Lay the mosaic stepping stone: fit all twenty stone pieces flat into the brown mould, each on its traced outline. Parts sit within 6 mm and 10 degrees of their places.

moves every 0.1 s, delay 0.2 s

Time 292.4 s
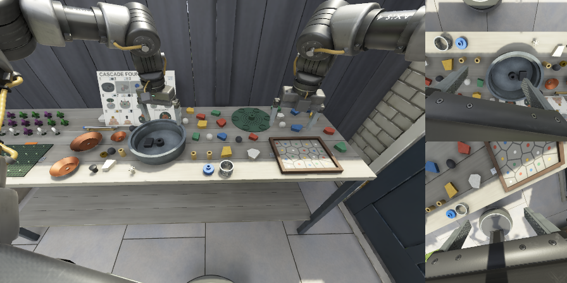C544 R566591360500600500598500479110e588511302 L456594371500600500402500521110e413510328

hold
R500497500 L500497500
R500491500e500491500 L500491500e500491500
R500483500e500482500 L500483500e500482500
R500475499e500476500 L500476499e500477500
R500472499e499475499 L500472499e500475499
R500473499e499476499 L500473499e500476499
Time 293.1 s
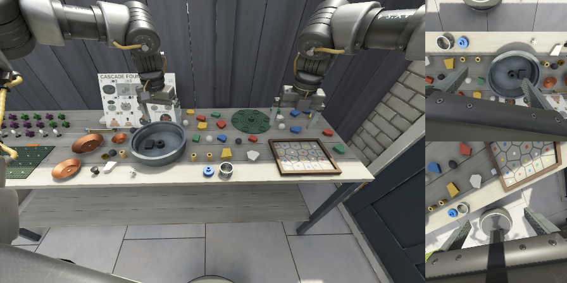C544 R566590360500600500598500479110e588510301 L456593371500600500402500521110e413510328

R500477500e499478500 L500477500e500477500
R500480500e500479500 L500479500e500479500
R500482500e501481501 L500482500e500480501
R500488500e502485501 L500488500e500484502
hold
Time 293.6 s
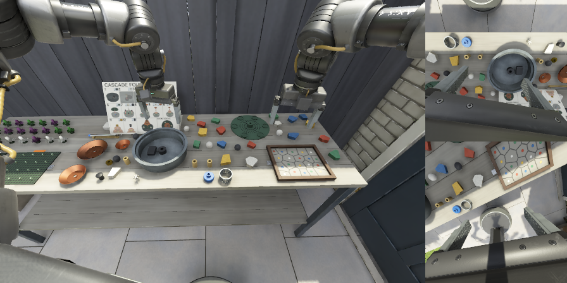C544 R566589360500600500598500479110e588510301 L456592371500600500402500521110e413509328

hold
hold
hold
hold
B501500498
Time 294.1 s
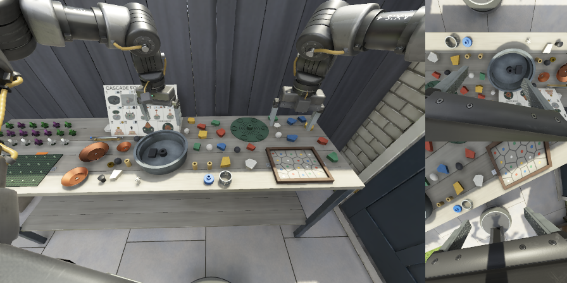C544 R566591360500600500598500479110e588511302 L456594371500600500402500521110e413510328

B506500491
B513500479
R502501502 L503501502 B520499467
R504502503 B527499457
R505502502 L505501503 B533499450
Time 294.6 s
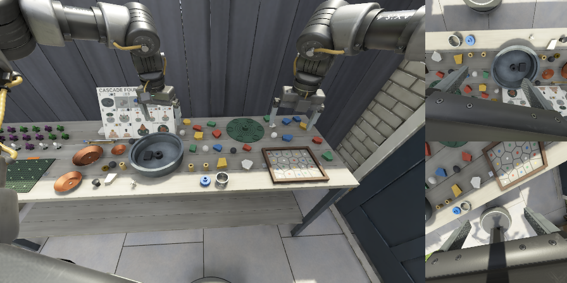C544 R566590360501600500598500479110e589511303 L456594372500600500402500521110e414510329

B538498441
B542497432
B546497427
B547497427
R502501500 B549496423
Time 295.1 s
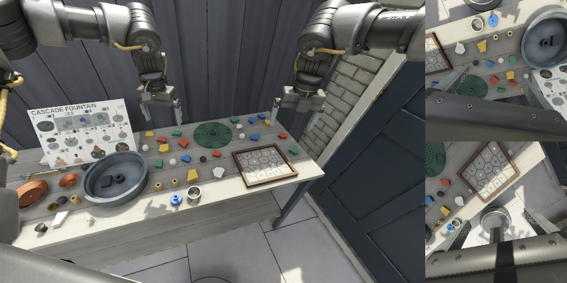C544 R566590360500600500598500479110e589511302 L457594371500600500402500521110e414510328

L502499500 B550496422
B549496424
B546497429
L500499498 B543497433
B539497439
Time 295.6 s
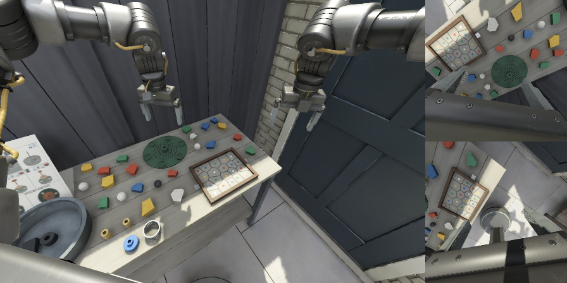C544 R566591360500600500598500479110e588511301 L457594371500600500402500521110e414510328

B534498446
B529498456
L498499498 B523499465
R498499499 B515499476
B508499487
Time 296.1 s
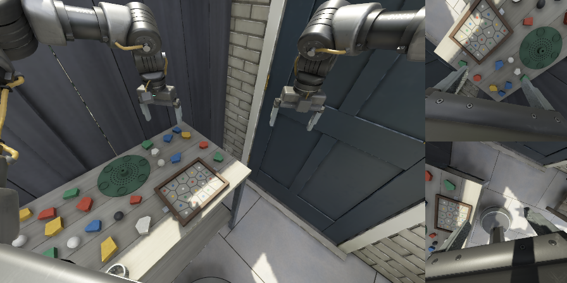C544 R566591360500600500598500479110e588511301 L456594371500600500402500521110e413510328

R496498498 L496499497
hold
hold
R501500500 L501499500
hold
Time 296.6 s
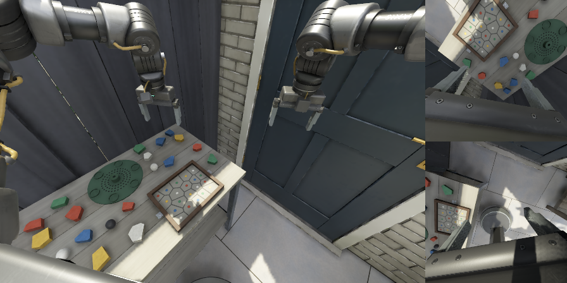C544 R566591360500600500598500479110e588511302 L456594371500600500402500521110e414510329

hold
hold
hold
hold
hold
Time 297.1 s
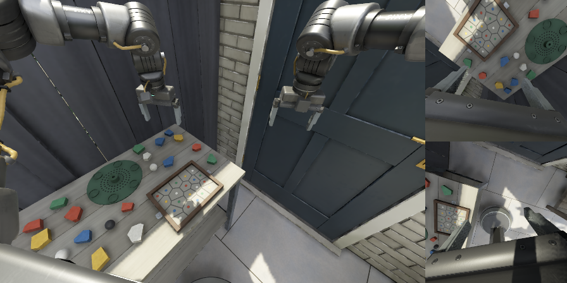C544 R566591360500600500598500479110e588511302 L456594371500600500402500521110e413510328

L500508496500507500460 B500500500
L500516491500516500500
L499524486500524500500
L497529483500529500500
L497535480500534500500
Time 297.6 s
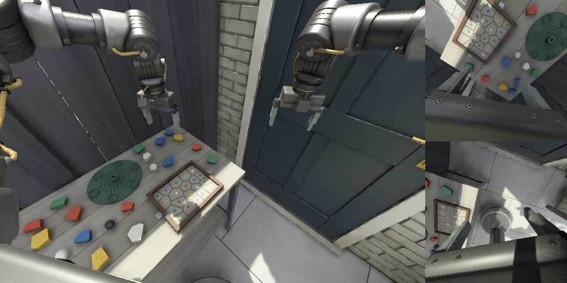C544 R566591360500600500598500479110e588511302 L456600368500600500409500540086e411512328

L498539478500538500500e487522506
L499541477500540500500
L498541477500540500500e488530507
L497540477500540500500e489529506
L498540477499539500500e493525506
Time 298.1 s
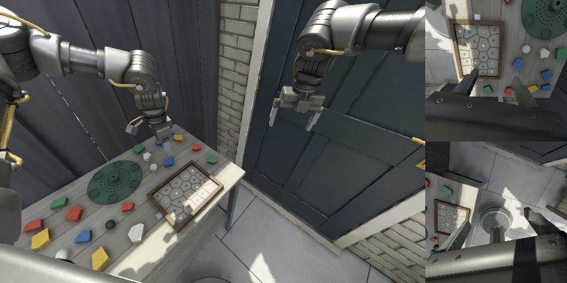C544 R566591360500600500598500479110e588511302 L454620357500600500454500589070e405524332

L499537481499532500500
L499533486500524500500
L500525492500514500500e496523504
L500517497e496521503
L499509500500501500500
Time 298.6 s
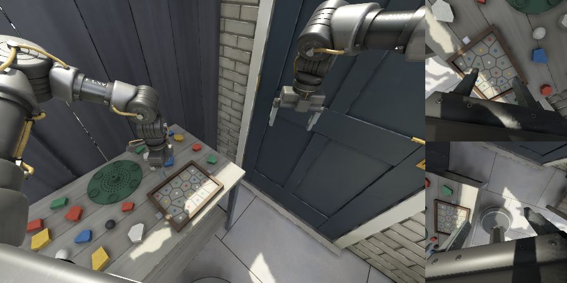C544 R566591360500600500598500479110e588511302 L454638348500600500504500600070e404536335

hold
hold
hold
hold
hold
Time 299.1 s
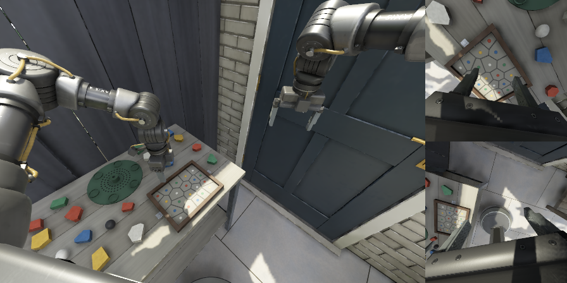C544 R566591360500600500598500479110e588511302 L454641348500600500505500600070e403539335

L493504496500507499486
L485508492500515499500
L477512489500522500500e474515491
L471515486500527500500
L465519483500532500500
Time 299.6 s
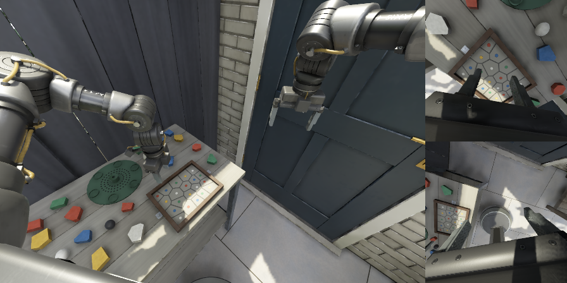C544 R566591360500600500598500479110e588511302 L448643346500600500524500597056e397542333

L462520482501535500500e464520480
L461521481501537500500e463521477
L461521481500537500500e462522474
L462519481500537500500e464519472
L462517482500536500500
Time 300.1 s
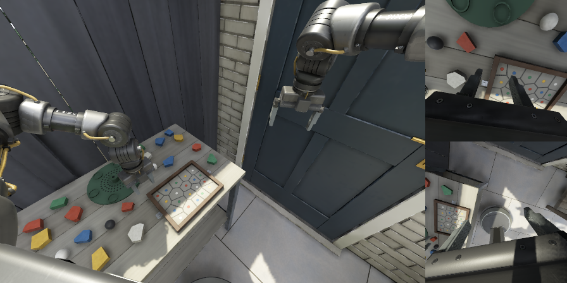C544 R566591360500600500598500479110e588511302 L429654336500600500577500564056e379553322

L466516483500533500500
L473514487500526500500
L481512491500518500500
L488509494500512500500
L495504497500507500500
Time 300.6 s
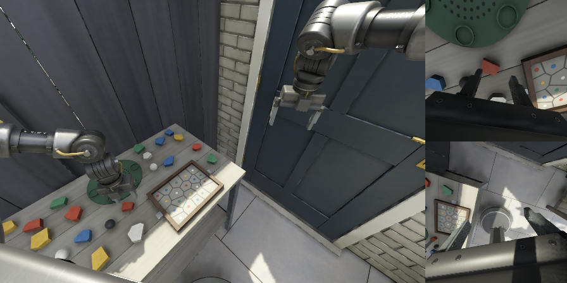C544 R566590360500600500598500479110e588510302 L413662329500600500598500518056e366558310

hold
L500500500
hold
L500501500
L500506500
L500512500501499500500
L500517499
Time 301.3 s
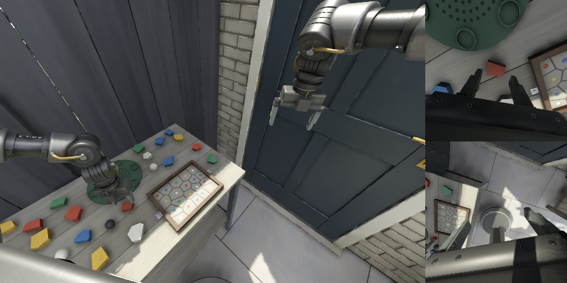C544 R566590360500600500598500479110e588510302 L411663328501600500599500512056e365559309

L500518499
L500515499
L500510500
hold
L500501500
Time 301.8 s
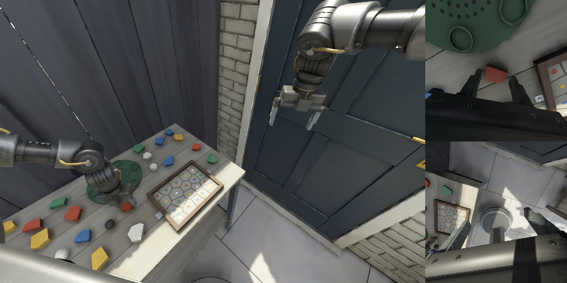C544 R566590360500600500598500479110e588510302 L411671328500600500599500512056e367563310

hold
hold
L500500500500500500480
hold
hold
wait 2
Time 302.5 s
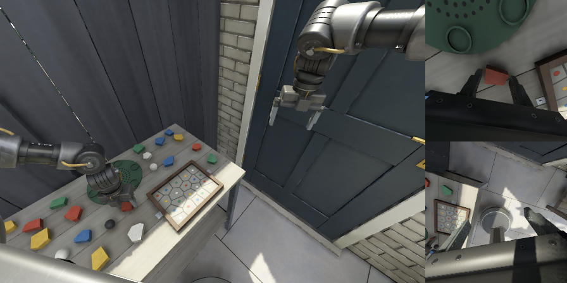C544 R566590360500600500598500479110e588510302 L411672328501600500599499512046e367563310

hold
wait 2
L500489499
L500478500499500501500
L501471500499498501500
L503470501500495500500
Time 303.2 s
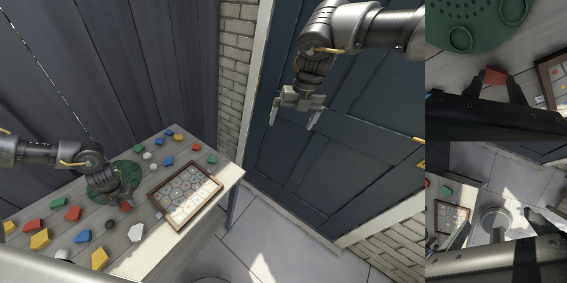C544 R566590360500600500598500479110e588510302 L411668328500600500599500512044e366561309

L507471502500485500500
L512475505500474500500
L515484506500467500500
L516494507500464500500
L516499506499463500500
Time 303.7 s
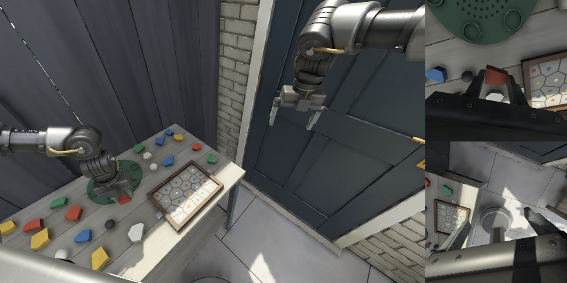C544 R566590360500600500598500479110e588510302 L415655330500600500590500544044e366556310

L516500506500463500500e514498515
L515500506500463500500
L516500506500463500500
L516501506500463500500
L516501506500464500500
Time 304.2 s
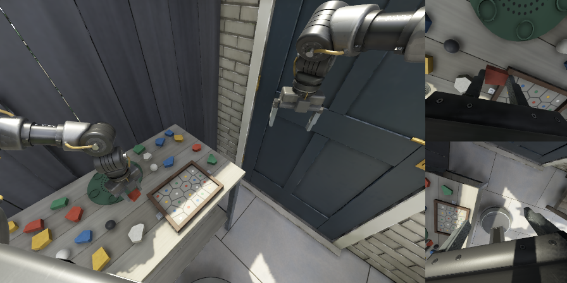C544 R566591360500600500598500479110e588511302 L423656333500600500542500591044e373557317

L515504506500464500500
L515508506500464500500e515506512
L516510506500463500500e517506513
L516511506500463500500e516506512
L516509506500464500500
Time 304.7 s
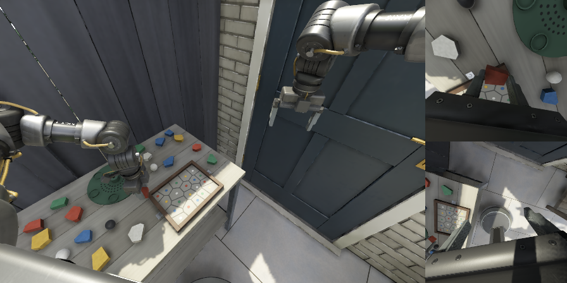C544 R566591360500600500598500479110e588511302 L432658336500600500477500597044e381559324

L515507506500464500500
L513507505500468500500
L511507504500474500500
L508505503501482500500
L505504502501489500500
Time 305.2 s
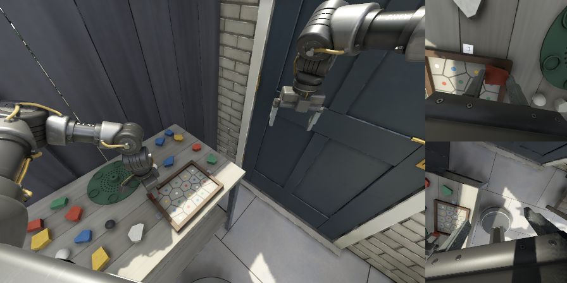C544 R566591360500600500598500479110e588511302 L439663339500600499427500568044e388564328

L502502501500494500500
hold
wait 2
L500501500
L500502500
L500504499
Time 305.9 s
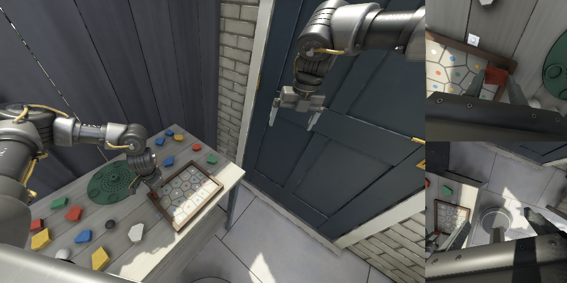C544 R566591360500600500598500479110e588511302 L440664340500600500420500560044e389565329

L500505499
L499505499
L500505500
L500505500
L500505500
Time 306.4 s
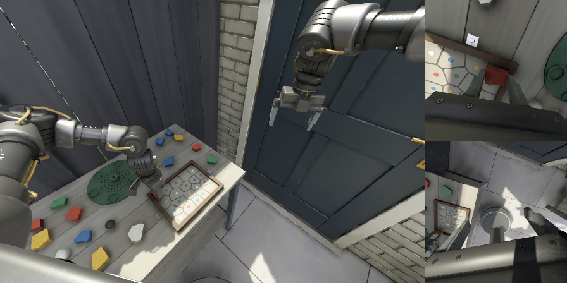C544 R566591360500600500598500479110e588511302 L440666339500600500420500560044e389567328

L499504500
L498504500
L497505500
L498505499
hold
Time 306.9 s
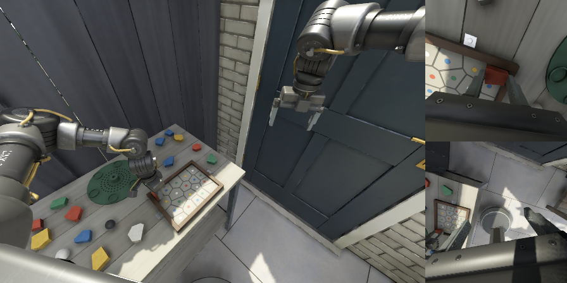C544 R566591360500600500598500479110e588511302 L440669340500600500420500560044e389568328

L500500500
hold
hold
L500500500500500500510
L500500500500500500506
hold
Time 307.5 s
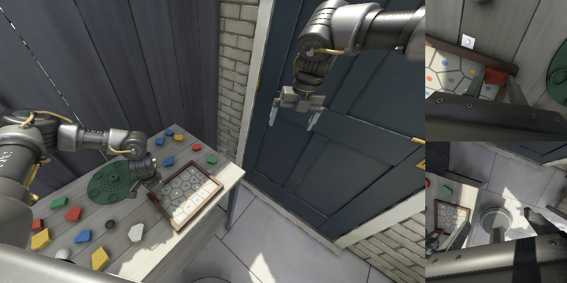C544 R566591360500600500598500479110e588511302 L439670339500600500420500560044e389569328

hold
hold
hold
L500491500
L499482499501500500508
L493477494501501500500e488484495
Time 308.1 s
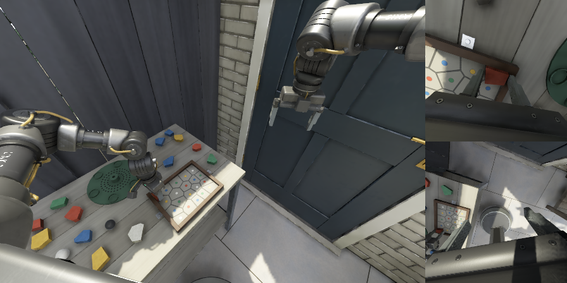C544 R566591360500600500598500479110e588511302 L439669339500600500420500560050e389568328

L485477487500502500500e481482490
L474482479499504500500
L465488472499505500500
L459494468500506500500
L456498466500506500500
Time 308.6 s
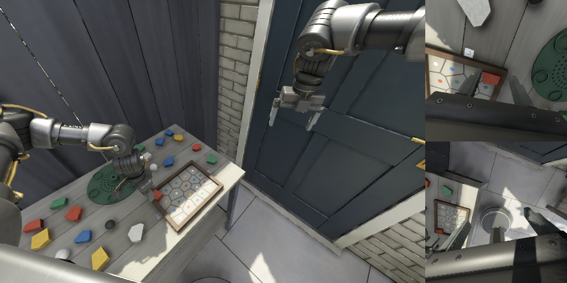C544 R566591360500600500598500479110e588511302 L429659332500600500423500564058e377561320

L457500465500506500500
L457500465500506500500
L457500466500506500500
L457500465499506500500
L457500465500506500500
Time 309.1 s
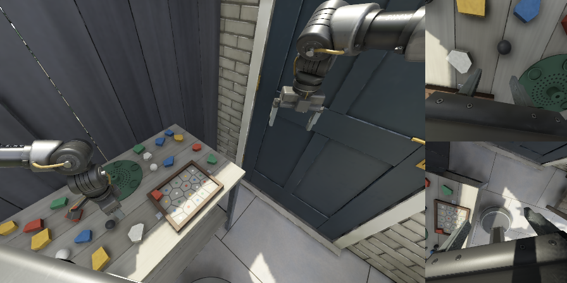C544 R566591360500600500598500479110e588511302 L406658314500600500431500572058e355561295

L457500466500506500500
L456500465500506500500
L457500466500506501500e487495434
L457500466500506501500e492497434
L458500466500506500500
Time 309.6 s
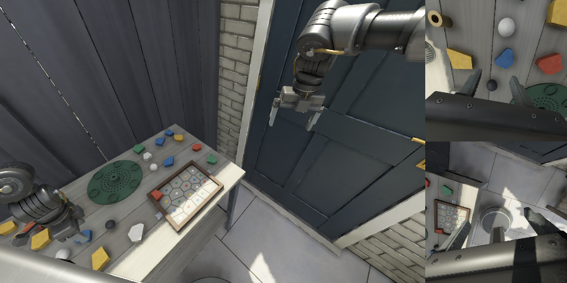C544 R566591360500600500598500479110e588511302 L383658296500600500439500579058e344557261

L456501465500506500500
L458502466500506500500
Re500499500 L464506472500505500500e505497460
L472511478500504501500e506500473
L482512486500503501500e503501487
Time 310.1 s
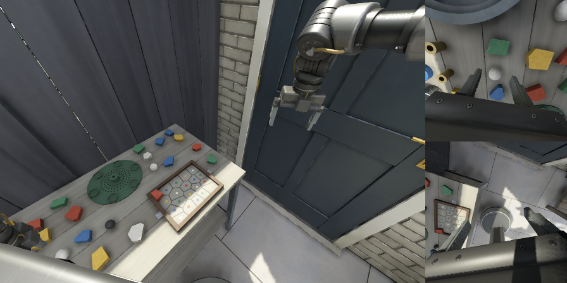C544 R566591360500600500598500479110e588511302 L361660279501600500447500585058e344554232

L488509491500502500500e503502492
L494504496500501500500
hold
hold
hold
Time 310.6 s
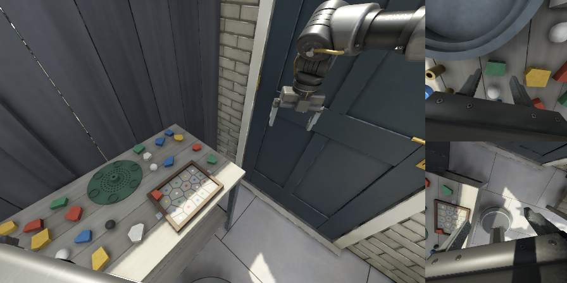C544 R566591360500600500598500479110e588511302 L356664274500600500450500587058e345555227

hold
hold
L501506500
L501513500
L501518500
L500518500
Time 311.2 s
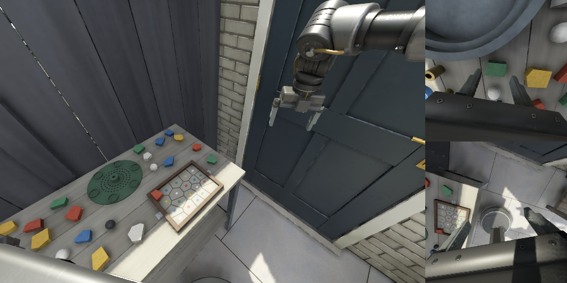C544 R566591360500600500598500479110e588511302 L356666274500600500450500587058e345556229

L500515500
L500510499
hold
hold
hold
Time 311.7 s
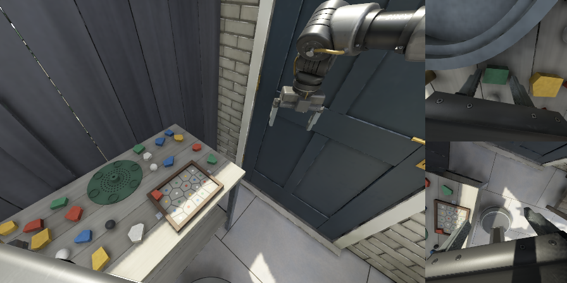C544 R566591360500600500598500479110e588511302 L356673274500600500450500587058e344559232

hold
L500500500500500500480
hold
hold
hold
hold
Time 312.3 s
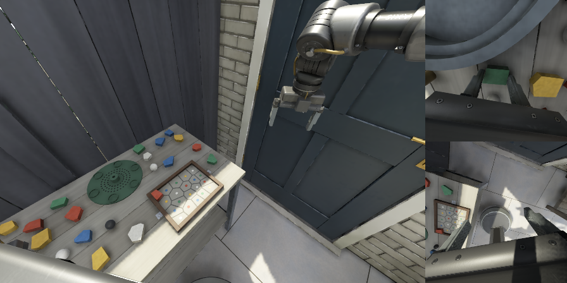C544 R566591360500600500598500479110e588511302 L356673274500600500450500587047e344559232

hold
L500489500
L500478500e502492488
L501471500e502489486
L504469502e502490489
L515470511
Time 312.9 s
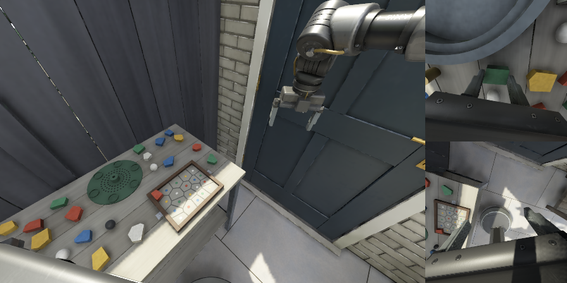C544 R566591360500600500598500479110e588511302 L356666274500600500450500587047e345556228

L528475520499499500500
L539486528499498500500
L543496531
L545499533500499500500
L546499533
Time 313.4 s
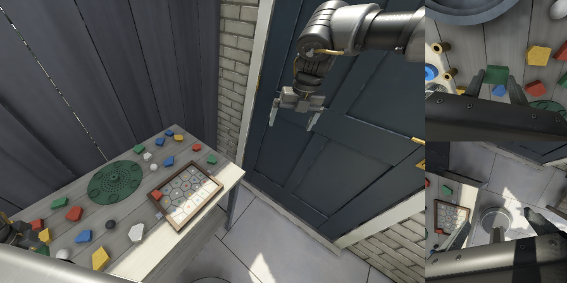C544 R566591360500600500598500479110e588511302 L371655284500600500448500586047e343554241

L547500533500498499500
L546500532
L546500532500498500500
L546499533
L545499532500498500500
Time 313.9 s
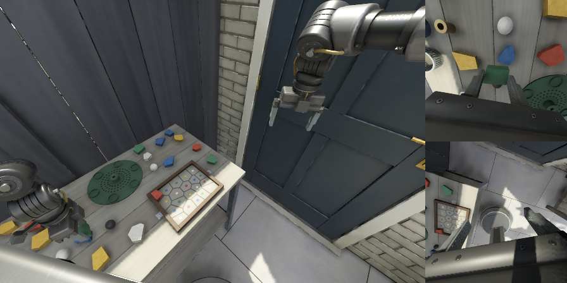C544 R566591360500600500598500479110e588511302 L395655302500600500446500584047e347559277

L546499533e532503563
L545500532500498500500
L545499533
L545500532500499499500
L545501532501498499500
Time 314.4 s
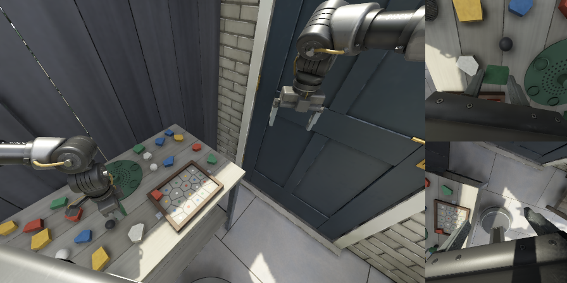C544 R566591360500600500598500479110e588511302 L419655319500600499444500583047e365561309

L544509530
L543516530500499500500
L543515530500499500500e546508531
L544509532501498500500
L546503533
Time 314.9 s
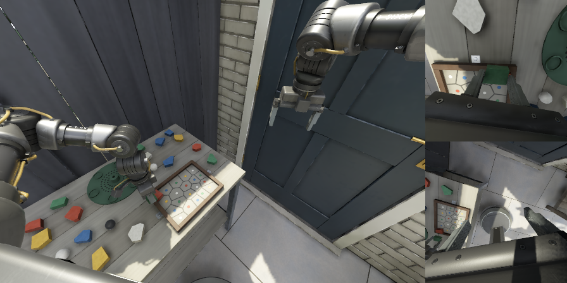C544 R566591360500600500598500479110e588511302 L440660334500600499442501581047e383565325

L545501531500499500500
L545499531500498500500
L545499533
L545499533501499500500
L544500532501499500500e549497510
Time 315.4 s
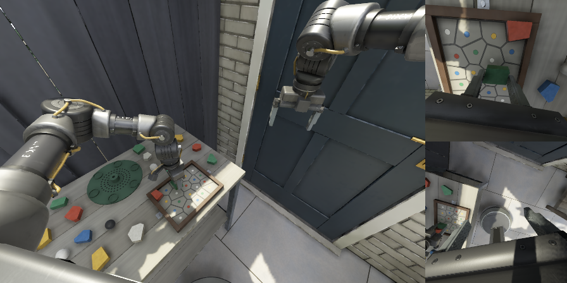C544 R566591360500600500598500479110e588511302 L466661352500600499439501579047e413567339

L539502527
L532503522501499499500
L521505515
L512505510500499500500
L505503504
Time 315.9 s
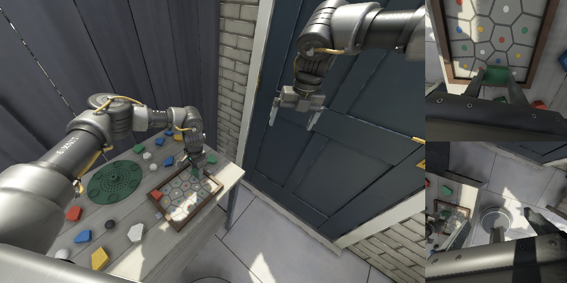C544 R566591360500600500598500479110e587510302 L484663365501600500438500578047e434567342

hold
L500500499
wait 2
L500501500
L500503500
L500504500
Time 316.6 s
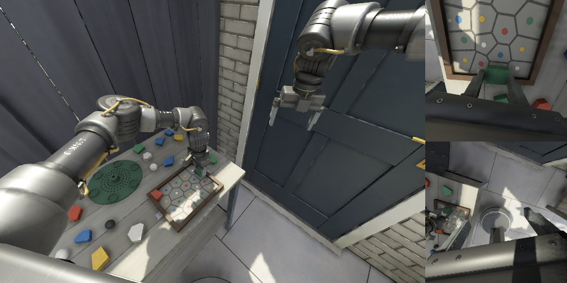C544 R566591360500600500598500479110e588510302 L486664366500600500438500578047e437568342

L500504500
L500505500
L500505500
L500505500
L500505499
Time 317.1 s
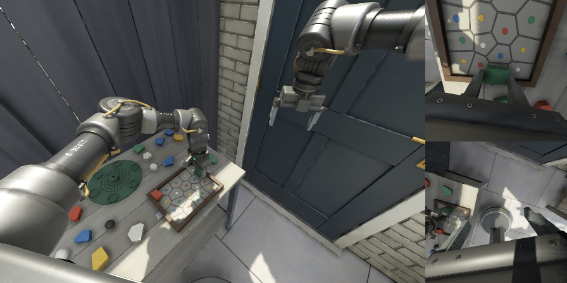C544 R566591360500600500598500479110e588510302 L486666366500600500438500578047e438570342

L501505500
L501504501
L501504501
L501504501
hold
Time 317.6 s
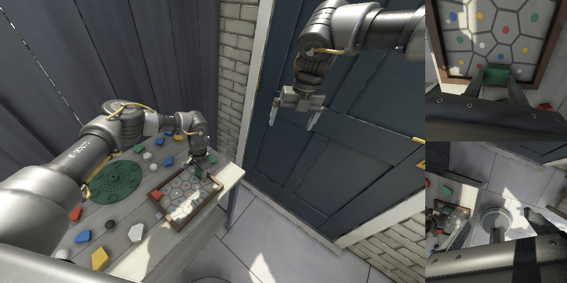C544 R566591360500600500598500479110e588510302 L486669367500600500438500578047e439572341

hold
hold
L500500500500500500510
L500500500500500500506
hold
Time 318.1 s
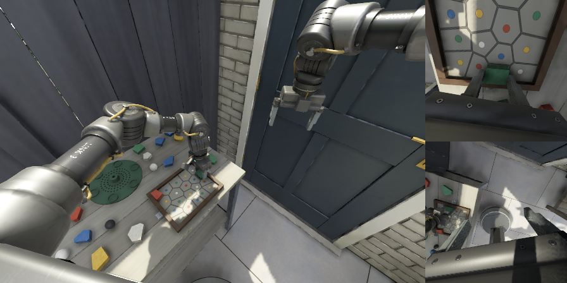C544 R566591360500600500598500479110e588510302 L486670367500600500438500578047e439572341

hold
hold
hold
hold
hold
hold
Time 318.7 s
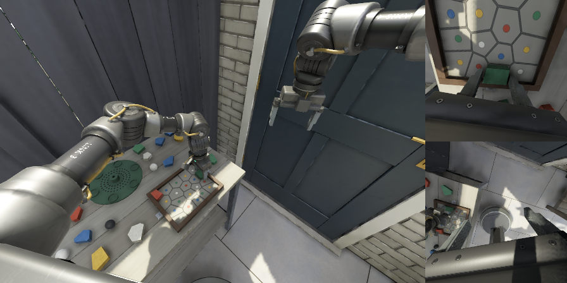C544 R566591360500600500598500479110e588510302 L487670367500600500438500578053e439572341

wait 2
L500491500
L498483501500499500511
L491478504500494500500
L481481508500488500500
L467488515500481500500
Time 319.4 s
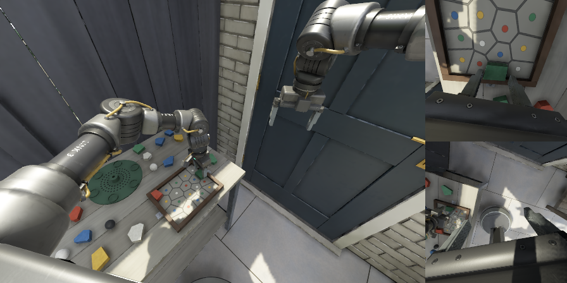C544 R566591360500600500598500479110e588510302 L485664368500600500435500576059e437569342

L456495520500474500500e470497498
L451495522500471500500e469496497
L450491523500470500500e471495497
L451492523500470500500e474497496
L452497522500470500500
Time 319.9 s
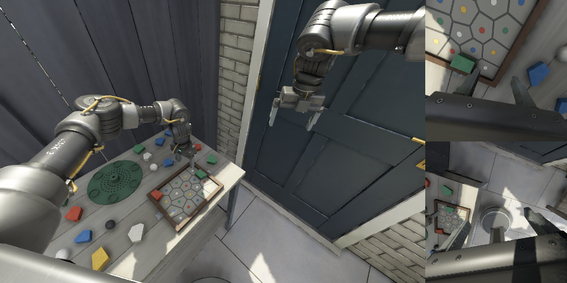C544 R566591360500600500598500479110e588511302 L463660378500600500408500540064e422567341

L458505519500474500500
L467511515500480500500
L477512511500487501500
L486509507500492501500
L495505502500496500500
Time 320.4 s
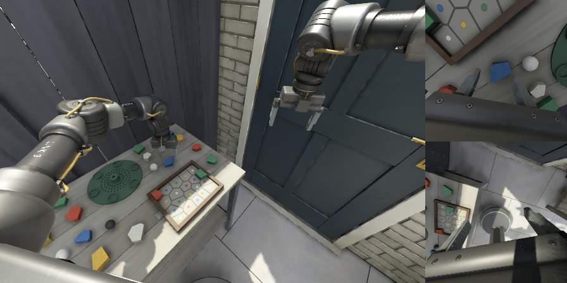C544 R566591360500600500598500479110e588511302 L444662387500600500400500499064e416569339

L499501500
L500499500501500500500
hold
hold
L500506500
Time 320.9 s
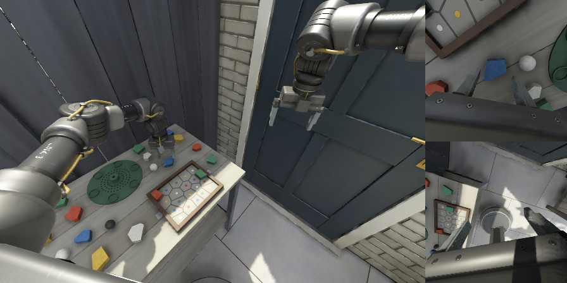C544 R566591360500600500598500479110e588511302 L442663388500600500400500495064e415570339

L500513499
L500518499
L500519500
L500515500
L500510500
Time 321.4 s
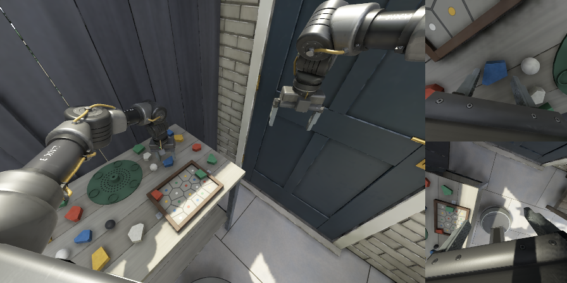C544 R566591360500600500598500479110e588511302 L442670388500600500400500495064e417574338

L500504500
hold
hold
L500500500500500500480
hold
hold
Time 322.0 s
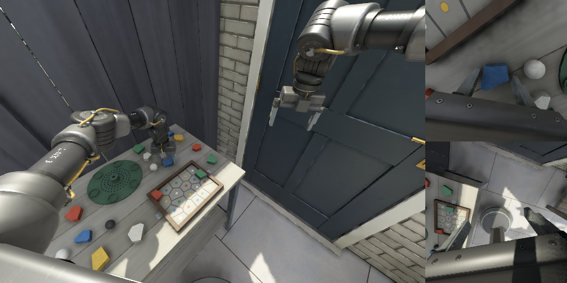C544 R566591360500600500598500479110e588511302 L442673388500600500400500495064e419576338

hold
hold
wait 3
L500489499
L500478499
L500469500
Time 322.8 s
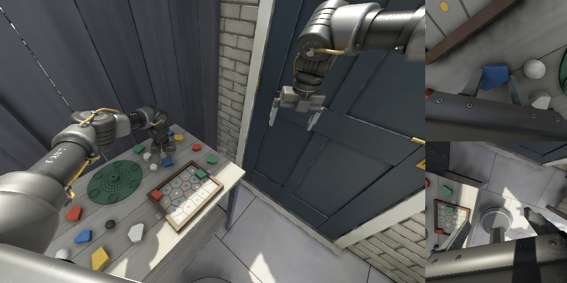C544 R566591360500600500598500479110e588511302 L442672388500600500400500495052e418576338

L501467495499502500500e488477500
L505469483500509500500e479473498
L510475467500517500500e473474495
L513488454499522500500e474485493
L514499448499525500500e480496494
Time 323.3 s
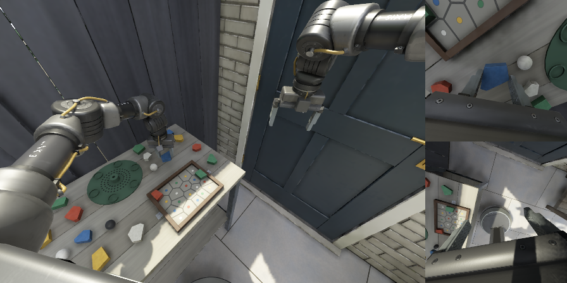C544 R566591360500600500598500479110e588511302 L443658383500600501400500504052e408564337

L515512447499526500500e484506493
L515518450499525500500e491510495
L515515447499526500500e495509497
L515506447500526500500e496504498
L516501445500527500500e501504500
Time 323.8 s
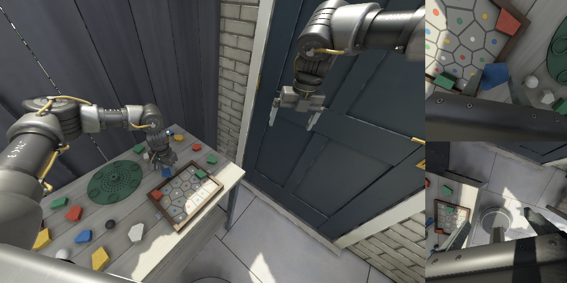C544 R566591360500600500598500479110e588511302 L451661357500600500412500547052e401565335

L516500446499527500500e506505502
L514502454499523500500e510504504
L511504463499518500500e511508503
L507505474499513500500e509508502
L504505484500508500500e506507501
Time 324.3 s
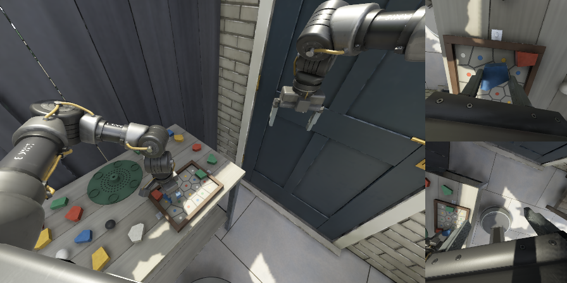C544 R566591360500600500598500479110e588511302 L458662331500600500442500581052e404568336

L502504492500504500500e503504501
Le501500501
hold
hold
hold
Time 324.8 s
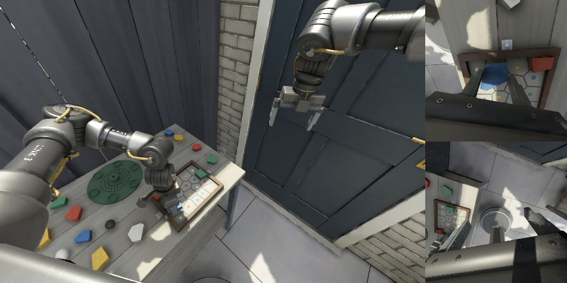C544 R566591360500600500598500479110e588511302 L460664325500600500451500587052e406570336

L500501500
L500502500
L500504500
L500505500
L500505500
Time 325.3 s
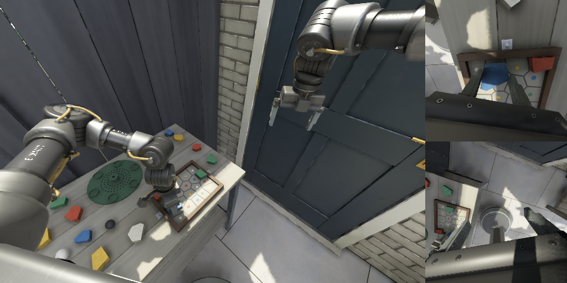C544 R566591360500600500598500479110e588511302 L460665325500600500450500587052e406570336

L500505500
L500505499
L500505499
L499505499
L499505499
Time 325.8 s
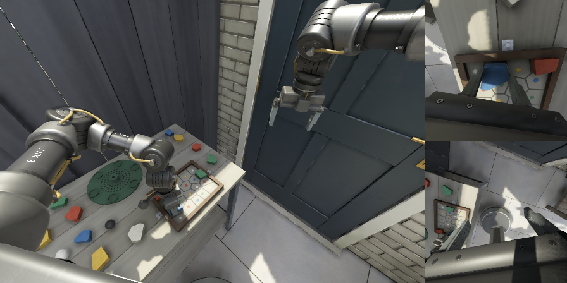C544 R566591360500600500598500479110e588511302 L460668324500600500450500587052e406573336

L499504499
L499503499
L499502499
hold
hold
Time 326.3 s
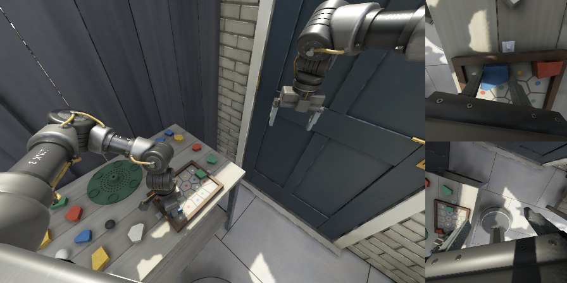C544 R566591360500600500598500479110e588511302 L459670324500600500450500587052e406574335

hold
L500500500500500500510
L500500500500500500506
hold
hold
hold
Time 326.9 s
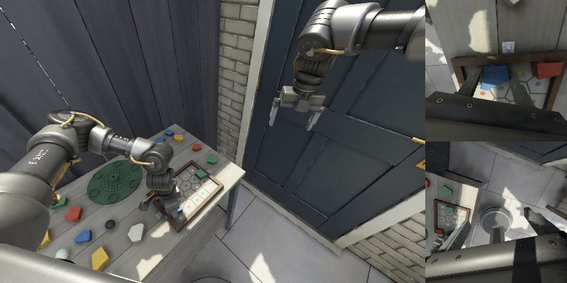C544 R566591360500600500598500479110e588511302 L459670324500600500450500587058e406574335

hold
L500491500
L499482500500501500500
L490479499500506500500
L478480497500512500496
L463483496500520500500
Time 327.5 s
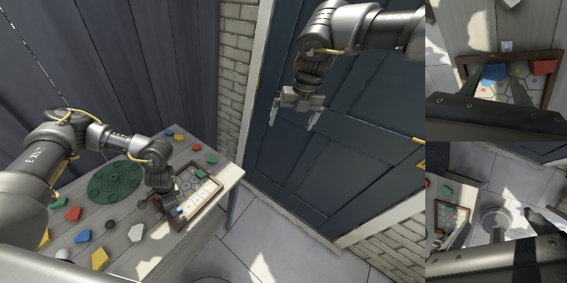C544 R566591360500600500598500479110e588511302 L458664324500600500453500589058e404570335

L453486495500526500500
L447492494500529499500e445487468
L445497494500531500500e445490463
L444499494500532500500e447492457
L444499494500532500500e451492453
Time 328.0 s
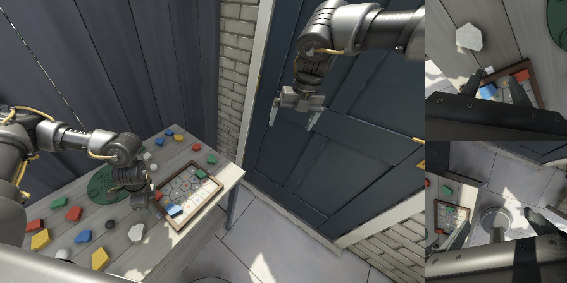C544 R566591360500600500598500479110e588511302 L434658322501600500497500600054e379563322

L444500494500532500500
L445500494500532501500
L444500494500532501500
L444500494500532500500
L445500494500532500500
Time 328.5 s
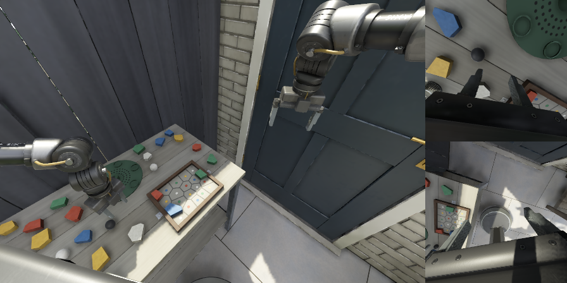C544 R566591360500600500598500479110e588511302 L404658319500600499553500585054e356560296

L444500494501533500500
L444500494501533500500
L443500494500533500500
L445500494500532501500
L445500494500532501500
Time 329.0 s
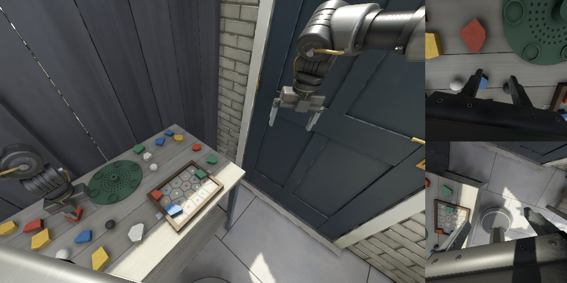C544 R566591360500600500598500479110e588511302 L375658316501600500591499542054e346558272

L445500494500532500500e496499476
L445500495501532500500e498501481
L445500495501532500500e498501487
L445500495500532500500
L444500494500532501500
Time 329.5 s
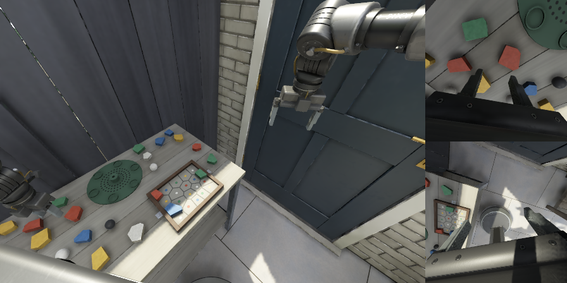C544 R566591360500600500598500479110e588511302 L345658313501600500599499486054e344557261

L445500494500532501500
L444500494500532501500
L446502495501532500500
L454507495501527500500
L464511496500521501500
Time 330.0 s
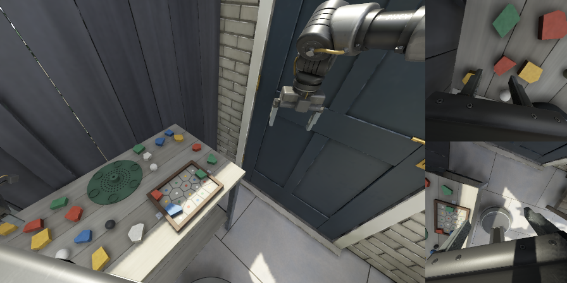C544 R566591360500600500598500479110e588511302 L316659310501600500575499434054e344557266

L475511498500515501500
L485509499500509501500
L493504499500504501500
L498501499
hold
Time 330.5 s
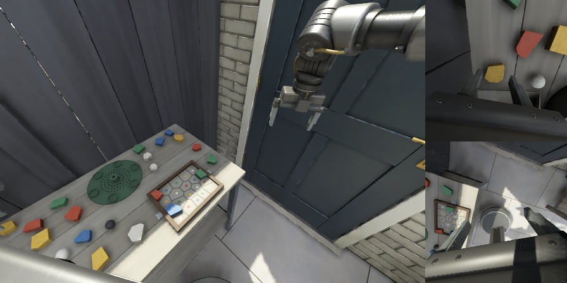C544 R566591360500600500598500479110e588511302 L304663308500600500557500418054e347561274

hold
L501506500
L501513499
L501518499
L500518500
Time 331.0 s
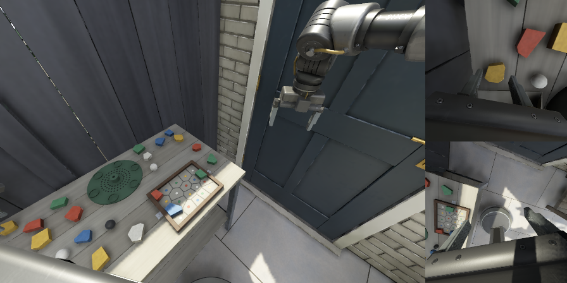C544 R566591360500600500598500479110e588511302 L304666308500600500557500418054e347562276

L500514500
L501509500
L500504499
hold
hold
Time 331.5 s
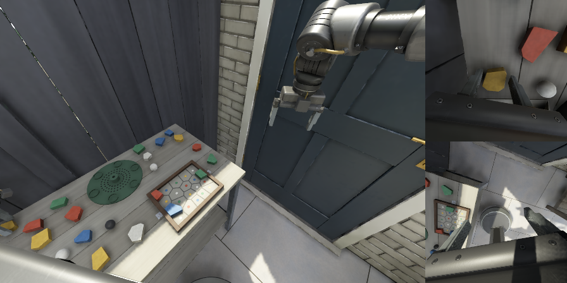C544 R566591360500600500598500479110e588511302 L304673308500600500557500418054e349565278

hold
L500500500500500500480
hold
hold
hold
hold
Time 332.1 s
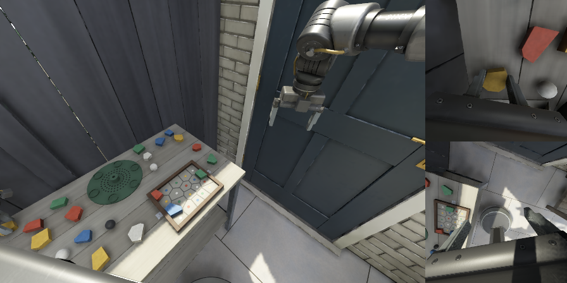C544 R566591360500600500598500479110e588511302 L304673308500600500557500418042e349565278

hold
L501499500500500500490
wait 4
L500489500
L500478500
L501470500
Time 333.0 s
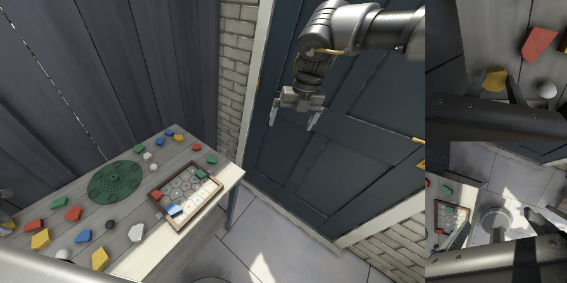C544 R566591360500600500598500479110e588511302 L304671308500600500557500418042e348564278

L506468500
L520470503
L536475507
L548485511500499500500e495495476
L554494512e496500484
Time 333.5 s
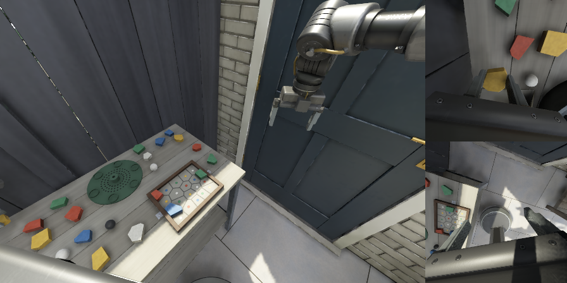C544 R566591360500600500598500479110e588511302 L312656310500600500557500418042e345557266

L557499512e498501492
L557500511
L558500512500499499500
L558500512
L556500512
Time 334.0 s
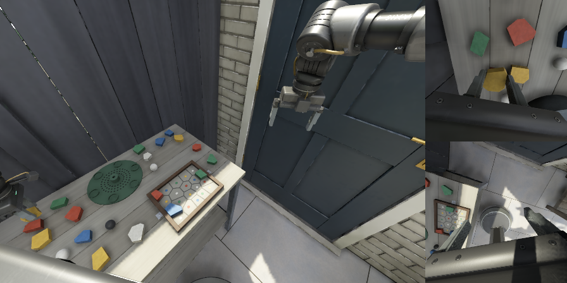C544 R566591360500600500598500479110e588511302 L341655316499600500559501419042e344557262

L556500512
L557500512
L556500512
L557499512500499500500
L557499511
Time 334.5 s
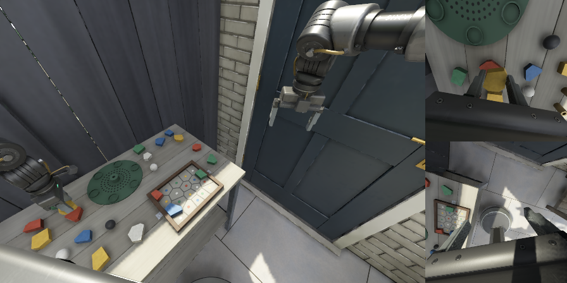C544 R566591360500600500598500479110e588511302 L370655322500600500559500419042e347558274

L557499511
L557500512500499499500e521501546
L556500512e525500547
L556499513e529503547
L556499511e533505546
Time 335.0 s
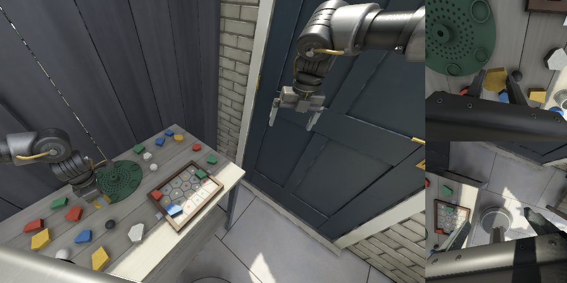C544 R566591360500600500598500479110e588511302 L400655328500600500560500420042e356559297

L556500511
L555504512500499500500
L555510512
L554514511
L553514511
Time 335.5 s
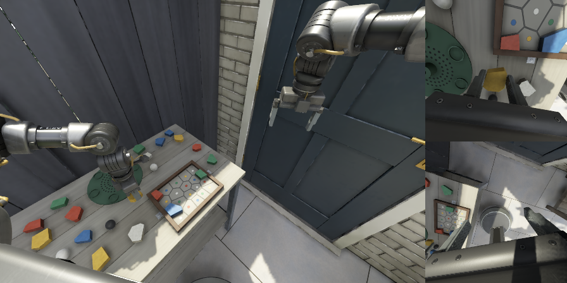C544 R566591360500600500598500479110e588511302 L429657335500600500561500421042e377563320

L554509511500499500500e551508531
L555503511e552503528
L557499511
L555499512
L547502510
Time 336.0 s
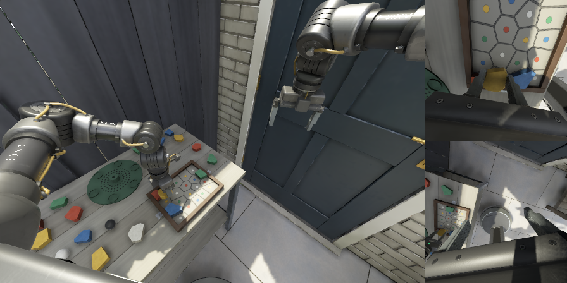C544 R566591360500600500598500479110e588510302 L455661340500600500562500421042e398567333

L539504508500499499500
L526505505
L515505503
L507504501
hold
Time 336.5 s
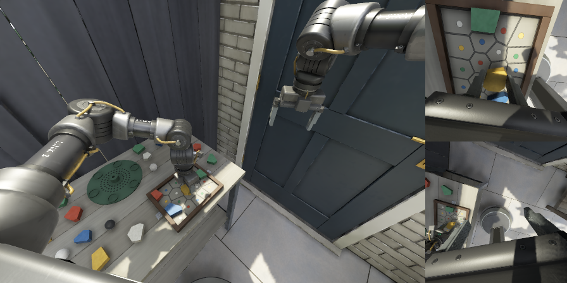C544 R566591360500600500598500479110e588510302 L476663344500600500563500422042e421570340

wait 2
L500500500
L500501500
L500503499
L500504499
L499505500
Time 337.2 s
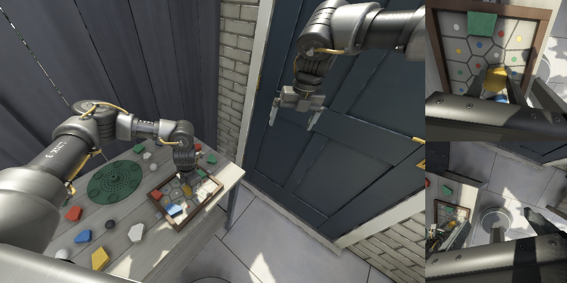C544 R566591360500600500598500479110e588511302 L477664344500600500563500422042e422571340

L499505500
L500505500
L500505500500501500500
L500505499
L500505499
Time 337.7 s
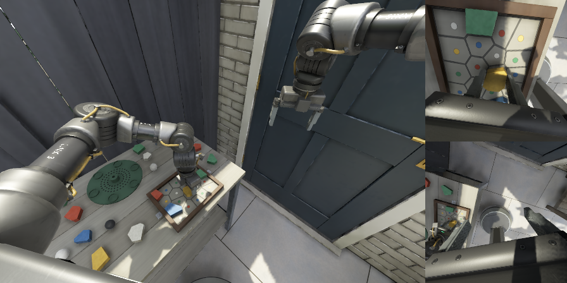C544 R566591360500600500598500479110e588510302 L477667344500600500563500422042e422572340

L500504500
L500504500
L501503500
hold
hold
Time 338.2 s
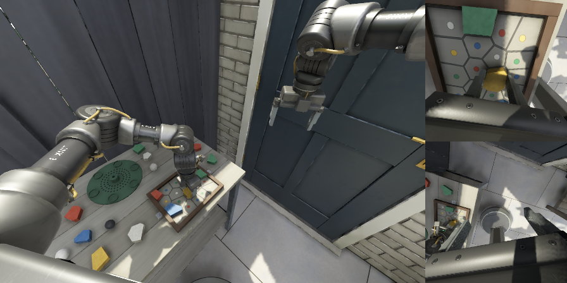C544 R566591360500600500598500479110e588510302 L477670344500600500562499421042e422574339

hold
L500500499500500500510
L500500500500500500506
hold
hold
hold
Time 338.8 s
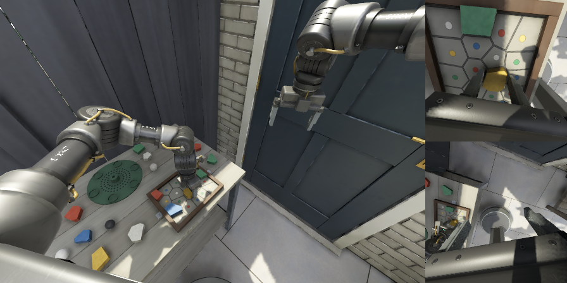C544 R566591360500600500598500479110e588510302 L477670344500600500562499421052e423574339

hold
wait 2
L500491500
L498482499500499500504
L490478497501497500500
L479482493500494501500e480481499
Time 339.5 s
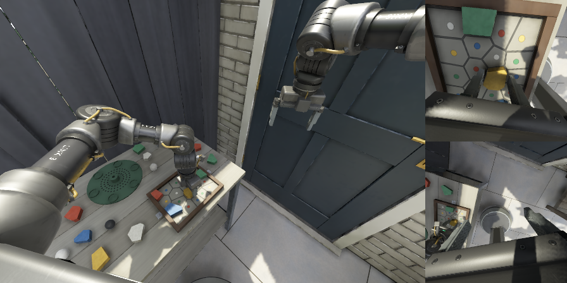C544 R566591360500600500598500479110e588510302 L477666344500600500562499422048e422572340

L466488489500489500500e471479496
L455495485500485500500e459488490
L448499483500483500500e450496484
L446499483499483500500
L448497483500484500500
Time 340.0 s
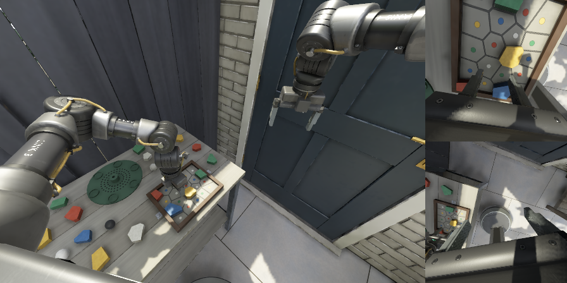C544 R566591360500600500598500479110e588511302 L458661338500600500577500436052e404565336

L448495482500483500500
L449493483500483500500
L449493483499484500500
L448496483499484501500
L448498483500483501500e458493459
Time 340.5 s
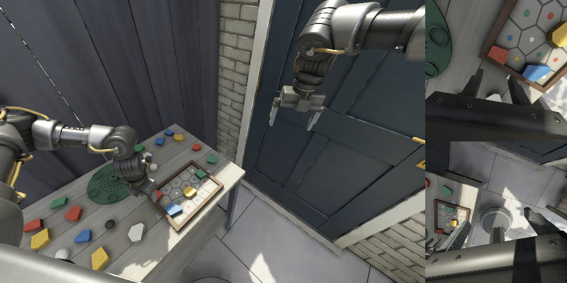C544 R566591360500600500598500479110e588511302 L430658329501600500593500463052e376563320

L447499482500483500500e459493453
L447498482500483500500
L448497482500483500500
L448495483500483500500
L448494483500484500500
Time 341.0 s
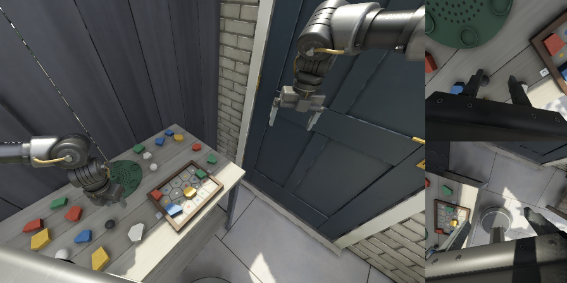C544 R566590360500600500598500479110e588510302 L403657320500600500600500493052e355560295

L448494483500484501500
L447495482500483501500
L448495483500483500500
L448494483500483500500
L449494483500484501500
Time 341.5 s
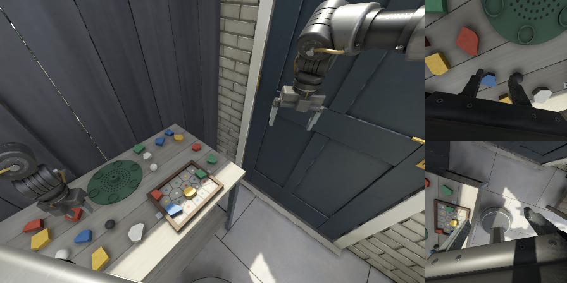C544 R566590360500600500598500479110e588510302 L375654312500600500597499523052e345557267

L455495485500486501500
L464496488500488500500
L474497492500491500500
L484498495500495500500
L492499497
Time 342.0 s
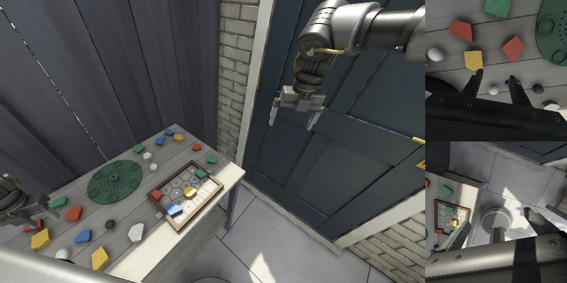C544 R566590360500600500598500479110e588511302 L354652305500600501589499546052e343555252

L498499499500499501500
hold
hold
B500500499
B500500492
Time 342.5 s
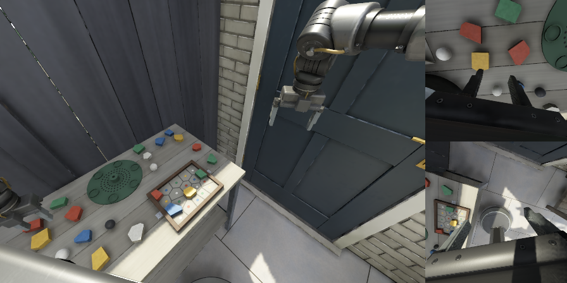C544 R566590360500600500598500479110e588510302 L352651304500600501588500548052e343554250

B500500479
R502500500 L501500501 B500500464
B500500451
R504501500 L503499501 B500500441
L502499501 B500500433
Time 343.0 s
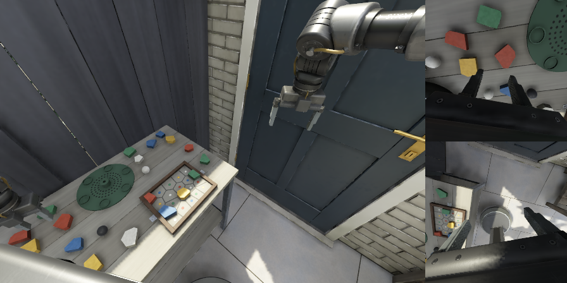C544 R566590360500600500598500479110e588510302 L352652304500600501588500548052e343555251

R501500499 B500500428
B500500427
B500500430
B500500435
B500500444
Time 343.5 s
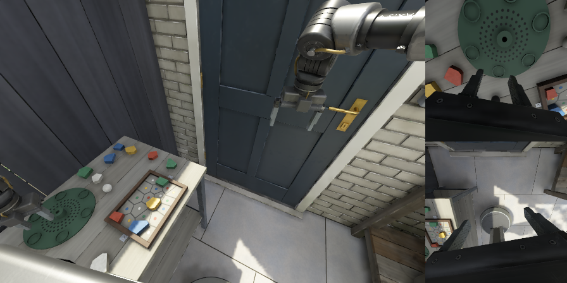C544 R566591360500600500598500479110e588510301 L352652304500600500588500548052e343555251

B500500455
Le500504499 B500500469
R498499499 L499500498 B500500483
R497499500 L498500498 B499500495
B495500502
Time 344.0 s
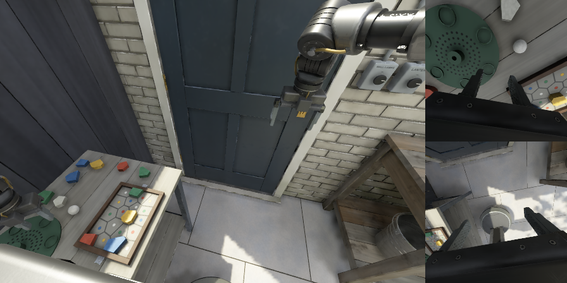C544 R566590360500600500598500479110e588510301 L352651304499600500588500548052e342555250

B488500503
B481500504
B476500505
B470500506
B464500507
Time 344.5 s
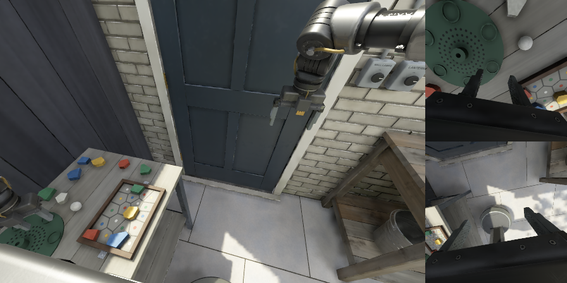C544 R566590360500600500598500479110e588510301 L352651304500600500588500548052e343555250

B458500508
B454500509
B450499510
B444499511
B441499510
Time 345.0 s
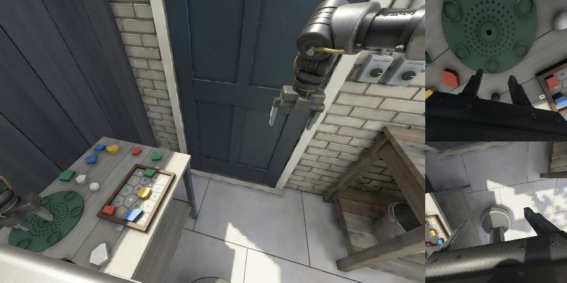C544 R566590360500600500598500479110e588510301 L352651304500600500588500548052e343555250

B437500509
B434499511
B430499513
B430499513
B428499512
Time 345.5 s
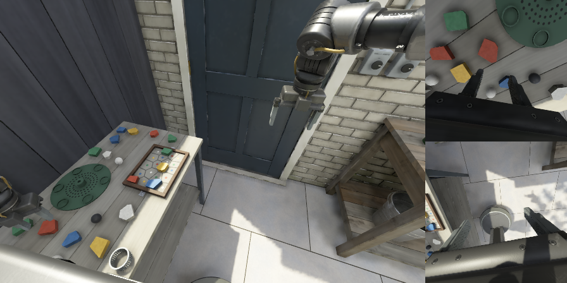C544 R566590360500600500598500479110e588510301 L352651304500600500588500548052e343555250

B427499513
B426499513
B427499512
B428499513
B429499513
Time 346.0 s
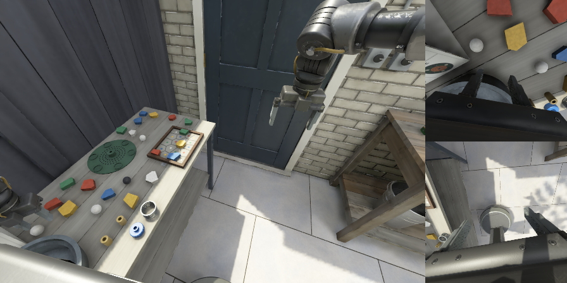C544 R566590360500600500598500479110e588510302 L352651304500600501588500548052e343555250

B429499512
B433499511
B435499511
B438499511
B442499510
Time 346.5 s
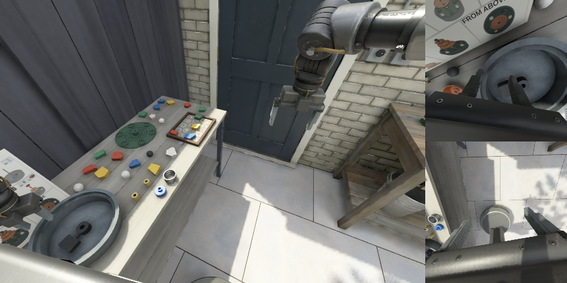C544 R566590360500600500598500479110e588510302 L352651304500600501588500548052e343555250

B446500509
B451500508
B455500508
L501500501499500500500 B460500509
B467500507
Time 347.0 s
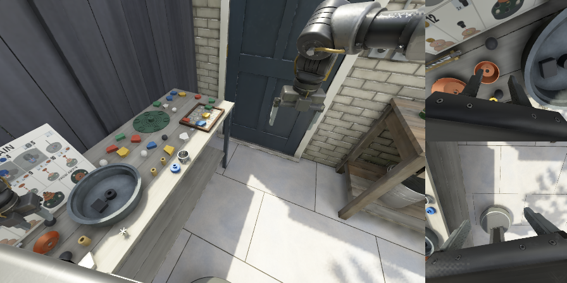C544 R566590360500600500598500479110e588510302 L352651304500600501588500548052e343555250

B472500506
B477500504
B483500503
B490500502
hold
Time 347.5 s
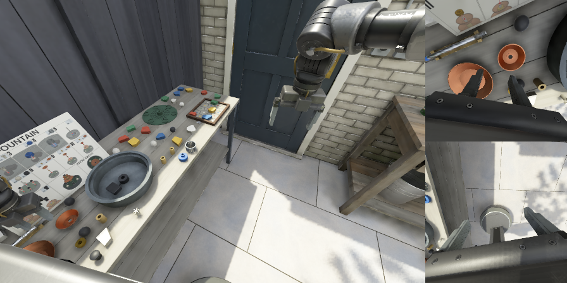C544 R566590360500600500598500479110e588510302 L352651304500600500588500548052e343555251

hold
hold
L497501494500493500503
L493501484500485500500
L490502475500478500500
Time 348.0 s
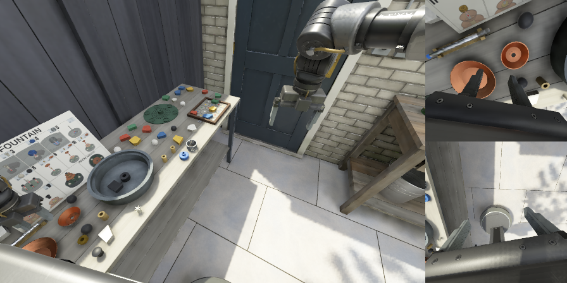C544 R566590360500600500598500479110e588510301 L351651303500600500586500551052e343555249

L488504472500472500500
L485505470500467500500e502501471
L483505469500464500500e502503469
L482505470500462500500e505502470
L481505472500462500500e504502475
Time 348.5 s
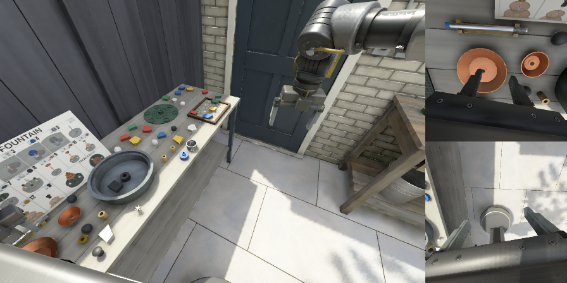C544 R566590360500600500598500479110e588510301 L344654289500600500549500587055e343555236

L480505476500463500500e504506479
L479505480500463500500
L478505486500463500500
L477505490499462501500
L476504496500463501500e500508501
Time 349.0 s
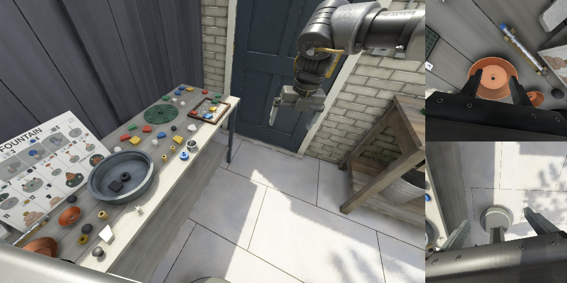C544 R566590360500600500598500479110e588510302 L333656277501600500482500598055e345557226

L475503500500462500500e499512505
L474502504500463500500
L472500509500462501500
L472499514500463501500
L472500517500463500500
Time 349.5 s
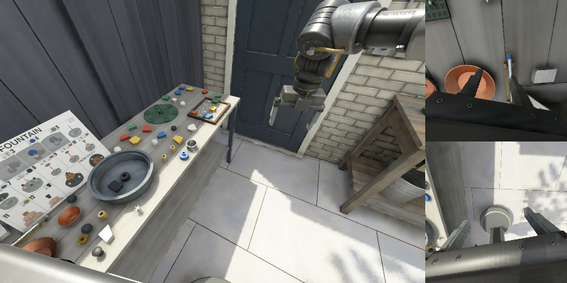C544 R566590360500600500598500479110e588510302 L320658278500600500423500564055e345561230

L470501521500462500500
L471502523499463500500e498508542
L475507521499468500500
L479511518500474501500
L484511512500482501500
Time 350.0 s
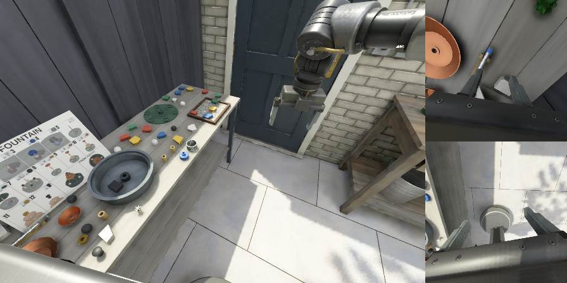C544 R566590360500600500598500479110e588510302 L305659289501600500400501503055e343565249

L490507508500488501500
L495503504
hold
L500500499
L500500499500500500500
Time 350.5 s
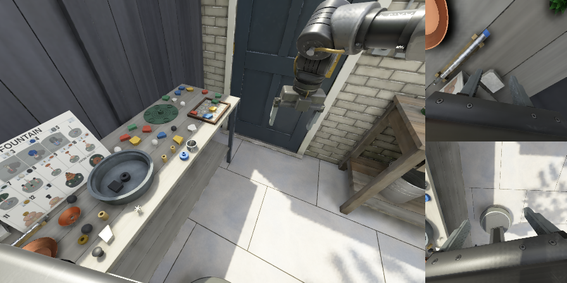C544 R566590360500600500598500479110e588510302 L300663293500600500401500484055e344565260

hold
hold
L501502506508500501460
L501503511515500502460
L499503511518500503460
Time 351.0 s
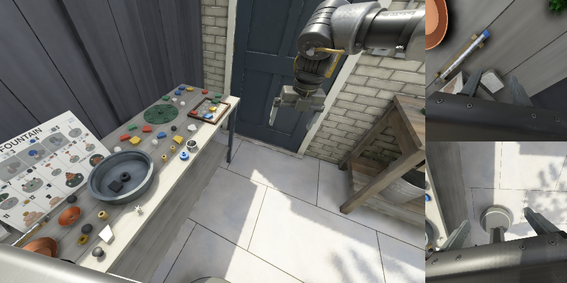C544 R566590360500600500598500479110e588510301 L300663293500600503401500484055e344566257

L497504512518500504460
L498505512518500503470
L499506512516500503500
L499507507510500502500
L499508502
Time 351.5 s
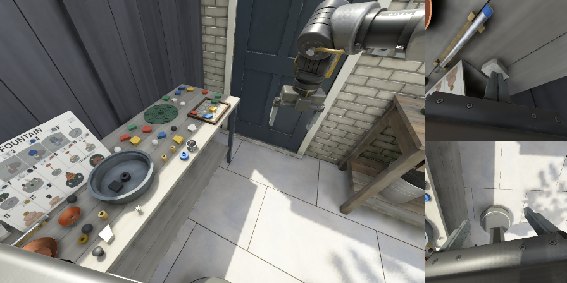C544 R566590360500600500598500479110e588510302 L300666300494594534401500484000e345574239

L500507500
L500507500
L501506500
L501504500
L501503495
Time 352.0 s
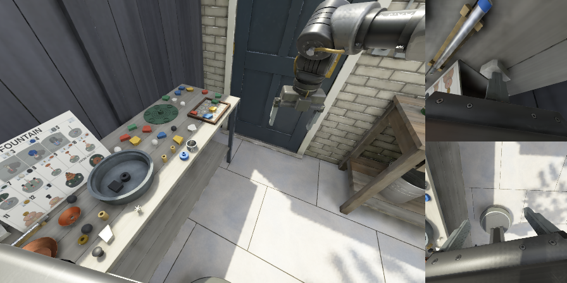C544 R566590360500600500598500479110e588510302 L299669300494593537401500484000e346577238

L502503490
L502503487
L502503485
L502503485
L502503486
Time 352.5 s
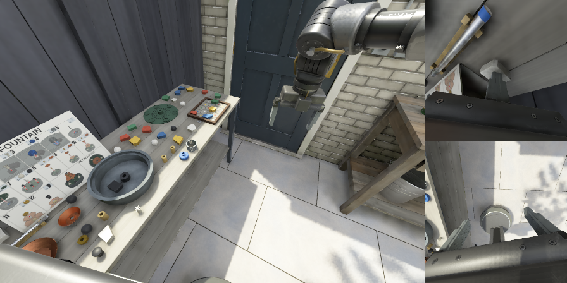C544 R566590360500600500598500479110e588510302 L300669297494592538401500484000e346577234

hold
L500502495
L500497497
L500492498498500499540
L500489501493500499540
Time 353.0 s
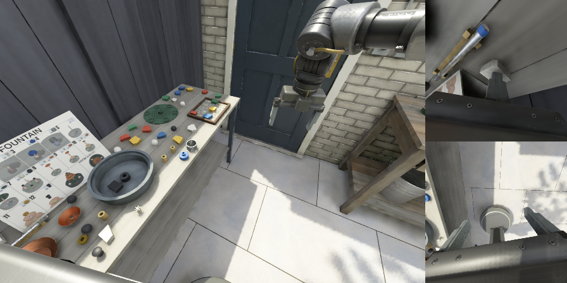C544 R566590360500600500598500479110e588510302 L300669293494593537401500484000e347576231

L501489502486500498540
L500490504483500497540
L500492504482500497535
L500494504482500497500
L500495503483500497500
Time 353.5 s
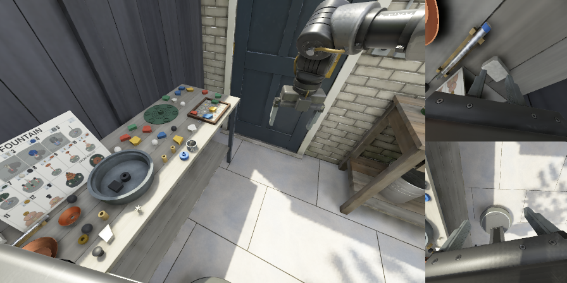C544 R566590360500600500598500479110e588510302 L300664294497599516401500484053e344568246

L499497501489500498500
hold
L501499498
hold
L500500499
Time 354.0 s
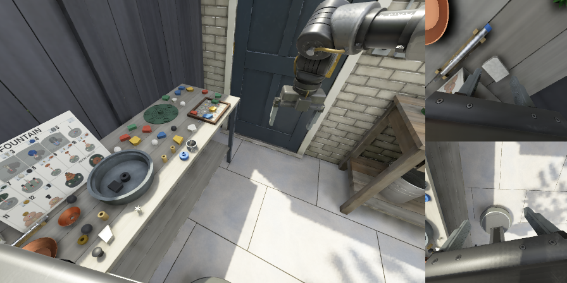C544 R566590360500600500598500479110e588510301 L300663295500600500401500484059e344563262

hold
hold
L500496500500505500508
L500492499500512500500
L499491498501518500500e499492495
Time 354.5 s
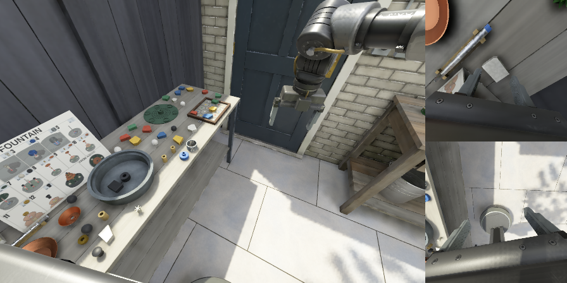C544 R566590360500600500598500479110e588510301 L300662295500600500401500486059e344563262

L499493498500522500500e500490498
L499498498500526500500e500489502
L499504500500528500500
L499507499500526500500
L499507499500521500500
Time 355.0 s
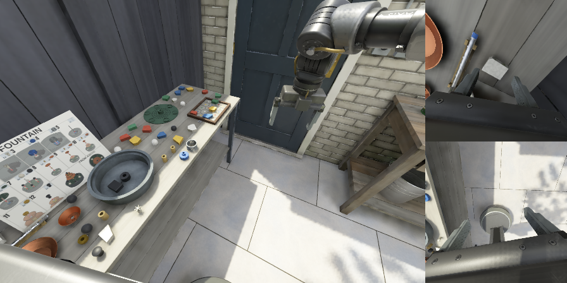C544 R566590360500600500598500479110e588510302 L300660294500600500404500527067e344559263

L499504499501515500500
L499502499500510501500e499496502
L500501499
L501501500500501500500
hold
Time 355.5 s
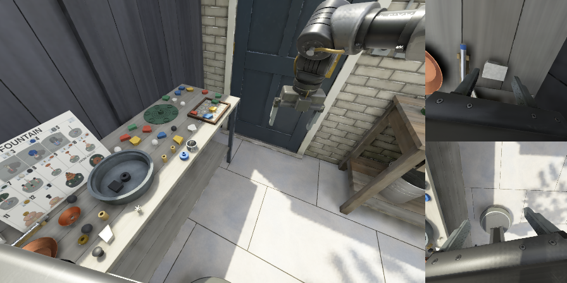C544 R566590360500600500598500479110e588510302 L299663294500600499414500551067e344558264

hold
L500505500
L500511499
L500516499
L500517499
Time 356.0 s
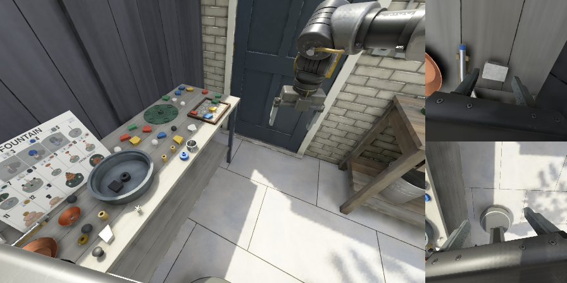C544 R566590360500600500598500479110e588510302 L299665294500600500414500551067e345559266

L501514500
L501509500
L500504499
hold
hold
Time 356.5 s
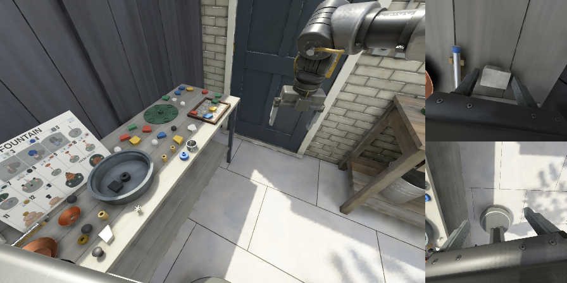C544 R566590360500600500598500479110e588510302 L299671294500600500414500551067e346561269

hold
L501500500500500500480
hold
hold
hold
hold
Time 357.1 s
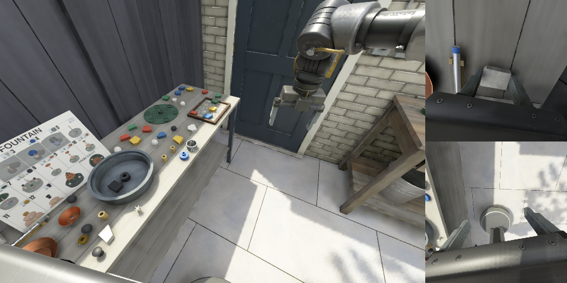C544 R566590360500600500598500479110e588510302 L300671294500600500414500551055e345561269

hold
L500489500500500500490
L500478500
L502470499
L507468497
L520470491500498499500
L533475486500496499500e496482454
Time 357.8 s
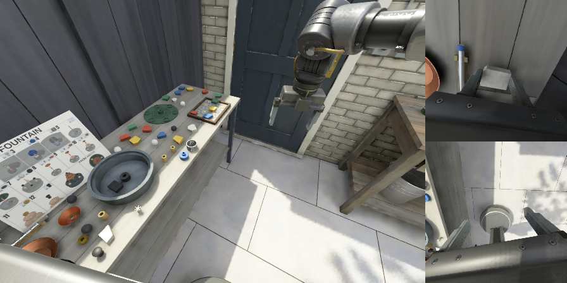C544 R566590360500600500598500479110e588510302 L300662293500600500414500550055e344557261

L543484482500496500500
L549493480500495500500
L553499481500495499500
L554500484500495499500
L554501488500494499500
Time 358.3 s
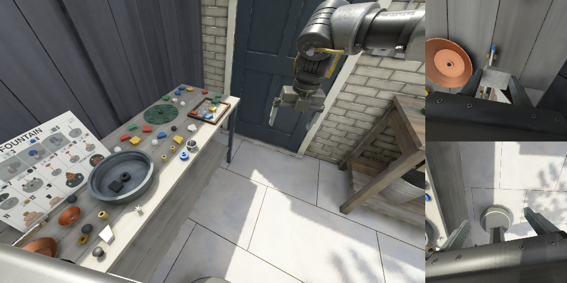C544 R566590360500600500598500479110e588511302 L319654285499600500410499544055e343550238

L555501492500494499500e503502483
L556500495500494499500e502505491
L555498499500495499500
L555496503500495499500
L556494506500495499500
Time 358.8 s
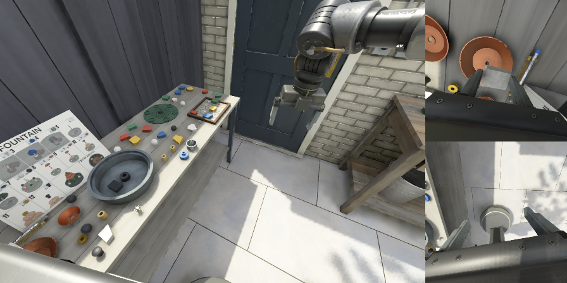C544 R566589360500600500598500479110e588510302 L347653280499600500406499535055e345549230

L554491509500495499500
L552489510500495499500e496507531
L545490510500495499500e497508534
L535492509500496500500e498507535
L525495506
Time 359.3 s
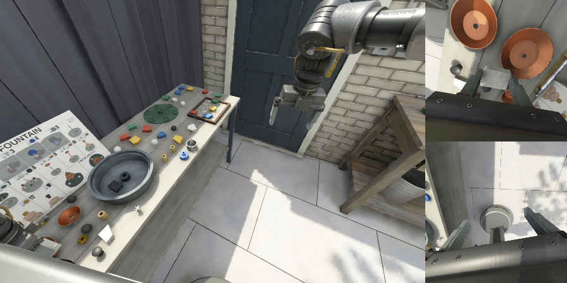C544 R566591360500600500598500479110e588511302 L375650284500600500404500527055e343552243

L517496505500499499500
L508498502500499499500
hold
hold
L500500500
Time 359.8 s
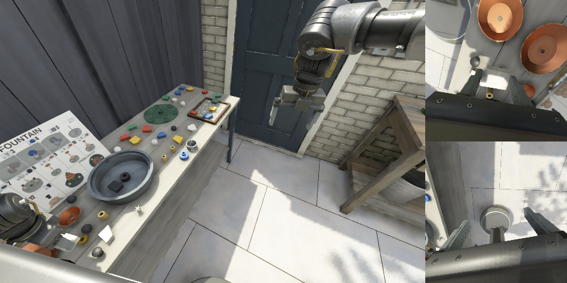C544 R566590360500600500598500479110e588510302 L385647287500600500403500524055e343553251

hold
B502500499
B506500498
B512500498
B517500497
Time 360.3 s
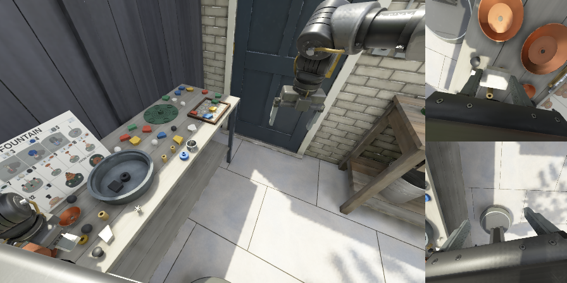C544 R566590360500600500598500479110e588510302 L385647287500600500403500524055e343553253

B523500496
B527500494
B532500493
B536500492
B541500492
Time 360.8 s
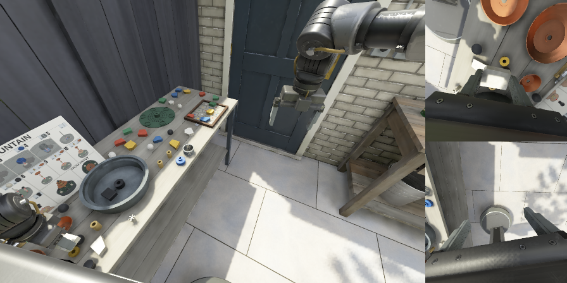C544 R566590360500600500598500479110e589510303 L385647287500600500403500524055e343553254

B544500492
B548499491
B553499489
B556499490
B560500491
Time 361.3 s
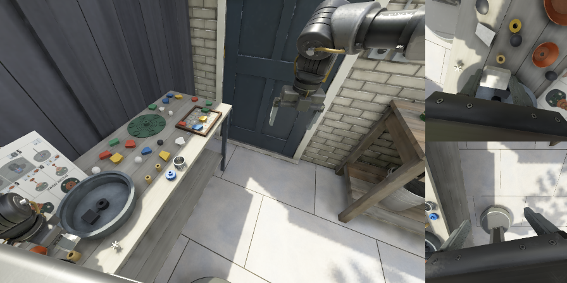C544 R566590360500600500598500479110e589510304 L385647287500600500403500524055e344553255

B563499489
B566499487
B567499487
B569499489
B571499487
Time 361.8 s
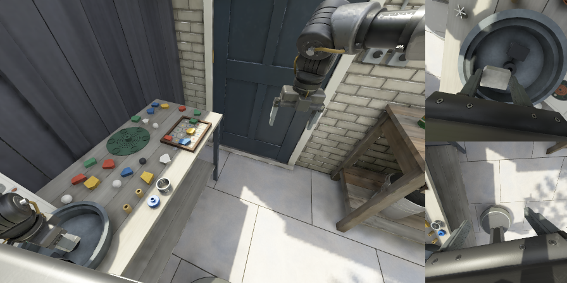C544 R566590360500600500598500479110e589510305 L385647287500600500403500524055e344553256

B572499487
B572499487
B575499487
B575499487
B575499487
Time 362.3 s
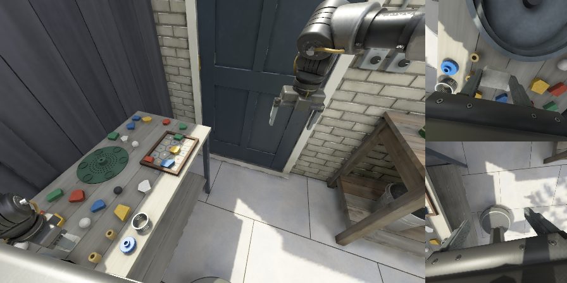C544 R566590360500600500598500479110e588510302 L385647287500600500403500524055e343553252

B575499486
B573499487
B572499487
B571499487
B571499487
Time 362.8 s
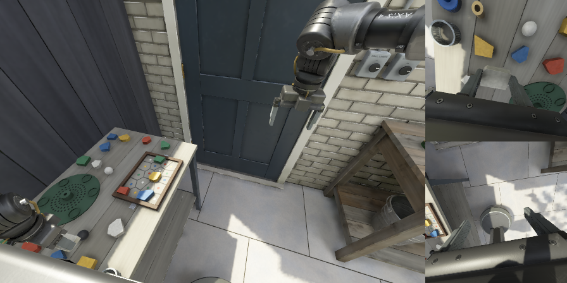C544 R566590360500600500598500479110e589510304 L385647287500600500403500524055e344553256

B569499488
B567499488
B563499488
B560499489
B558499490
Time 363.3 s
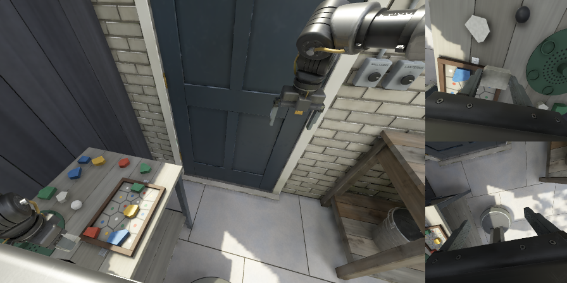C544 R566590360500600500598500479110e589510304 L385647287500600500403500524055e344553255

B554500491
B550500492
B547500491
B542499491
B538500492
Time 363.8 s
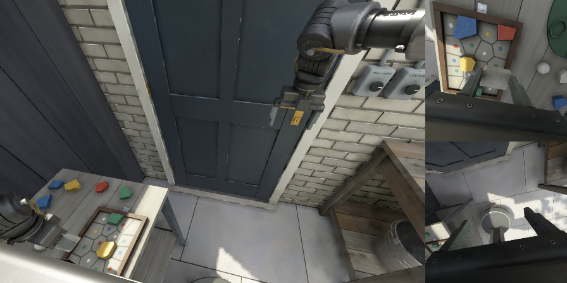C544 R566590360500600500598500479110e589510303 L385647287500600500403500524055e343553254

B532500495
B529500495
B524500495
B519500496
B514500497
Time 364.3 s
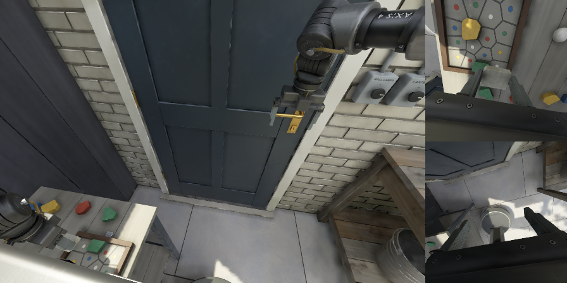C544 R566590360500600500598500479110e588510303 L385647287500600500403500524055e343553253

B509500498
B504500499
hold
hold
hold
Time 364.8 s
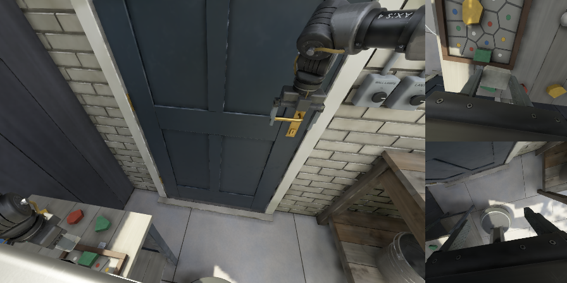C544 R566590360500600500598500479110e588510301 L385647287500600500403500524055e343553251

hold
hold
L496504496500499500500
L491509492500498500500
L490516487500497500500
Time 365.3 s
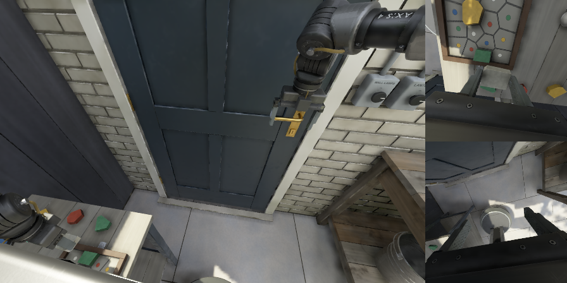C544 R566590360500600500598500479110e588510301 L385648287500600500403500523055e343553251

L492521485500497500500
L496524488500498500500
L499524495
L500519499
L500512500
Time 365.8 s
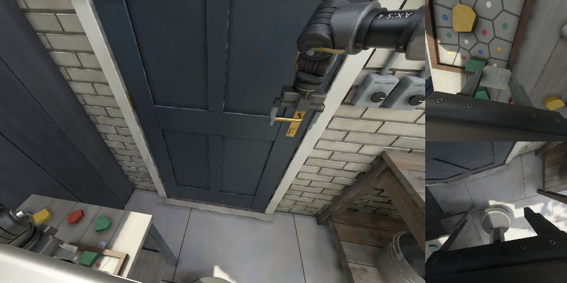C544 R566590360500600500598500479110e588510302 L381658281500600500402500519055e343553249

L500505499
hold
hold
hold
hold
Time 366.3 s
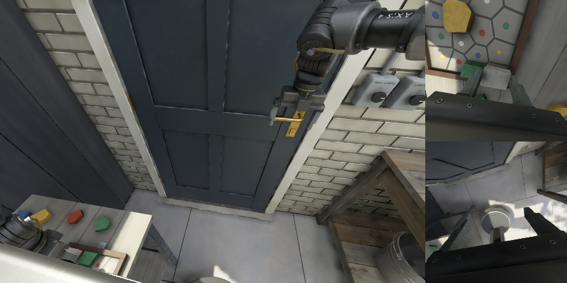C544 R566590360500600500598500479110e588510302 L381663281500600500402500519055e343554251

L500501500
L500502500
L501504500
L501505500
L500505500
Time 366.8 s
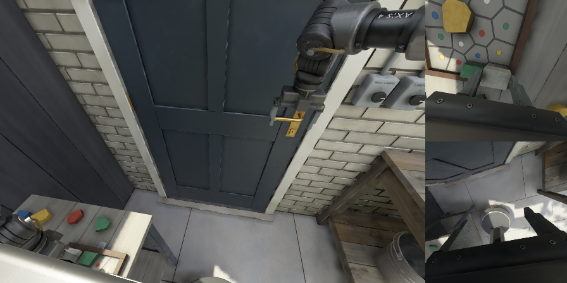C544 R566590360500600500598500479110e588510302 L381663281500600500402500519055e343554252

L500505500
L501505500
L500504500
L499504501
L499503502
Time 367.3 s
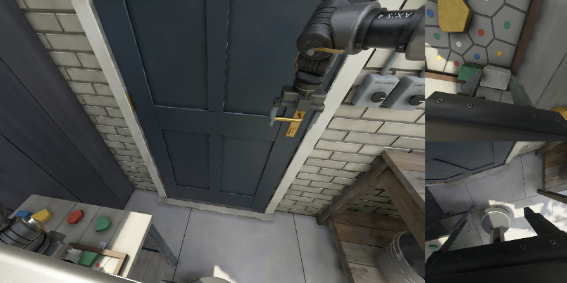C544 R566590360500600500598500479110e588510302 L381666281500600500402500519055e343555254

hold
L500500501
hold
hold
L501500500500500500510
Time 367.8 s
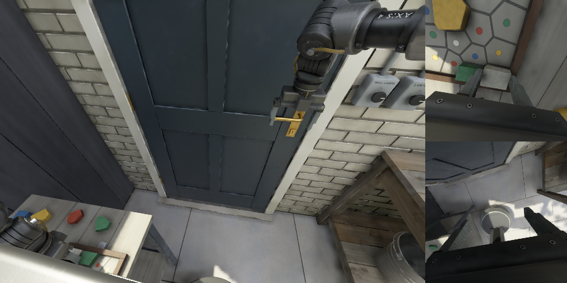C544 R566590360500600500598500479110e588510302 L381668282500600500402500519055e343555255

L501500500500500500506
L500500499
hold
hold
hold
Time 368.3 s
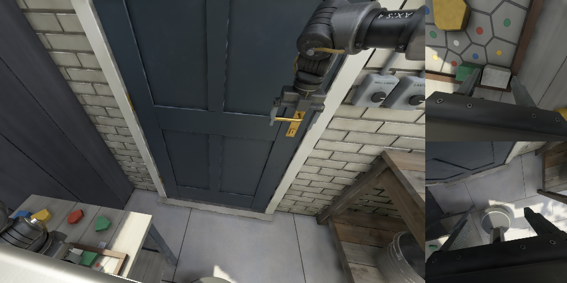C544 R566590360500600500598500479110e588510302 L381668282500600500402500519061e343555255

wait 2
L500491500e499500490
L498483501500501500500
L490481505500505500500
L479485510500511501489
L468487516500518501500
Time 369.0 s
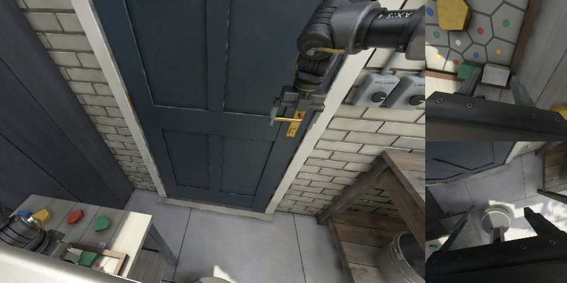C544 R566590360500600500598500479110e588510302 L380663282500600500402500521061e343554250

L459489521500522500500
L454493523500525500500e500498494
L453498523500526500500e499502500
L453499524500526500500
L452500524500526501500
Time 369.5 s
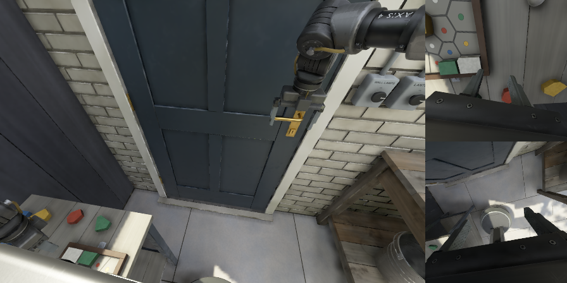C544 R566590360500600500598500479110e588510302 L361658292500600500416501554050e343553246

L452500524500527501500
L452500525501527501500
L453500524501526501500
L452500523500526501500
L451501524500527501500
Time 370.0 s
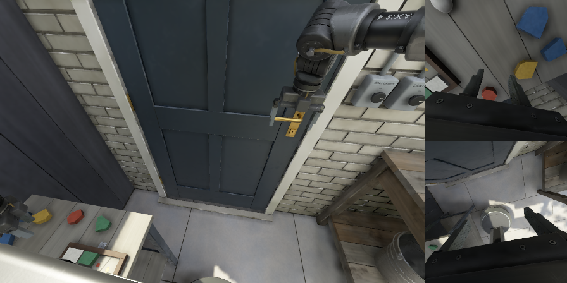C544 R566591360500600500598500479110e588511302 L336658304500600500450500587050e343554256

L453503523500526501500
L461507520500522501500
L469511516500518501500
L479511510500512501500
L487509506500507501500
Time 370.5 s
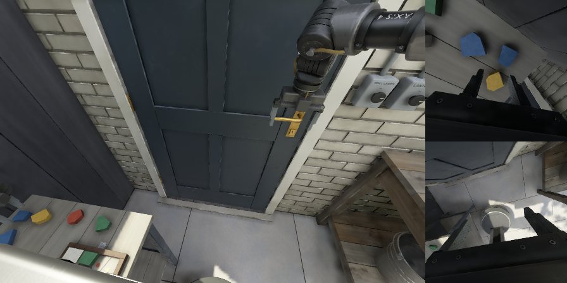C544 R566591360500600500598500479110e588511302 L313660316501600500492500600050e347560276

L493505502500504501500
hold
L500500500500500500500
hold
hold
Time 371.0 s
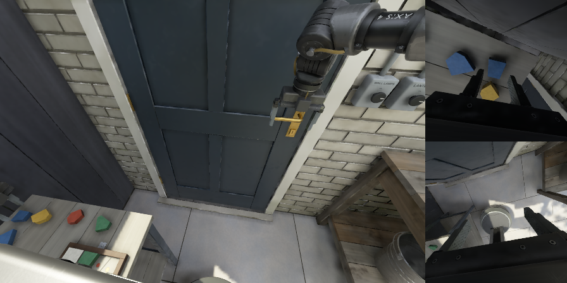C544 R566591360500600500598500479110e588511302 L308663318500600500502500600050e349564281

L500506499
L501512498
L501517499
L500518499
L500515500
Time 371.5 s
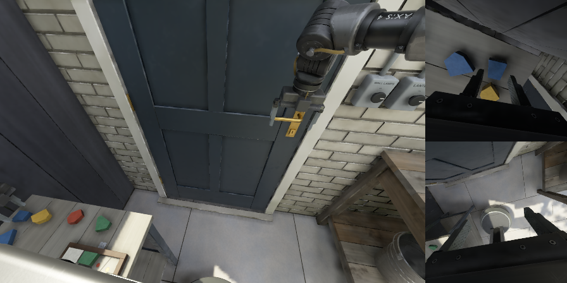C544 R566591360500600500598500479110e588511302 L308667318500600500502500600050e350566283

L500510500
hold
hold
hold
hold
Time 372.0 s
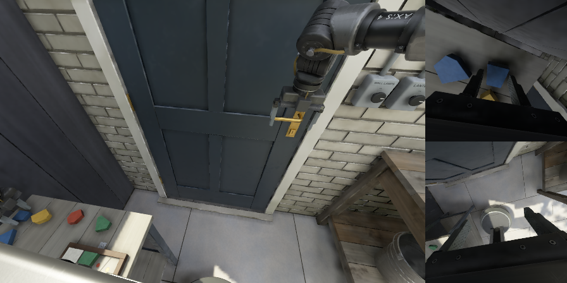C544 R566591360500600500598500479110e588511302 L308672318500600500502500600050e351569284

L500500500500501500480
hold
L500500499500500500500
hold
hold
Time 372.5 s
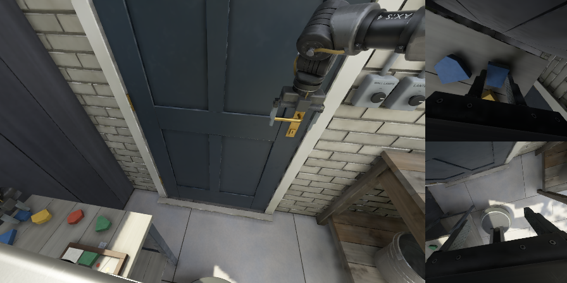C544 R566591360500600500598500479110e588511302 L308672318500600500503500600038e351569284

hold
L500489500500500500490
L501478500
L503470500500501500500
L508468499500505500500
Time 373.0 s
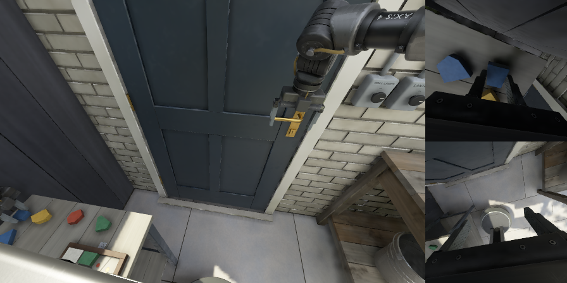C544 R566591360500600500598500479110e588511301 L308668318500600500502500600038e350566282

L522470499500515500500
L536475499500526500500
L547485499500534500500
L551494498500537499500e495495478
L553499499500538499500e497499484
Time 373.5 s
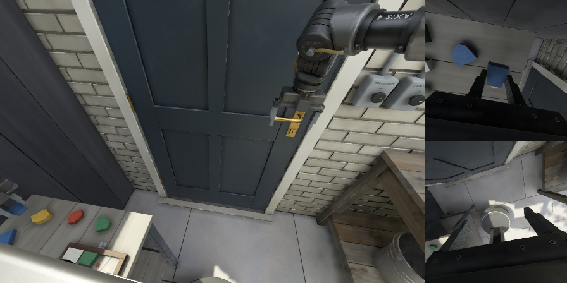C544 R566591360500600500598500479110e588511302 L321655318499600500535500594038e345556269

L553500499500538499500
L553500499500538499500
L552500498499538499500
L554500498499538500500
L553500499500538500500
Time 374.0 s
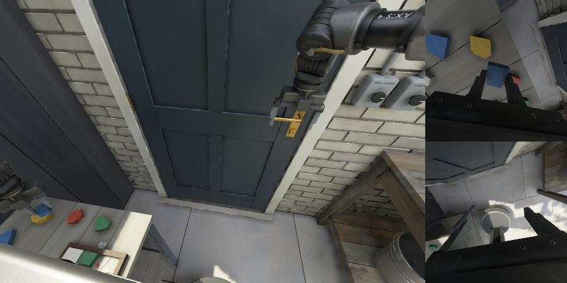C544 R566590360500600500598500479110e588510302 L349654317500600500588500548038e344555264

L553500499500538499500
L552500498500538499500
L553500499500538499500
L553500499499537499500
L553500498499538500500
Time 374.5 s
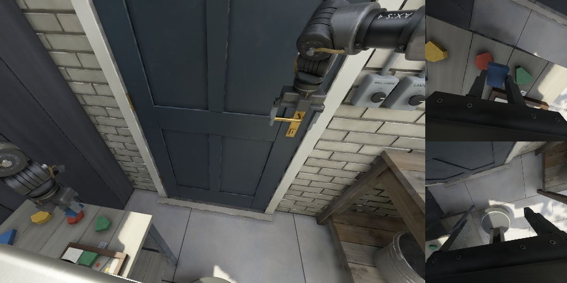C544 R566590360500600500598500479110e588510302 L373655316500600501599501488038e345556269

L552499499500538500500
L552499499500538500500
L552500498500537500500e522509545
L553500498500538500500
L551498499500537500500
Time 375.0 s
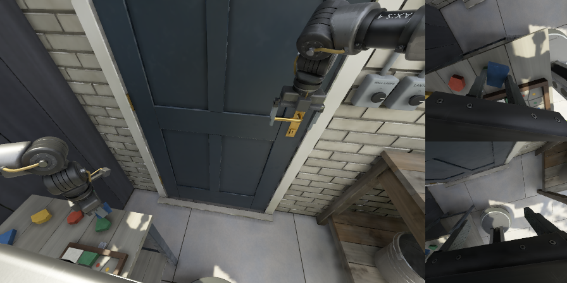C544 R566590360500600500598500479110e588510302 L401655315500600500568500427038e351562287

L547498499499533499500e533501546
L538497499499527499500e532492540
L526496499500518500500e523491529
L516498499500512500500e517495518
L507499499e508497508
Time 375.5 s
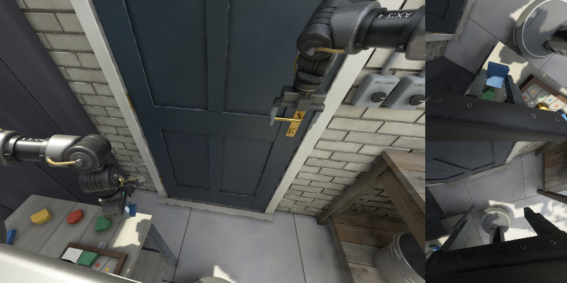C544 R566590360500600500598500479110e588510301 L425653315500600500514500401038e369562313

hold
hold
L500499501500500500500
B500500501
B500500506
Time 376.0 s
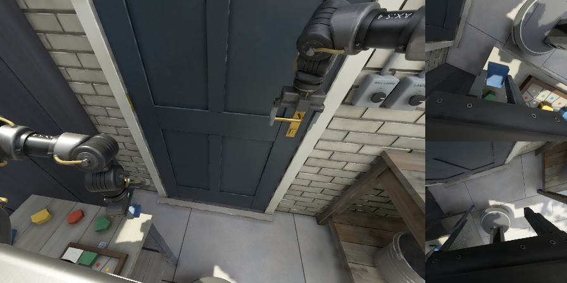C544 R566590360500600500598500479110e588510302 L427653315500600500509500400038e372561316

L500500499 B500500515
B500500527
R497499500 L498500499 B500500538
B500500547
B500500557
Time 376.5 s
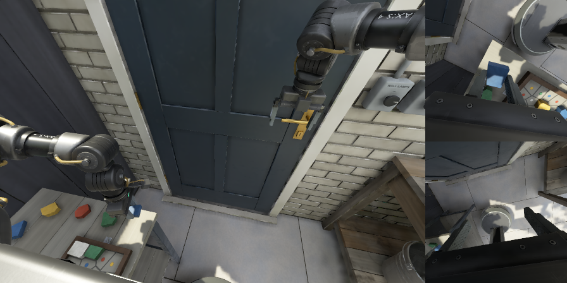C544 R566590360500600500598500479110e587510302 L427653315500600500509500400038e371561316

R499500500 L499500499 B500500563
B500500570
B500500575
B500500577
B500500579
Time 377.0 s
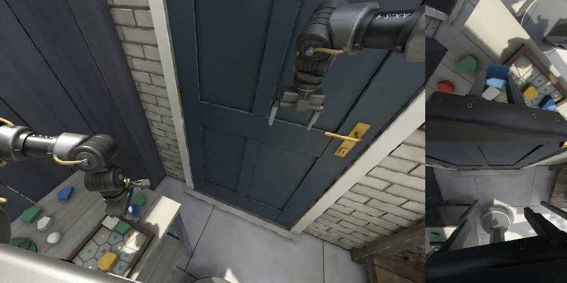C544 R565591360500600500598500479110e587511302 L427653314500600500509500400038e371562315

B500500579
B500500579
B500500573
B500500570
B500500563
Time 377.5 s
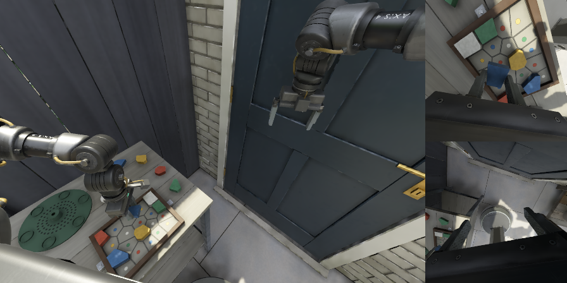C544 R565590360500600500598500479110e587511302 L427653314500600500509500400038e371562315

B500500556
L501499500 B500500547
B500500537
R502500499 B500500527
B500500515
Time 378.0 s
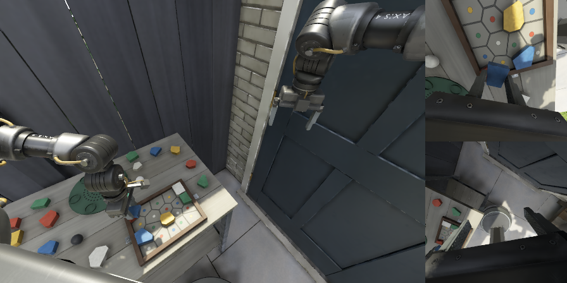C544 R566590360500600500598500479110e588511302 L427653314500600500509500400038e372561315

R503500499 L502499501
hold
hold
hold
hold
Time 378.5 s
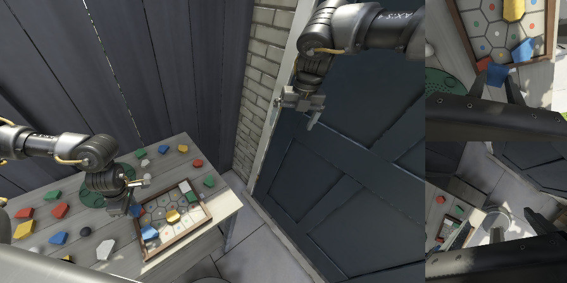C544 R566590360500600500598500479110e588510302 L427653315500600500509500400038e371561316

L508502501500506500500
L519504502500514500500
L530506502500521500500e532502527
L537508501500526500500e542500532
L542509498500531500500e549506532
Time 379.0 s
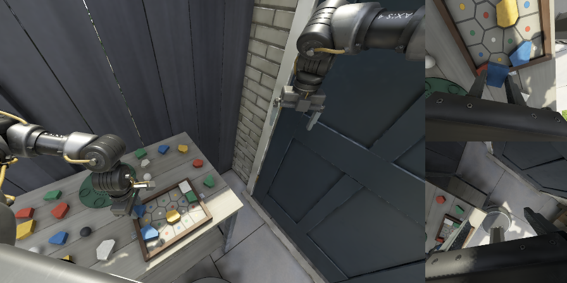C544 R566590360500600500598500479110e588511302 L433655315500600500495500400038e376563319

L546510495500534500500e555512530
L547510492500535499500e557513525
L546509489500535499500e557512521
L539508486500531500500e556504518
L531507485500525500500e548499514
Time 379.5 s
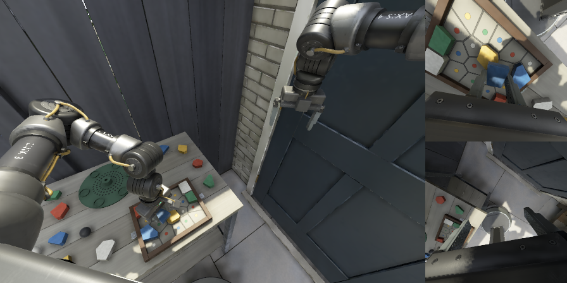C544 R566590360500600500598500479110e588510302 L457660312500600500436500423038e408567337

L520505488500517500500e533502507
L511504490500510499500e516506502
L504503494
hold
hold
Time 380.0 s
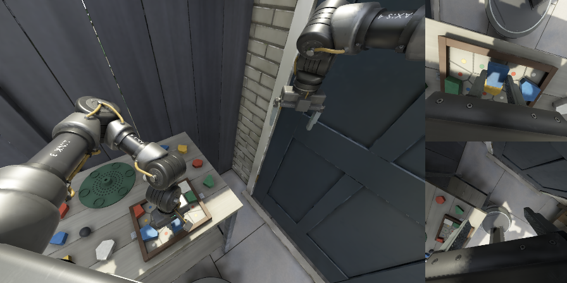C544 R566590360500600500598500479110e588510302 L467663307501600500417501444038e423569341

hold
hold
L500501500500500501500
L499503500
L499504500
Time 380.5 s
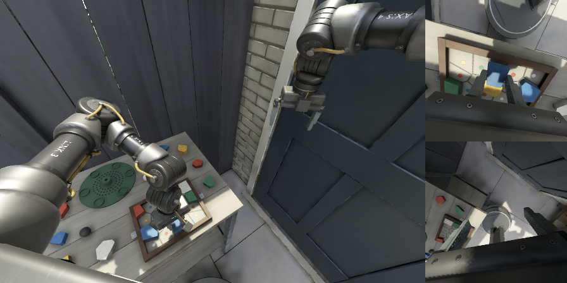C544 R566590360500600500598500479110e588511302 L467664307500600500417500444038e423569340

L500504500
L500504500
L500505500
L500505500
L500505500
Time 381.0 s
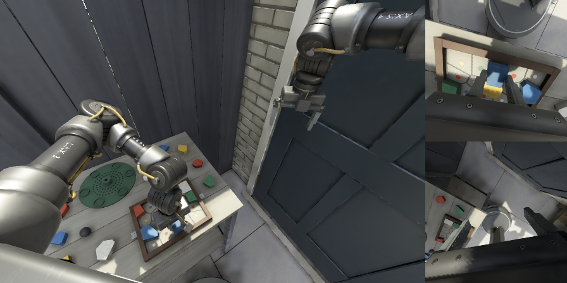C544 R566590360500600500598500479110e588511302 L467666307500600500417500444038e423571340

L501505499
L501505499
L501504499
L501504500
hold
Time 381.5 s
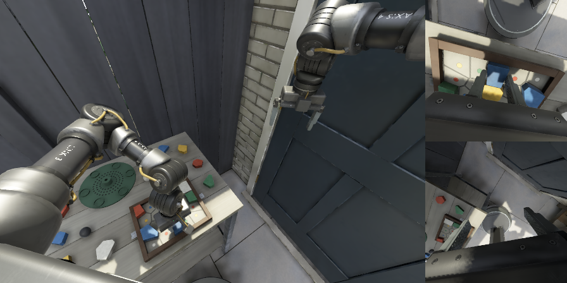C544 R566590360500600500598500479110e588511302 L467669307500600500417500444038e423574340

hold
hold
L500500499500500500510
L500500499500500500506
hold
hold
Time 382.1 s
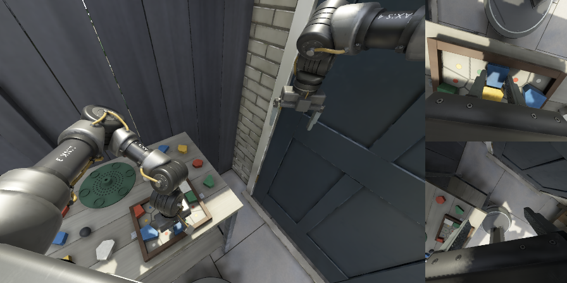C544 R566590360500600500598500479110e588511302 L467670307500600500417500444046e423575339

hold
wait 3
L500491500
L498483500500500500527
L490479502500497500500
L479482505500493500500
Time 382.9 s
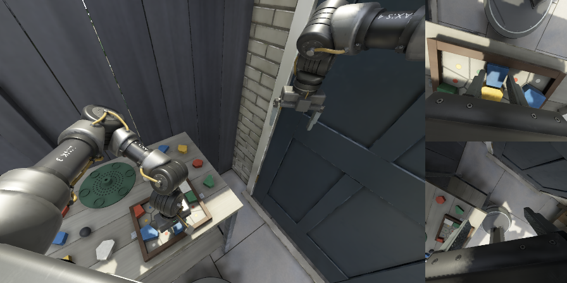C544 R566590360500600500598500479110e588511302 L467667306500600500417500444044e423572340

L465489508499489500500
L454495510499486500500
L448499510500484500500e434491476
L447500509500484500500e435492469
L447500508500483500500e435492463
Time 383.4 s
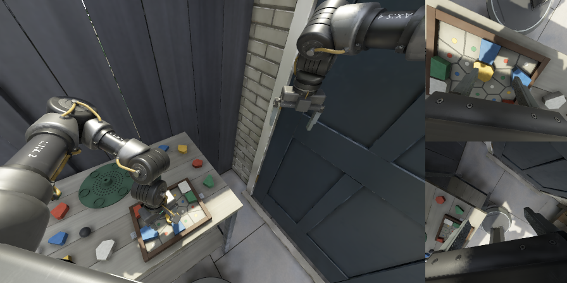C544 R566591360500600500598500479110e588510302 L451661310500600499428500430071e399565334

L446499508500484500500e438491457
L448494507500485500500e445488455
L447490506500485501500e450487453
L447492504500485501500e456490451
L447497504501485500500
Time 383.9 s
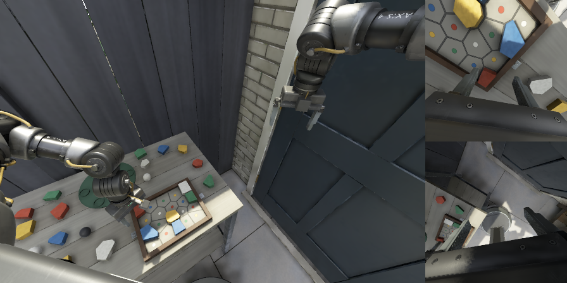C544 R566590360500600500598500479110e588510302 L423659315501600499451500413071e367560311

L447499503501485500500
L446499502500485501500
L446500500500485501500
L445501499500485500500
L446500498500486500500
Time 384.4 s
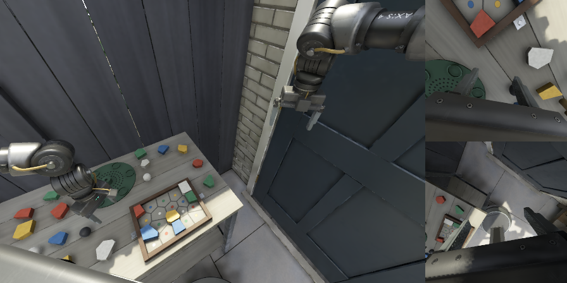C544 R566590360500600500598500479110e588510302 L395658316500600500477500403071e350558285

L446500497500486501500
L447500495500486501500
L448500494500486500500
L446500493500486500500e496502473
L447499492500486501500e497504477
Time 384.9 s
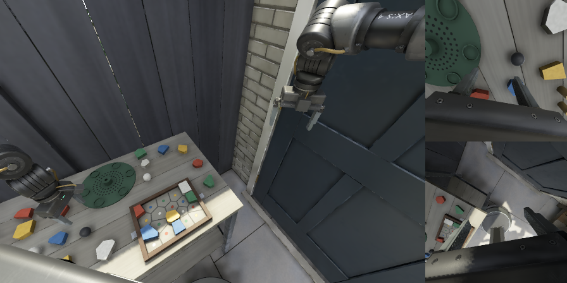C544 R566590360500600500598500479110e588511302 L367658315500600499503499400071e345558266

L447499490500486501500
L447500489500486501500
L448501488500486501500
L449502487500486501500
L457506489500488501500
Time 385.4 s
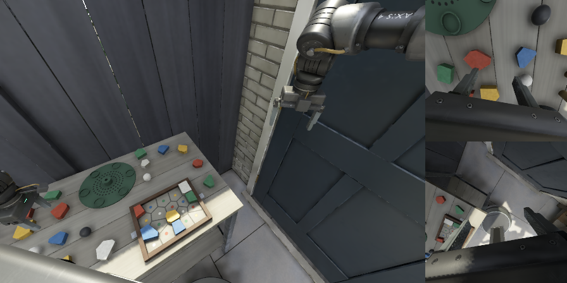C544 R566590360500600500598500479110e588511302 L339658310501600500528499404071e343559257

L466511490500490501500
L477511493500494500500e501497509
L486508495500496500500e501496508
L494505498
hold
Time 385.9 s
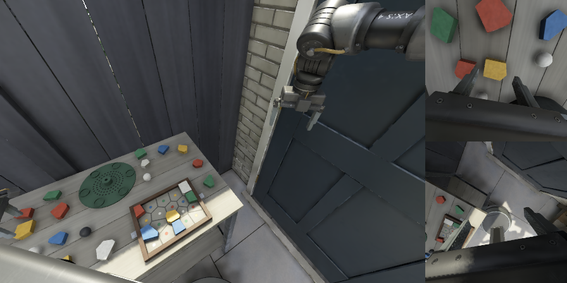C544 R566590360500600500598500479110e588510302 L320662305501600499544499410071e344557260

hold
hold
hold
L500505499
L500512498501500501500
L501517498
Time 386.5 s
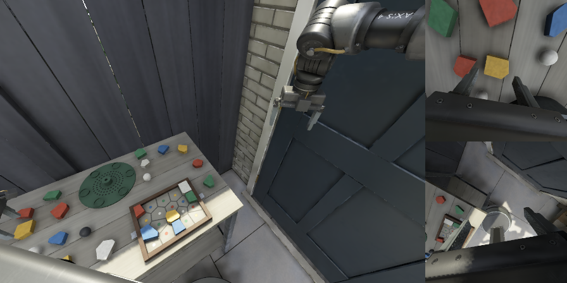C544 R566590360500600500598500479110e588510302 L319663305500600499546499411071e344558261

L501518499
L500515499
L500510499
L500505500
hold
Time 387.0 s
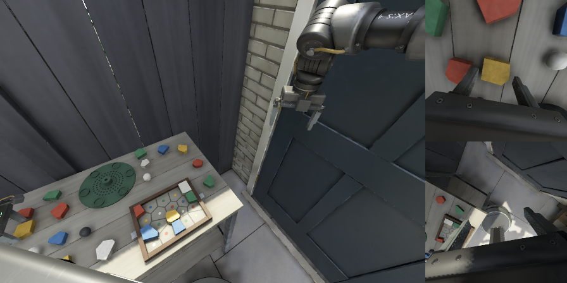C544 R566590360500600500598500479110e588510302 L319671304500600500546500411071e345559265

hold
hold
L501499500500500500480
hold
L500500500
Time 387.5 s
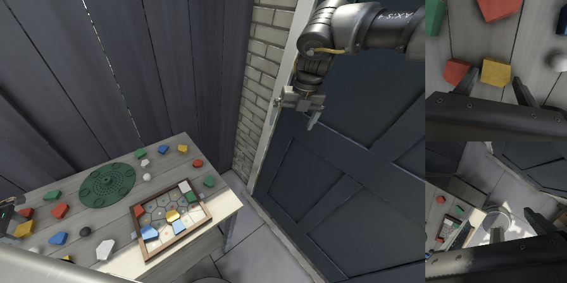C544 R566590360500600500598500479110e588510302 L319672304499600500546500411071e345559266

hold
hold
hold
L500489499
L501478500
L503470501
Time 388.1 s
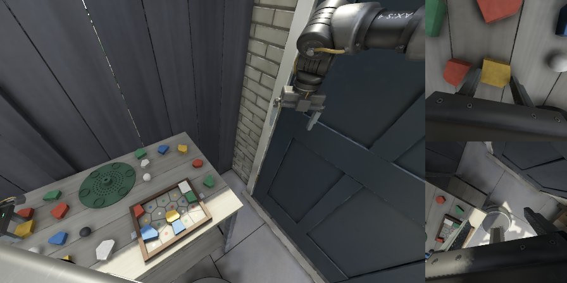C544 R566590360500600500598500479110e588510302 L319672304499600500545500411059e344558264

L509467502
L524470506
L539476510500499499500
L549486513
L554495514
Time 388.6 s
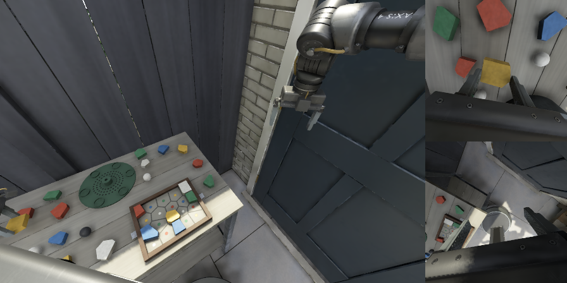C544 R566590360500600500598500479110e588510302 L326657306499600500546501411059e343555255

L557500515499499500500
L556500515
L557500515500499499500
L556500514500499499500
L557499514
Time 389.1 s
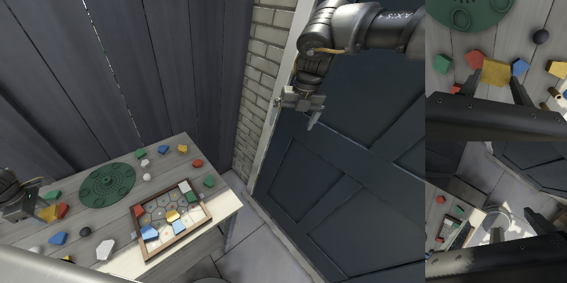C544 R566590360500600500598500479110e588510302 L354654313499600500547500412059e344556262

L556499514500499500500
L556500515500498500500
L556500515
L557499515500499499500e519504548
L557499514e524502550
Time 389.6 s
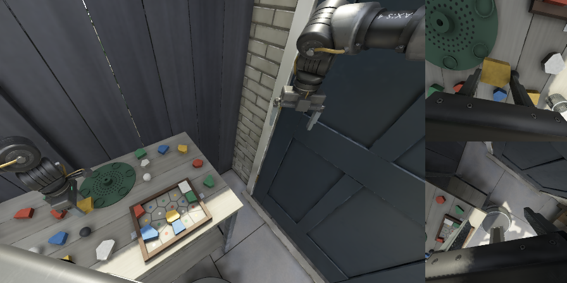C544 R566590360500600500598500479110e588510302 L384655321499600500549500413059e349559282

L556501515500499500500
L556505514500499500500
L555509514
L555512514500499499500
L554512514
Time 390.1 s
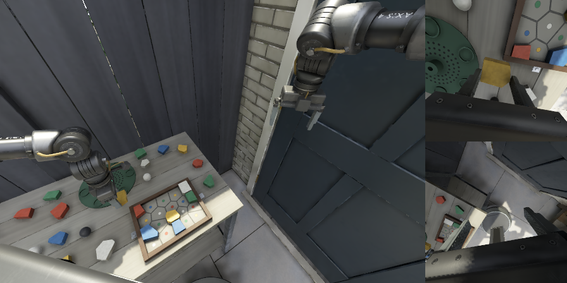C544 R566590360500600500598500479110e588510302 L413656328500600500551500414059e366562309

L555508514500498500500e549509541
L556504514e551506538
L555501514e551503533
L548502512
L538503510501499499500
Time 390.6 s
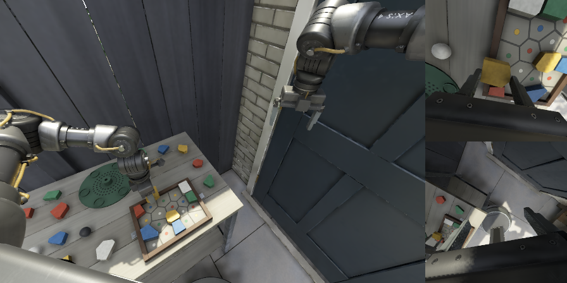C544 R566590360500600500598500479110e588510302 L442661335500600499553500415059e391567329

L526505506
L515505503
L508503501500500500500
hold
hold
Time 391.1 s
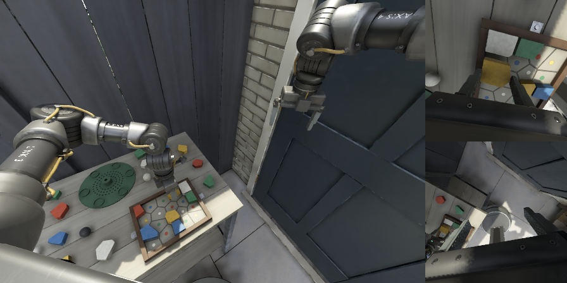C544 R566590360500600500598500479110e588511302 L458663339500600500554500416059e403570335

hold
hold
hold
L500500500
L499502500
L499503500
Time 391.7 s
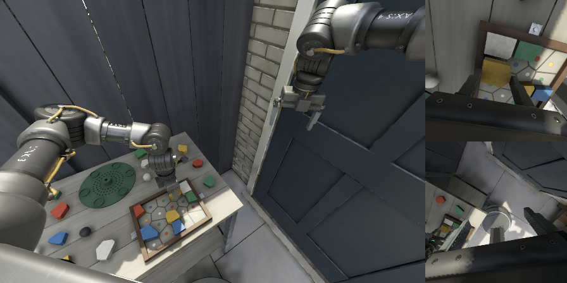C544 R566590360500600500598500479110e588511302 L458663339500600500554500416059e403570335

L500504500
L500505500
L500505500
L500505500
L500505500
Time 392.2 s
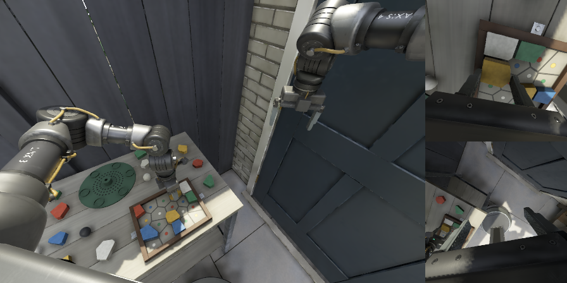C544 R566590360500600500598500479110e588511302 L458666340500600500554500416059e403571335

L500505500
L501504502
L501504503
L500504502
L500503501
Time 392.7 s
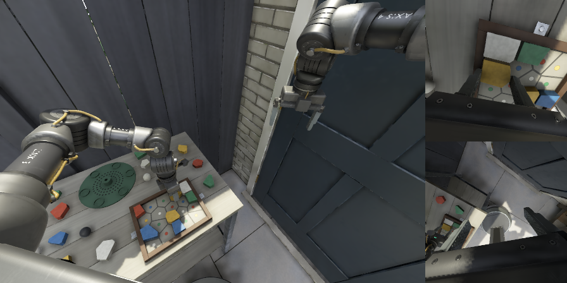C544 R566590360500600500598500479110e588511302 L458669340500600500554500416059e404573335

hold
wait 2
L500501500500500500510
L500501500500500500506
hold
hold
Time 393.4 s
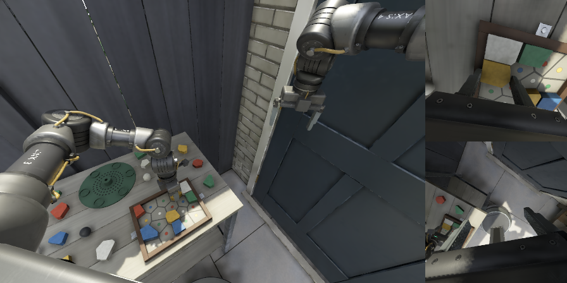C544 R566590360500600500598500479110e588511302 L458670341500600500554500416059e404574335

hold
L500499499
L500499499
hold
hold
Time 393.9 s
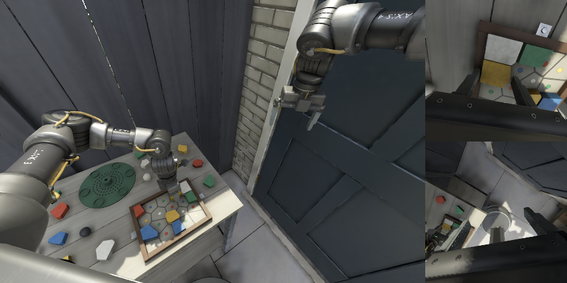C544 R566590360500600500598500479110e588511302 L458670341500600500554500416065e404574335

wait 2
L500491500
L501482500500501500504
L508479504500507500500
L517482508500515500500
L528488514500524500500
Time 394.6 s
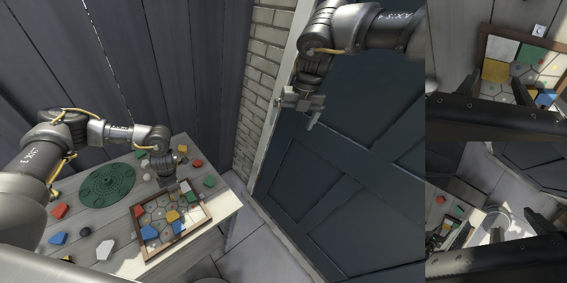C544 R566590360500600500598500479110e588511302 L459664341500600500550500414069e405570335

L537494519500531500500
L541494521500535500500
L542491521500537500500e546487511
L541492520500537500500e547486509
L540497520500536500500
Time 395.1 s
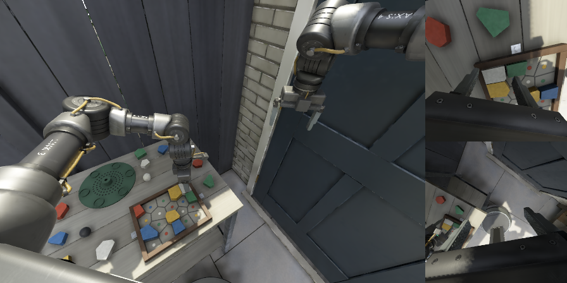C544 R566591360500600500598500479110e588510301 L477659350500600500497500400069e423565341

L535505518500532500500
L529511515501526500500
L520512510501518500500
L512509506500511499500
L505504503500505499500
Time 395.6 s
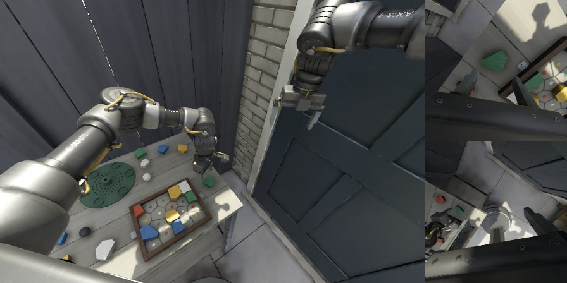C544 R566590360500600500598500479110e588510301 L494661359499600500448500415069e444564342

hold
hold
hold
L500506500
L499513500
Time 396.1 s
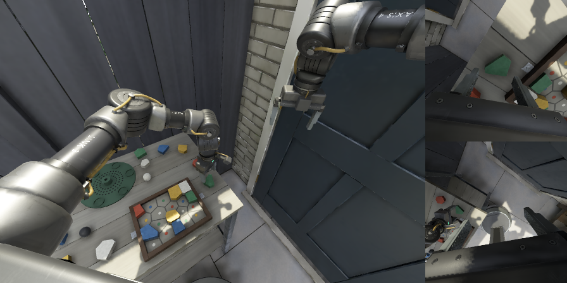C544 R566590360500600500598500479110e588510302 L496662360500600500444500417069e445564342

L499518499
L499519500
L500515500
L500510500
hold
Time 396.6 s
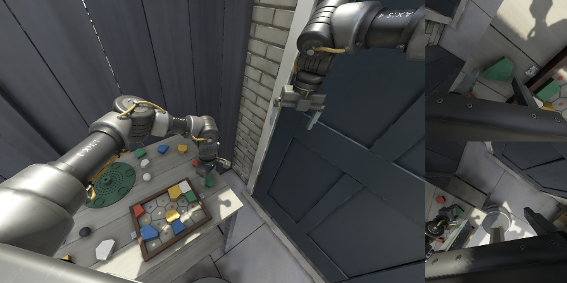C544 R566590360500600500598500479110e588510301 L495671360500600500444500417069e447570341

hold
hold
hold
L500500500500500500480
hold
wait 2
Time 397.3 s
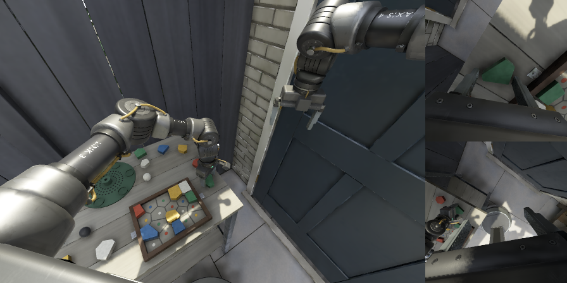C544 R566590360500600500598500479110e588510302 L495672360500600500444500417069e447571341

hold
hold
hold
L500500499500500500490
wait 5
L500489500
L500478500
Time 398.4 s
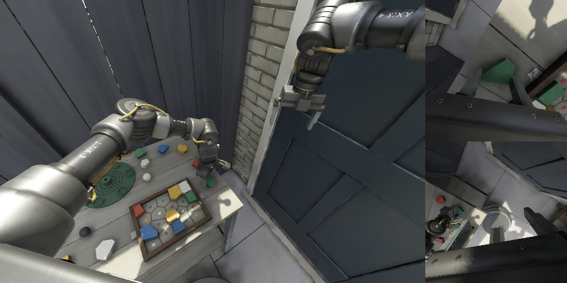C544 R566590360500600500598500479110e588510302 L495672360500600500444500417057e447571341

L500470500
L498469497500498500500
L489470488500490500500
L478476478500481501500
L469489470499474501500
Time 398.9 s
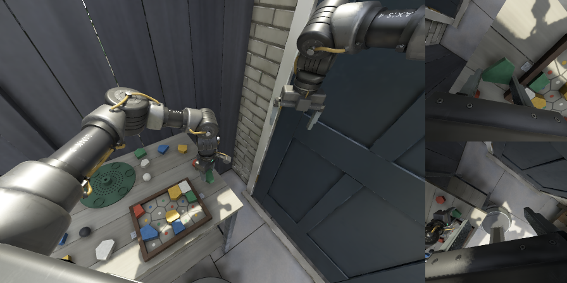C544 R566590360500600500598500479110e588510302 L495659359500600500446500416057e444563342

L466502466499470500500
L465513464500469500500
L466516464500469500500e464516493
L466511465500469500500e469503494
L465504463499468500500e469496494
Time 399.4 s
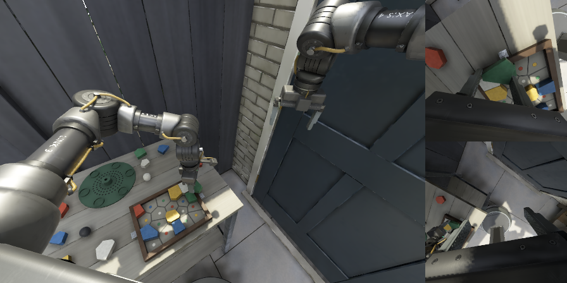C544 R566590360500600500598500479110e588510302 L477659341500600501498501400057e422566341

L463501462499467500500
L463499462500466500500
L463500462500467500500
L464500463499468500500
L470502468499472500500
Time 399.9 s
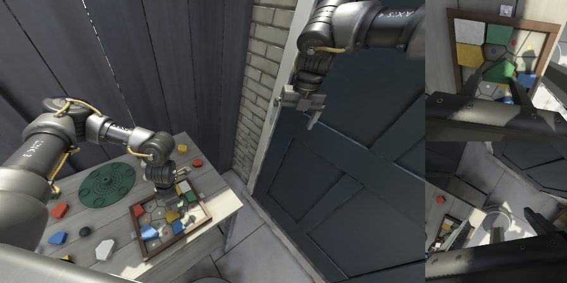C544 R566590360500600500598500479110e588510302 L458660321500600501555500416057e404567336

L476504474500477501500
L483506482500484501500
L490506489500490500500
L495503495
hold
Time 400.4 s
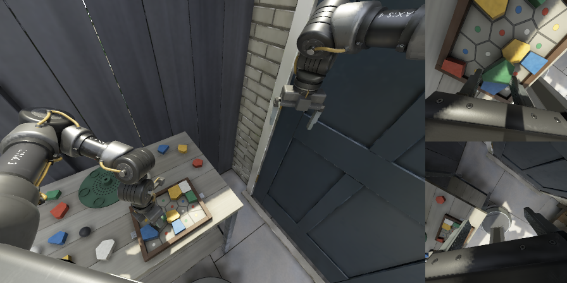C544 R566590360500600500598500479110e588510302 L446662309500600500581500442057e394571331

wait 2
L500500500
L500502500499500500500
L500503499
L500504499
L500505500
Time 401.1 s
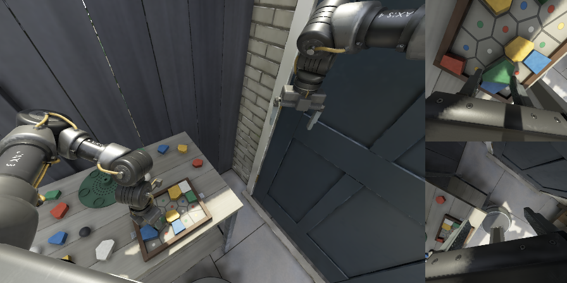C544 R566590360500600500598500479110e588510302 L445663309500600499582500443057e393572330

L500505500
L500505500
L500505500
L500505499
L501503498
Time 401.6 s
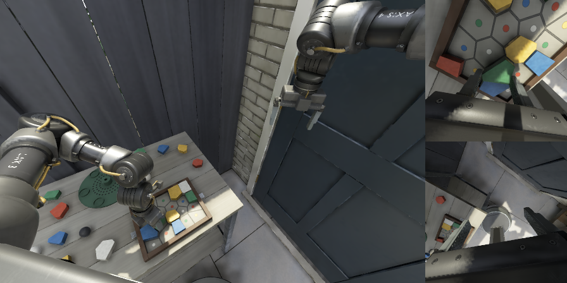C544 R566590360500600500598500479110e588510302 L445666309500600499582500443057e393574329

L502503498
L501504498
L500505499
hold
hold
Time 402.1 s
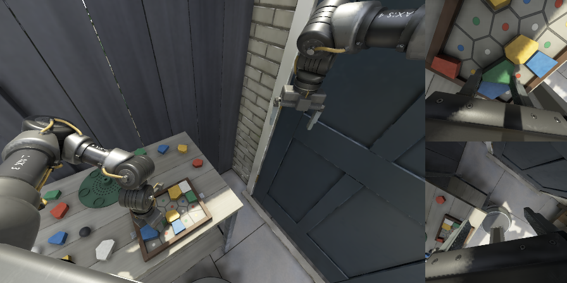C544 R566590360500600500598500479110e588510302 L446668308500600499582500442057e394576329

hold
L501500500500500500510
L501500500500500500504
hold
hold
hold
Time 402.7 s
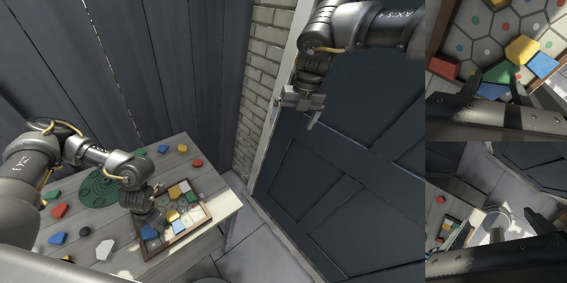C544 R566590360500600500598500479110e588510302 L446669308500600499582500443061e394576329

hold
L500491500e503490503
L499482501501499500505
L493479508501497500500
L484482515500494500500
L471488524500491500500
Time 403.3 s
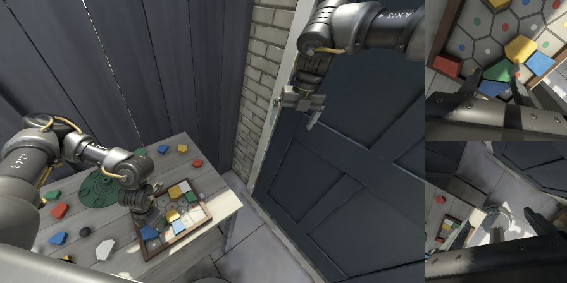C544 R566590360500600500598500479110e588510302 L445665309500600500582500443065e393571330

L460495530500488500500
L453498531500487500500
L451498529500487500500
L450494526500487500500e465487466
L448490524500487500500e468485466
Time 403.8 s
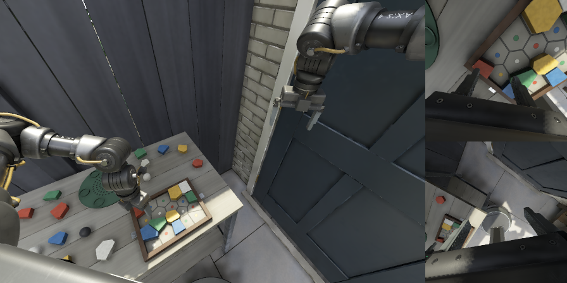C544 R566590360500600500598500479110e588510302 L427660322500600500592500460066e372564315

L447492520500488501500
L446498516500488501500
L444500514500488500500
L442500511501489500500
L443500507501489501500
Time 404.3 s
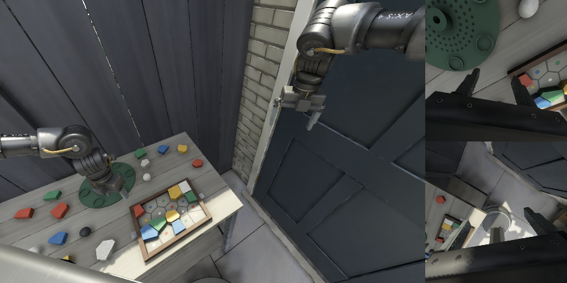C544 R566590360500600500598500479110e588510302 L399658334500600499598500482066e357559298

L443500504500489501500
L444499502500489500500
L442499500500489500500
L442500496500490501500
L443500493500490501500
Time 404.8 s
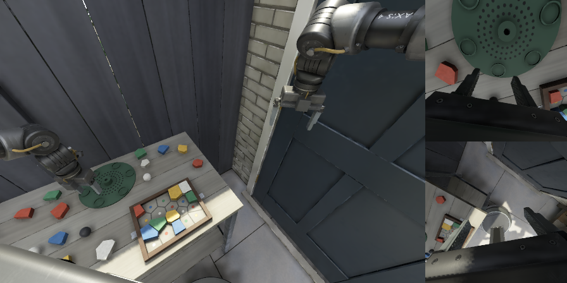C544 R566590360500600500598500479110e588510302 L369658337501600500600499502066e351559286

L444500490501490501500
L443499488501490501500
L444499485500490500500
L445500483500490500500
L447501481500490501500
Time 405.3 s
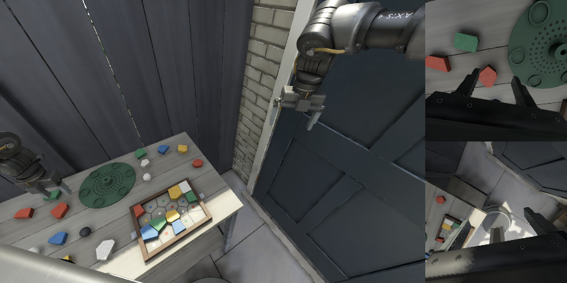C544 R566590360500600500598500479110e588510302 L339658332500600500598500520066e348559279

L448502479500491501500
L456506480500493501500
L467510483500494501500
L478511489500496500500
L486509493500497500500
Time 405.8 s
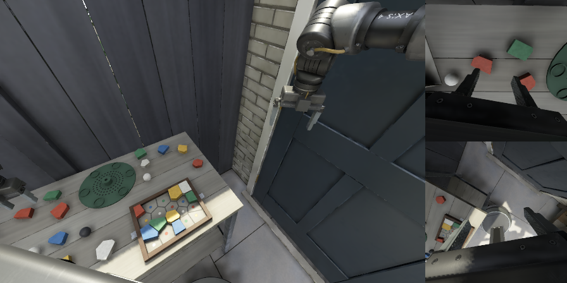C544 R566590360500600500598500479110e588510302 L313660322500600500593500536066e349561281

L494505497
hold
L500499499
hold
hold
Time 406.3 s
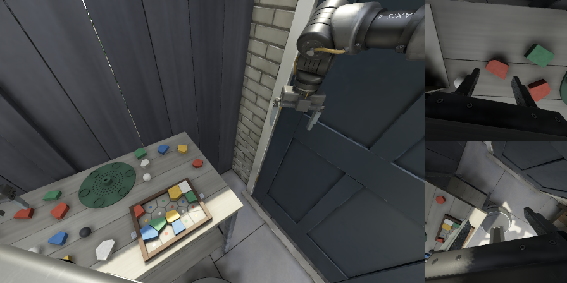C544 R566590360500600500598500479110e588510302 L308663319500600500592500539066e350563282

hold
L500506500
L501513499
L501517500
L500518500
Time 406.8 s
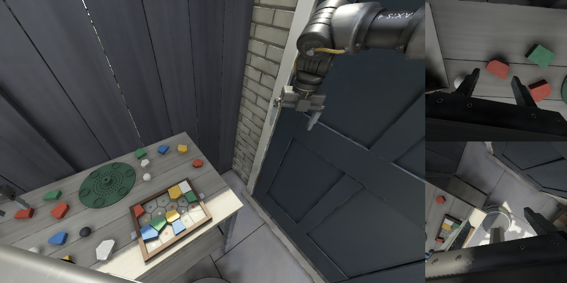C544 R566590360500600500598500479110e588510302 L308665319500600500592500539066e350565283

L500516500
L500510500
L501504500
hold
hold
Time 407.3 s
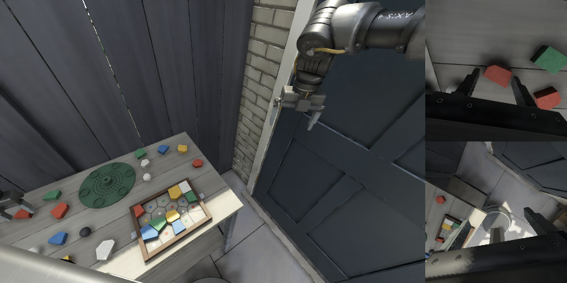C544 R566590360500600500598500479110e588510302 L308672319500600500592500539066e352568285

hold
L500500500500500500480
hold
hold
hold
hold
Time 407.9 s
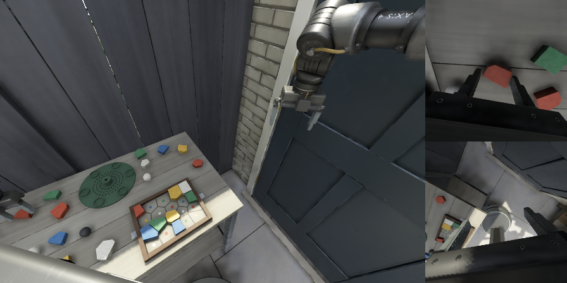C544 R566590360500600500598500479110e588510302 L308672319500600500592500539054e352569285

hold
L500489500
L500478500
L503470499
L510469500
L525471500500499500500
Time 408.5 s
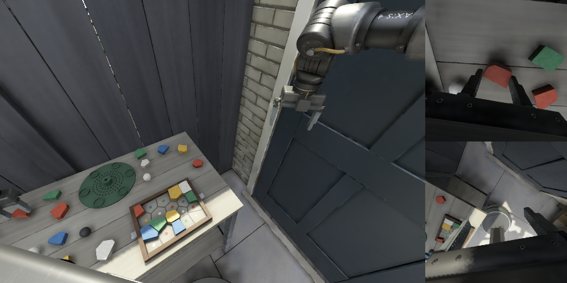C544 R566590360500600500598500479110e588510301 L308666319500600500592500539054e350564282

L539476501
L549484501500499500500
L555493502
L557499502500498499500
L557501502
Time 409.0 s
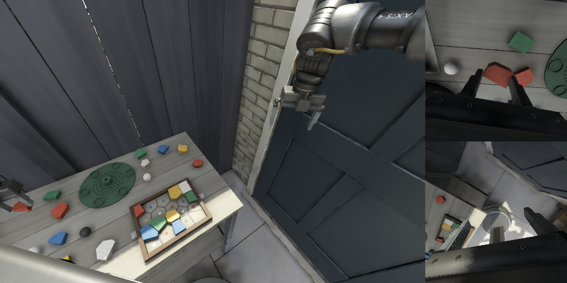C544 R566590360500600500598500479110e588510302 L325654320499600500591501540054e345556268

L557501502500498499500
L557500502
L557500502499499499500
L557500502499498500500
L556500502500498500500
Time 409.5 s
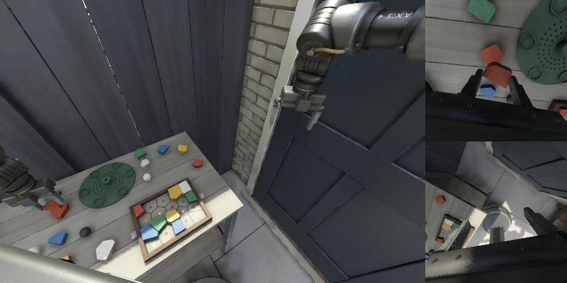C544 R566590360500600500598500479110e588510302 L355654321499600500590500543054e345556269

L555500501
L557500501500499499500
L557500502e512505536
L557500502500498499500e517505540
L555500503500498500500e520504543
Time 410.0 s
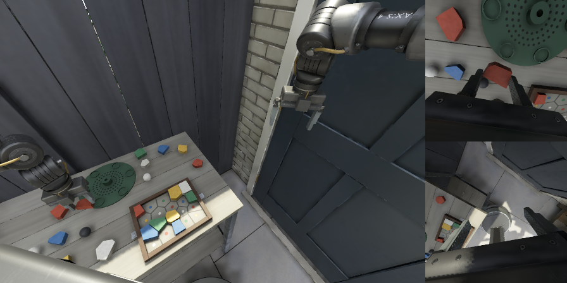C544 R566590360500600500598500479110e588510302 L384655321499600500589500545054e350559283

L556503501e525508546
L555506502499499500500
L553512501500498499500
L551517501500498499500
L552512501
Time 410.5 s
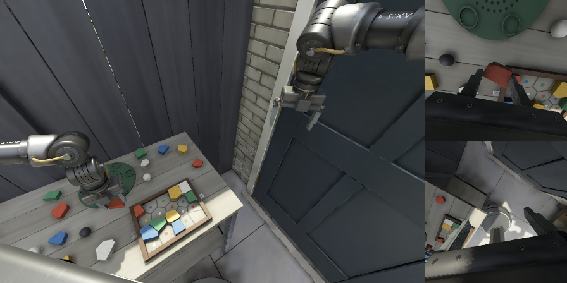C544 R566591360500600500598500479110e588511302 L413657322499600500588501547054e364564307

L555505502500499500500e549510544
L557500502500498500500e555499545
L557499502e560497541
L556499502500499500500e561493536
L555500501500499500500e561494530
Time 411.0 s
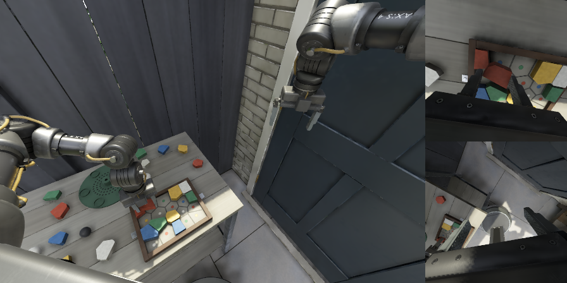C544 R566590360500600500598500479110e588510302 L442661323500600500587500550054e390568329

L555500502500498500500e561498524
L554500502e556503517
L548501502500499499500e548504511
L539504501
L526505500
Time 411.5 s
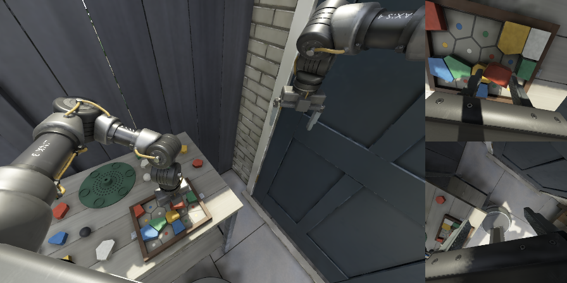C544 R566590360500600500598500479110e588511302 L471661324499600500585501552054e421568340

L516505500500499500500
L507503500
hold
hold
hold
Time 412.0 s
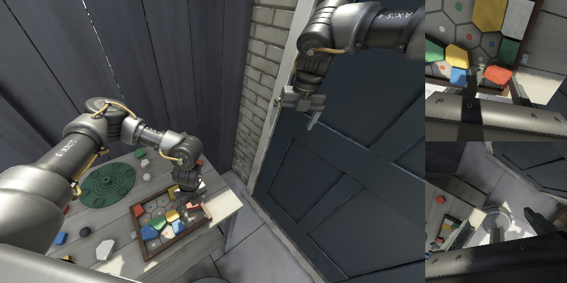C544 R566590360500600500598500479110e588510302 L481664324500600500585501553054e429570341

L500501500
L500503500
L500505500
L500505500
L500504500
L500504500
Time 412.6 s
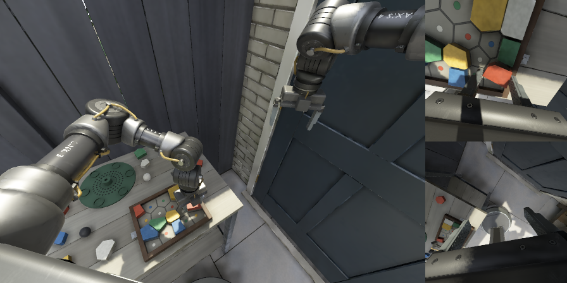C544 R566590360500600500598500479110e588510302 L481665324500600499585501553054e429571341

L500504500
L500504500501500500500
L501504501
L501504502
L501505502
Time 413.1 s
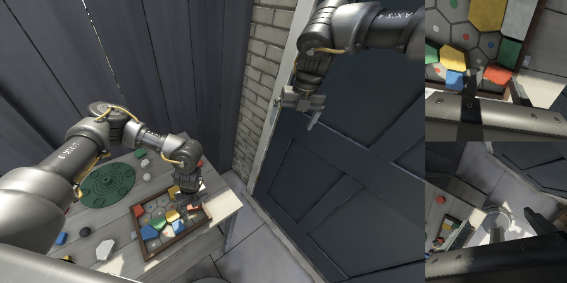C544 R566590360500600500598500479110e588510302 L481668325500600500585500553054e429573341

L500505501
hold
hold
hold
hold
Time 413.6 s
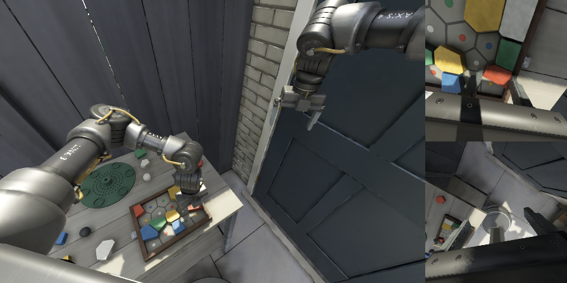C544 R566590360500600500598500479110e588510302 L481669325500600500585500553054e429574340

hold
hold
hold
hold
L500500500500500500510
L500500500500500500506
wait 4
L500491500
L498482500499501500506
L489479500499504499500
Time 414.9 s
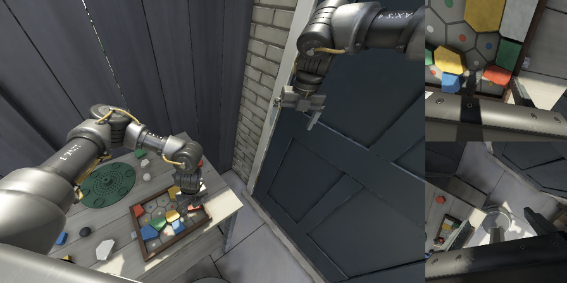C544 R566590360500600500598500479110e588510302 L481669325500600500585500553060e429573340

L478482501500507499500
L462488500500512500500
L451495499500516500500
L444499497500518500500
L442500494500518500500e443492480
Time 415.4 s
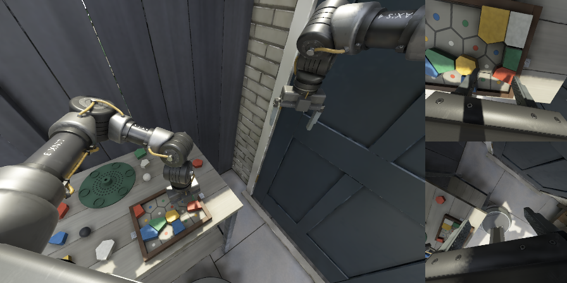C544 R566590360500600500598500479110e588510302 L469661326500600500591500541066e413567339

L443500491500518500500e443493475
L444500488500519500500
L445500484500519500500
L446499482500519501500
L446495479500519501500
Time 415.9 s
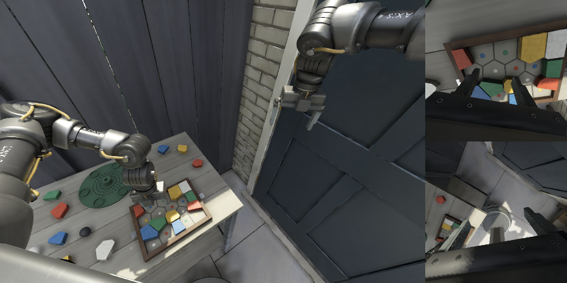C544 R566590360500600500598500479110e588510302 L440661321501600500600499509066e382564324

L449491477500518500500
L450492475500518500500
L450496472500519500500
L452499468500520500500
L454500467500520500500
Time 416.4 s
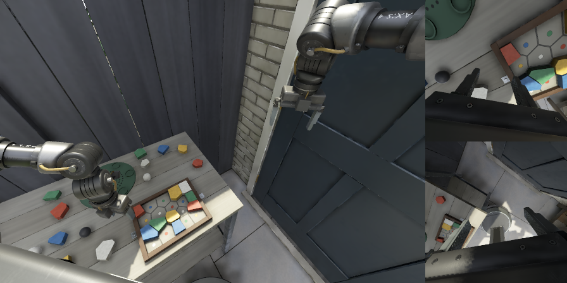C544 R566590360500600500598500479110e588510302 L412658310500600500597499475066e356561296

L456500464500520500500
L459500463500520501500
L463500462500520500500e486494428
L465501461500520500500
L472506466500517500500
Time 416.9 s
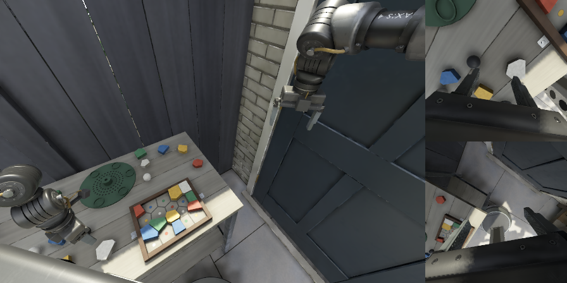C544 R566590360500600500598500479110e588510302 L389658292500600500582500443066e344557260

L477511471500514501500
L485512481500510500500
L491509488500506500500
L496505495500503500500
L498501498
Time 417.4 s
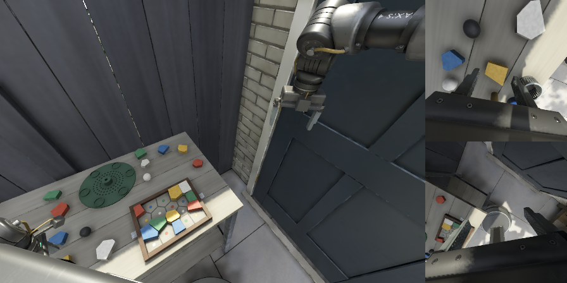C544 R566590360500600500598500479110e588510302 L377662277500600500565500424066e343556240

hold
hold
L501506500
L501513500
L500517500
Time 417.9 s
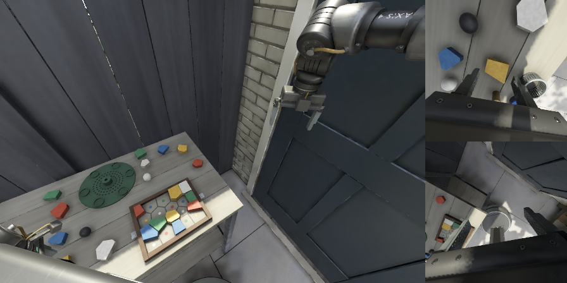C544 R566590360500600500598500479110e588510302 L376663276500600500564500423066e343556240

L500519500e499501519
L500515499e499498518
L500510499e501499514
L500504500
hold
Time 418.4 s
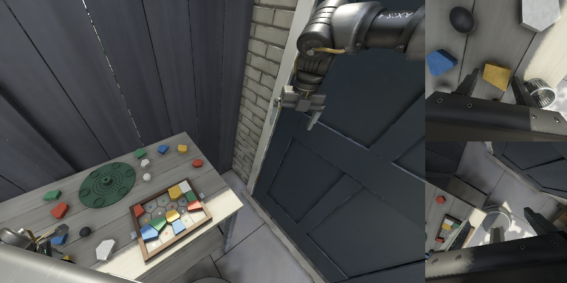C544 R566590360500600500598500479110e588510302 L376671276500600500564499423066e343556248

hold
hold
L500500500500500500480
hold
hold
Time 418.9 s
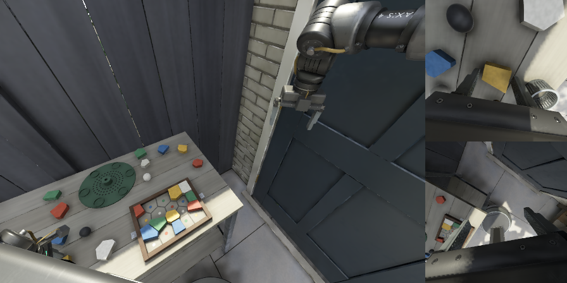C544 R566590360500600500598500479110e588510302 L376672276500600500564500423065e343556248

hold
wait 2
L501489500e499494495
L501478501e500488491
L501471502500501501500
L504468506500503501500
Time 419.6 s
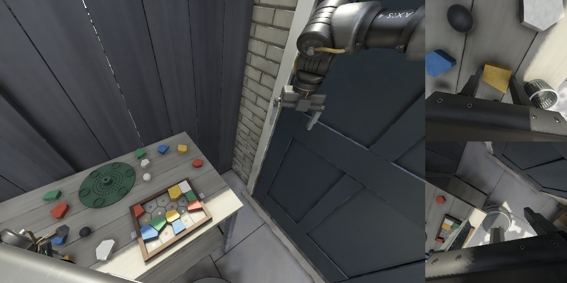C544 R566590360500600500598500479110e588510301 L376669276500600500564500423054e343554246

L511470518500509500500
L519476532500515500500
L527486541499520500500
L532495543499521500500
L536500541500521500500
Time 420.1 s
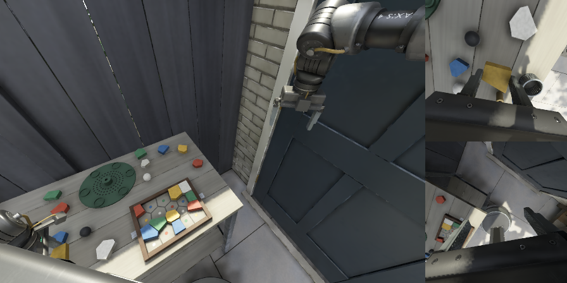C544 R566590360500600500598500479110e588510302 L382655286500600500551500414054e343553255

L538500538501521500500
L542500535500521500500
L545500533500521500500e526511566
L547501530500521500500
L548503529500521500500
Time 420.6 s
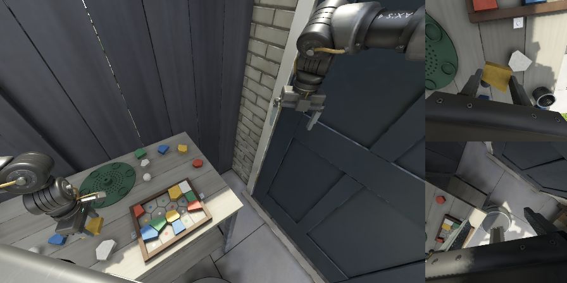C544 R566590360500600500598500479110e588510302 L399655304500600500518500402054e349560282

L549512523500520500500
L549518519500519499500
L551514516500519499500e548513546
L553505514501520500500e552503546
L556500510501521500500e558495545
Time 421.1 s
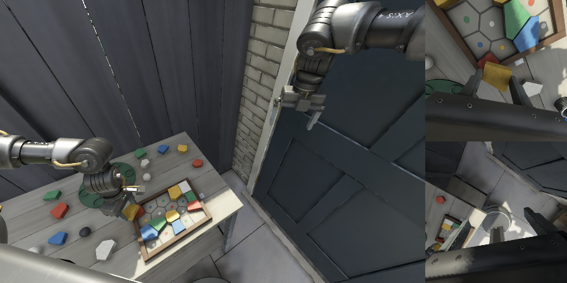C544 R566590360500600500598500479110e588510301 L424659317500600499481499402054e369567312

L556499506500520500500e561494539
L558499503500520500500e562499533
L556499500500520500500e561501526
L556499495500520499500e565494522
L555500492500520499500e566493517
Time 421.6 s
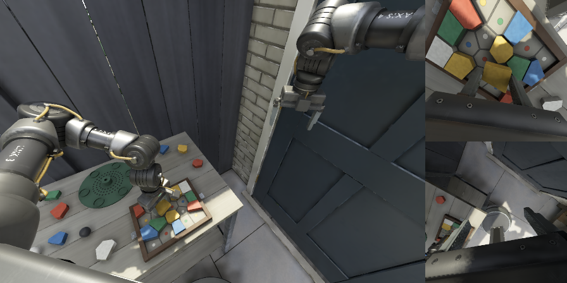C544 R566590360500600500598500479110e588510301 L456661322499600500444500417054e406567336

L548502490500517500500
L538504490500514500500
L526505492500510499500
L515505495500506499500
L506503498
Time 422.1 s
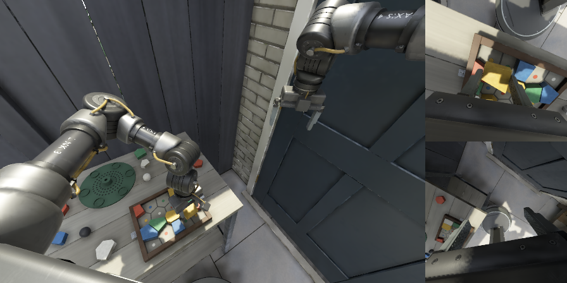C544 R566590360500600500598500479110e587510302 L481662318500600500421500439054e432568342

hold
hold
hold
L500500499
L500502499
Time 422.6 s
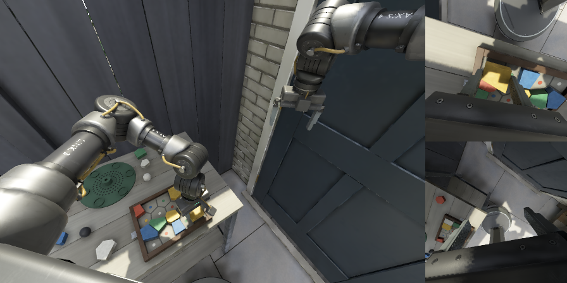C544 R566590360500600500598500479110e588510302 L484663317500600500419500441054e435568342

L500504499
L500504500500501500500
L500504500
L500504500
L500505500
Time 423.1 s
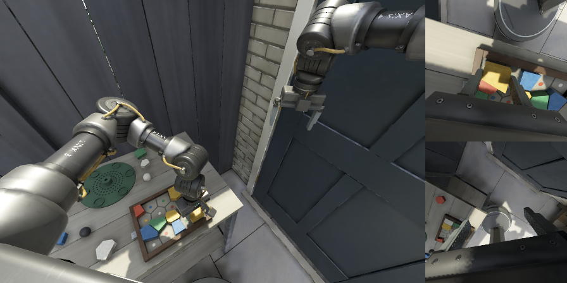C544 R566590360500600500598500479110e588510302 L484665317500600500418500442054e435570341

L500505500
L501504500
L503502501
L505501501
L506501502
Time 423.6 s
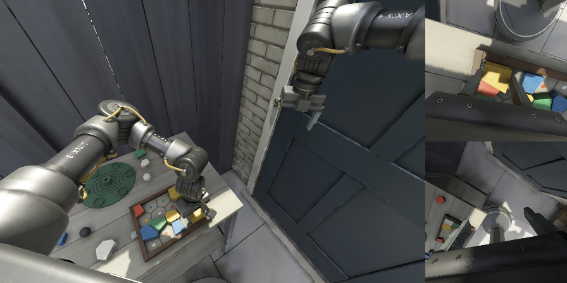C544 R566590360500600500598500479110e588510302 L484668317500600500418500442054e435572341

L505502501
L502503501
L500504500
hold
hold
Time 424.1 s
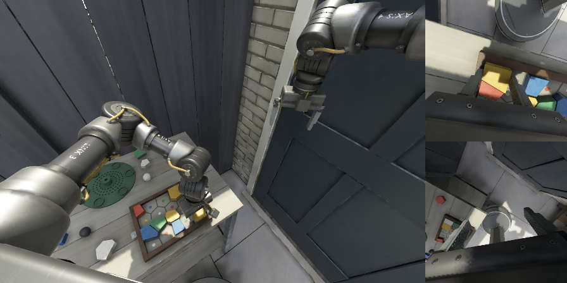C544 R566590360500600500598500479110e588510302 L486669318500600500418500442054e437573341

L500500500500500500510
L500500500500500500504
hold
hold
hold
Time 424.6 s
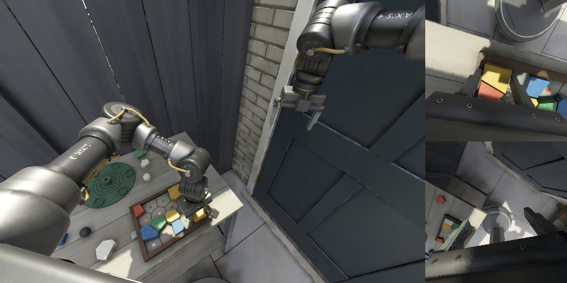C544 R566590360500600500598500479110e588510302 L486670318500600500418500442058e437573341

hold
L500491500
L499483500500498501504
L491480501500491501500
L481482502500481500500
L471488504500471500500
L464495505500465500500
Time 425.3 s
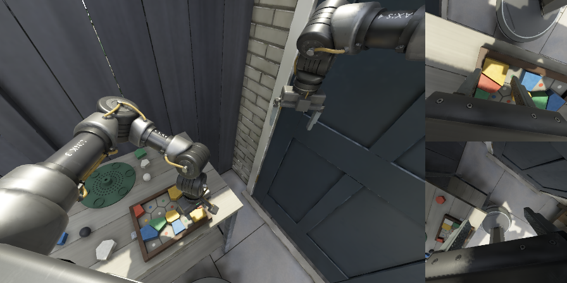C544 R566590360500600500598500479110e587510302 L482662318500600500427500431062e432568342

L460498505500462500500e457496494
L460500505500461500500e456495492
L461500505500460500500
L461500505500460500500
L460500505500460500500
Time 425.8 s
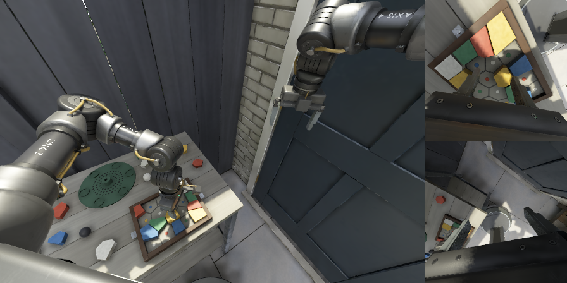C544 R566590360500600500598500479110e588510302 L463661321500600500487500401062e411566338

L460500506500460501500
L461500505500460501500
L460500505500460500500
L460499505500460500500e459493475
L460499505500461500500
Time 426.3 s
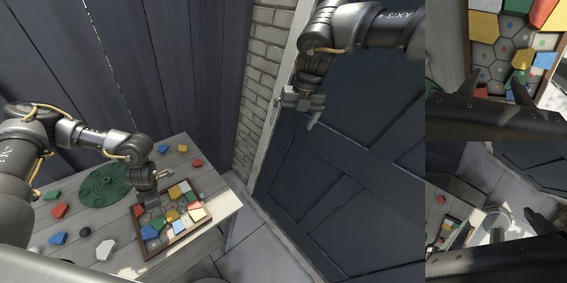C544 R566590360500600500598500479110e588510301 L442661324500600500557500418062e387565327

L460499506500460501500
L461498505500461501500
L461494505500461500500
L461491505501460500500
L461493505500460501500
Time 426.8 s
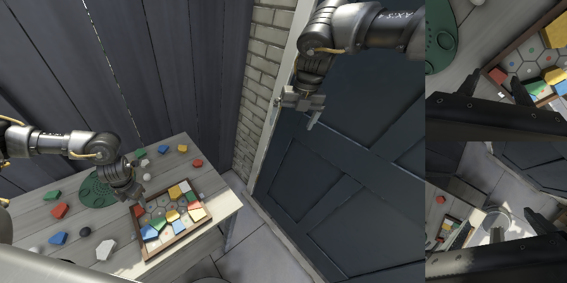C544 R566590360500600500598500479110e588510301 L421659327500600499597500477062e369562313

L460497505500461501500
L461499506500461500500e482494475
L461500505500460500500
L460500505500460501500
L460500505500461501500
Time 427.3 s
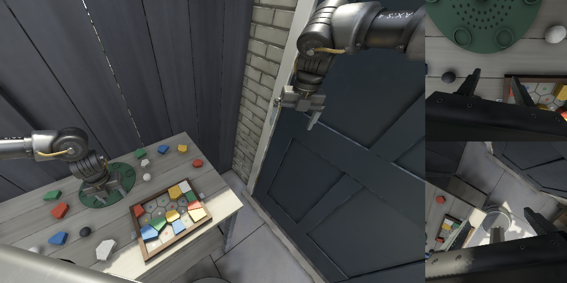C544 R566590360500600500598500479110e588510302 L400658330500600499588500548062e357559298

L461499506501461500500
L461500506501460500500
L460500505500460501500
L460500505500460501500
L461500505500461500500
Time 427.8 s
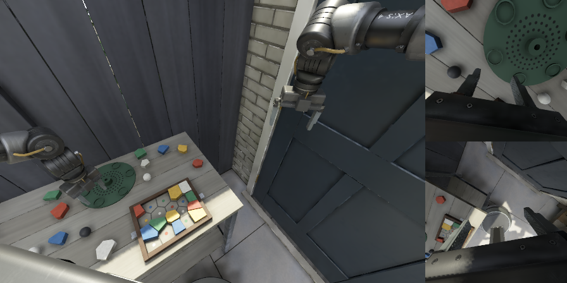C544 R566590360500600500598500479110e588510302 L378658333500600500533500594062e352559288

L460499505500461500500
L460499506500460501500
L460500505500460501500
L461500505500460500500
L461500505500461500500
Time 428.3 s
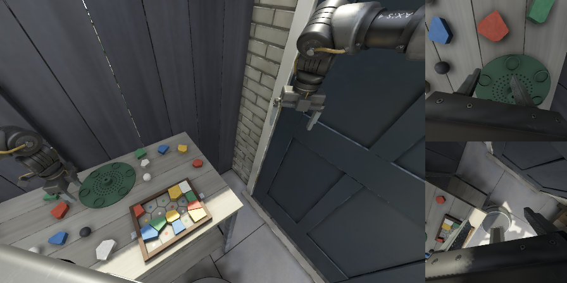C544 R566590360500600500598500479110e588510302 L360658336500600499468501595062e350559284

L461500505500461501500
L461499506500460501500
L460500505500460501500e505501512
L461502505500461501500e508502516
L466506505501466501500
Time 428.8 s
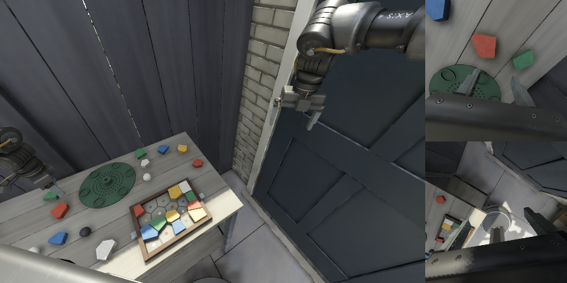C544 R566590360500600500598500479110e588510302 L337658339500600499410501543062e351560287

L473511504500473501500
L481511503500481501500
L488508502500488501500
L494504500501494500500
L498501500501498500500
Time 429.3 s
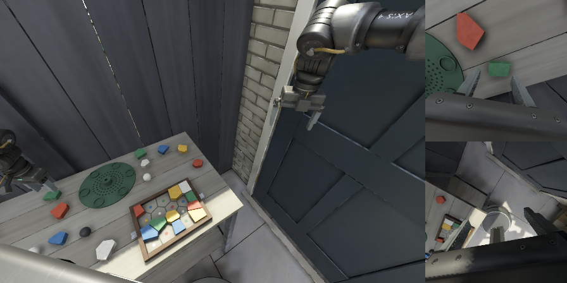C544 R566590360500600500598500479110e588510301 L324662340500600499400500499062e356565295

hold
hold
L501506500
L500513500
L500518500499499500500
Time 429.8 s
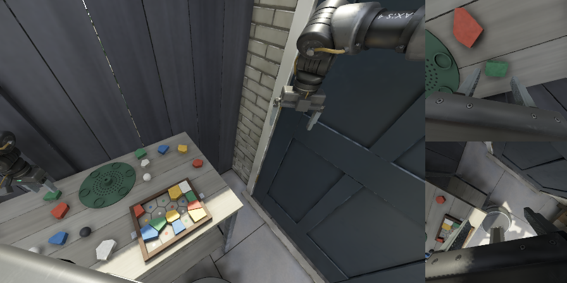C544 R566590360500600500598500479110e588510302 L323663341500600500400500497062e356566296

L500518500
L501515500500500500500
L501510500
L500505500
hold
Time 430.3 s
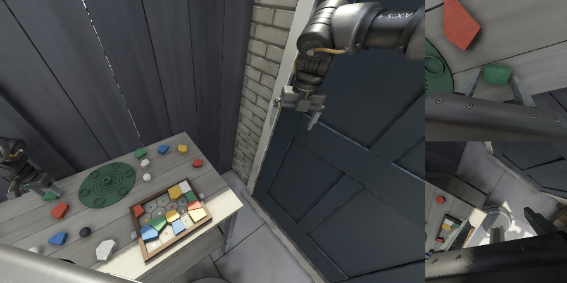C544 R566590360500600500598500479110e588510302 L323672341500600499400500496062e360572299

hold
hold
L500499500500500500480
hold
hold
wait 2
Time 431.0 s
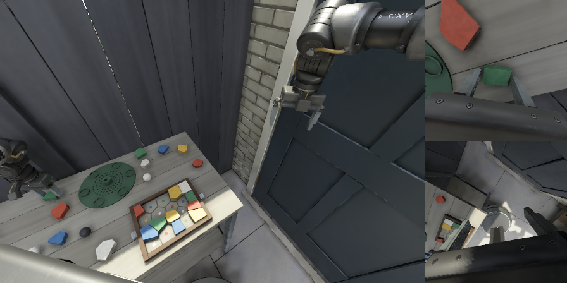C544 R566590360500600500598500479110e588510302 L323672341500600500400500496051e360572299

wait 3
L500489500
L501478500
L503470499500503500500
L510469498500507500500
L523471496500517500500
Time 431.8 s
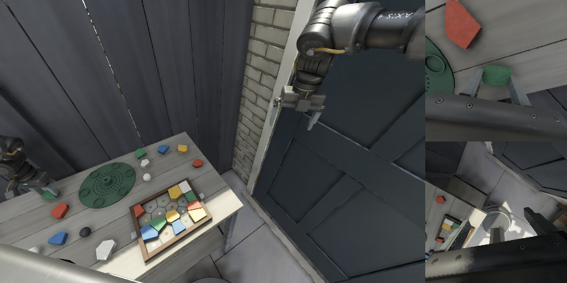C544 R566590360500600500598500479110e588510301 L323666341500600500400500497051e357567296

L536475493500528500500
L544485491500534499500
L547494491500537499500
L549499491499539499500
L549500491499538499500
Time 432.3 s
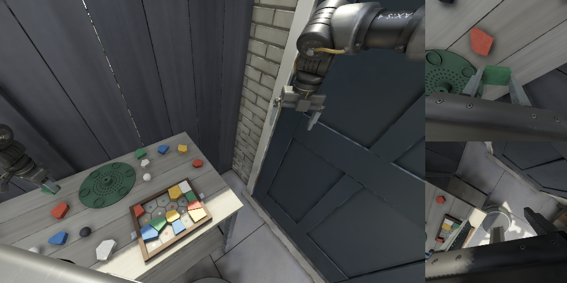C544 R566590360500600500598500479110e588511302 L339655338500600500408500539051e350559283

L549500491500538499500
L549500491500538500500
L549500491500538500500
L550500491500538499500
L549500491499538499500e505499514
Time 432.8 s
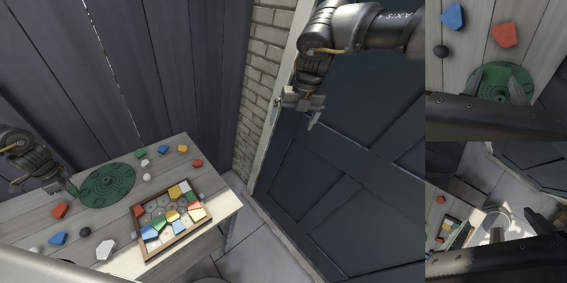C544 R566590360500600500598500479110e588511302 L364655333499600500455500589051e349558282

L548500491499538500500e507499519
L549499492500538500500e509500521
L548499491500537499500e511503522
L548499491499538499500e514502527
L548501490499538500500e518502532
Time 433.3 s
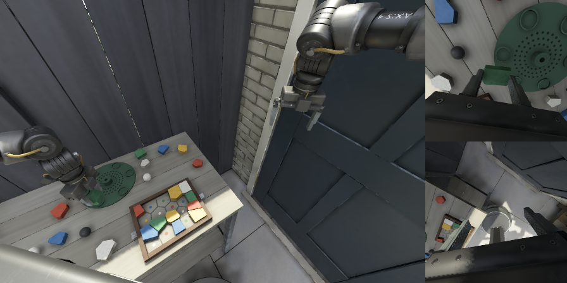C544 R566590360500600500598500479110e588510301 L390654328499600500523500597051e353558291

L548506491500538500500
L549511491500538499500
L549514491500537499500
L549514491500538500500
L548508491500537500500
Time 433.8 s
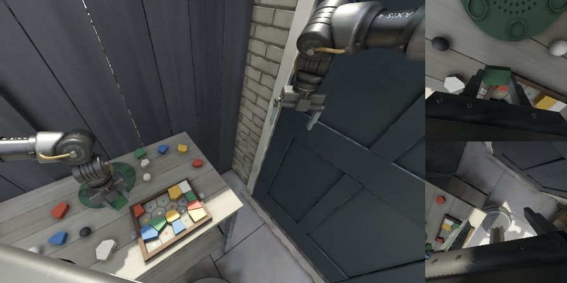C544 R566590360500600500598500479110e588510302 L415658323500600500580500559051e366563309

L548502491500538500500e541507537
L549500491500538499500e546505535
L548500491499537500500e550504534
L549499491499538500500e554505531
L548499491500538500500e557497530
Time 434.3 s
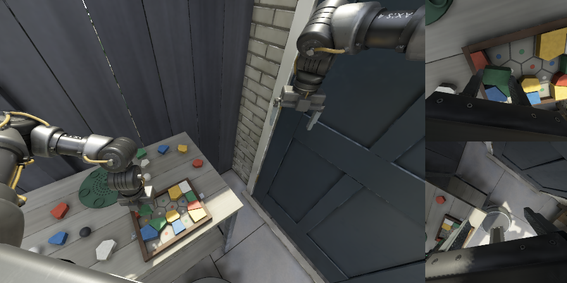C544 R566590360500600500598500479110e588510302 L441661319500600500600500494051e389567329

L548500491500537499500e560494525
L547500492500536499500e558499518
L542501492500532500500
L533503493500526500500
L523505496500519499500
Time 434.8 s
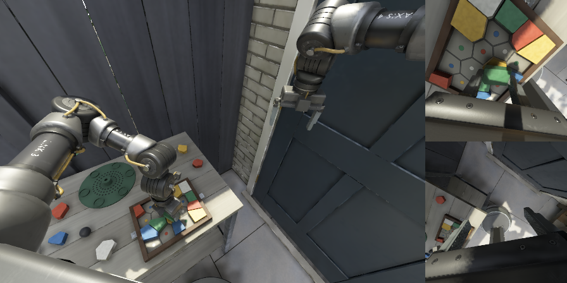C544 R566590360500600500598500479110e588510302 L466661314500600500573500432051e419567340

L515506497500512499500
L507503498500505500500
hold
L500500500500500500500
hold
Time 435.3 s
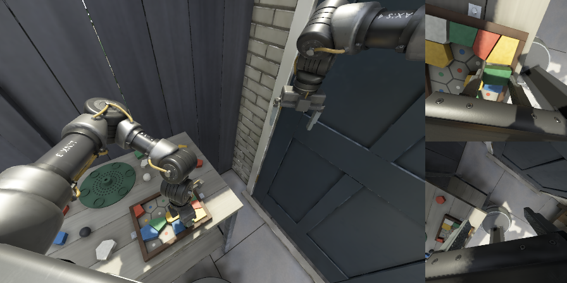C544 R566590360500600500598500479110e588510302 L475663312500600500554500416051e428570341

hold
hold
L499500501
L499502502
L500504501
L500504500
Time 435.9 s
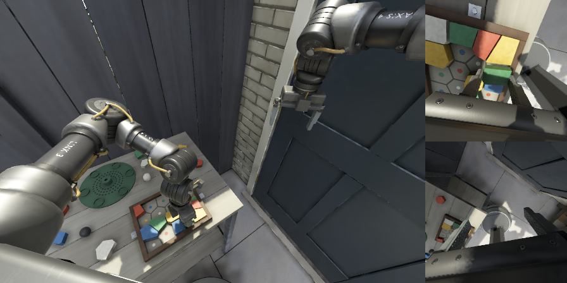C544 R566590360500600500598500479110e588510302 L475664313500600500554500416051e427570341

L500504499
L500505500
L500505500
L500504500
L500504499
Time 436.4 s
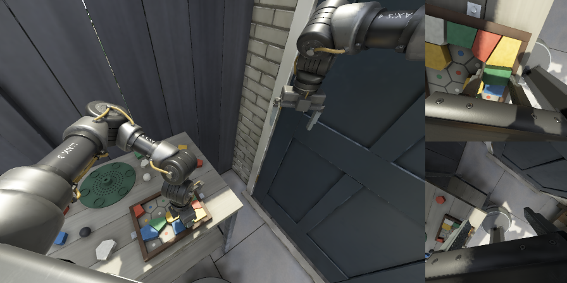C544 R566590360500600500598500479110e588510302 L475666313500600500554500416051e427572340

L500505499
L500505499
L500504499
hold
hold
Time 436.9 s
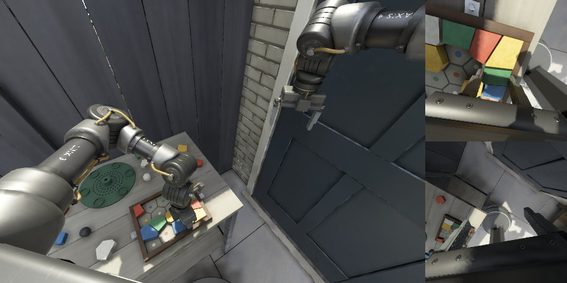C544 R566590360500600500598500479110e588510302 L475669312500600500554500416051e427574340

hold
L501500500500501500510
L501500500500501500506
hold
hold
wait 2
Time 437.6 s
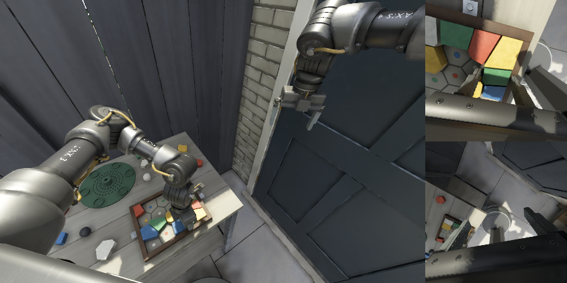C544 R566590360500600500598500479110e588510302 L475669312500600500554500416057e427575340

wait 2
L499491500
L498482501501500500512
L490479505500499500500
L479482509500497500500
L465490515500495500500
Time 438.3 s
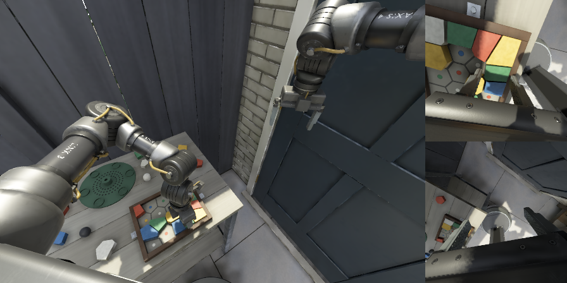C544 R566590360500600500598500479110e588510302 L473663313500600500554500416059e425570341

L455496520500495500500e445488488
L449499523500494500500e440489482
L448500523500494500500e440489478
L448500522500494500500
L449499522500494500500
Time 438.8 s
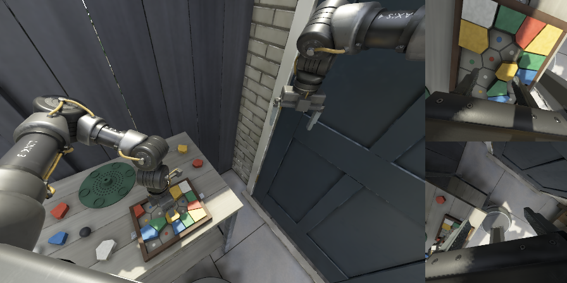C544 R566590360500600500598500479110e588510302 L451661324500600500562500421069e398564333

L449495523500493500500
L450493523500494500500
L449493523500494500500
L449495523500494501500
L449497522500493501500e477493477
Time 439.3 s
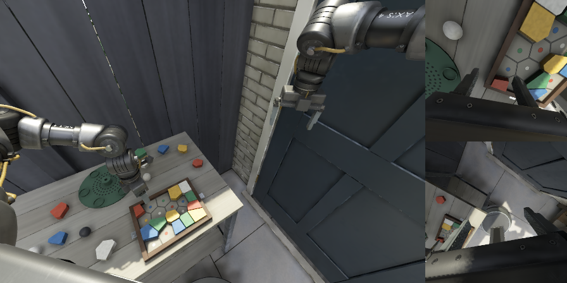C544 R566590360500600500598500479110e588510302 L424658336501600500570499429069e374559318

L449499522501493500500e481493480
L449500523501494500500e484496482
L448500524500494500500
L448499524500494501500
L449499523500494501500
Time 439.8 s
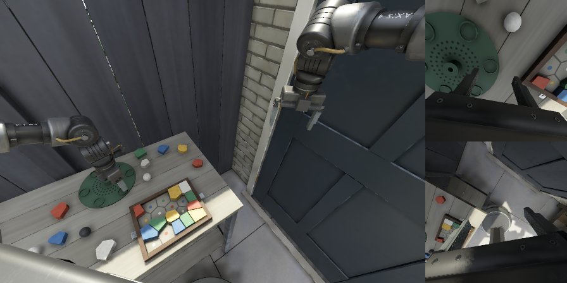C544 R566590360500600500598500479110e588510302 L397658348501600500578499438069e364557307

L449499523501494501500
L450498523501494500500
L456497520500494500500
L464497516500495501500
L476498511500497501500
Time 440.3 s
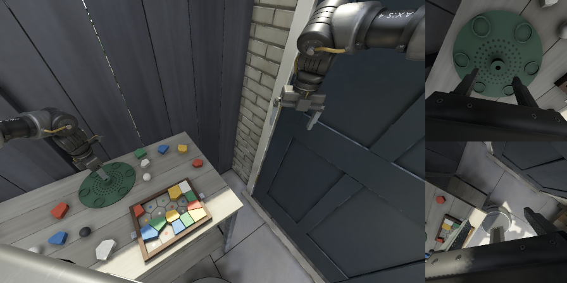C544 R566590360500600500598500479110e588510302 L373657359501600500584499446069e363558306

L484499507
L493499503501499501500
hold
L500499500
hold
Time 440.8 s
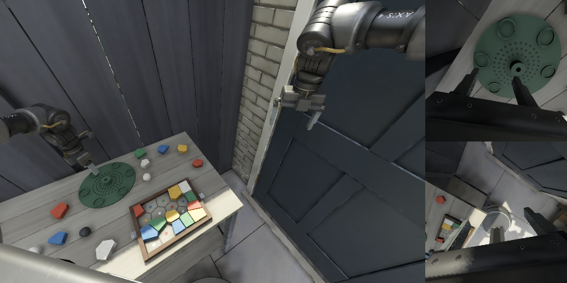C544 R566590360500600500598500479110e588510302 L363656363500600500586500450069e365558309

B500500499
L500500500 B500500490
B500500473
R502500499 L502499501 B500500455
B500500443
R505501500 L504498501 B500500437
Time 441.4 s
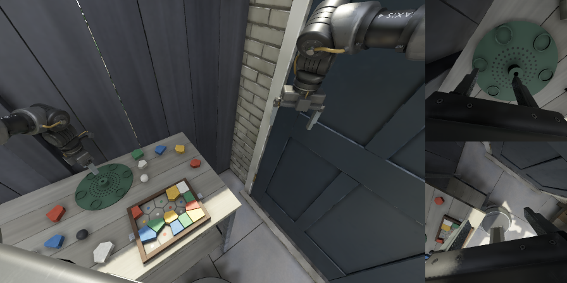C544 R566590360501600500598499479110e591510300 L363657363500600501586500450069e368558311

L503499500 B500500441
R500499499 B500500451
B500500467
L496501498500500499500 B500500485
R496499500 L496501498
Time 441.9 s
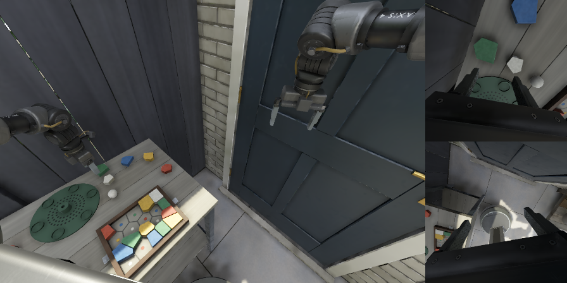C544 R566590360500600500598500479110e588510300 L363656364499600500586501450069e365558310

hold
hold
hold
hold
L495502505500499500500
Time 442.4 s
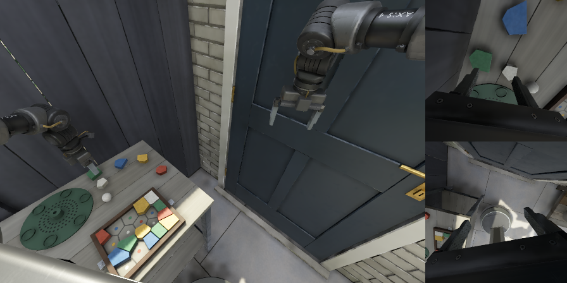C544 R566590360500600500598500479110e588510302 L363656363500600500586500450069e365558309

L487506510500498500500
L483511514500498501500
L483514516500498501500
L487511513500498500500
L491507509
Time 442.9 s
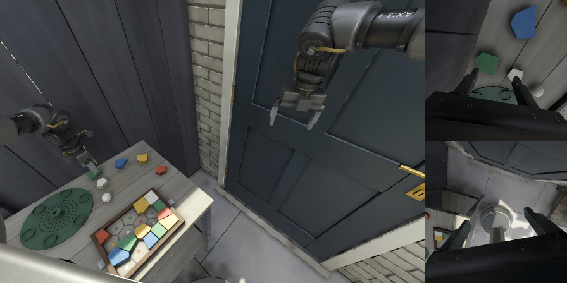C544 R566590360500600500598500479110e588510302 L358659368500600500588500452069e371562315

L496503503
L498501500
hold
hold
L500506500
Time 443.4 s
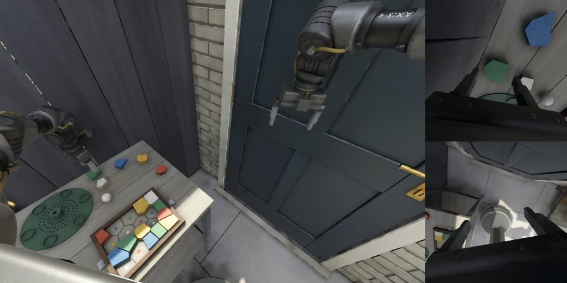C544 R566590360500600500598500479110e588510302 L354662371500600500588500453069e375565318

L500512500
L500517500500499500500
L500519499
L500516500
L500510500
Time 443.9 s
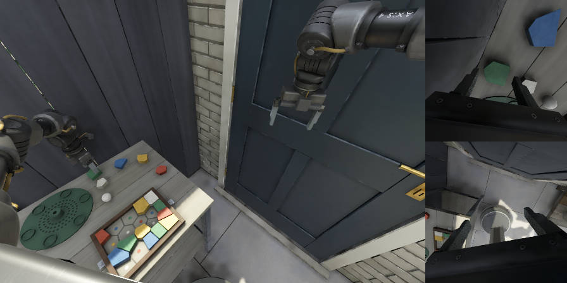C544 R566590360500600500598500479110e588510302 L354668371500600500589500454069e378570320

L500504500
hold
hold
hold
L500500500500500500480
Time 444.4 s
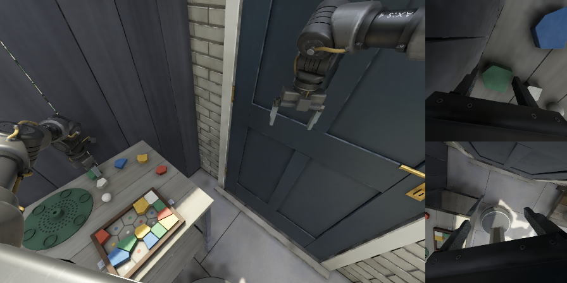C544 R566590360500600500598500479110e588510302 L354672371500600500589500454069e379573320

hold
hold
hold
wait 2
L500489500
L501478499
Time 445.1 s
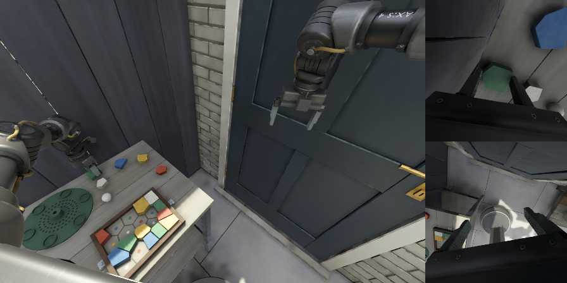C544 R566590360500600500598500479110e588510302 L354672371500600500589500454057e379573320

L502469499500499501490
L504466496499495500500
L512469489499484500500
L522476481500471500500
L528486475500464500500
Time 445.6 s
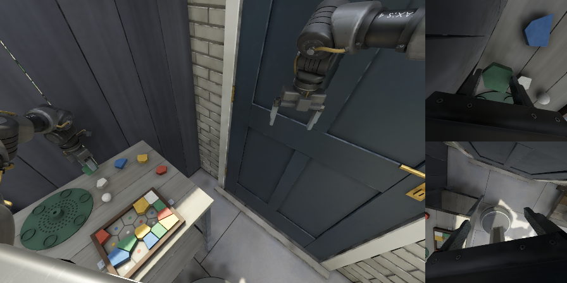C544 R566590360500600500598500479110e588510302 L355659370500600500591500459057e374564317

L530494472500461500500
L531499472500460499500
L532500473500459499500
L532500473500459499500
L531500473499459500500e493499490
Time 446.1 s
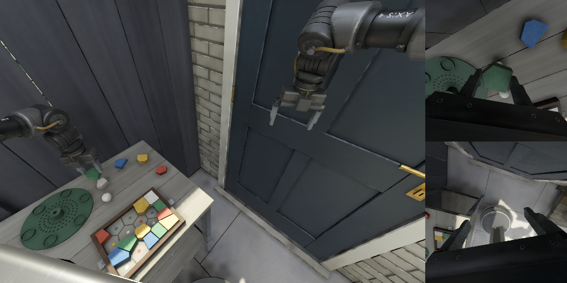C544 R566590360500600500598500479110e588510302 L372654355500600500595500531057e360560301

L531500473499460500500e495498492
L532500472500459500500
L531499472500460499500
L530499473500460499500
L531500473499459500500
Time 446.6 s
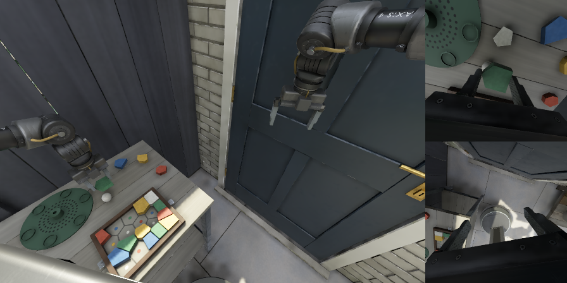C544 R566590360500600500598500479110e588510301 L388654341499600500550500587057e356560296

L532500473499459500500
L532501473500459500500
L530503473500459500500
L531511473500459499500e507505511
L530518474500461499500
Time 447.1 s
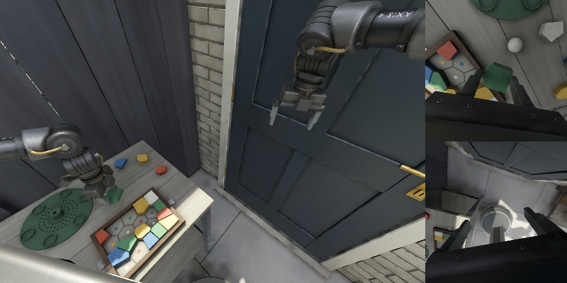C544 R566590360500600500598500479110e588510301 L404655327499600500478500598057e357563298

L526516477500465500500
L521511481499471500500
L516507486500479499500
L510505491500487500500
L505503495500494500500
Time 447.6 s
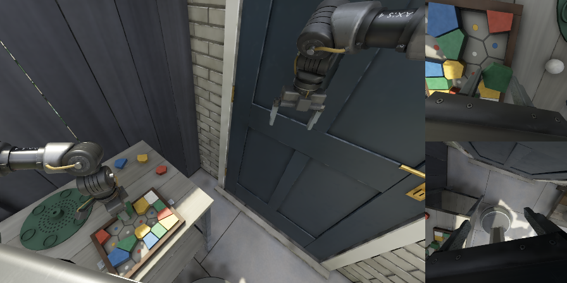C544 R566590360500600500598500479110e588510301 L416662316500600500429500571057e363568304

hold
hold
hold
L500500500
L499501500
L499503500
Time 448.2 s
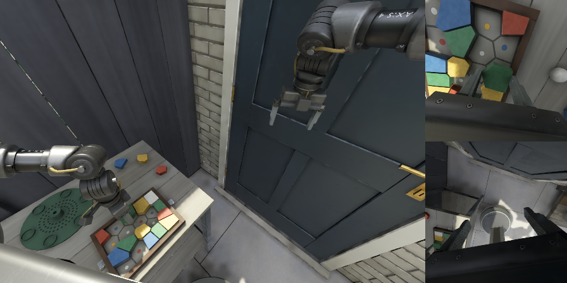C544 R566590360500600500598500479110e588510302 L418663315500600500426500567057e364569305

L499504500
L500505500
L500505500
L500505500
L500505500
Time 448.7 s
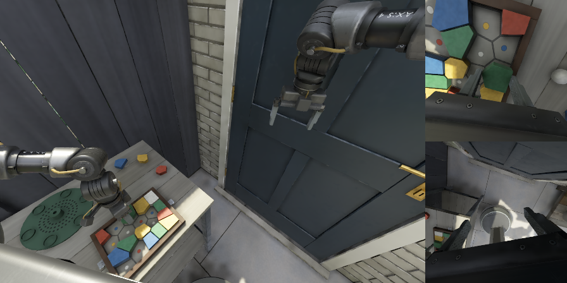C544 R566590360500600500598500479110e588510302 L417665315500600500426500567057e364570305

L500505500
L500504501
L499504501
L499504501
L500503500
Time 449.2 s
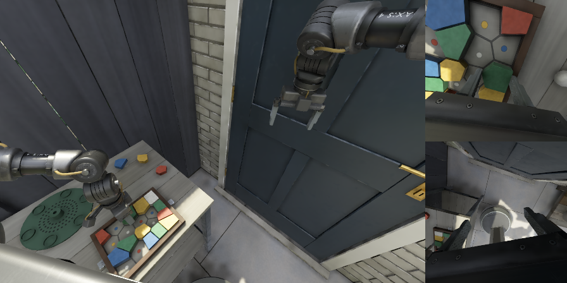C544 R566590360500600500598500479110e588510302 L417668315500600500426500567057e364571305

hold
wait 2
L500500500500499500510
L500500500500499500506
L500500500500500500500
hold
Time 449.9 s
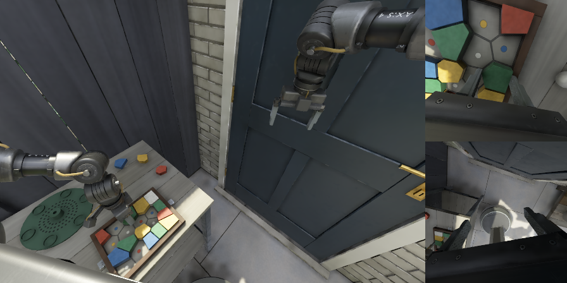C544 R566590360500600500598500479110e588510302 L417669316500600500425500566057e364572305

hold
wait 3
L500491500
L501482502500499500500
L504479510500496500500
L507481521500491500497
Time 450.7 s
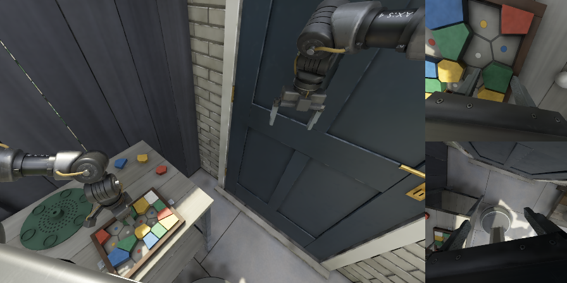C544 R566590360500600500598500479110e588510301 L417667316500600500425500566063e364570305

L512488535500486500500
L515494546500482500500e521495525
L517494552500479500500
L517491552500478500500e527490528
L518493553500478500500e531490529
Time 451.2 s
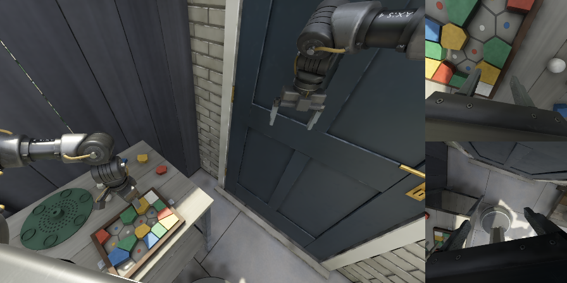C544 R566590360500600500598500479110e588510302 L422660332500600500412500548060e372567315

L518496553500479500500e532493527
L518499554501478500500
L517501553501479501500
L515507545500482501500
L512512534500486500500
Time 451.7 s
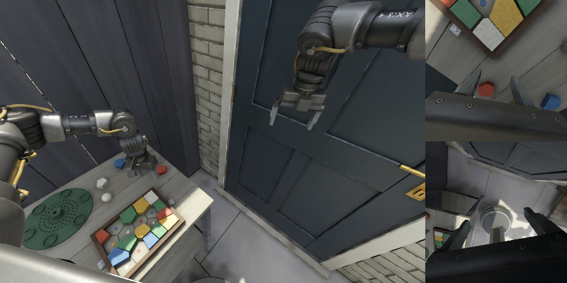C544 R566590360500600500598500479110e588510302 L432657360500600500400500509060e389565329

L508512523501490500500
L504509514501494500500
L502505506501497500500
hold
hold
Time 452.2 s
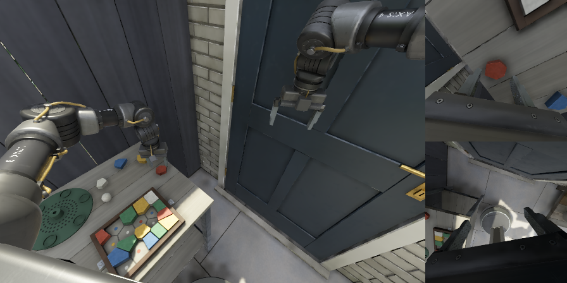C544 R566590360500600500598500479110e588510301 L437662374500600499401500489060e400569334

hold
L499506500
L499513500
L499518500
L500519500
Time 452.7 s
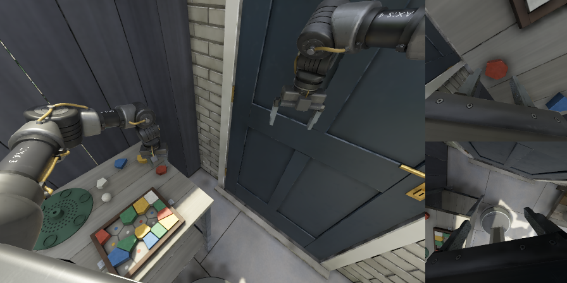C544 R566590360500600500598500479110e588510302 L436665374500600500401500489060e400570334

L500515500
L500510500
hold
hold
L500500499500499500500
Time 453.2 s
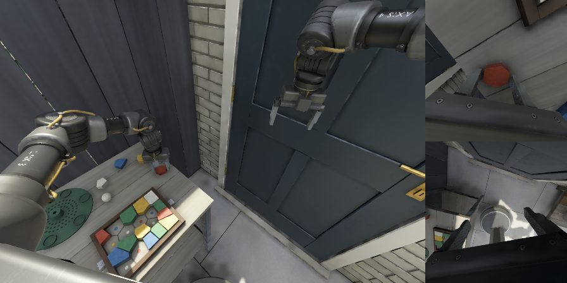C544 R566590360500600500598500479110e588510301 L436672374500600500401500489060e402574333

hold
L500500500
L500499500500500500481
hold
hold
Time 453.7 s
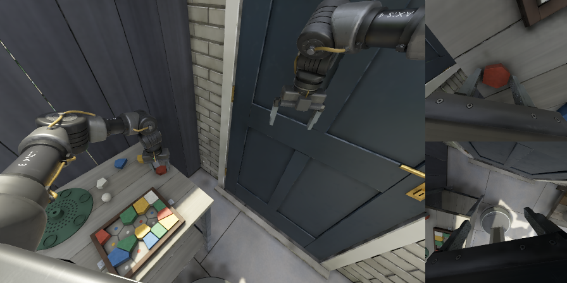C544 R566590360500600500598500479110e588510301 L436672374500600500401500488056e402574333

hold
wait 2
L500489500e498490501
L500478500
L500470499500501500500
L500468496500504500500
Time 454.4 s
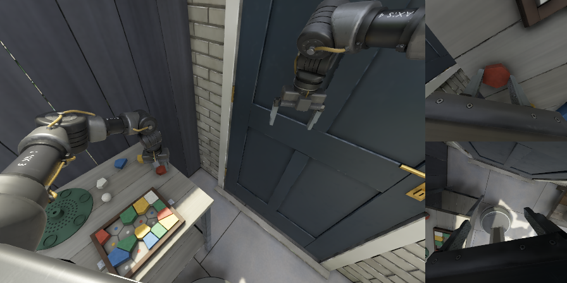C544 R566590360500600500598500479110e588510301 L437669374500600500401500488049e401571333

L499470487500515500500
L497475477500527500500
L496485470500534500500
L496495467499537500500e482491491
L497500467499538500500
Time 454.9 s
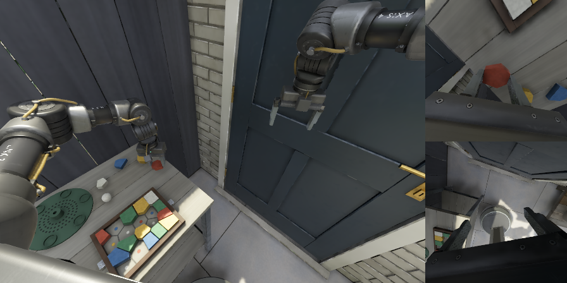C544 R566590360500600500598500479110e588510301 L436655368500600501401500516049e392563330

L497502467500538500500
L497507467500538500500
L496513466500538500500
L496514467500537500500
L496512467499538500500e491503493
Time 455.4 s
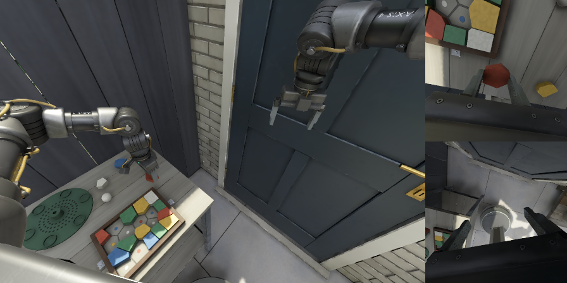C544 R566590360500600500598500479110e588510301 L434656350500600500435500576049e384563325

L497507467499539500500e490500493
L497502466500539500500e489499492
L497499466500538500500e489500492
L496499467500538500500e490501492
L496500467499538500500e491502493
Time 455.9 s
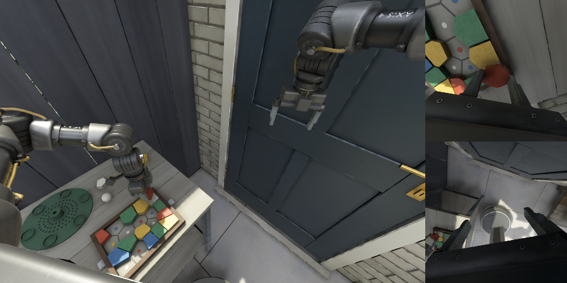C544 R566590360500600500598500479110e588510301 L432661333500600500498500600049e378564321

L497500468499537500500e493503494
L497502471500533500500e496504495
L497505476500527500500
L498506483500519500500
L499505490500512500500
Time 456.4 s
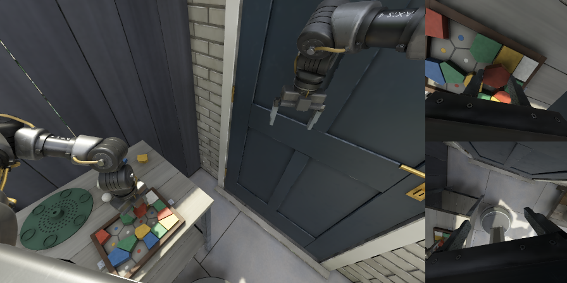C544 R566590360500600500598500479110e588510302 L430661317500600500559500581049e375566318

L500503495500506500500
L500501498
hold
hold
L500500500
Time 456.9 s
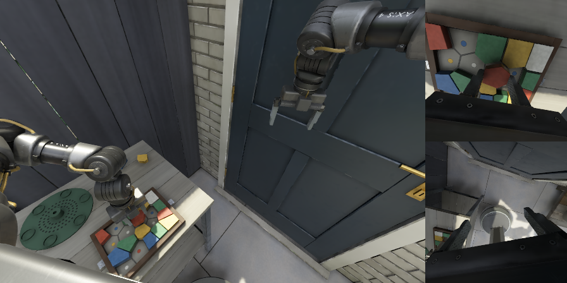C544 R566590360500600500598500479110e588510301 L429663313500600500571500570049e375567318

L500502500
L500503500
L500504500
L500505500
L500505499
L501504499
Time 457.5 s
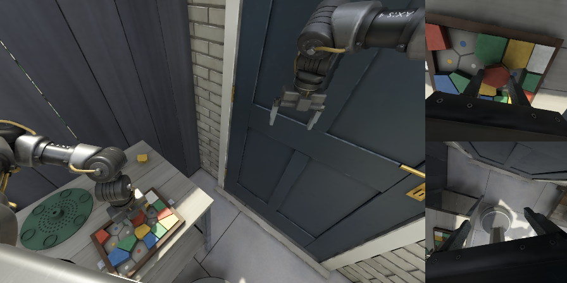C544 R566590360500600500598500479110e588510301 L429665313500600500571500570049e375569318

L501504500
L499505500
L498505499
L498505499
L499504499
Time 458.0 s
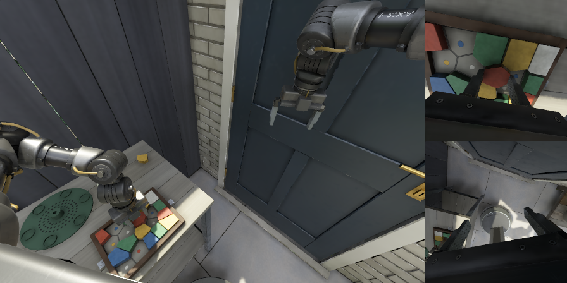C544 R566590360500600500598500479110e588510301 L429667312500600500571500570049e375570317

L500503499
hold
hold
hold
L500500500500500500510
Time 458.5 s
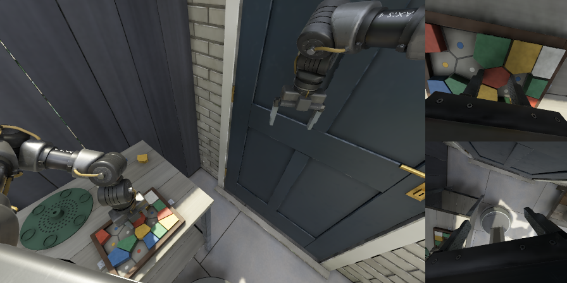C544 R566590360500600500598500479110e588510302 L429669312500600500571500570049e375571317

L500500500500500500506
hold
hold
hold
hold
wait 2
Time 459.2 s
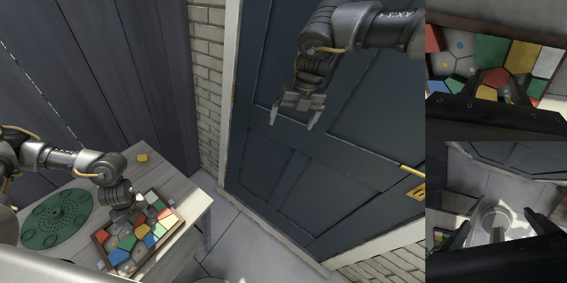C544 R566590360500600500598500479110e588510302 L429669312500600500571500570055e375571317

L500491500
L499483501500500500507
L495479508500503500500
L489481516500506500500
L482487527500509500500
L476494536500513500500
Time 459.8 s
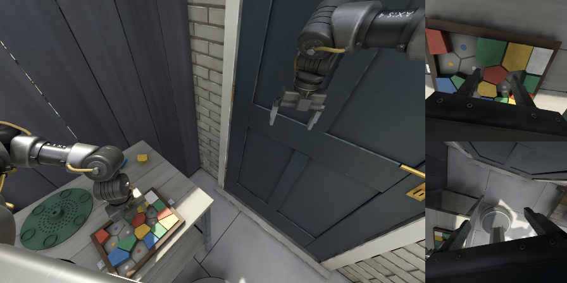C544 R566590360500600500598500479110e588510302 L426662316500600500574500567062e372566315

L473494541500515500500e491486491
L472491543500515500500e491486492
L472492543500515500500e496491496
L472496542500515501500e499496499
L472499543501515501500e504496505
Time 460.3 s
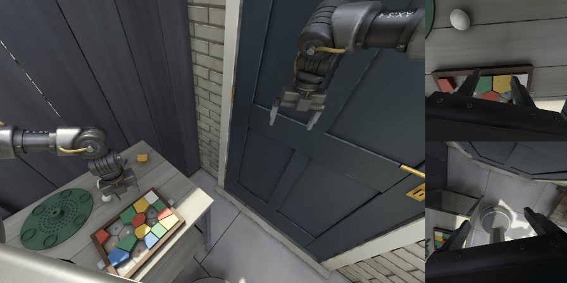C544 R566590360500600500598500479110e588510302 L413658337501600499588500547062e366560310

L472500543501515500500
L471500544501516500500
L471499543500516500500
L472500543500515501500
L472500543501515501500
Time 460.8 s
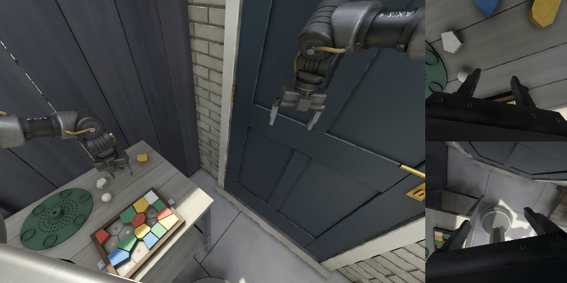C544 R566590360500600500598500479110e588510301 L398657359500600499598500520062e370558314

L472501543501516500500
L472502542501515500500
L476507536500513501500
L481512528500510501500
L488512519501507501500
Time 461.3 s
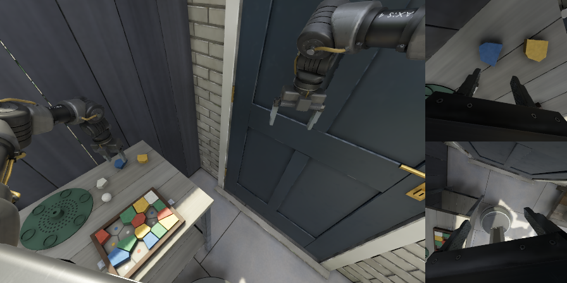C544 R566590360500600500598500479110e588510302 L384659381501600499600499494062e384561326

L493509511501504501500
L496505505
L498501502500501500500
hold
L501500500
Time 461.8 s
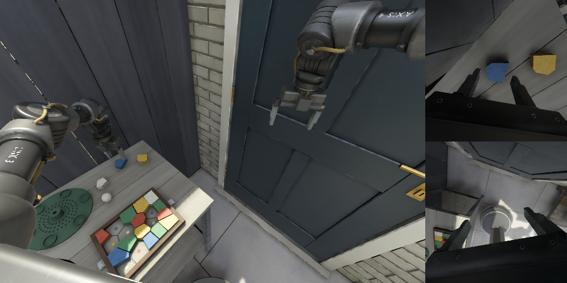C544 R566590360500600500598500479110e588510302 L380662387500600500599500487062e394567331

L501502499
L501506499
L501512499
L501517499
L500519500
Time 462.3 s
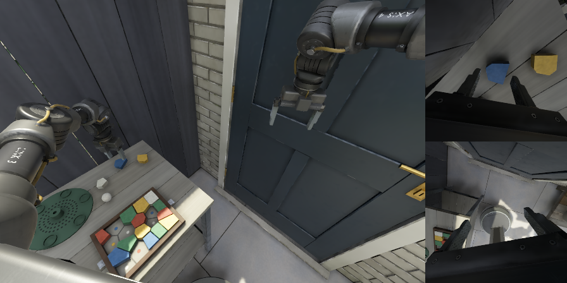C544 R566590360500600500598500479110e588510302 L380665387500600500599500486062e395569331

L500516500
L500510500
L499504500
hold
hold
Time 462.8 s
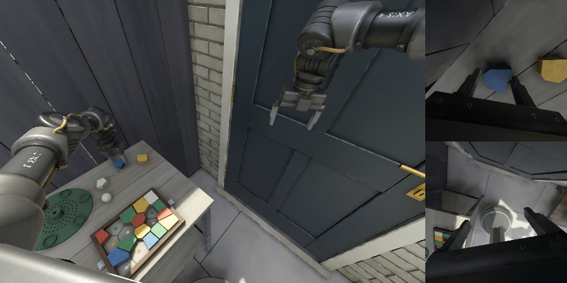C544 R566590360500600500598500479110e588510301 L380672387500600500599500487062e399575332

hold
L501500500500500500480
hold
hold
hold
hold
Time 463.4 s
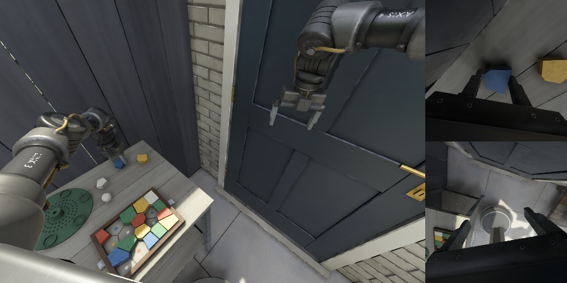C544 R566590360500600500598500479110e588510301 L380672387500600500599500487051e399575332

hold
L500489499
L500478499
L500470498500498500500
L503468493500493500500
L507470480500482500500
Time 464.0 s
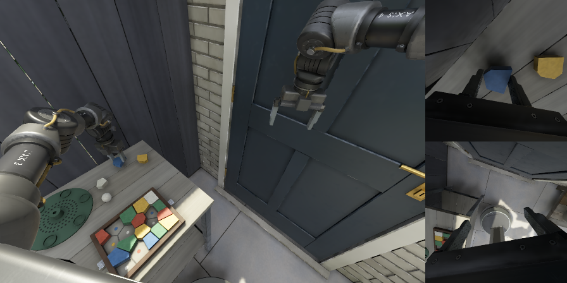C544 R566590360500600500598500479110e588510301 L380666386500600500599500487051e396571331

L511474467500472500500e453474471
L513484459500465500500
L514493456500462499500
L515499455499460499500
L515500455499460499500
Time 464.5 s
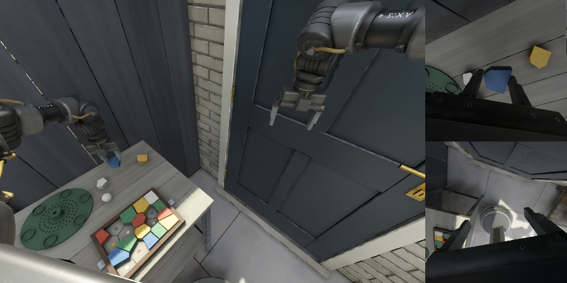C544 R566590360500600500598500479110e588510302 L386654371499600501593500536051e373559317

L515501456499461500500
L515501455499461500500
L516500454500460499500
L515500455500460499500
L515500455499461499500e487498481
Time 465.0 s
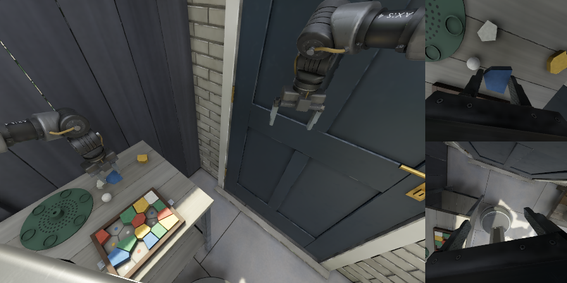C544 R566590360500600500598500479110e588510301 L393654347499600501546500589051e360560303

L515501455499461500500
L515501456499461500500
L515503456499460500500
L515510456500460499500
L514518456500461499500
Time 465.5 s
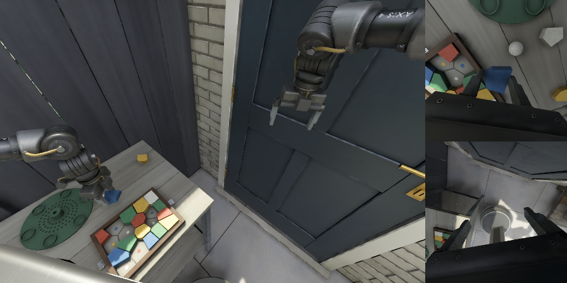C544 R566590360500600500598500479110e588510301 L400654326499600500485499599051e356560295

L512517462499467499500
L511513469499472500500
L508508479500480500500
L505506486500487500500
L503503493
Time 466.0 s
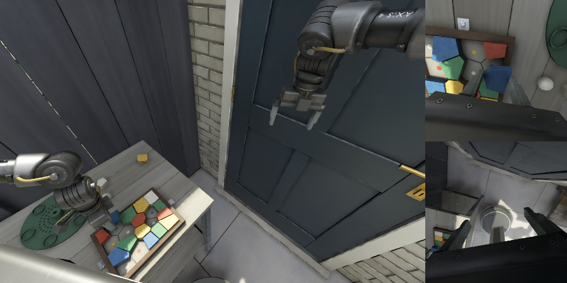C544 R566590360500600500598500479110e588510302 L407662306500600500429499571051e355565292

hold
hold
hold
L499500500500499500500
L499501500
L500503500
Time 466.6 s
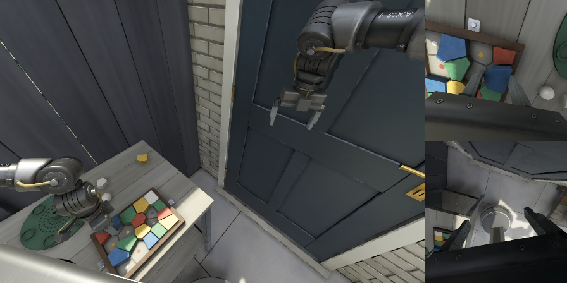C544 R566590360500600500598500479110e588510301 L407663305500600500425500567051e355566292

L500505500
L500505500
L500505500
L500505500
L500505499
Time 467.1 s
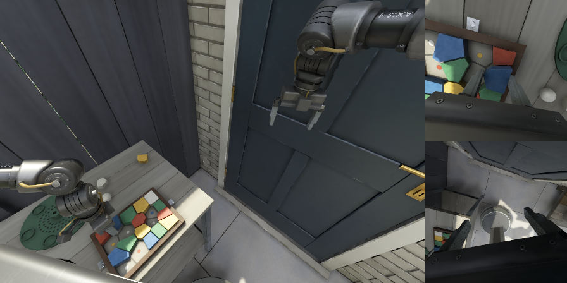C544 R566590360500600500598500479110e588510301 L407666305500600500425500566051e355567293

L500504500
L500504501e500499502
L499504502e501498503
L500504502
L500503501
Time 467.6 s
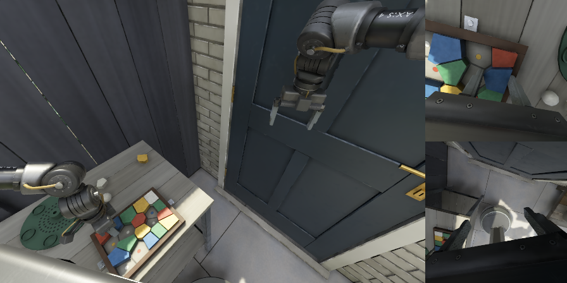C544 R566590360500600500598500479110e588510302 L407668305500600500425500566051e355567294

hold
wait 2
L500500500500500500510
L500500500500500500506
hold
hold
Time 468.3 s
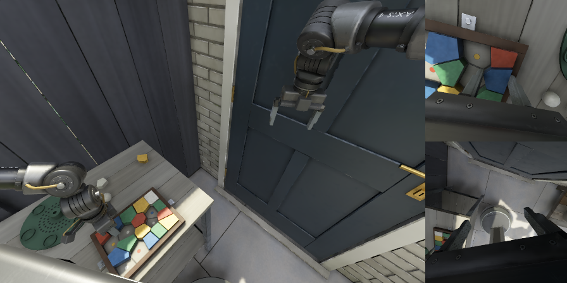C544 R566590360500600500598500479110e588510302 L407669305500600500425500566051e356567294

hold
hold
hold
hold
hold
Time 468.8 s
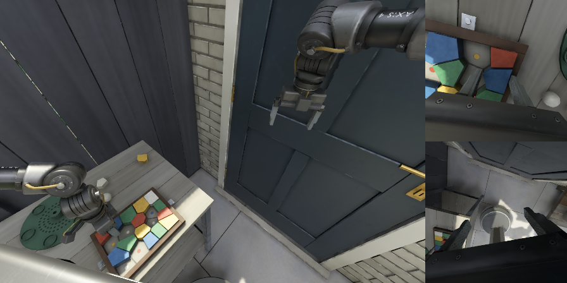C544 R566590360500600500598500479110e588510302 L407669305500600500425500566057e356567294

L500491500
L499483499500501500500
L494479495500508500500
L487481489500517500500
L480488484500526500500
L475494480500533500500
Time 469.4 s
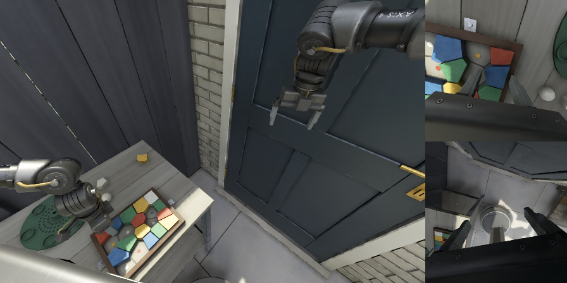C544 R566590360500600500598500479110e588510301 L406664305500600500428500570057e354565291

L471494478500537500500
L471491477500538500500
L472492477500538500500
L471496477500539500500
L471499478500539500500e494488455
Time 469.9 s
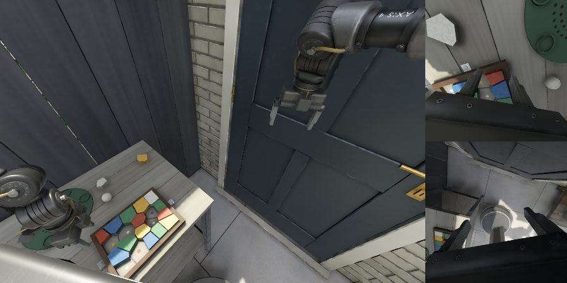C544 R566590360500600500598500479110e588510302 L391658293500600500485500599057e345556266

L471500478500539500500e496490457
L471500478500539500500e499489457
L471500477500539500500e501488460
L471500477500539500500e503490463
L471499477500539500500e504489464
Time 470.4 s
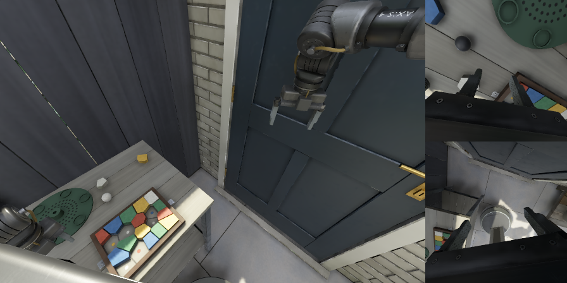C544 R566590360500600500598500479110e588510302 L376657282500600500552500585057e343550243

L471499478501539500500e505489468
L471500478500539500500e506491471
L471501477500539500500
L471500478500539500500
L471500477500539500500
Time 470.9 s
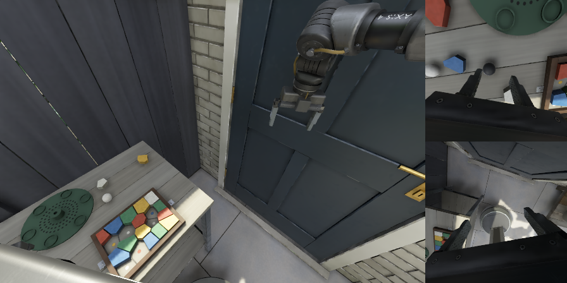C544 R566590360500600500598500479110e588510302 L360657270500600500595500531057e346545227

L472502478501537500500
L475507481501533500500e503497489
L480511484500527501500e501503494
L486511489500520501500
L491508493500513500500
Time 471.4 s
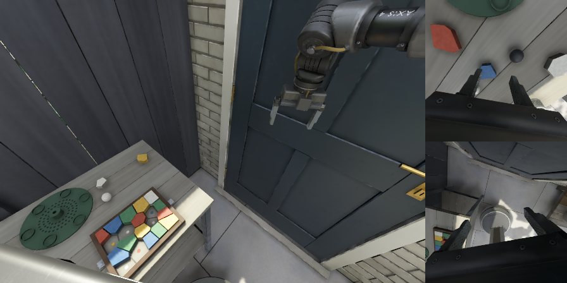C544 R566590360500600500598500479110e588510302 L346660259501600500595500467057e348542220

L496504497500506500500
L499501500500502500500
hold
hold
L501506499
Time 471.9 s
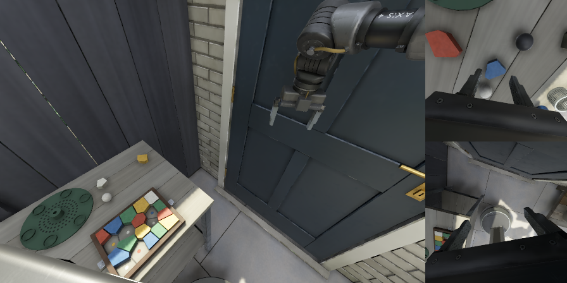C544 R566590360500600500598500479110e588510302 L343663257500600500588500452057e348543220

L501512499
L500516499
L500517500
L500514500
L500509500
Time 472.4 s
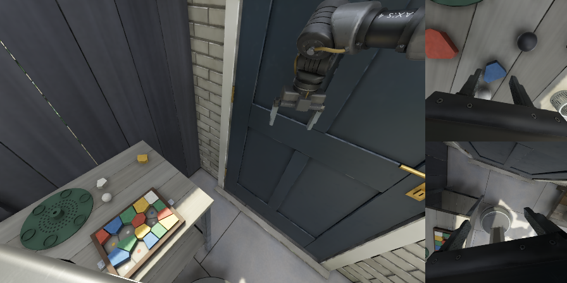C544 R566590360500600500598500479110e588510302 L343669256500600500588500452057e346547223

hold
hold
hold
hold
L500500500500499500481
hold
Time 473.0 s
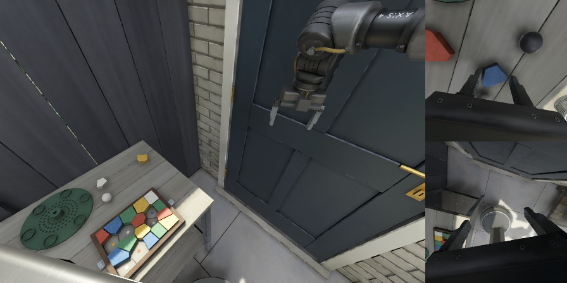C544 R566590360500600500598500479110e588510302 L343671256500600500588500452057e346548224

hold
hold
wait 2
L500489500e502494494
L500478500e505488487
L501471499e506482486
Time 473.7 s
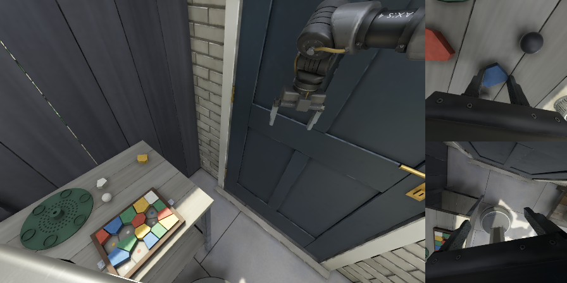C544 R566590360500600500598500479110e588510302 L343671256500600500588500453046e346547223

L503469502500498500500
L512471513500490500500
L521476526500483500500
L528485535500477500500
L533494539500473500500
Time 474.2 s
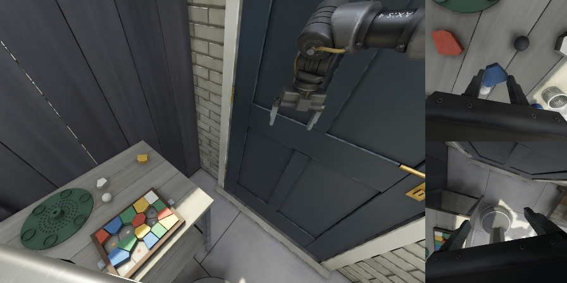C544 R566590360500600500598500479110e588510302 L346656260500600500592500462046e348539221

L536499539500471500500e490514534
L538500538500471500500e491518539
L540500537500471500500e492517543
L541500535500472500500e495518549
L542500534500471500500e497519550
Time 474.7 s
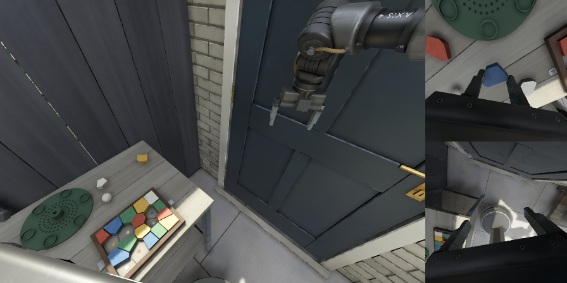C544 R566590360500600500598500479110e588510302 L364653279500600500600500509046e344545239

L542502533500471500500
L542507532500472500500
L542513528500473499500
L543514527500472500500
L545512526500471500500
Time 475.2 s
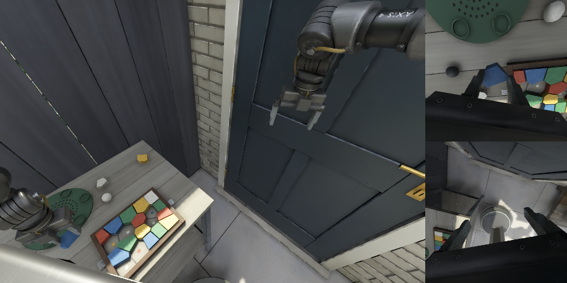C544 R566590360500600500598500479110e588510302 L386656297500600500583500556046e345556268

L546507525500471500500
L546502525500470500500
L548499524500470500500
L547499521500470500500e536512552
L548500519500470500500e540506552
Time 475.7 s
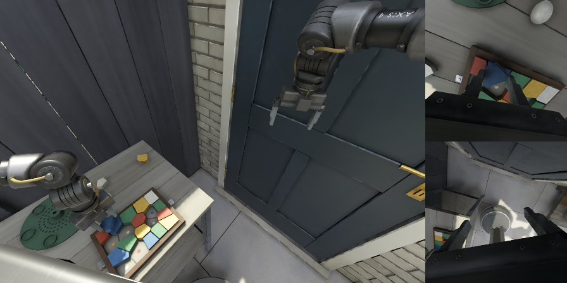C544 R566590360500600500598500479110e588510301 L410660310500600500543500590046e358568298

L546500517500471500500e543497550
L540502515500475500500e540494542
L532504512500479500500
L523505507500485500500
L514505503500490499500
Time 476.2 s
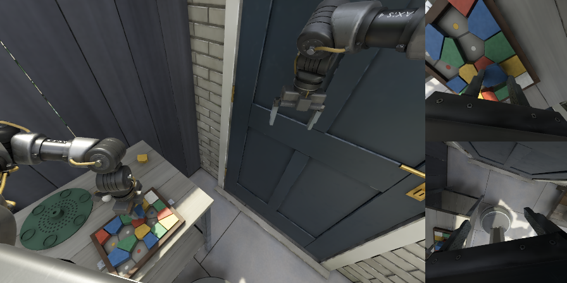C544 R566590360500600500598500479110e588510301 L432661319500600500496500600046e379568321

L507503501
hold
hold
hold
L500500500500499501500
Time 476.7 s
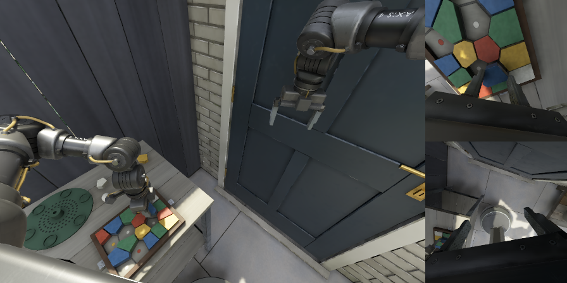C544 R566590360500600500598500479110e588510302 L438662321500600500483500599046e382570323

L499502501
L499504501
L499504500
L500504499
L500505500
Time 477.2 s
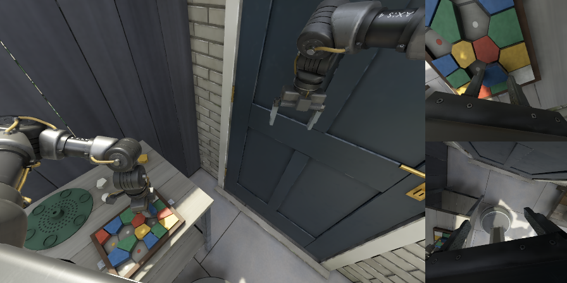C544 R566590360500600500598500479110e588510301 L438664321500600500482500598046e383571324

L500505500
L500505500
L500504501
L500504502
L500503502
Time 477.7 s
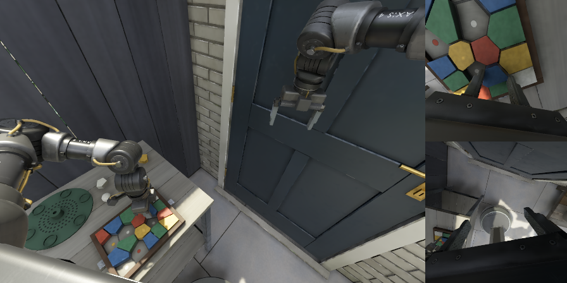C544 R566590360500600500598500479110e588510302 L438666321500600500482500598046e383572323

hold
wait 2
L500500500500500500510
L500500500500500500506
hold
hold
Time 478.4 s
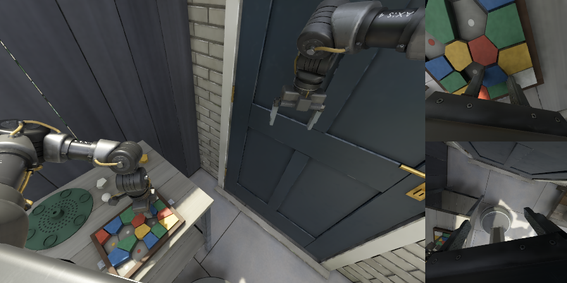C544 R566590360500600500598500479110e588510302 L438667322500600500482500598046e383573323

hold
hold
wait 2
L500491500
L498483501500500500506
L489482505
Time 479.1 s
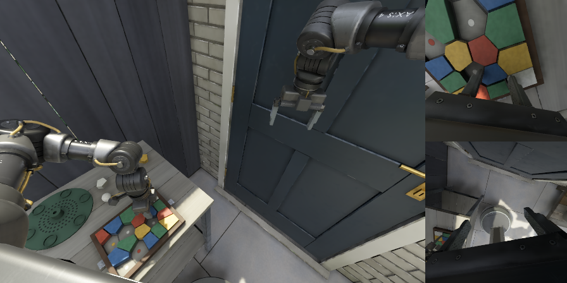C544 R566590360500600500598500479110e588510301 L438666322500600500482500598052e383572323

L477487511
L465492517500501500500
L456495522500502499500e467486472
L451494524e469485471
L450491525500502500500
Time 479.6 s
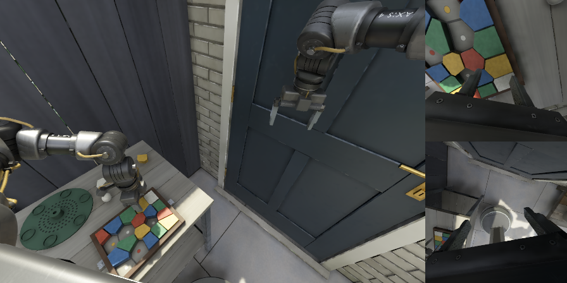C544 R566590360500600500598500479110e588510302 L424660329500600500484500599058e371565315

L450493525
L449496526501502501500
L450500525
L450500525500502500500
L449501525
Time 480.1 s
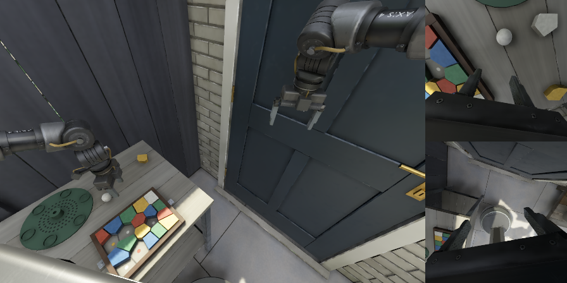C544 R566590360500600500598500479110e588510302 L400657341500600500487500599058e362561304

L450502525501501501500e499496499
L458506521501501501500
L468510517
L478512511500501500500
L486509507
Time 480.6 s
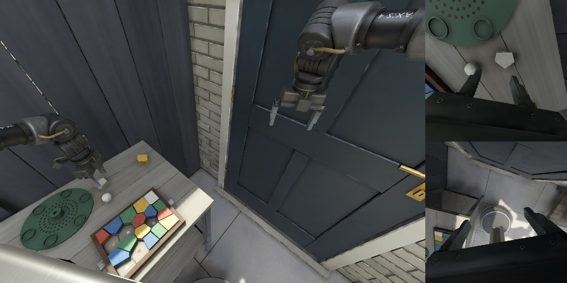C544 R566590360500600500598500479110e588510302 L374660354500600500489500599058e361561303

L494505503501501501500
hold
hold
L500499500
L500500501
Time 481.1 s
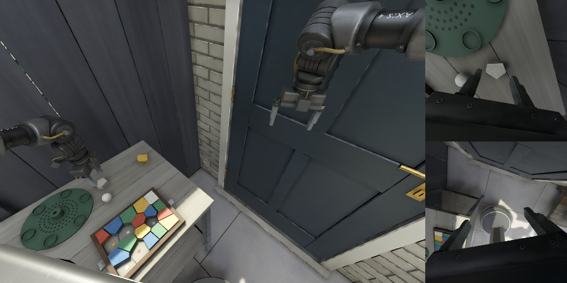C544 R566590360500600500598500479110e588510302 L371663356500600500490500600058e361563304

L501506500
L501512500
L500516500
L500516500
L501513499
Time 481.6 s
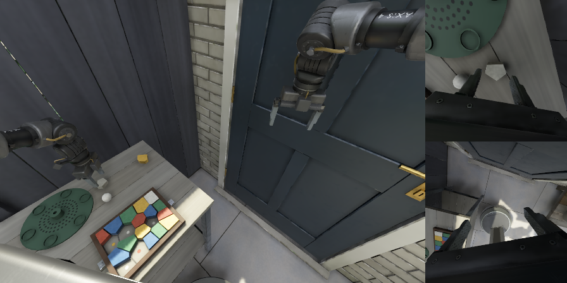C544 R566590360500600500598500479110e588510302 L371667356500600500490500600058e362565305

L501509500
hold
hold
hold
hold
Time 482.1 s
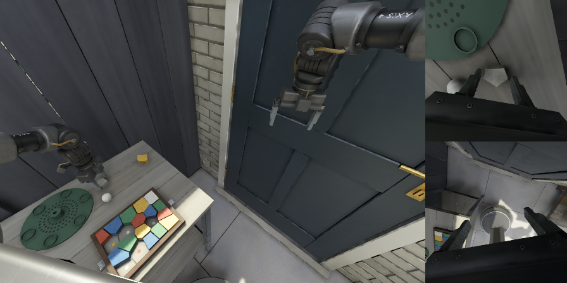C544 R566590360500600500598500479110e588510302 L371671356500600500490500600058e364567306

L500500500499500500480
hold
hold
hold
hold
hold
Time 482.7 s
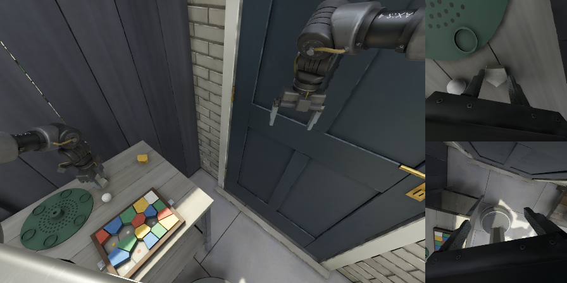C544 R566590360500600500598500479110e588510302 L371671356500600499490501600046e364567306

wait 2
L500489500
L500478500
L502471499501501500500
L506470497501503500500
L517471490500511500500
L529475483499520500500
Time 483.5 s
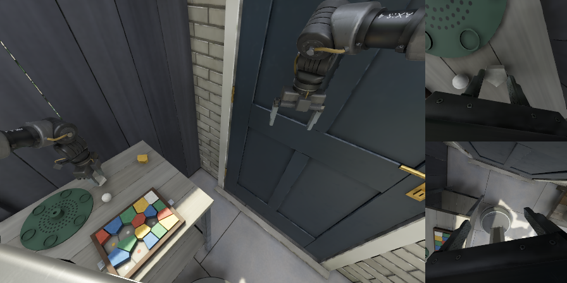C544 R566590360500600500598500479110e588510302 L371662356500600500491500600046e361562303

L538484478499526500500
L544493475500530499500
L546499473500532499500e500496501
L545500472500531500500
L545500472499531500500
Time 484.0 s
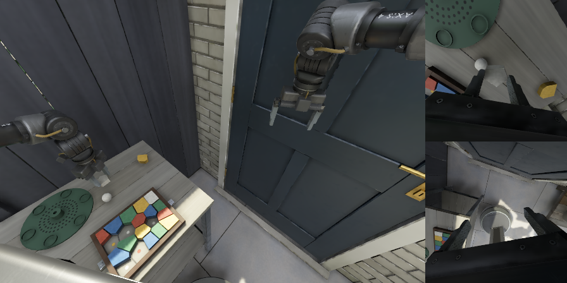C544 R566590360500600500598500479110e588511302 L389653346500600500533500595046e358559300

L545502472499532500500
L543508474499530499500
L542514473500530499500
L542515473500530500500
L542511473500530500500
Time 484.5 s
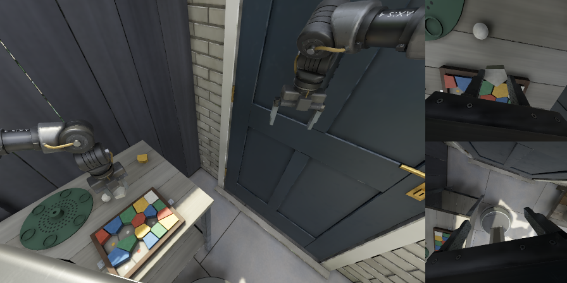C544 R566590360500600500598500479110e588510302 L412655331500600500578500562046e364561308

L543506472500531500500e530508530
L542502472500530500500
L537502475500527500500
L530504479499522500500
L520505486499515499500
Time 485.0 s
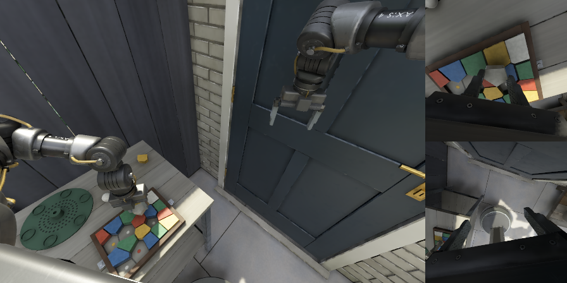C544 R566590360500600500598500479110e588510302 L434660317500600501599500512046e381567323

L512505491499509499500
L506503496500504500500
L502501498
L500500500500500500500
hold
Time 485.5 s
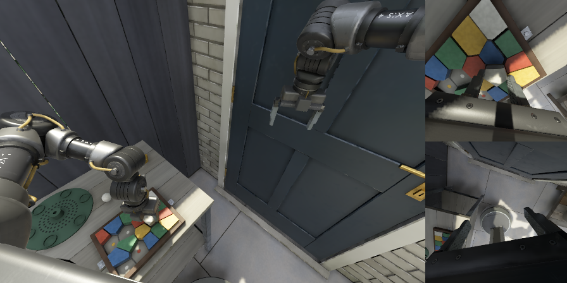C544 R566590360500600500598500479110e588510302 L442662311500600500600500491046e388570327

hold
hold
L500501499
L500502499
L500504499
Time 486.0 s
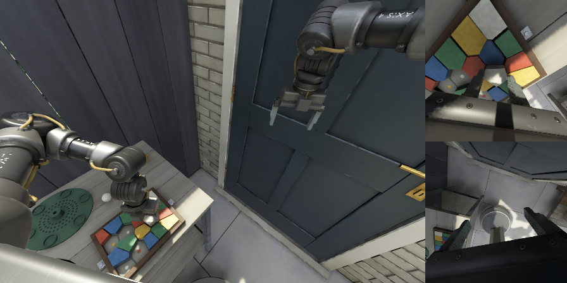C544 R566590360500600500598500479110e588510302 L442662311500600500600500491046e388570327

L500505499
L499505500
L499505500
L500505500
L501505500
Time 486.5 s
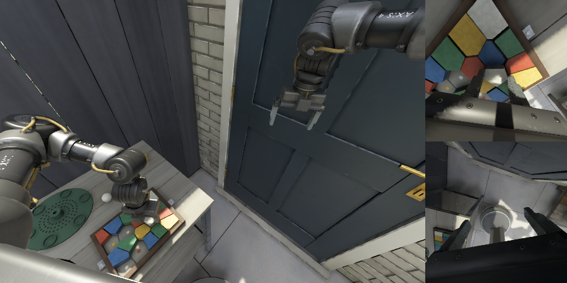C544 R566590360500600500598500479110e588510302 L441665311500600500600500491046e387572326

L501505499
L500504499
L500502499
hold
hold
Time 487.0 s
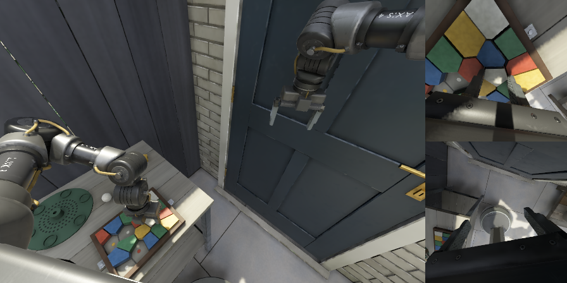C544 R566590360500600500598500479110e588510302 L441667311500600500600500491046e388574326

L500500500500500500510
L500500500500500500506
hold
hold
hold
hold
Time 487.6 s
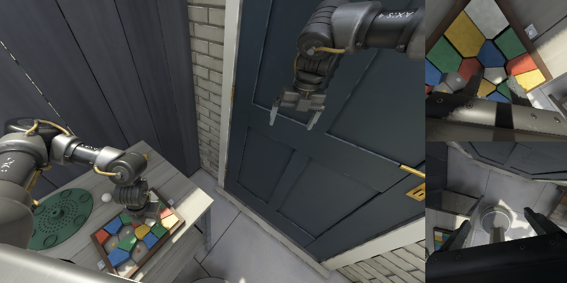C544 R566590360500600500598500479110e588510302 L442667311500600500600500491052e388574326

L500491500
L499483502500501500507
L496482512500506500500
L490487524500512500500e488481495
L484493538500519500500
L480498547500524500500
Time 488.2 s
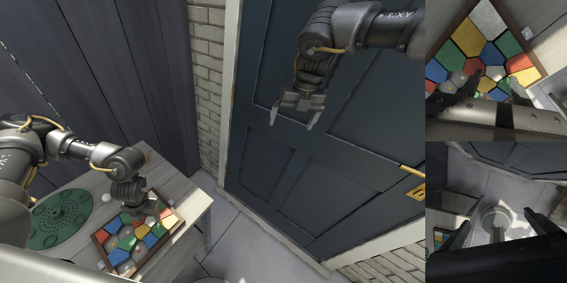C544 R566590360500600500598500479110e588510302 L440661314500600500599500485059e384568326

L479499552500527500500
L478497553501528500500
L478493552501527500500
L478490553501528500500
L478493553501528500500e507489507
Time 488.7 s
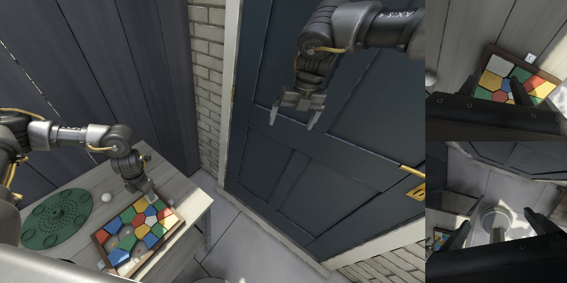C544 R566590360500600500598500479110e588510301 L430660339500600500583500444059e379562322

L478497553500528500500
L478499554500528501500
L478500553501528500500
L478501553501528500500
L478502552501527500500
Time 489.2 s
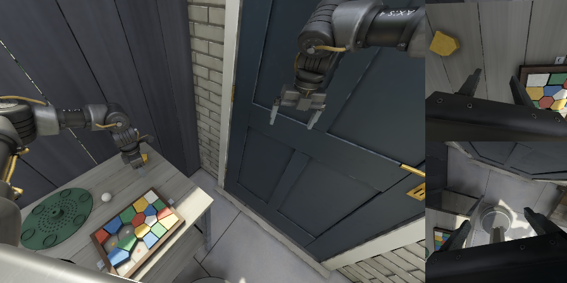C544 R566589360500600500598500479110e588510301 L418657367500600499546499411059e386558327

L482506545501524501500
L485511534501519501500
L490513524501513501500
L494510514500508501500
L498505506
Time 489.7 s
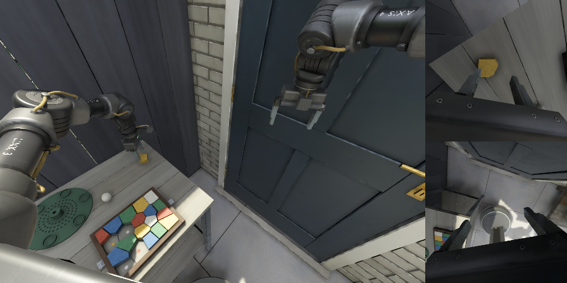C544 R566589360500600500598500479110e588510301 L408660390501600500506500400059e403562336

L499502502
L500501500501500500500
hold
hold
L500506499
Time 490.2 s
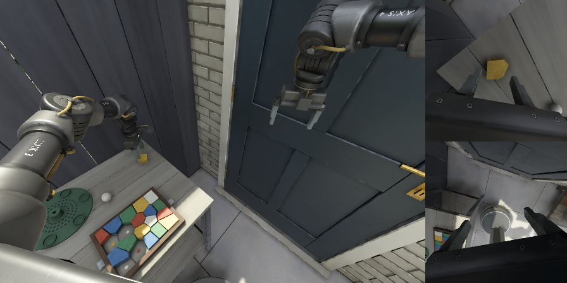C544 R566589360500600500598500479110e588510301 L408662393500600500501500400059e406564337

L499512499
L499518499
L500519500
L501515500
L500510500
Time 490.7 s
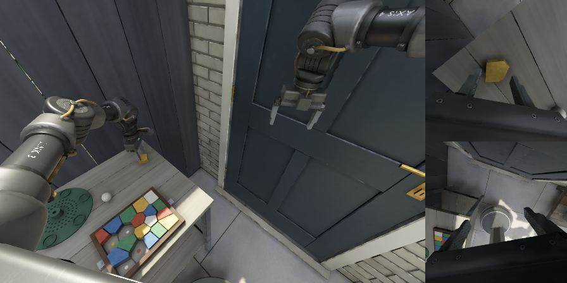C544 R566589360500600500598500479110e588510301 L407667393500600500501500400059e408569337

hold
L500502499
hold
hold
L500499500500500500480
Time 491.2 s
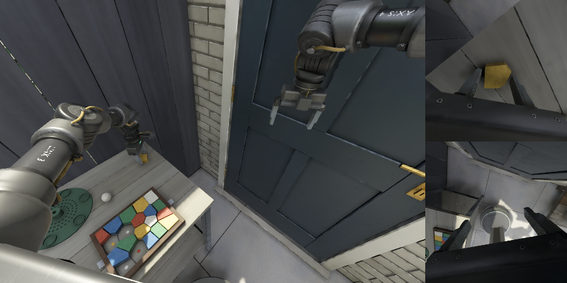C544 R566589360500600500598500479110e588510301 L407671393500600500501500400059e409572337

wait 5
L500500500
L500500500500500500490
hold
hold
L500489500
L500478499
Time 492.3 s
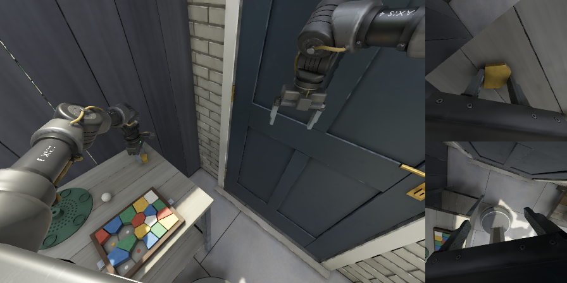C544 R566589360500600500598500479110e588510301 L407671393500600500501500400047e409571337

L501471499500499500500
L505471496499496500500
L514471490499487500500
L525475484500478500500
L531483479500472500500
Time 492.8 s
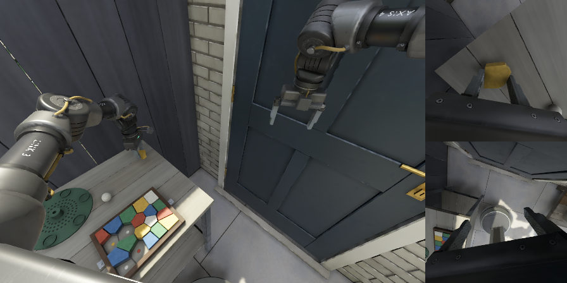C544 R566589360500600500598500479110e588510301 L409659392500600500506500400047e403561336

L535492476500468500500
L536498475500467499500
L537499475500467499500
L537500475499466500500
L536499476499467500500
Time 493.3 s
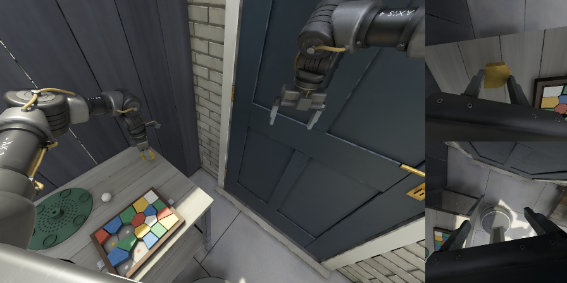C544 R566589360500600500598500479110e588510301 L426653380500600501557501418047e396560333

L532498478500471500500e506504503
L526497482500476500500e507496503
L518497488500483499500e506495504
L512497492500489499500e504495503
L505499495499495500500e502498501
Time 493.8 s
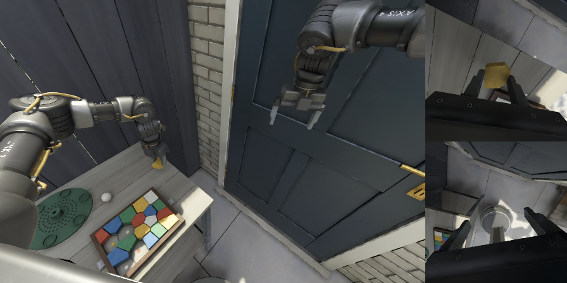C544 R566590360500600500598500479110e588511302 L442654369500600500590500456047e399561334

Le503497502
hold
hold
hold
B494500496
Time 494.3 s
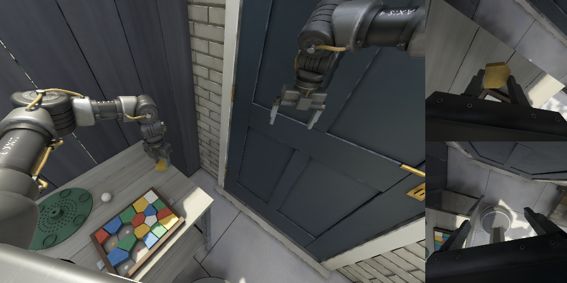C544 R566589360500600500598500479110e588510301 L444652368500600499592500462047e400559335

B483500490
B471500482
B461501476
R501496493 L501495495 B452501470
B444502467
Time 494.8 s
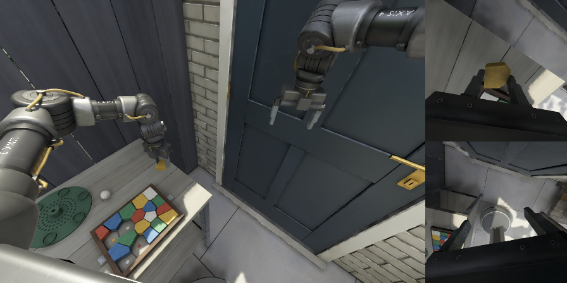C545 R566590359500600499598500479110e587510302 L444653367500600499592500462047e399559334

B438502464
B436502462
B435502462
L500500500 B435502462
B440502464
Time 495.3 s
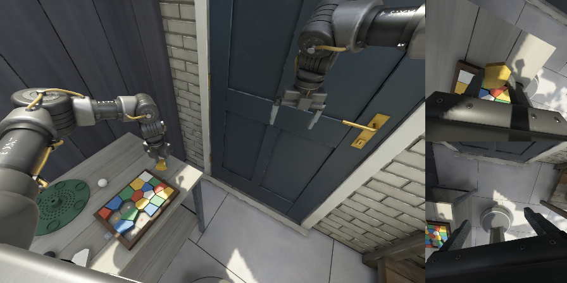C544 R566589360500600500598500479110e588510301 L444652368500600499592500462047e400559335

B448502468
B455501474
B464501481
L498501502 B476501486
B488500492
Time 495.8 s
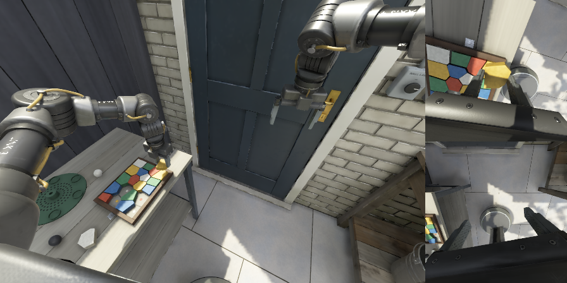C544 R566589360500600500598500479110e588510302 L444652368500600500592500462047e400559336

R500502503 L500501502 B497500503
B500500514
B500500528
R497499500 L497500499 B500500541
L496498497501499499500 B500500552
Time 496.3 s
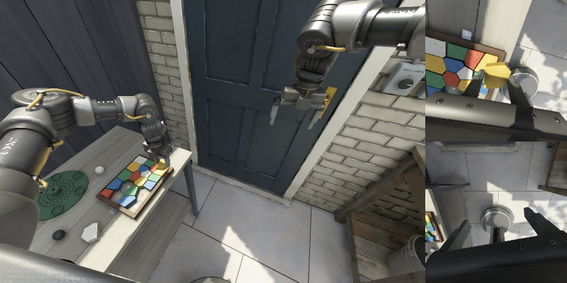C544 R566590360500600500598500479110e587510301 L444652368499600499592500462047e399559334

R497498498 B500500562
L499500499 B500500570
B500500573
R500500500 B500500574
B500500573
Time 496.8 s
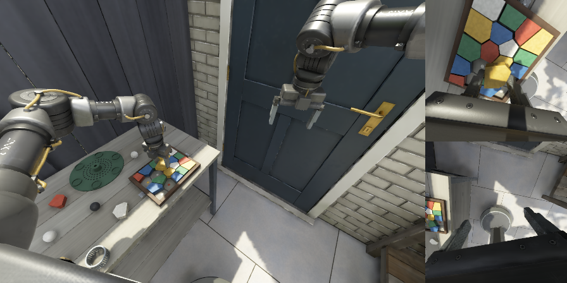C544 R565589360500600500598500479110e587510301 L444652367500600500593500463047e399559334

B500500569
R500499499 B500500562
B500500554
B500500542
L502499500 B500500530
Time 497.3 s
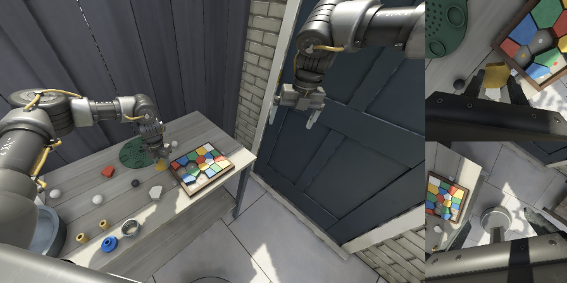C544 R565589360500600500598500479110e587510302 L444652368501600500593499463047e399559334

R503500499 B500500516
R504500498 L503498500
hold
hold
L500500500
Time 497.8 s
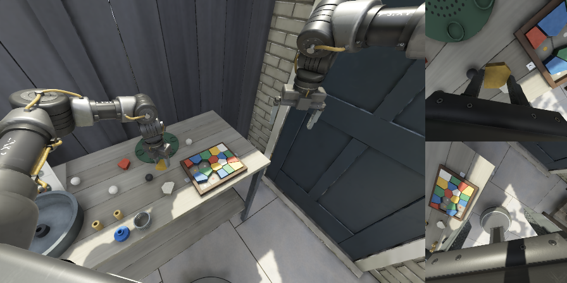C544 R566589360500600500598500479110e588510301 L444652368500600500593500463047e399559335

hold
hold
hold
hold
L510501501500493500500
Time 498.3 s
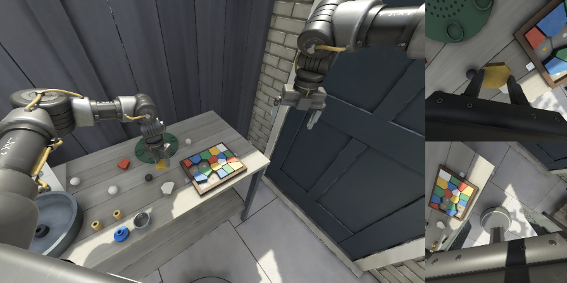C544 R566589360500600500598500479110e588510301 L444652368500600500593500463047e399559334

L521503503500485500500
L532503505500478501500
L540503506500472501500e538501513
L546508507500468500500e544504513
L548514507500467500500e546512510
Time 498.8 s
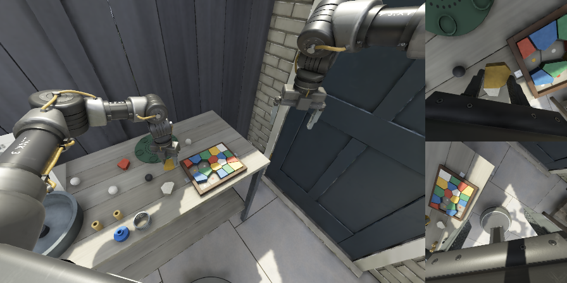C544 R566589360500600500598500479110e588510301 L456654370500600500600500492047e410561338

L542518506500470500500
L534515505501475500500
L524510504501483500500
L515507502500490500500
L507503501500495499500
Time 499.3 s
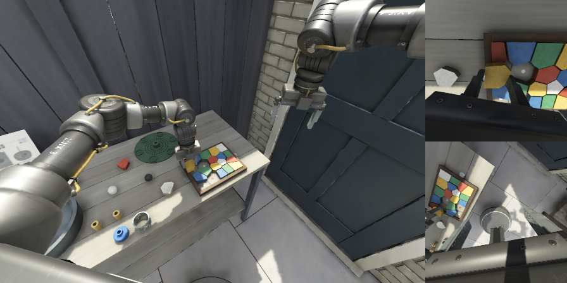C544 R566589360500600500598500479110e588510301 L476661373499600500592501539047e430568341

hold
hold
L500500499500500500500
hold
hold
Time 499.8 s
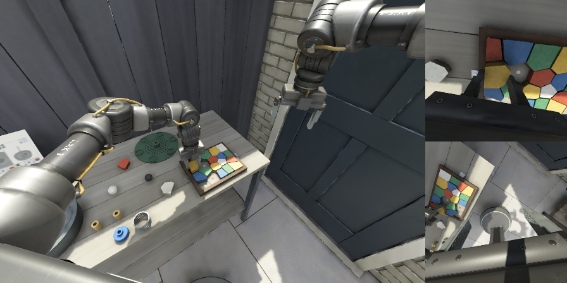C544 R566589360500600500598500479110e588510301 L478662373500600500590500543047e432569341

L500500500
L500502500
L500504500500499500500
L500504500
L500504500
L500505500
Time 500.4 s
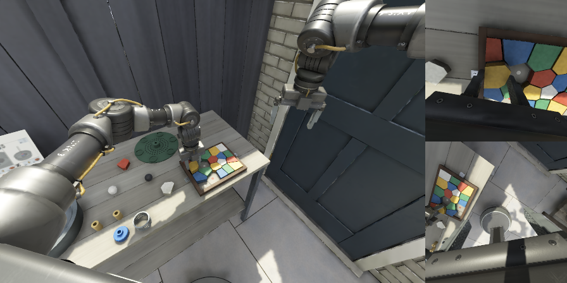C544 R566589360500600500598500479110e588510301 L478663373500600500590500544047e432570341

L500505500
L499505500
L499504499
L499504499
L499504499
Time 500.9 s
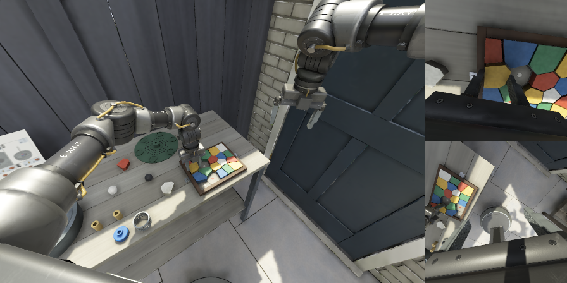C544 R566589360500600500598500479110e588510301 L478666373500600500590500544047e433572341

L499504499
hold
L500501500
hold
hold
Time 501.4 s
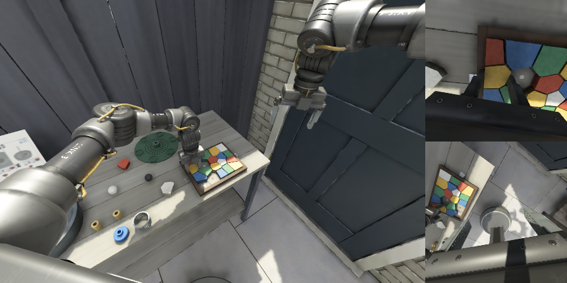C544 R566589360500600500598500479110e588510301 L477668373500600500590500544047e433573341

L500499500500500500510
L500499500500500500506
hold
L500500499
hold
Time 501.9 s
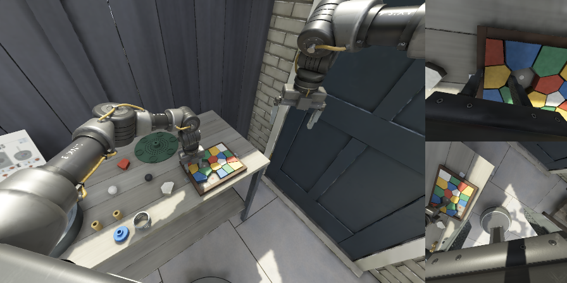C544 R566589360500600500598500479110e588510301 L477668373500600500590500544056e433573341

hold
hold
L500491500
L499482499500500500508
L492478493500497500500
L482479485500494500500e474482501
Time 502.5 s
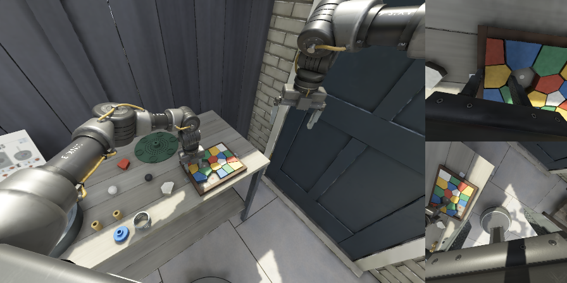C544 R566589360500600500598500479110e588510301 L477666373500600500590500544053e432571341

L470483477500491500500e459481496
L461486471500489500500e451486492
L456493467500488500500e450487489
L455497465499487500500e451489486
L455500464499487500500
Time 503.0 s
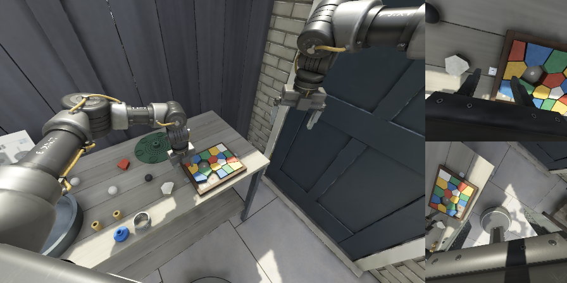C544 R566589360500600500598500479110e588510301 L464657362500600501583500556061e410563338

L454500464499486500500
L454500464500487500500
L454500464500487500500
L454500464499486500500
L454500464499486500500
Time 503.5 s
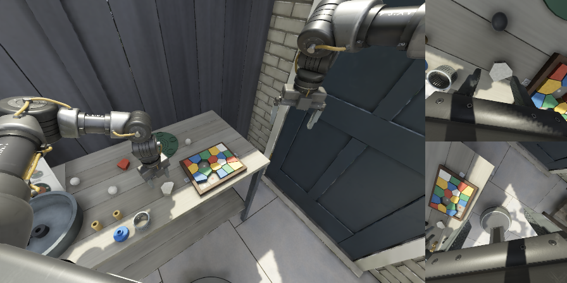C544 R566589360500600500598500479110e588510301 L440656344500600501567499574061e384562326

L454500464499487501500e459496463
L454500465500487501500
L455499465500487500500
L455500464500487500500
L454500464500487500500
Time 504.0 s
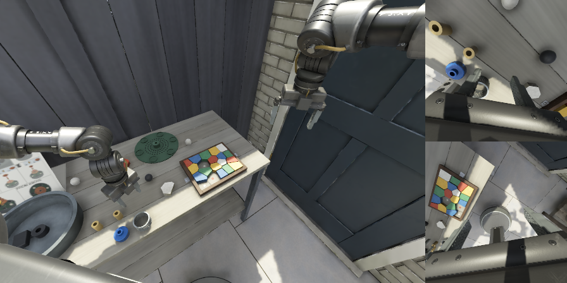C544 R566589360500600500598500479110e588510301 L415657325500600500546500589061e362561304

L455500465499487500500
L456496466499487500500
L456492466500487500500
L457489466500487500500
L456487465500487501500
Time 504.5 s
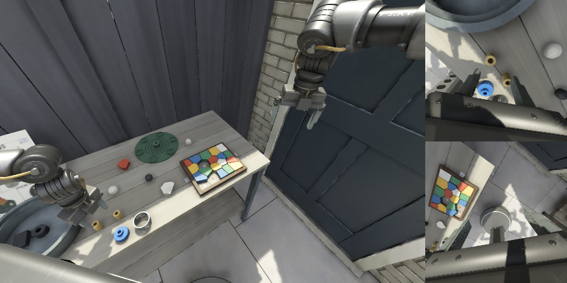C544 R566589360500600500598500479110e588510301 L392656307500600500524500597061e346558272

L456491465500487501500
L456497465500487500500e498494438
L455500465500487500500e503495442
L454500465500486500500e506493445
L454499465500486500500e508492452
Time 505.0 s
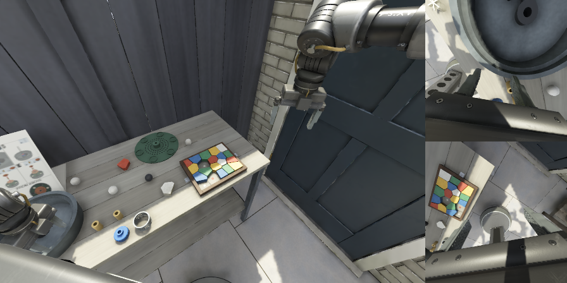C544 R566589360500600500598500479110e588510301 L368651289500600500500500600061e343553238

L455500465500487500500e510494458
L455500465500487501500e510495464
L455499465500487501500e510496470
L455499465500486500500e509496475
L455502464500486500500
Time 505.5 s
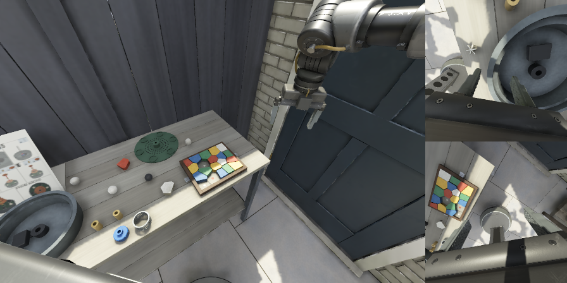C544 R566589360500600500598500479110e588510301 L344651270500600500475500597061e348550217

L455508466500487501500
L458515468500488501500
L464519472499490500500
L472519479500492500500
L481515486500494501500
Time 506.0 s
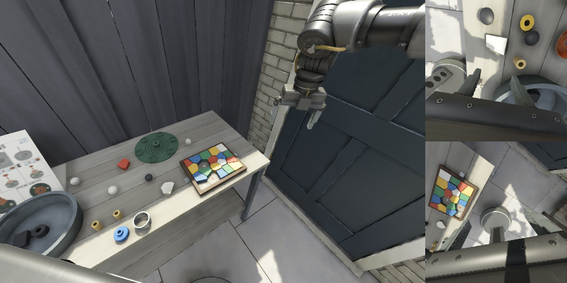C544 R566589360500600500598500479110e588510302 L323655254500600500455500589061e350551211

L489509491500496501500
L495504496
hold
hold
hold
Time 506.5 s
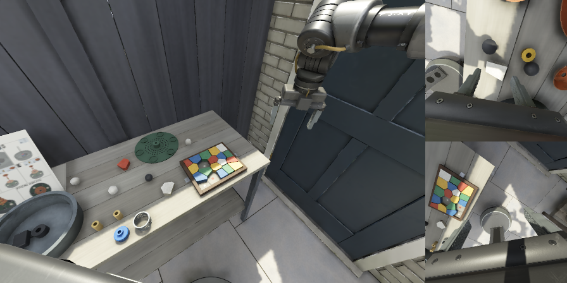C544 R566589360500600500598500479110e588510301 L313661247500600500447500585061e350555213

L501506500
L501512500
L501517500e498515503
L500519500
L500516500
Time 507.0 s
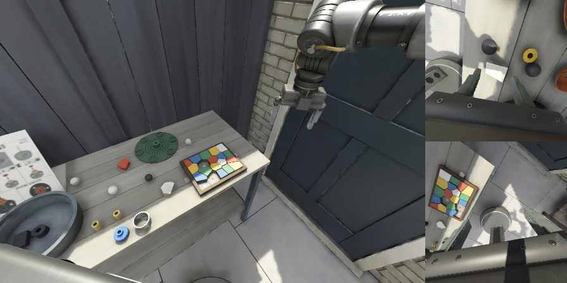C544 R566589360500600500598500479110e588510301 L314665247500600500447500585061e349558214

L500510500
L501505500
hold
hold
hold
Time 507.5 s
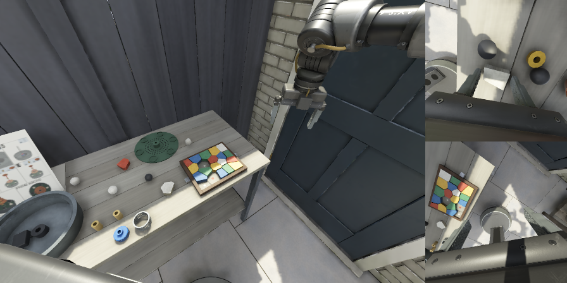C544 R566589360500600500598500479110e588510301 L314671247500600500447500585061e349561215

L500499500500500500480
hold
hold
hold
hold
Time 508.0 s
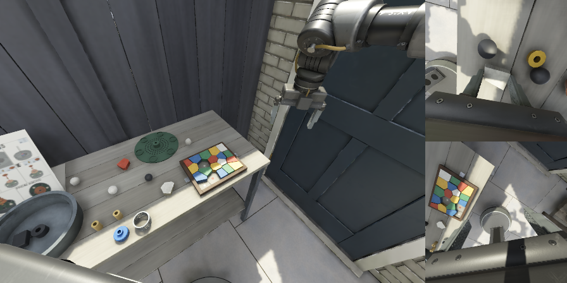C544 R566589360500600500598500479110e588510301 L314670247500600500447500585049e349561215

L500500500
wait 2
L500489500
L500478500
L501469500
L504466502500502500500
L514464509500511500500
L524466518500520499500e503476496
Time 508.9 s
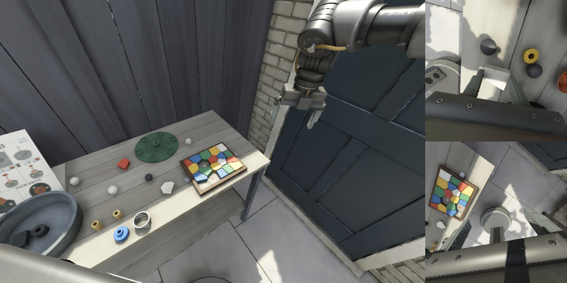C544 R566589360500600500598500479110e588510301 L314663247500600500447500585049e350556213

L535475526499529499500e501481500
L542486531500534500500
L545495533500536500500
L545499533500536499500
L546500533500536499500e492500523
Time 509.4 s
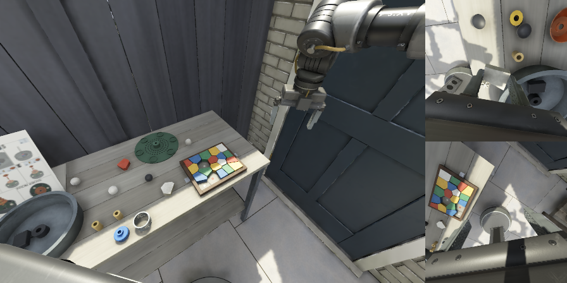C544 R566589360500600500598500479110e588510302 L330649259499600500490500600049e350544214

L547500533500536499500e491503525
L547499532500537499500e491505530
L547499532500536499500e491507535
L548500532500536500500
L548500532500536500500
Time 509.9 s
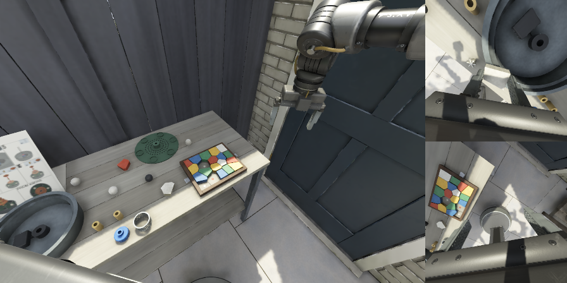C544 R566589360500600500598500479110e588510301 L354648276500600499554501584049e345546229

L548500531500536499500
L548501530500536499500
L548504530500536500500
L548508530500535500500
L546511529500534499500
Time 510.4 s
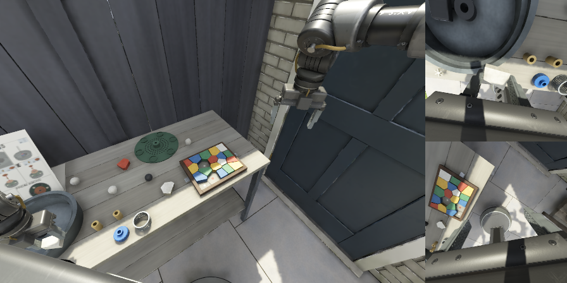C544 R566589360500600500598500479110e588510301 L380649292500600500594500533049e343552257

L546511528500534499500
L548507528500535499500e524519565
L550502529501536500500
L550500529501536500500e535512563
L550500527500536500500e541503562
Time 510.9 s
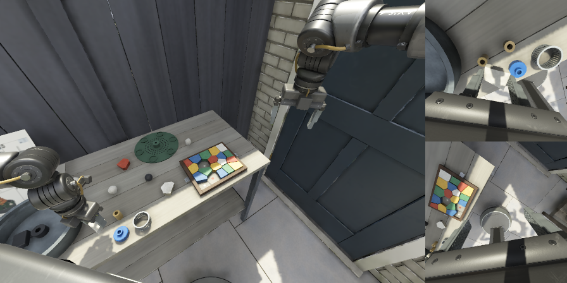C544 R566589360500600500598500479110e588510301 L405654307500600499595499470049e354563292

L549499527500535500500e546492560
L549499528500536500500e549489555
L550499527500536500500e551489549
L550499526500536499500e552490541
L551499526500537499500e553492536
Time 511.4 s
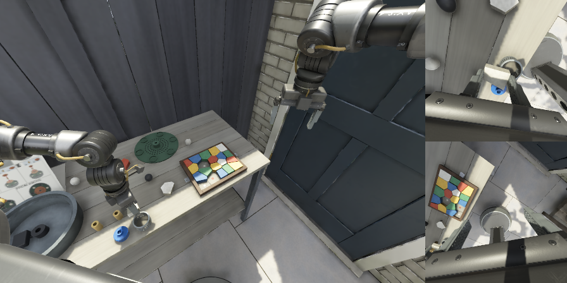C544 R566589360500600500598500479110e588510301 L431654322500600500556500417049e378561321

L550499526500536499500
L550500525500536500500
L550500525501536500500
L551499525501537499500
L551500524500537499500
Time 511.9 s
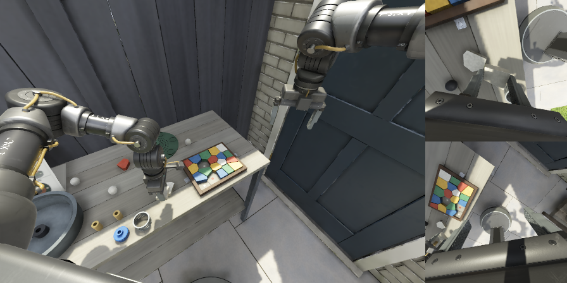C544 R566589360500600500598500479110e588510301 L457654336500600499493499400049e406559337

L549507523500536500500
L547513522501535500500e553504509
L540517519501529499500e545505505
L532516515500523499500e536508502
L522512510500517499500e527506501
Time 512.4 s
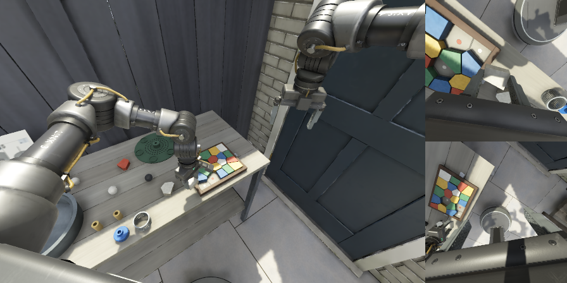C544 R566589360500600500598500479110e587509301 L483657348500600500434499425049e432559342

L513508506501511500500e518503500
L506502504501505500500e509500500
L502501501500502500500e503503500
Le500502500
hold
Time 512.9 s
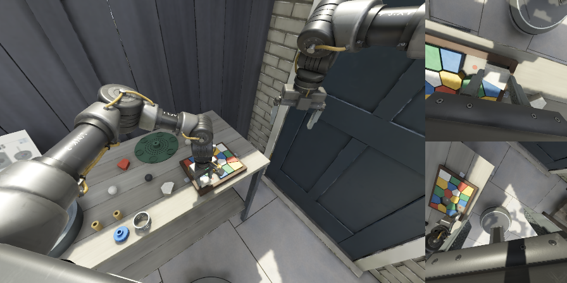C544 R566589360500600500598500479110e588510301 L492662352500600500419500441049e440562342

hold
L499501499
L499503499
L500504500
L500504500
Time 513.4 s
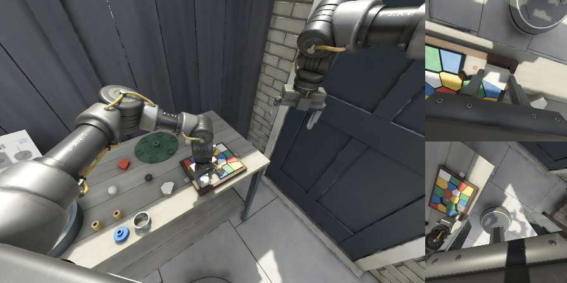C544 R566589360500600500598500479110e588510301 L492663352500600500419500441049e440563342

L500504500
L500504500
L500504500
L500504499
L500505499
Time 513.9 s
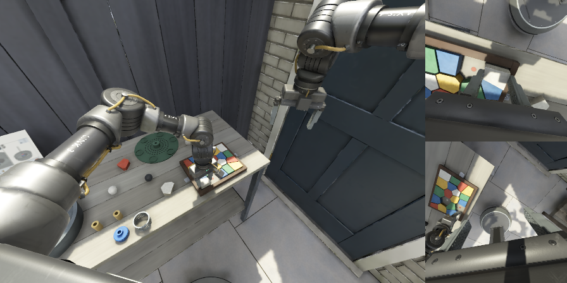C544 R566589360500600500598500479110e588510301 L491666352500600500419500441049e441564342

L499505498
L499504498
L500504499
hold
hold
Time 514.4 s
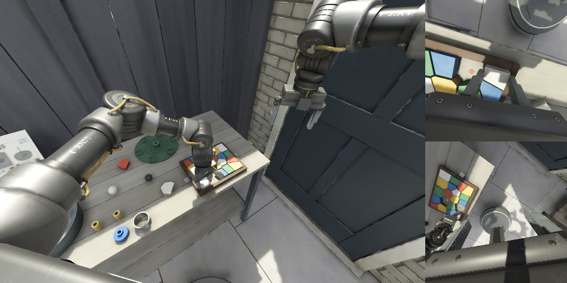C544 R566589360500600500598500479110e588510301 L491668351500600500419500441049e441566342

hold
L499500500500500500510
L499500500500500500506
hold
hold
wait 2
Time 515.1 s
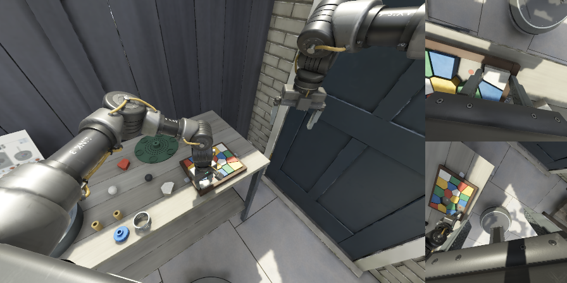C544 R566589360500600500598500479110e588510301 L491668351500600500419500441055e441566342

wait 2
L500491500
L498483500500499500525
L490479503500496500500
L479480506500492500500
L464483511500488500500
L454487514500485500500
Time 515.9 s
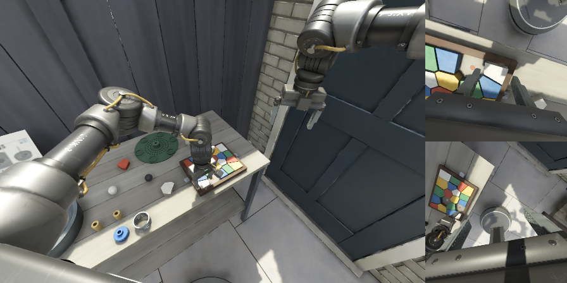C544 R566589360500600500598500479110e587510301 L488662352500600500421500438078e435561343

L448492516500482500500
L447496516500481500500
L446498516500481500500
L446499516500481500500
L445500516500481500500
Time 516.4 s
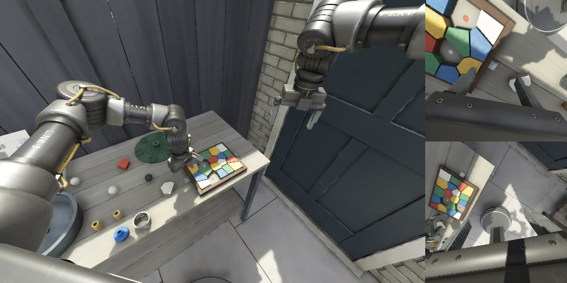C544 R566589360500600500598500479110e588510301 L464657360500600500443500418080e412558339

L445500516500481500500
L445500516500481501500
L447500516500481501500
L447500516500481500500
L447500516500481500500
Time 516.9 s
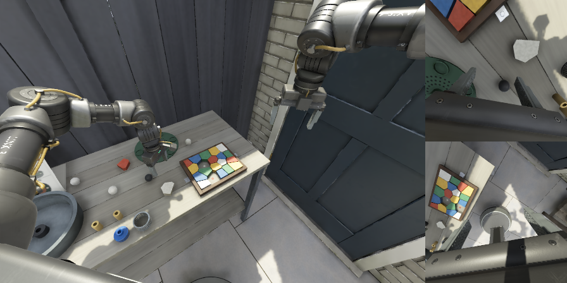C544 R566589360500600500598500479110e588510301 L438657368500600500471500404080e397558333

L446500516500481500500
L446500515500482500500
L446501516500482501500
L447502516500482501500
L455506513500484501500
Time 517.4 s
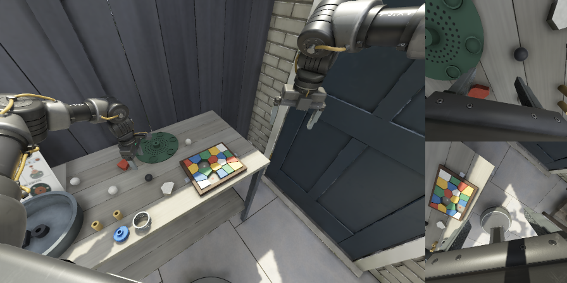C544 R566589360500600500598500479110e588510301 L407657377501600499509499400080e386560327

L465511510501487501500
L477512507501492501500
L486508505501495500500
L494504502
L498501501
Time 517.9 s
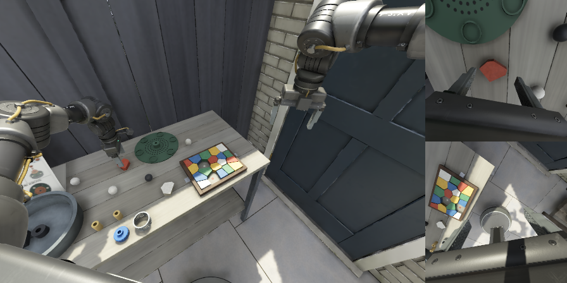C544 R566589360500600500598500479110e588510301 L388661383500600500532500405080e387564328

hold
hold
L500506500
L500512500500501500500
L500516499
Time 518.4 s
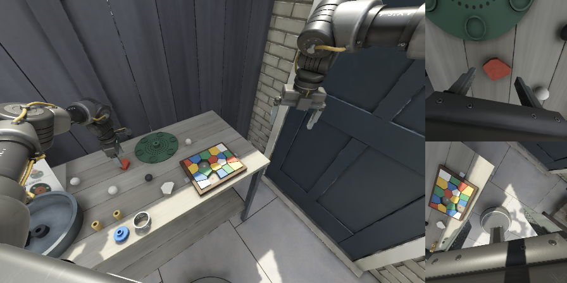C544 R566589360500600500598500479110e588510301 L386663383500600500533500406080e388565328

L500517499
L500514500
L500509500
L500504500
hold
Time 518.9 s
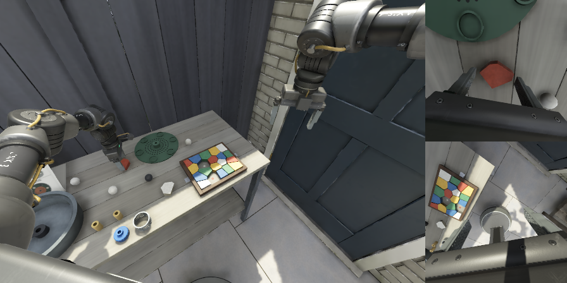C544 R566589360500600500598500479110e588510301 L386670383500600500532500405080e391571329

hold
hold
L500499500500500500480
hold
hold
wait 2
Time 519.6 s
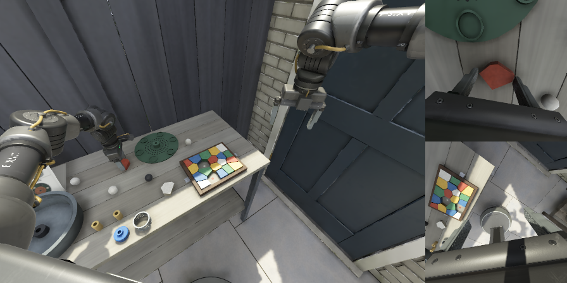C544 R566589360500600500598500479110e588510301 L386670383500600500532500405069e391571329

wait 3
L500489500
L500478500
L502470499500498501500
L508467497499495501500
L523469495499485500500
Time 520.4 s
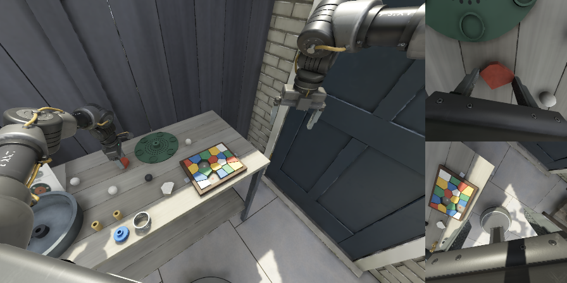C544 R566589360500600500598500479110e588510301 L386666383500600500532500405069e389568328

L540475493500475500500e495483499
L551486491500468500500
L555494489500465500500
L556499488500464500500
L558499489500463499500e516501510
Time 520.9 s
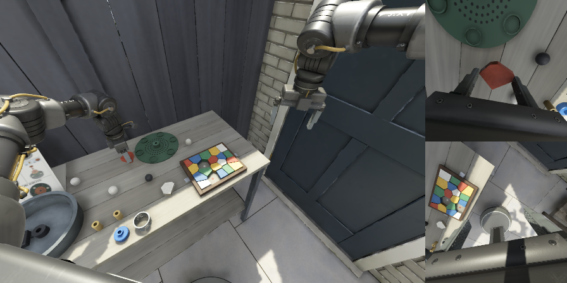C544 R566589360500600500598500479110e588510302 L404653380499600500566500425069e386560328

L558500489500463499500e522497514
L557499489500463500500e526498515
L557500488500463500500e529498515
L557499489500463500500e532500515
L557499489500462500500e534503514
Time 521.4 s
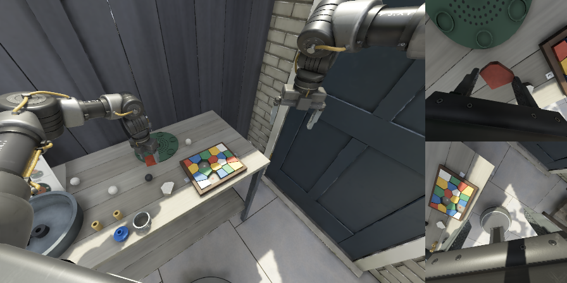C544 R566589360500600500598500479110e588510301 L434653374499600500598501481069e398560334

L556500489500463500500e537502513
L555504489500464499500e540503513
L554510489500465500500
L554514489500465500500
L554514489500465500500e546512506
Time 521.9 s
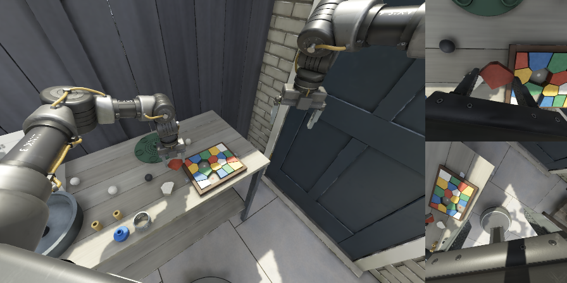C544 R566589360500600500598500479110e588510301 L463654368500600500589501546069e418562340

L554510489500464500500e548507504
L554503490500465500500e549503502
L549502490500468500500e544502499
L539504492501474500500e534504497
L526506494501482500500
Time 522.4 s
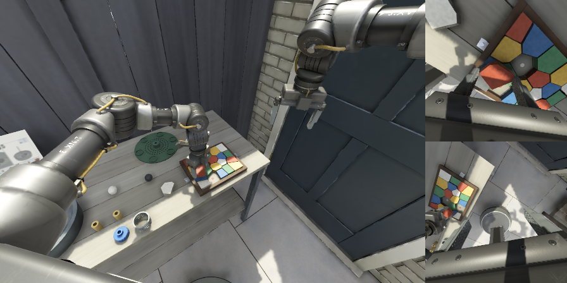C544 R566589360500600500598500479110e588510301 L492659362500600499544501590069e443566342

L516506496500489499500
L507503499500495499500
hold
L500499500500500500500
hold
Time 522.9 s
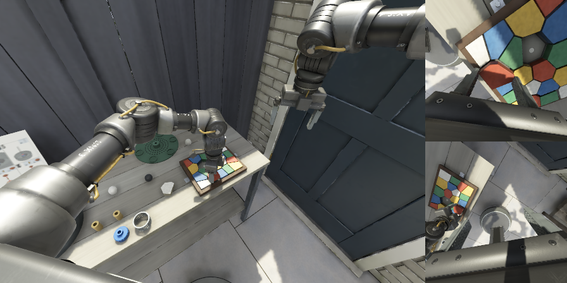C544 R566589360500600500598500479110e588510301 L502662360500600500521500598069e450569341

hold
L500501500
L500503500
L500504500
L500504500
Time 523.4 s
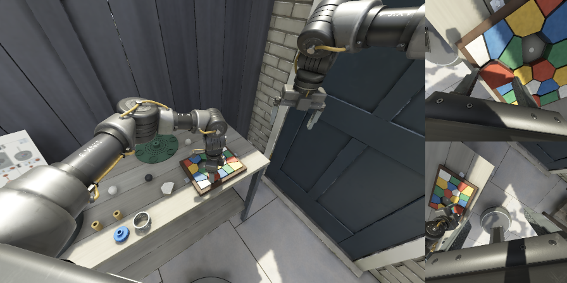C544 R566589360500600500598500479110e588510301 L502663360500600500521500598069e450570341

L500504500
L500504499
L499505499
L499505500
L500504500
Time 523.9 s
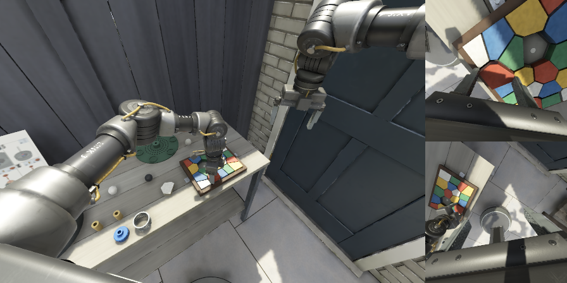C544 R566589360500600500598500479110e588510301 L502665360500600500521500598069e451571340

L500502500
L500501500
hold
hold
hold
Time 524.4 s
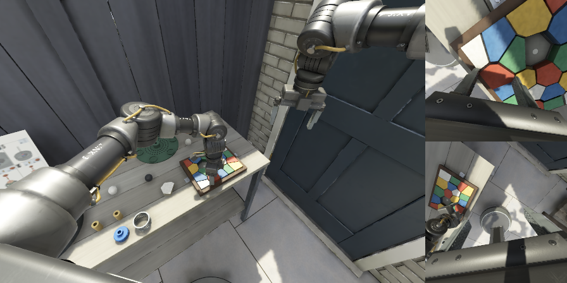C544 R566589360500600500598500479110e588510301 L502667360500600500521500598069e451572340

L500500499500500500510
L500500499500500500506
hold
hold
hold
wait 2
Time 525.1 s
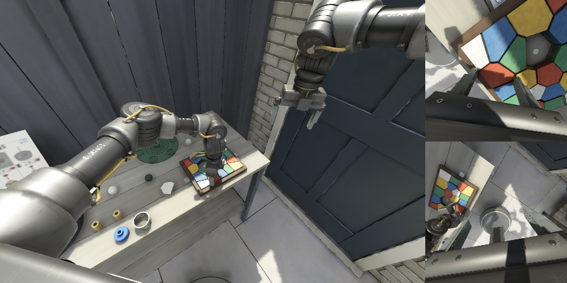C544 R566589360500600500598500479110e588510301 L502667360500600500521500598075e451573340

hold
L500491500
L498483500
L490482498500502500500
L479487494500504500500
L467492491500505500500
L459496490500507500500
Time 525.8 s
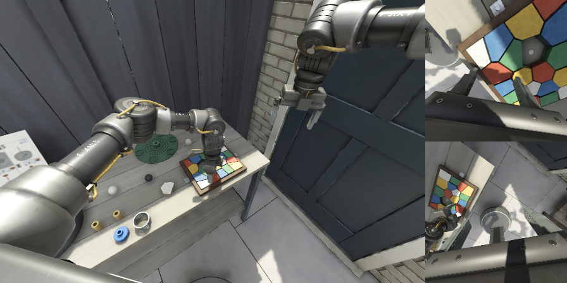C544 R566589360500600500598500479110e587510301 L498661359500600500524500597075e445568342

L455496489500508500500e455491500
L454493489500508500500e455489498
L454492488499508500500
L454495488499508500500
L453499488500508501500
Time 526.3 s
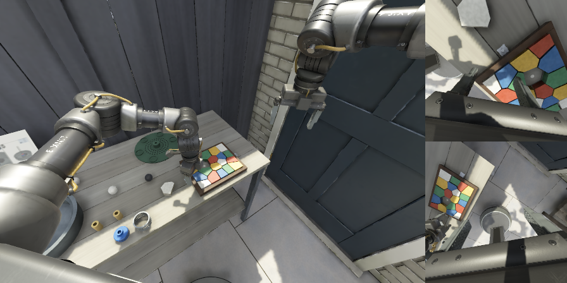C544 R566589360500600500598500479110e588510301 L475657354500600500537500593075e421564341

L455502489500508500500
L461507491499507500500
L470511493499505500500
L480511495500503501500
L488508497500502501500
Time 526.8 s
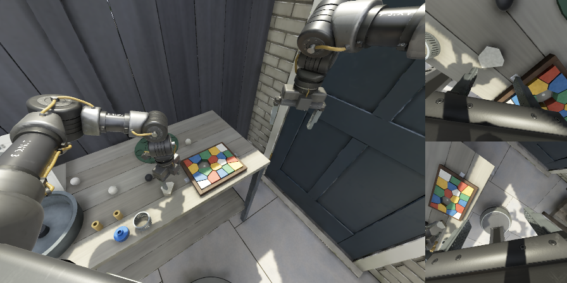C544 R566589360500600500598500479110e588510301 L454659349500600500549500587075e401565335

L495504498500501500500
hold
hold
hold
L500506500
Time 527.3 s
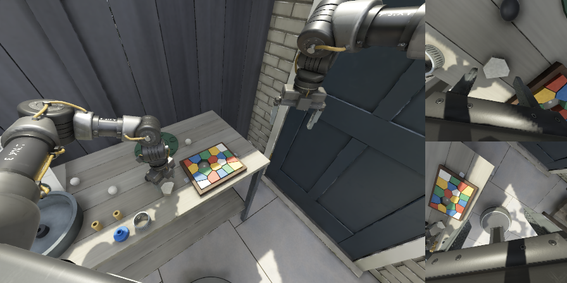C544 R566589360500600500598500479110e588510301 L450662348500600500550500586075e398566333

L500512500
L500516500
L500516500
L500514499
L500509500
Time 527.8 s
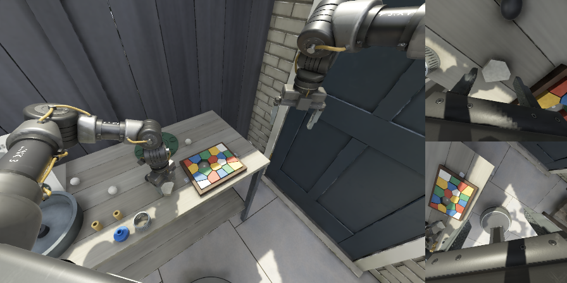C544 R566589360500600500598500479110e588510301 L450668348500600499550501586075e399570333

L500504500
hold
L500500500
hold
L500500500500500500481
hold
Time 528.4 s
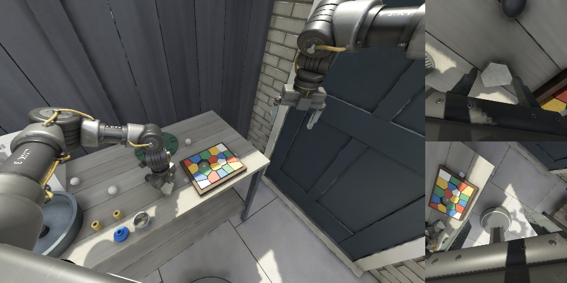C544 R566589360500600500598500479110e588510301 L450670348500600500550500586075e399571333

hold
hold
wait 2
L500489500e498490501
L500478500e498483502
L502471501500501500500
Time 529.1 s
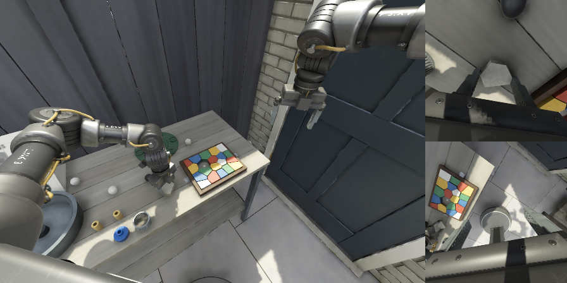C544 R566589360500600500598500479110e588510301 L450670348500600500550500586064e399570333

L505470503500504500500
L515470512500513500500
L526474521500523500500
L536485528500530500500
L539496531500533500500
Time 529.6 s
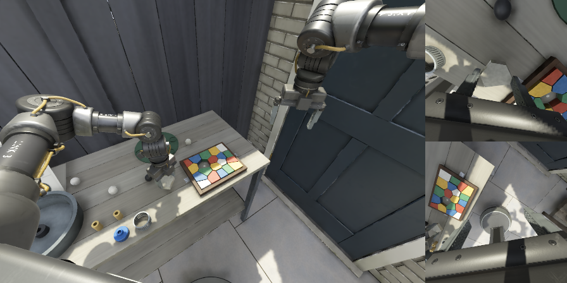C544 R566589360500600500598500479110e588510302 L454655352500600500561500579064e404560336

L540508531501534500500
L537516529501533500500e551505511
L538516529501533500500e553504507
L538510531501533500500e556500504
L534506527501530500500e551500501
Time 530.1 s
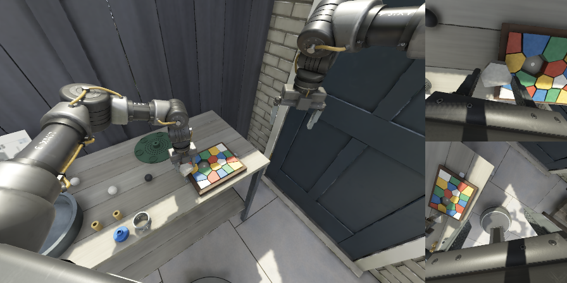C544 R566589360500600500598500479110e588510301 L472656365500600499593501537064e423560341

L528504522501525500500e543503499
L519505515500517500500
L512505510500510499500
L505504505501505499500
L501501501501502500500
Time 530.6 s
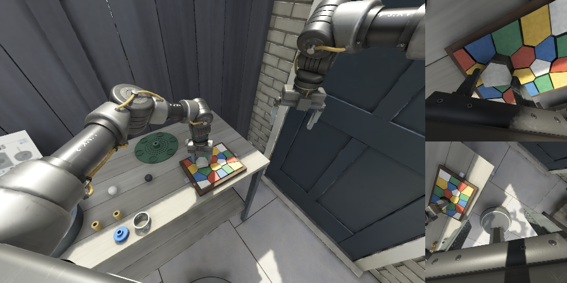C544 R566590360500600500598500479110e587510301 L489661378499600499599500487064e450563342

hold
hold
hold
L499501500
L499503500
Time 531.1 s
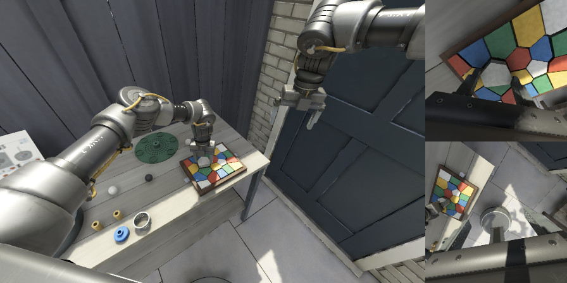C544 R566589360500600500598500479110e588510301 L490662379500600500599500484064e451563342

L499504500
L500504500
L501504500
L501505499
L500505499
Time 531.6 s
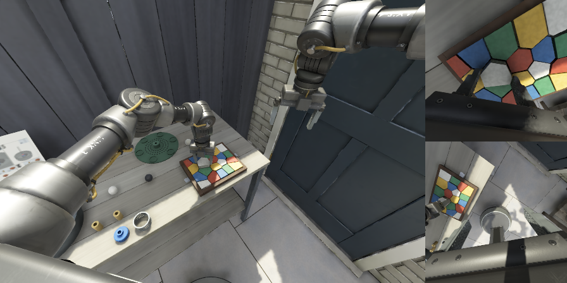C544 R566589360500600500598500479110e588510301 L490664379500600500599500484064e451564341

L500505500
L500504500
L501503500
L500502500
hold
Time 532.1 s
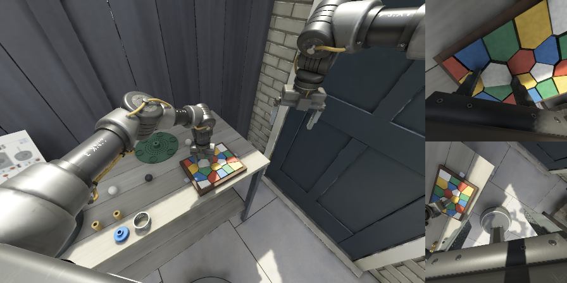C544 R566589360500600500598500479110e588510301 L490667379500600500599500484064e452566341

hold
hold
L500499499500500500510
L500499500500500500506
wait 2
L500500499
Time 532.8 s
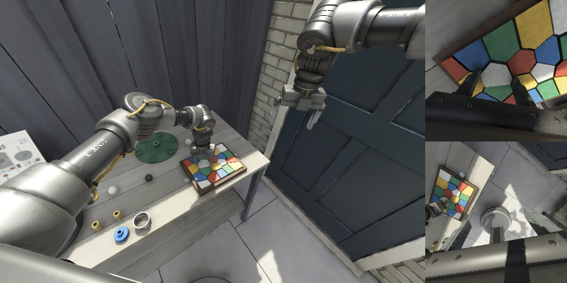C544 R566589360500600500598500479110e588510301 L490667379500600500599500484070e452567341

hold
hold
L500491500
L500482500500500500540
L500476500
L500474499
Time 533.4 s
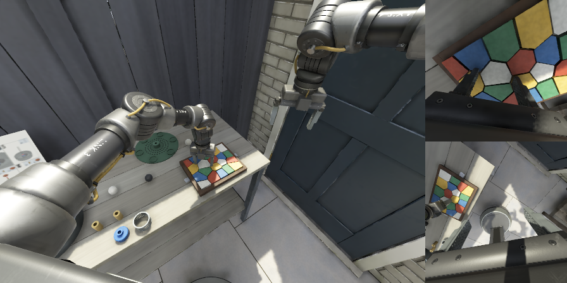C544 R566589360500600500598500479110e588510301 L490664379500600500599500484070e451564341

L500469499
L501464500
L501459499
L502460496
L505467491
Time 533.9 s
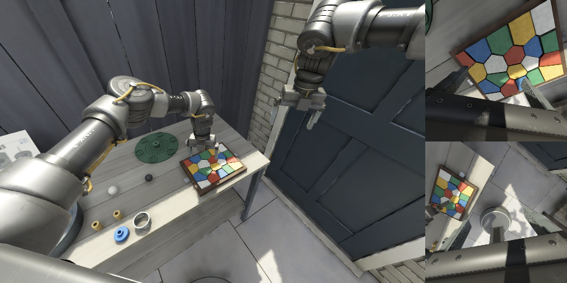C544 R566589360500600500598500479110e588510301 L490648379500600500599500484110e447552342

L508477487499500500500
L508486488
L506491492
L503497495
hold
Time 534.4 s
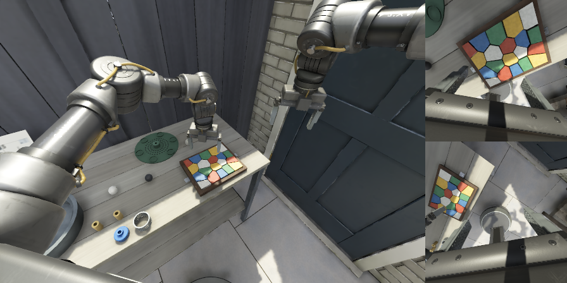C544 R566589360500600500598500479110e588510302 L493635374500600500599500484110e446544342

hold
hold
hold
hold
hold
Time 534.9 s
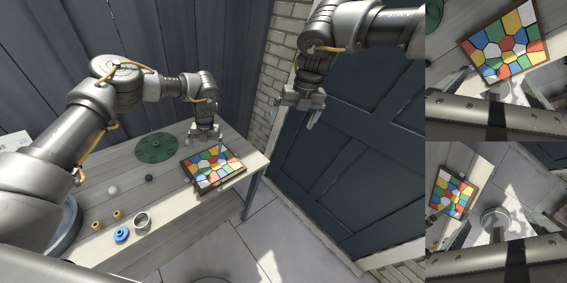C544 R566589360500600500598500479110e588510301 L493635374500600500599500484110e446544342

hold
hold
hold
hold
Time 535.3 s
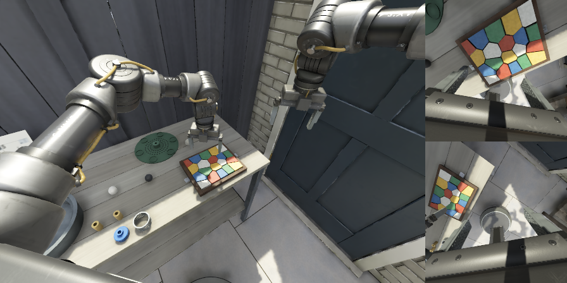C544 R566589360500600500598500479110e588510301 L493635374500600500599500484110e446544342

L500499500
done
